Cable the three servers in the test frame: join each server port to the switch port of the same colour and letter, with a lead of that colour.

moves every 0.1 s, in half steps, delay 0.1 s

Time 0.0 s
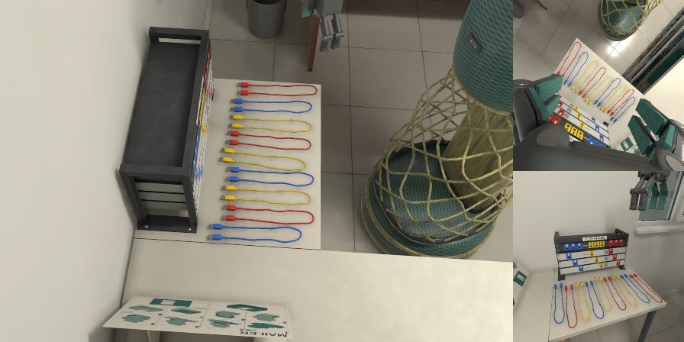C559 R546762511500600500534500406112e602644599

hold
R501500498
R501502496498502499500
R500506490496504499500
R498510482493506500500
R499514477490510500500
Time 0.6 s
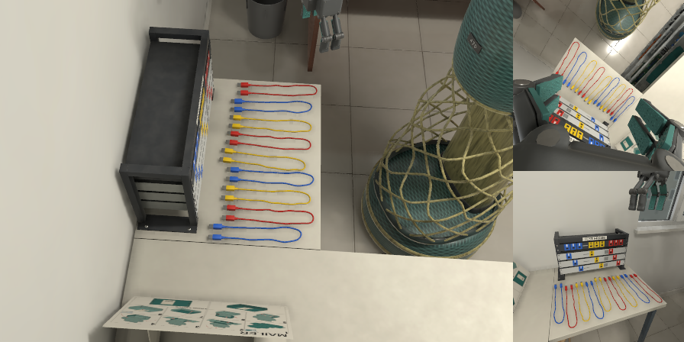C559 R545763510500600497532497405112e601645598

R499518470487512501500
R499520463486514500500
R496522456482518497500
R494526452480522498500
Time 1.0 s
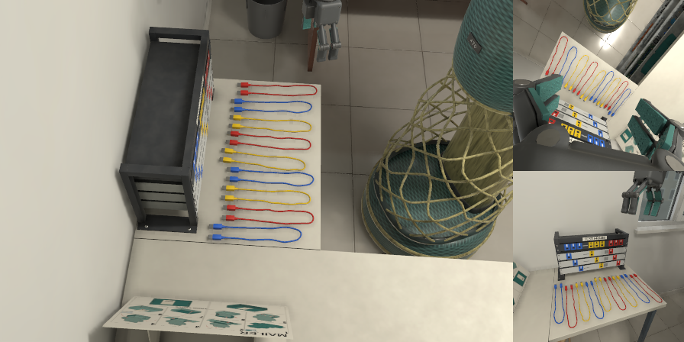C559 R545767504500599489524490403112e600646596

R495528448476524496500e472518495
R496528443473526496500e468520497
R491528440472530495500e469520493
R490526437470534494500e469522488
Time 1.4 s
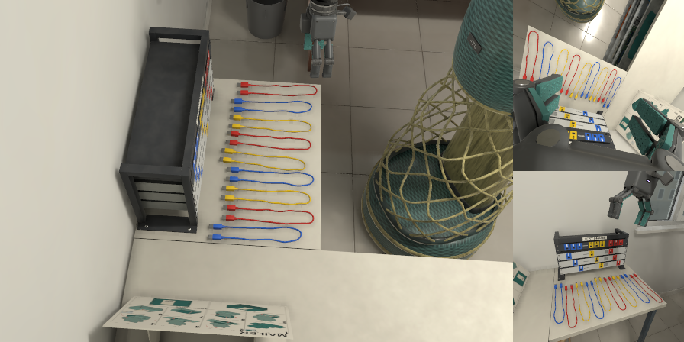C559 R544773492499596473506473404112e594649594

R487526435470536494500e466524489
R484526435470538491500e465526488
R482526439466542489500
R478524441465544488500
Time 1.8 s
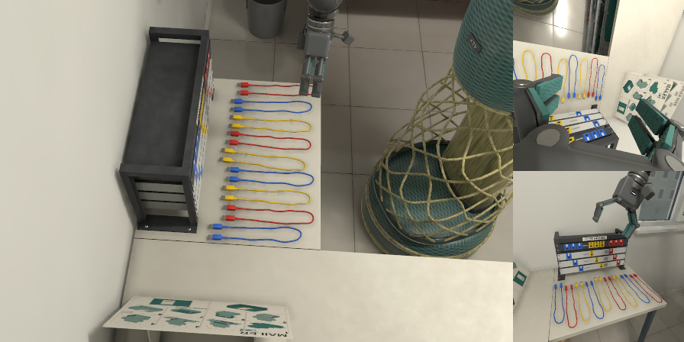C559 R540779477494587451475451416112e585656589

R473522445465546488500
R468522448463550486500
R466520454463550486500
R463520462463552484500e459540489
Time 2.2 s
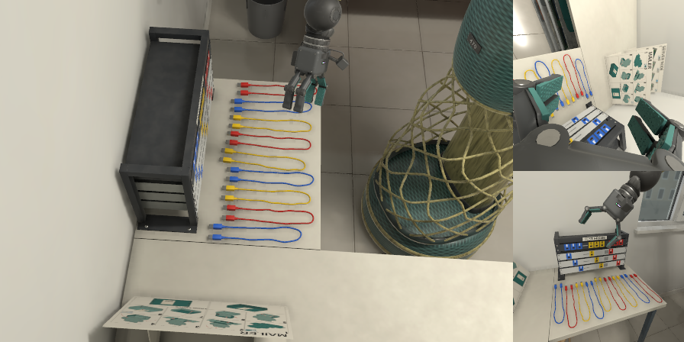C559 R534785465481573434443437446112e577663586

R459522471463552484500e459540486
R458522480463552484500e460542484
R458524487463554484500e461544485
R456526496464554485500e463544484
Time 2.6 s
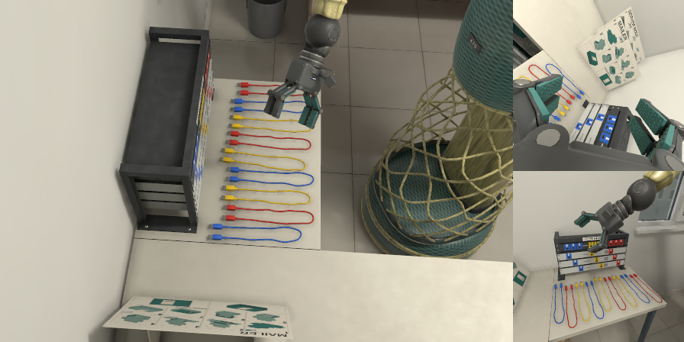C559 R525789459462558427422438491112e569671582

R457526506465554488500e465544483
R457526516465552488500e467544484
R461528524466552489500e467544484
R464528531467550492500e470544484
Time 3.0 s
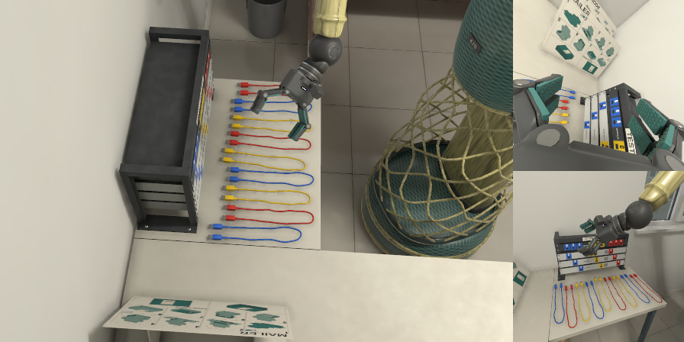C559 R515795461440545434422450538112e561681579

R469530537469548493500e473544483
R475530543470548494500e474544482
R480530547472546498500e475542483
R484530547474544499500e475544483
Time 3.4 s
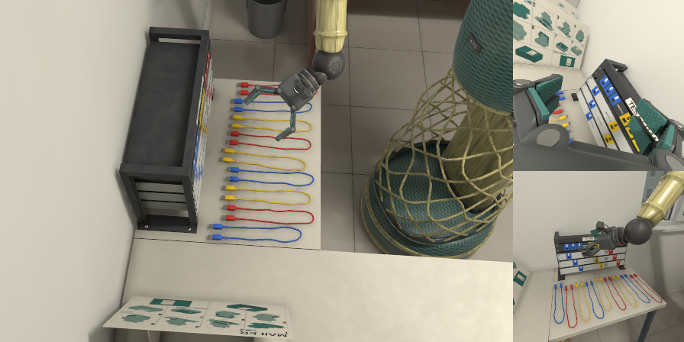C559 R509802470421535450440468573112e555690576

R488526548476540500500e479540485
R495524550477538501500e481536485
R497524549481536503500e483536486
R501520547482532505500e485534487
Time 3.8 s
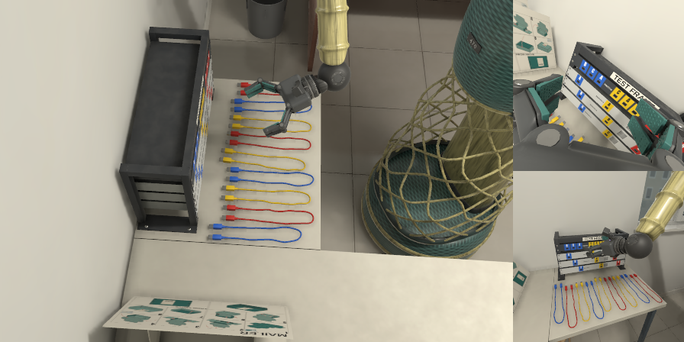C559 R506808481409528470464483592112e551699573

R504518544485530504500e486532488
R506516541487528505500e487528491
R506514536488524506500e488528489
R507510532491520506500e491522491
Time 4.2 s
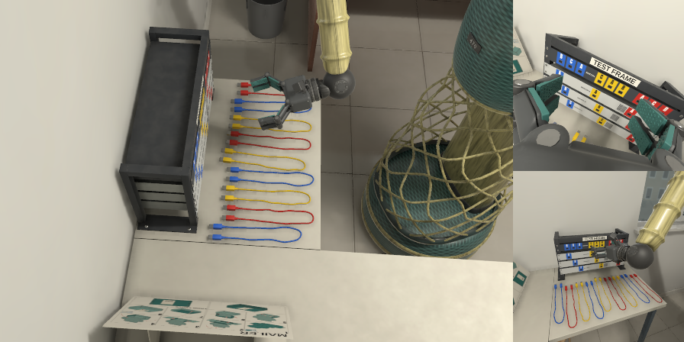C559 R507812491403522487486493599112e548705572

R508510527492516504500e493518493
R508508523494514505500
R505504518495512504500
R504504512496508502500
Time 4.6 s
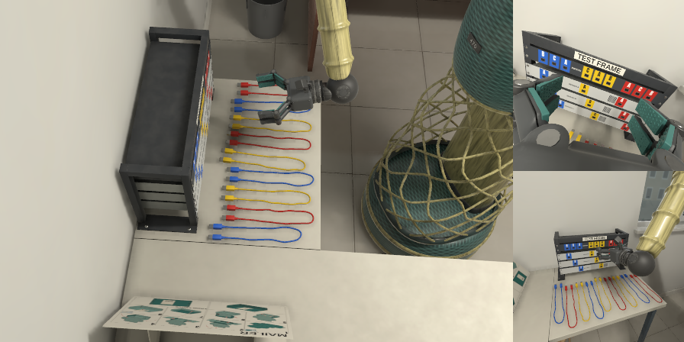C559 R509813497402518497497499600112e547709571

R504502508499504502500
hold
hold
hold
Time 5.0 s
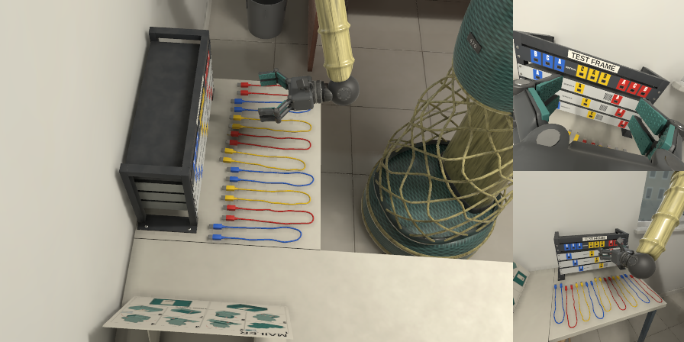C559 R509814498402517500500500600112e546709571

R496512502500502500460
R493528507500502497460
R489552512501504496460e489534495
R483572517499504494460e485548494
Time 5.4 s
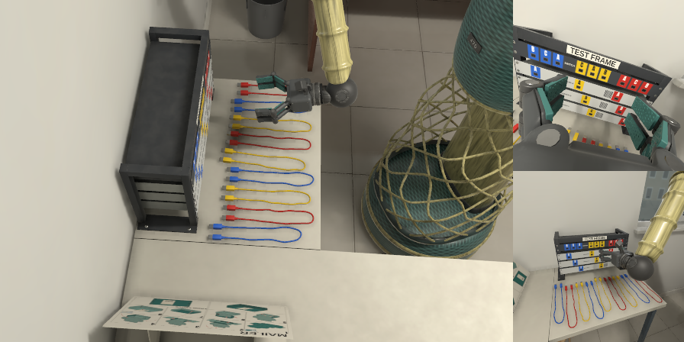C559 R507820500402519502502500600078e545714570

R482586519499504494460e481560496
R480590522499506494460e481566496
R481596523500506493470e482570497
R481594521500506493500e484570499
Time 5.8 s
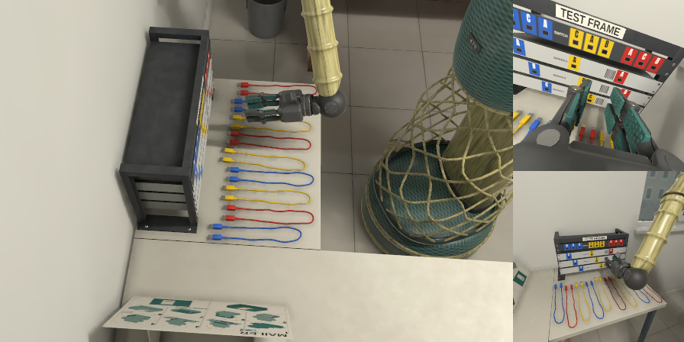C559 R504837504403523505506500600030e542725569

R481592521499506492500e486568502
R481588521499506492500e489564502
R485576519499504494500e492556501
R488558514501504496500e494544501
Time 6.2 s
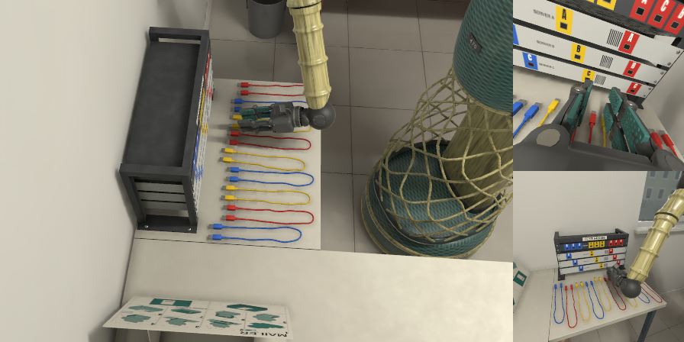C559 R499859509405528510511501599030e538743569

R493542510501502496500e497530500
R495530507500502497500e498520503
R497518505e500512497
R498510503e499504502
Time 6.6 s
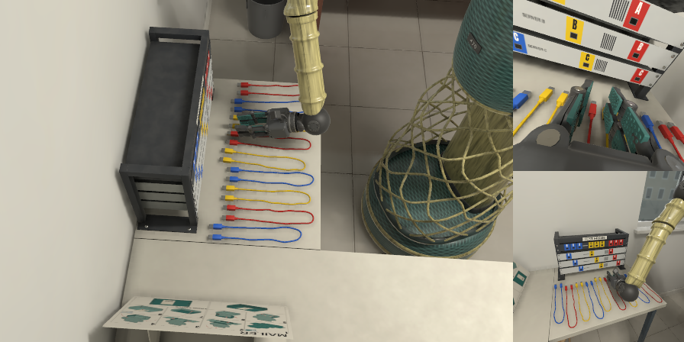C559 R497866511405530512513500599030e538748568

Re500500500
hold
hold
hold
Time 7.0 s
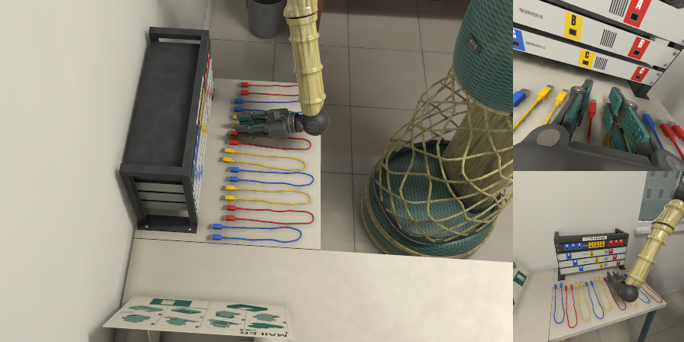C559 R497867511405530512512500599030e538748568

R508510499500498497493
R514520498500496497500
R506528499500494500500
R496530499500496500500
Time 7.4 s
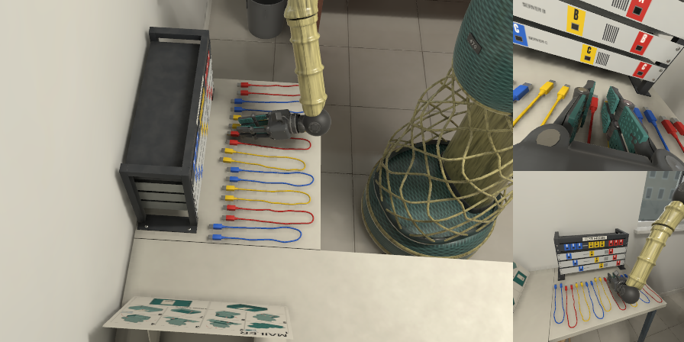C559 R499870510406531510510500599023e538750568

R486520500
R479506502
R482500502
R490500500
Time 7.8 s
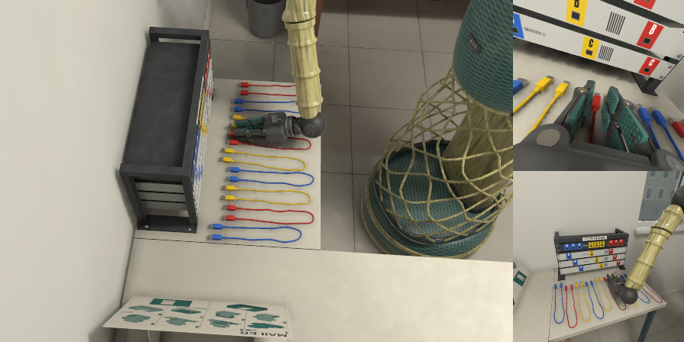C559 R495873511405531509509500600023e538753568

R496500499
hold
hold
R502500501500500500477
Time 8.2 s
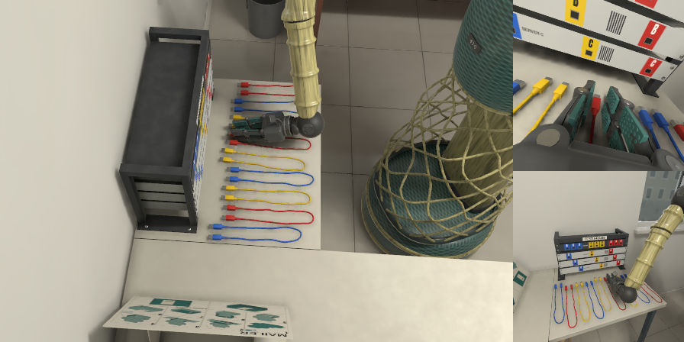C559 R494874511406532509509500600023e538753569

hold
R500500500
hold
hold
hold
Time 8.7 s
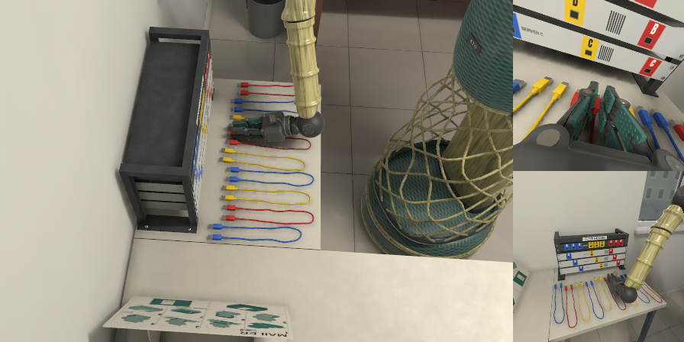C559 R494874511406532509509500600013e538753569

R507484500
R512466501
R511436508e501444516
R506410516500498500500e504418529
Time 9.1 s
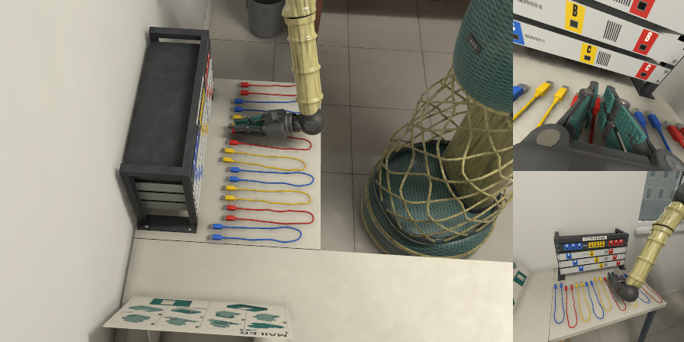C559 R496866512405531508509500600013e538747571

R499400526500498500500e506408543
R495402535
R495424545500498500500
R497452557
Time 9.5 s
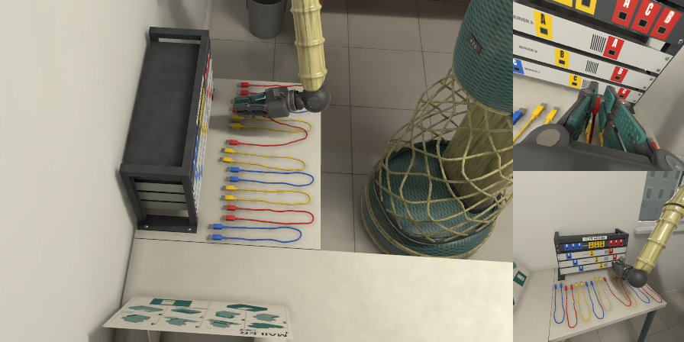C559 R496846519405532507507501600013e539728582

R499490565500498503500
R501526564e496510534
R498558555
R493572541500498500500
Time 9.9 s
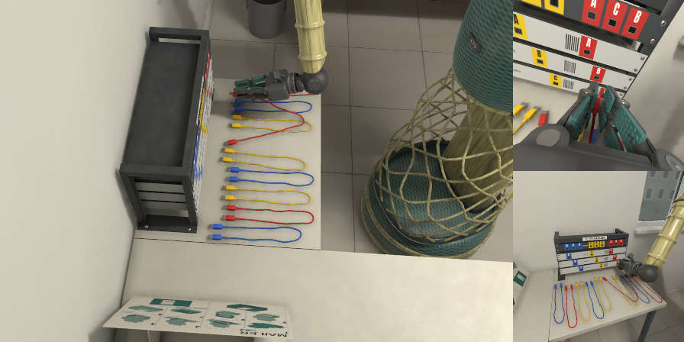C559 R496850532405531505506501600013e539730591

R476558527
R461534517
R460514509
R466500503e501496498
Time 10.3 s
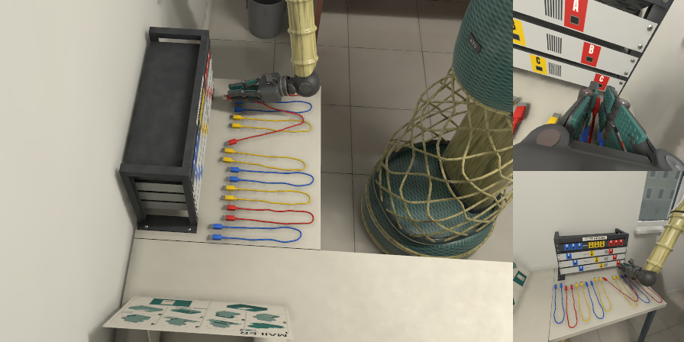C559 R488859537405531505505501600013e538737593

R476496500e501492498
R486496500
R494498501
hold
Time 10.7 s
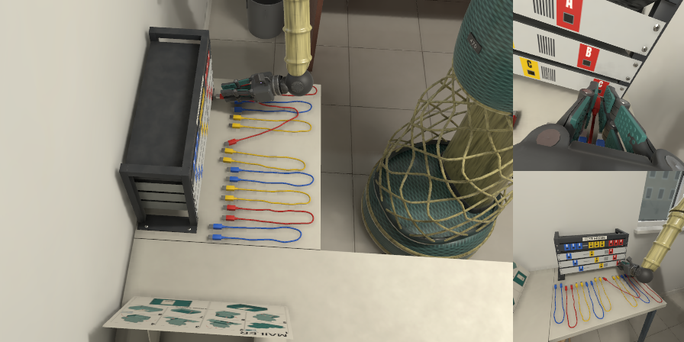C559 R485859537405531505505501600013e538736593

hold
hold
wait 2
R496500499502500501500
R491500499
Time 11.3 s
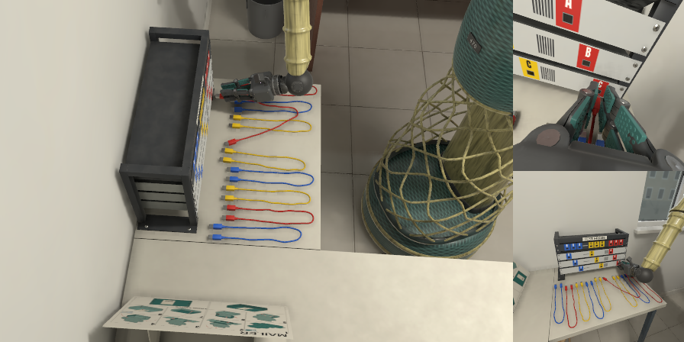C559 R484859537405531505505500600013e538736593

R488500499500500503500
R490498500
R490498500
R490498500
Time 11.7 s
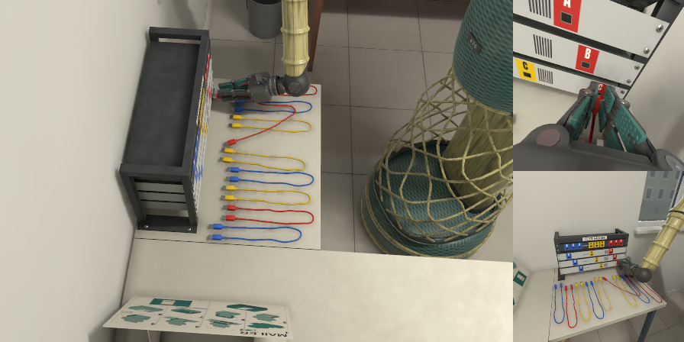C559 R482859537405529505505500600013e538736593

R490500500
R490500500
R488500499
R487500498
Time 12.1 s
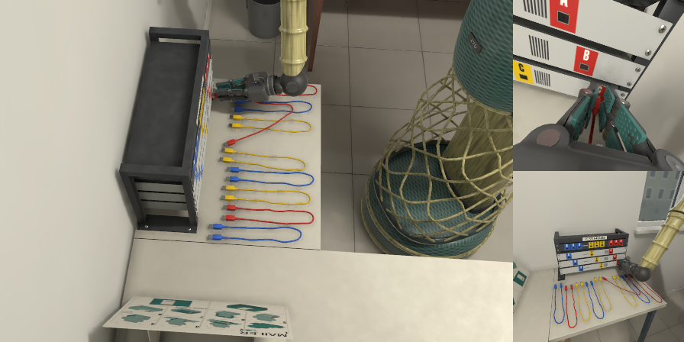C559 R480859537405530505505500600013e538736593

R486500500
R483500500
R480500501
R478500500
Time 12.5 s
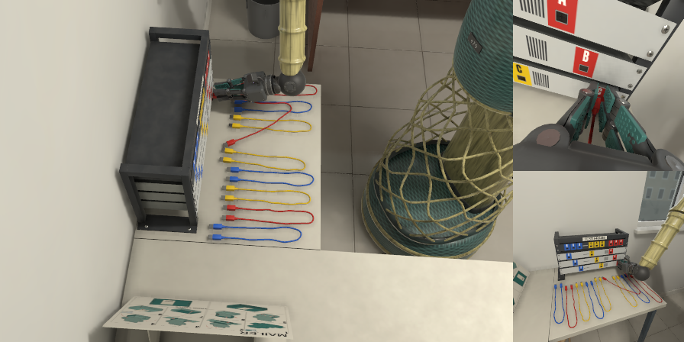C559 R479859537405530505505500600013e538736593

R480500501
hold
hold
R490500500
R494500501500500503515
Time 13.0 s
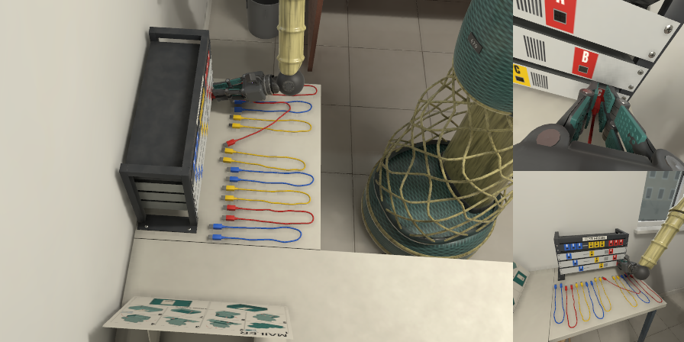C559 R478859537405531505505500600013e538736594

R496500499
R498500499
hold
R503498500
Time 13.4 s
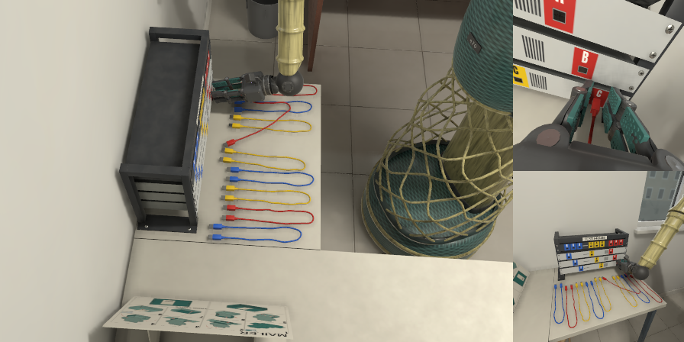C559 R477859537405530505505500600028e537736593

R516496499e501494491
R531494497
R549488493
R560486488500498500503
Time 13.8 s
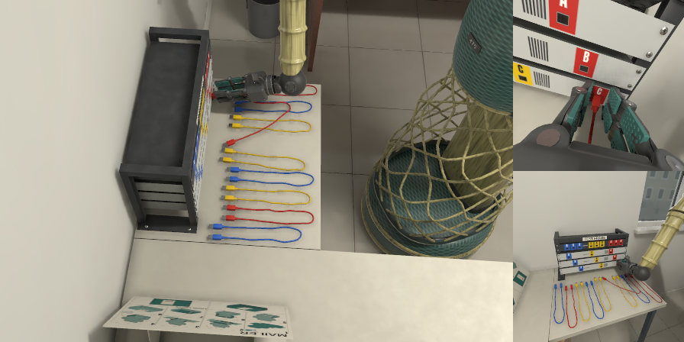C559 R481858537405530505505500600028e538735592

R549490471500490500503
R533496452500480500500e502492477
R521500432500472500500e502490470
R518502418500466500500e502492470
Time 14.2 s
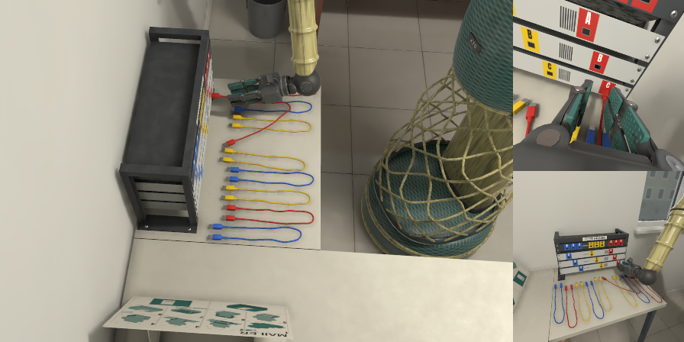C559 R491856529405530495494500600031e538733588

R516508418500464500500e501498471
R512516423501464498500e501504471
R508530440501468498500e498518479
R503540458500472497500e494536505
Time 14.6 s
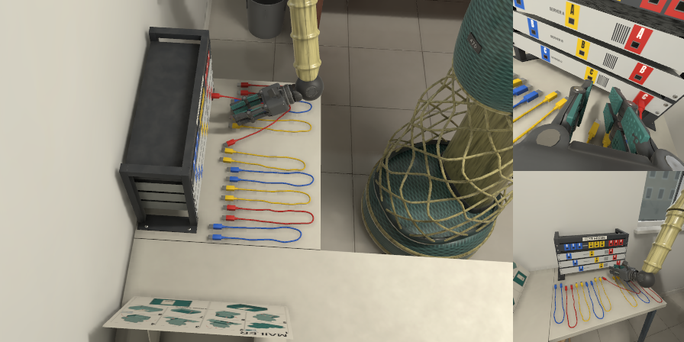C559 R494859512409530471469500595031e538734582

R501538474498480499500e492542526
R499528487500486500500e494538530
R501518491500490500500e496522519
R500510493500494500500e498510506
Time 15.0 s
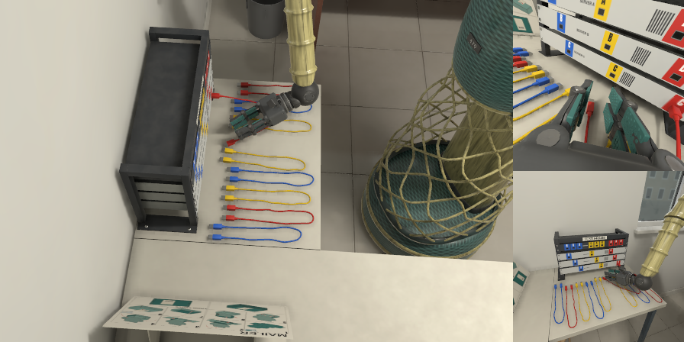C559 R495866507414531459457500590031e537742586

Re500502497
hold
hold
R493510495500498500497
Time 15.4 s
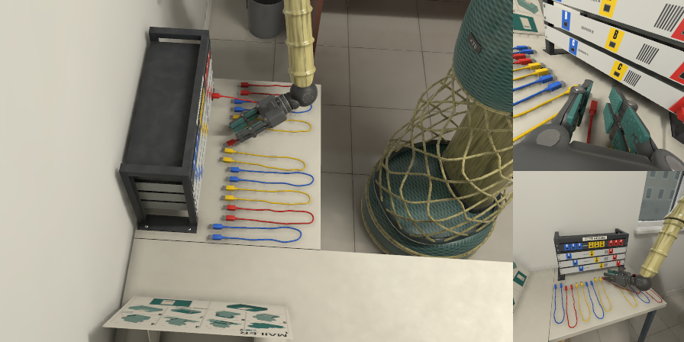C559 R495867506415531457455500589031e537742586

R485522490500496500500
R484528489
R486526492500498500500
R493520495
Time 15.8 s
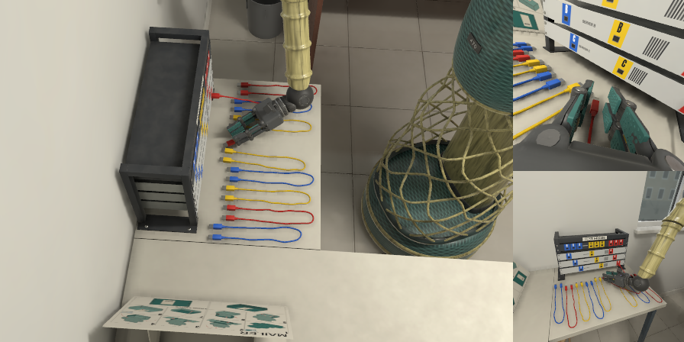C559 R492871504416531456454500589028e536746585

R497512498
hold
hold
R500502500500500500472
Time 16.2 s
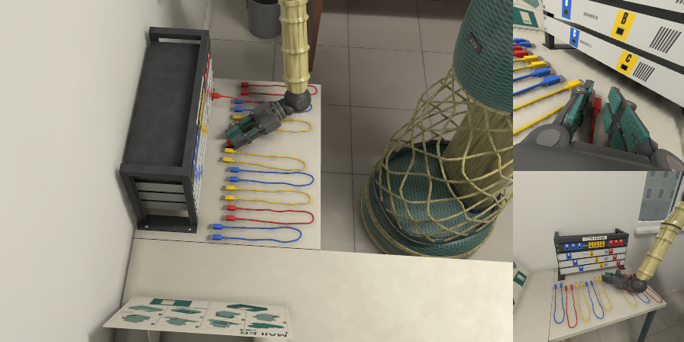C559 R491874504416530455453500588028e536749584

hold
R499502502
hold
hold
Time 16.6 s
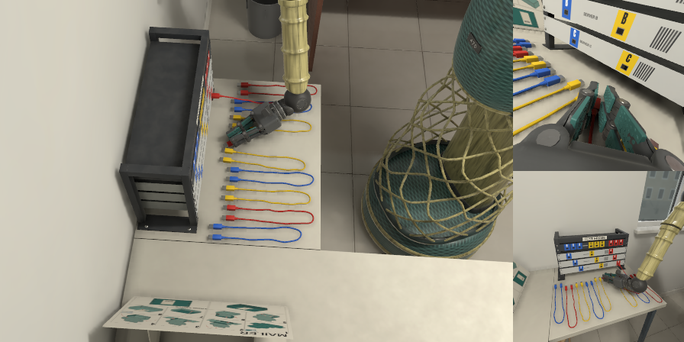C559 R491874504416530455453500588013e536749584

hold
R504488505
R510470510501504498500e503466507
R513440519500510500500e505446511
R514414529500518500500e508430523
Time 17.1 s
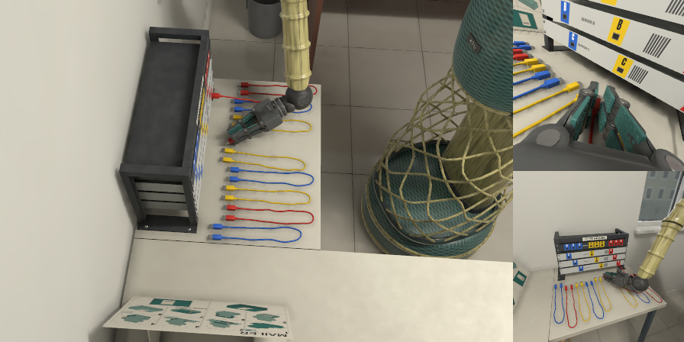C559 R492869505415531457455500589013e536746585

R509400536500524500500e512422532
R505398538500528500500e515422528
R501396540499528502500e517422524
R503396538500530503500e520424524
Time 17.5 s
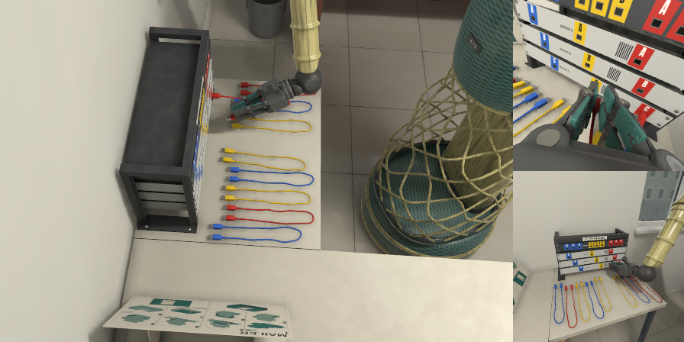C559 R494848514409531472471501596013e539729591

R503394538502530501500e523426526
R501398540500530500500e525428527
R499406536500528500500e524436524
R495420531502524501500e522448520
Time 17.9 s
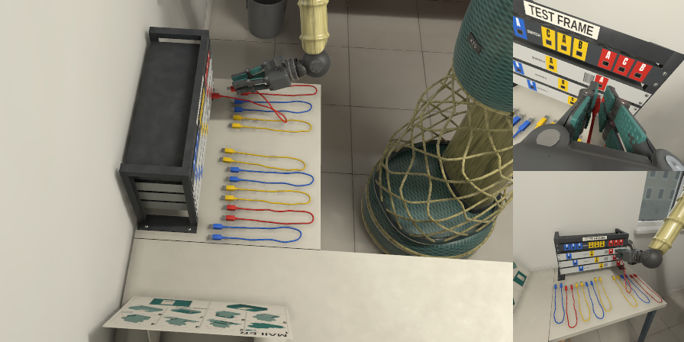C559 R494826522405531492492501600013e544713598

R477446523500518503500e514468515
R460470516499512502500e508486510
R457492509500506500500
R463504504
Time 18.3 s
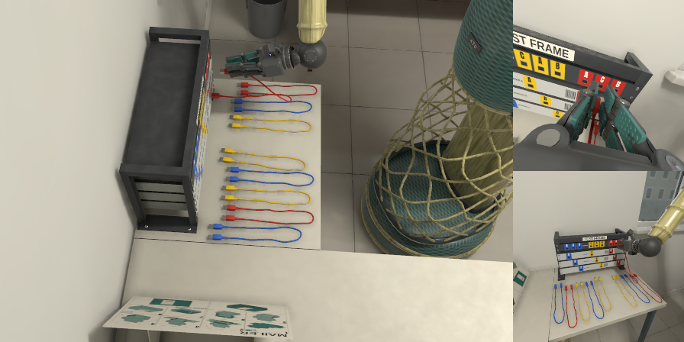C559 R488816527405531504504500600013e547705602

R476504500
R488502499
R496500499
hold
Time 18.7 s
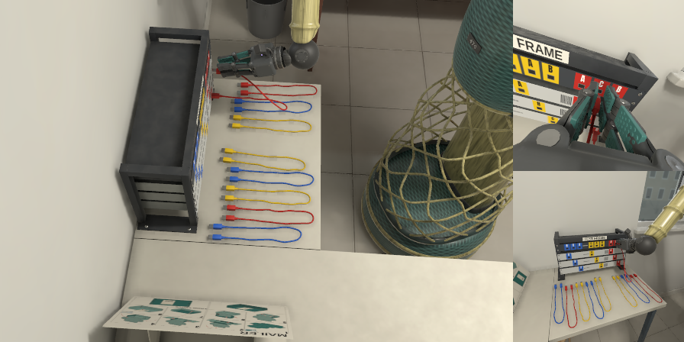C559 R484817527405530504504500600013e547706602

hold
hold
hold
hold
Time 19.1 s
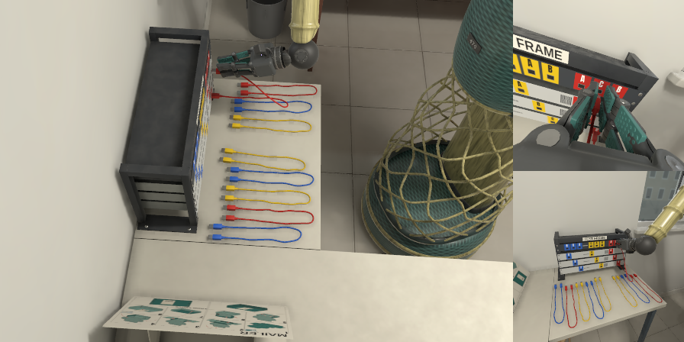C559 R484817527405530503504500600013e547706602

hold
hold
hold
hold
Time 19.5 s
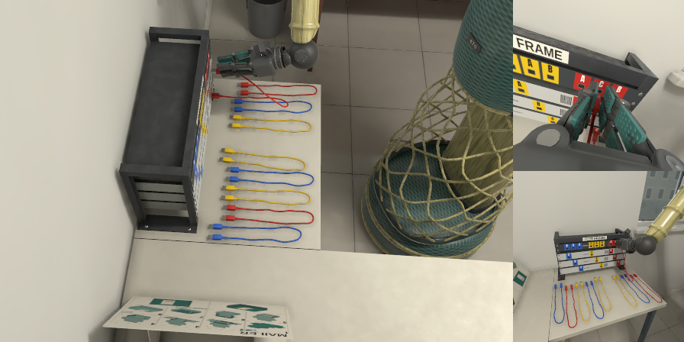C559 R484817527405530503504500600013e547706602

hold
R498498499
R494496501499500502500
R492496501
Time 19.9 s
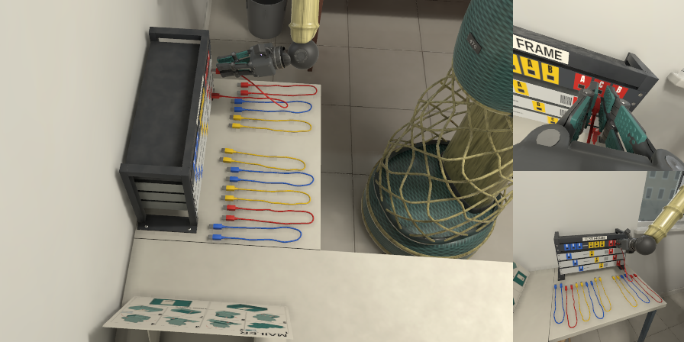C559 R483816527405530503504501600013e547706602

R492498501
R490500500
R490500500
R490498500
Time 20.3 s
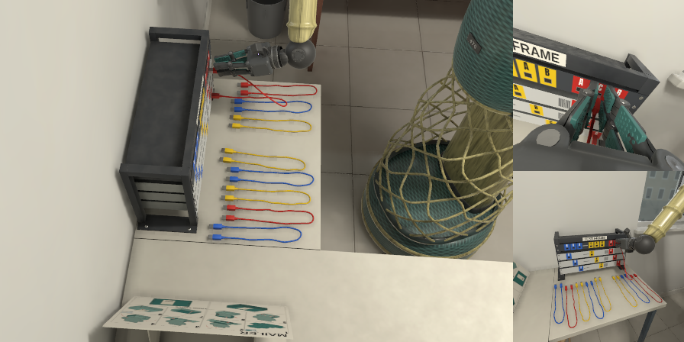C559 R481816528405530503504501600013e547707602

R490498500
R490498500
R488498499
R486498500
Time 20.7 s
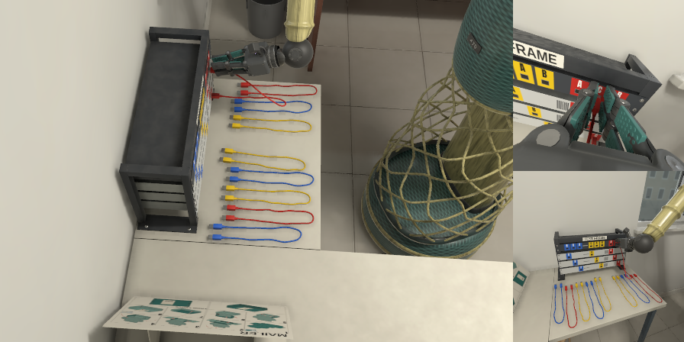C559 R479816528405531503504501600013e547707603

R486500500500502503500
R484500501
R480500501
R477500501
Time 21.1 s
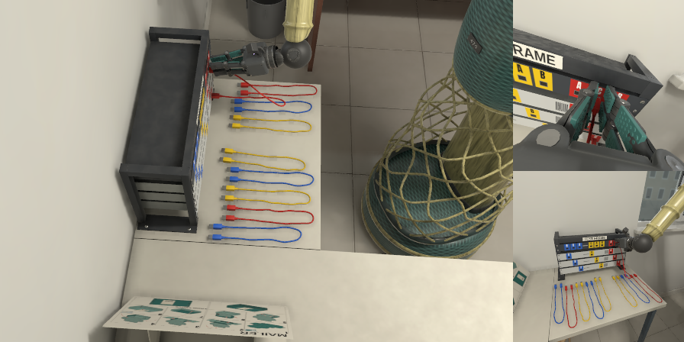C559 R478816528405531504505500600013e547707603

hold
hold
hold
hold
hold
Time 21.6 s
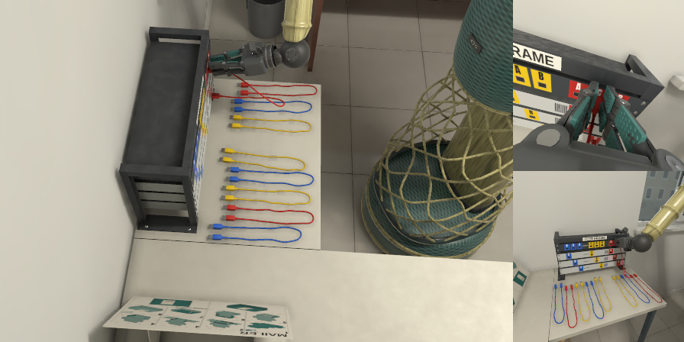C559 R478816528405531504504500600013e547707603

hold
R490500500
R493500500500500503515
R494500501
R497500500
hold
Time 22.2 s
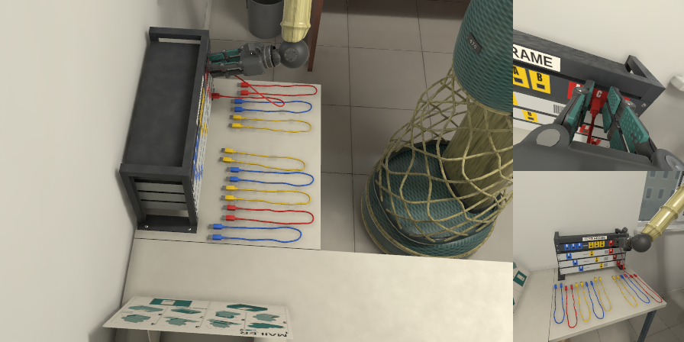C559 R476816528405530504505500600028e546708603

R506496499
R516496499e502492497
R529492496e505486496
R550486491e506484495
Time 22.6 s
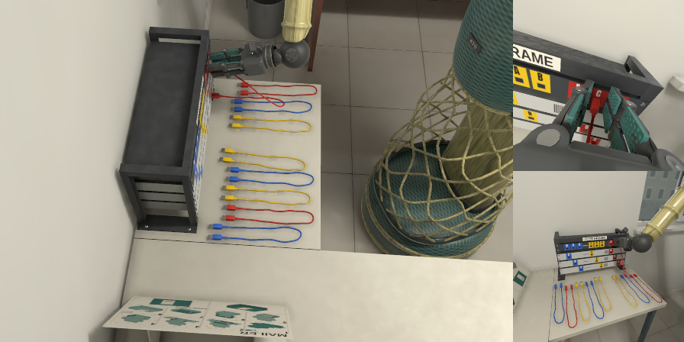C559 R479816528405529504504500600028e547706602

R562482485500500500503e507482490
R550484464e502488472
R527492443e497498452
R511512422500500500500e490516430
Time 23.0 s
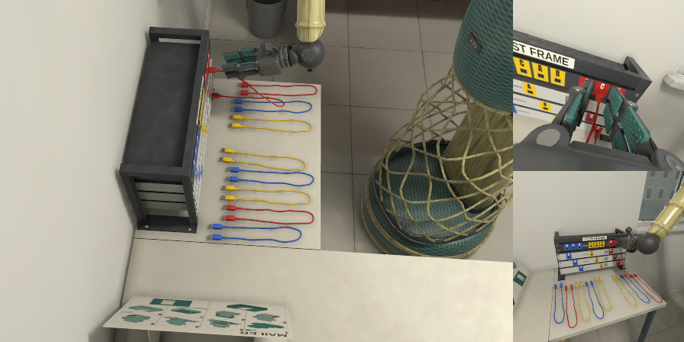C559 R490812522405530504504501600031e547704596

R504530407e486532415
R505548406500498500500e484548411
R507558412e485556414
R510562416e487560418
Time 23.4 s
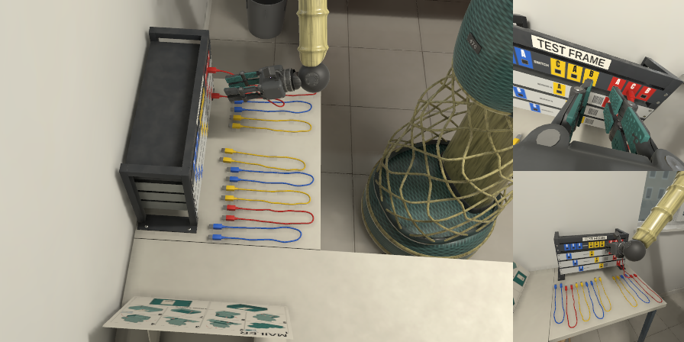C559 R491820503405530503504500600031e544713577

R508564418500498500500e491562418
R510566416e495564423
R510564416e499566424
R510564416498498499500e504564425
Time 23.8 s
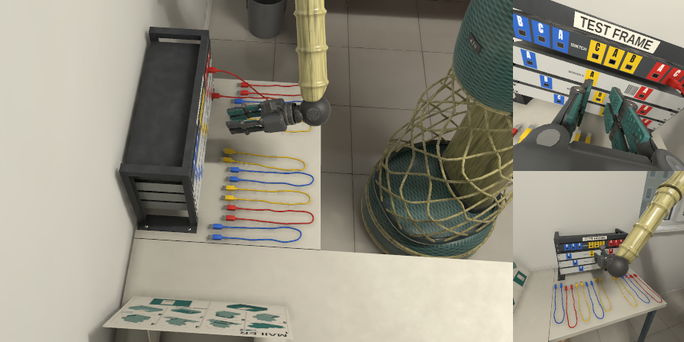C559 R492833487405530503503500600031e543724564

R510564416
R508564418500498500500
R510566416
R508564418
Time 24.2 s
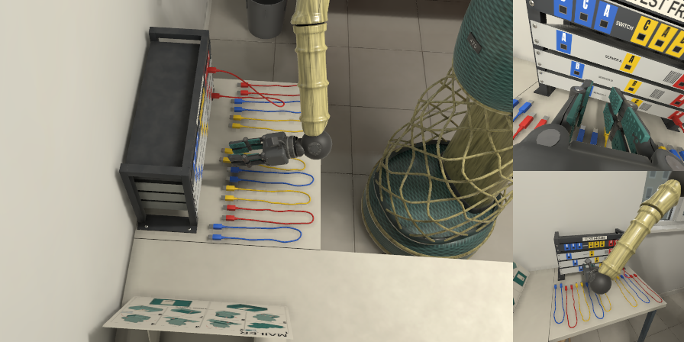C559 R494849466405530503503501600031e545744543

R509562421498496499500
R508554430e524558441
R507544441
R505532455
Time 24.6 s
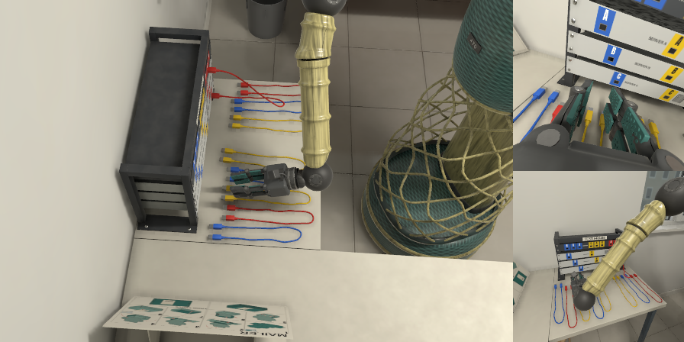C559 R496862450405531502502501600031e551757530

R503522471501498498500
R501512484
R501508491
hold
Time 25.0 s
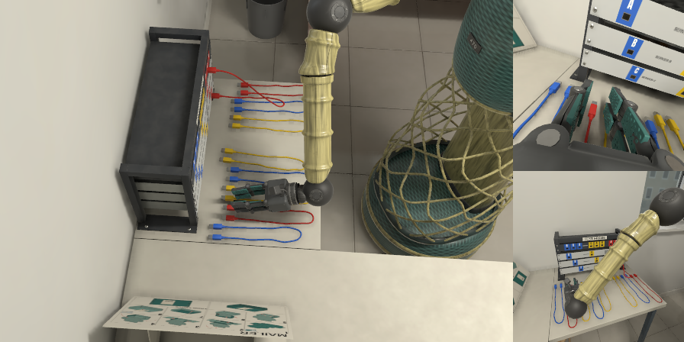C559 R497867444405531501501500600031e552762527

hold
hold
hold
hold
hold
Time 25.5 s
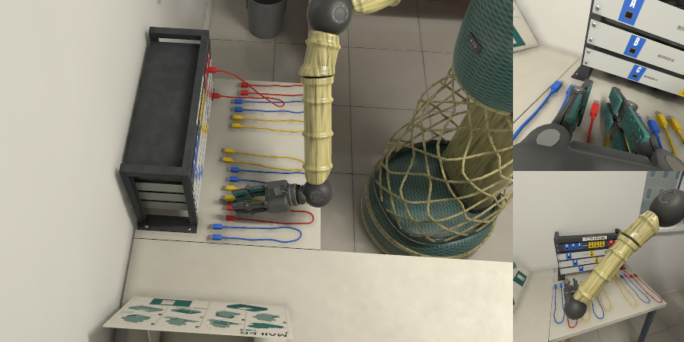C559 R497867444405531501501501600031e552762526

R499498502
hold
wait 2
R496510502500502497497
R491520503499504494500
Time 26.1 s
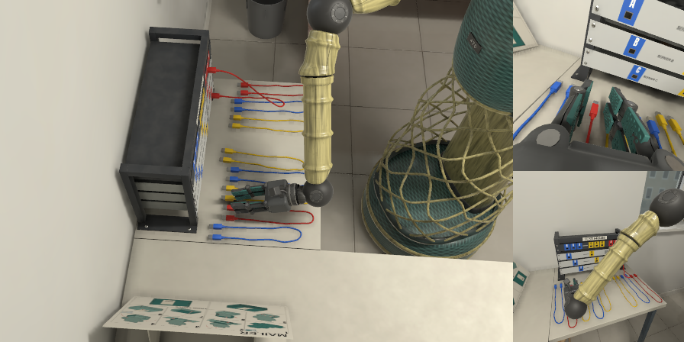C559 R496867444405531501501501600031e552762527

R489524502500504493500
R492526501501504496500
R496520502
R499512502
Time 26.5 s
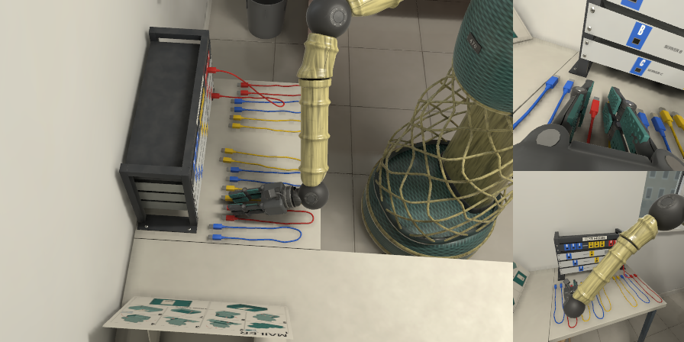C559 R494872445406535504505500600028e553767527

hold
hold
R500500500500500497472
hold
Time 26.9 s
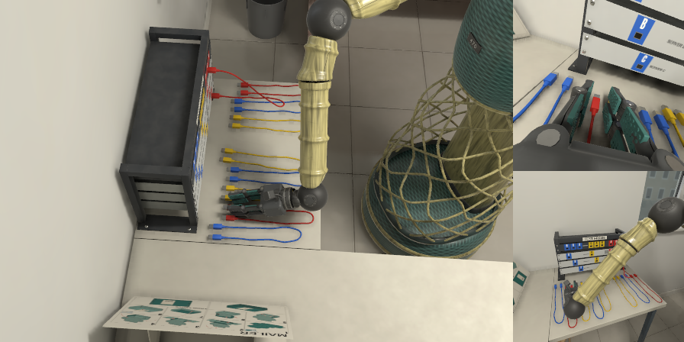C559 R494873445406535504504501600028e553767527

R500500500500500500500
hold
hold
hold
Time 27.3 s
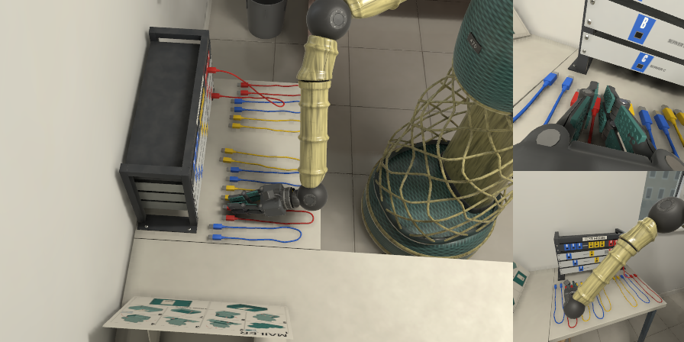C559 R494873445407536504505501600013e553767527

R506488499
R509470501
R507442507
R502420518
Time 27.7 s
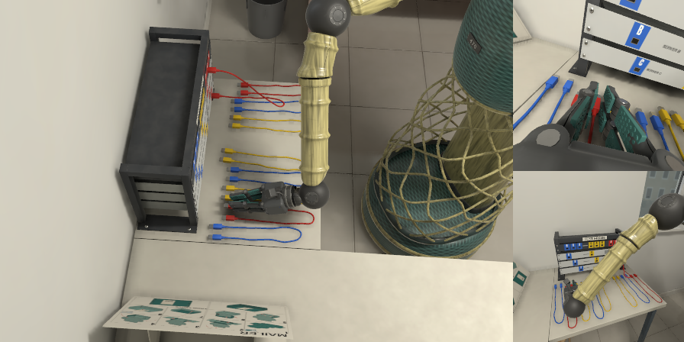C559 R495867445407535504504501600013e551761529

R493410527e484416533
R488412538
R491426555
R497442574
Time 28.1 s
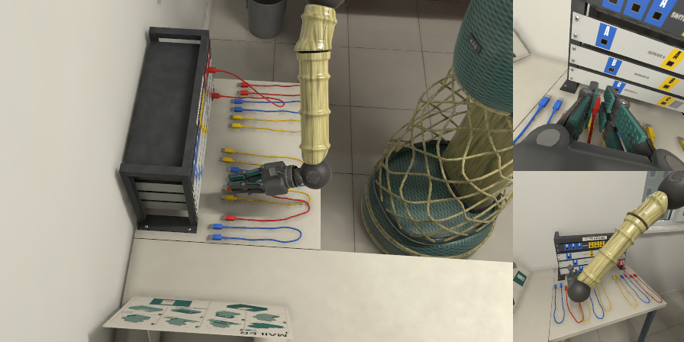C559 R494849454407536504504501600013e547744538

R508464591
R513484600
R517498602e484468565
R520502601
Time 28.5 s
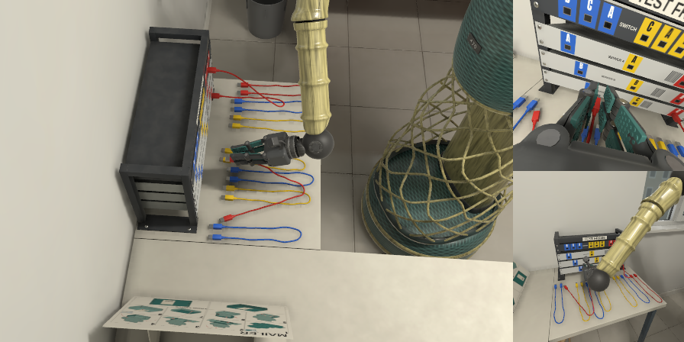C559 R496844474407535503504501600013e543734553

R521504603502502501500
R518502603
R517504605
R516504604e492482568
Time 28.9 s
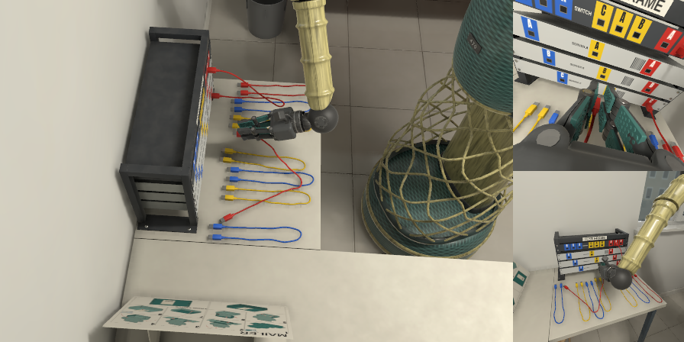C559 R501844497406535504504501600013e540730569

R507502602e495480567
R493502600e497482571
R471504587e498486569
R451500571e499488560
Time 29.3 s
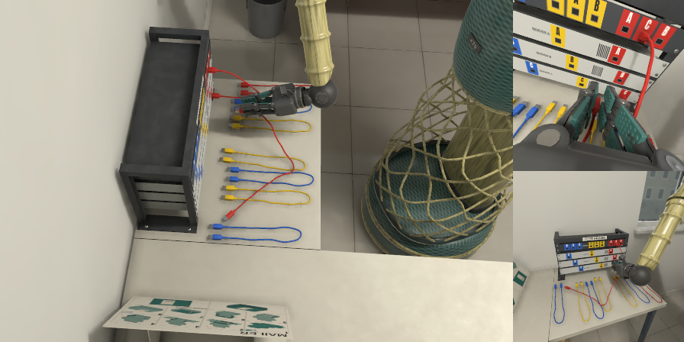C559 R499845518406535504504500600013e540727584

R445500552e500492549
R446500538e501494537
R456500525e501496523
R468498514
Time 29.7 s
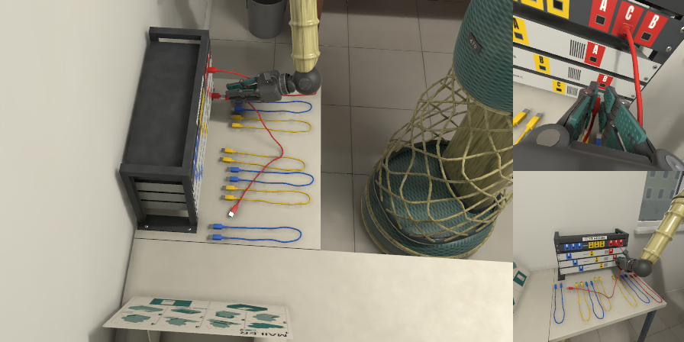C559 R487845527406535504505500600013e540725592

R481500506
R488498504
hold
hold
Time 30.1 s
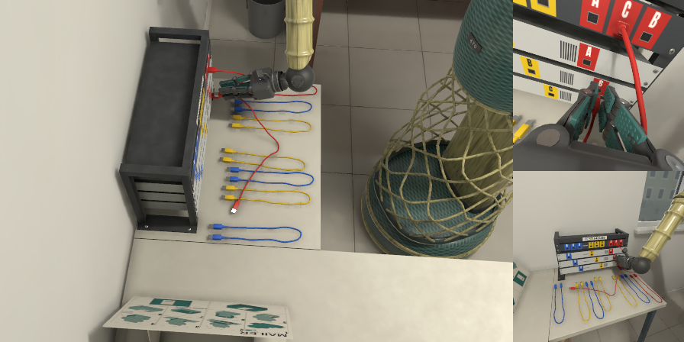C559 R484845528406535504505500600013e540725593

hold
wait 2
R501500498
hold
hold
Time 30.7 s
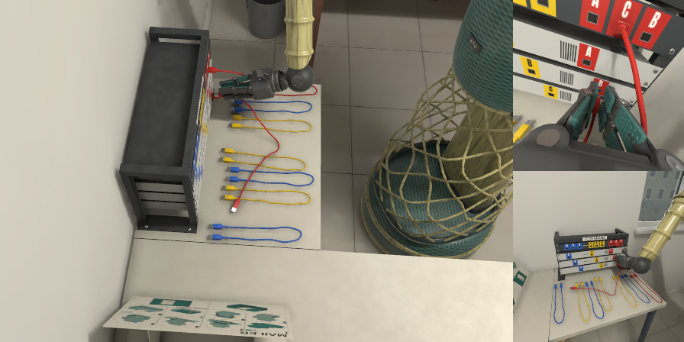C559 R484845528406535504505500600013e540725593

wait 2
R498498499
R493498500
R490498500
R490500500
R490500500
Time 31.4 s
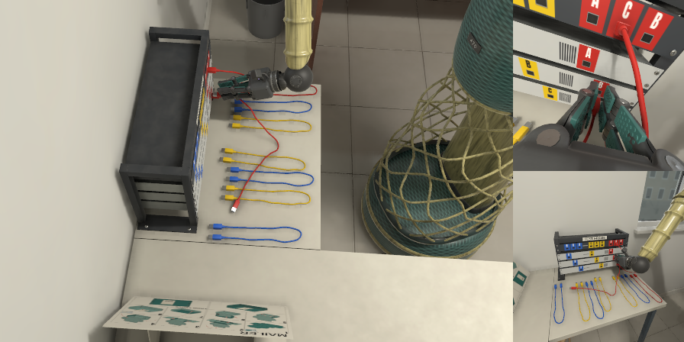C559 R483845528406535504505500600013e540725593

R490498500
R490498500
R490498500
R490500500
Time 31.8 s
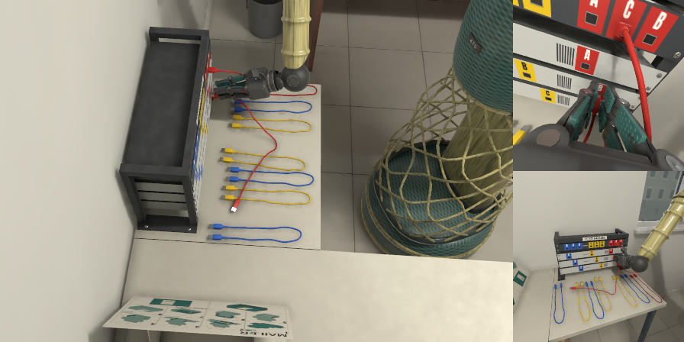C559 R481845528406535504505500600013e540725594

R491500499
R490500500499498502500
R487500501
R486500500
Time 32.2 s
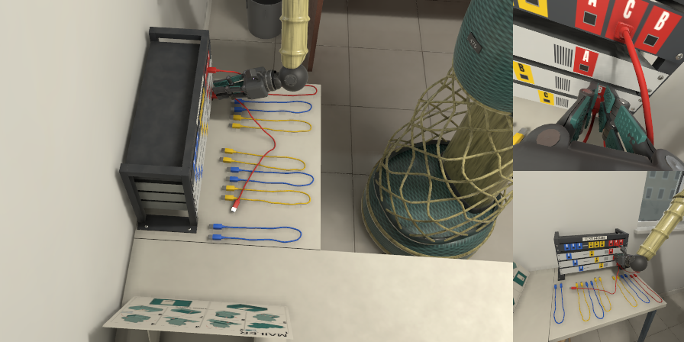C559 R479845528406535504504500600013e540726594

R484500499
R481500499
R478500500
R476500500
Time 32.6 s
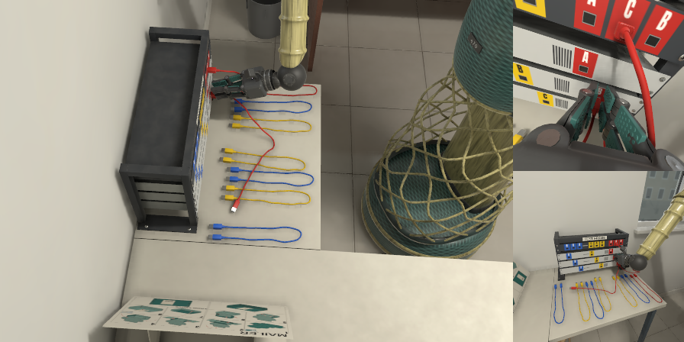C559 R478845528407536504504501600013e540726595

hold
hold
hold
hold
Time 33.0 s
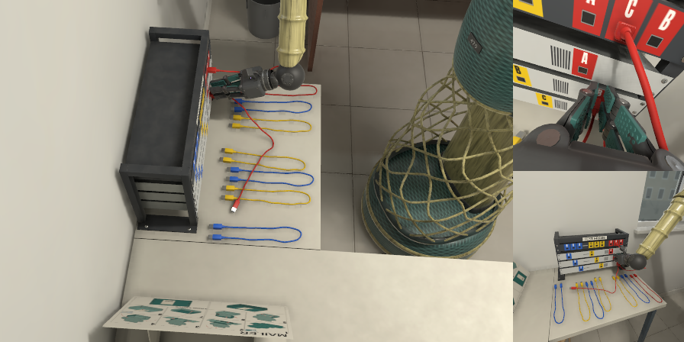C559 R477845528407536503504501600013e540726595

hold
hold
hold
hold
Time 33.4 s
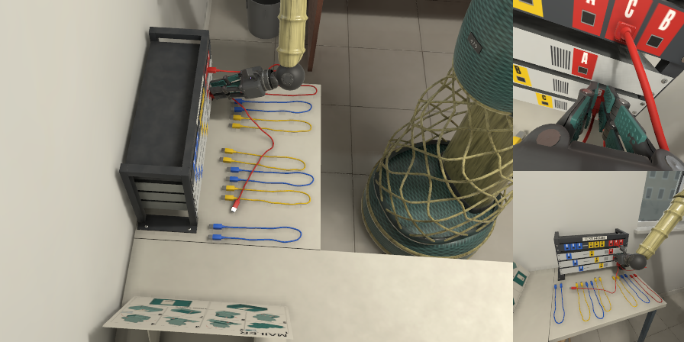C559 R477845528407536503504501600013e540726595

R488500499
R493500500500500503515
hold
R496500499
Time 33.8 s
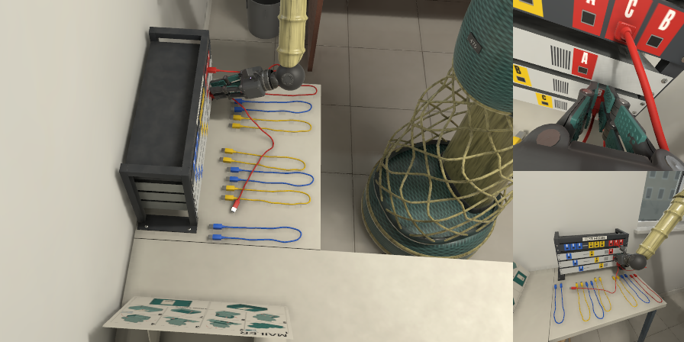C559 R477845528407536504504501600020e540726595

hold
R500500500
R510498500
R528494498e502492494
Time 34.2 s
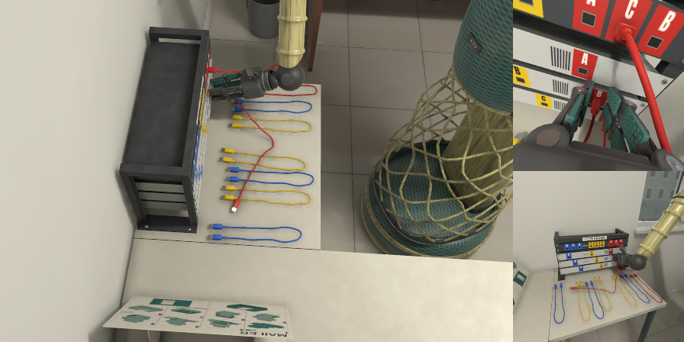C559 R477845528406535503504500600027e540726595

R553488493e504488488
R569486485e503488485
R570490463499502502500e500498468
R566498441e498510443
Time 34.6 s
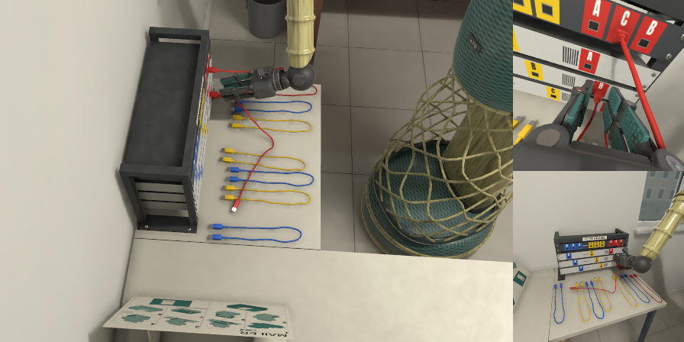C559 R489842526406535504504501600028e540723591

R561504423500500503500
R554502416500498503503
R532500412500492503503
R506502411500488503503e505508437
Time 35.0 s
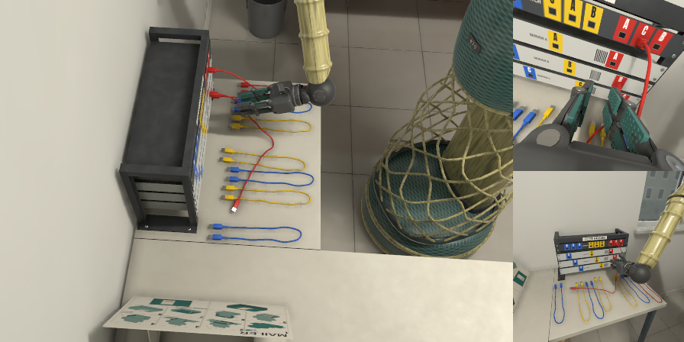C559 R501843509406533503503501600031e540727576

R477502411500482500500
R460504407500476500500
R464514409499474502500
R480530410500474500500e503526458
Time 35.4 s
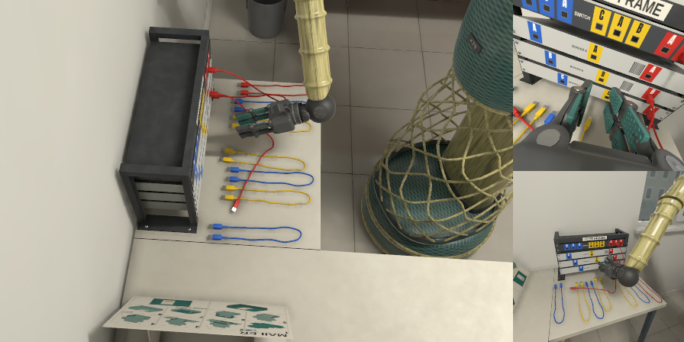C559 R496843489406532489489501599031e541730566

R496546412500472500500e503534453
R507554412499472502500e504546449
R513560414499474502500
R513558419500474500500
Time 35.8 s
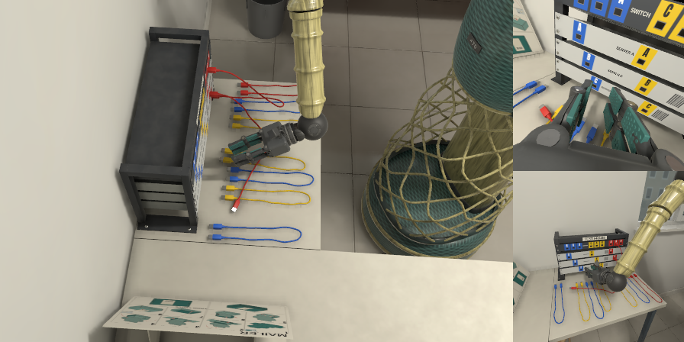C559 R495854469409531471470501595031e542740555

R510552429500476500500
R510542441500480500500
R507532459500486500500e507528473
R505522472500490500500
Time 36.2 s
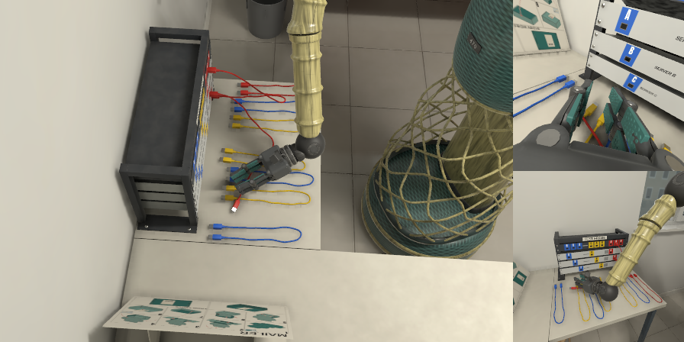C559 R497864455415531458456500590031e543748547

R503514482500494500500
R502508490498496499500
hold
hold
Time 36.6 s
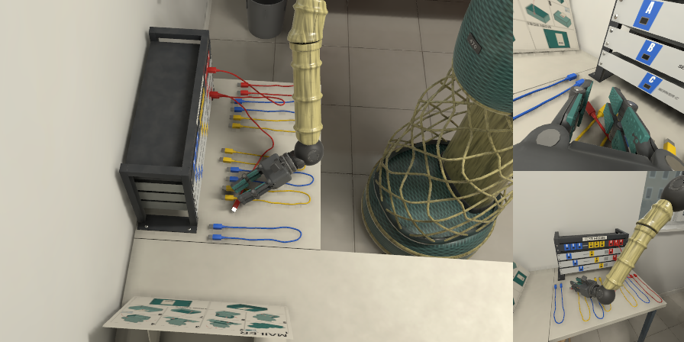C559 R498867451416531455452501588031e544751546

hold
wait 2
R499498502
hold
hold
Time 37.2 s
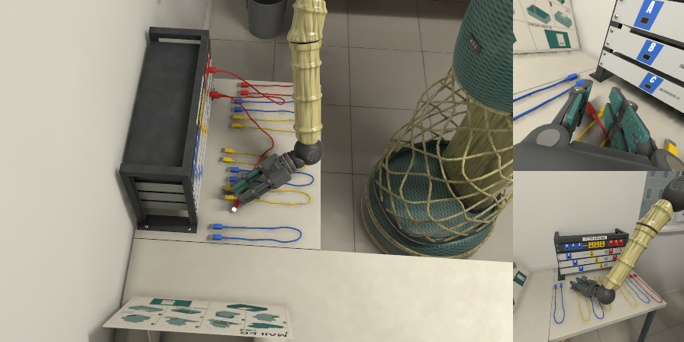C559 R498867451417531454452501588031e544750547

hold
R500500500502496501500
R499500502502490501500
R498498503500480500500
R498498506500472500500
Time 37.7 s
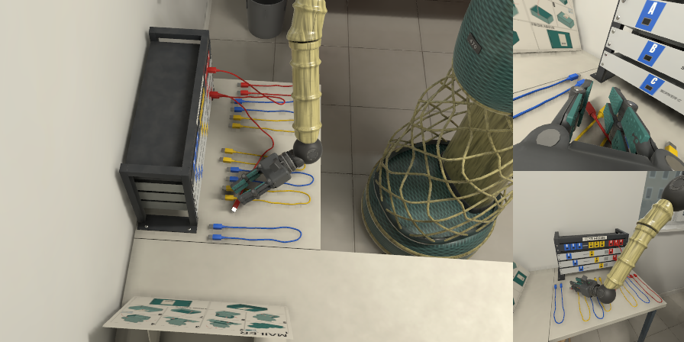C559 R498867451419531450448500585031e543749549

R498500506500468500500
R500502507501466498500
R501500506501464498500e483506563
R500500507500464500500e480520581
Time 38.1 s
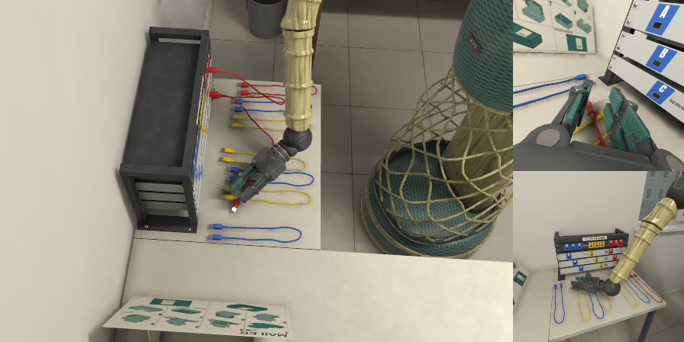C559 R497867452431531435431500573031e541748556

R499500509500464500500e480534596
R499500509500464500500e483540598
R498498506500468500500e488546591
R502502504500474500500
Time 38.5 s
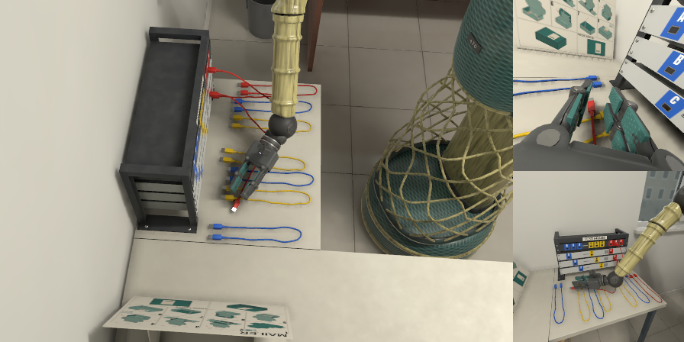C559 R497866454452531418413500550031e536756579

R499500504500482500500e497542564
R500498503500486500500e498542555
Re500534542
R499500502498496499500
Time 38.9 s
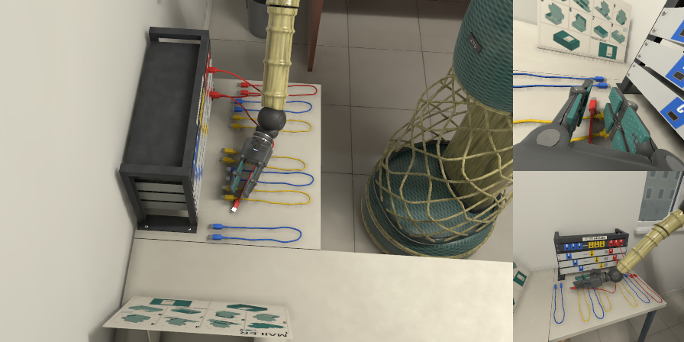C559 R497866455463531413408499539031e536764589

hold
R501498498500498500500
hold
hold
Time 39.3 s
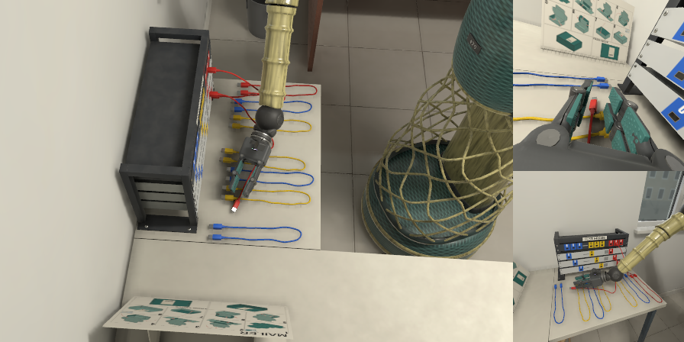C559 R496866455464531412407500538031e536765591

R500502500500500500494
R500506500e501512506
R503508500e502518511
R503510502
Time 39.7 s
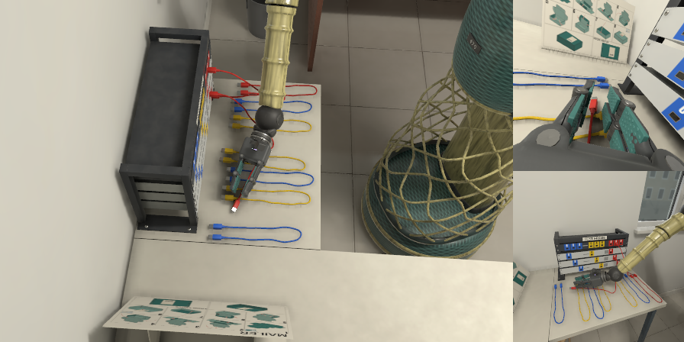C559 R496867455464531412407500538025e536767592

R504512501498498499500
R502510497e501524508
R501508496e501524508
R498510496e503522507
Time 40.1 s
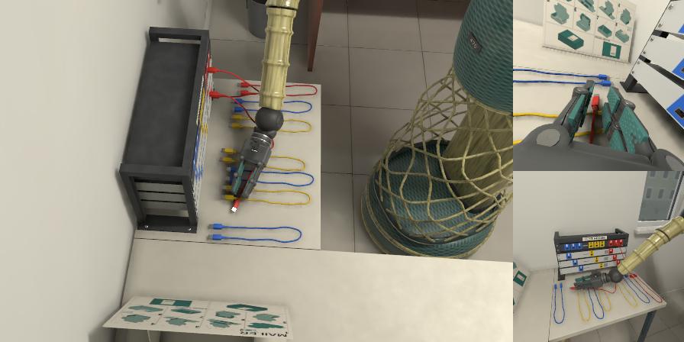C559 R497869455465531411407501537025e536770593

R498508496e502516501
R499510494e502512497
R499512492
R496514488
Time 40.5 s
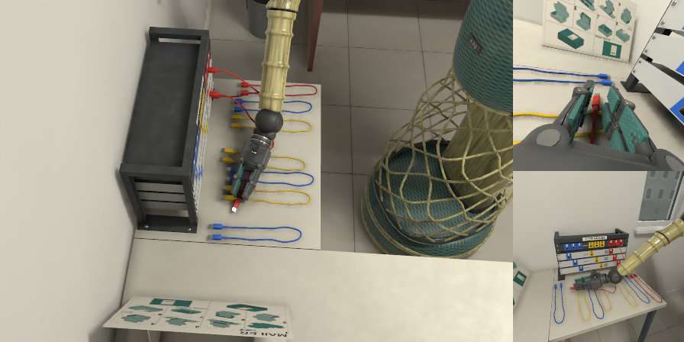C559 R497870454465530411407500537025e537774593

R498502499500500500500
R502502501
hold
hold
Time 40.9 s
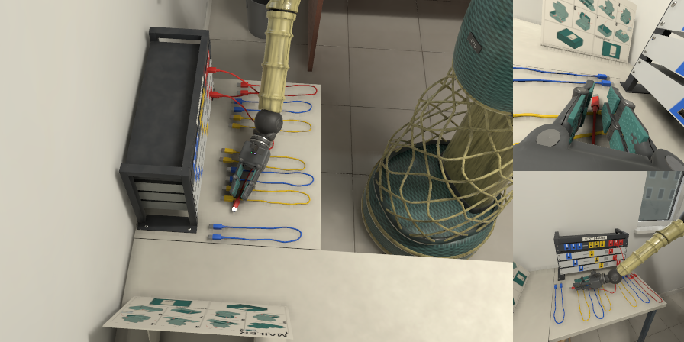C559 R496870454465530411407500537025e537774593

hold
hold
hold
hold
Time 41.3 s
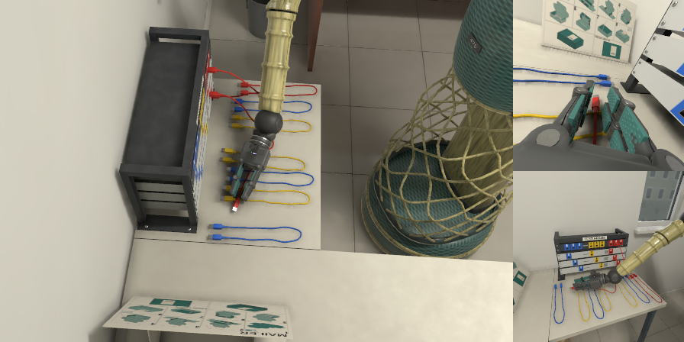C559 R496870454465530411407500537025e537774593

R500500497501498498500
R497500493e503510507
R497498491501498498500e503516507
R497500491501498498500e502514504
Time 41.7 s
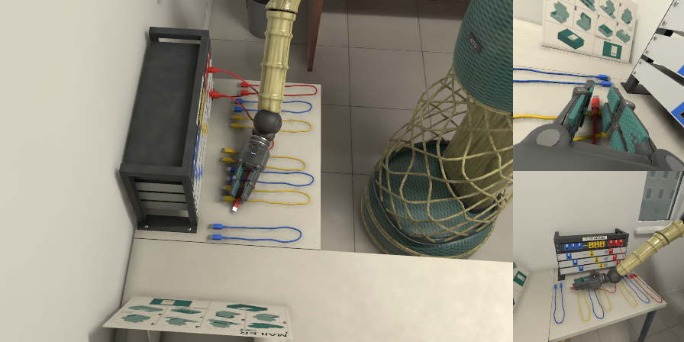C559 R496870453466531411407500536025e537776594

R496502488e501514498
R496502488e502512497
R498502489e502512497
R499504487
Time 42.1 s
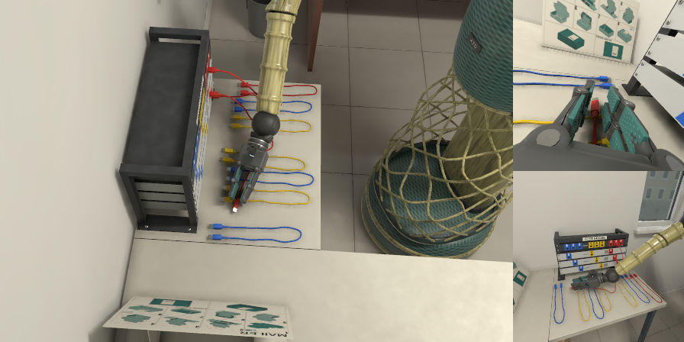C559 R495870451467531411406501535025e538778594

R501504488
R504504491500500500497
R507504493
R511504495
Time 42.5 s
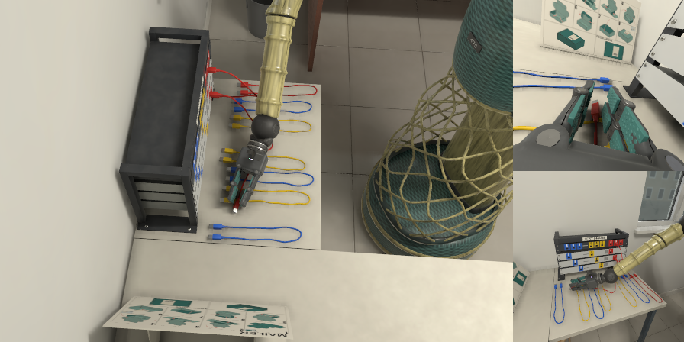C559 R495871448467531411406500535022e538779592

R512502496
R512502496
R511504498
R510502500
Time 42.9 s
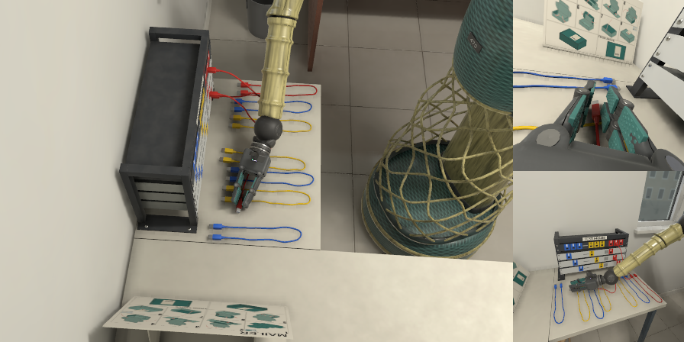C559 R497871448467531411406500535022e538779591

R510502502
R509502504
R505502506
hold
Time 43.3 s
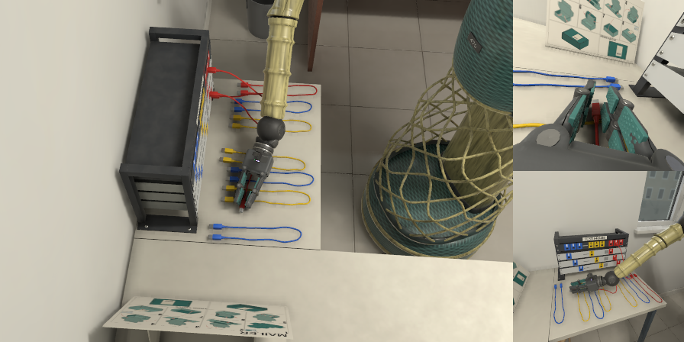C559 R499872448467531411406501535022e538779592

hold
hold
R500500503500496500500
R501502506500492500500
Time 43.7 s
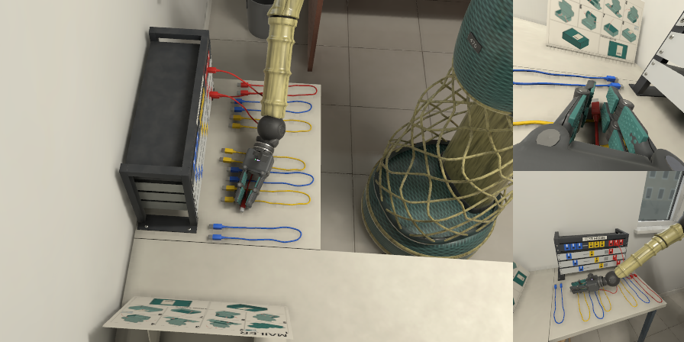C559 R500872449467531411406501535022e538779593

R500502510500490500500
R500502510500490500500
R500502507500492500500
R502502504500494500500
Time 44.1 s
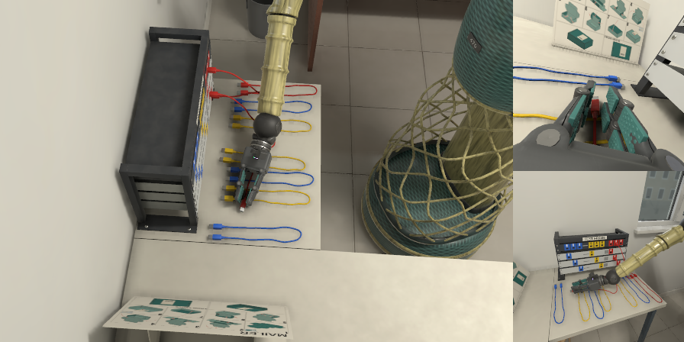C559 R500873451473531409404501528022e538782597

hold
R500500500
hold
R500500500500500500478
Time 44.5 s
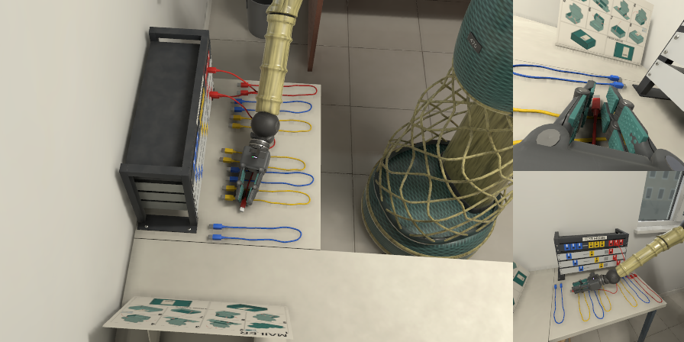C559 R500873451475531408404501526022e539783597

hold
hold
hold
hold
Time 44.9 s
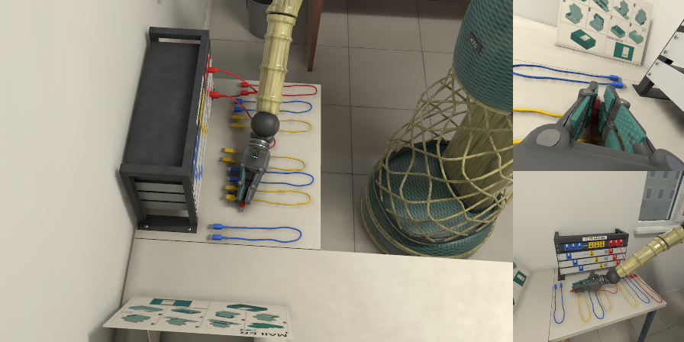C559 R500873451475531408404500526013e539783597

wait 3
R501488508
R502472518500504500500
R500456534500510500500
R500446546500518500500
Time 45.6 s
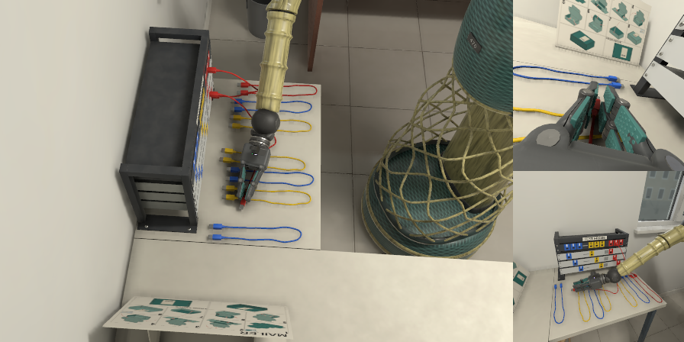C559 R500869454473531409404500529013e538778602

R493440559500526500500
R489436565500532500500
R487436571500534500500
R487436574502536501500
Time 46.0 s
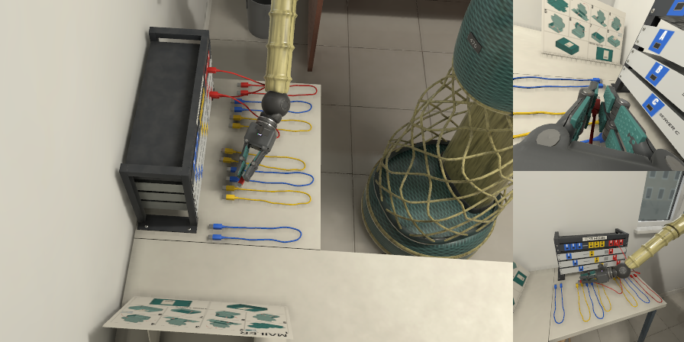C559 R498855467455531416412501547013e537758608

R486436573502538501500e505412513
R485436570500538500500e507420517
R488434570500538500500e510432524
R488432570500538500500e512438525
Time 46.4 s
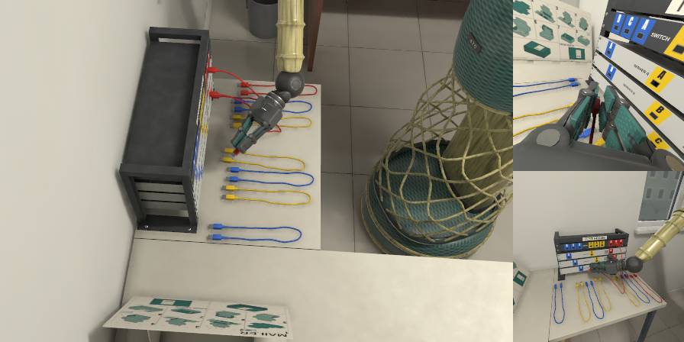C559 R495842484434531432428500570013e539742614

R487436571500538500500e513444524
R487434571500538500500e514446525
R487434571500538500500e516448523
R488434572500538500500
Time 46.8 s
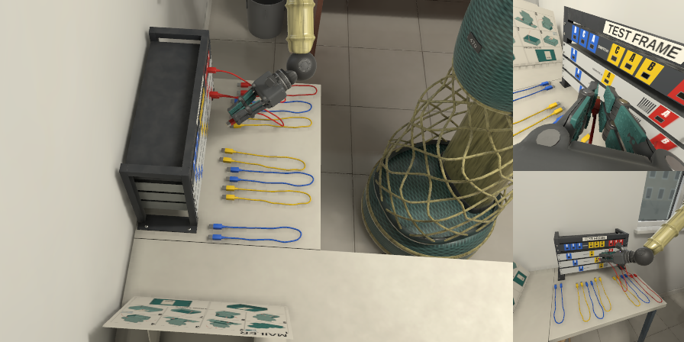C559 R493827500418532452450501586013e542730620

R492438575499538502500
R495444577499538502500
R500458580500538500500
R508472583500538500500
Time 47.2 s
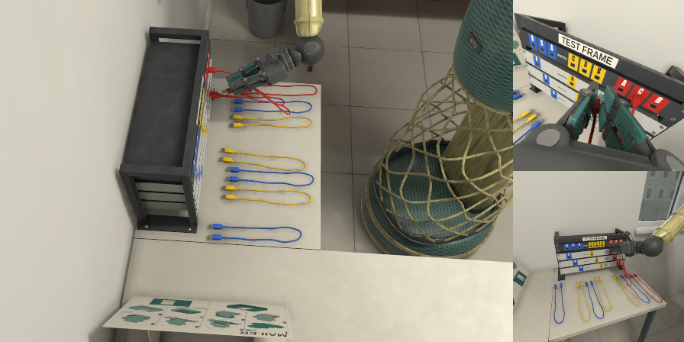C559 R491816515409532473472501596013e545724625

R513486580500536503500
R510494570500530503500
R492504553500522500500e503502509
R472510537500516500500
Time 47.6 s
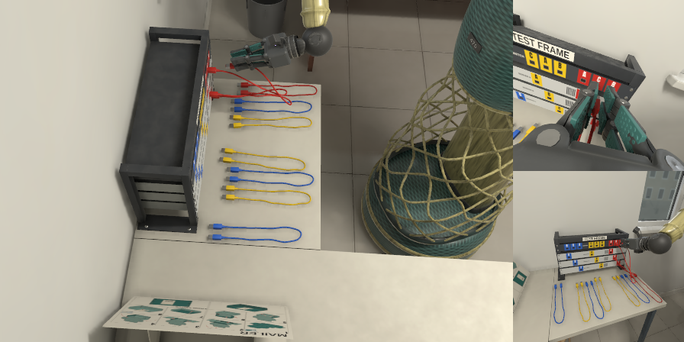C559 R494813534405532498498500600013e547723632

R462510520499510502500
R463508508
R473504501
R484502499
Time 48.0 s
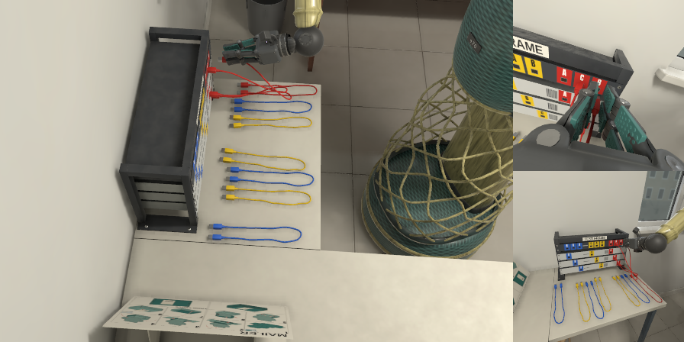C559 R486815538405531504505501600013e547725632

R494502498
hold
R500500500
hold
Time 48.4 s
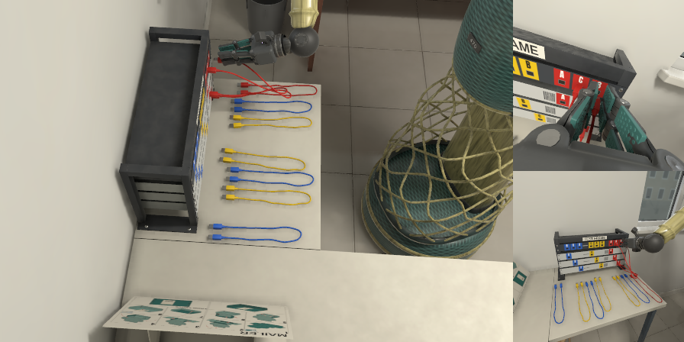C559 R484816538405531504504501600013e547725631

hold
R498498499500500503500
R493500495501500506500
R491500496501500508500
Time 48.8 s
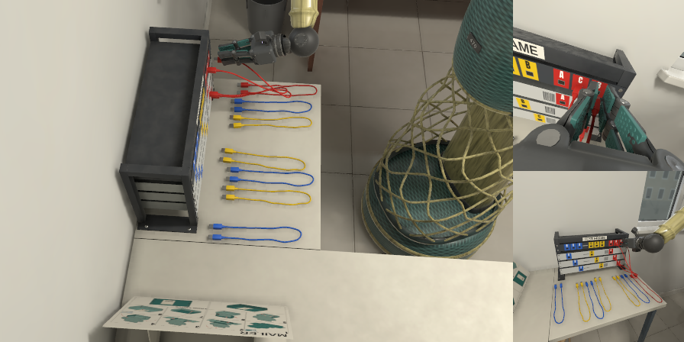C559 R484815538405530504504501600013e546726631

R490500498
R491500499
R491498499
R491498499
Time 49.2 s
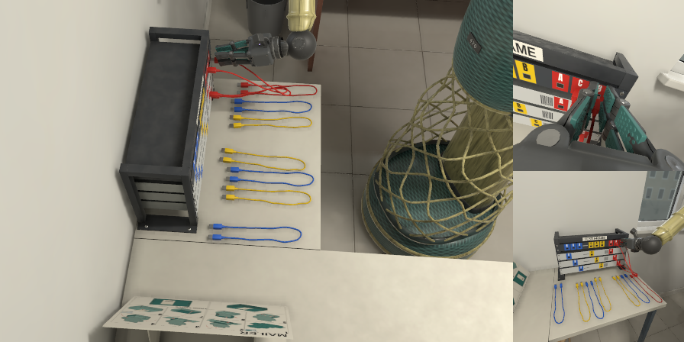C559 R481816537404527504504500600013e546726630

R491498499
R490498500
R488498499
R486500500
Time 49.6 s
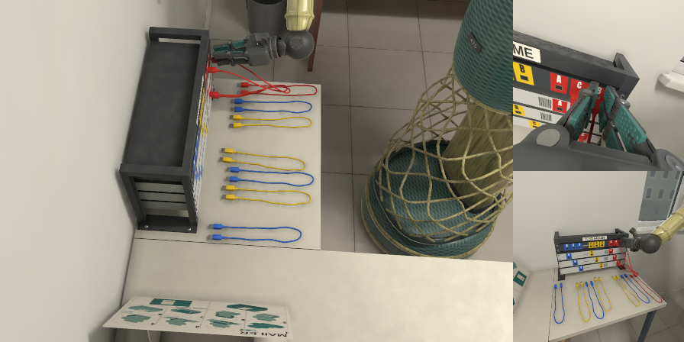C559 R480816538404528504504500600013e546726630

R483500500
R483500500
R480500501
R476500500
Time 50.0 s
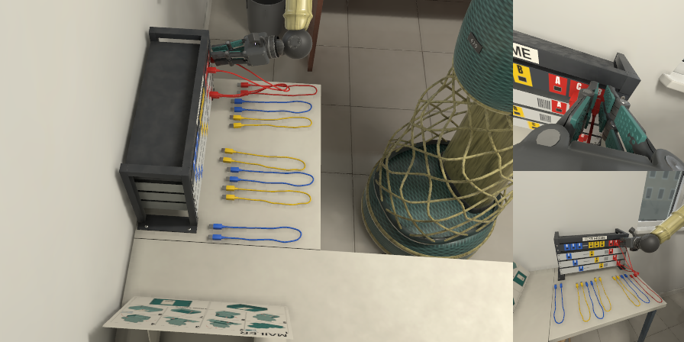C559 R479816537404528504504500600013e546726630

hold
hold
hold
hold
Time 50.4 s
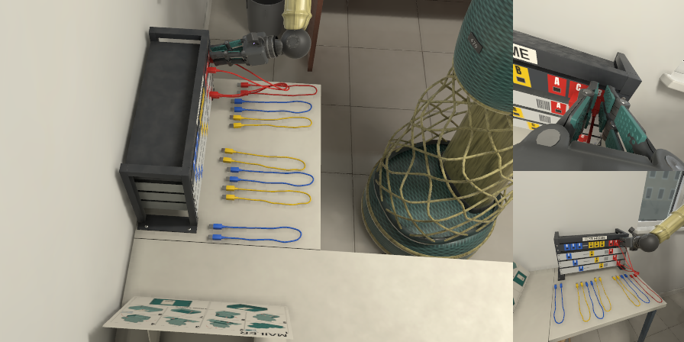C559 R478816538404529504504500600013e546726630

hold
R480498501
R478498500
R478498500
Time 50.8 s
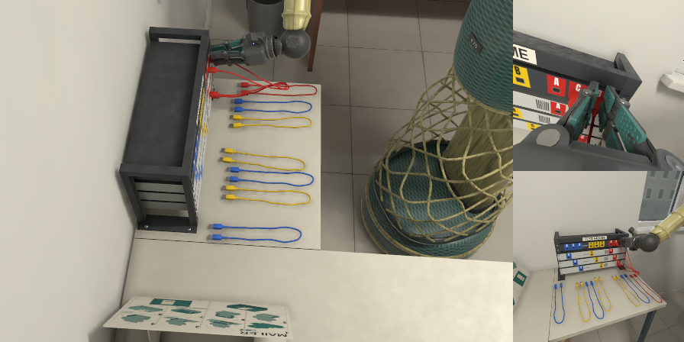C559 R478816538404529504504500600013e546726630

R498502499500500500500
R497500500500500503500
hold
hold
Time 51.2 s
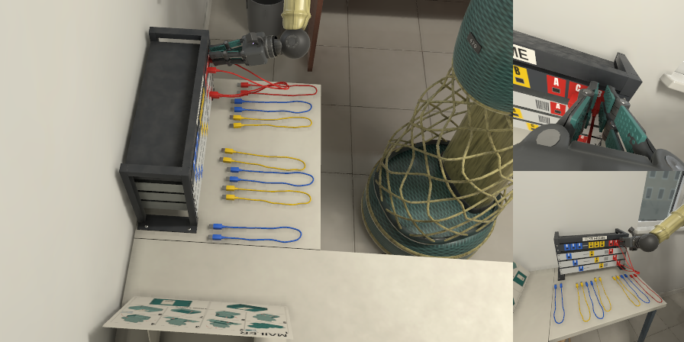C559 R478816538404528504504500600013e546726630

hold
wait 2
R496498499500500503500
R491498499
R488498499
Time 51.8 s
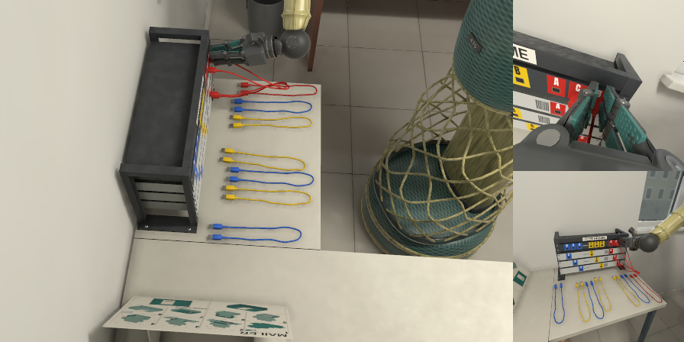C559 R478816538404528504504500600013e546726630

R484498501
R483498500
hold
hold
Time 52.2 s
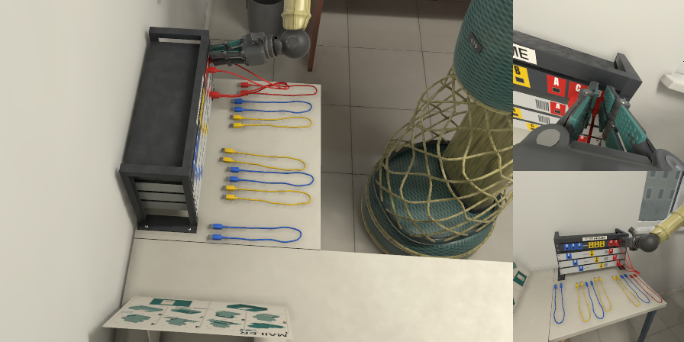C559 R478816538404529504504500600013e546726630

R490498500
R494498501499500504515
R496498499
hold
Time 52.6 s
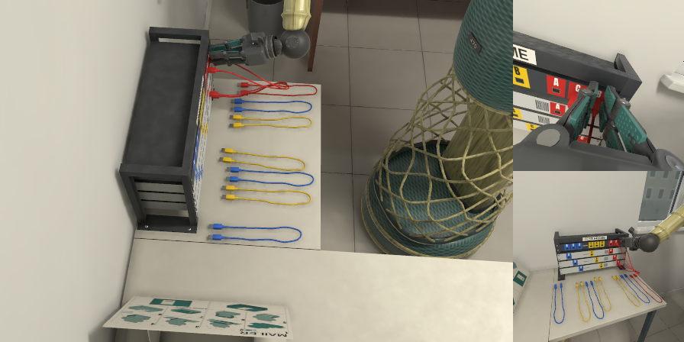C559 R477816538404527504504500600028e546726630

hold
R504498498
R516496499
R528492498
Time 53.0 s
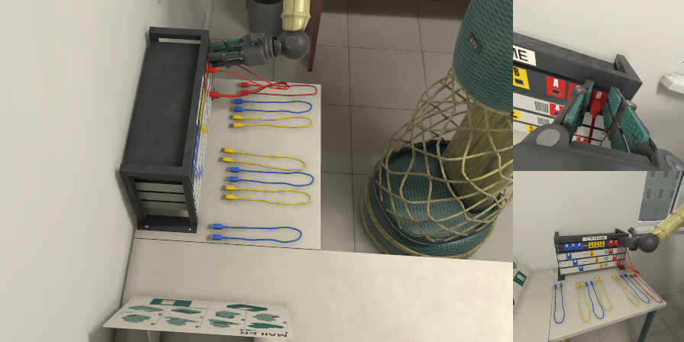C559 R477816537404527504504500600028e546727630

R548486494
R559484485500502500503
R550486464
R528492442500502500500
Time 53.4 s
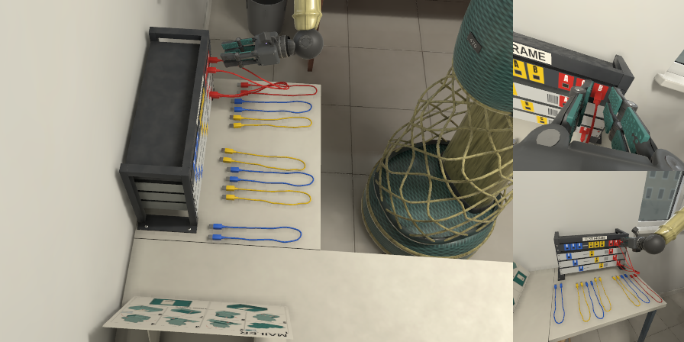C559 R489812534404527504505500600031e546725628

R510498419500504500500
R500500405500504497500e478504399
R498508406500504497500
R498516418500504500500
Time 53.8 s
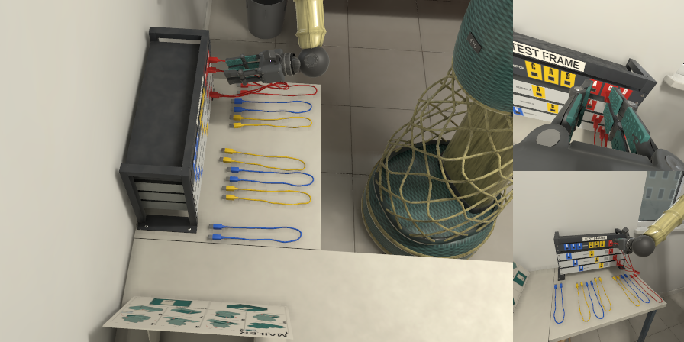C559 R490813515404528507508501600031e541726608

R501542440500504500500
R503568458
R505586469498502499500
R505594472498504499500
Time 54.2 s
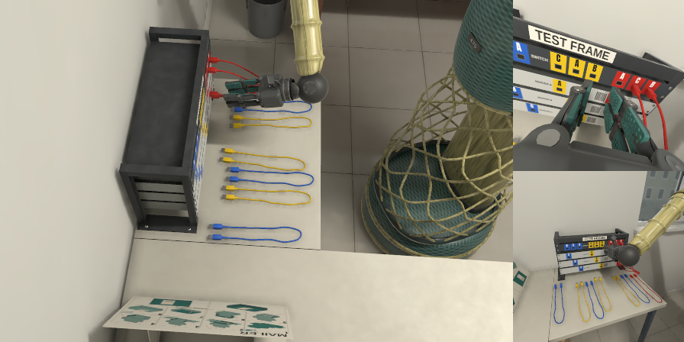C559 R490826504405529510511501599031e537737594

R508598471501504498500
R508598471501504498500
R506598475e499570446
R506596475498504499500e499570448
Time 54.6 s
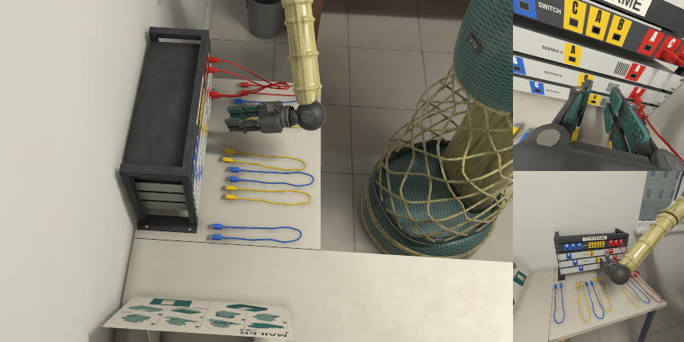C559 R491845499405529513514500599031e536749585

R506582477e504566456
R505566482498502499500e505552465
R506552487
R502534490
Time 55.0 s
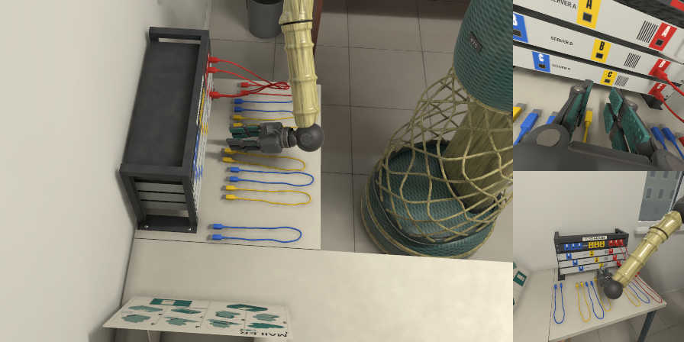C559 R492864494406530515516501599031e537765574

R501518496500500500500
R501510498
R501504498
R501502498
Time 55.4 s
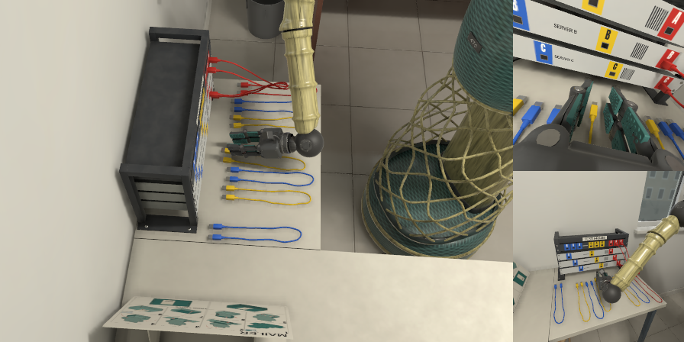C559 R492867493406530515516501599031e537768572

hold
hold
R499510502501498498493
R495522504501496498500
R492526504500494497500
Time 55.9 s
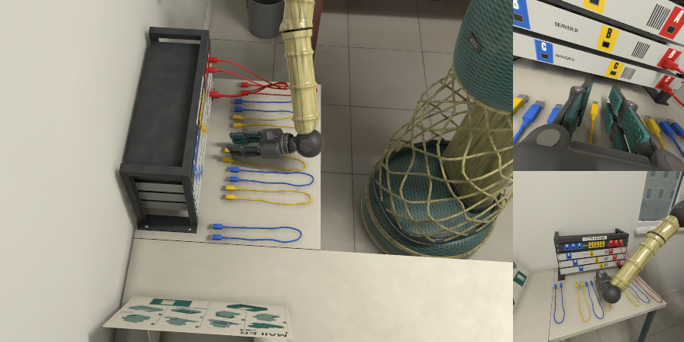C559 R492868493406530514515500599024e538769573

R492524504
R493518503
R497512500
hold
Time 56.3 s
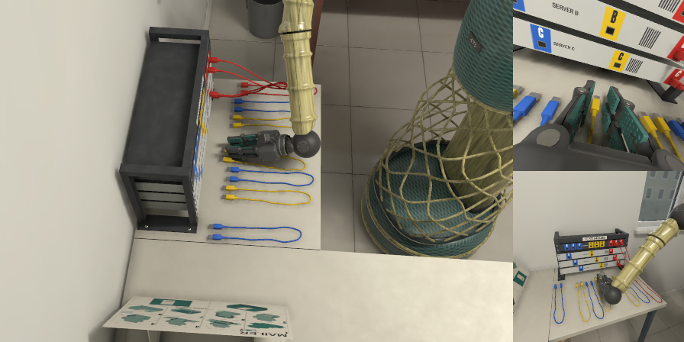C559 R490873494406531512513501599024e538771573

hold
R500498500500500500476
hold
hold
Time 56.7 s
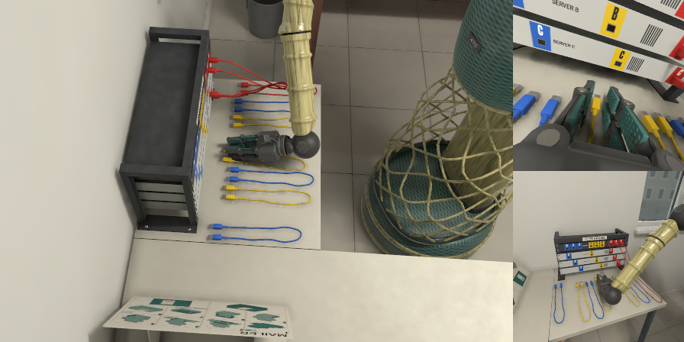C559 R490873494406531512513501599016e538771573

hold
hold
hold
R507490500
R513478502500498500500
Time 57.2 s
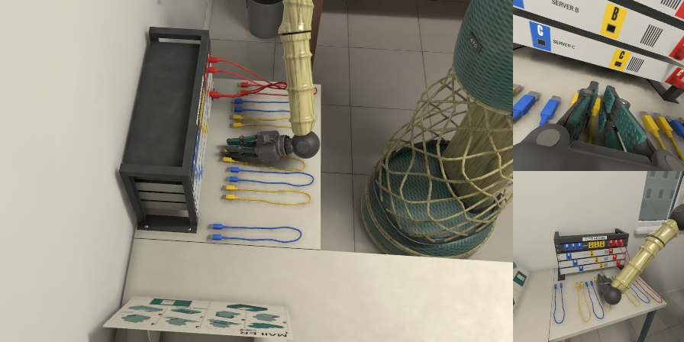C559 R491873494406531512513501599013e538771573

R515460513500496500500
R514450525502492501500
R503452531502490501500
R487462532500492500500
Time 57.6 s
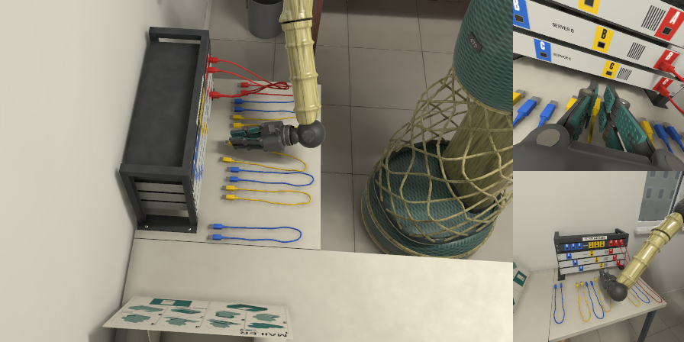C559 R493863499405531507507500600013e536762581

R468472522500494500500
R458482512
R464490506
R473494503
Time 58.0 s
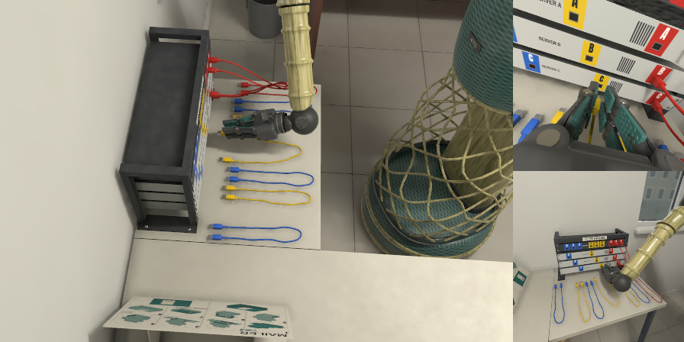C559 R486859502405531505505500600013e536757586

R483496500
R490498500
hold
hold
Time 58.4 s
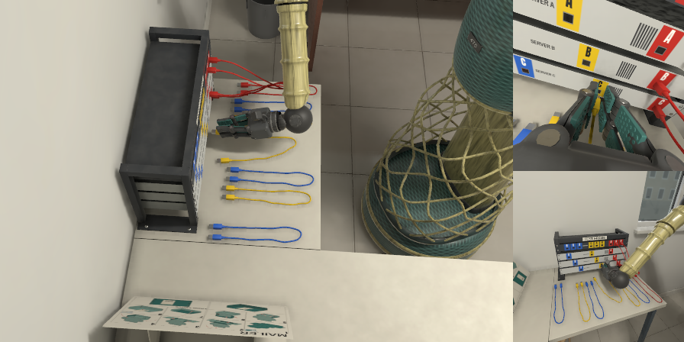C559 R483859503405531505505500600013e536757587

hold
hold
hold
R497498498
R492498497499498502500e500498493
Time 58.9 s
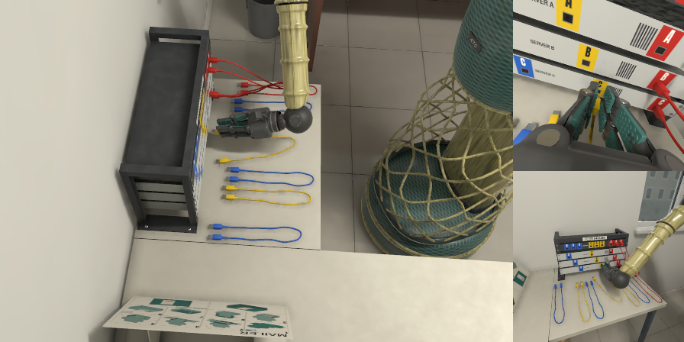C559 R483859502405531505505500600013e536757587

R490498498498500503500
R490498500
R492500501
R492500501
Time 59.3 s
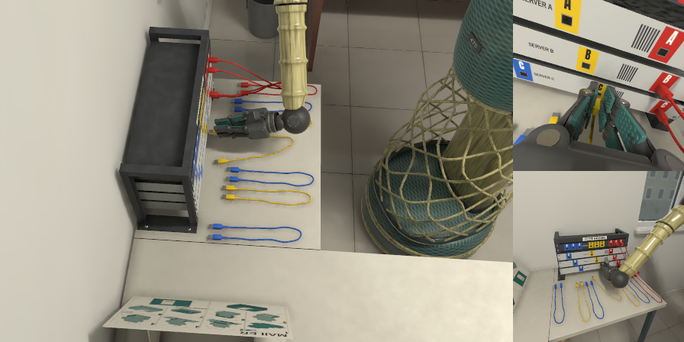C559 R481858502405530504505501600013e536757586

R491500499
R491498499
R491498499
R488498499
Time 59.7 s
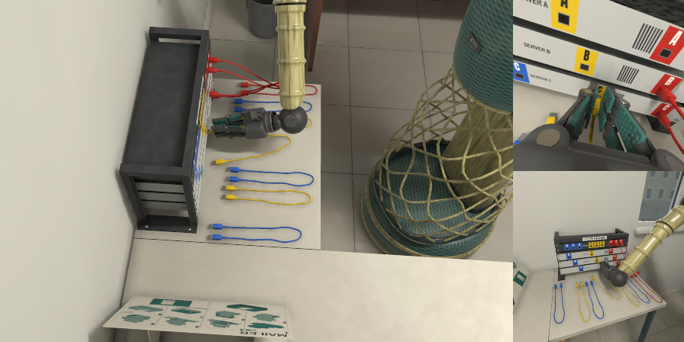C559 R479858502405530505505501600013e536757586

R487498498
R486500500
R486500500
R483500500500498503500
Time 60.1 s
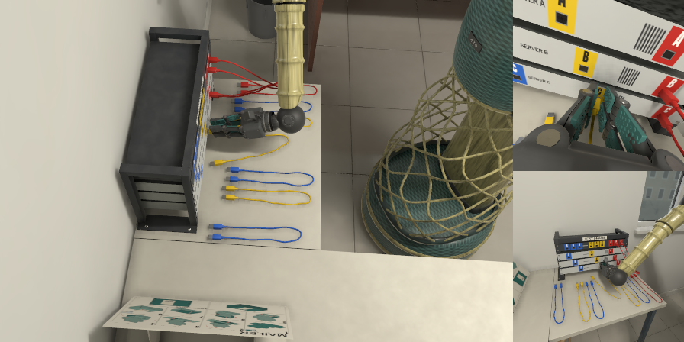C559 R477858502405530505505501600013e536757586

R481500499
R478500500
R478498500
hold
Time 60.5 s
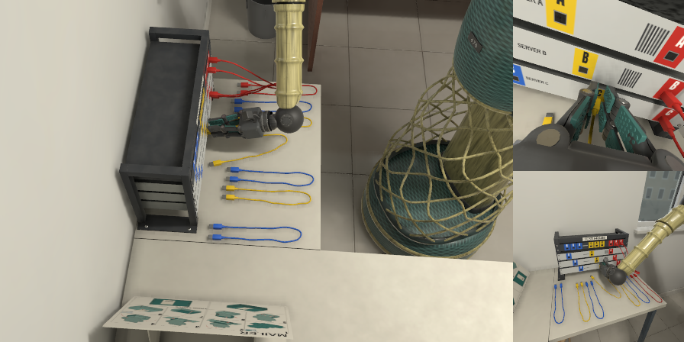C559 R476858502405531504504500600013e536757586

hold
R487498498
R491498499499500504515
R494498498
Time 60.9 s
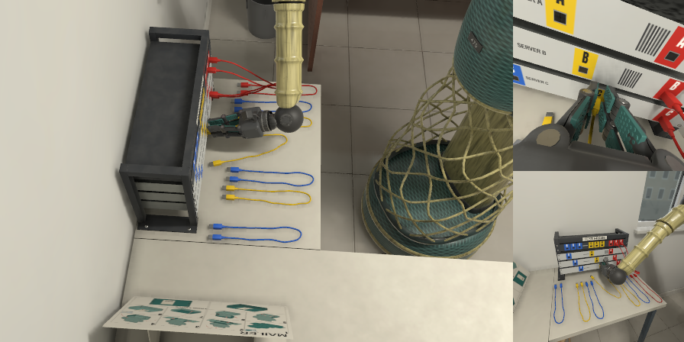C559 R476858502405531504504500600013e536757586

hold
hold
R500500500
R512498501
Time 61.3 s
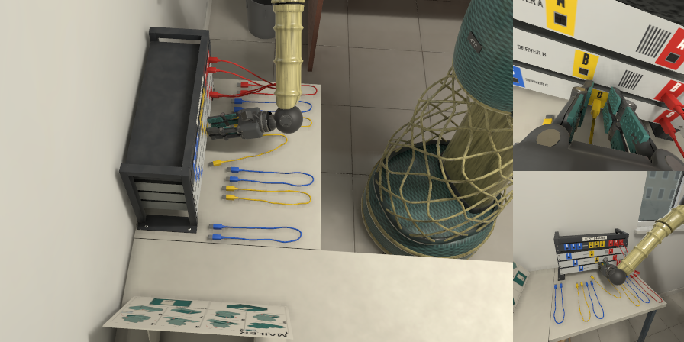C559 R476858502405529504504500600028e536757586

R527494499
R547488496
R560486488
R551490472
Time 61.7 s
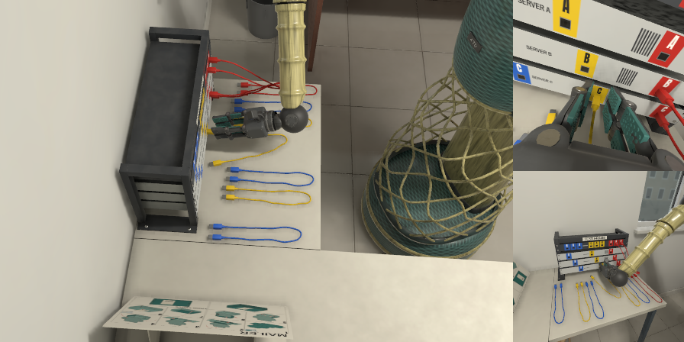C559 R483857502404529504504501600028e536756586

R534496455e503504458
R516504445500498500500e502508455
R505508447500494500503e502508462
R492520463500486500503
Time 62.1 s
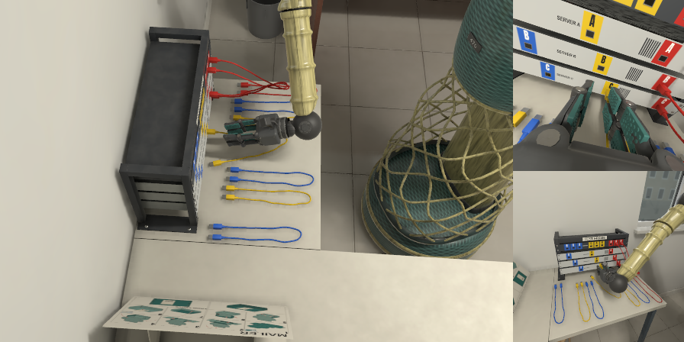C559 R489857492404529503503501600028e536757577

R483532476501478498503
R480536483500476497500
R479534485500476497500
R484526489500480500500
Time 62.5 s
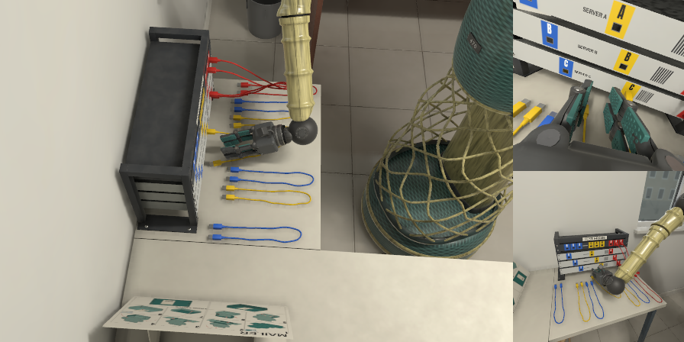C559 R485863487405530489488501599031e536760578

R490518493500486500500
R495512497
R497506498498496499500
hold
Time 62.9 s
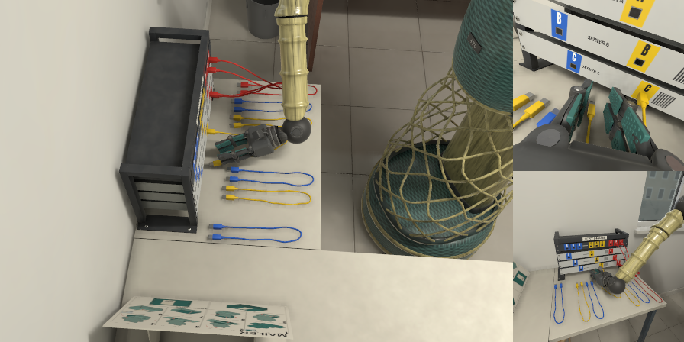C559 R483867485407530481480501598031e536761578

R500500500500498500500
R500500500
hold
R500500500500500500488
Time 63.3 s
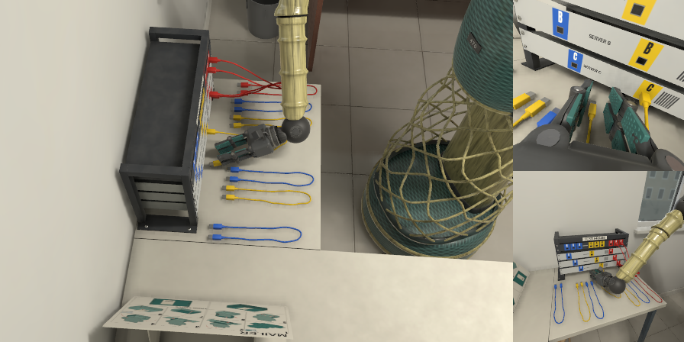C559 R483867485407530479479501598031e536761579

R498510499501496498500
R496520499503494500500
R494526498502494501500
R492524497500496500500
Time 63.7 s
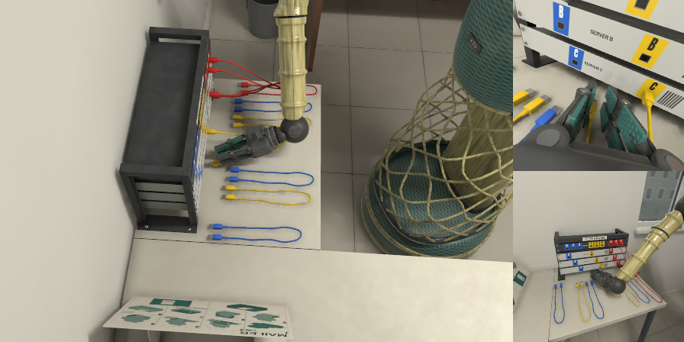C559 R482870485408531477476500597019e536763579

R494518498
R498510499
R500504500
hold
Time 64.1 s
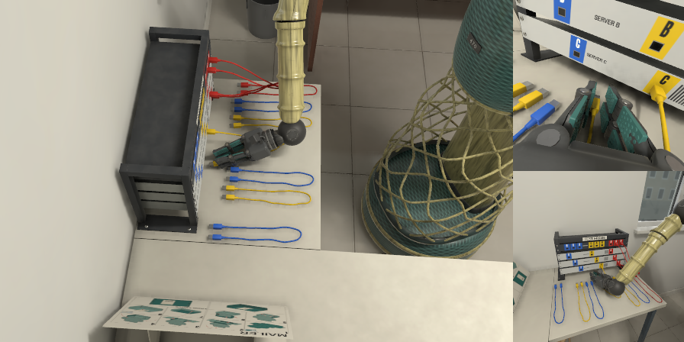C559 R481873484408531476475500597019e537765578

R500500500500500500481
hold
hold
hold
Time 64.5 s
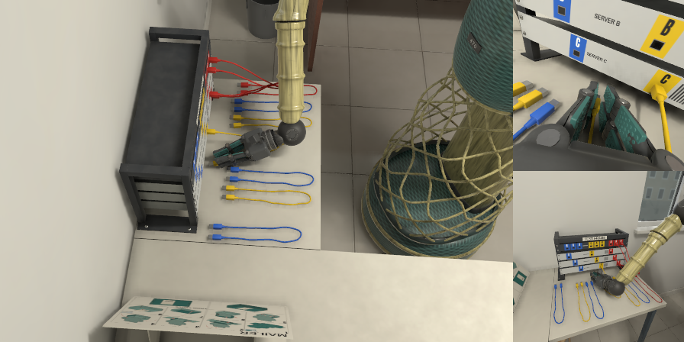C559 R481873484408531476475500597013e537765578

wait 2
R506486502
R513468502
R520440502500504500500
R524416500500510500500
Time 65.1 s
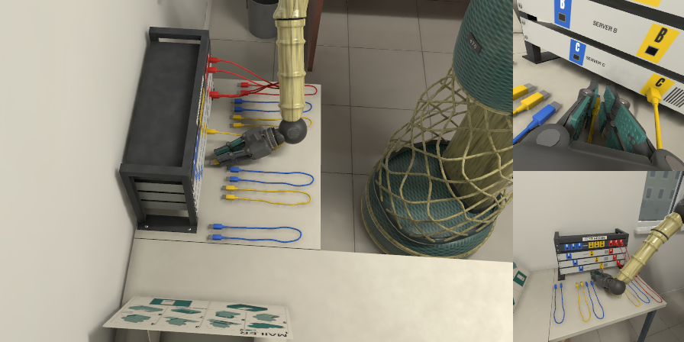C559 R483869485408531476475500597013e536760580

R521398495500514500500e501428498
R518394495500516500500e503426495
R516392494502518501500e505430496
R516392494500518503500e506438495
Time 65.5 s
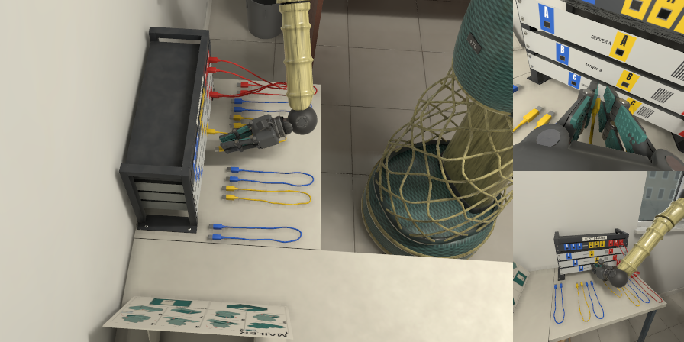C559 R488847484406531485485500599013e537745581

R518392495499518502500e508440496
R516394494500518500500
R512406494500516500500
R503424495500514500500
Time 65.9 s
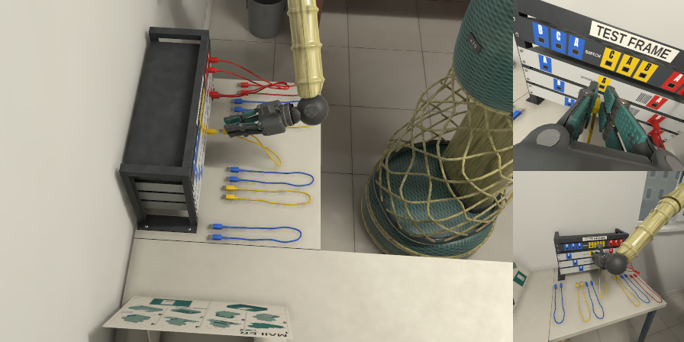C559 R491824483405531497497500600013e539732581

R484450499500510503500
R466474500500506503500
R461494500
R466502500
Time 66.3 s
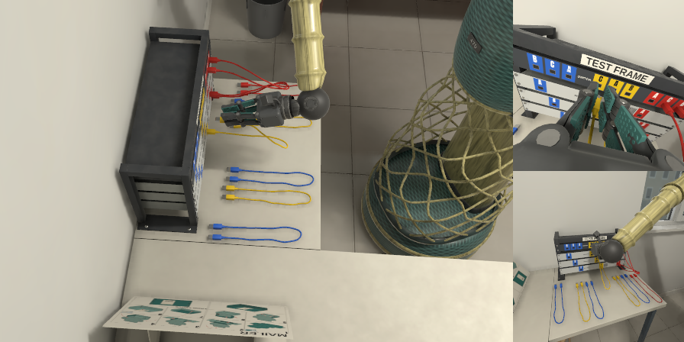C559 R486815483405530504504500600013e539730581

R477504501
R487502501
R496502499
hold
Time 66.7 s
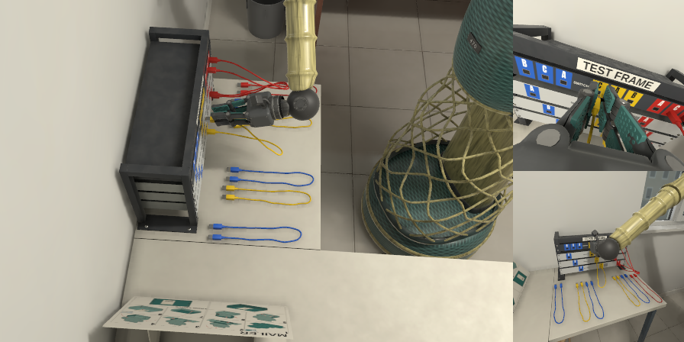C559 R482816483405530503504500600013e539731581

hold
hold
hold
hold
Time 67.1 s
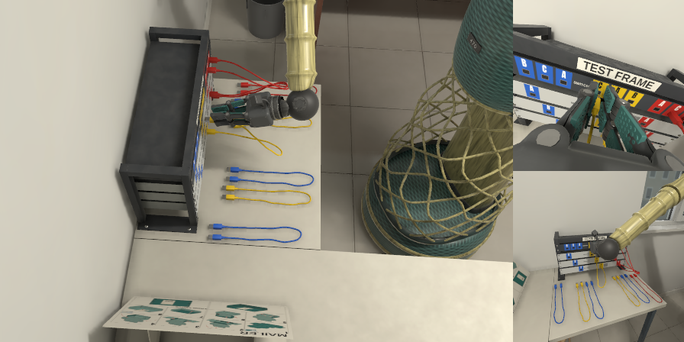C559 R482816483405530503504500600013e539731581

R498500499
R494500498498502499500
R490500498
R488500499
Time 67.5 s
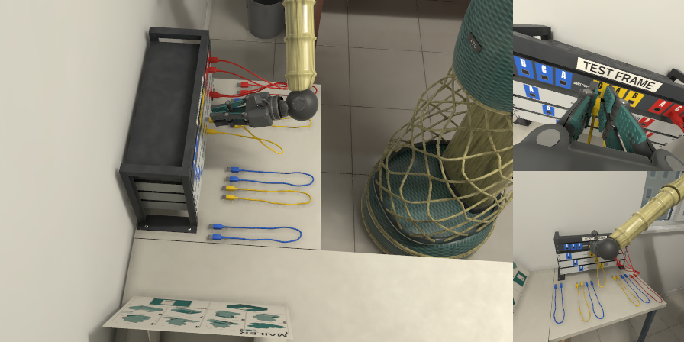C559 R481816483405530504505501600013e539731581

R490500500
R490498500
R490498500
R490500500
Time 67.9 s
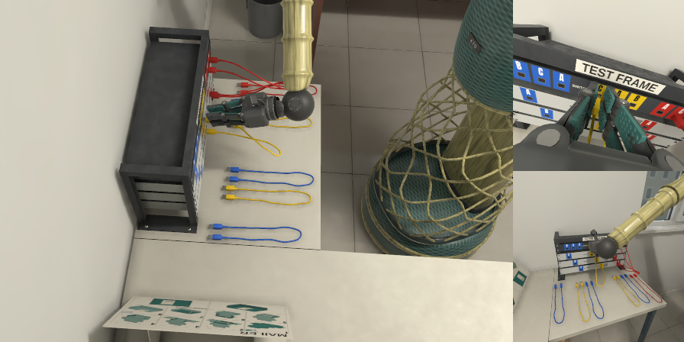C559 R479816483405531504505501600013e539731581

R488500499
R486500500
R486500500
R484500501
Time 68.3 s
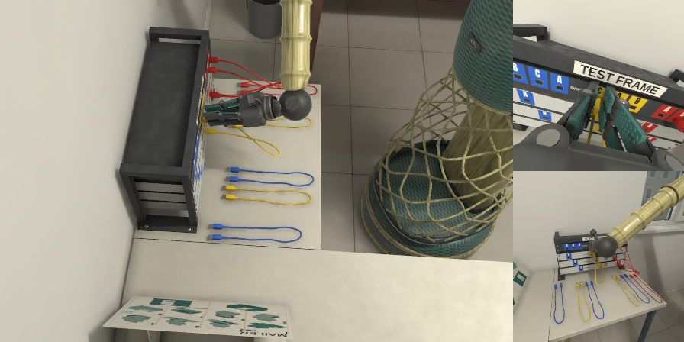C559 R477816483405531504505501600013e539732581

R480500501
R478500500
R477500501500500503500
hold
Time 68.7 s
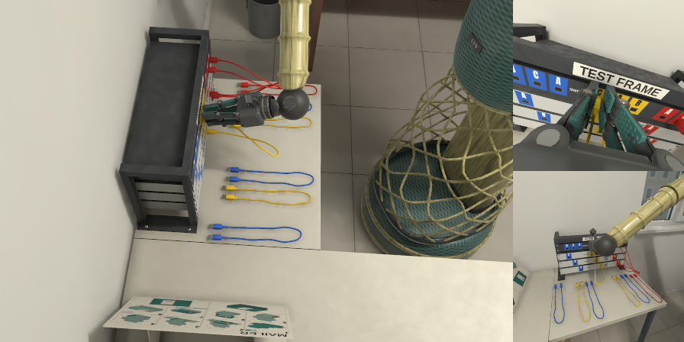C559 R476816483405532504505501600013e539732581

R483500500
hold
hold
R488500499
R493500500499500504515
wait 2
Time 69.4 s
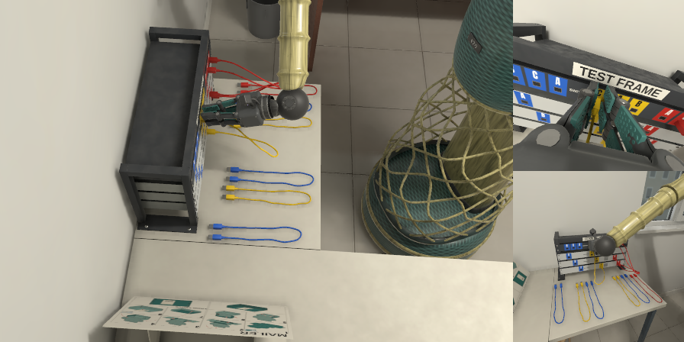C559 R475816484405531504505501600023e539732581

R503500500500500500500
R506498499
R516496499
R528492498
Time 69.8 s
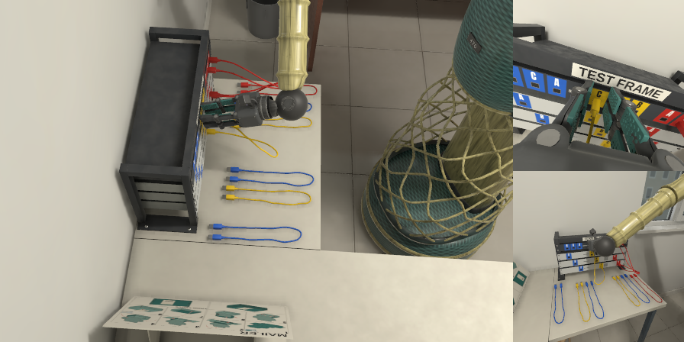C559 R475816483405531504505501600028e539731581

R549486493
R560482484500500500503e505480482
R550486464500502500503
R530492443500502500503
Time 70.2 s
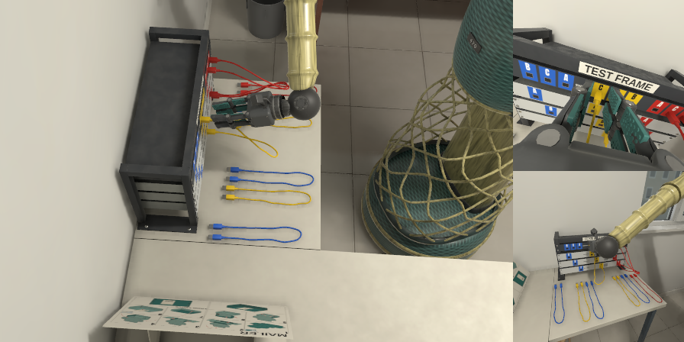C559 R486813481405531504505501600030e540728577

R510502426
R502510423
R505532440
R509554462500502500500
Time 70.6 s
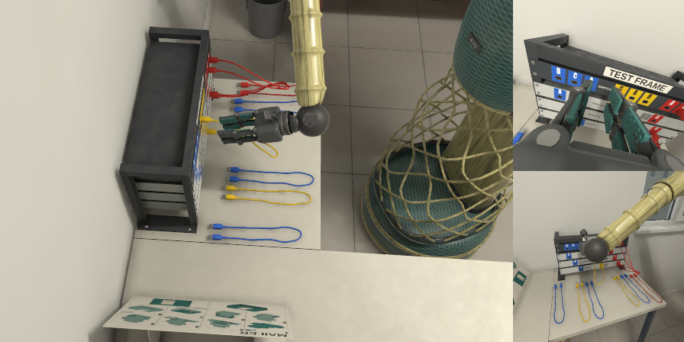C559 R488814466405531505506501600031e541734563

R513578482
R514596490
R516604494500500500500
R518604495
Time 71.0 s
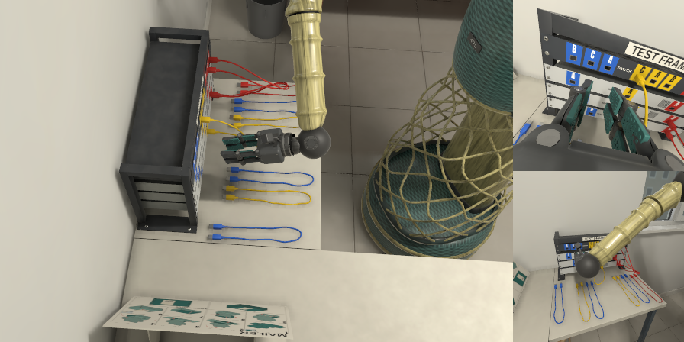C559 R491833462405531506507501600031e541748556

R518602495e507568466
R518600495
R515588496501502498500
R515574496
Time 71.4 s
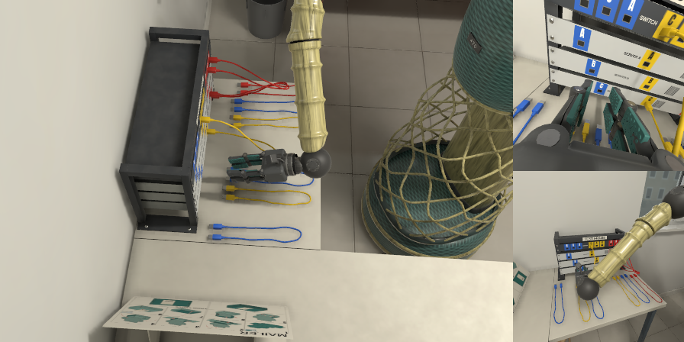C559 R494855461405531507508501600031e543762549

R511554498498500499500
R507536497
R504520498
R503512500
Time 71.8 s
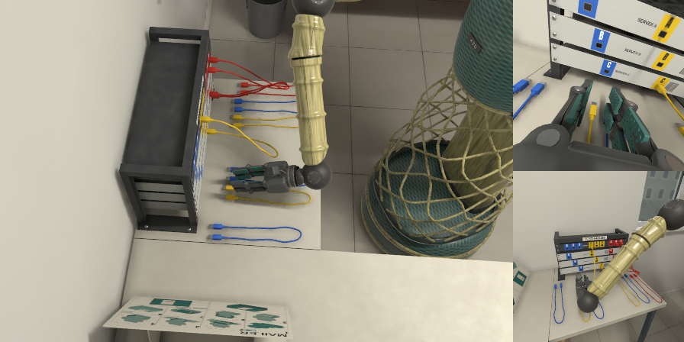C559 R496865460405532508508501600031e544769547

hold
hold
hold
R506510502502498501488
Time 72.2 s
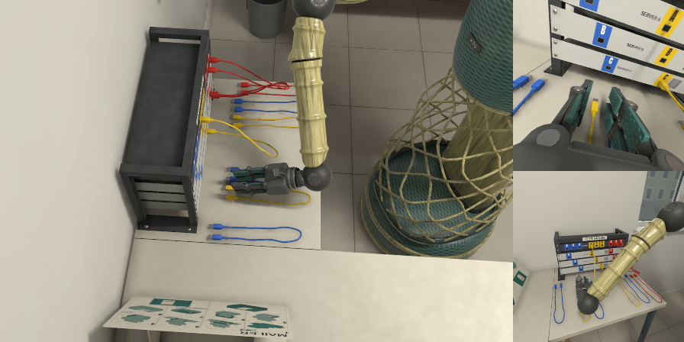C559 R496867460405532507508501600031e544770547

R508522503
R503532502500496500500
R493532503
R485520504
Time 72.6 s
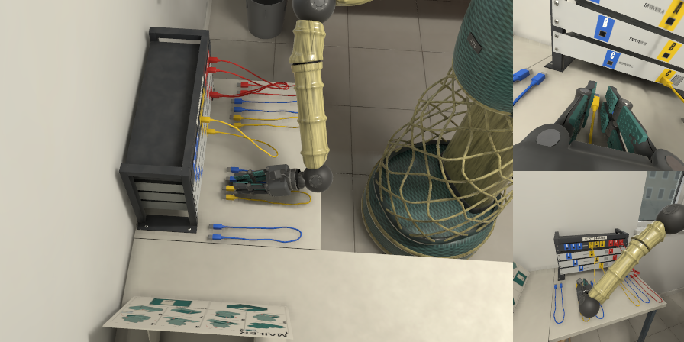C559 R497872461405531505506500600019e544774547

R479506502
R482502502
R488502499
hold
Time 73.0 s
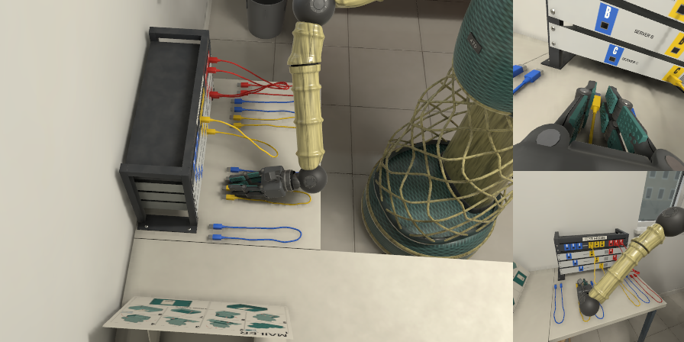C559 R493874461405531505506501600019e544775547

hold
R499502502500500500481
hold
R498502499
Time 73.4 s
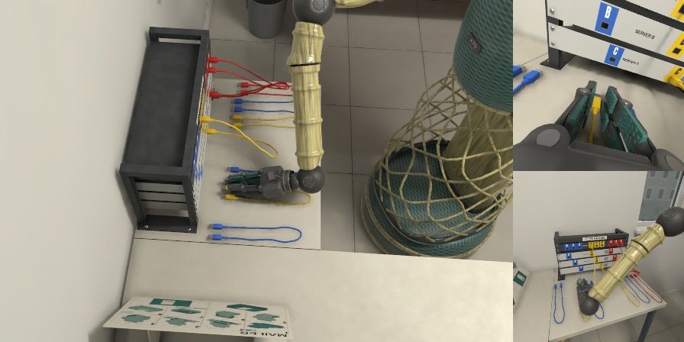C559 R493874461405531506506500600013e544775547

hold
hold
hold
R506490499
R513474499
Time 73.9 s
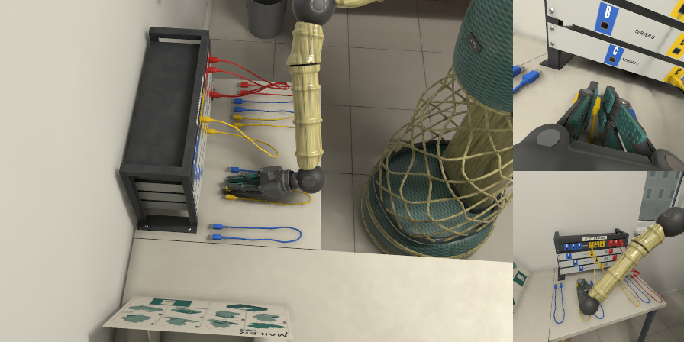C559 R493874461405531506506500600013e544774547

R518444503e491454509
R522420503e490436510
R519406504
R515402506
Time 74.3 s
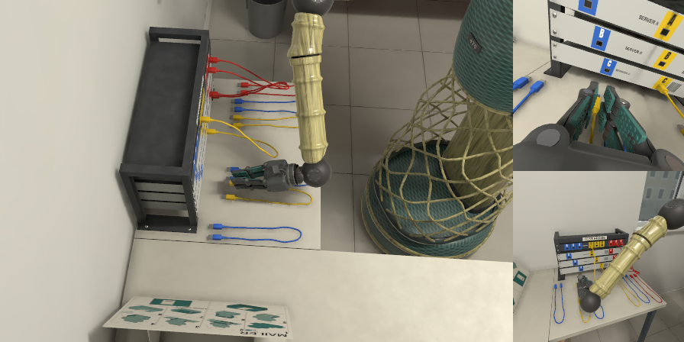C559 R497860461405531505505501600013e542762550

R509400511
R505402518
R495416531
R485436543
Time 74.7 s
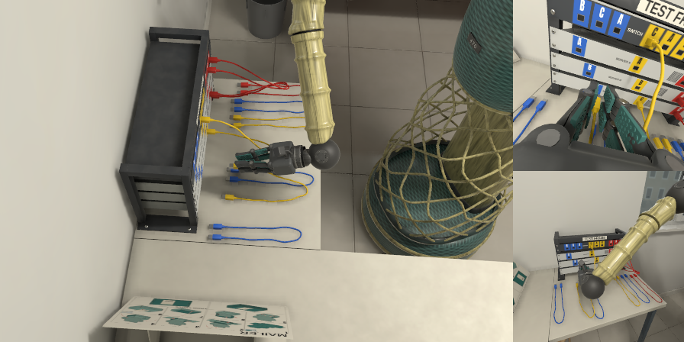C559 R499839464405532505505501600013e540747558

R468462560
R456484570e491472562
R452496562
R455498547
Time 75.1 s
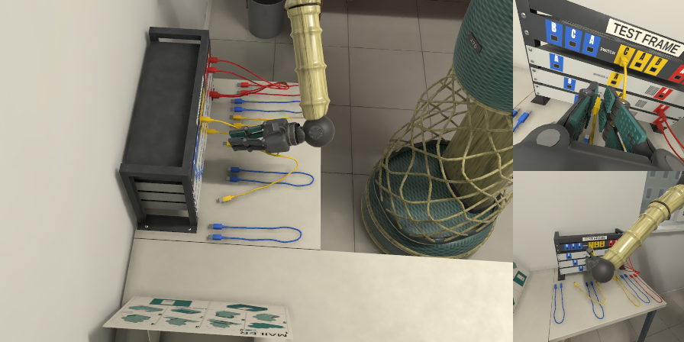C559 R491832478405531505506501600013e538741571

R464500531
R473500518
R482498509
R488498504
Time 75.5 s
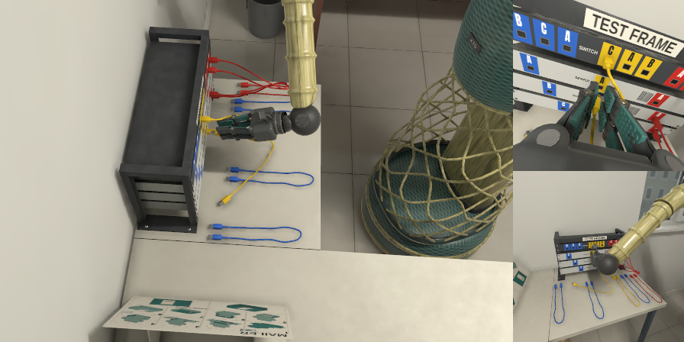C559 R485832484405531505506500600013e538740575

hold
hold
hold
hold
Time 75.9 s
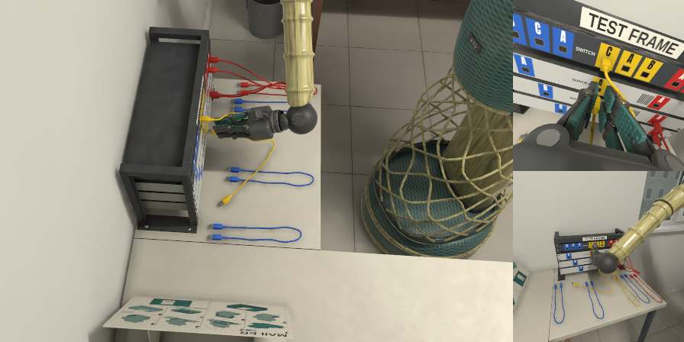C559 R483832484405531505506500600013e538740576

hold
hold
hold
hold
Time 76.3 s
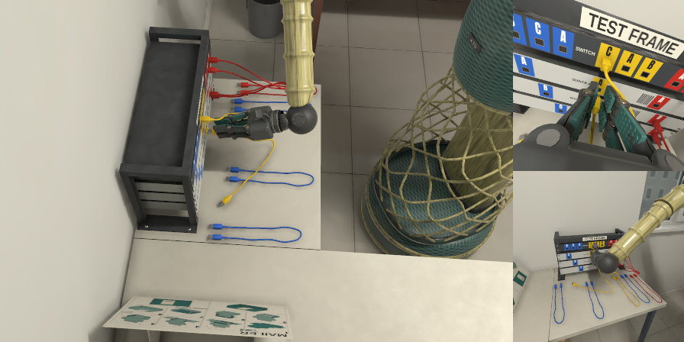C559 R483832484405531505506500600013e538740576

hold
R498498499
R493498500500498503500
R490496500
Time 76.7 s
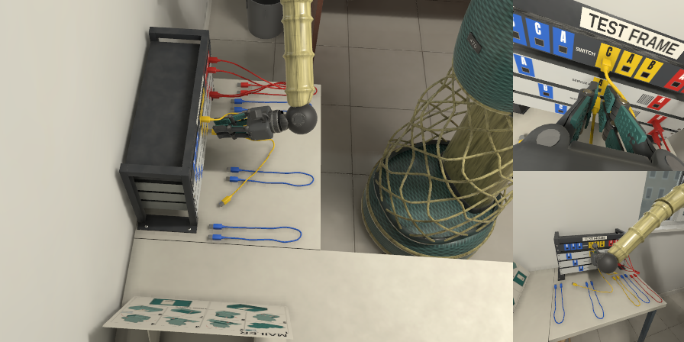C559 R482832484405530505505500600013e538740576

R490496500
R490498500
R490500500
R490500500
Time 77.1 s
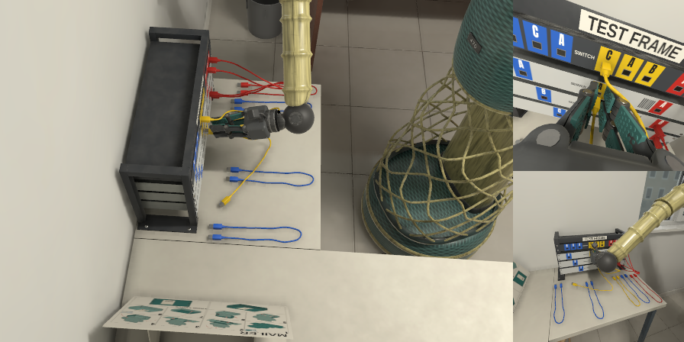C559 R480832484405530505505500600013e538740576

R490498500
R490498500
R488498499
R488500499
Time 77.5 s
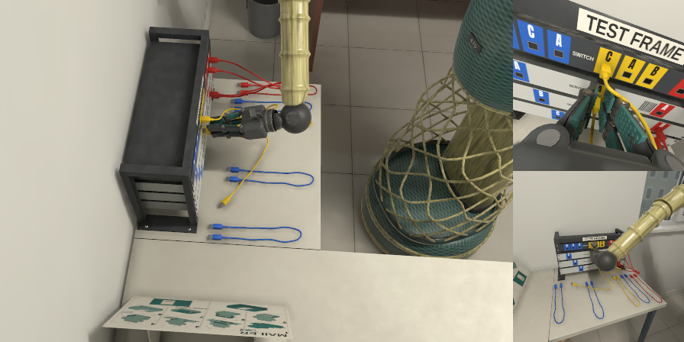C559 R478832484405530505505500600013e538740577

R486500500
R483500500
R483500500
R480500501
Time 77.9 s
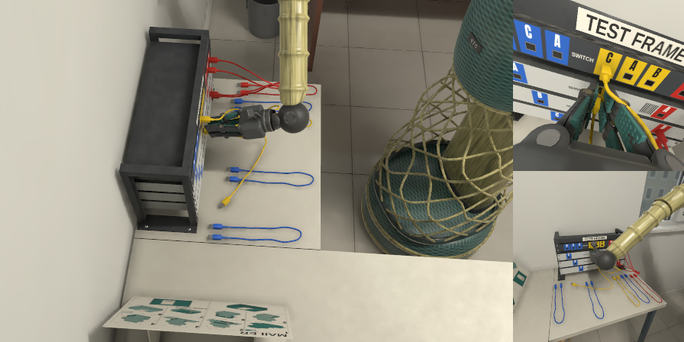C559 R477831484405531505505500600013e538740577

R477500501
R474500502
R473500501
hold
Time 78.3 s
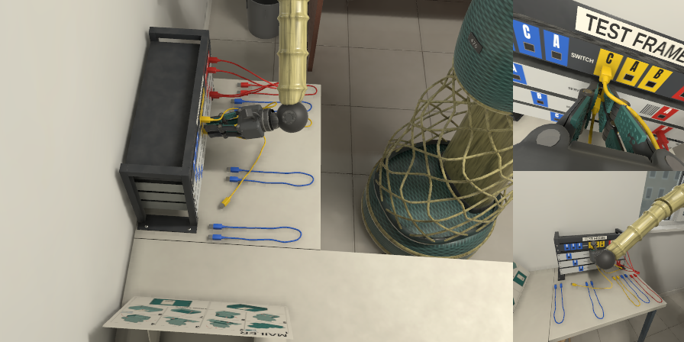C559 R476831484405532505505500600013e538740577

hold
R498502499499500502500
hold
hold
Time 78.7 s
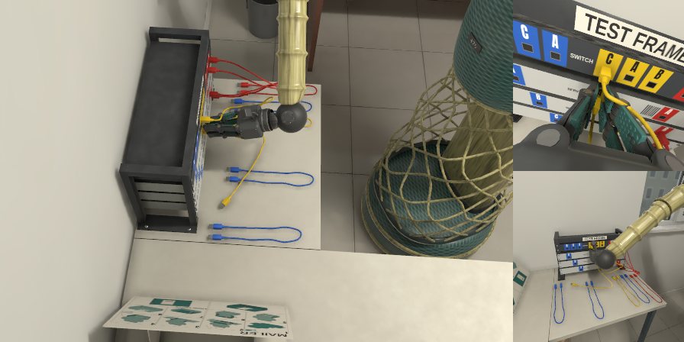C559 R476832484405531505505501600013e538741577

R497500500
hold
hold
R497500500502500501500
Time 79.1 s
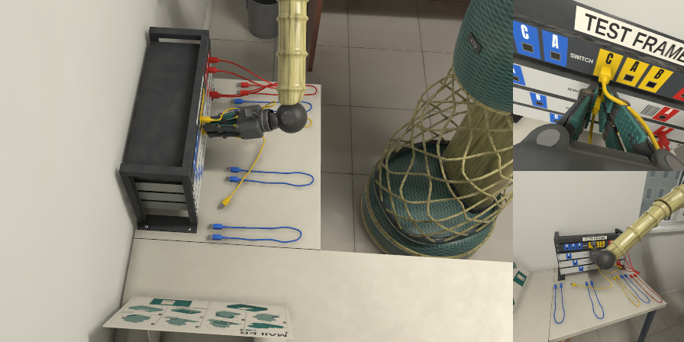C559 R476832484405531505505501600013e538741577

R493500500
R490500500
R484500501
hold
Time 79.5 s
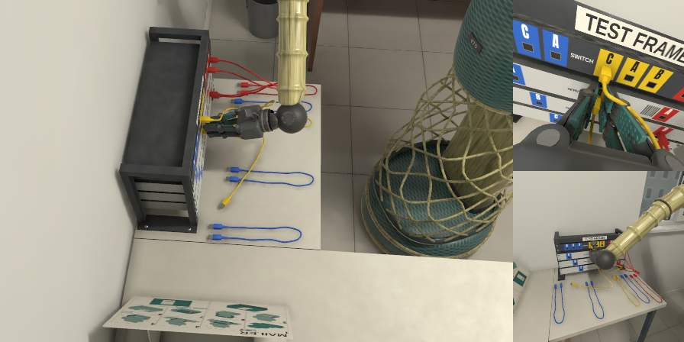C559 R476832484405531505505500600013e538741577

R484500501
hold
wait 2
R490500500
R494500501499500502515
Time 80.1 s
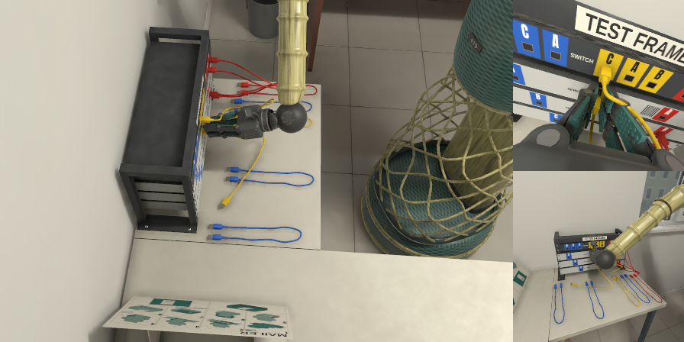C559 R476832484405531505505500600013e538741577

hold
hold
hold
R504498501
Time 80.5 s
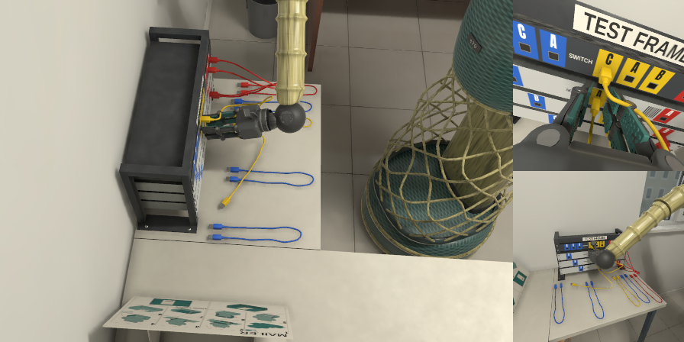C559 R475832485405531505505500600028e537741577

R517496500
R534492497
R556488490
R575486479
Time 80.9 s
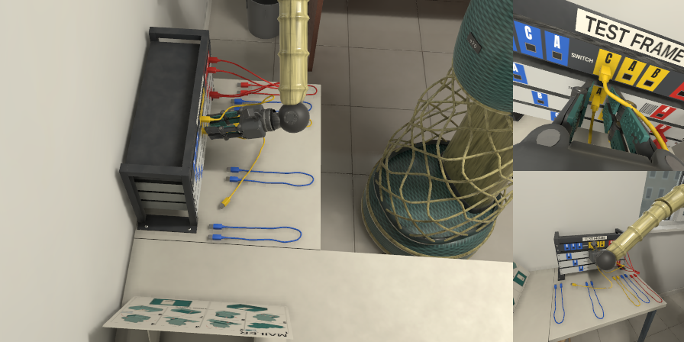C559 R480831484405531505505500600028e538739577

R580492456
R573500434
R570508424502496501500
R566512429500490503503e513508433
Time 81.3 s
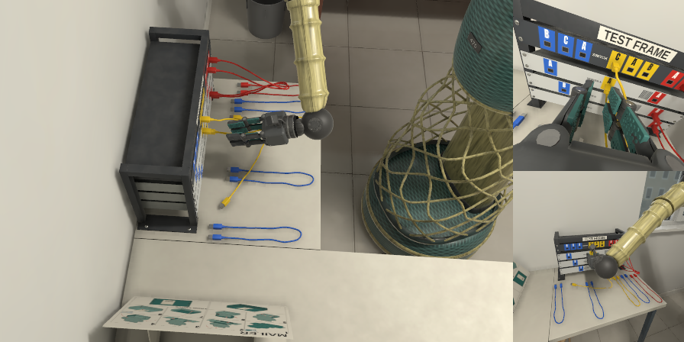C559 R497829473405531504504500600028e539741565

R557518450499482502500e509504460
R548526466500474500500
R542532478500468500500
R539536483500462500500
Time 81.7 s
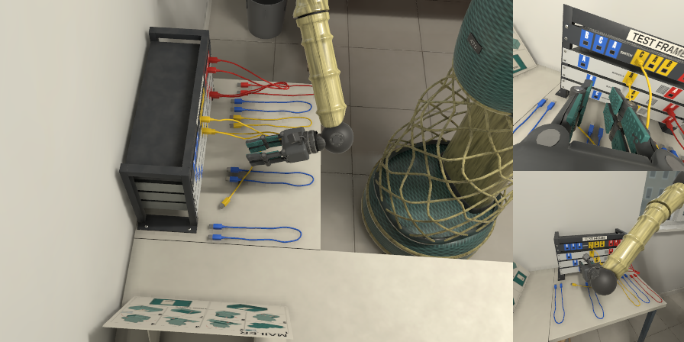C559 R509834463405529490489500599031e540742560

R536538486501460498500
R534540487501462498500
R527544489500462500500
R520548492500460500500
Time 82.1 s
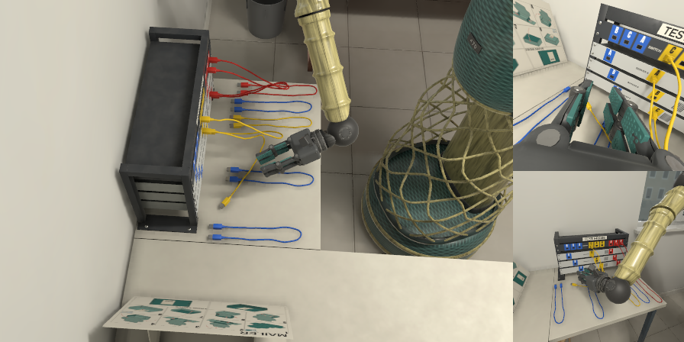C559 R516843459412530463462500592031e539743564

R512550496500460500500e493512527
R504554501498460499500e493516531
R499558502500460500500
R493558503501462498500
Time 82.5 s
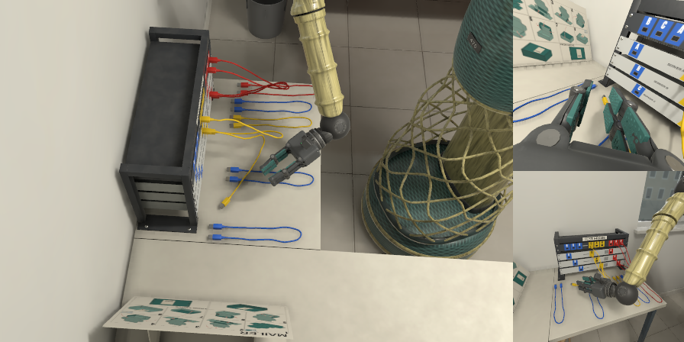C559 R519854459426529439437500577031e538747570

R481554503501464498500
R464546502500468500500
R438536498500476500500
R416526495500482500500e497522518
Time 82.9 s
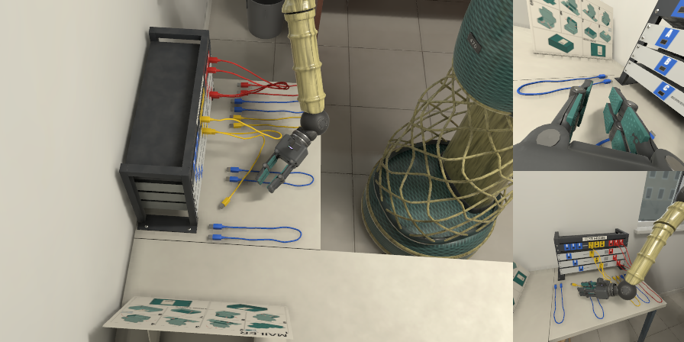C559 R513865458443529423420500559031e536754578

R407510494500490500500
R414500494
R435498496
R453496497
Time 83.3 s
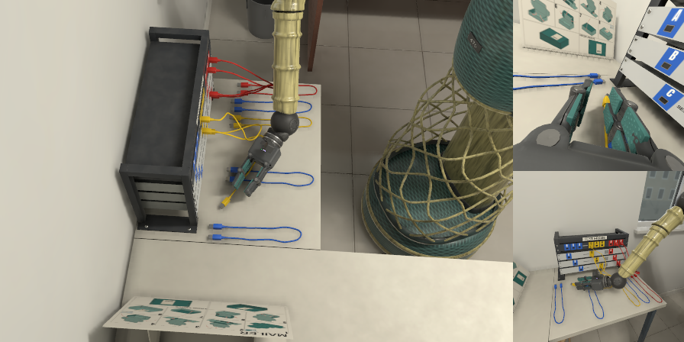C559 R495867457448529420416500554031e536758579

R470496498
R484498499
hold
R498498499
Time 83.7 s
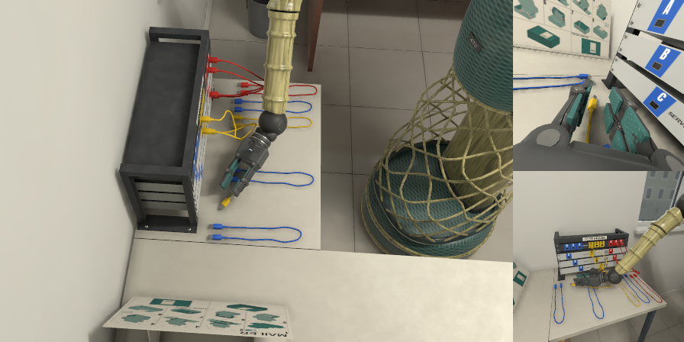C559 R489867457448529420416500554031e536758579

hold
R500500500500498500500
hold
hold
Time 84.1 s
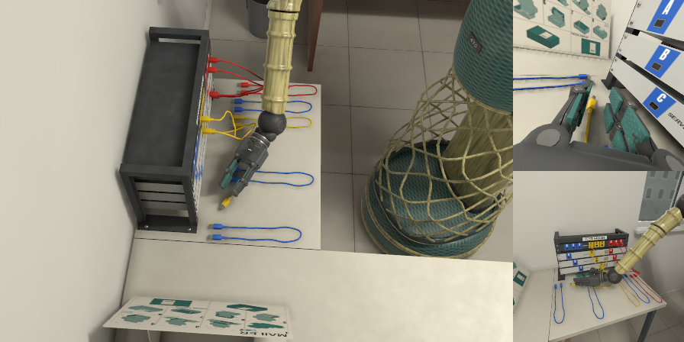C559 R489867457448529420416500554031e536759580

hold
hold
R501498498
R502500497
hold
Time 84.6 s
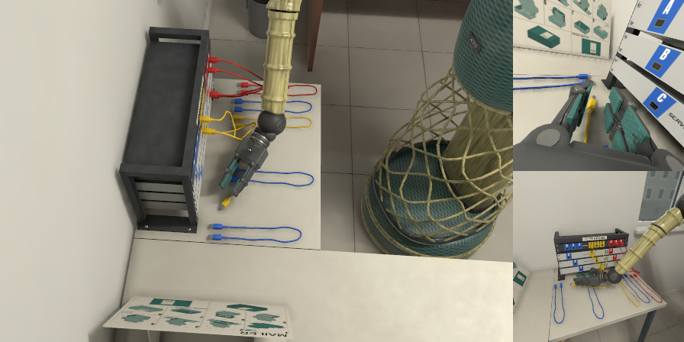C559 R489867456448529419416500554031e536759579

hold
hold
R497506491501504498500
R495516479501508498500
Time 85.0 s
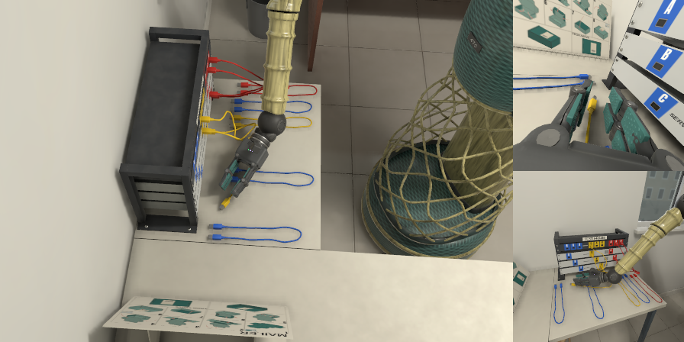C559 R489867456448530420416500555031e536759578

R496524475501506498500
R495526479501504498500
R495518489
R498510496
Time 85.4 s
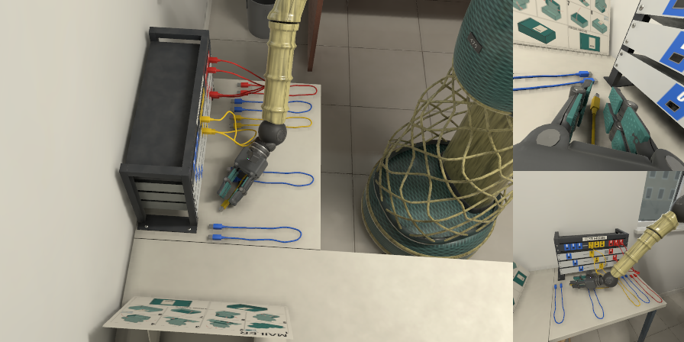C559 R488872451445531422418501558031e537763573

R501506498
hold
hold
hold
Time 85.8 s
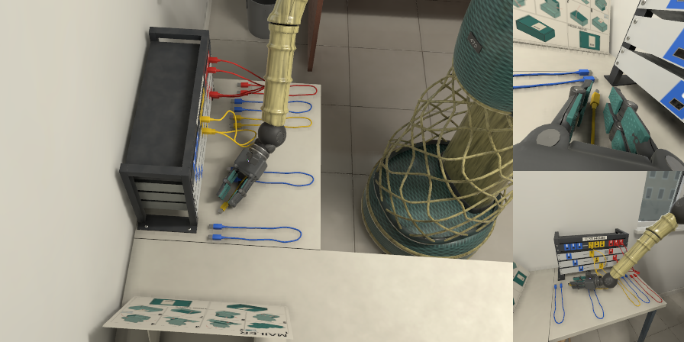C559 R488873451445531422418501558031e537764572

hold
hold
hold
hold
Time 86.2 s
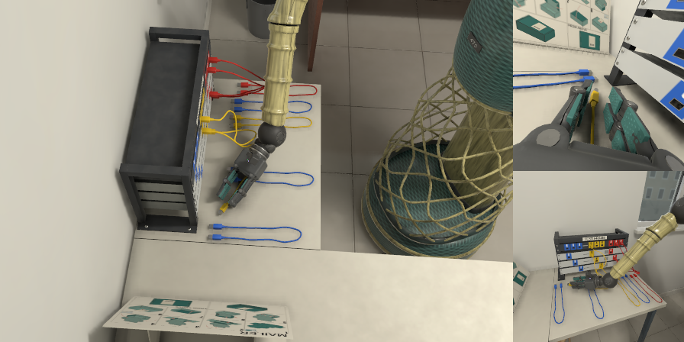C559 R488873451445531422418501558031e537764572

R497498493500500500493
R495498487
R494500484e503500482
R496500485
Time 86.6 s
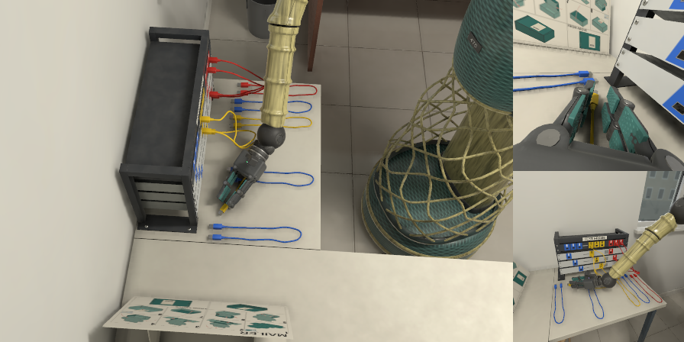C559 R487873449445531422418501558024e538764570

R496498488500498503500
R497498493
R500500497500500500500
hold
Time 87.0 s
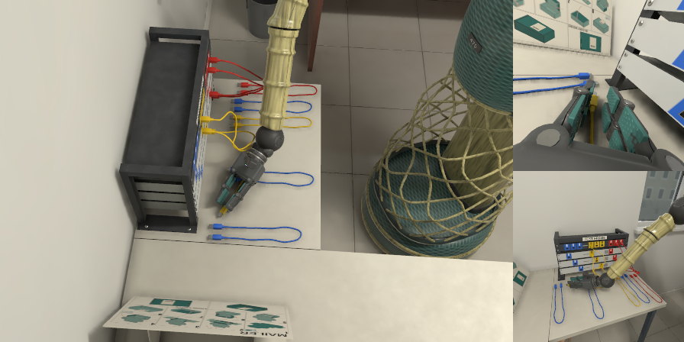C559 R486873447445530422418500557024e538765569

hold
R500498500500500500476
hold
hold
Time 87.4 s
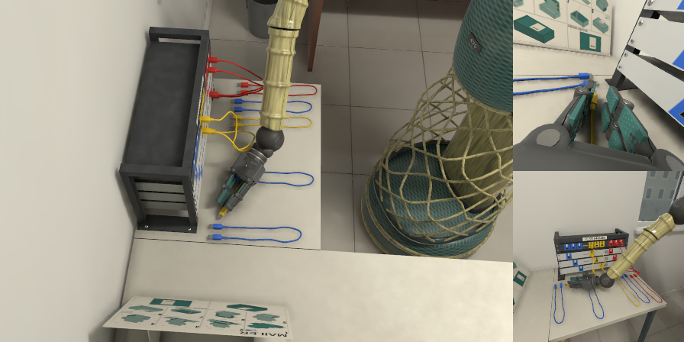C559 R486873447445530422418500557006e538765569

hold
hold
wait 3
R500500500500500500524
hold
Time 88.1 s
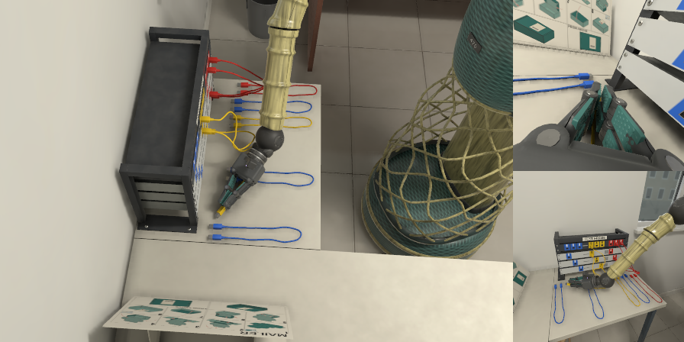C559 R486873447445530422418500557006e538765569

hold
hold
hold
hold
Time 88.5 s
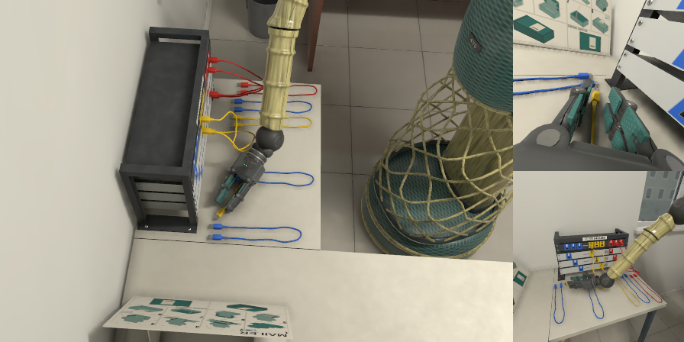C559 R486873447445530422418500557030e538765569

hold
hold
hold
R505488506
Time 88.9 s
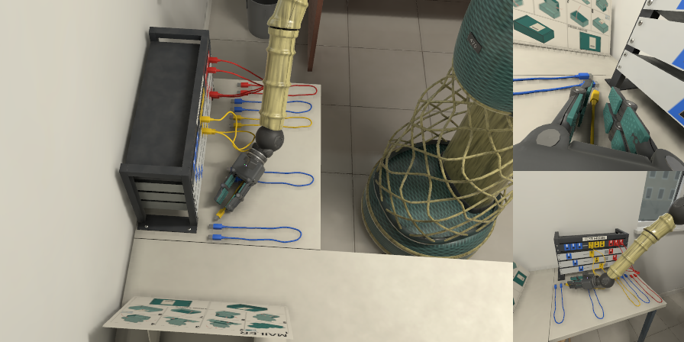C559 R486873447445530422418500557030e538765569

R512478514
R513474516500498500500
R511476515
R508480510
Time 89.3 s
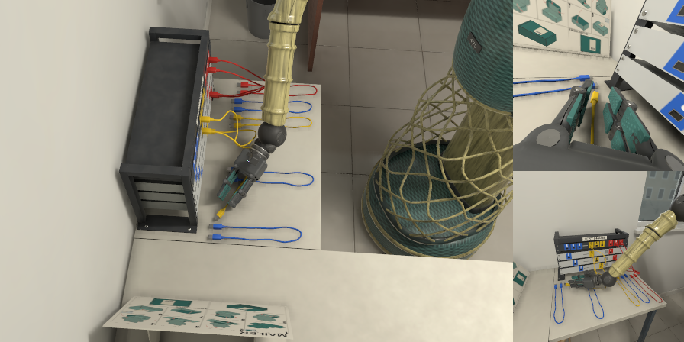C559 R488869450446530422418500557030e537761571

R507490505
R503496502
hold
hold
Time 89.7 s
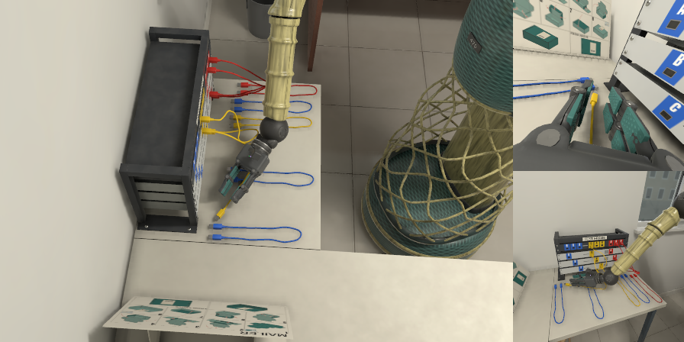C559 R489867451446530422418500557030e537758574

hold
hold
R499500494500504500503
R495500489500510500500
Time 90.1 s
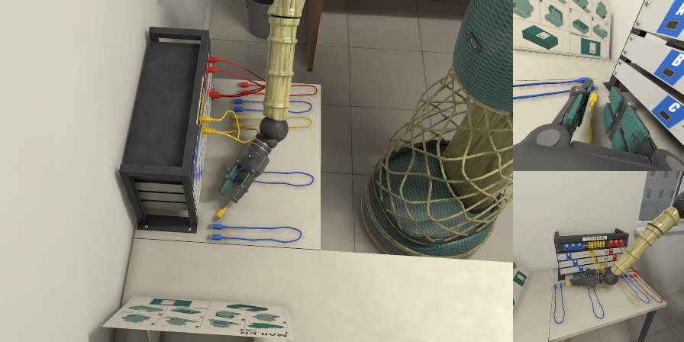C559 R489867451446530422418500557030e537758573

R493500478500518500500
R492502473500526500500e511496439
R492504473501528498500e511496435
R494502477501524498500e512500445
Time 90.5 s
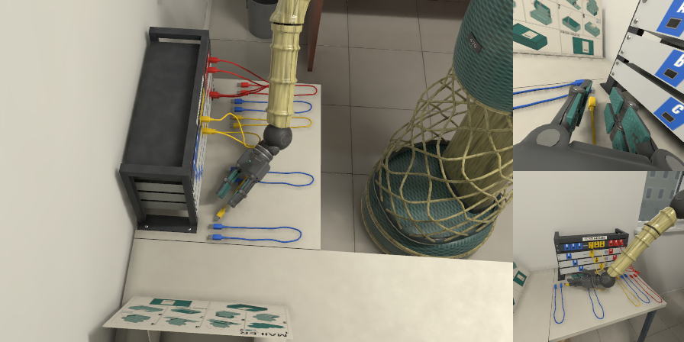C559 R488867446435530431427501569033e539758562

R495500482500518500500
R496500488500512500500
R497502493500508500500
R499500494
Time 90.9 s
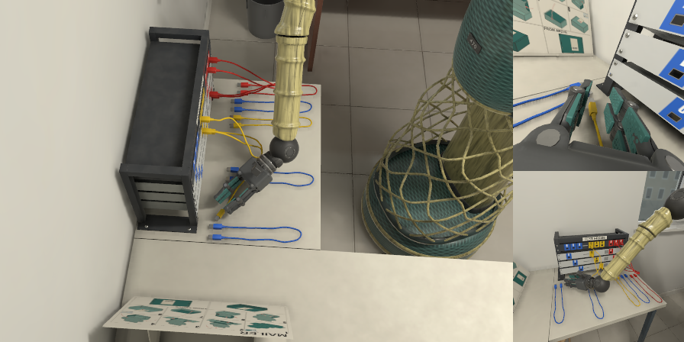C559 R486868443427531439436501577033e540759556

R500500497500502500500
R500498500
hold
hold
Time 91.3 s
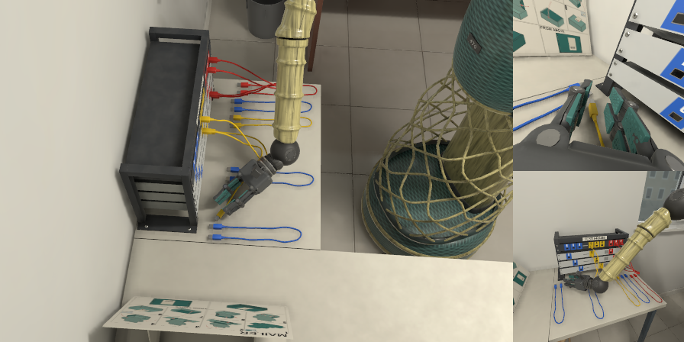C559 R486868443426531440437501578033e541759555

R498508499500496500500
R495518497500494500500
R493524495499494502500
R496522495
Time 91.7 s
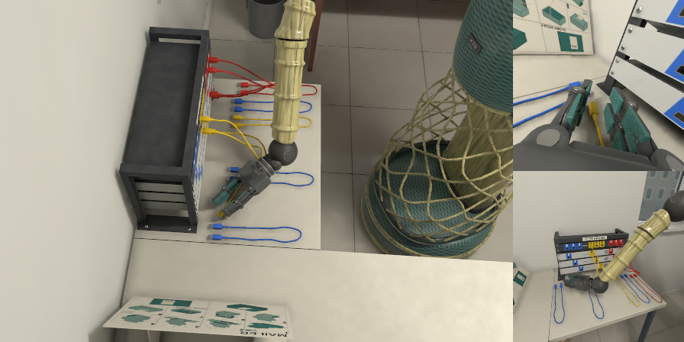C559 R485871442428530437435501576033e540762556

R497514498
R497508498
hold
hold
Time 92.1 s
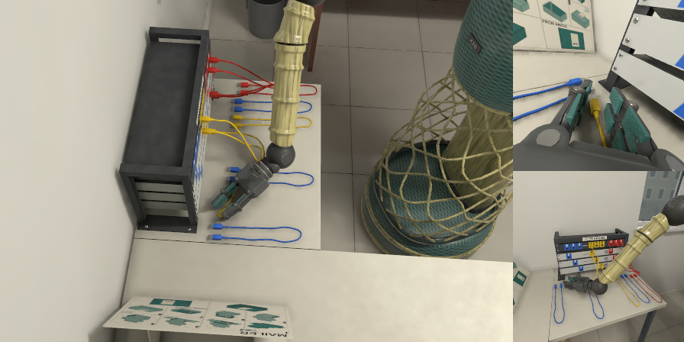C559 R485873442428530437434501575033e541765555

hold
R503500500500498500491
R503500500500494500500
R502500501503494500500
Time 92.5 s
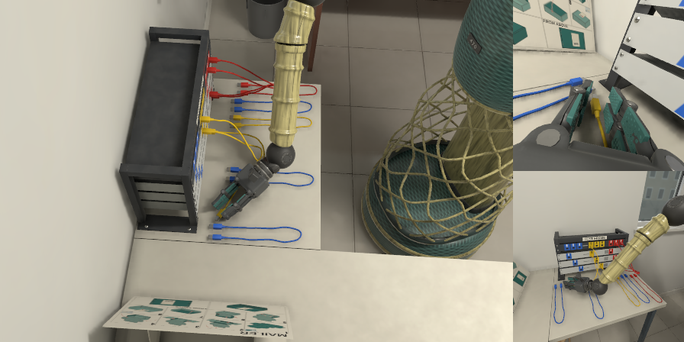C559 R485873441430530436433501574024e541765556

R502500501503494500500
hold
R501500498500498500500
R500500500500498500500
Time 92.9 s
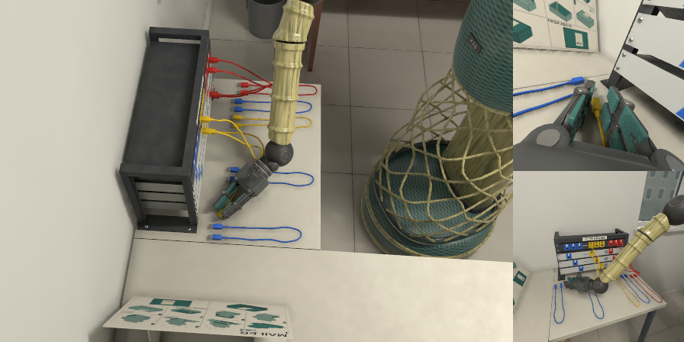C559 R485873441431531434431500572024e540764557

R500500500500498500476
hold
hold
hold
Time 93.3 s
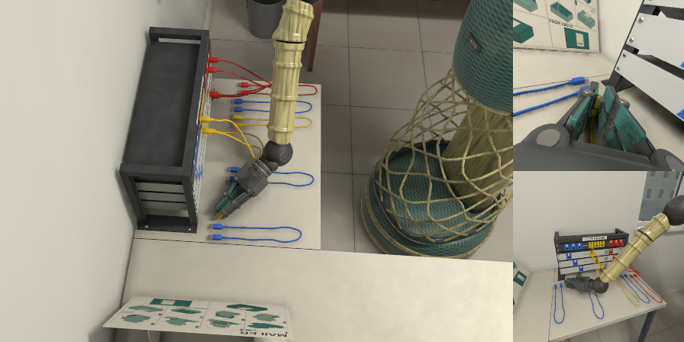C559 R485873442432531433430500571012e540764557

hold
hold
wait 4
R508488506
R521478512500502500500
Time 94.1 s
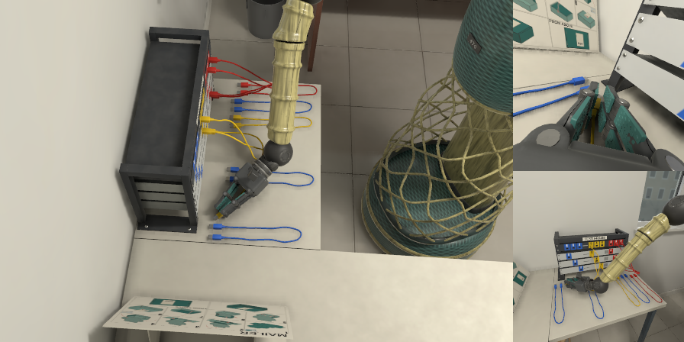C559 R486873442432531433430500572012e540763558

R545474519500506500500e498464503
R568476525499510502500e499464502
R588488527500512500500e498476499
R595496528500514500500e501490496
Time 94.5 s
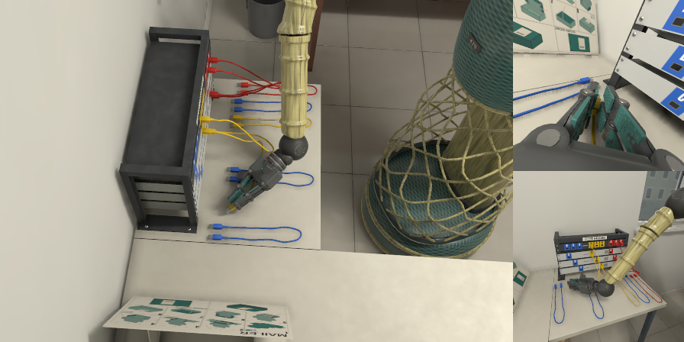C559 R499868447428531438435500576012e540756559

R591496527496516499500e500502497
R577488527491516499500e498506503
R551474525483514496500e493504520
R527460524477514494500
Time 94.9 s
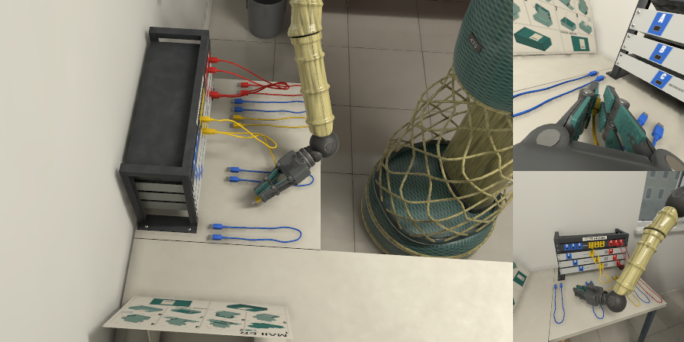C559 R516865453422529444443507582012e539757560

R506450523471512492500
R491446523467510492500
R487444522465510490500
R487444522467510492500e492502553
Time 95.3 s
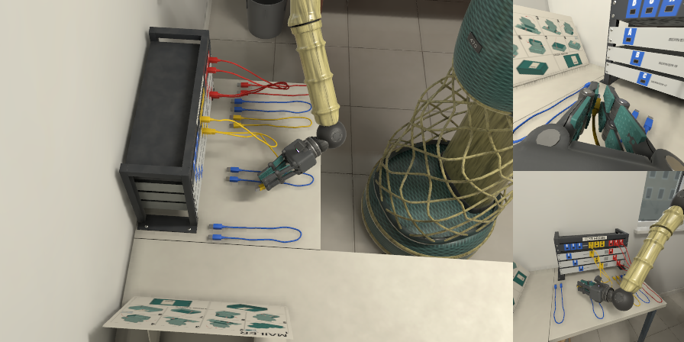C559 R515854458419521445452530583012e537757573

R488444521467510492500e494514561
R489444519467510492500e494542581
R488446521465512490500e498566594
R486446524464512492500e503568583
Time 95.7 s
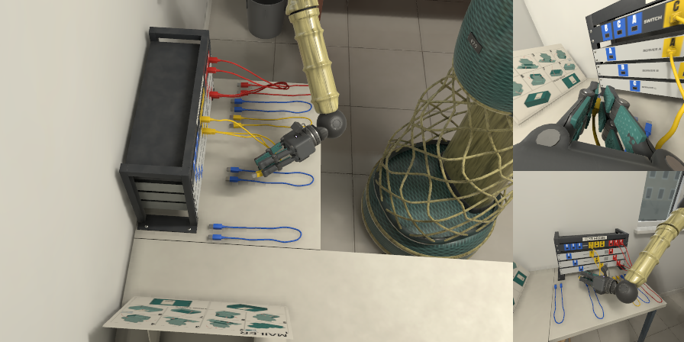C559 R513841463416515448462553576012e536765589

R487444522466510493500e508564576
R489444519467510492500e513576575
R487444522467510492500e516572567
R486448527466510493500e518564559
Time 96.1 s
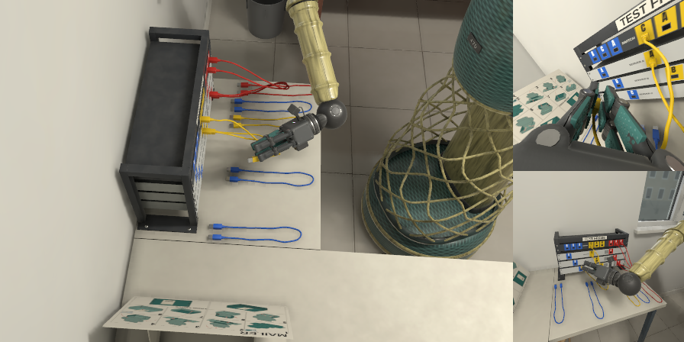C559 R510829468412508453473573563012e538779605

R484454530464510492500e521564554
R482464533464510492500e525570552
R480474540467512492500e528570551
R478482546467512492500e532574549
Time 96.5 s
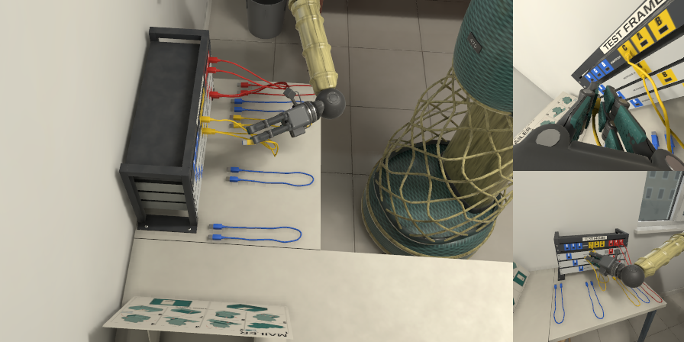C559 R505820476409503459483588544012e544793616

R475490551466510493500e539582552
R472498554466510493500e547588552
R473502557465512490500e553592547
R473502557467512492500e557590540
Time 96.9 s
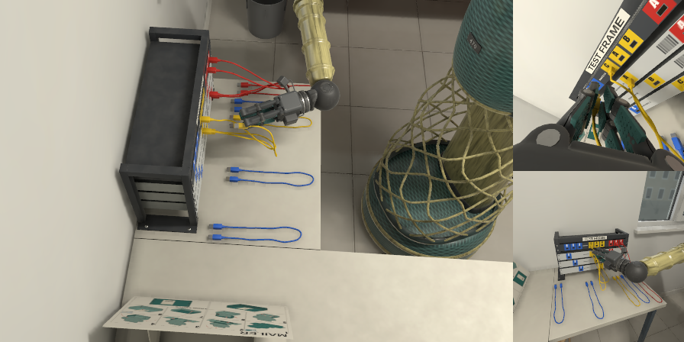C559 R499819487406500466492598521012e553811627

R473504549470510494500e559586531
R470504543475508494500e560586522
R460510533481506496500e554578511
R448514522487504498500e543562498
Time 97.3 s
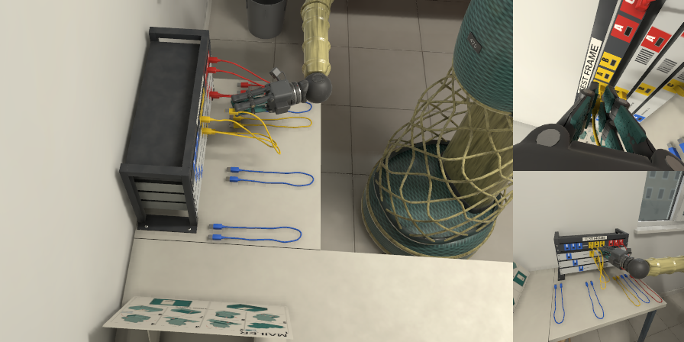C559 R492820497404499472498600502012e565828632

R450514512494502498500e530546489
R464510502e514524490
R480506501
R488504499
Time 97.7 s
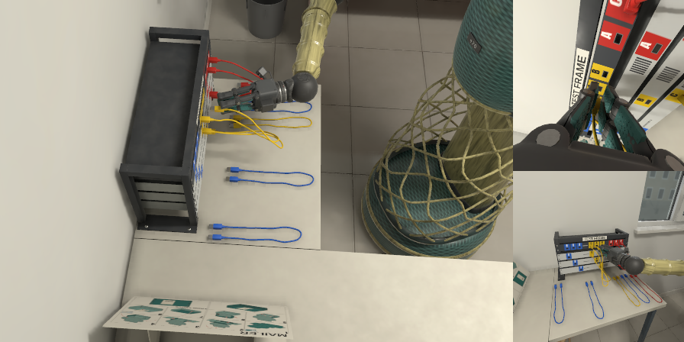C559 R483822499404499473499600499012e569834631

R496502499500500500500
hold
R501500498
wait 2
R496500499500504500500
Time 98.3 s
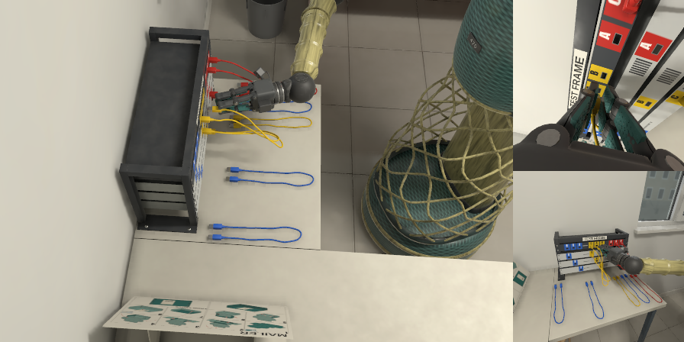C559 R483822499404499473499600499012e569834630

R492500501500506500500
R490500500500506500500
R490500500
R490500500
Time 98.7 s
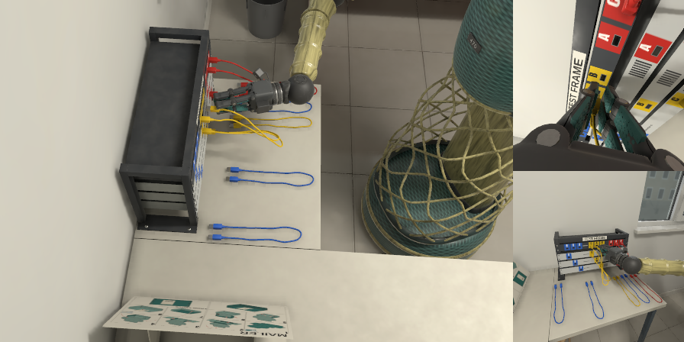C559 R481822499403499476499600499012e568834629

R490498500
R490498500
R490498500
R490500500
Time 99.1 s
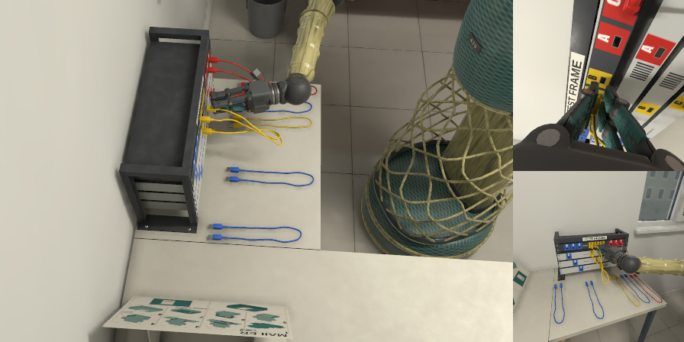C559 R479822499403499476499600499012e568834628

R490500500
R489500502
R487500501
R486500500
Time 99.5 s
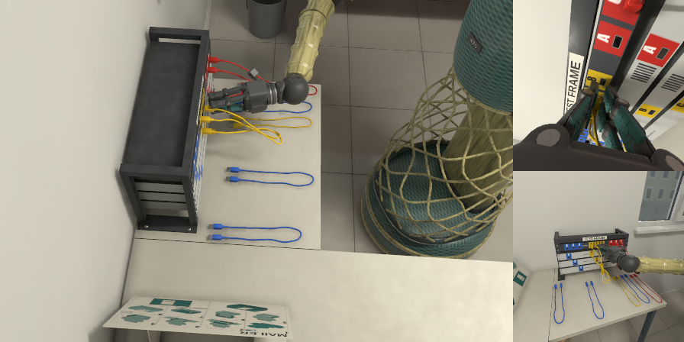C559 R477822499403498476499600499012e567833628

R483500500
R480500501
R479500502
R482500502
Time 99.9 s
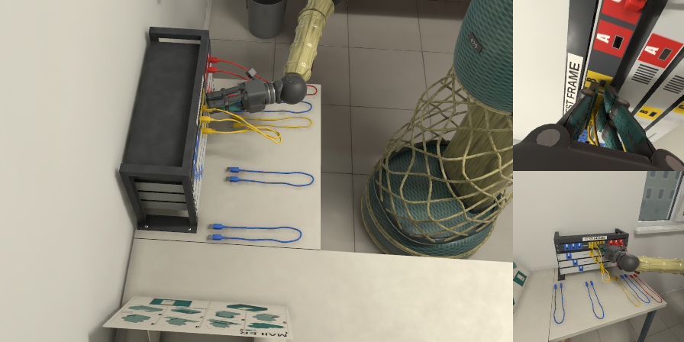C559 R476822499403498475499600499012e567833628

hold
hold
R489500502
R493500500500504500516
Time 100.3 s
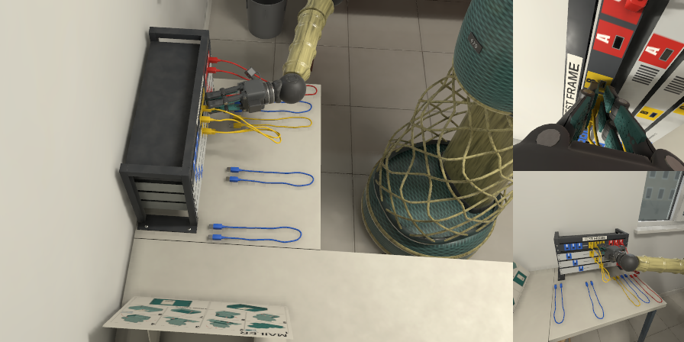C559 R476822499403499475499600499012e567833628

R494500501
hold
hold
hold
hold
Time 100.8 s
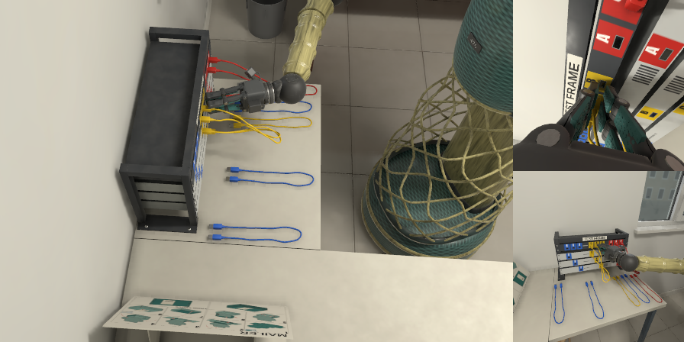C559 R476822500403499476499600499014e567833628

hold
hold
R501498498
R516498499
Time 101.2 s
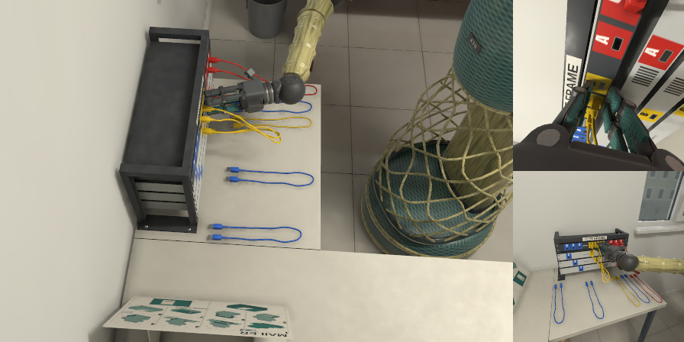C559 R475822500403499477499600499028e567833628

R536496498
R567494495
R591492495
R607494494
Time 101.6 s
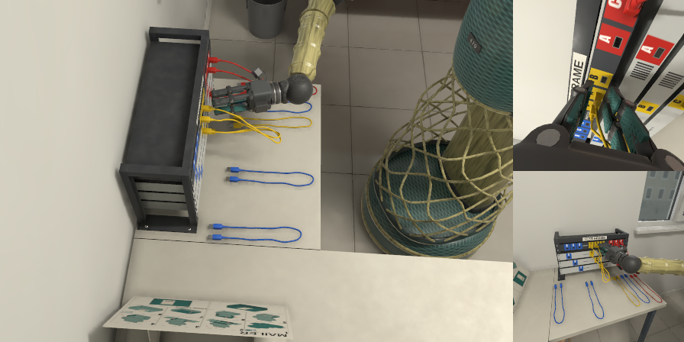C559 R486821499403499476499600499028e569835629

R607494489503500500503
R593500475512500501500
R577508459520500499500
R562516443528500498500e494516442
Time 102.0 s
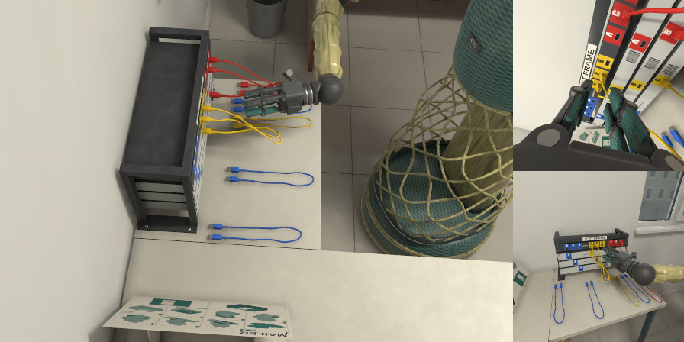C559 R507821495403500476499600505031e571839626

R551520433536502498500
R548524431538502497500
R547524433537500496500
R542530437538500495500
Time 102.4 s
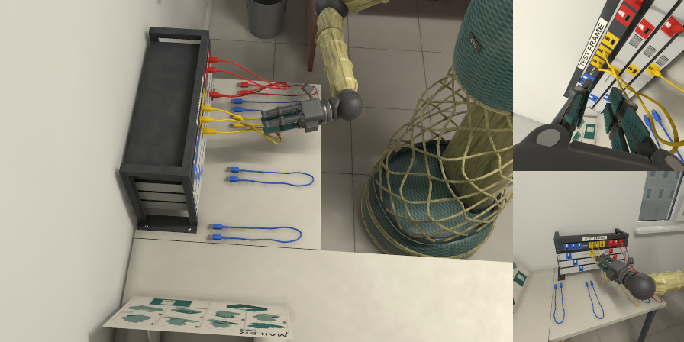C559 R518825481403508478501595531031e568841610

R534536444539502496500
R524544456538500497500
R514556466537500496500
R502564477537500496500
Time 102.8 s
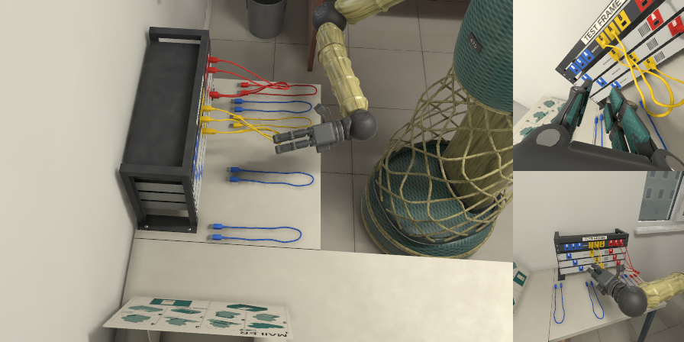C559 R524833471403516482503584554031e566840600

R491572484538500495500
R488576489538502495500
R486578492537502496500e503504478
R485578494537500496500e502504480
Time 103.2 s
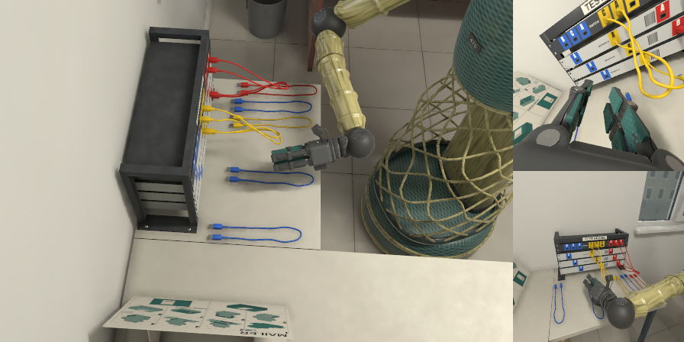C559 R523850467403523489507562578031e566840592

R486576495537500496500e500502478
R487564498532500496500
R489550502528500495500
R490528508522500496500
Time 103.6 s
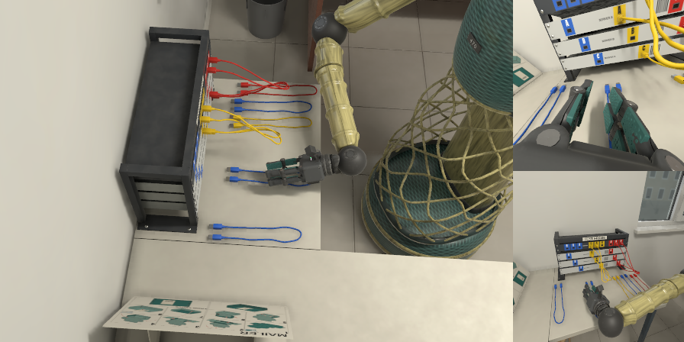C559 R520866466404528496508540591031e566840588

R485512511519500497500
R462500510524500497500
R439494504529500496500
R431490501531502497500
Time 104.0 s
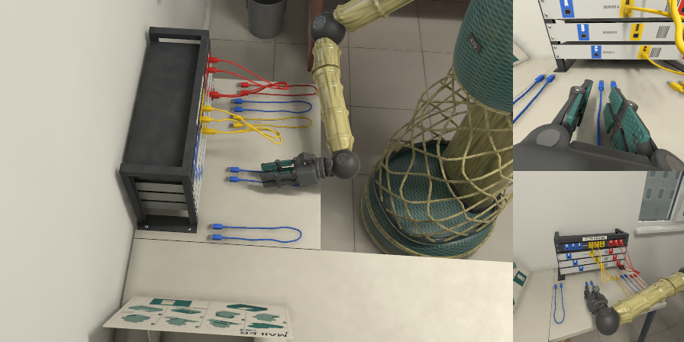C559 R513868468405530502509523597031e562835586

R437494500528502498500
R451494500521500498500
R466494500514500498500
R480498501508500499500
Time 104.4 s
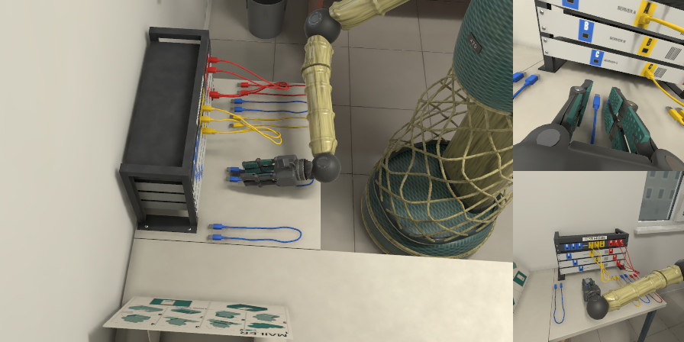C559 R501867468405531508510504599031e558829582

R488498499506500499500
hold
hold
hold
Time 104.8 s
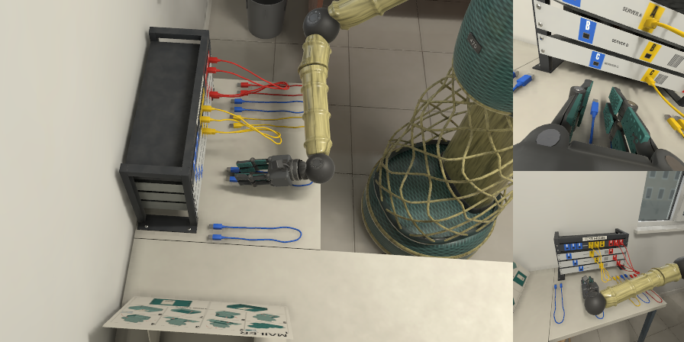C559 R498867468405531509510500600031e557829581

R491510503500496500488
R482520505500492500500
R481526506502494501500
R485526504503496500500e504508508
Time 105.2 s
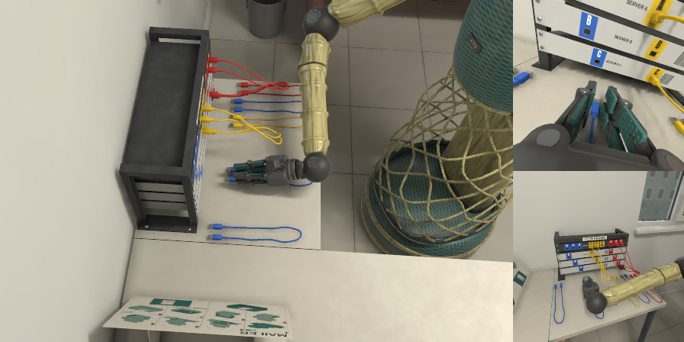C559 R495871469405531506506500600019e557829583

R493518500
R497510500500498500500
R500504500
hold
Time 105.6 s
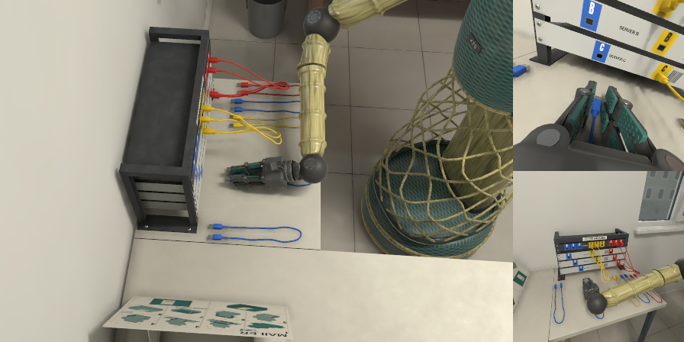C559 R494873469405531505505499600019e558830583

hold
R500500500500500500481
hold
hold
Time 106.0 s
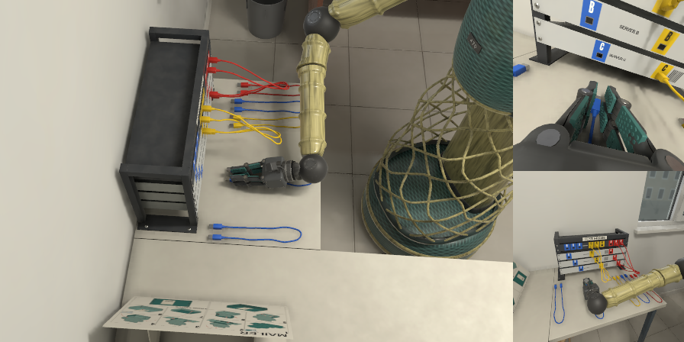C559 R494874469405531505505499600013e558830584

hold
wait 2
R510488500
R524476497
R551474497
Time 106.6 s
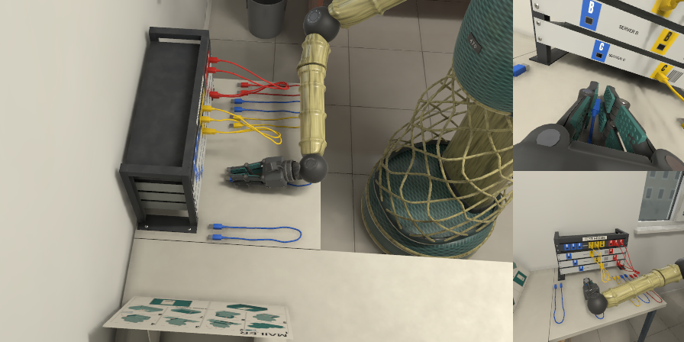C559 R496872469405531505505499600013e558829584

R577480495
R588488493
R583496490
R563502483
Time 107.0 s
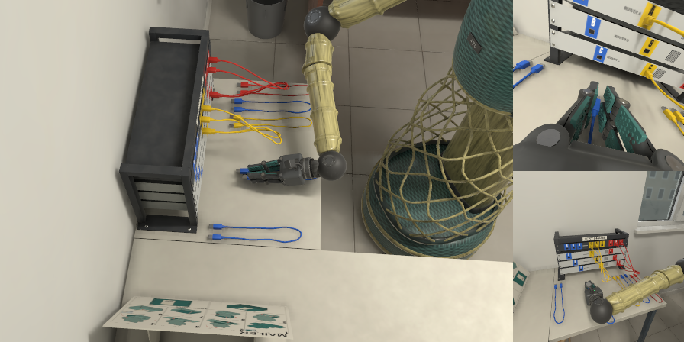C559 R512868468405531504504499600013e559832584

R535500478e513516478
R495482479
R465462483498500499500
R441442490
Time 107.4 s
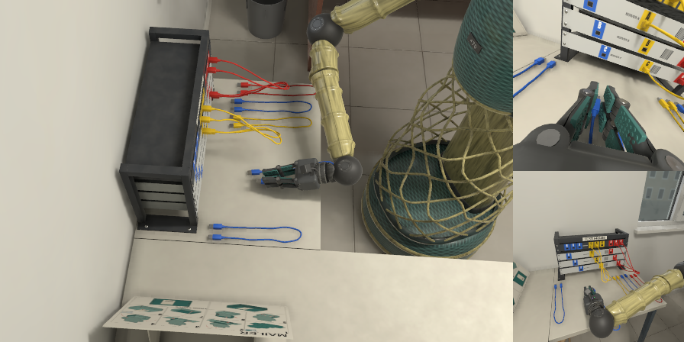C559 R516866464405531505505499600013e559831580

R427432496
R423426495499500502500
R428424488
R441426473
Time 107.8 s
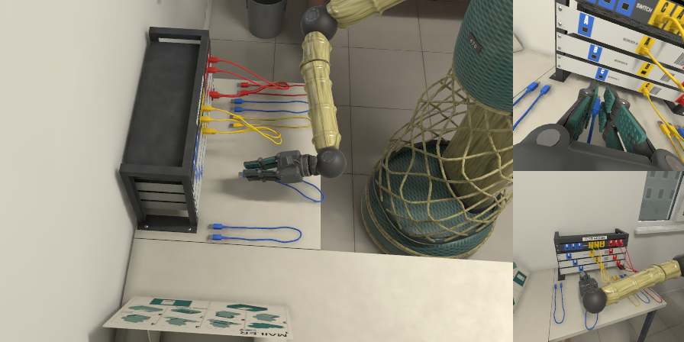C559 R500851463405531505505500600013e553822579

R455428456
R468440444
R476452440
R470464452e500482454
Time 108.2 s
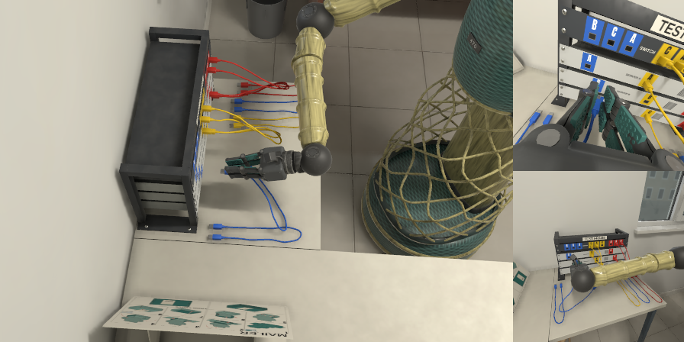C559 R491837453405531505505500600013e551814568

R456474472499498502500
R455486491
R465492498
R480498501
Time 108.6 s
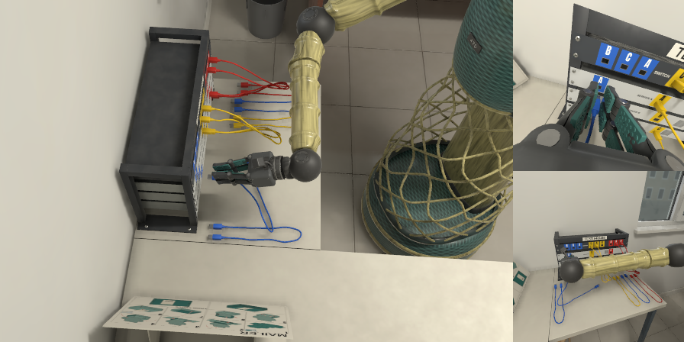C559 R483832447405530505505501600013e550811564

R489498502
hold
hold
R500500500
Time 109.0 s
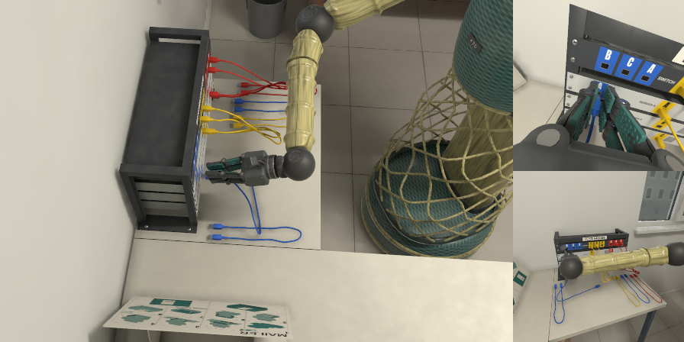C559 R480832447405530504505501600013e550810564

hold
hold
hold
R501500498e491478499
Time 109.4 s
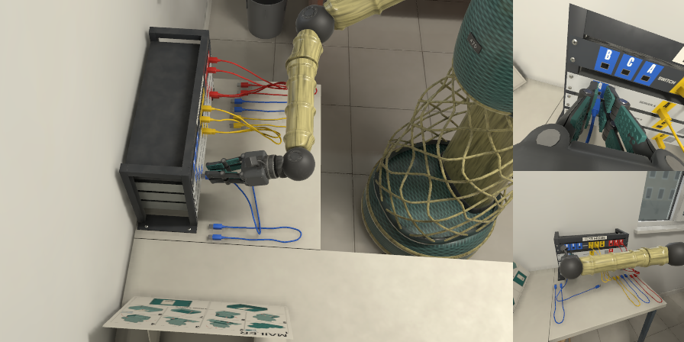C559 R479832447405530504505501600013e550810564

Re480450498
Re475436497
Re477436494
Re480434493
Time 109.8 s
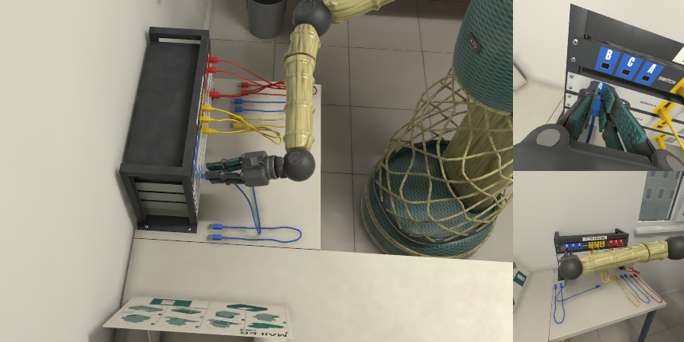C559 R480832447404529504504501600013e545798564

Re482434490
R500500500e485434487
Re488432486
Re490432483
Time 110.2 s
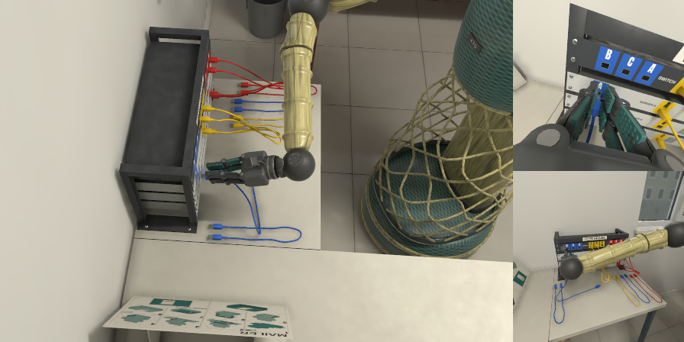C559 R479832447404529504504501600013e542784561

R502498501e493432483
Re495434482
Re498434474
R500500500e502434470
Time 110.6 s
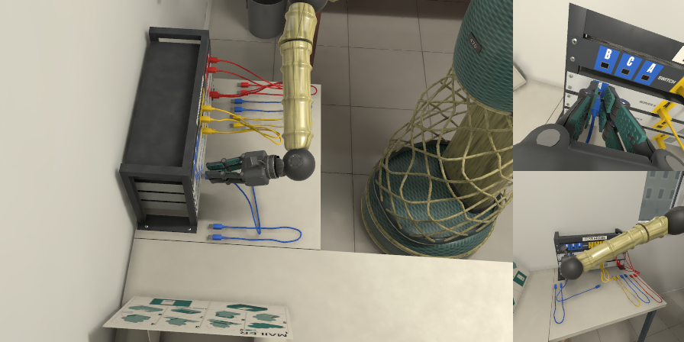C559 R480832447405529504504501600013e541773558

Re504438473
Re504458481
hold
R500500500501500498500
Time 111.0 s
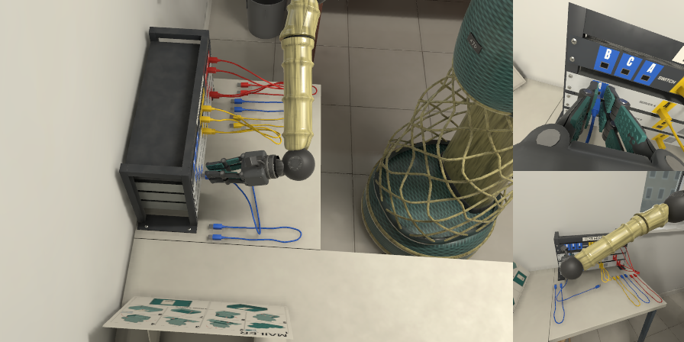C559 R480832447405530504504501600013e541760552

hold
hold
hold
R497498500
R493498500
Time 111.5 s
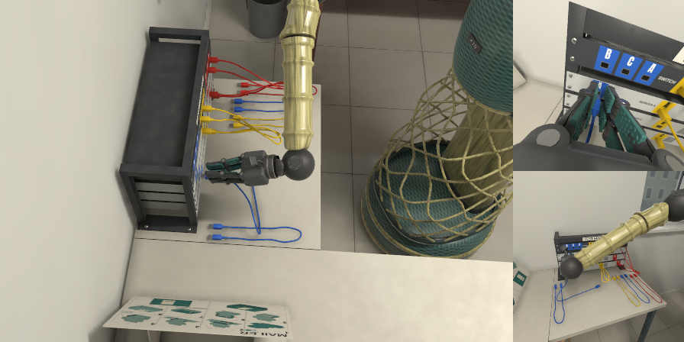C559 R479832447405530504504500600013e541760552

R490498498501500498500
R490498498
R490498500
R489498502
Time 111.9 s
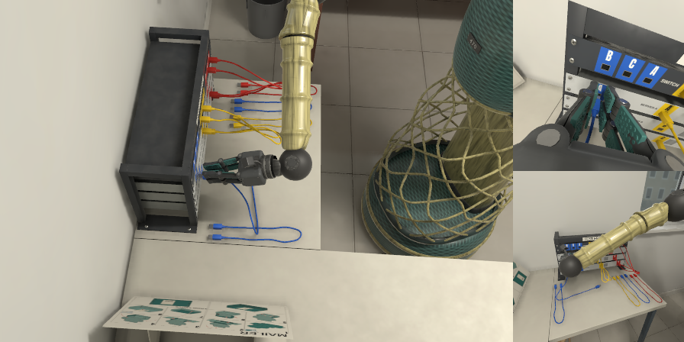C559 R477831447405531504504500600013e541760552

R489500502
R490500500
R488500499
R486500500
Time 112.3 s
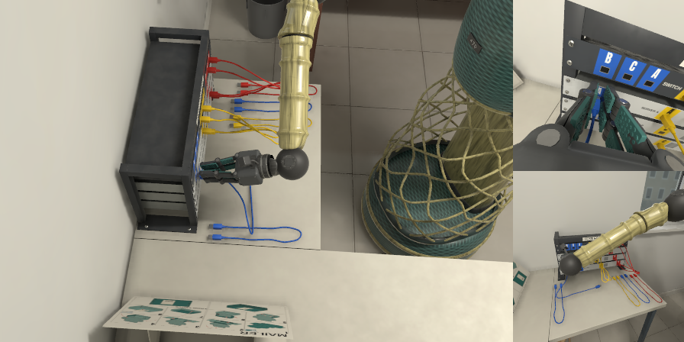C559 R476831447405531504504500600013e541760552

R484500501
R482500502
R479500502
R474500502
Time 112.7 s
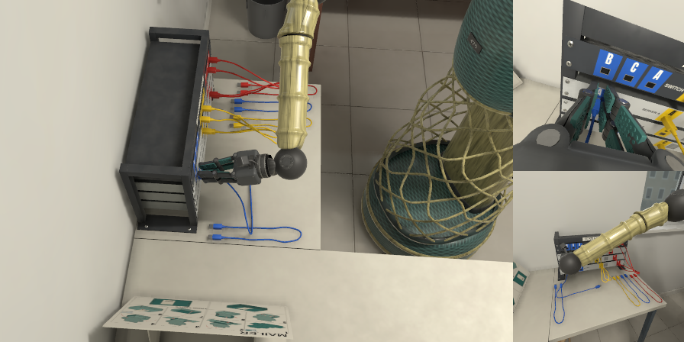C559 R474831447405532504504500600013e541760552

R474500502
R474500502499500504500
R500502500499500502500
hold
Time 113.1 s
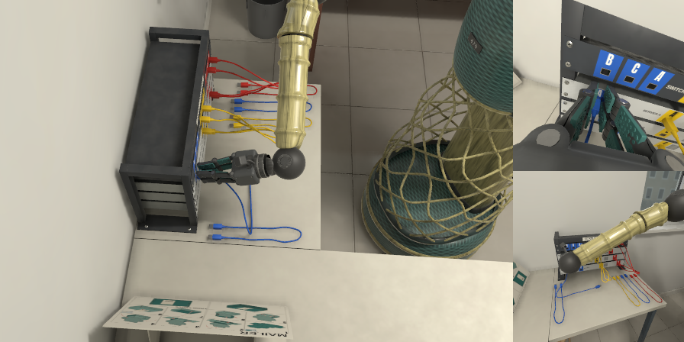C559 R474831447406533505505500600013e541760552

hold
hold
hold
hold
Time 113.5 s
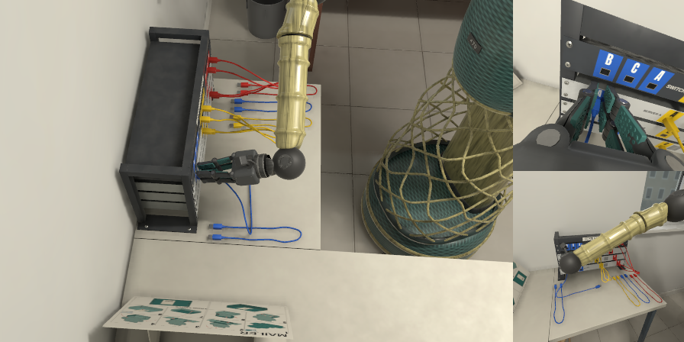C559 R474831447405532504505500600013e541760552

R499500502500500503500
R499500502500500503510
R499500502500502500509
hold
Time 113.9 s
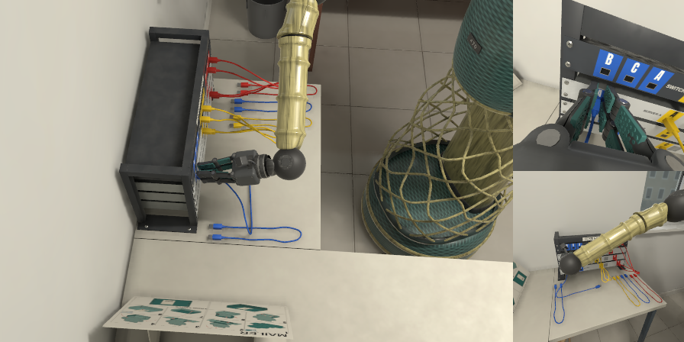C559 R473832447405531505505500600022e541761552

R501498498500500500500
R503498500
R504498501
R506500499
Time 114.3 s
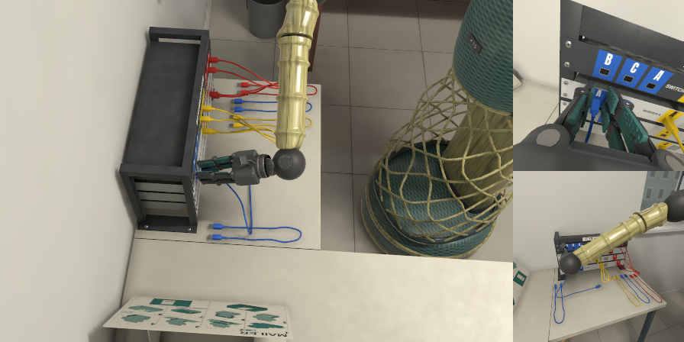C559 R474831447405531504505500600022e541760552

R506500499
R507500500
hold
hold
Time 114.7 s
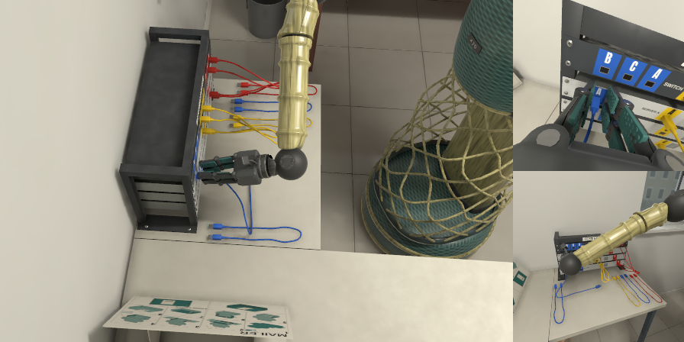C559 R475831447405531505505500600022e541760552

R501500498500500500478
hold
hold
hold
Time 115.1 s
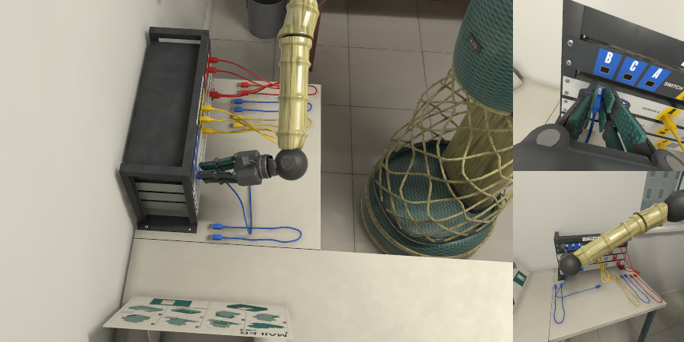C559 R475832447405531505505500600013e541760552

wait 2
R500498500
R496498499
R493498500
R490498500
R487500501
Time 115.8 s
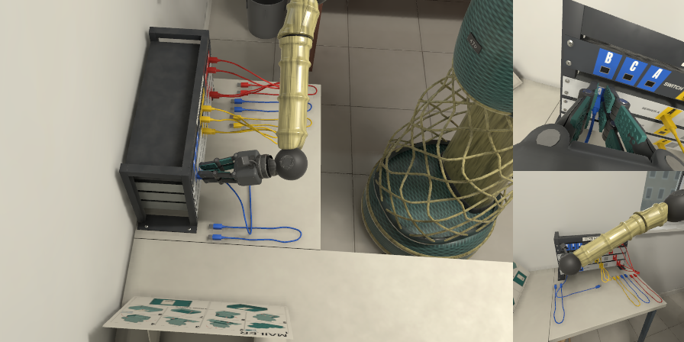C559 R475831447405532505505500600013e542760552

R484500501
R482500502
R479500502
R476500503
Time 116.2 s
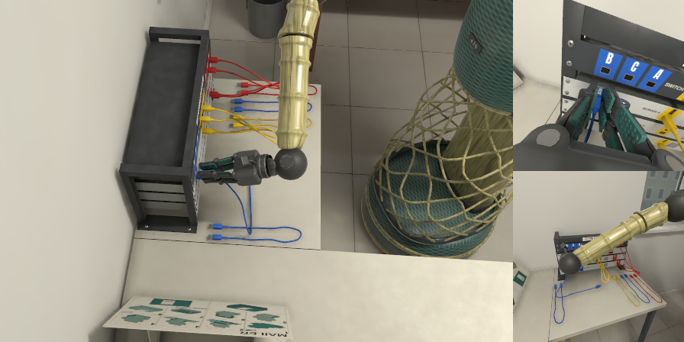C559 R475831447406533504505500600013e542760552

hold
hold
hold
hold
R486500502
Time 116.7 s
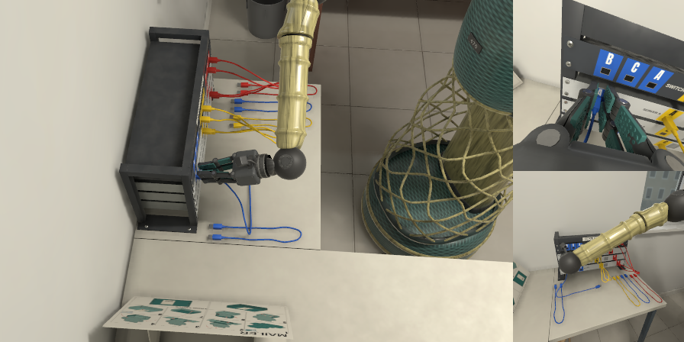C559 R474831447406533504505500600013e541761552

R492500501499500504515
R493500503
R494500501500500503500
hold
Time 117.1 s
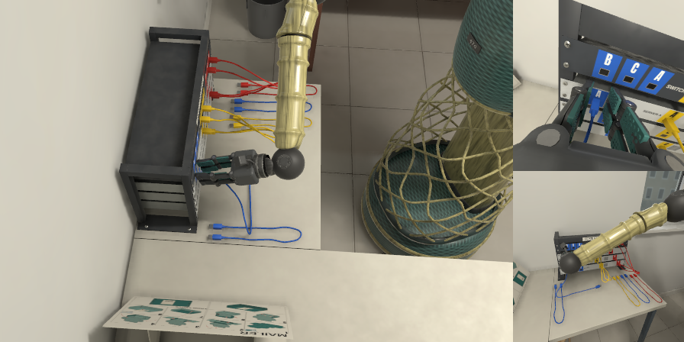C559 R473832448405532505505500600028e541761552

R506498499
R517496500
R529494501
R549490500500502500500
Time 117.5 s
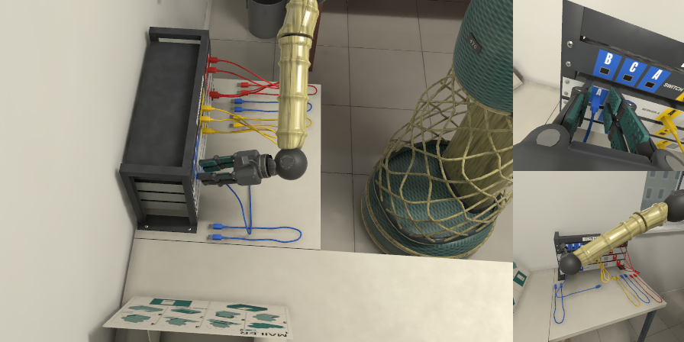C559 R477831447405531504505500600028e541760552

R563490500500506500505
R560498505502514501500
R547510513502522501500
R541520521500530500500
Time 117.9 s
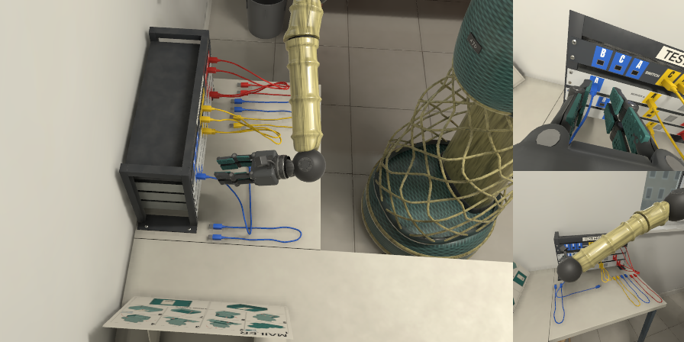C559 R489831449406531513514500599033e542760550

R543524525500534500500
R546526525500538500500
R544528524502538501500
R539532525502538501500e521528456
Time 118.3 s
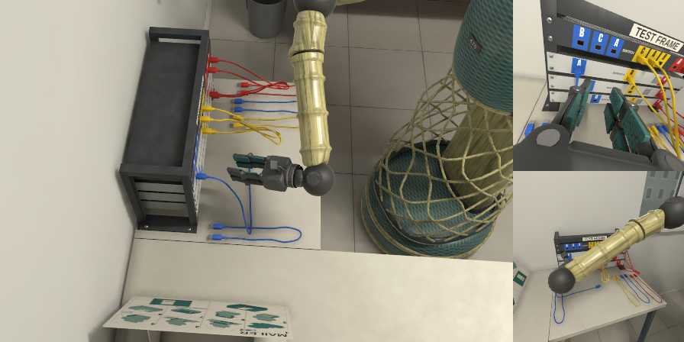C559 R498836454413531537539500592033e545769542

R533534526502538501500e523518450
R528536522500538500500e523522453
R522542520500538500500e528506442
R513544519500538500500e534490434
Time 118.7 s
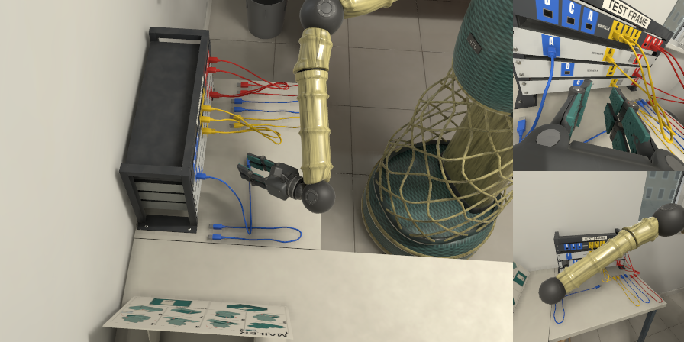C559 R504843459424531558560500580033e549772535

R512542518500538500500e537494433
R512544518500538500500e538510439
R509544518500536500500e538516446
R508546520500536497500e537524450
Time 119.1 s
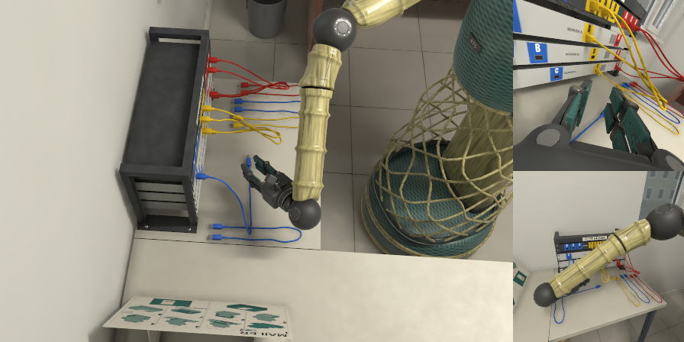C559 R506855464446530579582499557033e559773518

R507544522498536499500e536530455
R501540530500530500500e526532474
R493536539500524500500e512530494
R488528538498518499500e502520504
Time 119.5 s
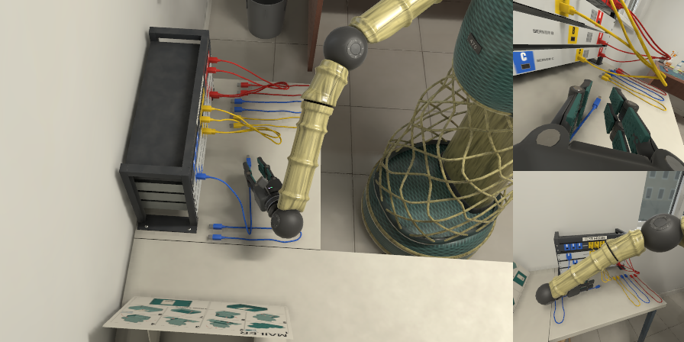C559 R506864470466530589593499536033e564780512

R488520531498512499500e498514506
R492508519500506500500
R496504509500504500500
R499502504
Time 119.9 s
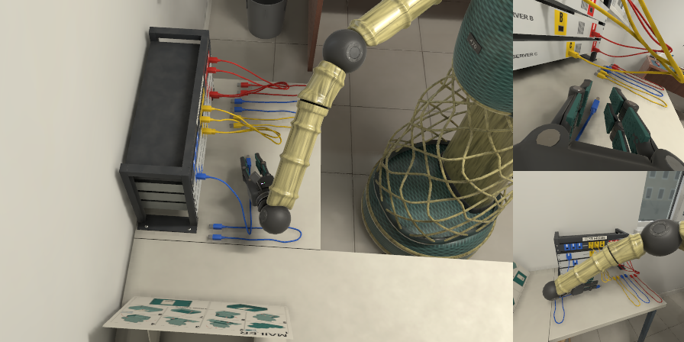C559 R505867475472530591595499530033e564782513

hold
hold
hold
R500504507499496502500
R499510516499492502500
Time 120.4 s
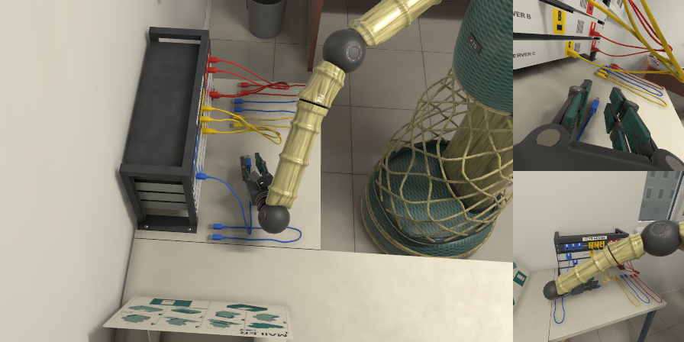C559 R505867475472530591596499529033e564782513

R497516525497490500500
R496522527497490500500
R498522520498492499500
R498520513
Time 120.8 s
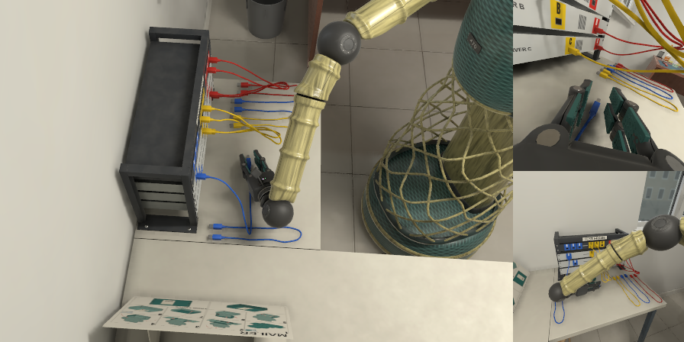C559 R504871481465531588593500537033e559779519

R498512506
R500508503
R500504500
hold
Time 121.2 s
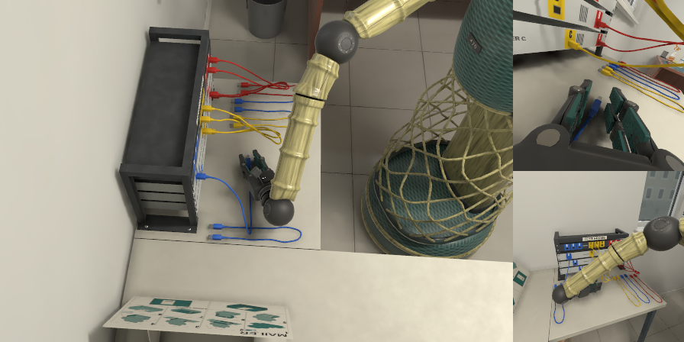C559 R504874482464532588593500538033e559781519

hold
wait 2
R500498500500500500467
hold
hold
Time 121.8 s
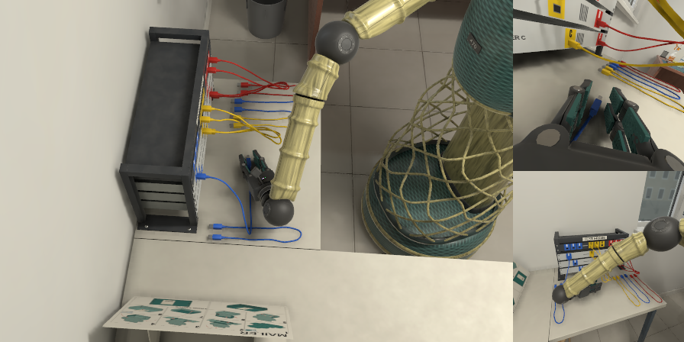C559 R503874482464532588593500538027e559781519

hold
hold
hold
hold
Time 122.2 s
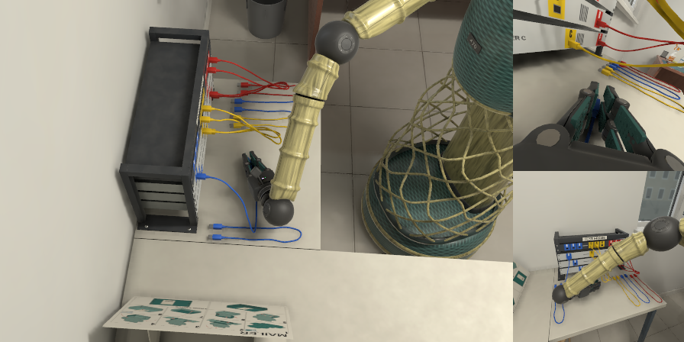C559 R503874482464532588593500538012e559781519

hold
hold
R506488492500498500500
R515476481500494500500
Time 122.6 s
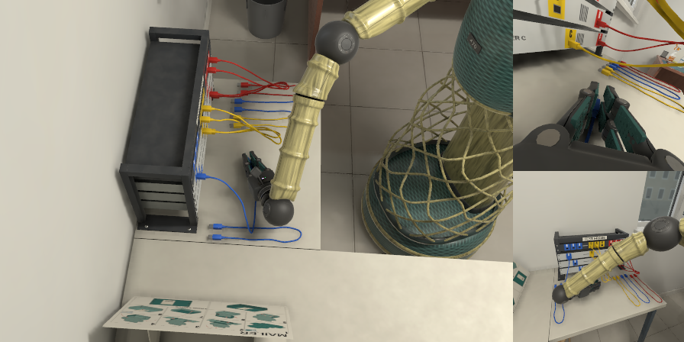C559 R504873481464532588592500538012e559780519

R536474466500486500500
R555480453502478501500
R562490443504472498500
R556498441509470494500
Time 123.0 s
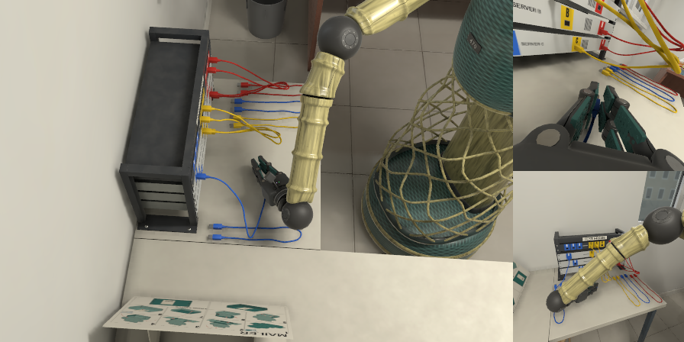C559 R514869472451531581585499552012e561773515

R531498448517476490500
R507492459524482487500
R488480472526486487500
R481468485530484485500
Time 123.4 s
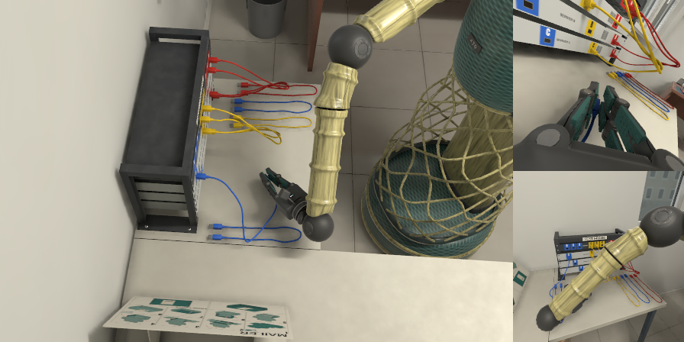C559 R517867462441523577576482563012e567773507

R480460493530484485500
R481458496530484485500
R477458498530484485500
R477458498530486485500
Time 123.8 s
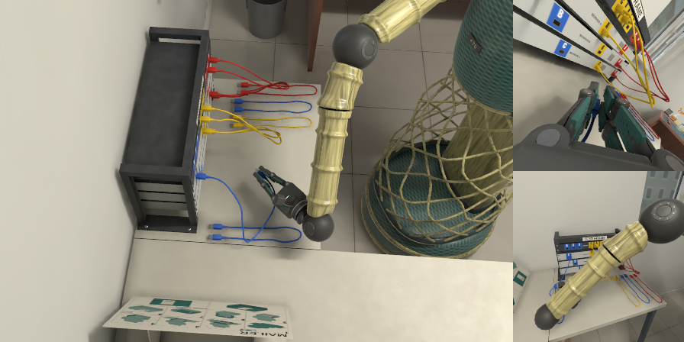C559 R512858461434513574564458565012e568767504

R480460498530486485500
R481460496531484483500
R481460496531484483500
R481460496530486485500
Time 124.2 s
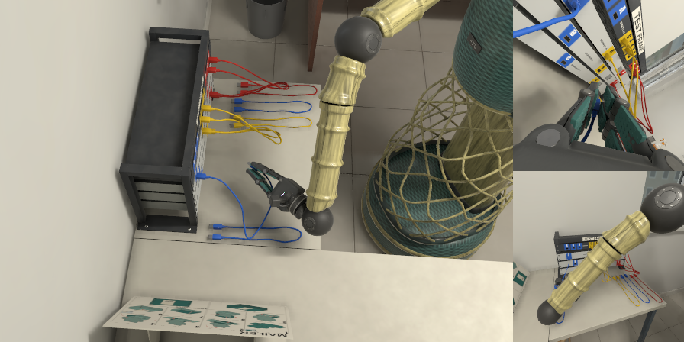C559 R508849461427506568550436559012e569759503

R480460498530486485500
R481462499529484483500
R481460499529484483500
R480460498530486485500
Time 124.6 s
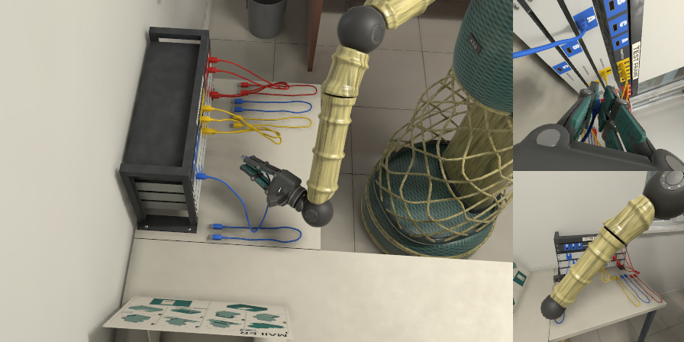C559 R503841460419501559534419548012e569750503

R479460495530486485500
R481462496530484485500
R481462499531484483500e490458518
R480460498530486482500e484460526
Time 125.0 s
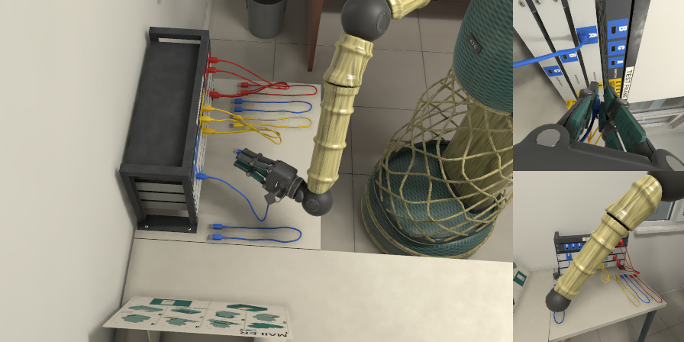C559 R499832459413498549519406529012e569740505

R477458498529486483500e493452520
R478460497529484486500e491456523
R481462496526486487500e484464530
R477470498522490489500e487472525
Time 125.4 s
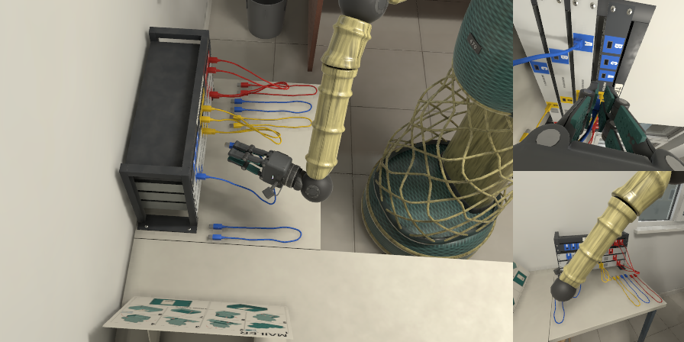C559 R494823459408499539505401510012e566731511

R460484501516492491500e490486518
R451496500509494494500
R451502500505496496500
R462506503e481520516
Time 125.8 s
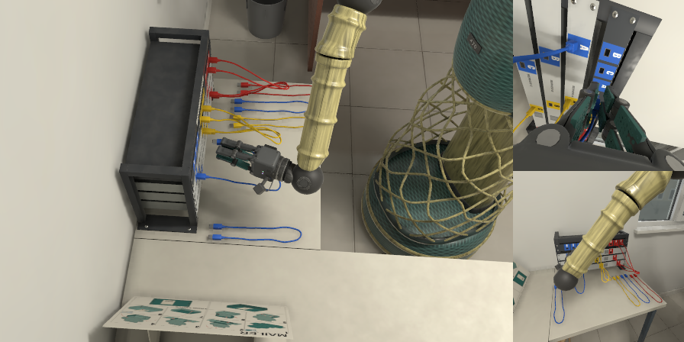C559 R484822459406501535500400501012e564730513

R474506502e477524523
R486504502e482518519
R494500501e489510512
Re497502505
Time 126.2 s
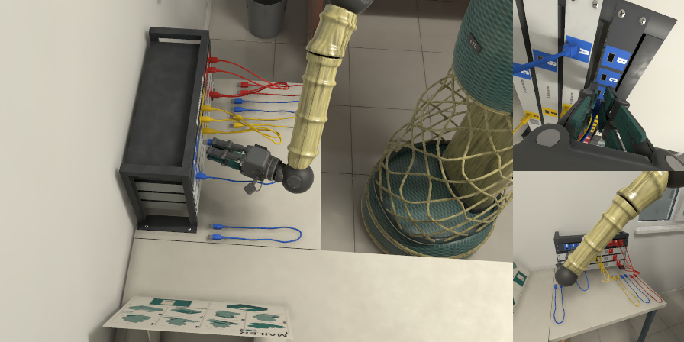C559 R480822459406501534500400501012e561734518

hold
R500500500
hold
hold
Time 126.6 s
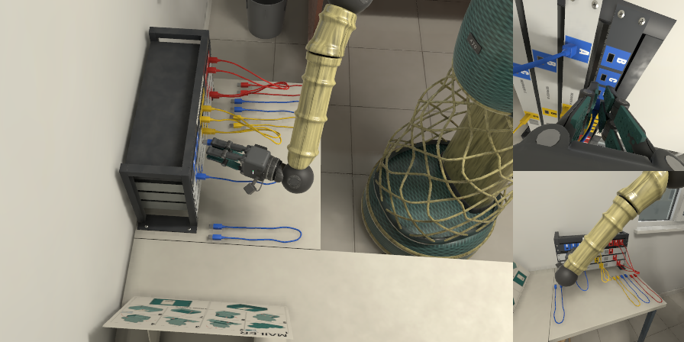C559 R480822459406501534500400501012e560734518

hold
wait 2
R498500499
R494498498502500501500
R490498498
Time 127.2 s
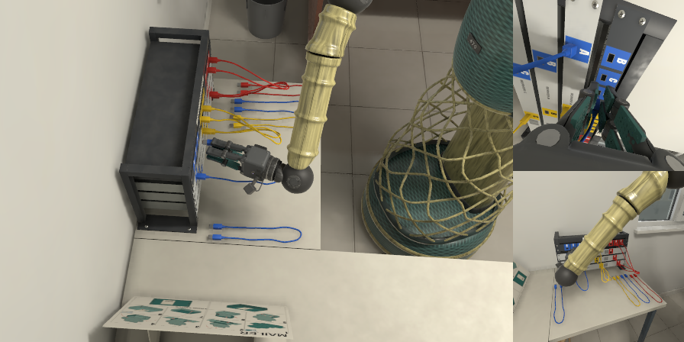C559 R480822459406501534500400501012e561734517

R490498498
R491500499
R490498500
R490498500
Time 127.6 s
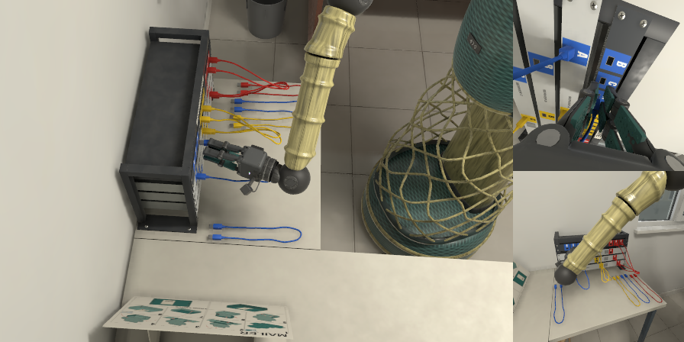C559 R478822459406500534500400501012e560735517

R490500500
R487500501
R482500502
R477500501
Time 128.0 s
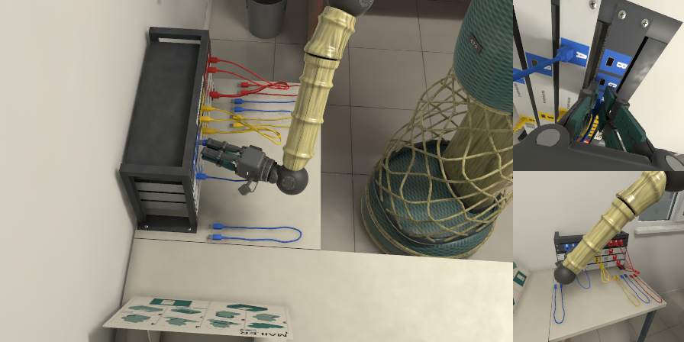C559 R477822459406500535500400501012e560736517

R474500502
R497502500500498500500
R497502500500496500500
hold
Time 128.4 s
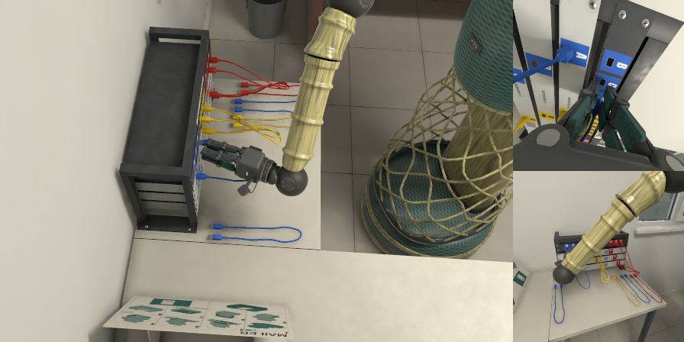C559 R477823458407500536500400501012e560736517

hold
hold
R496498502
R498498503500498500500
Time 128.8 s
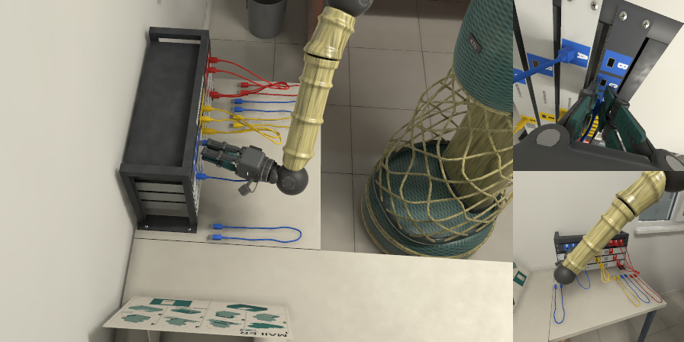C559 R477823459406500535500400501012e560736517

R500496503500496500500
R505494503500496500500
R508496503500496500500
R509498501
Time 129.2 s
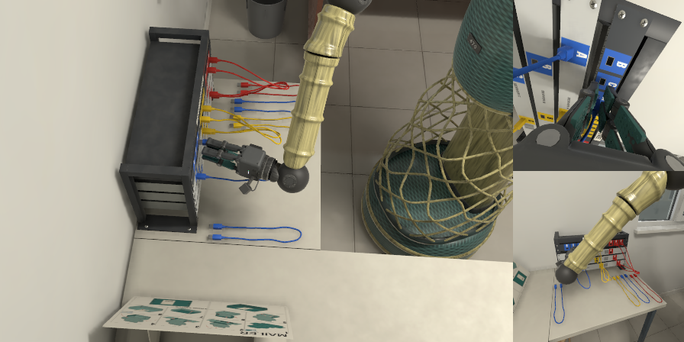C559 R478822459405500533500400501012e560734518

R504500501
R496500502
R490500500
R490498500
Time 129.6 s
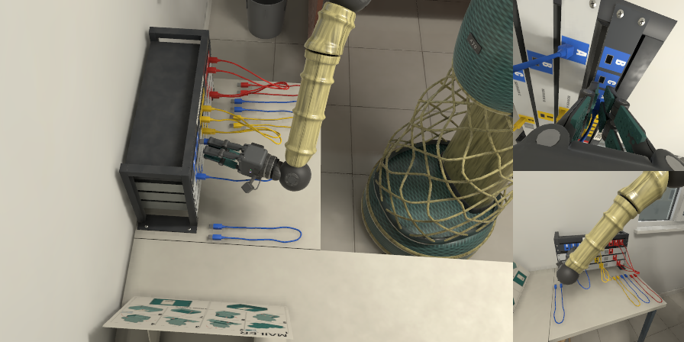C559 R478822459405500532500400501012e560734518

R490498500
R489498502
R487498501
R484498501
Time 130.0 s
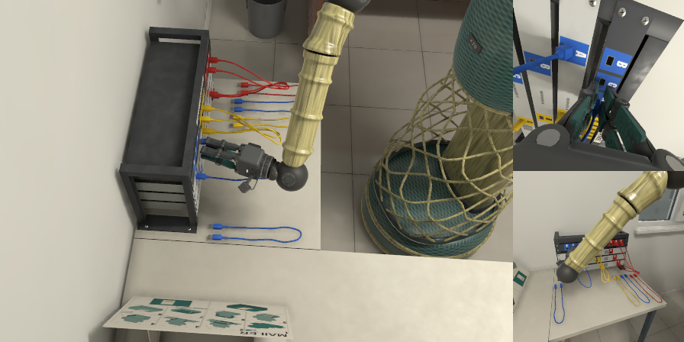C559 R476822459405501532500400501012e560734519

R483498500500498500500
R482498502
R477498501
R474498502
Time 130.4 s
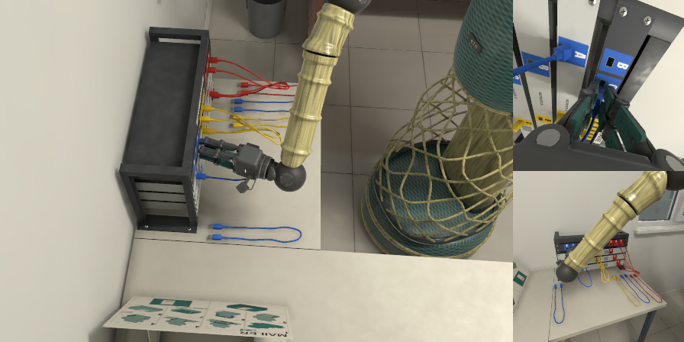C559 R475822459406501533499400501012e560735519

R474498502
hold
hold
hold
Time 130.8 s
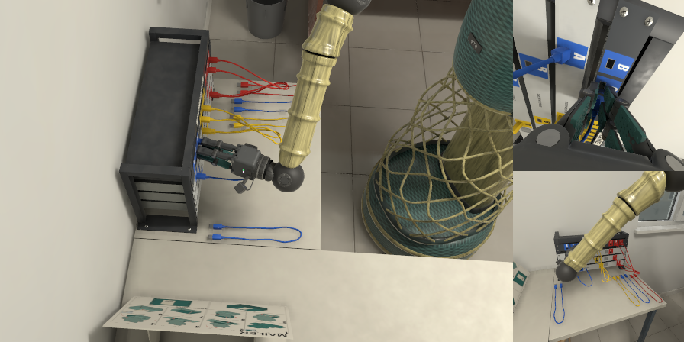C559 R474822459406501533499400501012e559736519

hold
R488496504
R493496503500496500516
hold
hold
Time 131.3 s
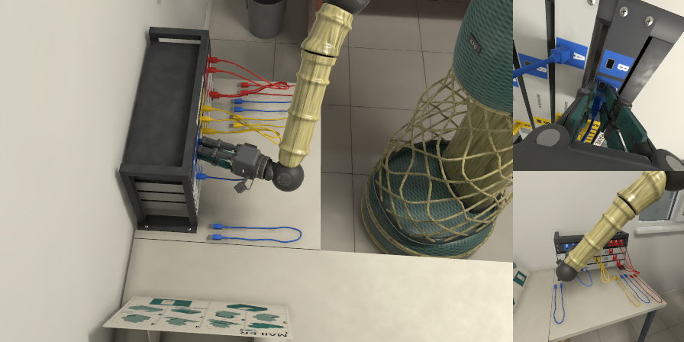C559 R474822459405501532499400501027e559735519

hold
R499498502
R512496501
R530494499
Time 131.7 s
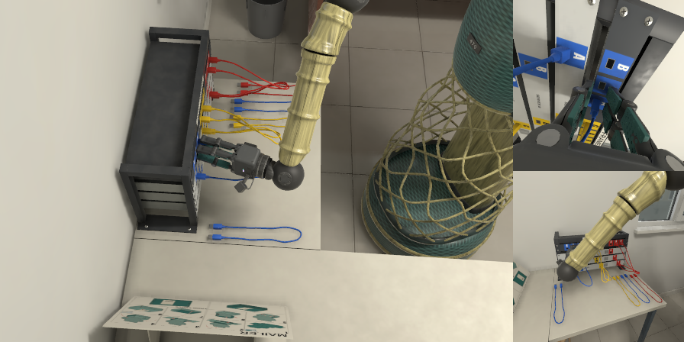C559 R474822460405501532499400500027e559735519

R561494496
R588494496
R603492496
R606492498499500502503
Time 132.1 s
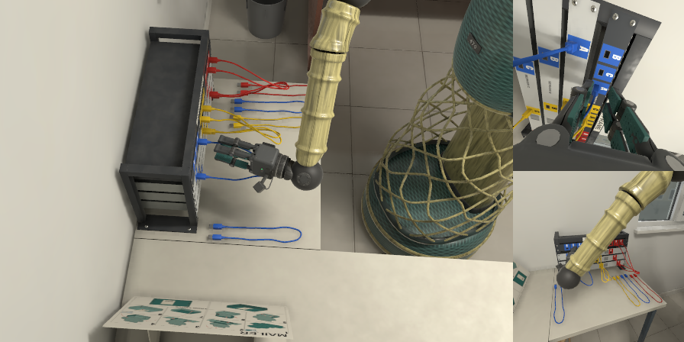C559 R492820459405501531499400501028e562728517

R599500508492502501500
R589508523483502500500
R575518540474502499500
R564524552468500500500
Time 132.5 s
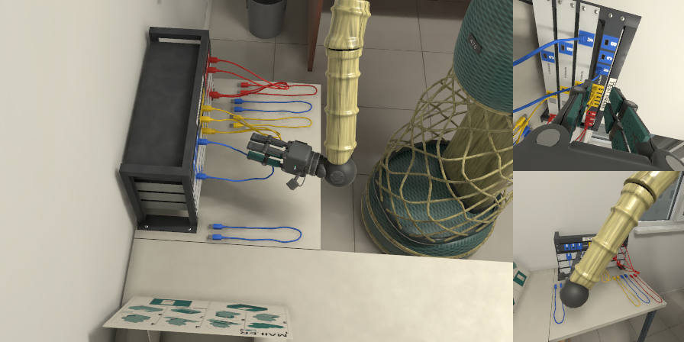C559 R511822463405505531499401513031e562724519

R559528558464500499500
R559530558463502501500e487490525
R556532559463502501500e498486510
R555534561464500499500e503480507
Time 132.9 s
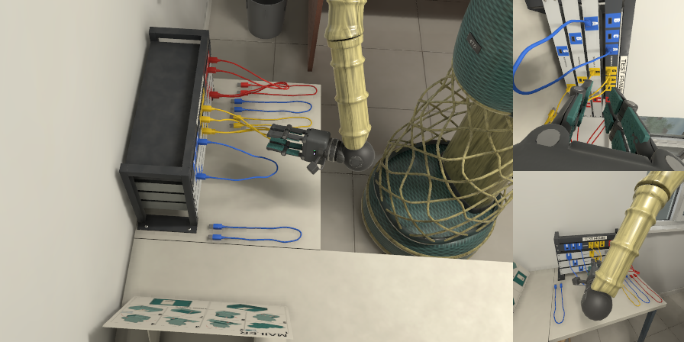C559 R524828476405513528499408539031e559722525

R550538564462500498500e499488509
R546540566462502498500e489502519
R541544567462502498500e493504510
R535548568464502499500e489510512
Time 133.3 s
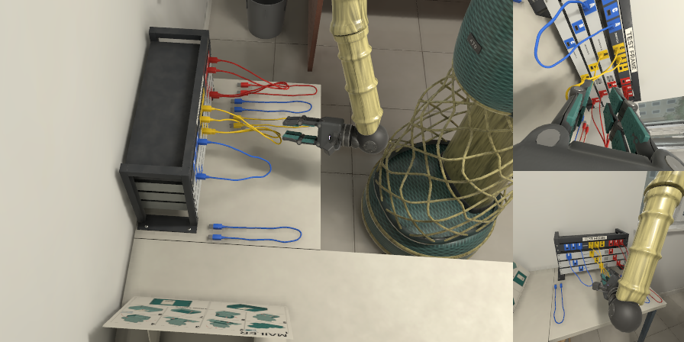C559 R534837490405521523498423563031e558721528

R532548566464500499500e470530535
R528552568464500499500e451554563
R518554571464500499500
R510558570462500498500
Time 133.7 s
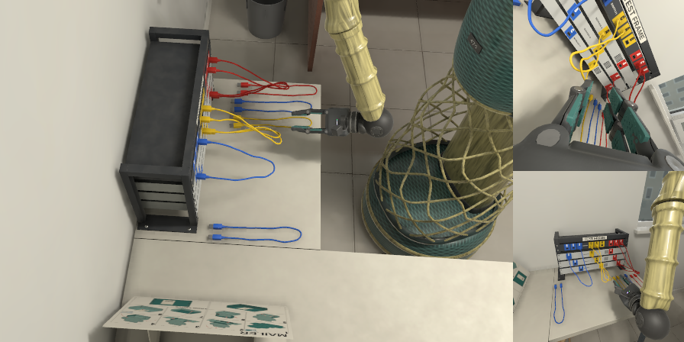C559 R540848505405526516498443582031e549730539

R500554566464500499500
R490552566464500499500
R474546569464500499500
R459540569464500499500e473524584
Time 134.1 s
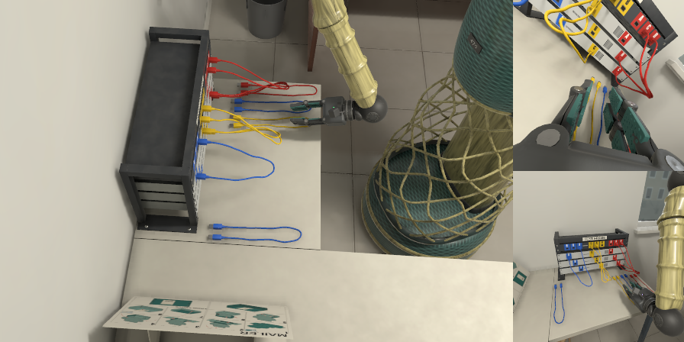C559 R539858517405530509498465594031e544738550

R446534567464500499500e477514589
R435528562466498500500e480508596
R418520550471498499500e487496586
R409514539477500498500e491490579
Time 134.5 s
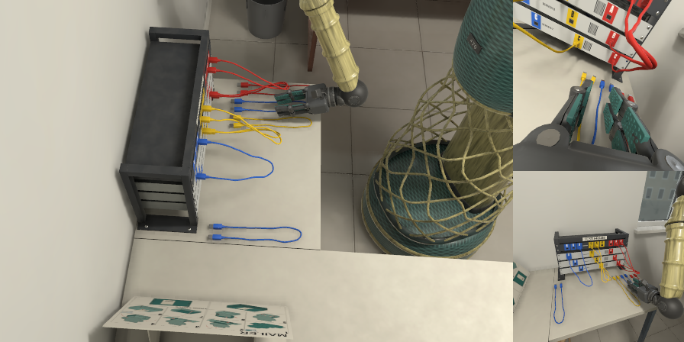C559 R526866532405531500497491600031e538742570

R412506521486500500500e491500589
R424502511493500500500e492514602
R442498503e497522585
R458496500e499506550
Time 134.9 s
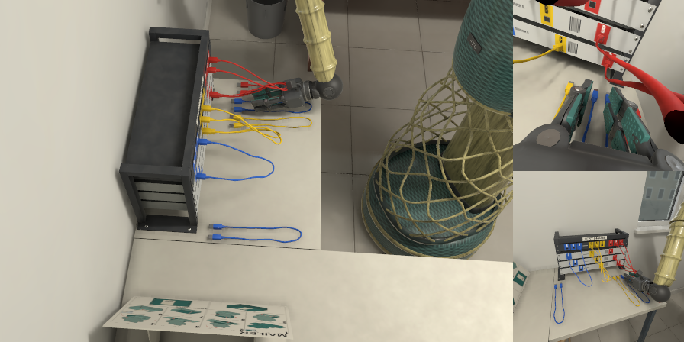C559 R506867537405531498498501600031e536745593

R475496497
R489496495
hold
R498498499
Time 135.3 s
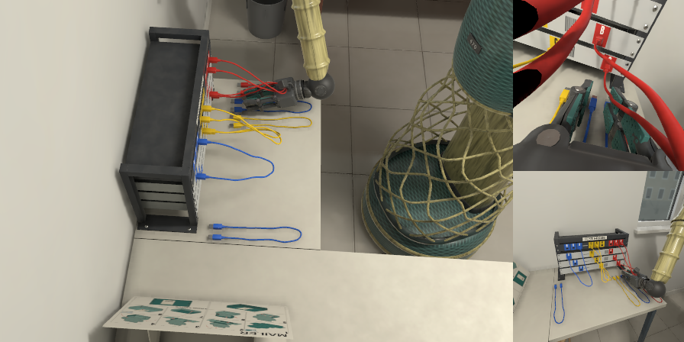C559 R503866536405531497497501600031e537745595

hold
hold
hold
hold
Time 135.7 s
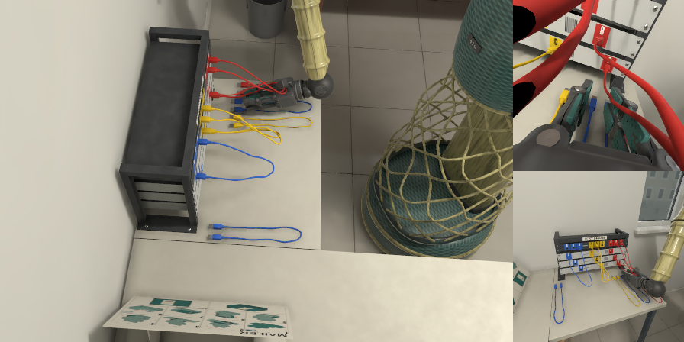C559 R502866536405531497497501600031e537745595

R488510499498502499490
R475520497500504497500
R474526499
R480526498500502500500
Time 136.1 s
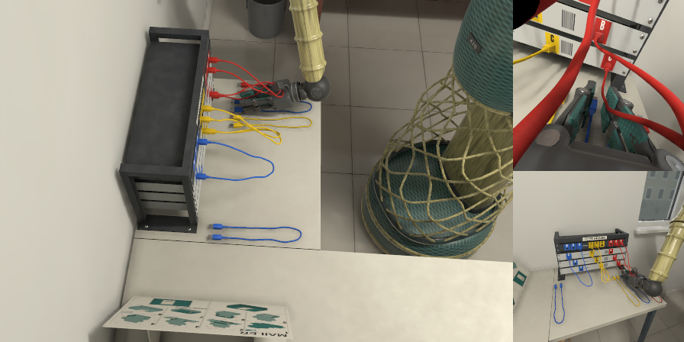C559 R499869536405532499499501600021e536746595

R488520499
R494512498
hold
R500502500
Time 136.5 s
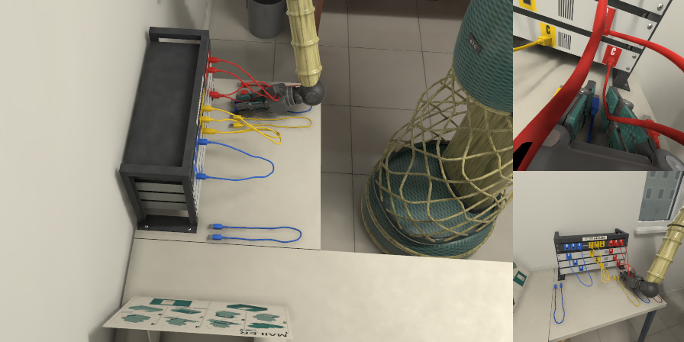C559 R497873536405531500500501600021e536750594

R500500500500500500479
hold
hold
hold
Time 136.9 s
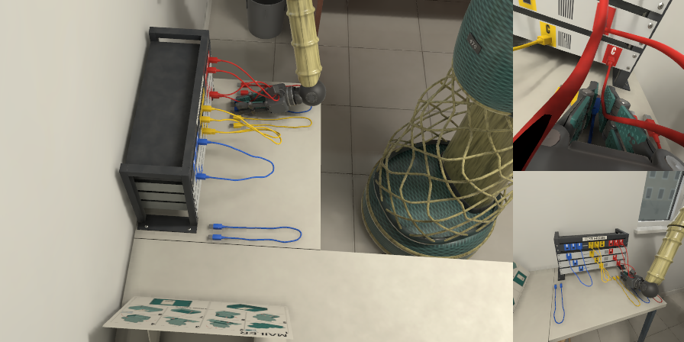C559 R496873536405531500500501600013e536751594

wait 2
R500484500
R503468500e502470504
R510458500e503458507
R520454499
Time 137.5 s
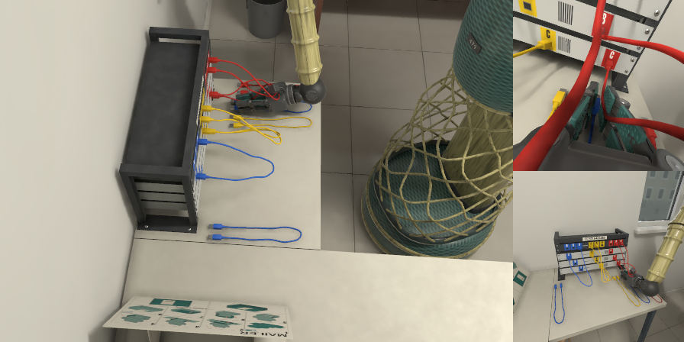C559 R497869536405531499500501600013e536745595

R541468497
R566488497
R587504497e497516483
R600510497e497530473
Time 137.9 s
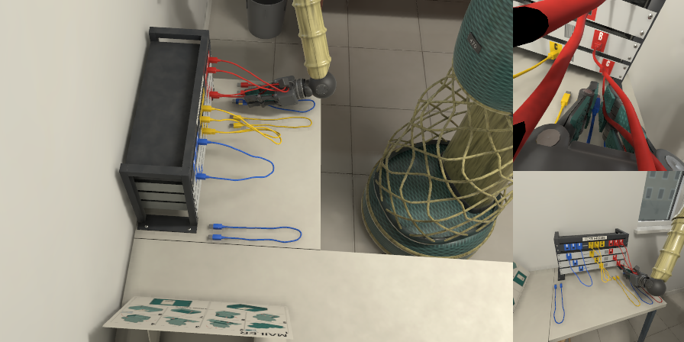C559 R508864535405532499500501600013e537744594

R602508493e496534471
R597502490e497534469
R586486485e498520472
R573468480e499502473
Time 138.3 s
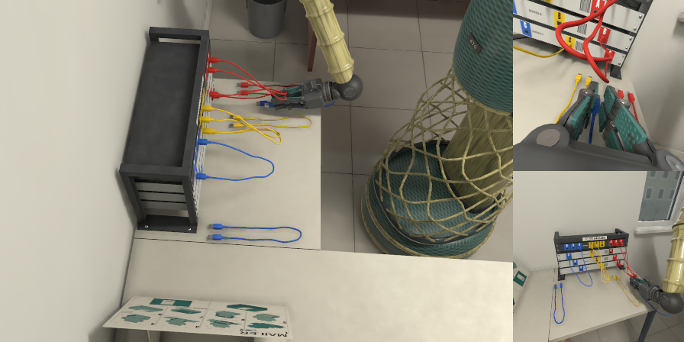C559 R529864534405532499500501600013e536750588

R559450475500502500500e502486477
R543438469e503472478
R525436461
R507440451
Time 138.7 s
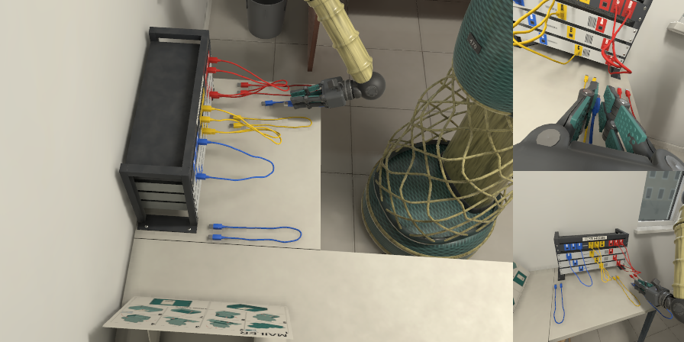C559 R540855529405532500500501600013e536747584

R498454430
R495468409e507488444
R494484396500502500500e509500428
R495496392e512512420
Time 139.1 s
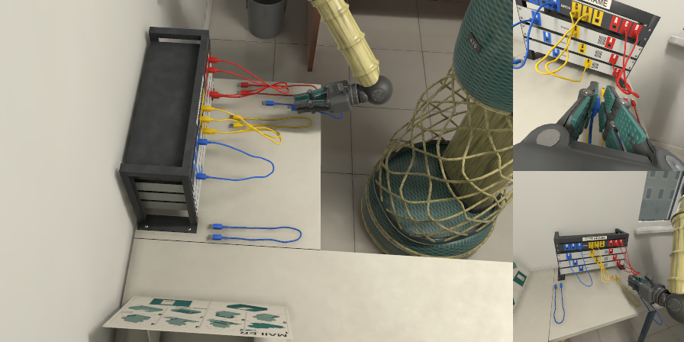C559 R541845514405532500501501600013e537741577

R496508394499500502500
R494520396
R495542406500500500500
R491558415
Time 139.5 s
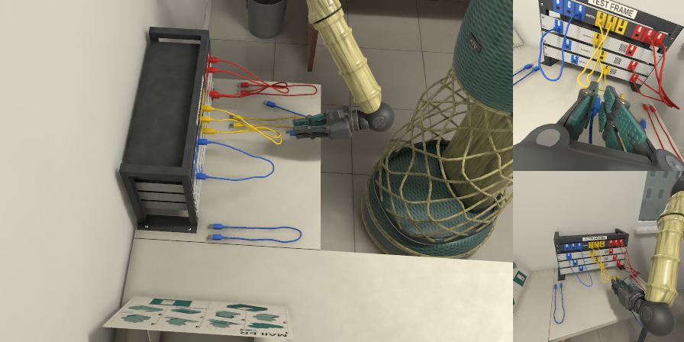C559 R540846491405531502502501600013e540746560

R484572433500500500500
R472574449e512556455
R453562470e508534479
R431540486e496516502
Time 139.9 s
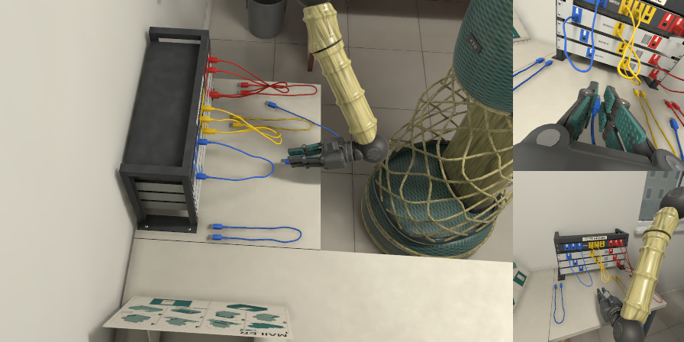C559 R535862474405531503504501600013e544761546

R412516500500500500500e492498521
R399496505e489480529
R395476500
R400468493
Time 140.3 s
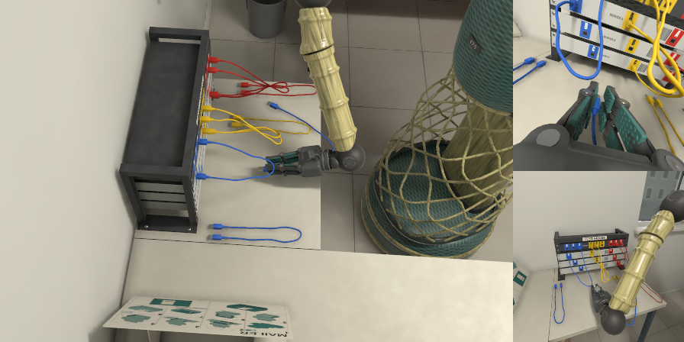C559 R515864474405531504504501600013e542758551

R401470482
R404482470
R415490468
R430496471e504504488
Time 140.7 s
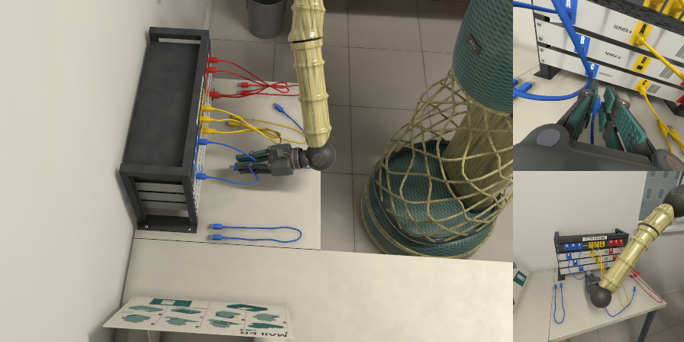C559 R493859469405531504505500600013e542756552

R448498481e504502488
R464500489
R479502495
R487500498
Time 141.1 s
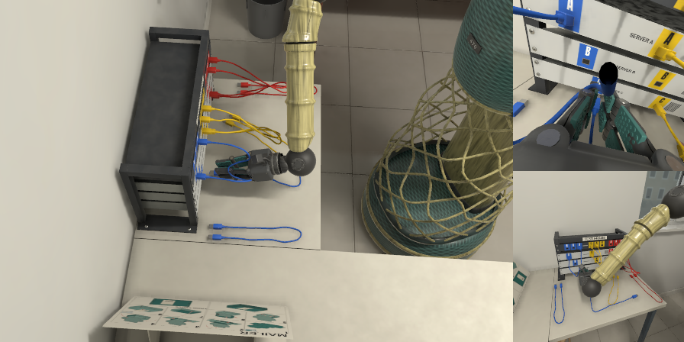C559 R483858465405531504504500600013e542757550

hold
hold
hold
hold
R497500500
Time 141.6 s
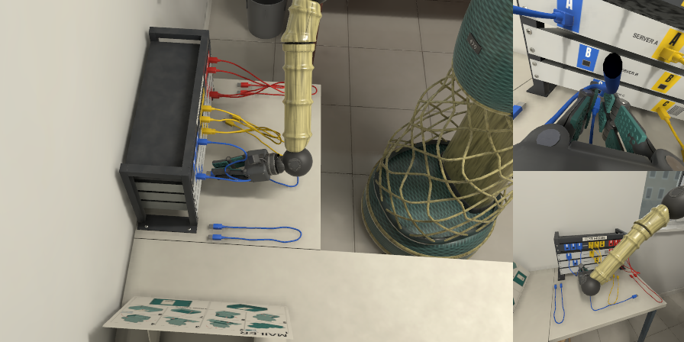C559 R482859465405531503504501600013e542757550

R493498500
R490500500499502502500
R488500499
R491500499
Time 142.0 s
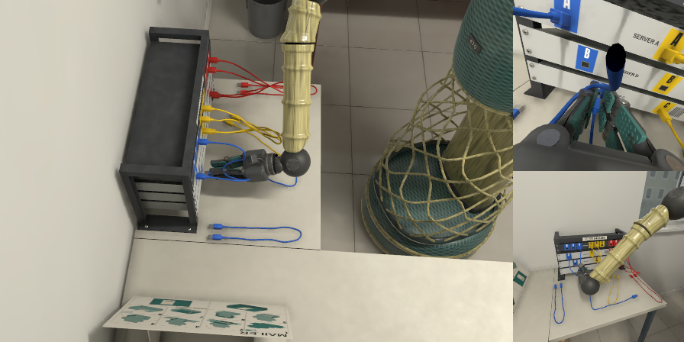C559 R480859465405530504505501600013e542758550

R490498500
R492498501
R490500500
R490500500
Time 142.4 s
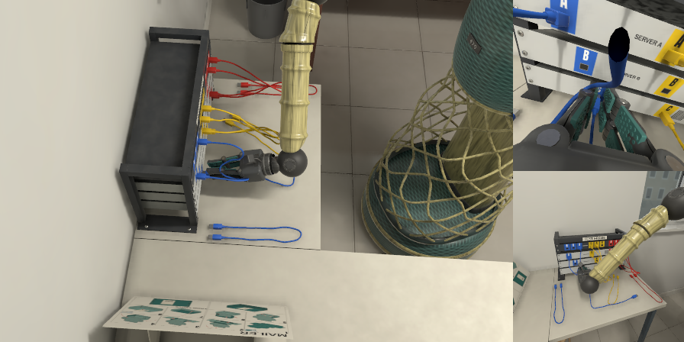C559 R478858465405530504505501600013e542759550

R490500500
R487500501
R484500501
R482500502
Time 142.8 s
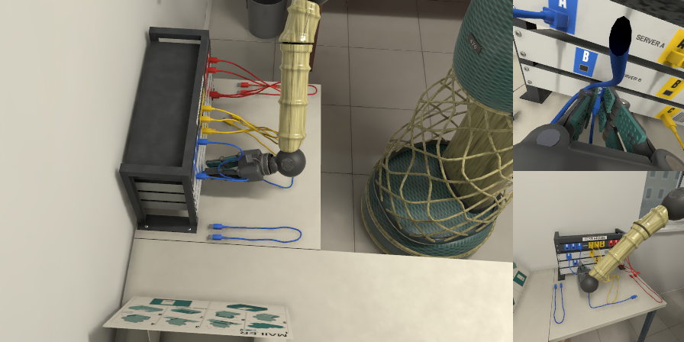C559 R477858465405531504505501600013e542759550

R480500501
R477500501
R474502502
R473500503
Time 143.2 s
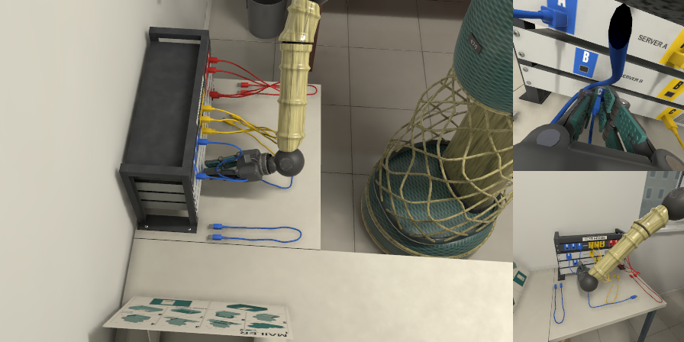C559 R476858465405532504505501600013e542759550

R476500503
hold
hold
R486500502
R491500503499500504515
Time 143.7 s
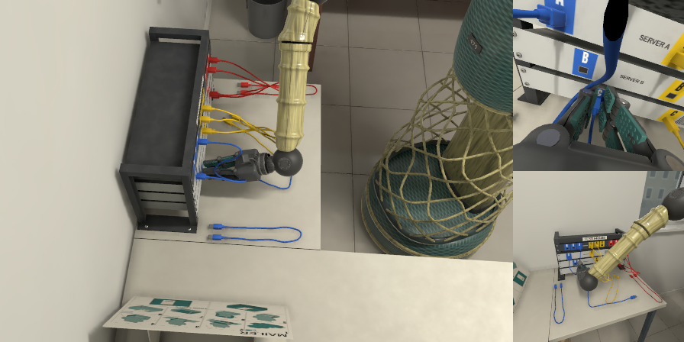C559 R475858465405532504505501600013e542759550

R493500503
R493500503500500503500
hold
R501500498
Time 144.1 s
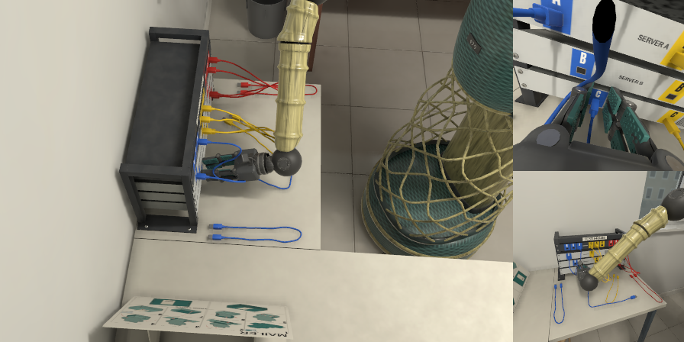C559 R474858465405530504505501600028e542759550

R513496499
R532494500
R560488501
R584486505
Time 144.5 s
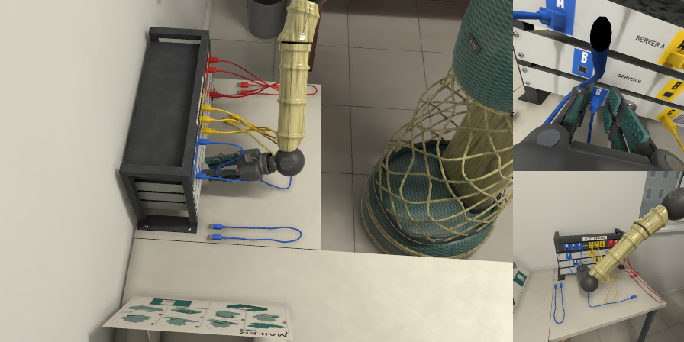C559 R479858466405530504504501600028e542757551

R594490519e499474504
R596500533
R595504532
R592504522
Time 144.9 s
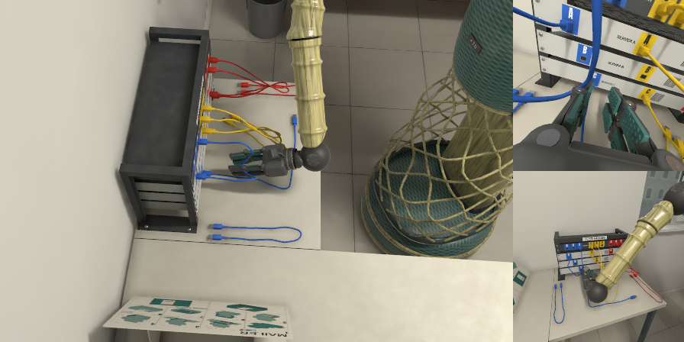C559 R500856470405530503504501600028e541754552

R585504511
R584506502501502498500
R583506500e508510474
R583506497e508510467
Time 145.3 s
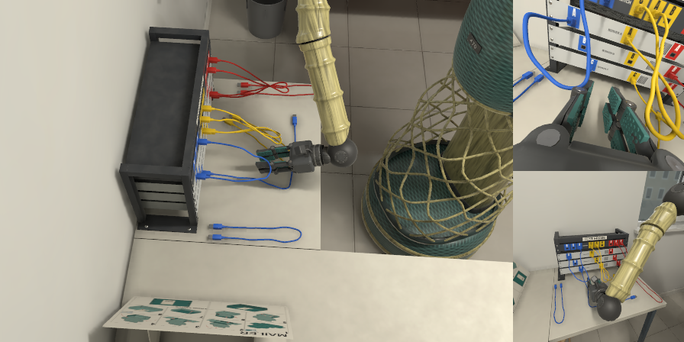C559 R516857472405531504504501600028e542755551

R579506499500504500500
R570506505500510500503
R553506515500518500503
R532508525500526500500
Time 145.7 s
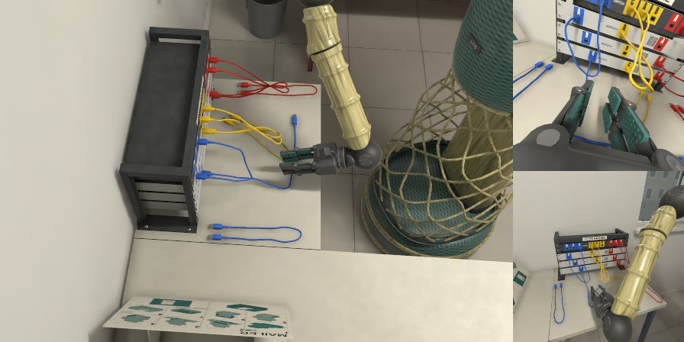C559 R534858473405531508509501600031e544760545

R514508532500532500500e503536495
R505508535502534501500e504516491
R502506536500536500500e507506483
R500506534500536500500e507502483
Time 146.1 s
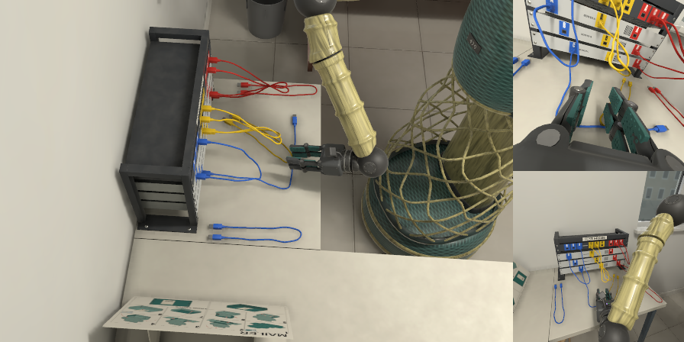C559 R537860479409531527529501596031e545764544

R500506534500538500500e509490477
R500506534500538500500e512482469
R500504534500536500500e510484475
R503504534500536500500e508484481
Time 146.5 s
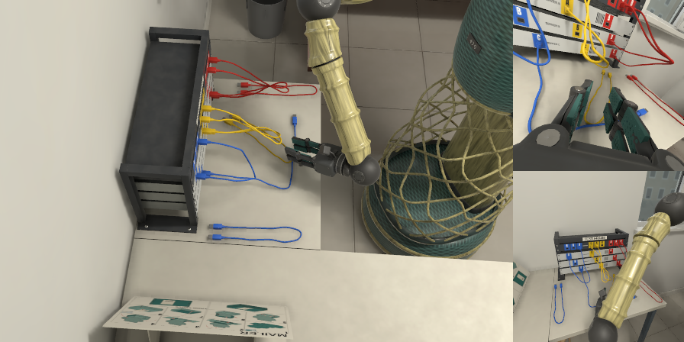C559 R537862488422531554557501582031e547762538

R502506536500538500500e508486481
R502508533500538500500e504496491
R503506531500536500500e501496498
R502504533500536500500e500498500
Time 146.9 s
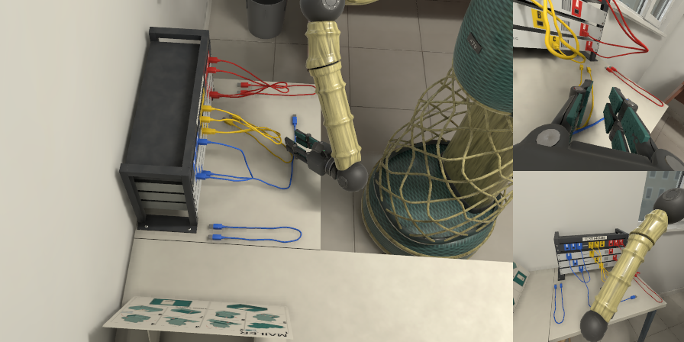C559 R538863495440531573577501563031e548760535

R502506533501536498500e495500504
R501510530501534496500e502496494
R506512519502524494500e527452443
R511506512502516497500e562412390
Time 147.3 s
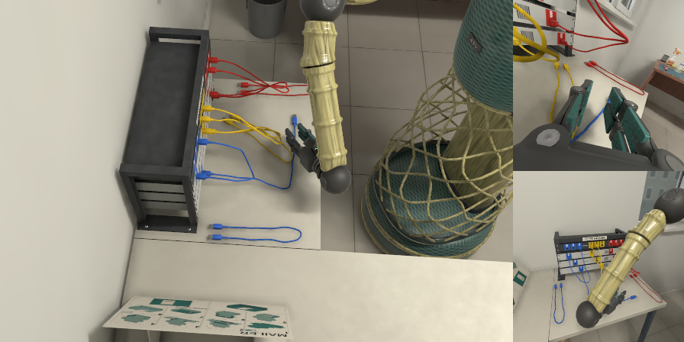C559 R538866502461532586591499542031e550757531

R502492511498514503500e583398375
R496492512497514505500e560434420
R494494513496514502500e526470469
R496502517498514499500e509490491
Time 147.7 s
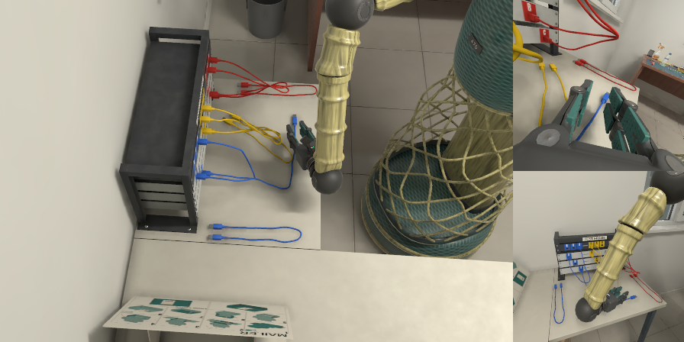C559 R539865505470531590595500532031e562742513

R500504522500520500500e506494495
R503504527500530500500e503500495
R502504528500532500500e501500498
R501506527500526500500e499502502
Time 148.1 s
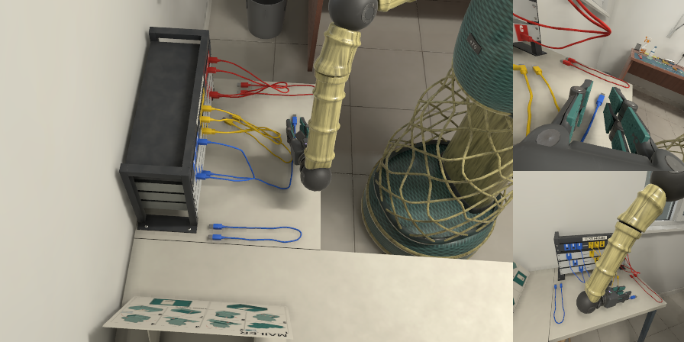C559 R539866510487532594599500514031e563742512

R501506520500520500500e498504503
R504502512500514500500e498502503
R503500507500508500500e499500502
R501500506500506500500e499500502
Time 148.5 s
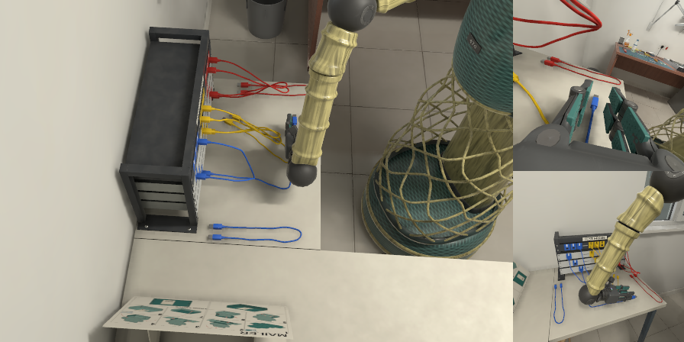C559 R539867514499532595600500501031e563743512

hold
hold
hold
R500504507500500500497
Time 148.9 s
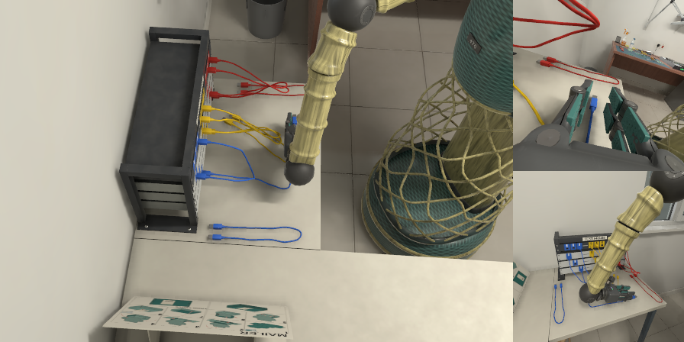C559 R539867514501532595600500499031e562743513

R499510519500502500500e498502503
R499516526500504500500e498504503
R499520526500506500500e498508503
R500520522e497514500
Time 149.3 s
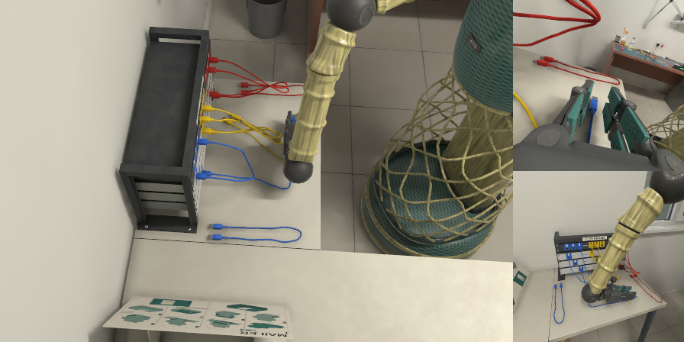C559 R539870519503532595600500497028e562744513

R498518513e500510500
R500512507
R500508503
hold
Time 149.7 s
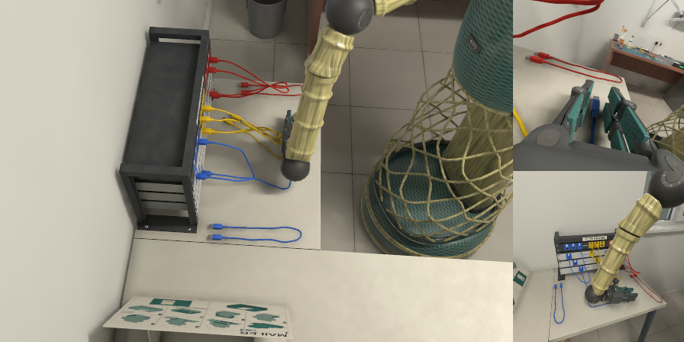C559 R539873521504532595600500495028e562746513

hold
R502500501500500500472
hold
hold
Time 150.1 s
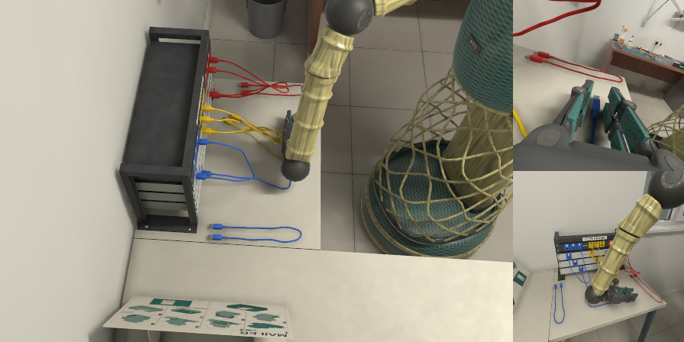C559 R539873521504532595600500495020e562747513

hold
hold
hold
R501500498500500500510
R501500498500500500507
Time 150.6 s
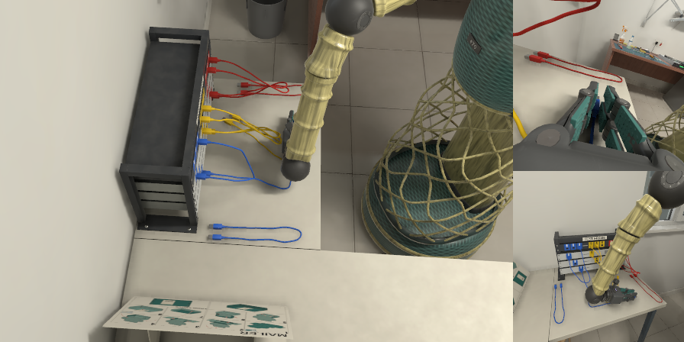C559 R539873521504532595600500495016e562747513

hold
hold
hold
R501498496
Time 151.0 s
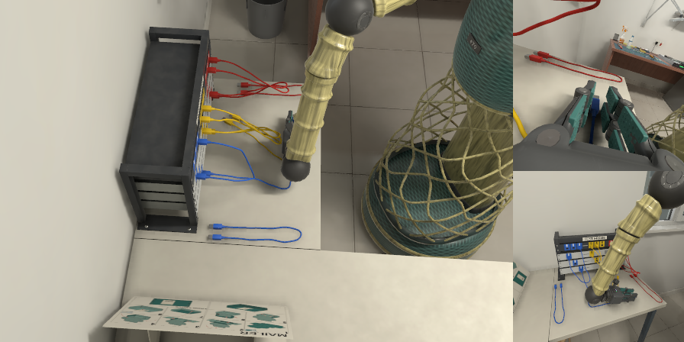C559 R539873521504532595600500495020e562747513

R499498494500500500480
R500500497
hold
hold
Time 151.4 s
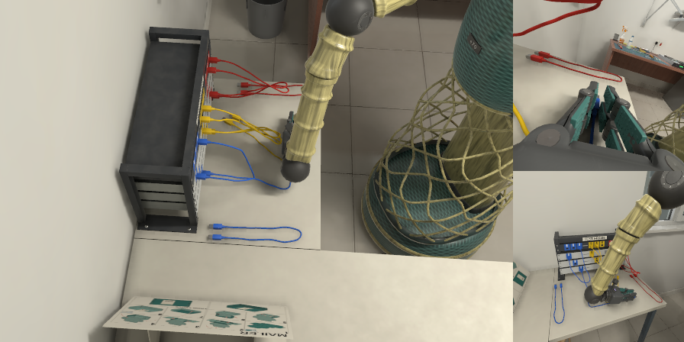C559 R539873520504532595600500495013e562747513

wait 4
R501488491
R500474478500496500500
R498458454500486500500
R498450433500478500500
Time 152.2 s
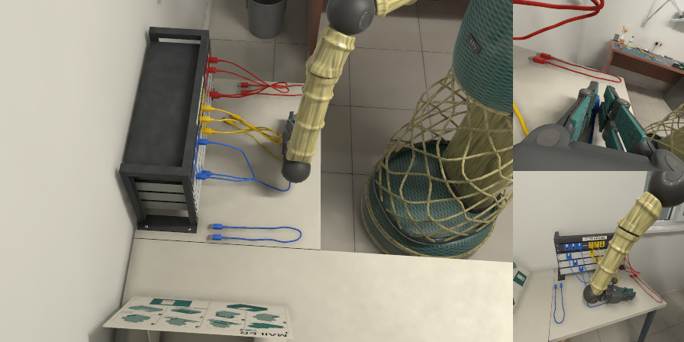C559 R539870517502532595600500498013e564743510

R498450418500470500500e524470476
R497456413502464501500e521478480
R496458414502462501500e515486486
R497460413500462500500e520484482
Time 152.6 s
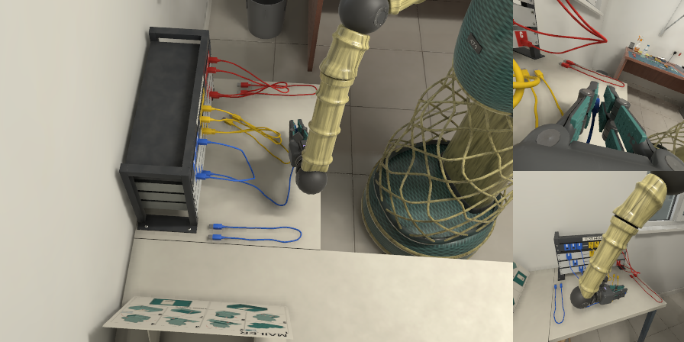C559 R538860502483532593598500518013e569738506

R499458411500462500500e516482487
R499456411502464501500e518484485
R496456414502464501500e510488492
R492456417500462500500e508484496
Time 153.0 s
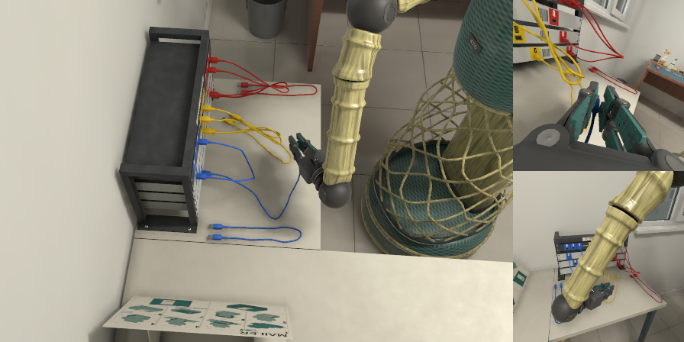C559 R538850480455531584588500547013e573734502

R484452421499462502500e502480504
R478446426499462502500e507472500
R470442435500462500500e500466510
R461440444500462500500e490466522
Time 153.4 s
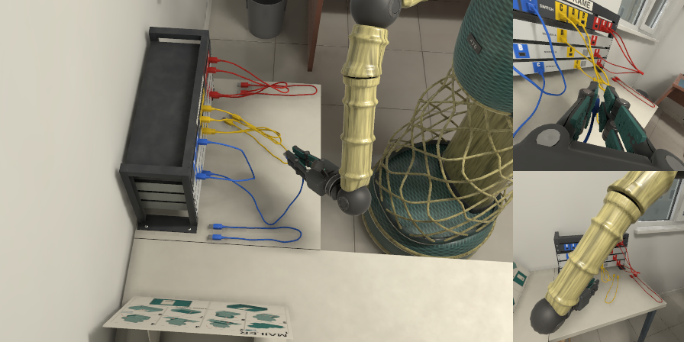C559 R534839463433531568571501570013e574728503

R448440456500462500500e475466539
R437444471502462501500e471464548
R427450483500462503500e476456549
R420456493500460500500e467460562
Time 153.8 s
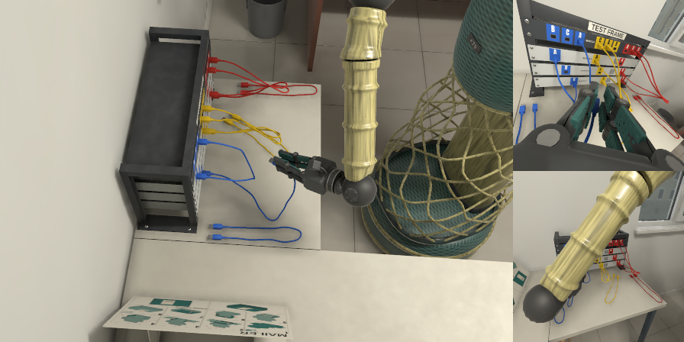C559 R522826454417531547549501587013e569720512

R414460501500462500500e455468578
R408466509500462500500e461466577
R406468512500462500500
R408470509500466500500
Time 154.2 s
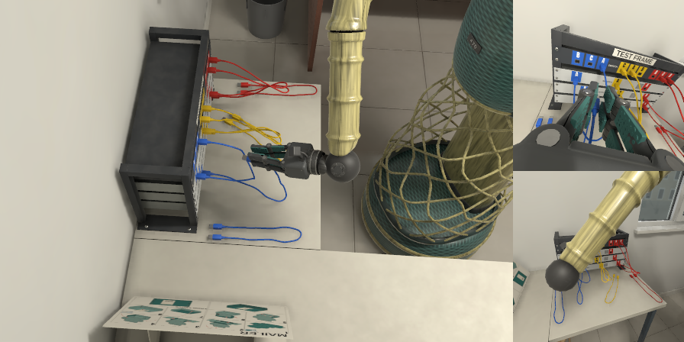C559 R503818454407530521523500597013e561713527

R415484507498474499500
R421498508498484499500
R438506508500492500500
R458508505
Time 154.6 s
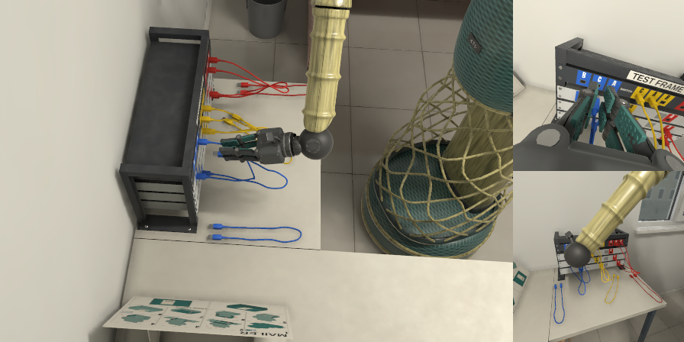C559 R486814455405530506507501600013e557712535

R476506503
R486504502
hold
hold
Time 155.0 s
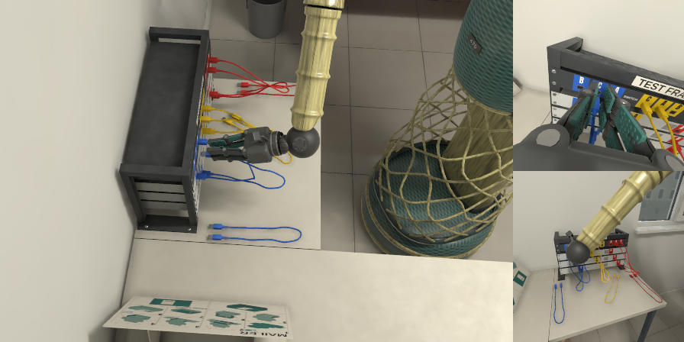C559 R481816455405530505506501600013e556714536

hold
hold
hold
R497500500
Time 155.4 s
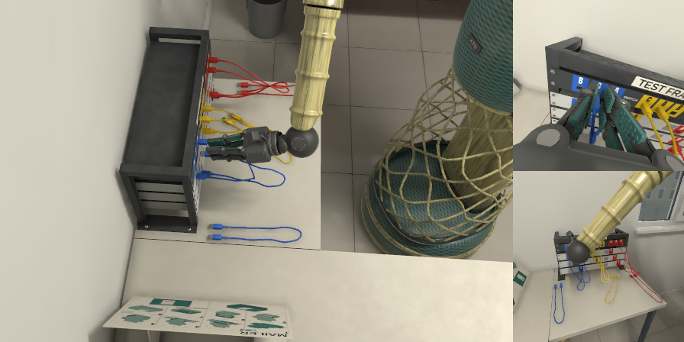C559 R481816455405530505506501600013e556714536

R493502500
R490502500
R490500500
R490498500500498500500
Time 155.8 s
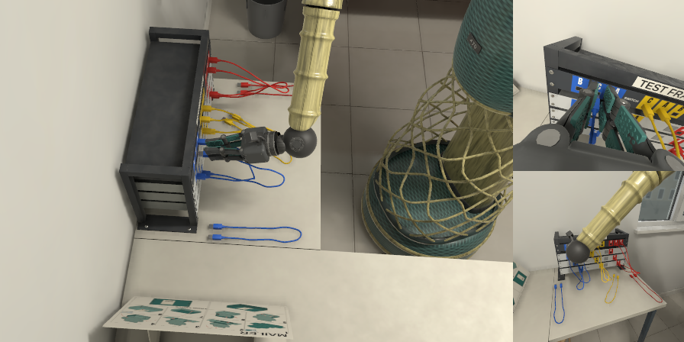C559 R479816455405530506506501600013e556715536

R490498500
R490500500
R490500500e502502494
R487500501
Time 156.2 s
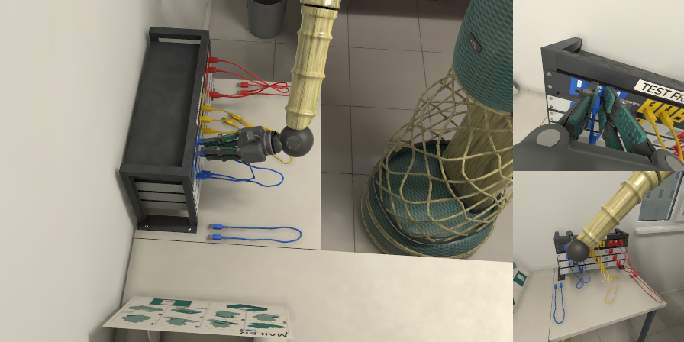C559 R477816455405530505505501600013e556715536

R484500501
R484500501
R482500502500500503500
R479500502
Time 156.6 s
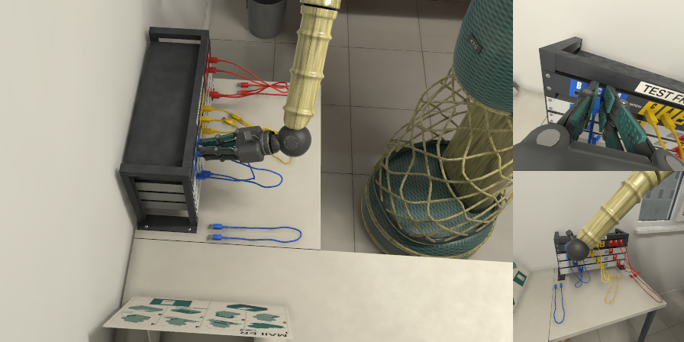C559 R476816455405531505505501600013e555715536

R477500501
R476500503
R479500502
hold
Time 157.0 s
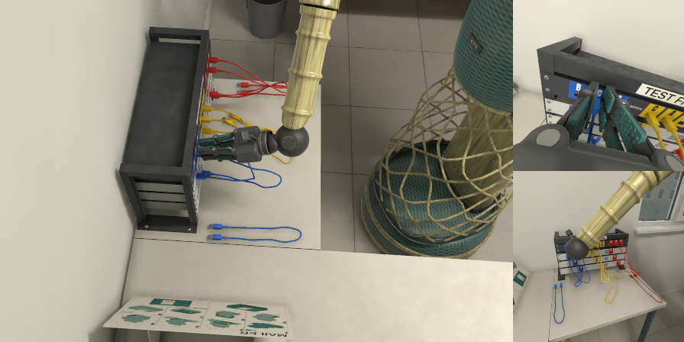C559 R475816455405531505505500600013e555715536

hold
hold
hold
R486502502
R492502501499500504515
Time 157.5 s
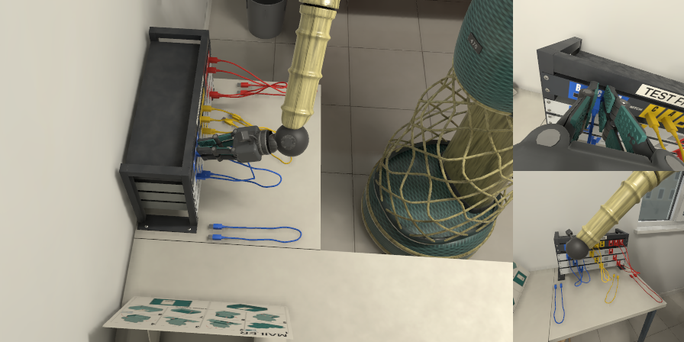C559 R475816455405531505505500600013e555715536

R493502503
hold
hold
R505498496
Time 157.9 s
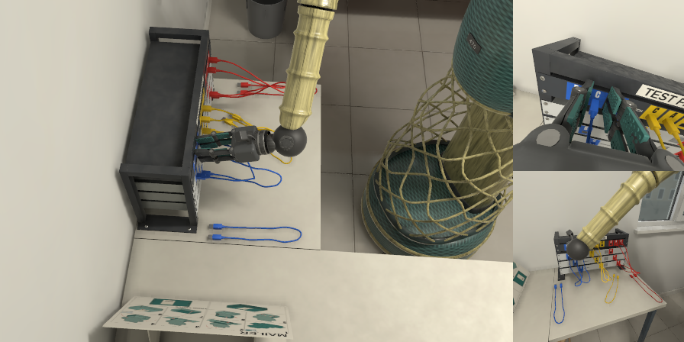C559 R473816456405530505505501600028e555716536

R518496495
R532492496
R551486494
R560482484500500500503
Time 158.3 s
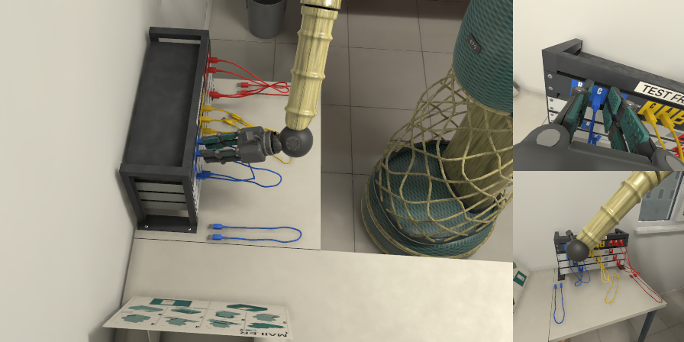C559 R480814455405530504505501600028e556713536

R549486458
R525494432e522512452
R505500413501498498500e521528442
R499504404e520538443
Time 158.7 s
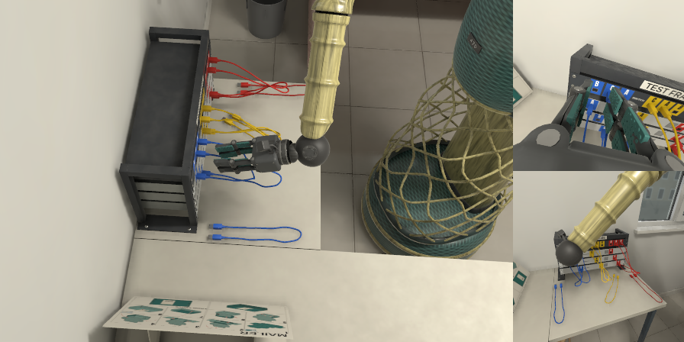C559 R487812444405530504505501600031e560713530

R499518424500496500500e514544451
R501538447
R499568473
R502594490498496499500
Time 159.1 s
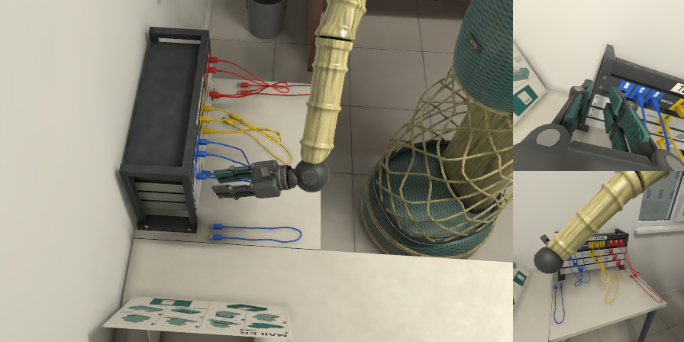C559 R487821429405530503503500600031e563726517

R504606498498494499500
R504610501e480596501
R504610501500496500500e482602502
R503610502
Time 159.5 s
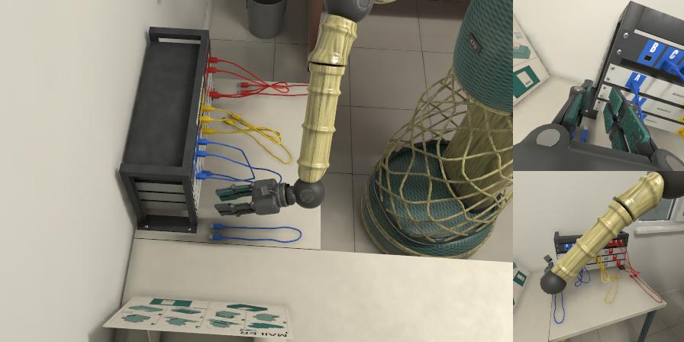C559 R487842428405531501501501600031e560740516

R504596501500496500500
R506582499
R502560501500498500500
R500542503
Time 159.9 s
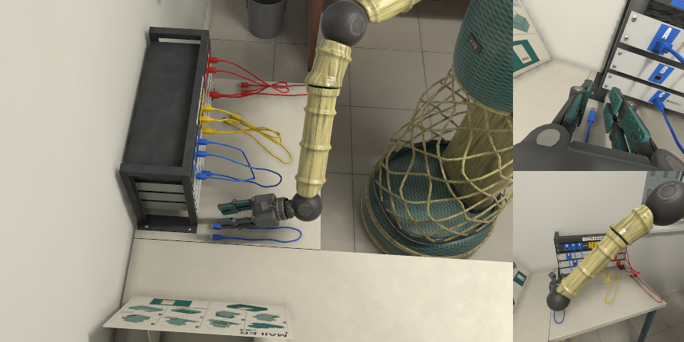C559 R488863428405531499499500600031e561761514

R502524501
R503514500e496518509
hold
hold
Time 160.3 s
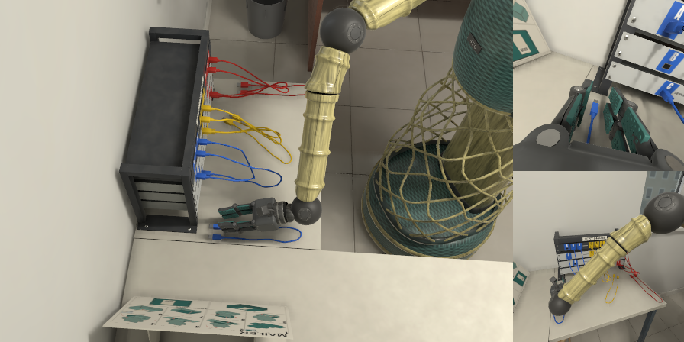C559 R488867429405531498498500600031e560765514

hold
hold
R494510501500502500493
R486520502
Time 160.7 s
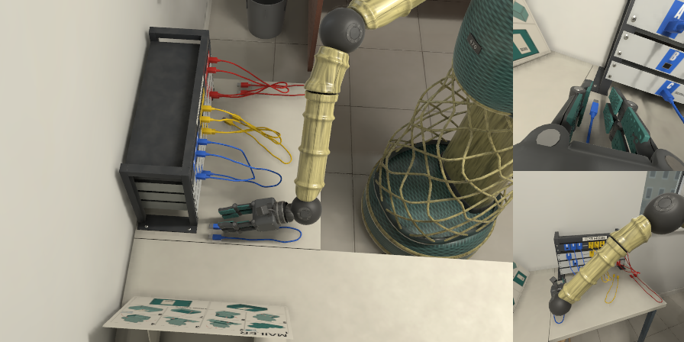C559 R487868429405531499499501600027e560766514

R484526501500502500500
R487524501500502500500
R494520501500502500500
R497510500
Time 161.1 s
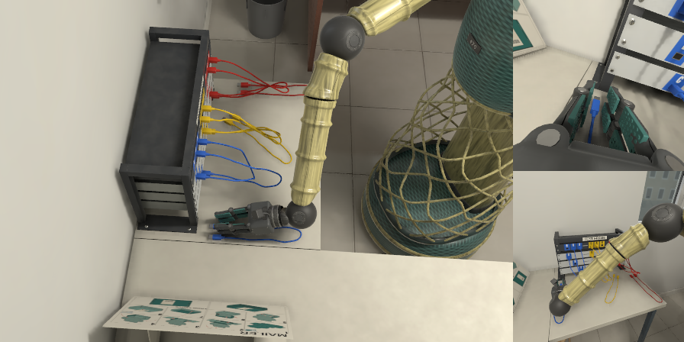C559 R485873429405531501501501600024e561772514

hold
hold
R500500500500500500476
hold
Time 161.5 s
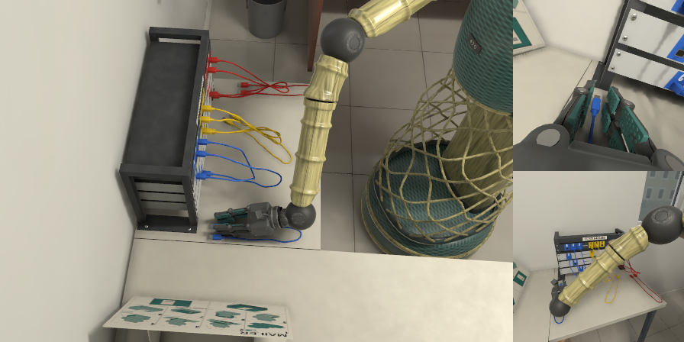C559 R484873429405531501501501600022e562773514

hold
hold
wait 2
R510488500
R524476500
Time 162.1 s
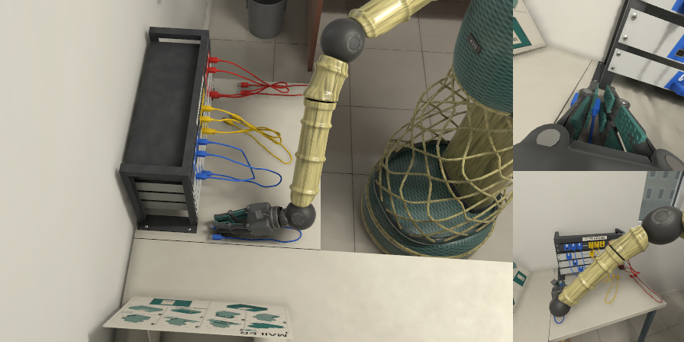C559 R485873429405531501501501600013e561772514

R552472499
R578478501e494472505
R596488499e492490511
R603494503
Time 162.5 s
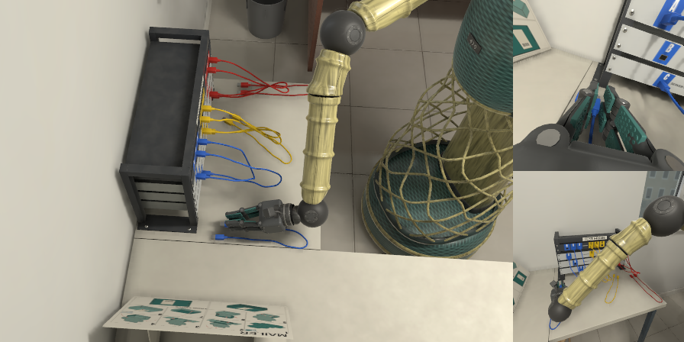C559 R498868429405531500500501600013e560766515

R601496517
R595492535
R580488563500504500500
R563484585
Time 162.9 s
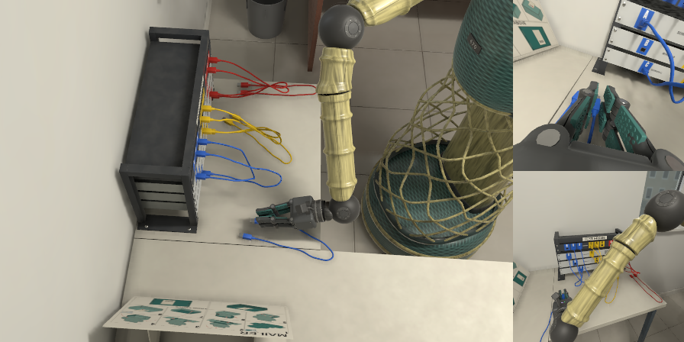C559 R519867434405531500500501600013e558761517

R548482595
R545482597
R543480596e480464535
R541480595
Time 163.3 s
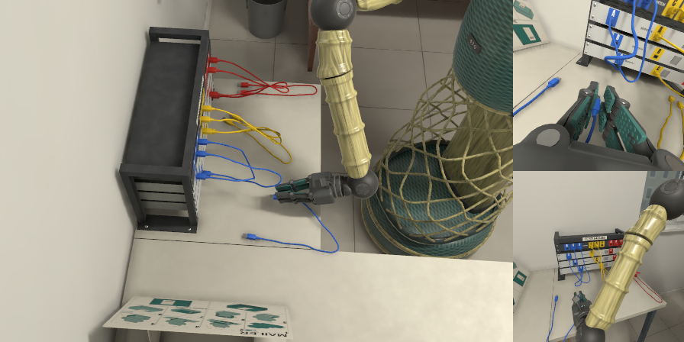C559 R530863455405531501501501600013e552753527

R533476586502504501500
R519474574
R496470548
R473468525
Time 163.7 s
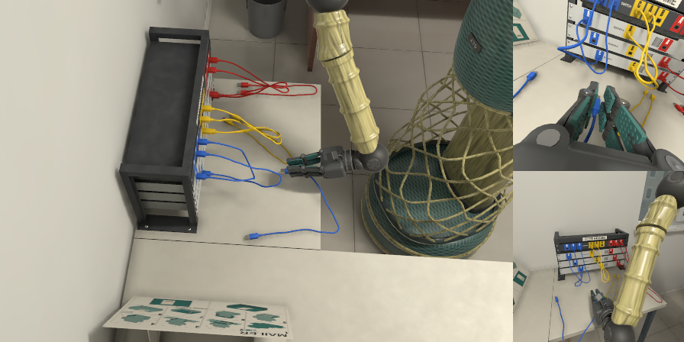C559 R536857472405531502502500600013e548746536

R442466510e492462529
R416464505500502500500e492460533
R403466503e490462539
R398472500e492472533
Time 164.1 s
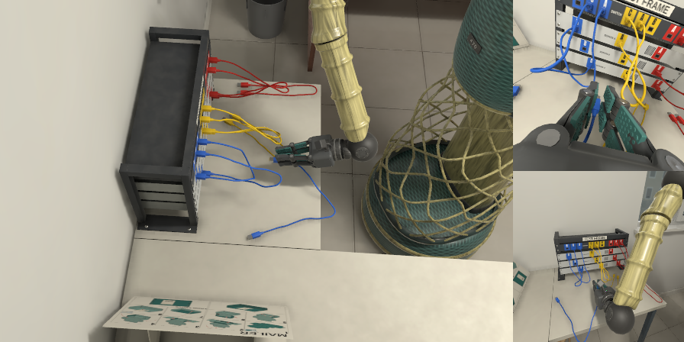C559 R522850474405531504504500600013e546738543

R397478487
R401482470
R412488451500500500500
R423494436
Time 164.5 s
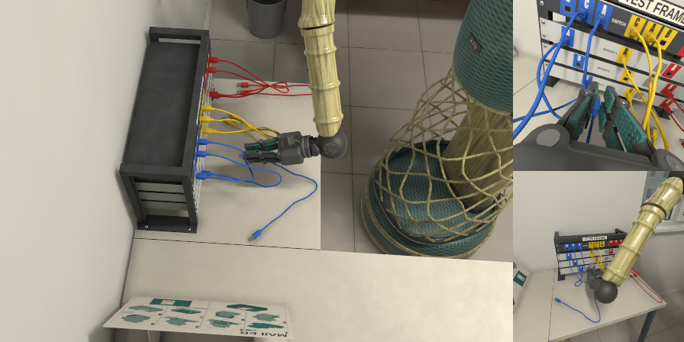C559 R500845470405531504504500600013e546737545

R433498436e510524465
R440500446e509522470
R454500465e504518483
R468500480e502512490
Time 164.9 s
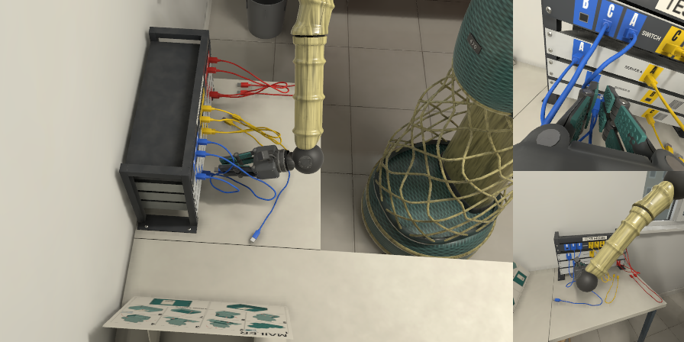C559 R485845458405531504505500600013e547742539

R481500489
R490500493
R495500497
hold
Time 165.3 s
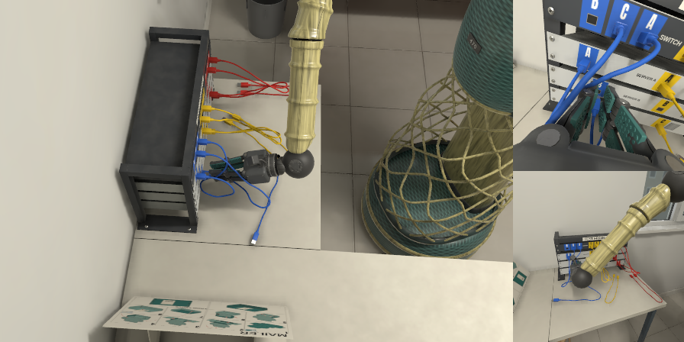C559 R481845456405531504504500600013e547743539

hold
hold
R497500500499500502500
R493500500
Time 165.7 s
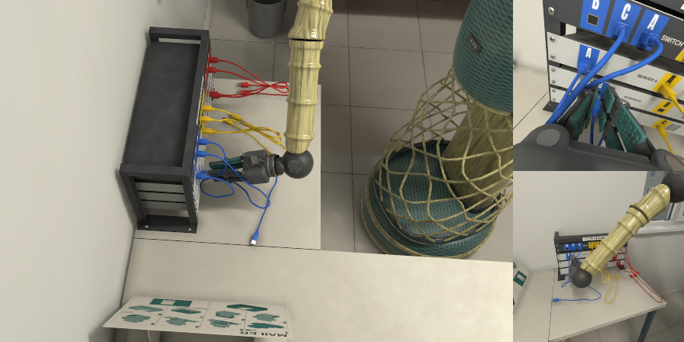C559 R480845456405530503504501600013e547743539

R490500500
R490500500
R492500501
R492498501
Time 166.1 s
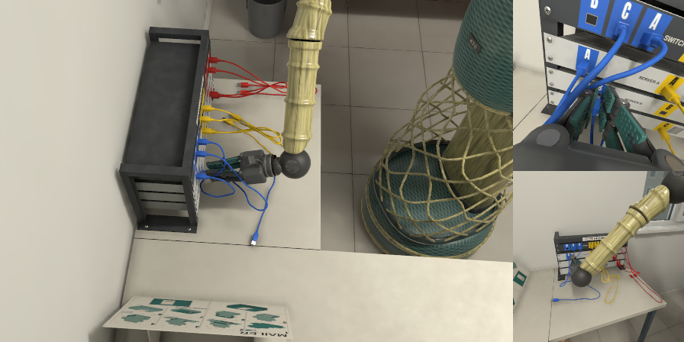C559 R478845456405530503504501600013e547743539

R490498500
R490500500
R490500500
R490500500
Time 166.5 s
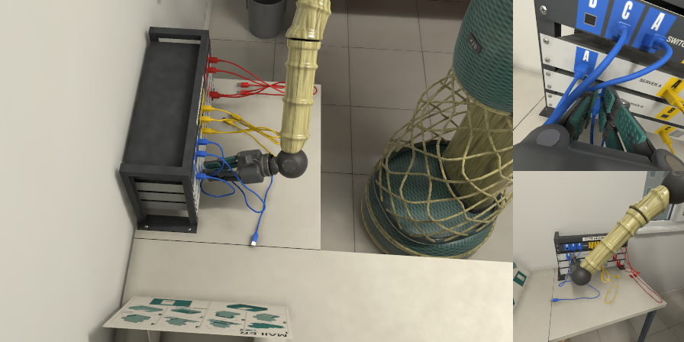C559 R476845456405530503504501600013e547744539

R487500501
R484500501
R484500501
R482500502
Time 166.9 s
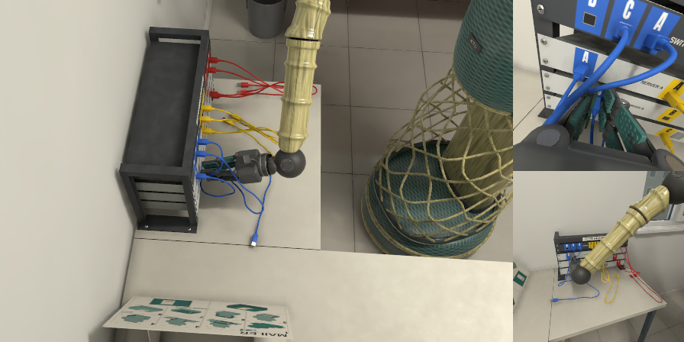C559 R475845456405531503504501600013e547744539

R478500500
R477500501
R477500501
hold
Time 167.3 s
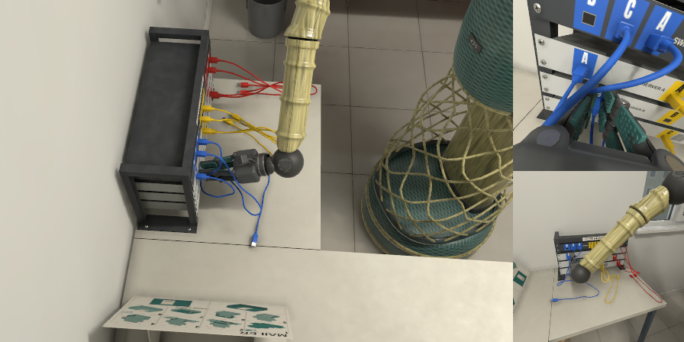C559 R474845456405531503504501600013e547744540

hold
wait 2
R484500501
R490500500499502504515
R492500501
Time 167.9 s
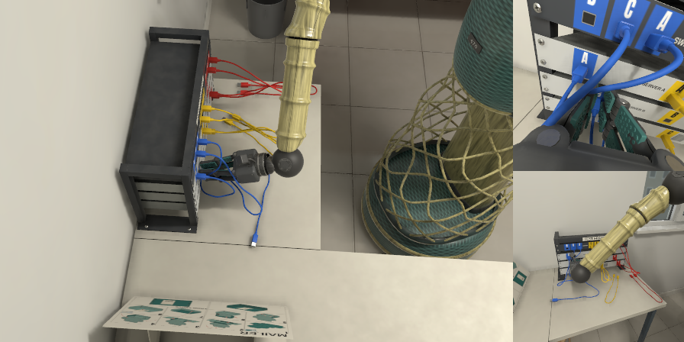C559 R474845456405531504504501600015e547744540

hold
hold
R497500500
R510498500
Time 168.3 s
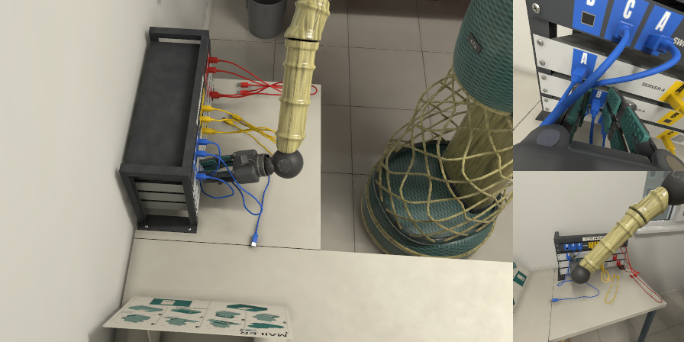C559 R474845456405530504504501600027e547745539

R527494499
R553488501
R573486507
R577490529e500468510
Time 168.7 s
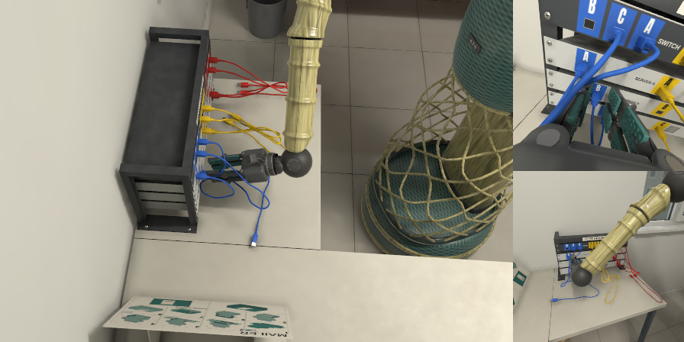C559 R484843457405530504504501600028e547741540

R574496551500500500500e497464522
R574502566e493470531
R576502570e493476531
R579504558e495484521
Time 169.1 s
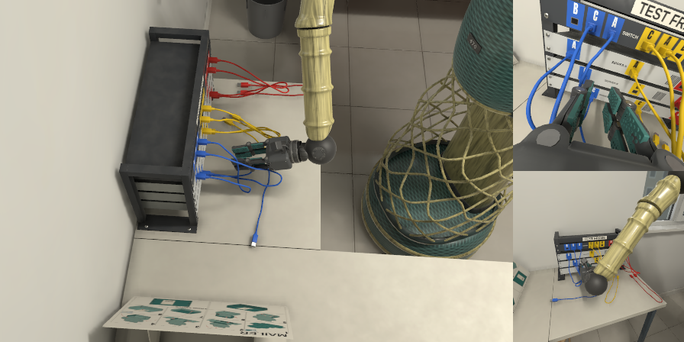C559 R500843470405530503504501600028e546734546

R580504536501502498500e500492503
R582504516e505500486
R584506502e507504480
R586506496e508508474
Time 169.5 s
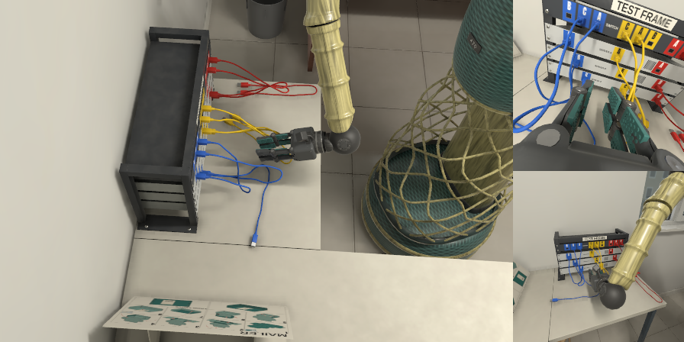C559 R518844474405531503504501600028e546733545

R583506492500500500500e510512468
R573508483500494500500e511510466
R561514472500486500506
R540520457500476500500
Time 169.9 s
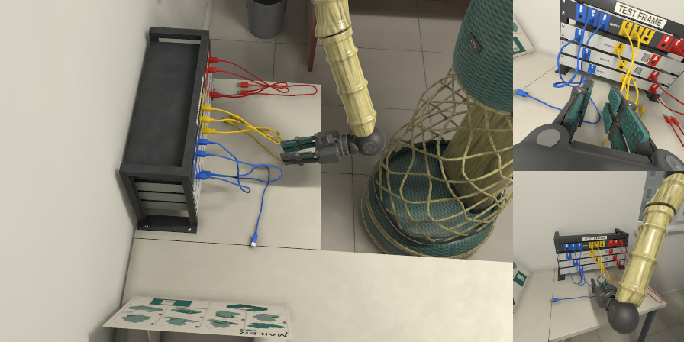C559 R533845472405531500500501600028e548735540

R519522448500470500500
R504520442500466500500
R499520438500464500500e511492481
R499522438500462500500
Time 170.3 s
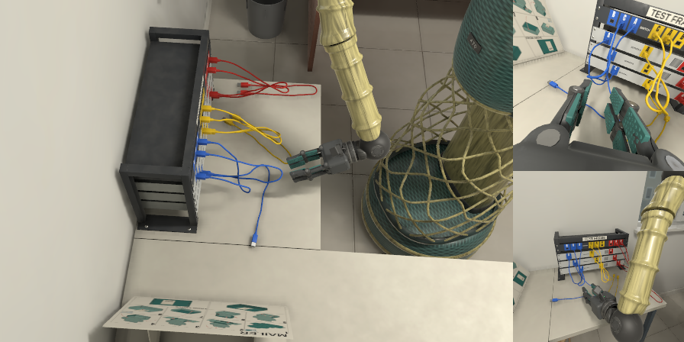C559 R536851458408531476475501597034e551736533

R500522437500462500500
R496520439500462500500
R496522439500462500500e504500491
R491524443501462498500e502498497
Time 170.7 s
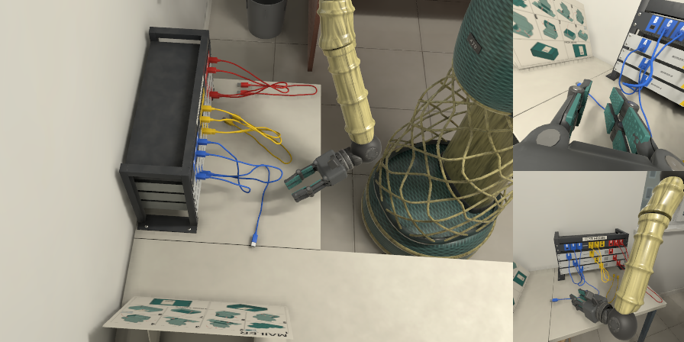C559 R536855445418530451449501586034e552736530

R485524445501462498500e499504502
R473526452500460500500e493512510
R463528455500460500500e485520521
R450530460500462500500e468540553
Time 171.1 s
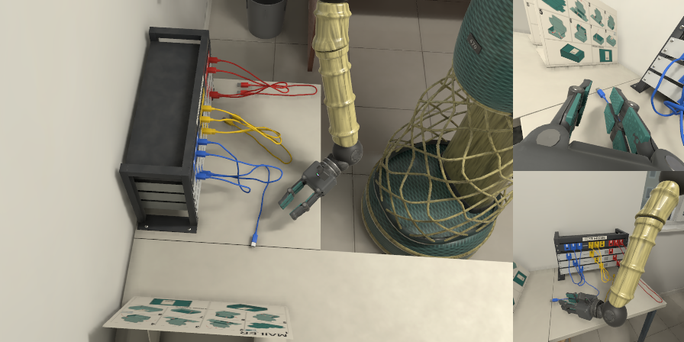C559 R531861434435530430427500568034e551739531

R436528465500464500500e460554572
R428524477501470498500e459560583
R430516485501476498500e462566586
R442510492500484500500e471560573
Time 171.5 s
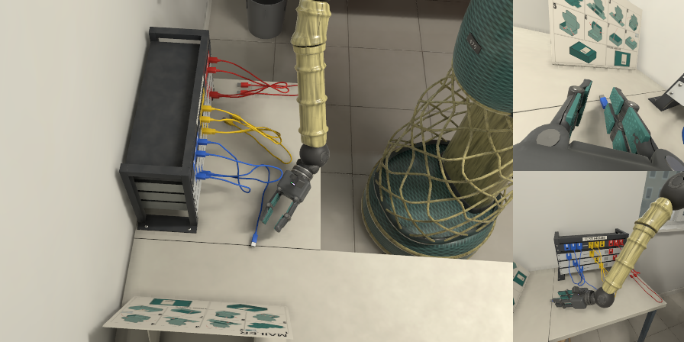C559 R517867427452531418414501551034e543752547

R458502497e485536543
R474500499e492518521
R486500500500498500500e496508509
R493498500e499502502
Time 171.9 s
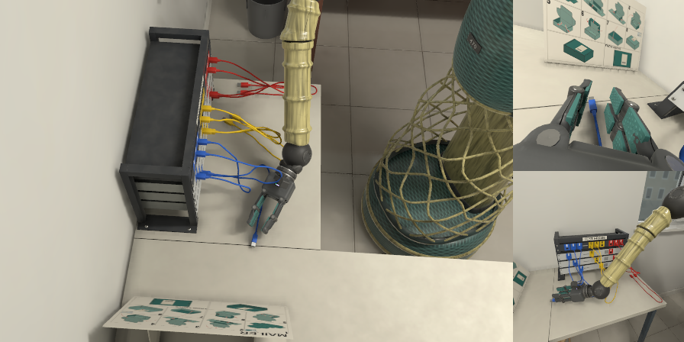C559 R510867427455531416412500548034e541758553

hold
hold
hold
R497508491500498500500
R495518482
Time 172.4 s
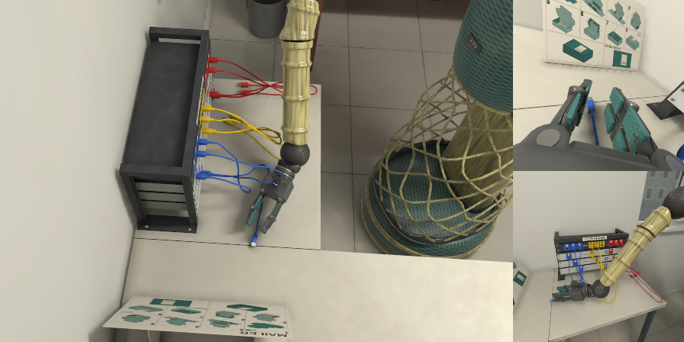C559 R510867427455531416412500547034e541758553

R495524482500498500500
R496524485499498502500
R497518491
R498510496
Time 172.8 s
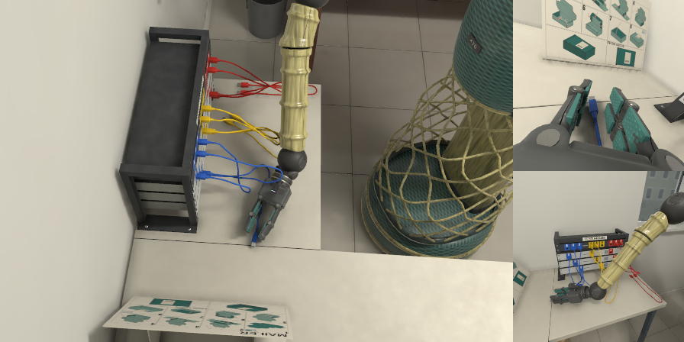C559 R509872423456530415411500546034e542763551

hold
hold
R500500500500500500466
hold
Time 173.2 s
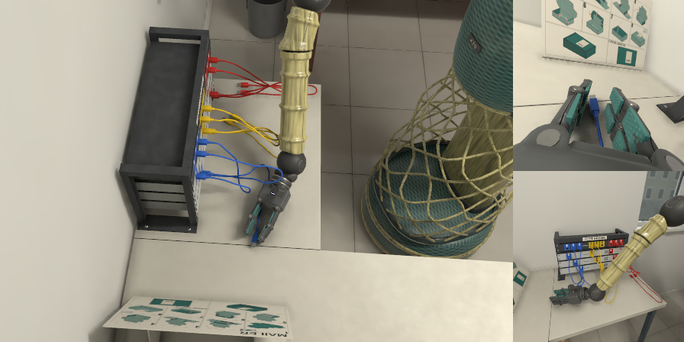C559 R509873423456530415411500546034e542765550

hold
hold
hold
hold
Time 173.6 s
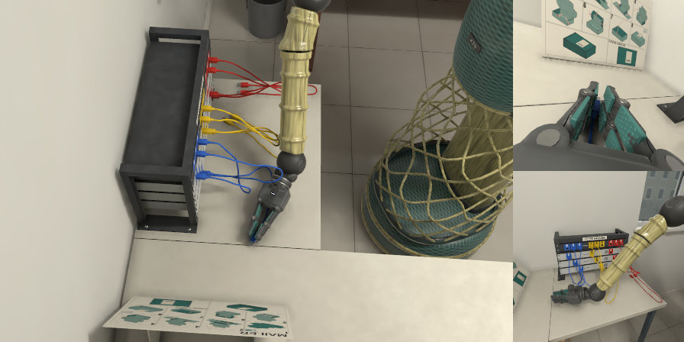C559 R508873423456530415411500546013e542765550

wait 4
R500500500500500500510
R500500500500500500507
hold
hold
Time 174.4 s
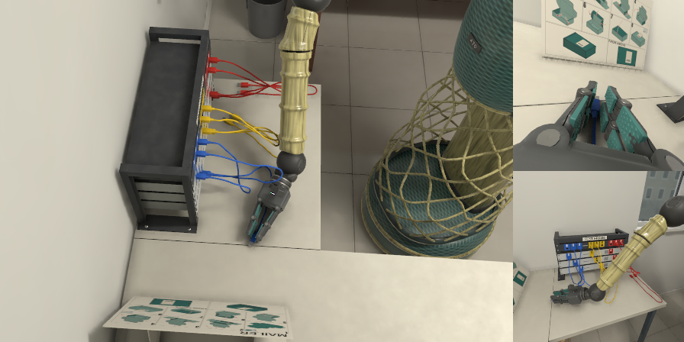C559 R508873423456530415411500546020e542765550

R502498501
R504498508
R504500508500500500480
R502500504
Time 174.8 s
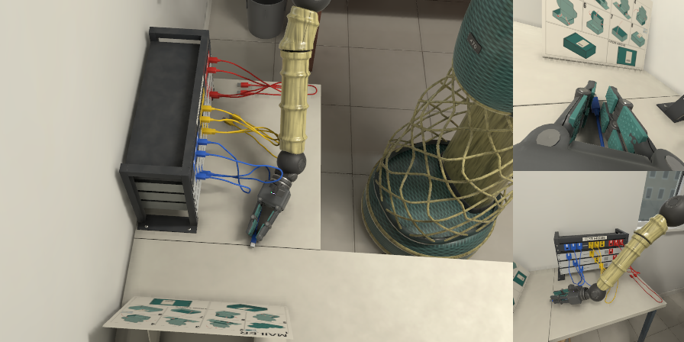C559 R509873424456530415411500546017e542765551

hold
hold
hold
hold
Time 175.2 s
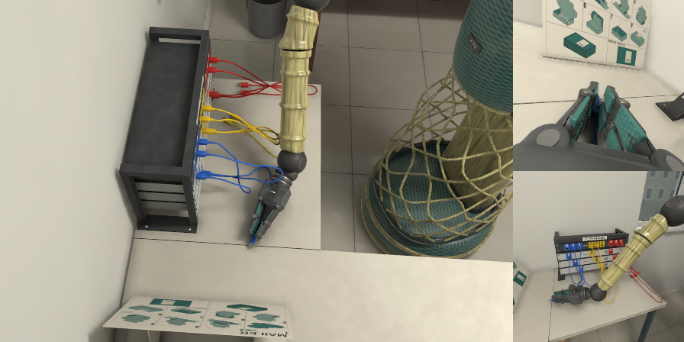C559 R509873424456530415411500546013e542765551

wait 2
R501500498500496500513
R501500498500492500500e495512521
R498500499500490500500e492524529
R497500498500490500500e493524534
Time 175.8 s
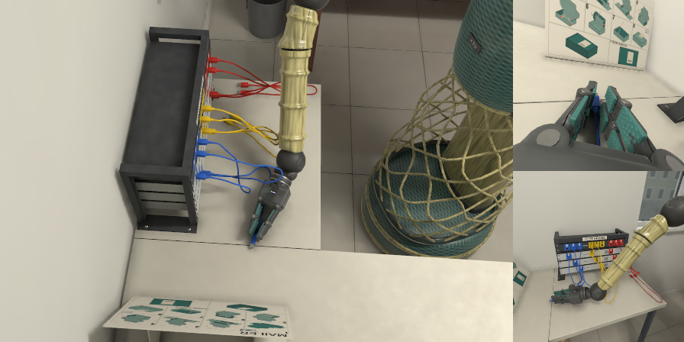C559 R509873424460530414409500542026e541767555

R497498498500492500500e494526530
R500498497500492500500e495526528
R500500497500490500500e495530531
R498500499498490499500e497528532
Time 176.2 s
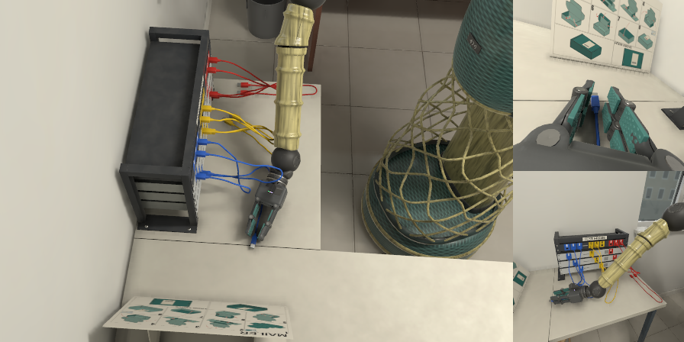C559 R508873423465530411407500536026e540773561

R500500497498490499500e498528530
R498498496500490500500e499528526
R501500498500492500500e500528522
R499500502500496500500e500524522
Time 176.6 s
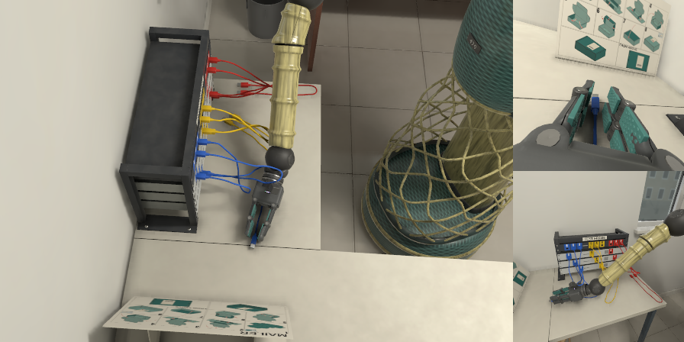C559 R508873422472530409404500530026e540779566

hold
hold
R500498497
hold
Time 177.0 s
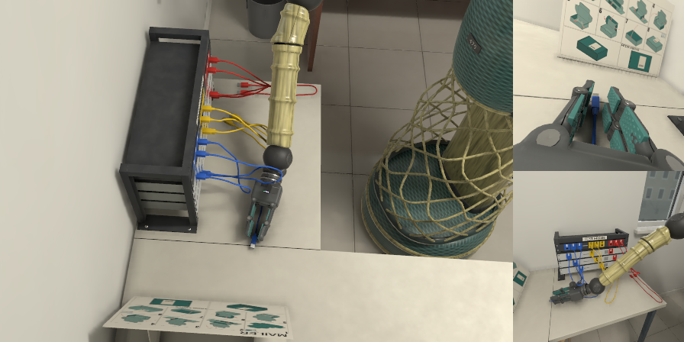C559 R508873423473530409404500528026e540781568

hold
hold
R501500498500496500497e501514508
R502498497500494500500e502526518
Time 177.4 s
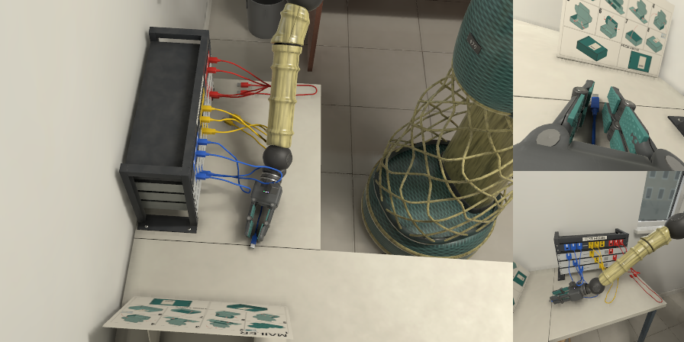C559 R508873422473530408404500528026e540781568

R501498498500494500500e502532521
R500500500500494500500e502530521
Re502520514
hold
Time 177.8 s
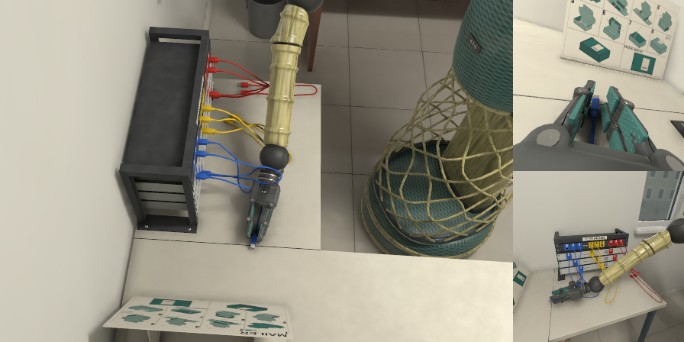C559 R508873422477530407403500524023e540787573

R501500498499498502500
hold
R500500500500500500500
R500498500500500500477
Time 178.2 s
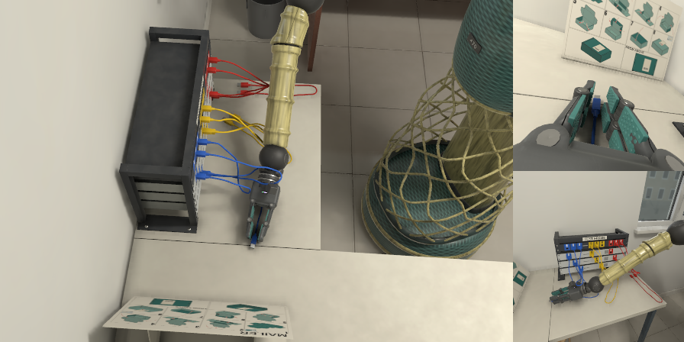C559 R508873422478530407403500523023e541788573

R500498500500500500500
hold
R500500500
hold
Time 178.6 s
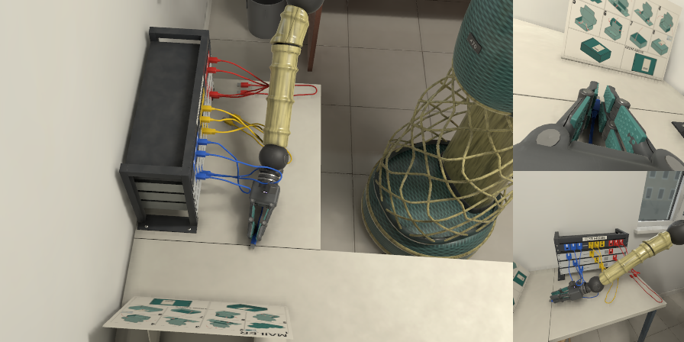C559 R508873422478530407403500523013e541788573

hold
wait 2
R506488502
R511476505
R512470504500506500500
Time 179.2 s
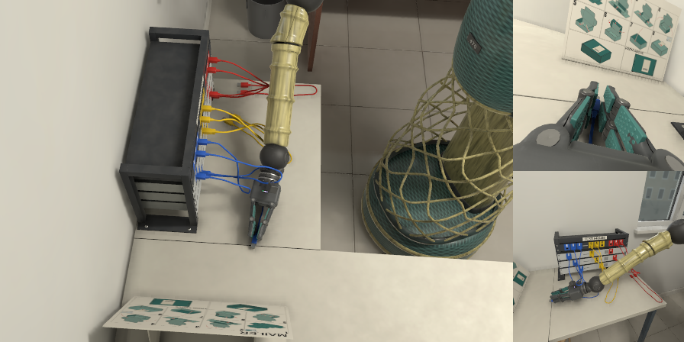C559 R509872422478530407403500523013e540787573

R510474502500512500500
R507482500500520500500
R503486500500528500500
R503488500501534498500
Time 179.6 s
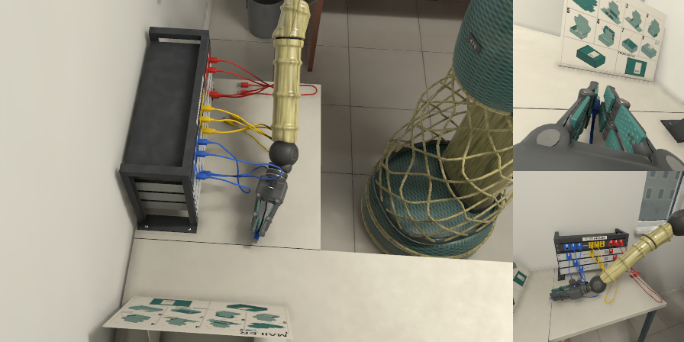C559 R511866423465529411407500537013e539774568

R504486501501538498500
R504486501500538500500
R504488501502538501500
R504486501500538500500
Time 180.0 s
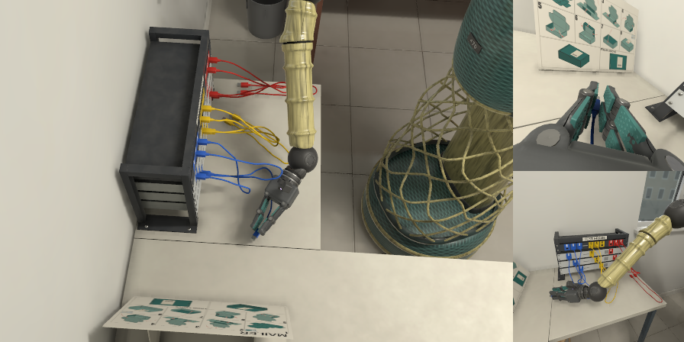C559 R511863423442530424420501561013e540767558

R507486500500536500500
R506482499500536500500e514490451
R504476498500538500500e515492450
R503462500500538500500
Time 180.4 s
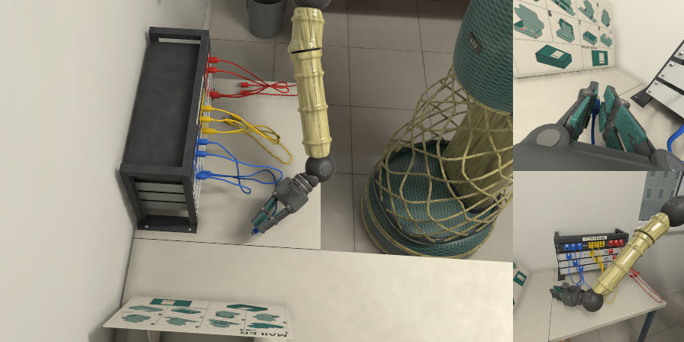C559 R512859424424530442440501580013e543765548

R498448503500538500500
R492428504499536502500
R491414506499536502500
R488400506498534499500
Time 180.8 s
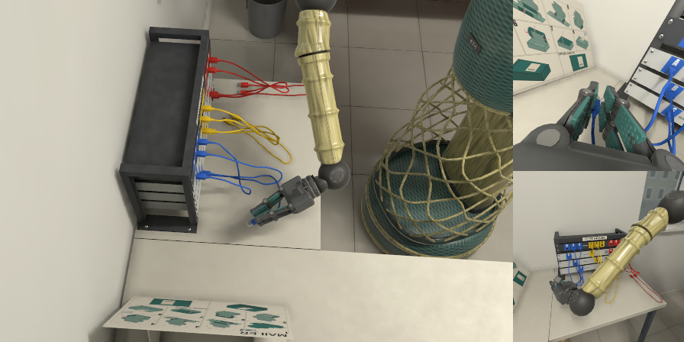C559 R511845425411530465463500593013e545759543

R485396507498534499500
R477396516499534502500e508450486
R468402524499532502500
R455418540499528502500
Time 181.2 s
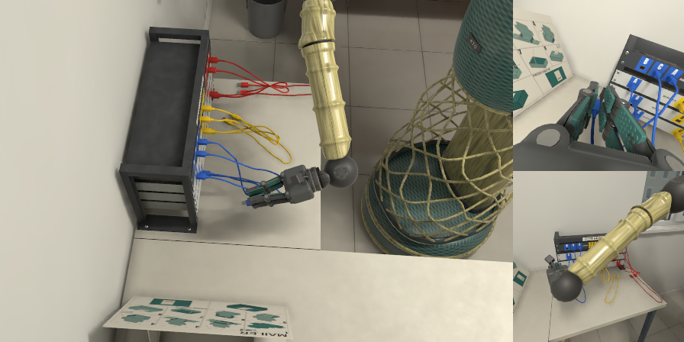C559 R506824429406531487486501599013e545749542

R445440554500526500500
R434462564500520500500
R429478563499516502500
R429494546499510502500
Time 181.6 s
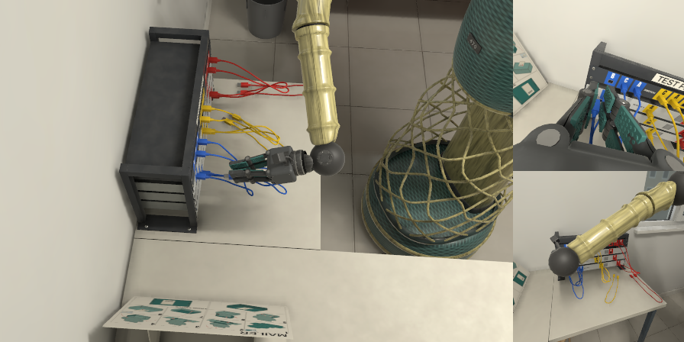C559 R492814442405531502502501600013e543744550

R434504525500506500500
R449506511
R464506502
R480504501
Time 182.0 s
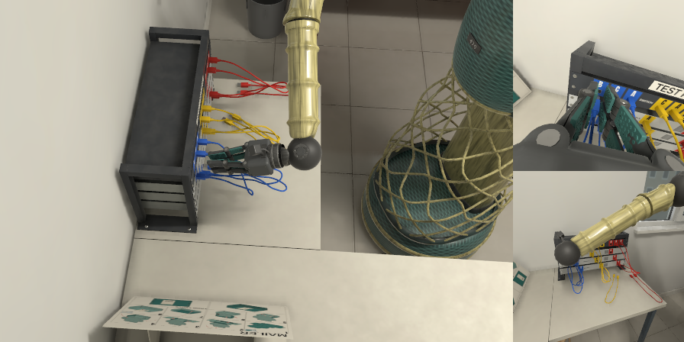C559 R480816446405531504505501600013e542746552

R489502502
R496500499
hold
hold
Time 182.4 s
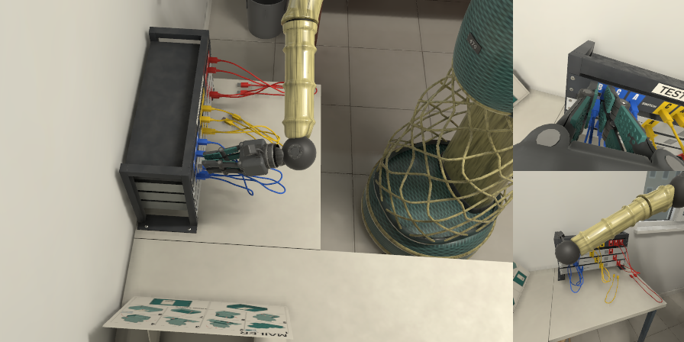C559 R479816446405531504505501600013e542747552

hold
R497500500
R492500501
R490500500
R490500500
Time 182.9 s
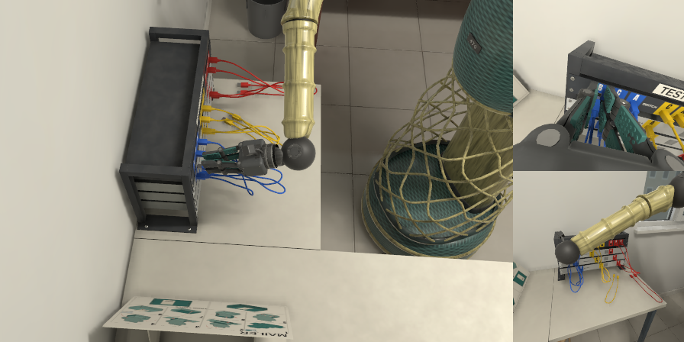C559 R478816446405531504505501600013e542747552

R492500501
R490498500
R489498502502502501500
R484498501
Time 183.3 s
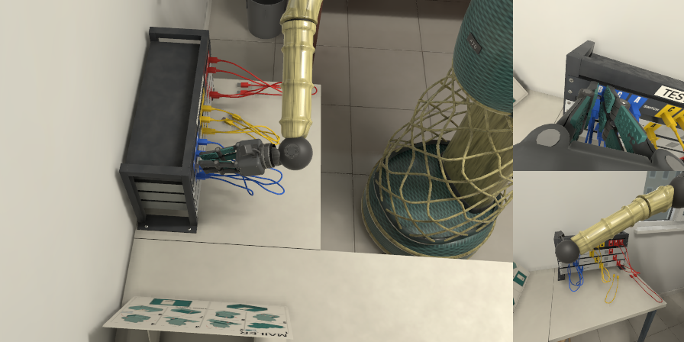C559 R476816446405531504505501600013e542747552

R480500501
R476500503
R472500502
R497502500500500500500
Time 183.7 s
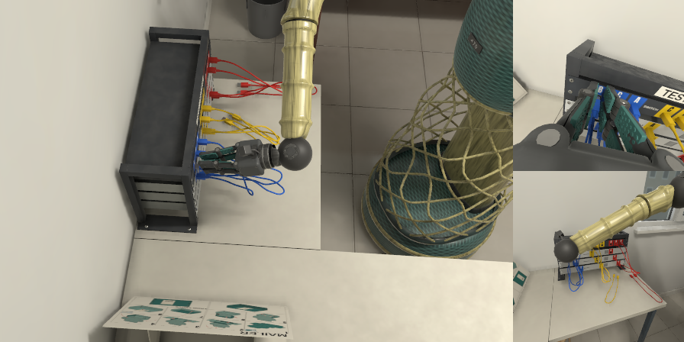C559 R476816446405532505505500600013e542747551

R497502500499500502500
hold
R497498500500500503500
hold
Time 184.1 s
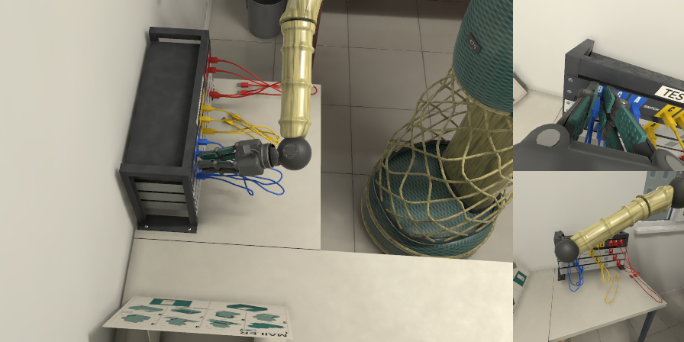C559 R476816446405532505506500600013e542747552

R502498497
R502498497
hold
R506498499499498502500
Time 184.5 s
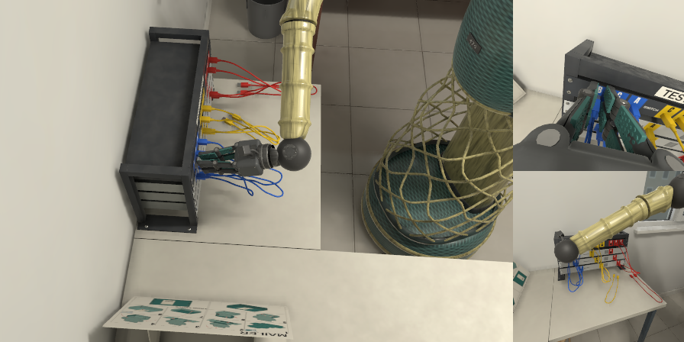C559 R476816446405531506506500600013e542747551

R508498499498498499500
R508498499
R506498502
R499500502
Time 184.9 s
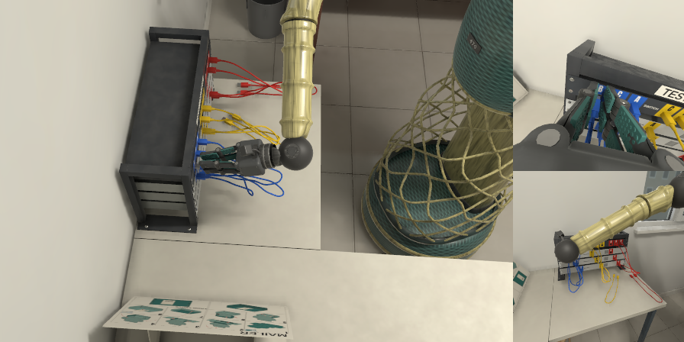C559 R477816446405532505505501600013e542747552

R492500501
R489500502
R490498500
R490498500
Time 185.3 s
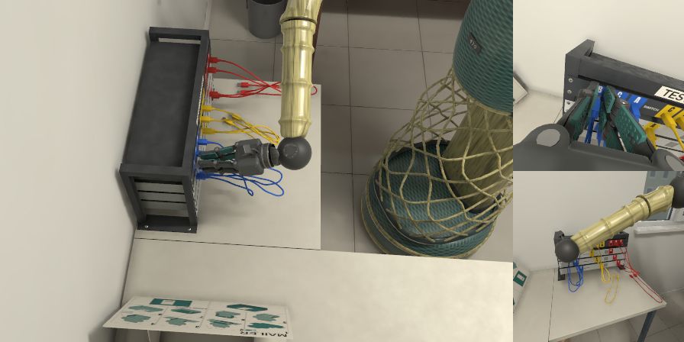C559 R476816446405532505505500600013e542747552

R488498499
R486498500
R486498500
R483498500499498502500
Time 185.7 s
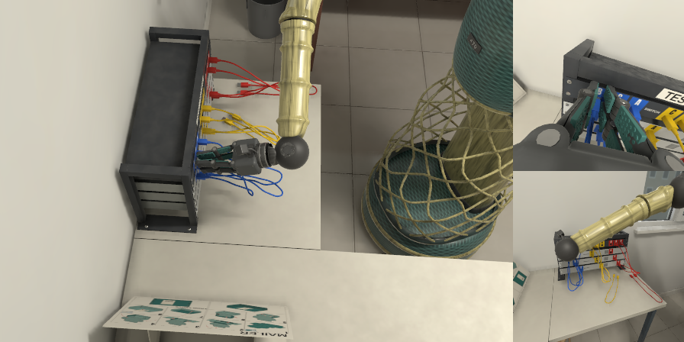C559 R474816446406533505505500600013e542747552

R478500500
R476500500
R477500501
hold
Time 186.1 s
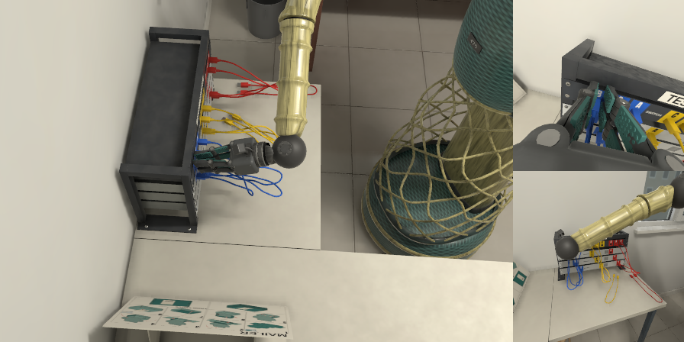C559 R473816446406534504504500600013e542747553

R478500500
hold
R498502499499500502500
hold
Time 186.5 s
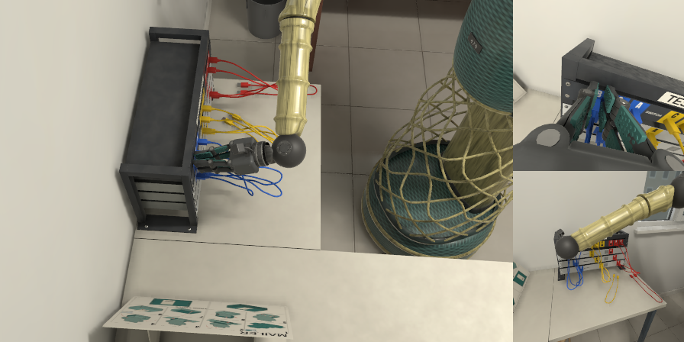C559 R473816446406534504504500600013e542747553

hold
R496502499
hold
hold
R496500499499500504500
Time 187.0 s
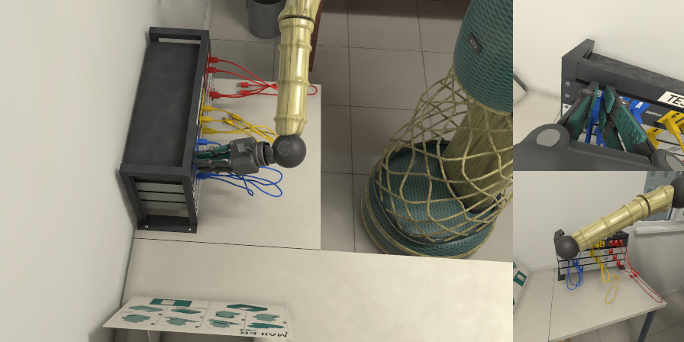C559 R473816446406534504505500600013e542747553

R491500499
R488500499
R486500500
R483500500
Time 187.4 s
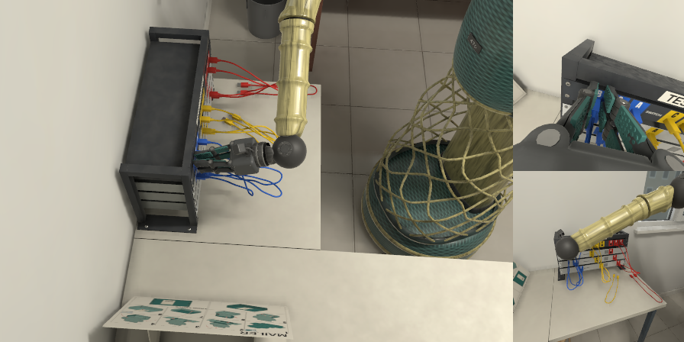C559 R473816446406533504505500600013e542748552

hold
hold
R488500499
R493500500499500504515
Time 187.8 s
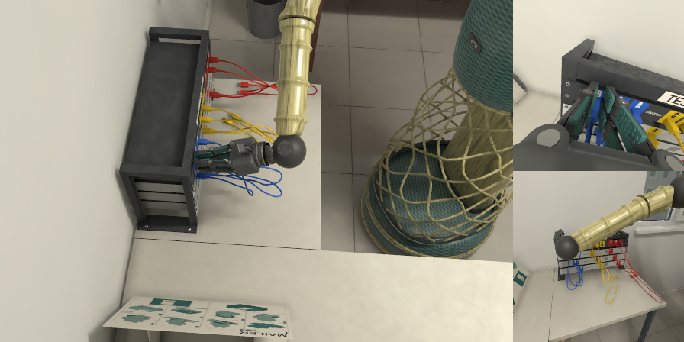C559 R473816446406534504505500600013e542747553

hold
hold
hold
R497500500
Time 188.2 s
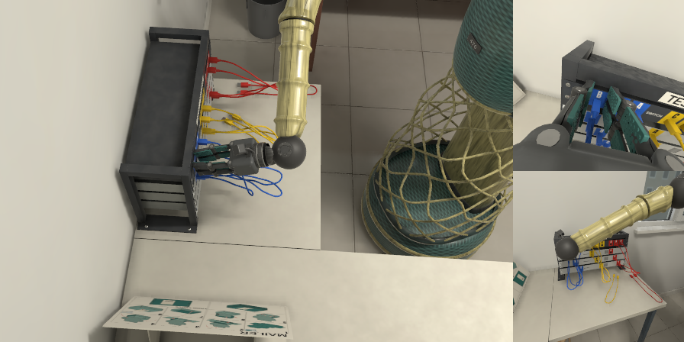C559 R473816446405532504505500600027e542748552

R510496500
R530492499
R562486502
R588484507500500500503
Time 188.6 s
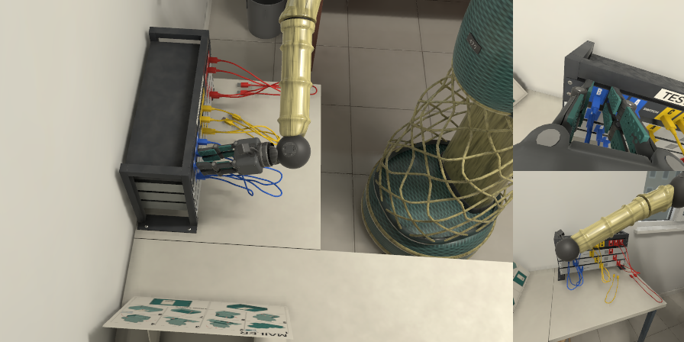C559 R477815446405532504505501600028e542747552

R595498525
R595516542
R592526554
R589528557
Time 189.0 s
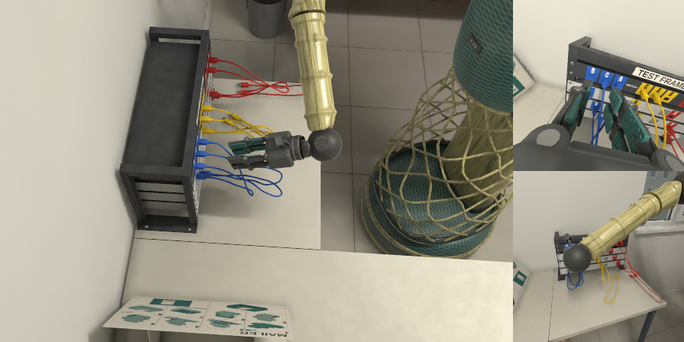C559 R500816454405532503504501600031e540743559

R589530557
R588532559
R586536562e495514518
R582540564e495518518
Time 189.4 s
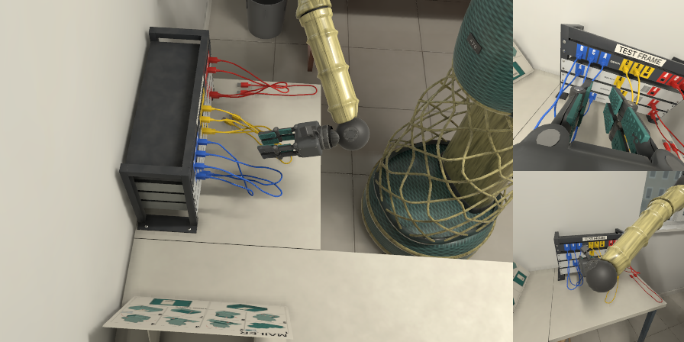C559 R519823467405532503504501600031e539746564

R575546567500504500500e495530514
R568556570
R557562572501504498500
R545570575501506498500
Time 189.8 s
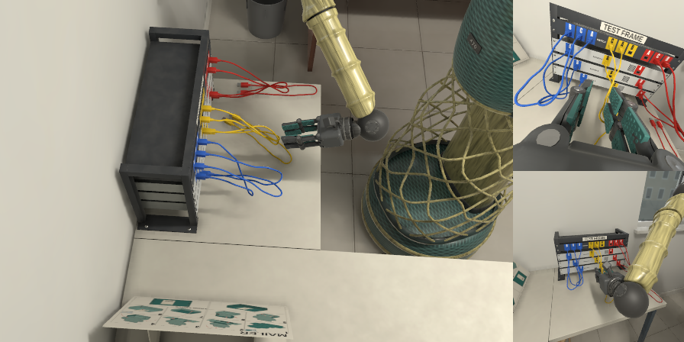C559 R532833480405532504505501600031e538750567

R532574576500508500500
R522578576502508501500
R505578574502508501500
R486578573500510500500e498546538
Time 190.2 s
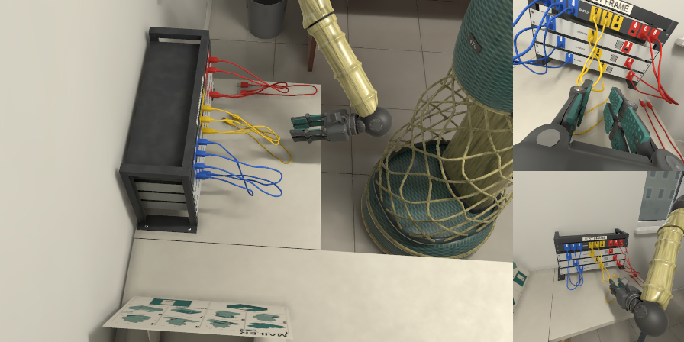C559 R538851498406531510511501599031e537765575

R460570567500514500500e499536540
R438558561500518500500e500532542
R420544549500522500500e500522534
R408532538502526501500
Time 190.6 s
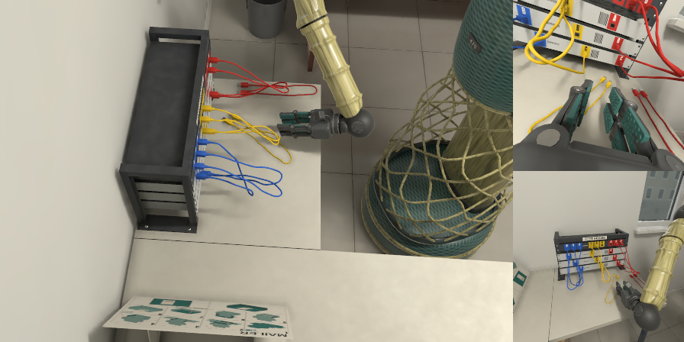C559 R525864512408531522524501597031e537772584

R398516527502530501500
R397508518500532500500
R406502512500530500500
R421500508500526500500
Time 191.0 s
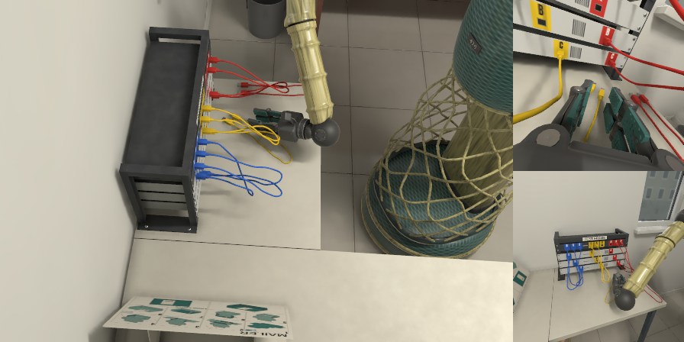C559 R503867517415530543546500589031e537775585

R442498503500518500500
R460496501500512500500
R477496501500508500500
R488498499
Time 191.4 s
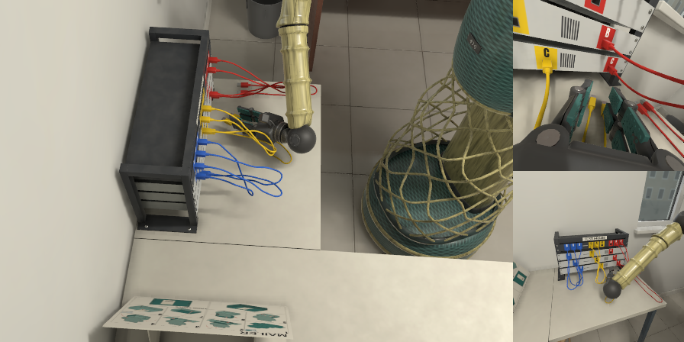C559 R494867518421530553556500583031e537777584

R494498498
hold
hold
hold
R500502500500500500488
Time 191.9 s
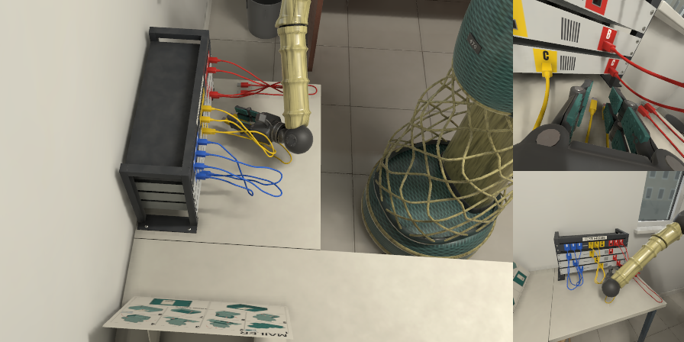C559 R493867518421530553555500583031e537777584

R496504502
R493506503
R492506504
R492506504
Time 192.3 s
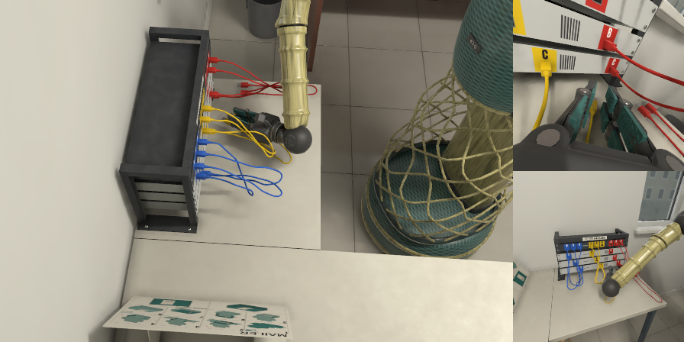C559 R492868518421530553555500583019e537777584

R492506504
R493508503
R494508501
R494508501
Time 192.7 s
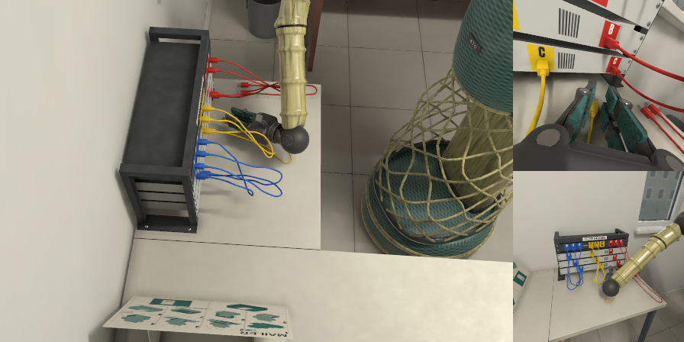C559 R490869519421530553556500583019e538778584

R496508502498500499500
R495510504
R493508503
R494508501
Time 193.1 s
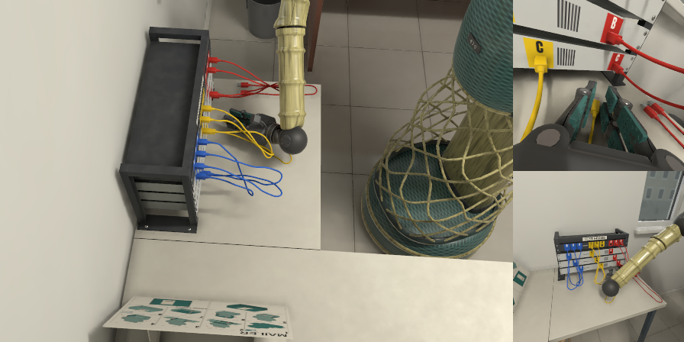C559 R489872520421531553556500583019e538779584

R497508500500498500500
R499510502
R499506502
hold
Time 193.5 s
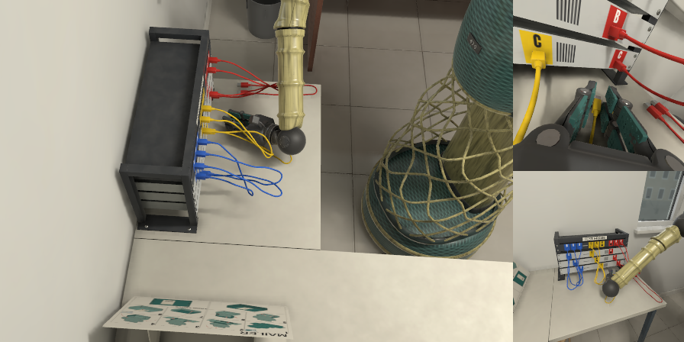C559 R488874520420531552555500584019e538780584

hold
R500500500499500502500
R499502502499500502481
hold
hold
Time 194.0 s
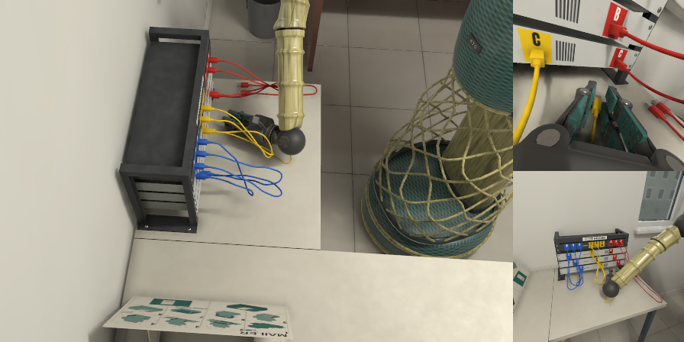C559 R488874521420530552555501584013e538781584

hold
hold
hold
R506490499
R511478495
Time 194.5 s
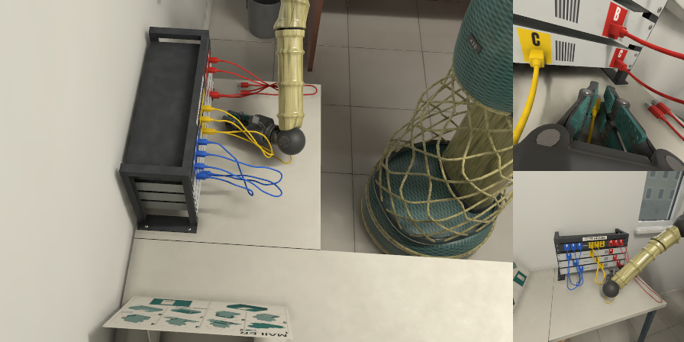C559 R488873520420530552555501584013e538780584

R513470492500496500500
R514470490502490501500
R515474489502480501500
R515476489500472500500
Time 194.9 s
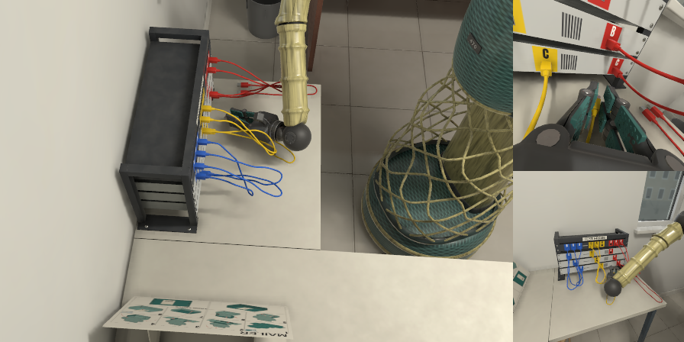C559 R491867518416530545548501588013e537775586

R516476487500468500500
R519474487500466500500
R519470487500466500500e496446527
R519462487502468501500e497444525
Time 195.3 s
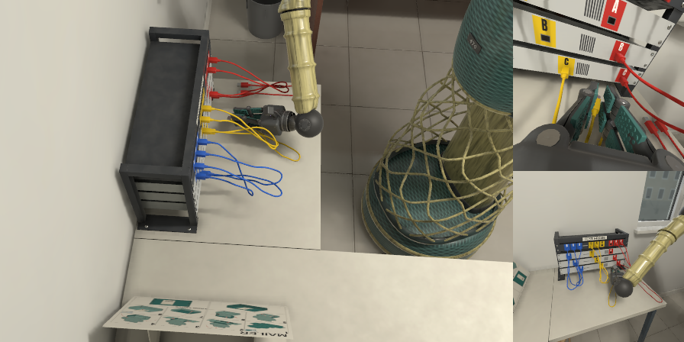C559 R495861515407530522524501597013e536765592

R519450487502472501500
R518442485500478500500
R506446477500486500500
R491454464500492500500
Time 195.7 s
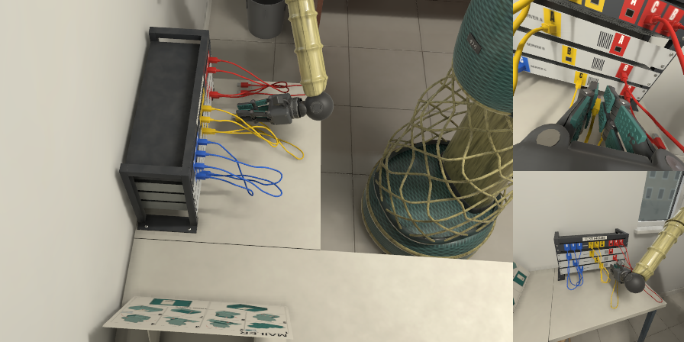C559 R498850512405529506507501600013e536754597

R471470443500496500500
R456486430500498500500
R450496436
R452498450500498500500
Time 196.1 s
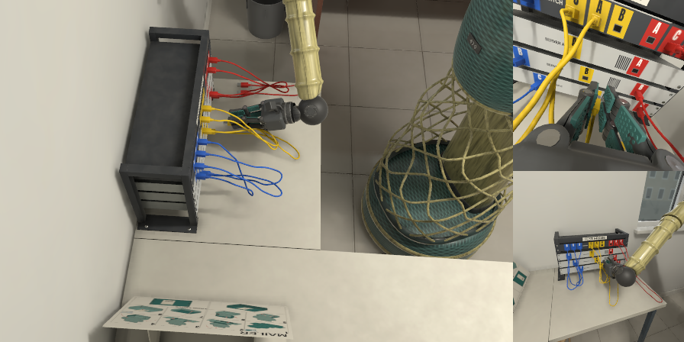C559 R491846500404529505505501600013e536752591

R461498468
R471498482
R480500491e501494488
R488500496e500498493
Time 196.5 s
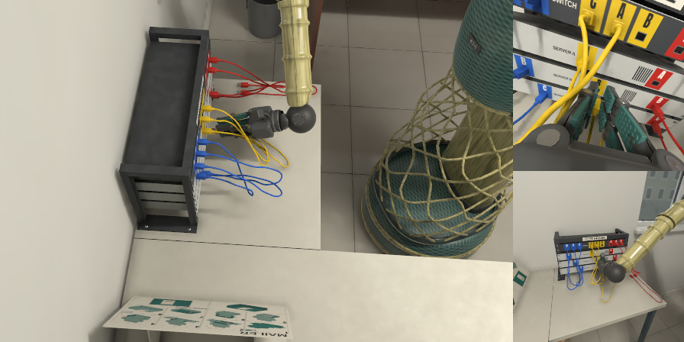C559 R483846494404529504504501600013e536753585

Re500498500
R500500500
R500500500
hold
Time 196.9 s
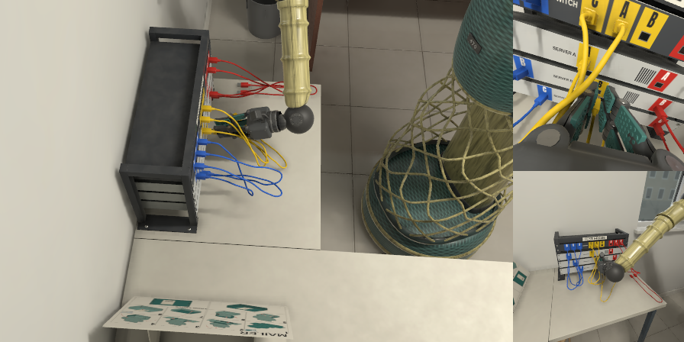C559 R482846494404529504504501600013e536753585

hold
hold
R498498499
R494496498
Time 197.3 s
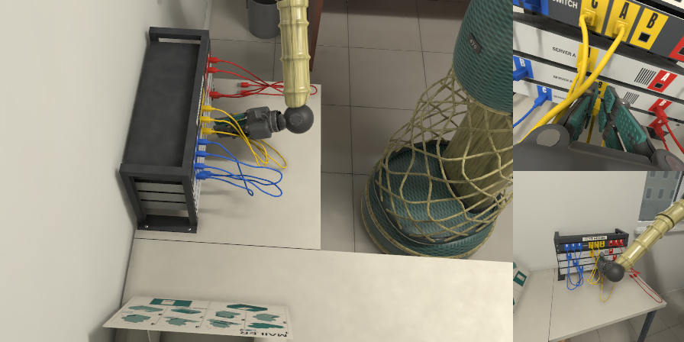C559 R482845494404529504504501600013e536753585

R491494499
R491496499
R490498500500500497500
R490500500
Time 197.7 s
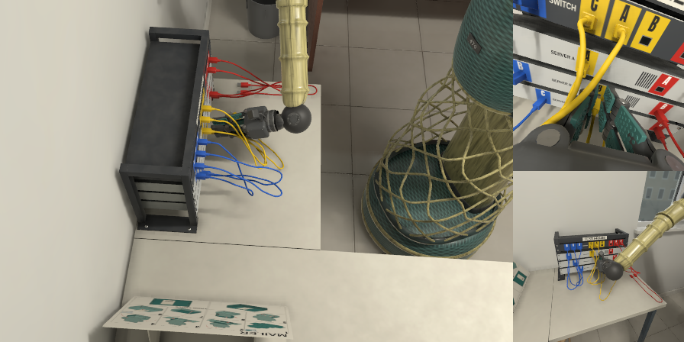C559 R480845493405529504504501600013e536752585

R490500500500500500500
R490500500
R488498499
R488498499
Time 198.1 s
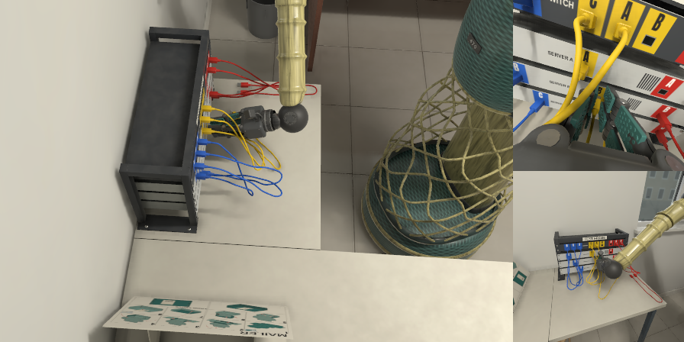C559 R478845493405530504504501600013e536752585

R487498501
R484498501
R480498501
R477498501
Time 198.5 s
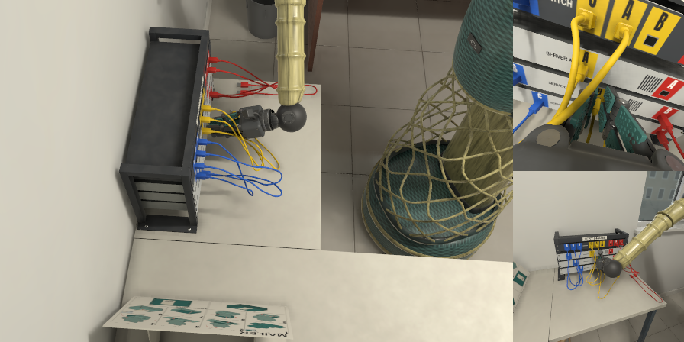C559 R477845493405532504504501600013e536752586

R477498501
R477498501
hold
hold
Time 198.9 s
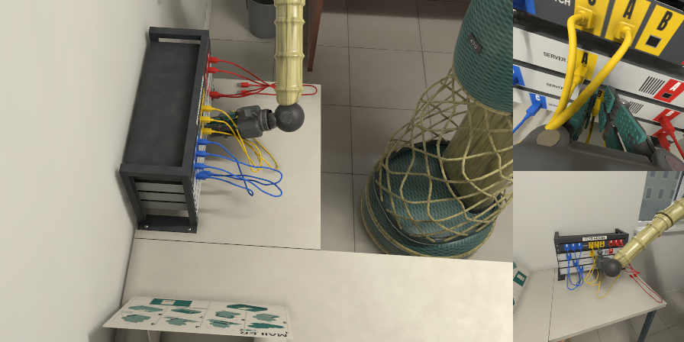C559 R476845494405532504504501600013e536752586

R490498500
R494498501499500504515
hold
hold
hold
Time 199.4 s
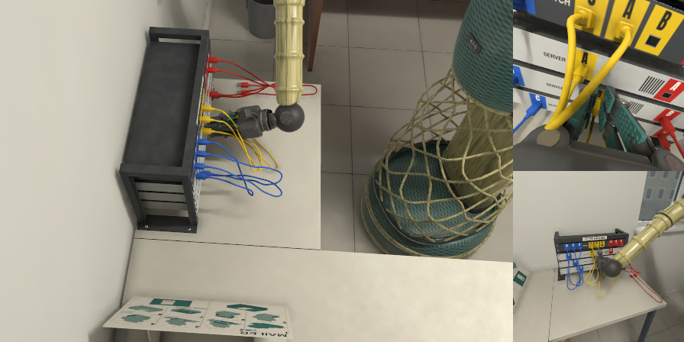C559 R476845494405531504504501600013e536752586

hold
hold
hold
hold
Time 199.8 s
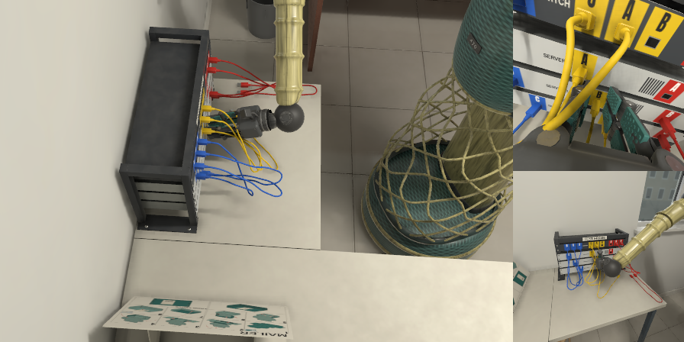C559 R475845494405530504504501600027e536752586

R500498500
R510496500
R530494499
R556490500
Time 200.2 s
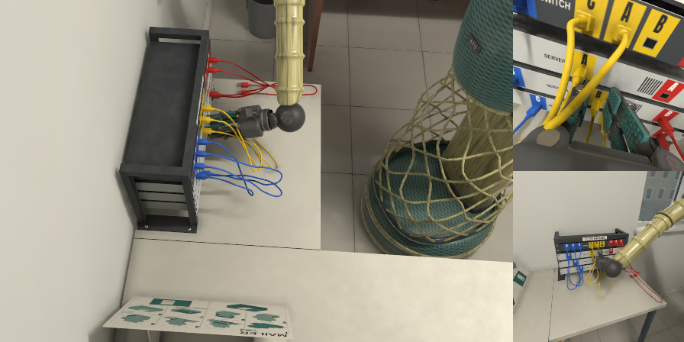C559 R478844494405530504504501600028e536752586

R573486507500500500503
R575490528500500500503
R571500552
R568512567500502500500
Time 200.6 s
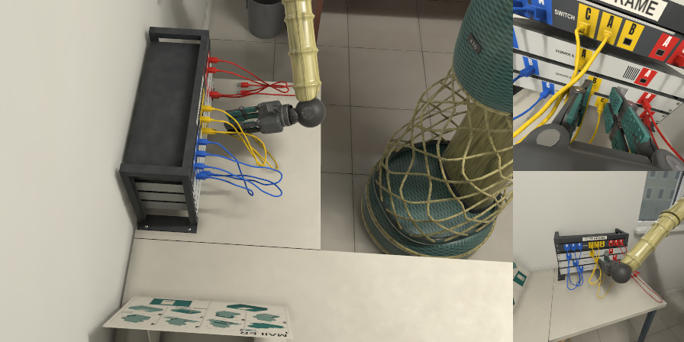C559 R494842500405530503504501600031e536750591

R564522569500506500500e500508534
R550546557502514501500
R536568542502520501500
R520578531501526498500
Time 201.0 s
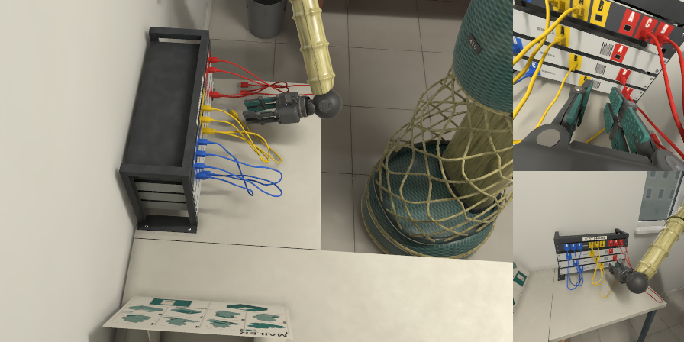C559 R505852512405530512512501599031e536757594

R502570526501530498500
R489554526500534500500
R479536527500536500500
R473520525500538500500
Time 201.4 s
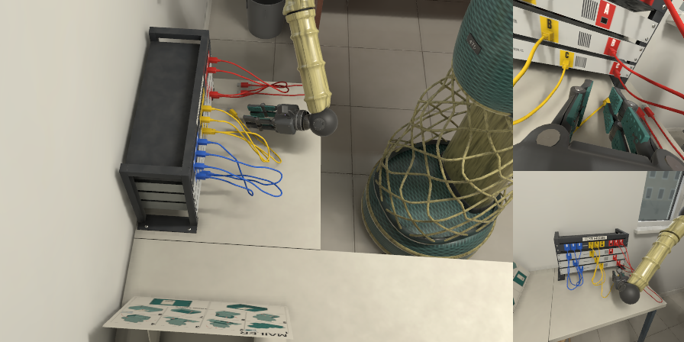C559 R503864518411530535537501593031e536771590

R470512525500536500500
R474508523500530500500
R476504520500526500500
R482504515500520500500
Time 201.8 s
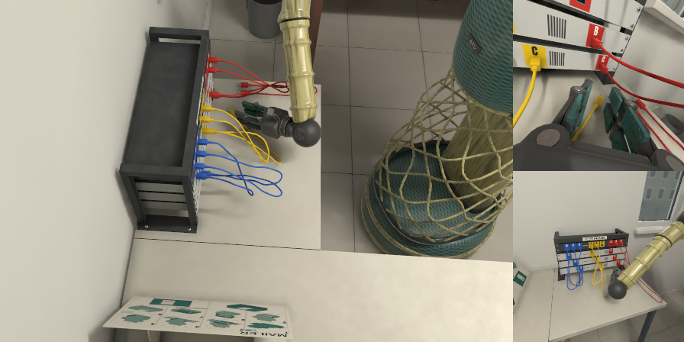C559 R497866523422531555558501581031e537777588

R489502509498512499500
R495500504500508500500
R498500503
R499500502500502500500
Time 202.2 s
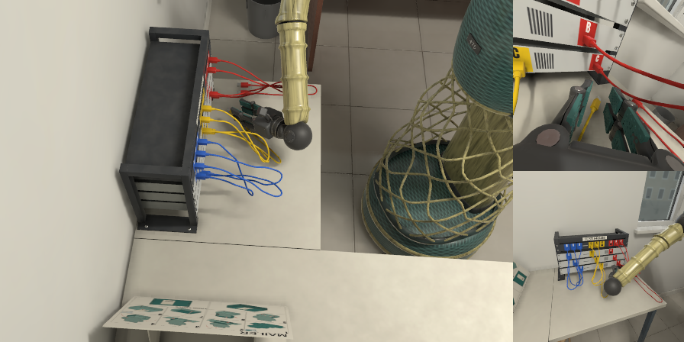C559 R495867525427531561564500577031e537779588

hold
hold
hold
R494504501502502501503
R489508505503508502500
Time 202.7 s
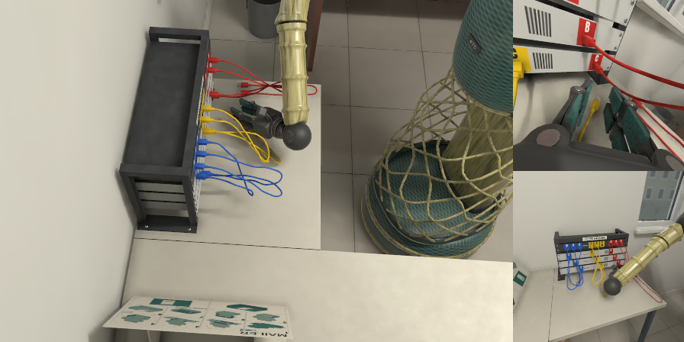C559 R495867525427531561564501577031e537779588

R483514510503512502500
R479518512504514505500
R485520511504510505500
R490520508502506501500
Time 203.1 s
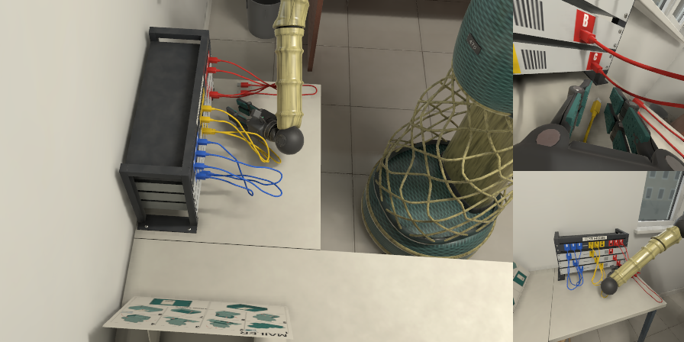C559 R492869527431528567570500571034e538782585

R495516504500502500500
R499510502
R500504500
hold
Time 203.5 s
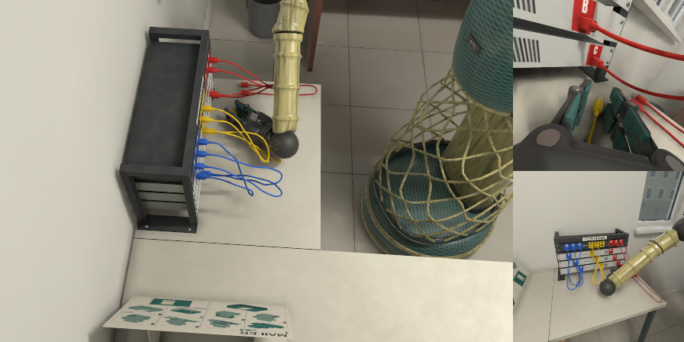C559 R490873528433527569572500569034e539785584

hold
R502498501498500503490
R503498502494502505500
R503500502491502509500
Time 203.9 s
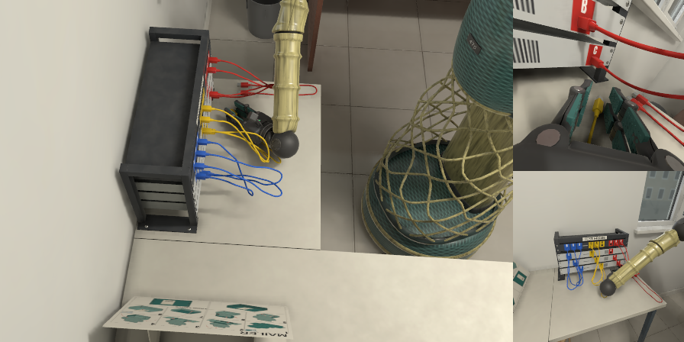C559 R490873528433527569572502569025e539785584

R504500505490504510500
R504498505489504509500
R503498502489502509500
R503498502491502509500
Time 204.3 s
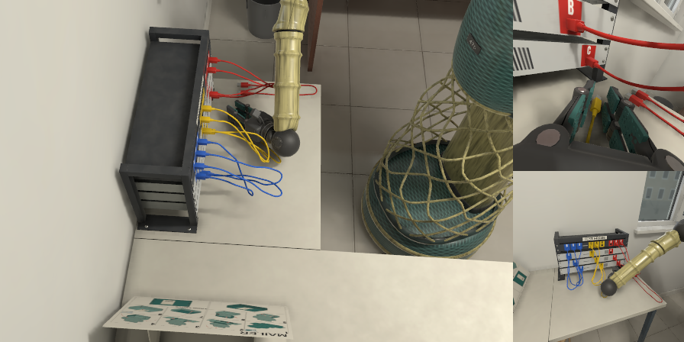C559 R491873529432528568573514567024e539786587

R503500502493502507500
R502500501495502504500
R502500501498502503500
hold
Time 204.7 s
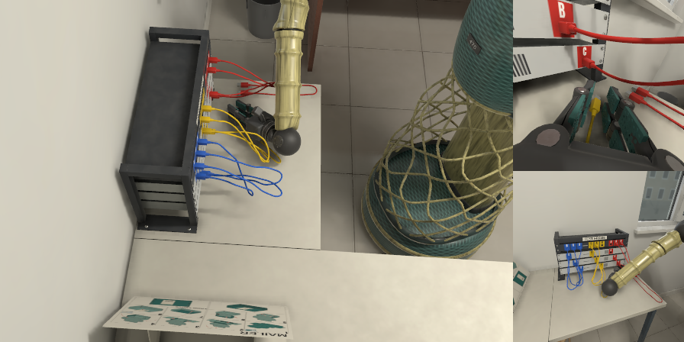C559 R491873530432527568574520565024e539787588

hold
R500500500500500500476
hold
hold
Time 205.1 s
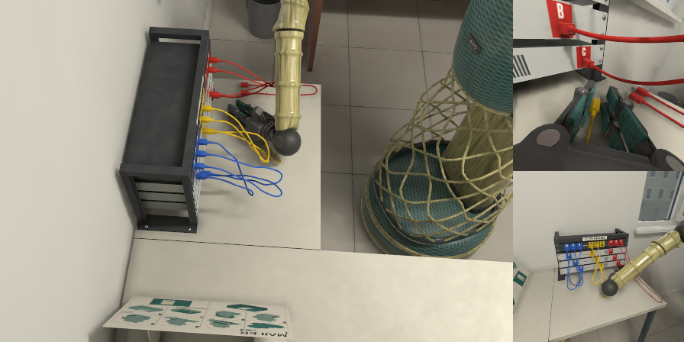C559 R491873530432527568574520565013e539787588

hold
hold
hold
hold
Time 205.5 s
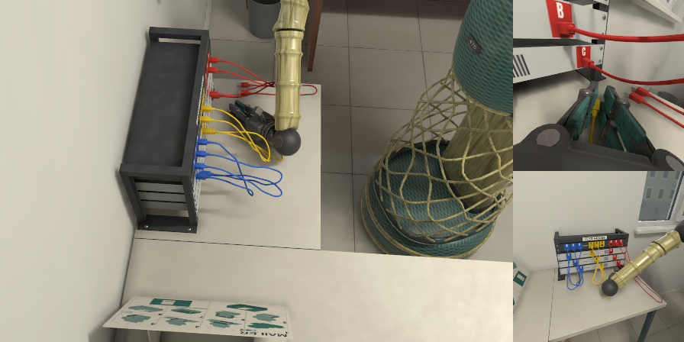C559 R491873530432527568574520565013e539787588

hold
hold
R510490490
R518482481500498500500
R520480478501494498500e498484489
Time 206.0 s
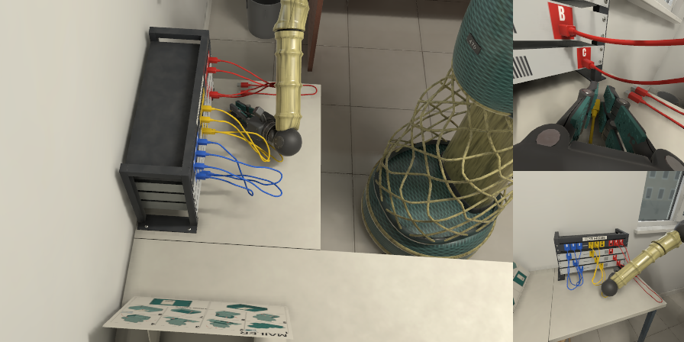C559 R493872528432527568573520565013e539787588

R519484479503488500500e497480491
R520488478506480499500
R520492478507472497500
R517488475508466496500
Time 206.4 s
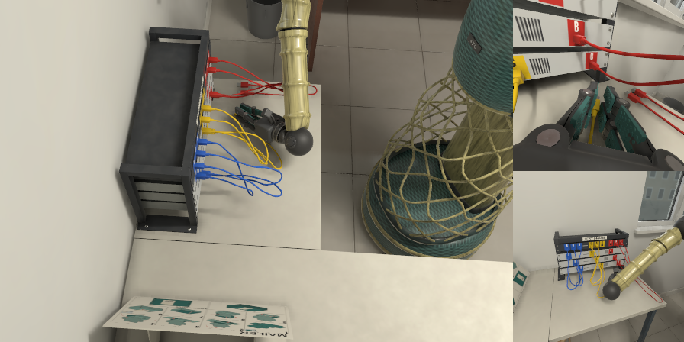C559 R497868523423526558563517576013e538781586

R520488475508464496500
R520482475508464496500
R520472475508466496500
R518448474507468497500
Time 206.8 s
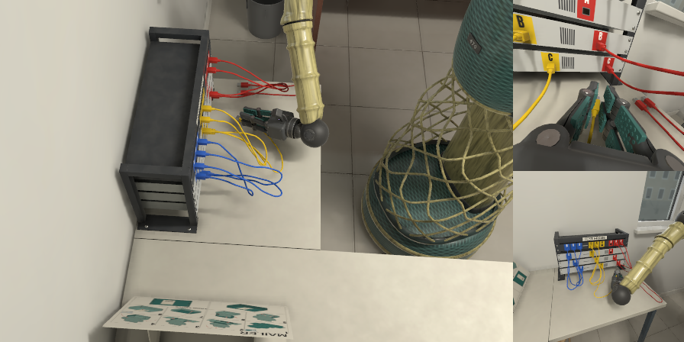C559 R502864517411526537540510591013e537773587

R517424475507470497500
R514406480507474497500
R509396484504478498500e499404529
R506394485504482498500
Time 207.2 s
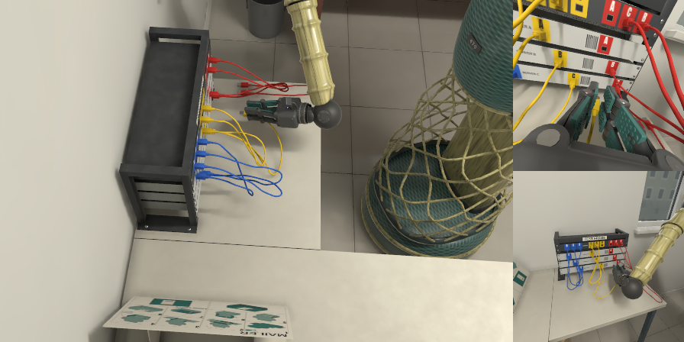C559 R505848513406526520522505597013e536760591

R501394484504484498500
R492396480504486498500
R481402475503486500500
R461422468503488500500
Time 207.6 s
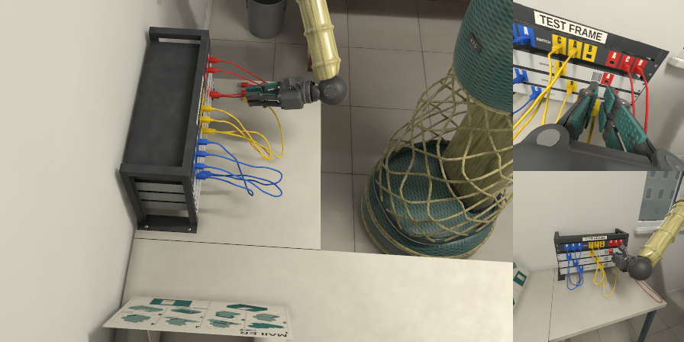C559 R503822508404527508509502600013e538736599

R444444466503492500500
R431470474502494501500
R431490484500496500500
R443500494e502496501
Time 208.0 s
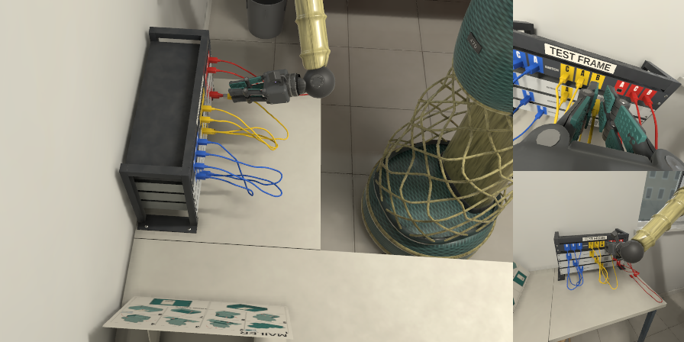C559 R489814503404527504505501600013e539731600

R461506500
R478506500
R487504501
R494502501
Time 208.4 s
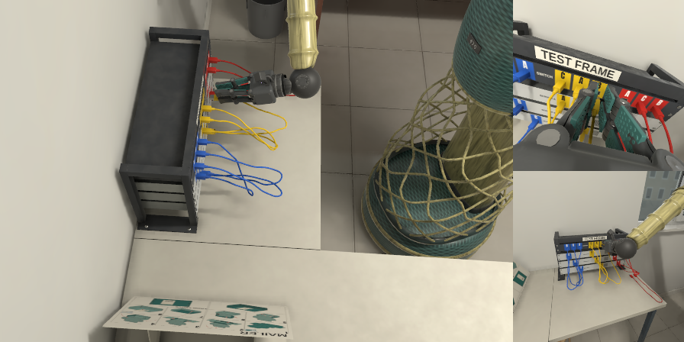C559 R483815503404527504504501600013e539731600

hold
hold
hold
hold
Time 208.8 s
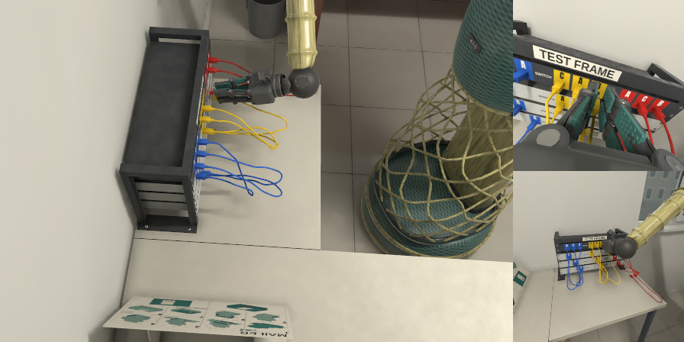C559 R483816503404527504504501600013e539731600

hold
hold
hold
R498500499
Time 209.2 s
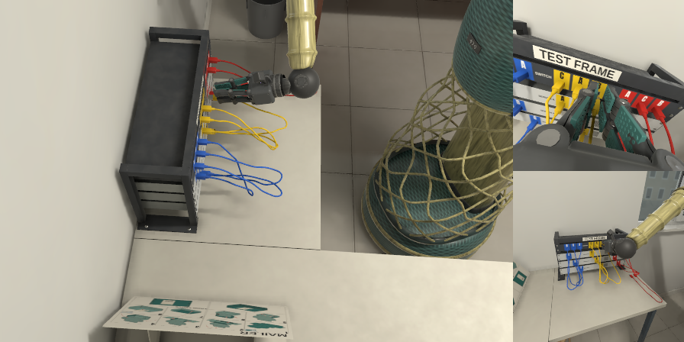C559 R483816503404527504504501600013e539731600

R492500497500500503500
R490500498502500504500
R490500498
R488498499
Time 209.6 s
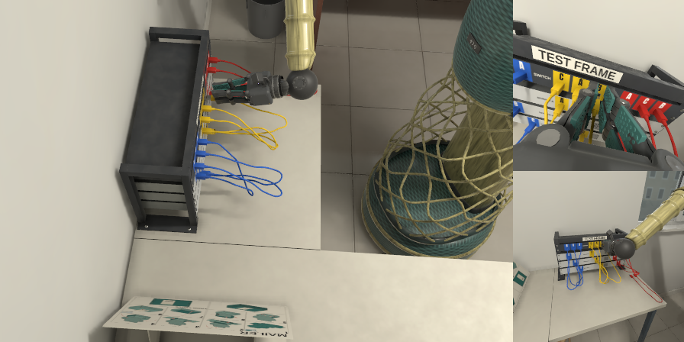C559 R481816502403526504504500600013e539732599

R490498500
R490498500
R490500500
R490500500
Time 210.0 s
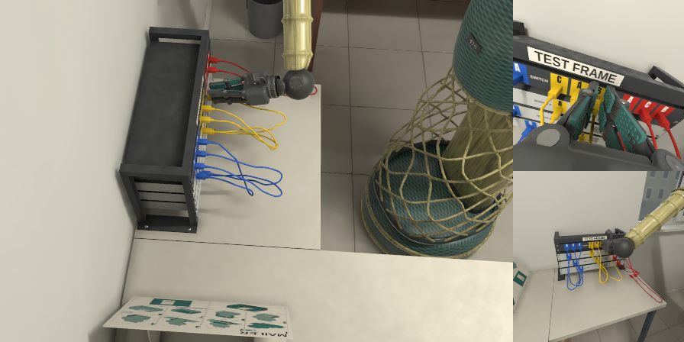C559 R479816503404526504504500600013e539732599

R487500501
R486500500
R486500500
R483500500
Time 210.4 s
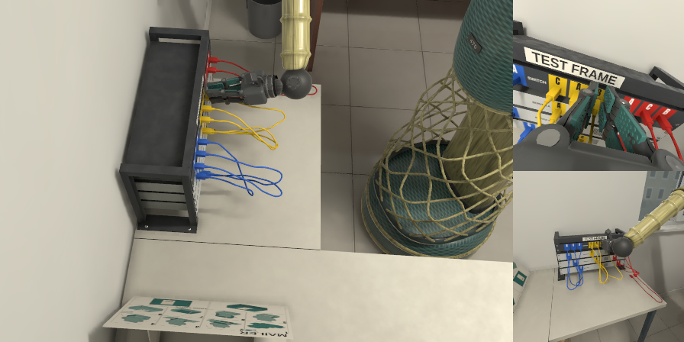C559 R477816503404527504504500600013e539732599

R477500501
R477500501
R482500502
hold
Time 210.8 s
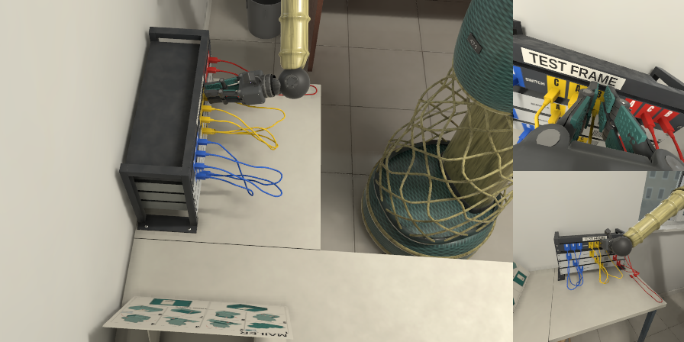C559 R476816503404527504504500600013e539732599

hold
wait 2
R488500499
R493500500499500504515
R494500501
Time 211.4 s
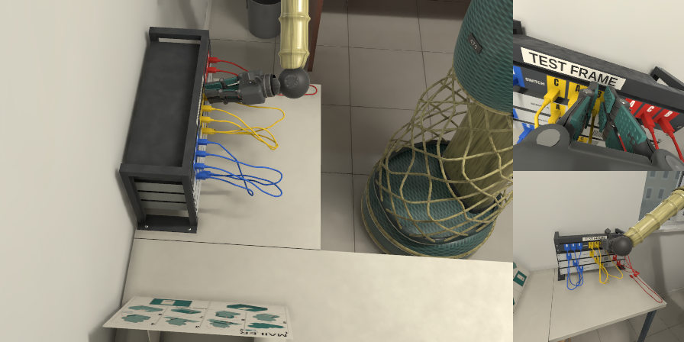C559 R476816503404527504504500600013e539732599

hold
hold
R504498498
R517496497
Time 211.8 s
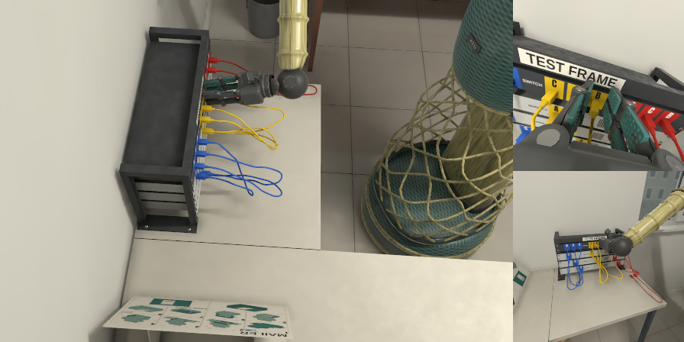C559 R475816503403526504504501600028e539732599

R533492498
R554488503
R568484511500500500503
R564488535
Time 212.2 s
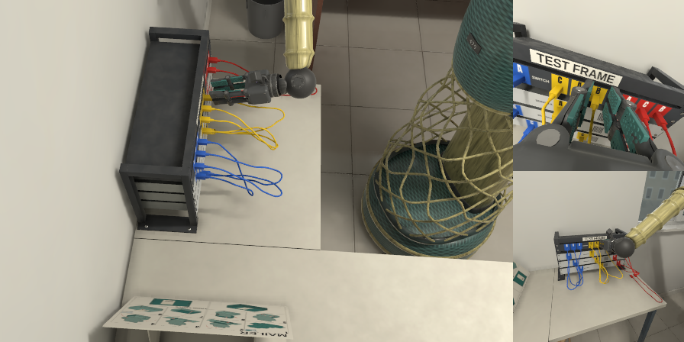C559 R484814503403526504504501600028e539730601

R553494561
R544502584500500497500e513486572
R540504596
R538502600
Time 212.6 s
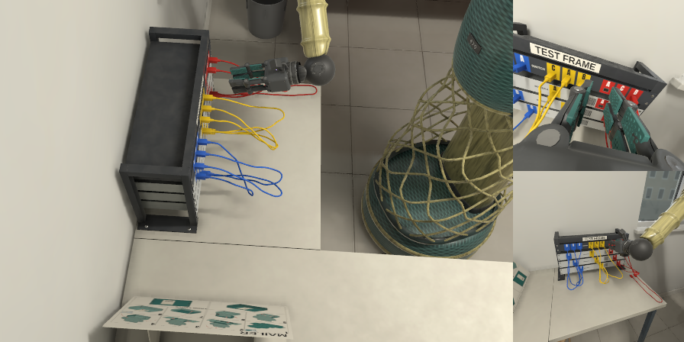C559 R495813517404527503503501600031e542727616

R537504601501500498500
R536502603
R537504601500500497500
R536504596
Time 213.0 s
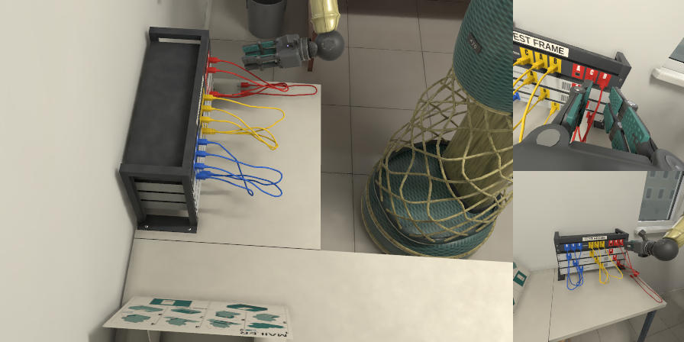C559 R504814539404528502503501600031e549727638

R533508589501502498500
R524524570501502498500
R513542548501500498500e513520534
R502570526e493532503
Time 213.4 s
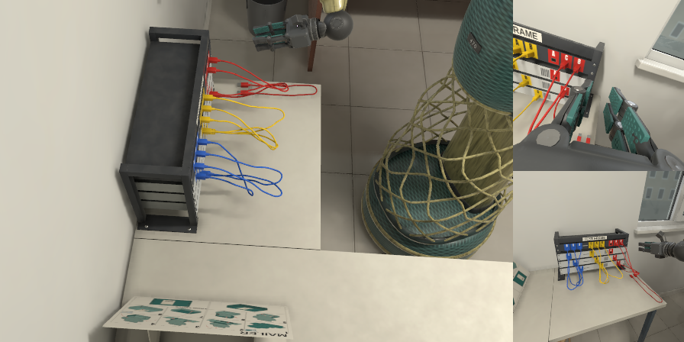C559 R510817557404529502503501600031e555730653

R495590511e478548480
R493604507500500497500e474560467
R493606507e474558467
R493604507
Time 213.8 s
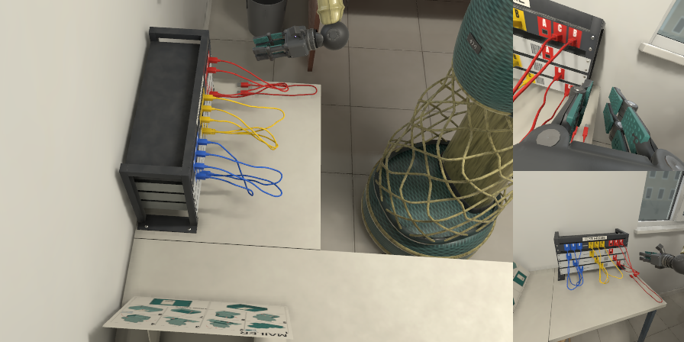C559 R509838560405530502503501600031e550742647

R493600507
R494590505
R495576504
R498554503
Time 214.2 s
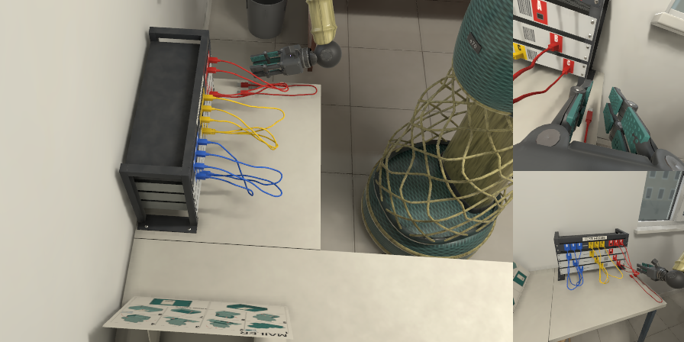C559 R507859562405530502503501600031e546755641

R499538502
R500522500
R500512500
hold
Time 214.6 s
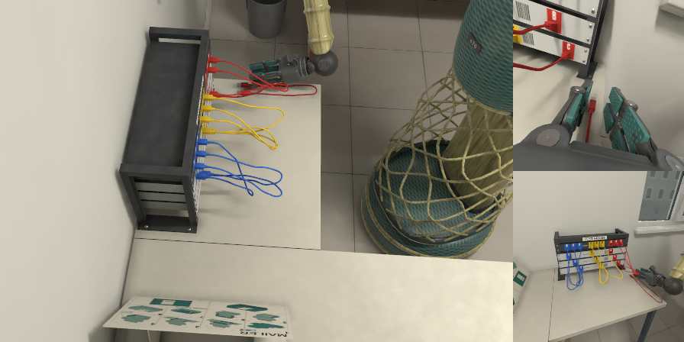C559 R506866562405530502503501600031e545759639

hold
hold
R490508498501498498493
R480518498501496498500
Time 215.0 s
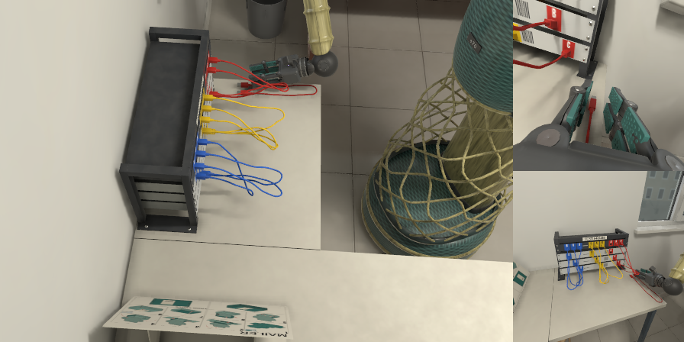C559 R506867562405531502502501600031e545759639

R478524497
R482524497500498500500
R490518498e495504489
R496512499
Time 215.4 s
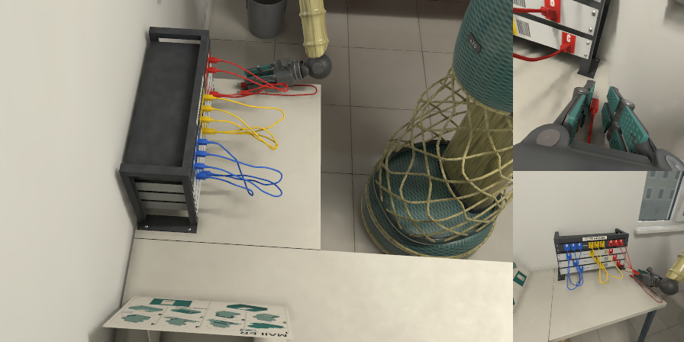C559 R502872562405531500500500600024e544761637

hold
hold
R500500500500500500476
hold
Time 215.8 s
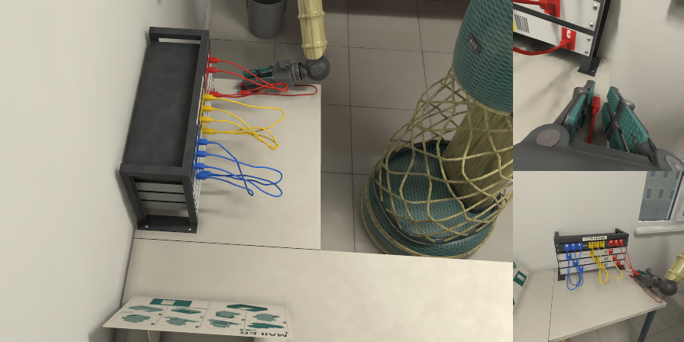C559 R501873562405531500500500600024e544762636

hold
R501498498
hold
hold
hold
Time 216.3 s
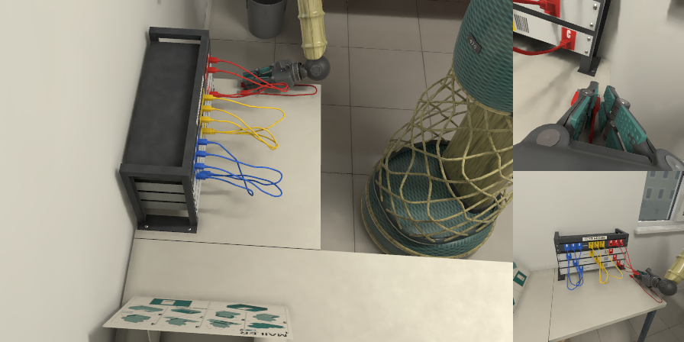C559 R501873562405531500500500600013e544761636

R508486499
R516468499
R518440498
R518414495
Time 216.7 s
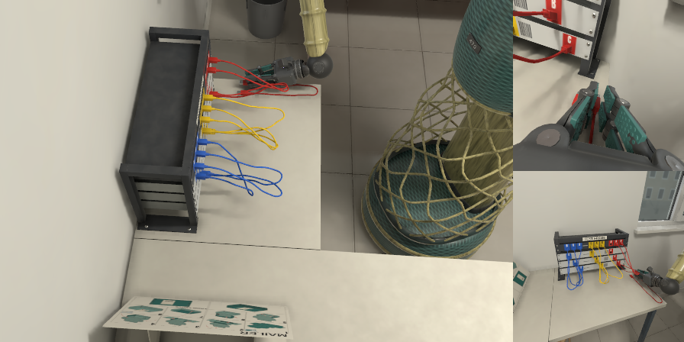C559 R504866561405531500500500600013e545757639

R515400493500502500500
R512394494e518434530
R512392494e521434529
R510392492e524436532
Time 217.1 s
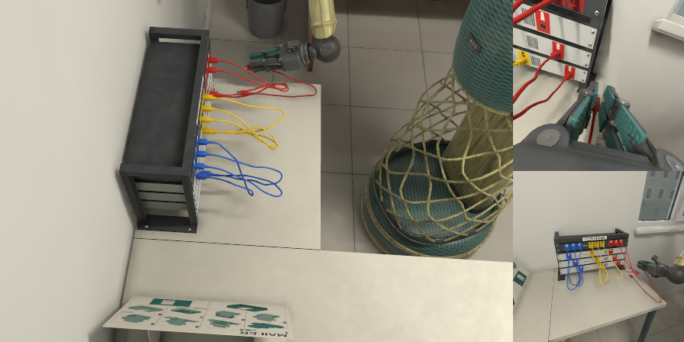C559 R507844560405532501501500600013e550743647

R510392490499502502500e523438526
R509394484
R508406464502502501500
R506422443502502501500
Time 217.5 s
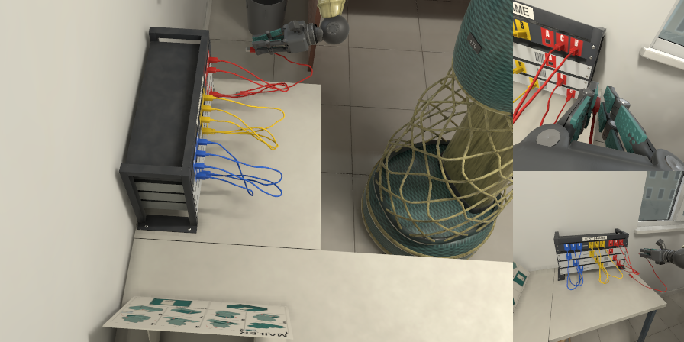C559 R509821556405531501501501600013e554730650

R501446418
R497470400500502500500
R495488392
R494502393499502502500
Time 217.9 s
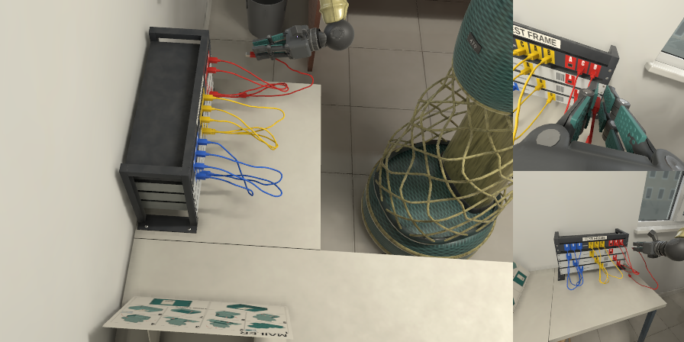C559 R509813536405531503503500600013e547726632

R491520404e466516388
R487538418
R481558443500500500500
R474572467
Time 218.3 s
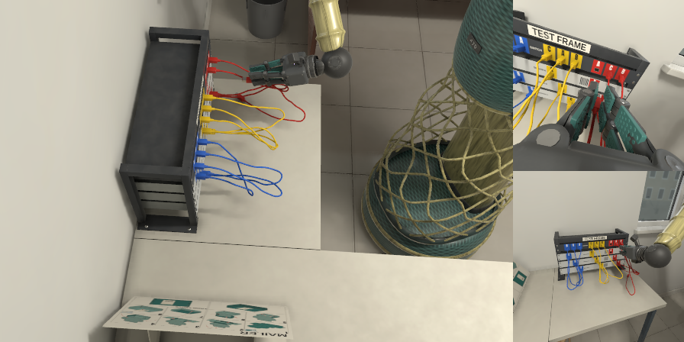C559 R506821518405531504505501600013e540732611

R459564489
R446544501
R436522511
R434506515
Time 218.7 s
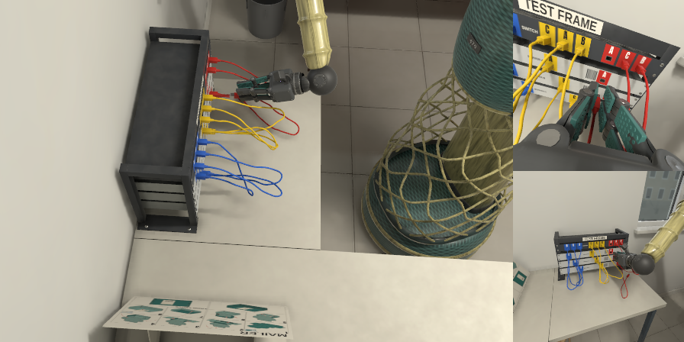C559 R494831517405530504505501600013e538739608

R444500514
R462500510
R477498506
R486498502
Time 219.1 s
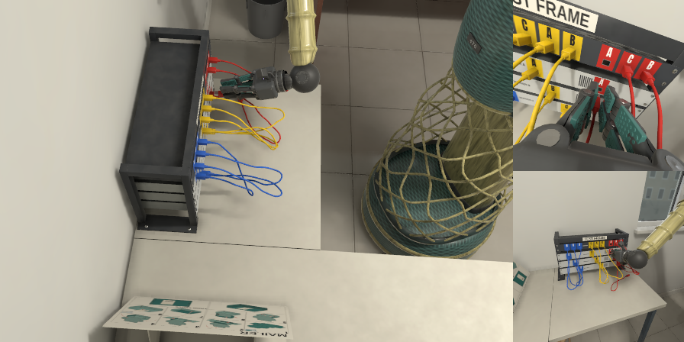C559 R485832519405531504504501600013e539738611

hold
hold
hold
hold
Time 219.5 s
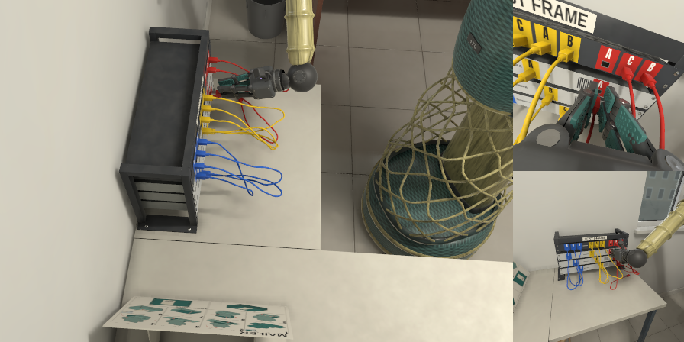C559 R484832519405531504504501600013e539739611

hold
hold
hold
hold
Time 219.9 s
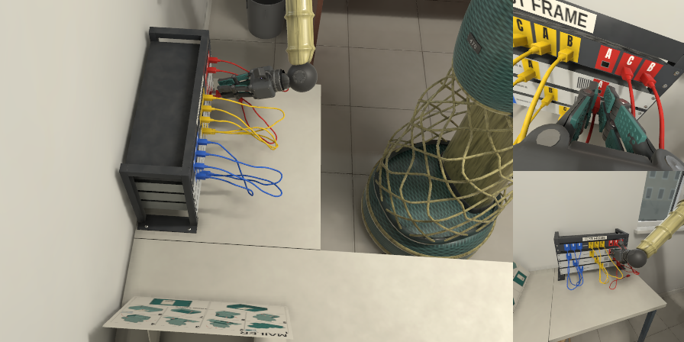C559 R484832519405531504504501600013e539739611

hold
R500498500
R494498501502502501500
R490500500
R488500499
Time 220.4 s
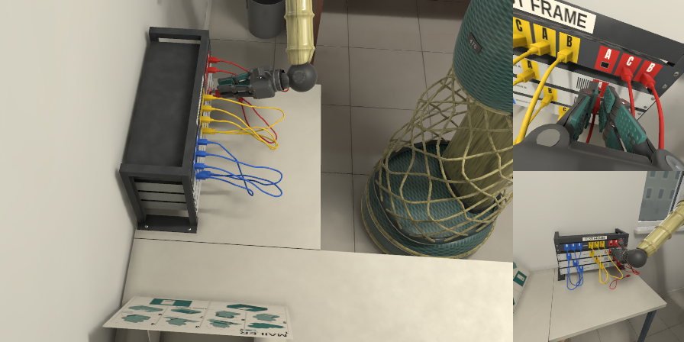C559 R483831519405530505505500600013e539739611

R491500499
R492498501
R490498500
R488500499
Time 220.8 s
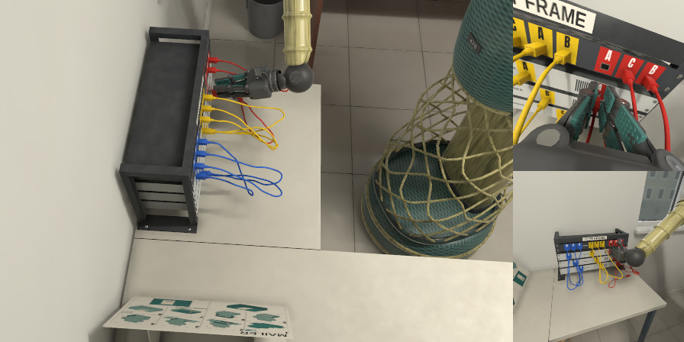C559 R481831520405530505505500600013e539739611

R490500500
R488500499
R484500501
R483500500e500494493
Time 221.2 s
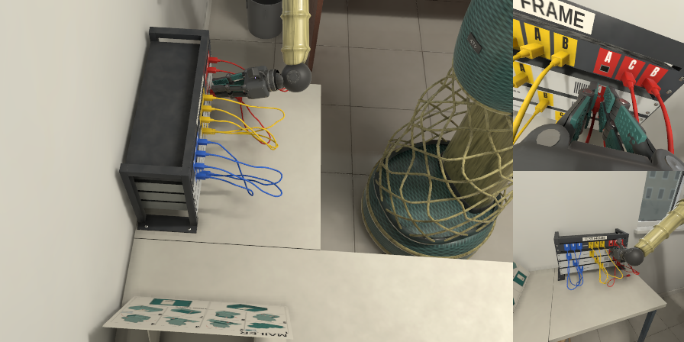C559 R479831519405531505505500600013e539739611

R482500502500500503500e500494493
R480500501e499502494
R474500502
hold
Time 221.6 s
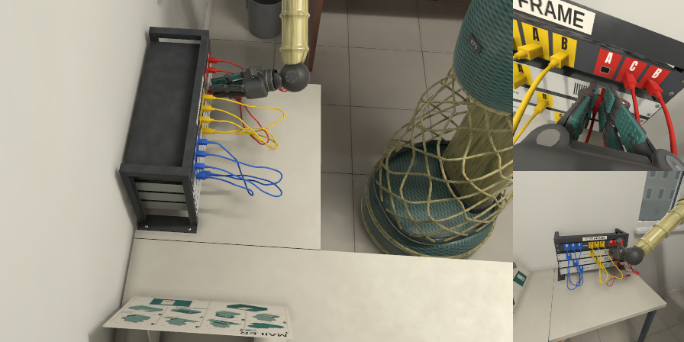C559 R479831519405531505505500600013e539738610

hold
hold
hold
hold
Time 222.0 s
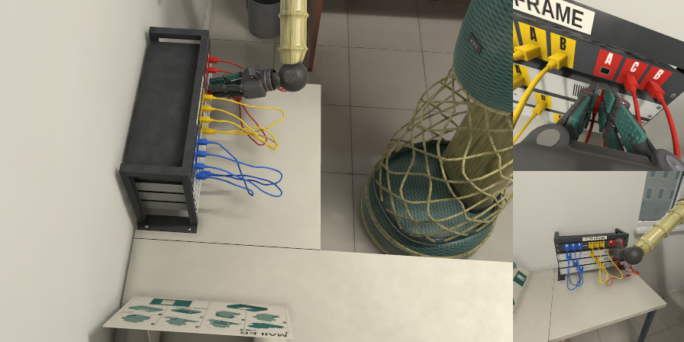C559 R478831519405531505505500600013e539738610

R489500502
R493500500499500504515
hold
hold
hold
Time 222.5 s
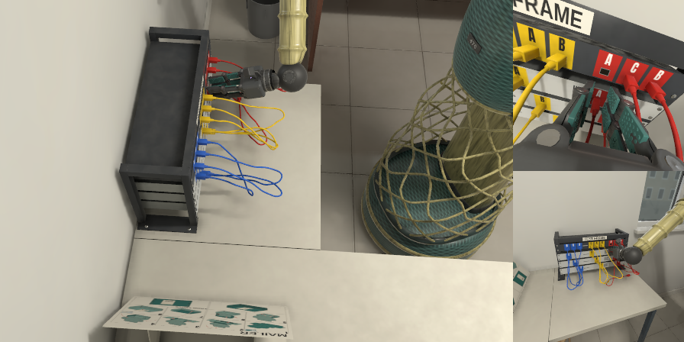C559 R476832520405530505505500600028e539738610

R506498499
R517496500
R534490500
R561478496
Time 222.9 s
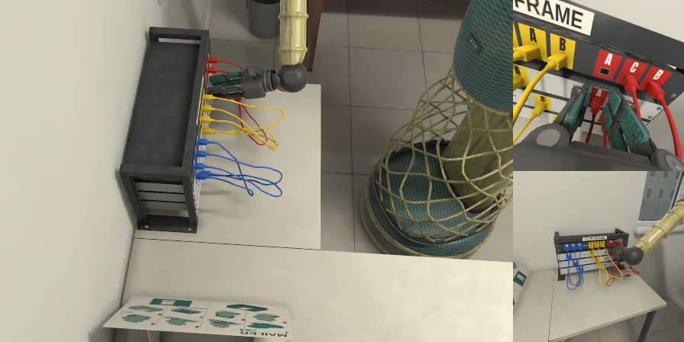C559 R479831520405530505505500600028e539738610

R579466494500500500508
R579448494
R572436499
R558440521
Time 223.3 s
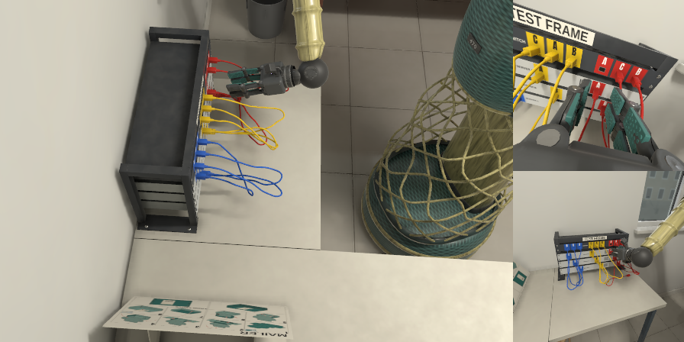C559 R495822519405530504504501600036e540732613

R548452546
R538468578e525472573
R529486598
R521498607
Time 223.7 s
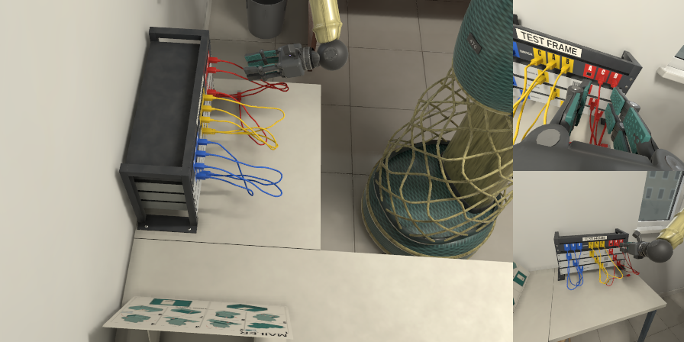C559 R504814528405530504505500600036e544726623

R516510606500502500500
R512532591
R508556572500504500500
R502582543
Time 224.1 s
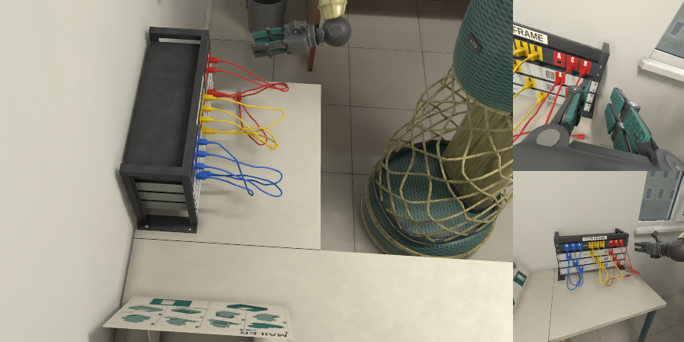C559 R508816551405530504505501600036e551728644

R496600519502506501500e475560473
R495608504e467562450
R493608495500506500500
R493606495500508500500
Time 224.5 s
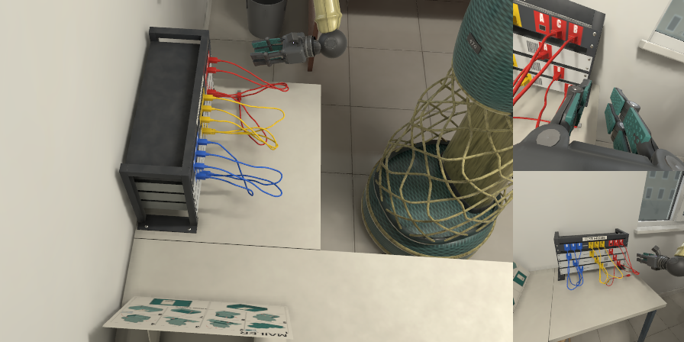C559 R507840557405529508509500600036e546744638

R492602494500510500500
R488584489501518498500
R487564484500524497500
R488540482500530500500
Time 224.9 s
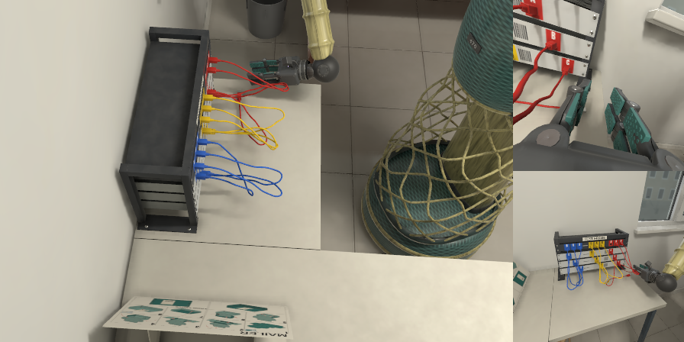C559 R505860555406529519520500598036e541760626

R485520482500536500500
R484510481500538500500
R485506480500538500500
R487504481500536500500
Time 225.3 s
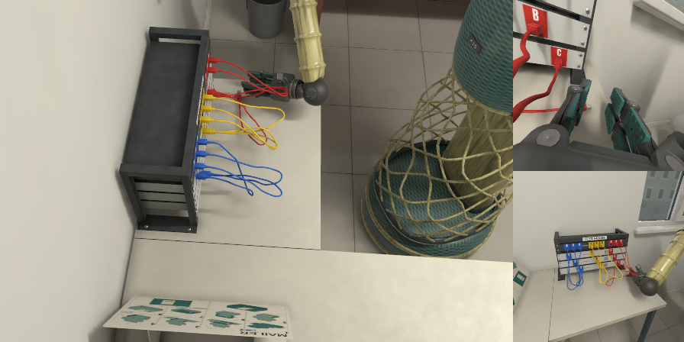C559 R502865551415529543546500589036e539770615

R485504480500536500500e495530448
R487504481500538500500
R487504481500538500500e497528444
R485504482500534500500e495504438
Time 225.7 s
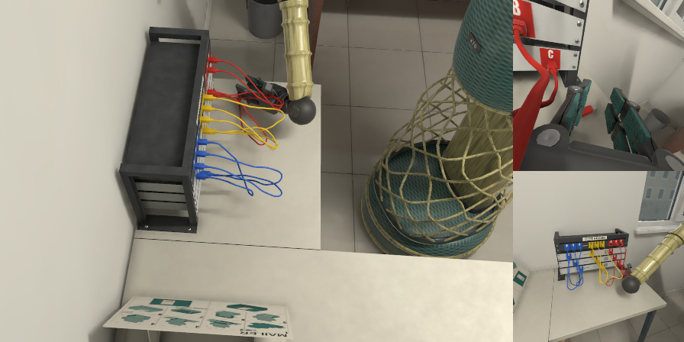C559 R499867547431530566569500572036e538777603

R486502485500528500500e493482434
R492500487500520500500e495484448
R497500491500514500500e498490464
R498500496500510500500e499494480
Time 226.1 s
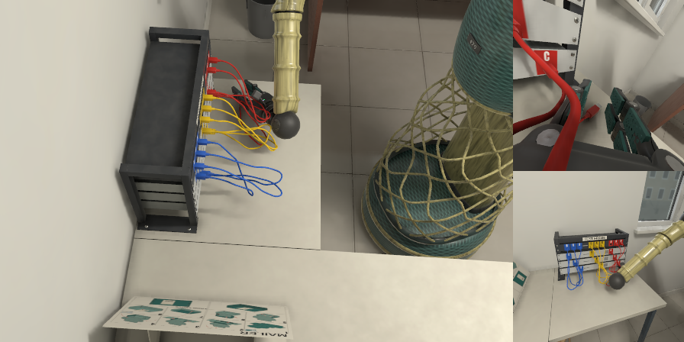C559 R496867544444529577581500559036e537775594

R497502498e500498490
hold
hold
hold
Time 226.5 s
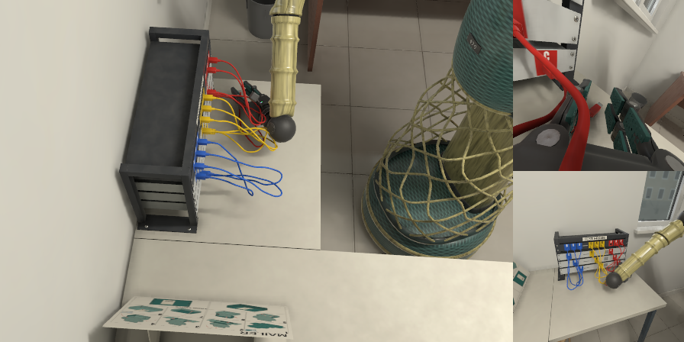C559 R496868544447529579583500555036e537774590

R495508507500504500497e500500493
R492516511500506500500e500500486
R493522510500506500500e501500488
R494522508e500500486
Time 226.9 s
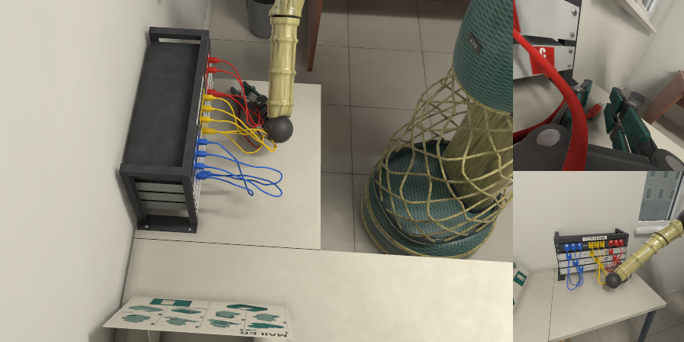C559 R494871546450529581585500553033e537774588

R497516505e500494483
R499508502e499490487
Re499494494
hold
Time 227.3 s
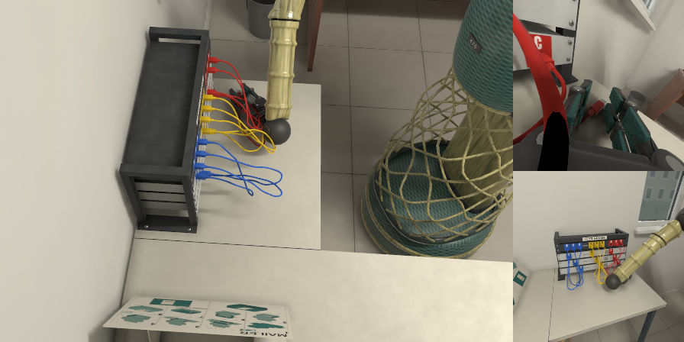C559 R494873546450529581585500553033e537773585

hold
hold
R500500500
hold
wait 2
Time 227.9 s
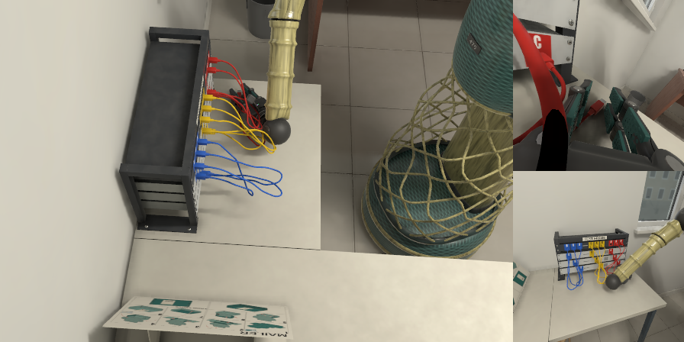C559 R494873546450529581585500552033e537773585

hold
hold
hold
hold
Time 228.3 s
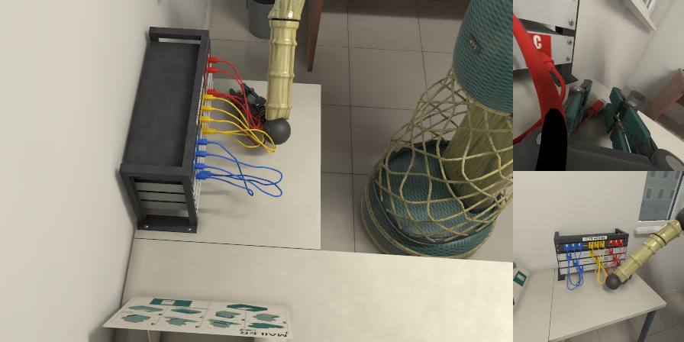C559 R494873546450529581585500552033e537773585

hold
hold
R500500500500500500467
hold
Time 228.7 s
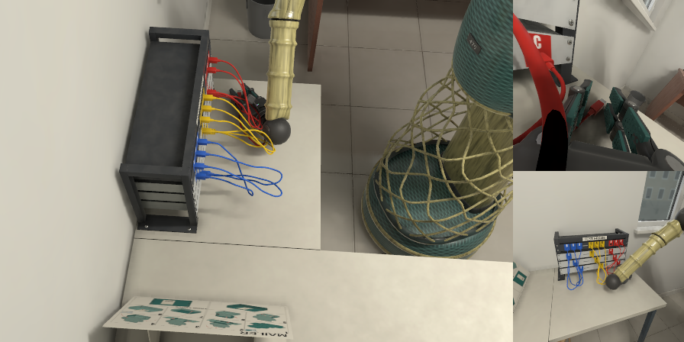C559 R494873546450529581585500552033e537773585

hold
hold
hold
hold
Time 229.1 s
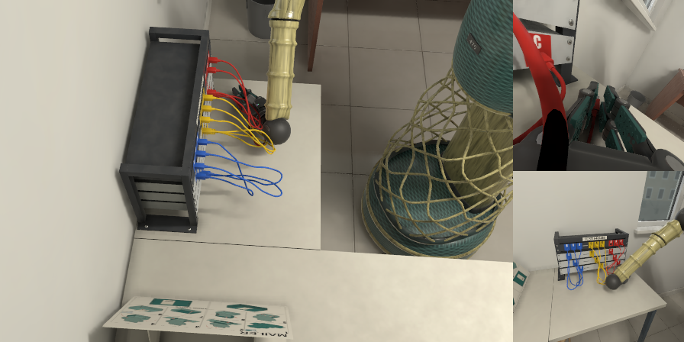C559 R494873546450529581585500553013e537773585

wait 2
R507486500e498476489
R516474499e497452483
R524470497500496500500e497442476
R533476498500488500500e498446482
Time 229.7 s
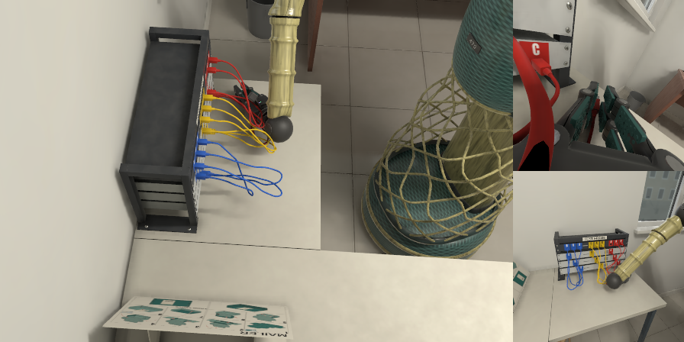C559 R497869546448529580584501554013e536765582

R543484498500478500500
R551494497500472500500e499466502
R554496496501468498500
R558494494501466498500
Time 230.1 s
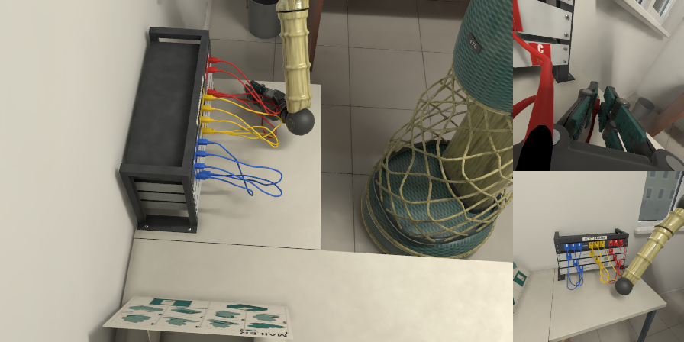C559 R507867546433529568571500570013e536756582

R566494490500466500500
R571492486499468502500
R576490482502474501500
R577488473502480501500
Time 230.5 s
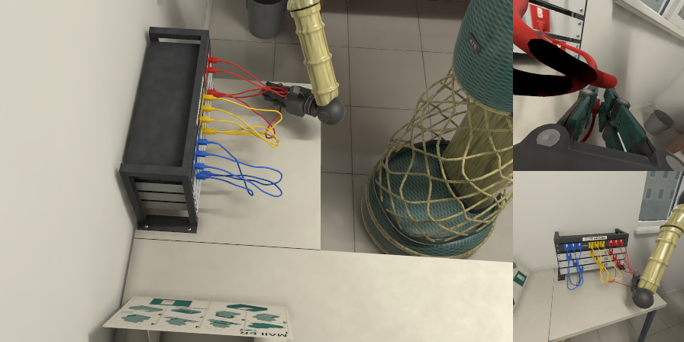C559 R523865543418529550552501585013e536753579

R573482468500486500500
R567472464500488500500e506492460
R554458455502486501500e506474456
R540442443502484501500e507460461
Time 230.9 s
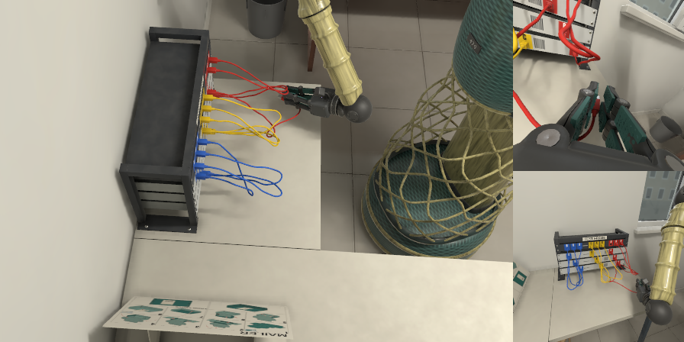C559 R537859535413529540542501591013e537750571

R520426436500482500500e511438466
R505418437500480500500
R490410442500476500500
R477410452500476500500
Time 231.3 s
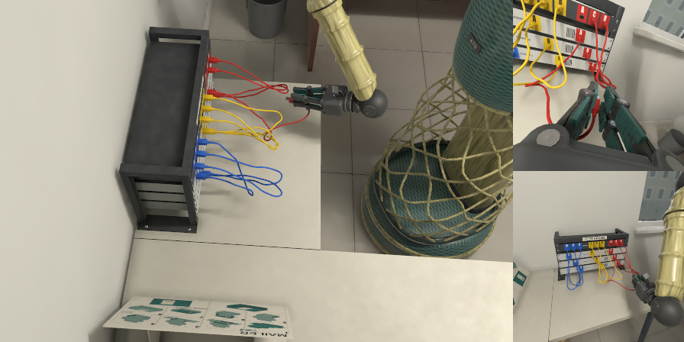C559 R539841521408529526527500596013e540734566

R456414469500476500500
R435422484502478501500e521400546
R417434496500484500500e516426567
R410446500500488500500e509448577
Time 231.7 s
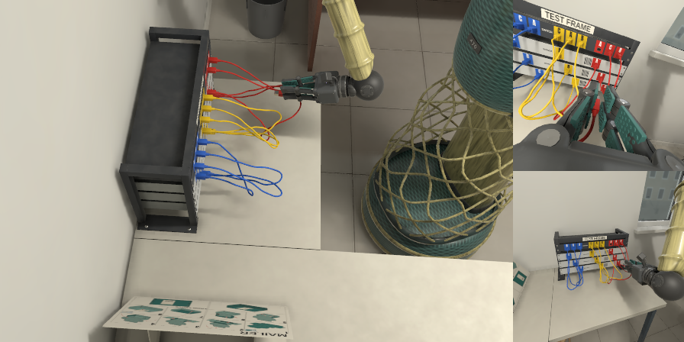C559 R528826516405528512513500599013e543718572

R403458503499490502500e509458567
R399466505e511466551
R399470505500496500500e510474548
R400472503500496500500e507480542
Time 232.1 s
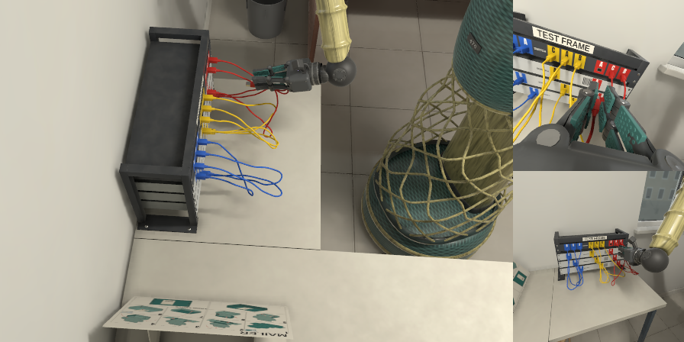C559 R504816517404528507507500600013e546707588

R408488506e502492533
R422500507500498500500e497506518
R444508503e496510509
R463508501e497508505
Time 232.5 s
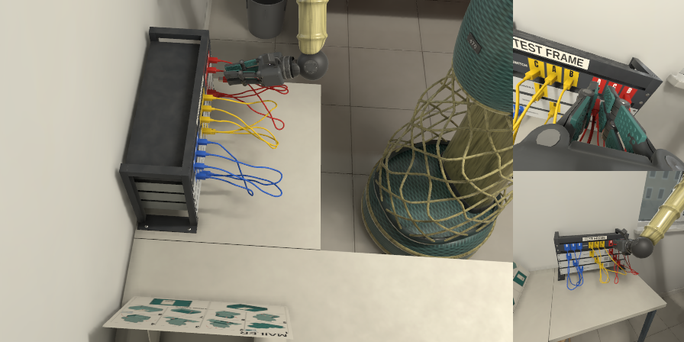C559 R487815518404528505505500600013e546707593

R477506501e497506500
R487504501
hold
hold
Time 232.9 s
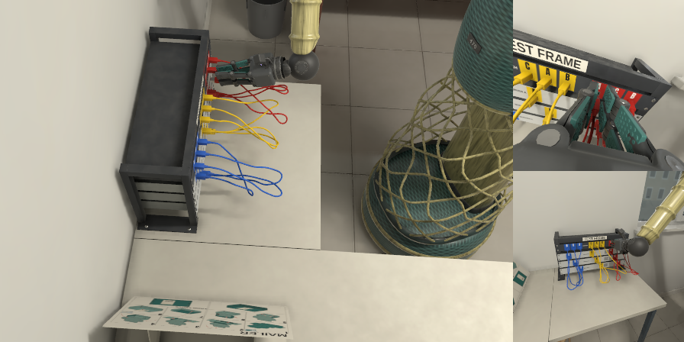C559 R483816518404528505505500600013e546708593

R500500500
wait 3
R498500499
R494500498499500502500
R490500498
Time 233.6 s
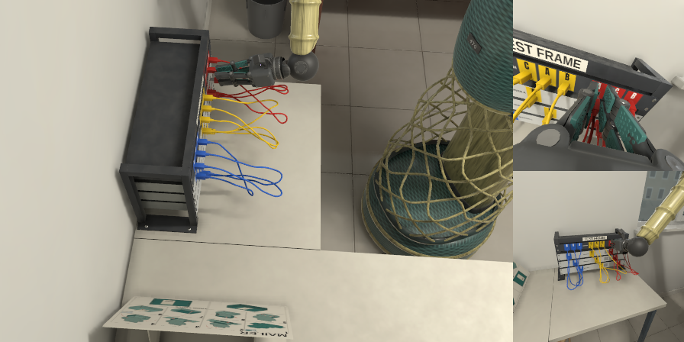C559 R483816518404528505506501600013e546708593

R490500498
R491500499
R490500500
R490500500
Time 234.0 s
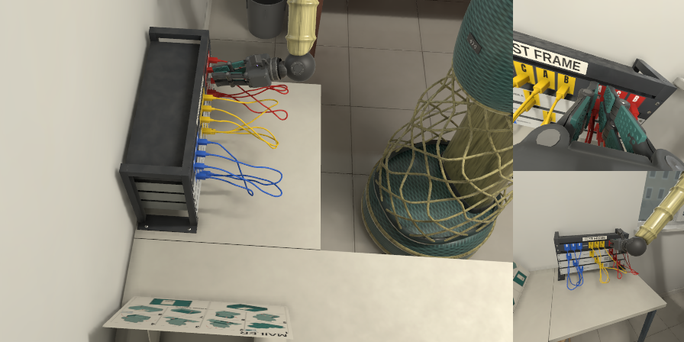C559 R480816518404527505506501600013e545709593

R490498500
R488498499
R486500500
R484500501
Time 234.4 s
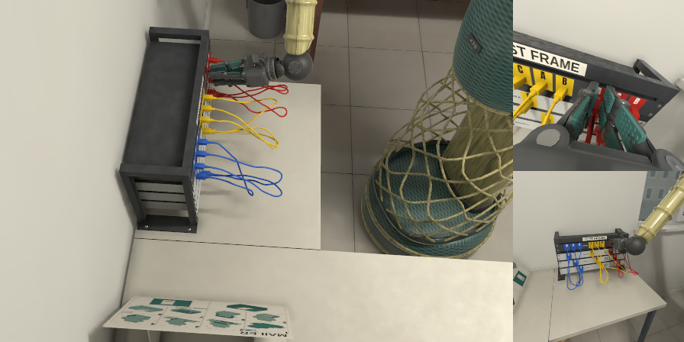C559 R479816518404528505506500600013e545709593

R483498500
R480500501
R477500501499500504500
R477500501
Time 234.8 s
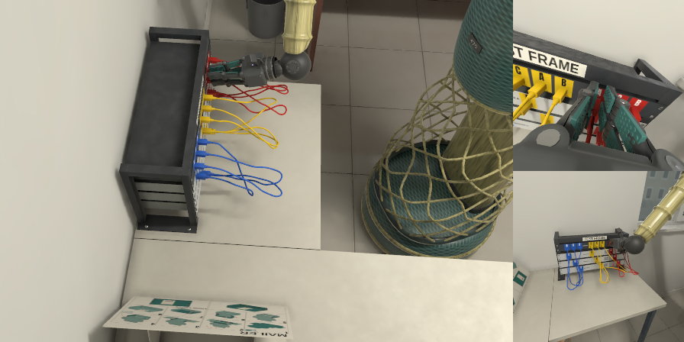C559 R477816518404529505505501600013e545709594

R479500502
R480500501
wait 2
R487500501
R492500501499500504515
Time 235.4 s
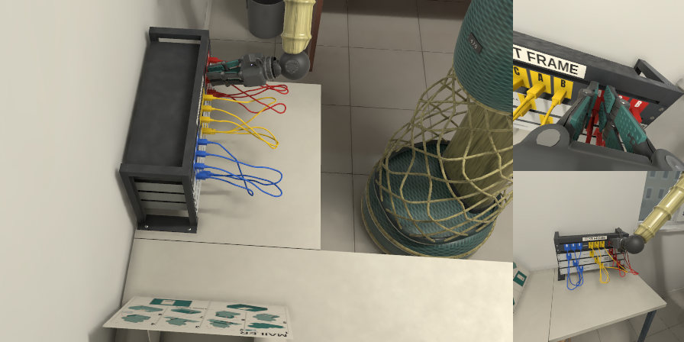C559 R477816518404529505505501600013e545709594

R494500501
hold
hold
hold
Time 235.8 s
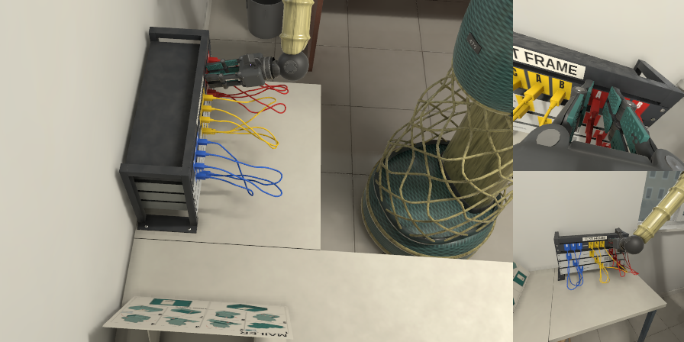C559 R476816519404528505505501600028e545709594

R513496499
R527492499
R551486497e508480496
R571478496500500500540e512474494
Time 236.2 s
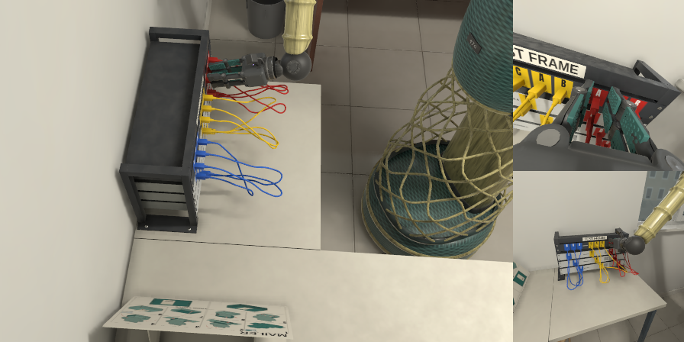C559 R480815518404527505505501600028e546707594

R582468494501500498540e514468498
R587462495501500498540e516464501
R584458495500500497530e518462503
R578458496501500496500e519460504
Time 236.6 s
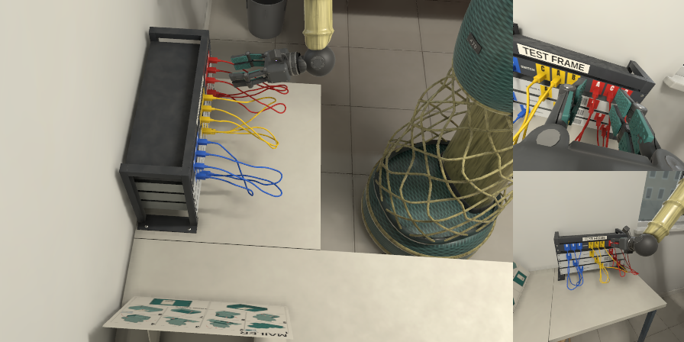C559 R498808517404528504505501600070e549700594

R567462495501500496500e518466503
R554470496e514474500
R538478497
R526484498
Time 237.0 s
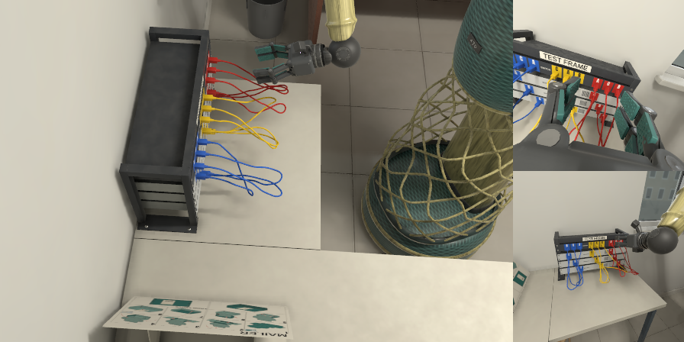C559 R512801517405531504504501600070e553694594

R517490497500500497500
R509494497
R503496500500500500500
hold
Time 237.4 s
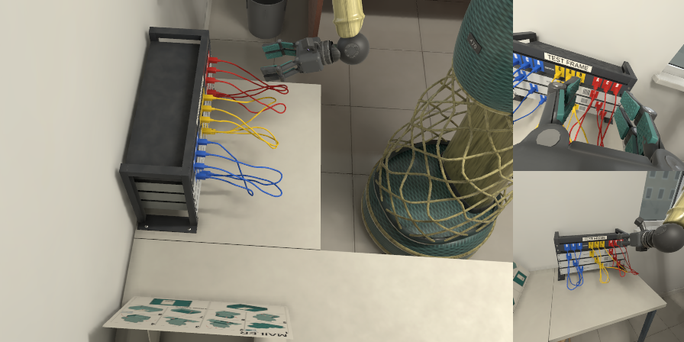C559 R515799517405532504504501600070e553692595

hold
hold
hold
hold
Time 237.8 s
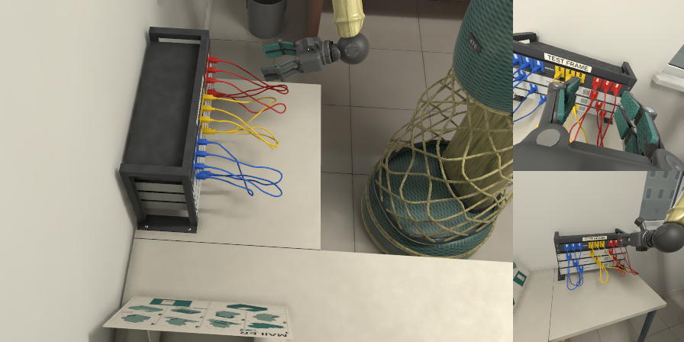C559 R515799517405531504504501600070e553692595

hold
hold
hold
hold
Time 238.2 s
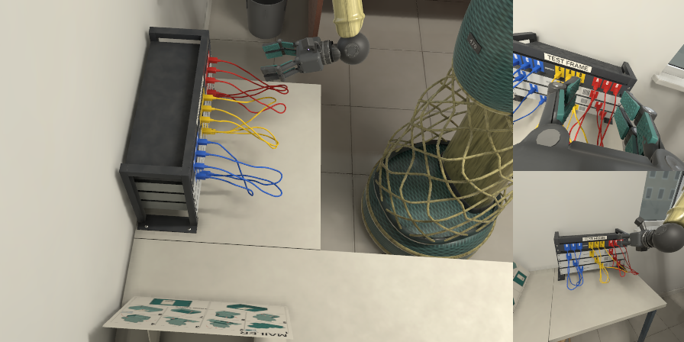C559 R515799517405531504504501600070e553692595

done
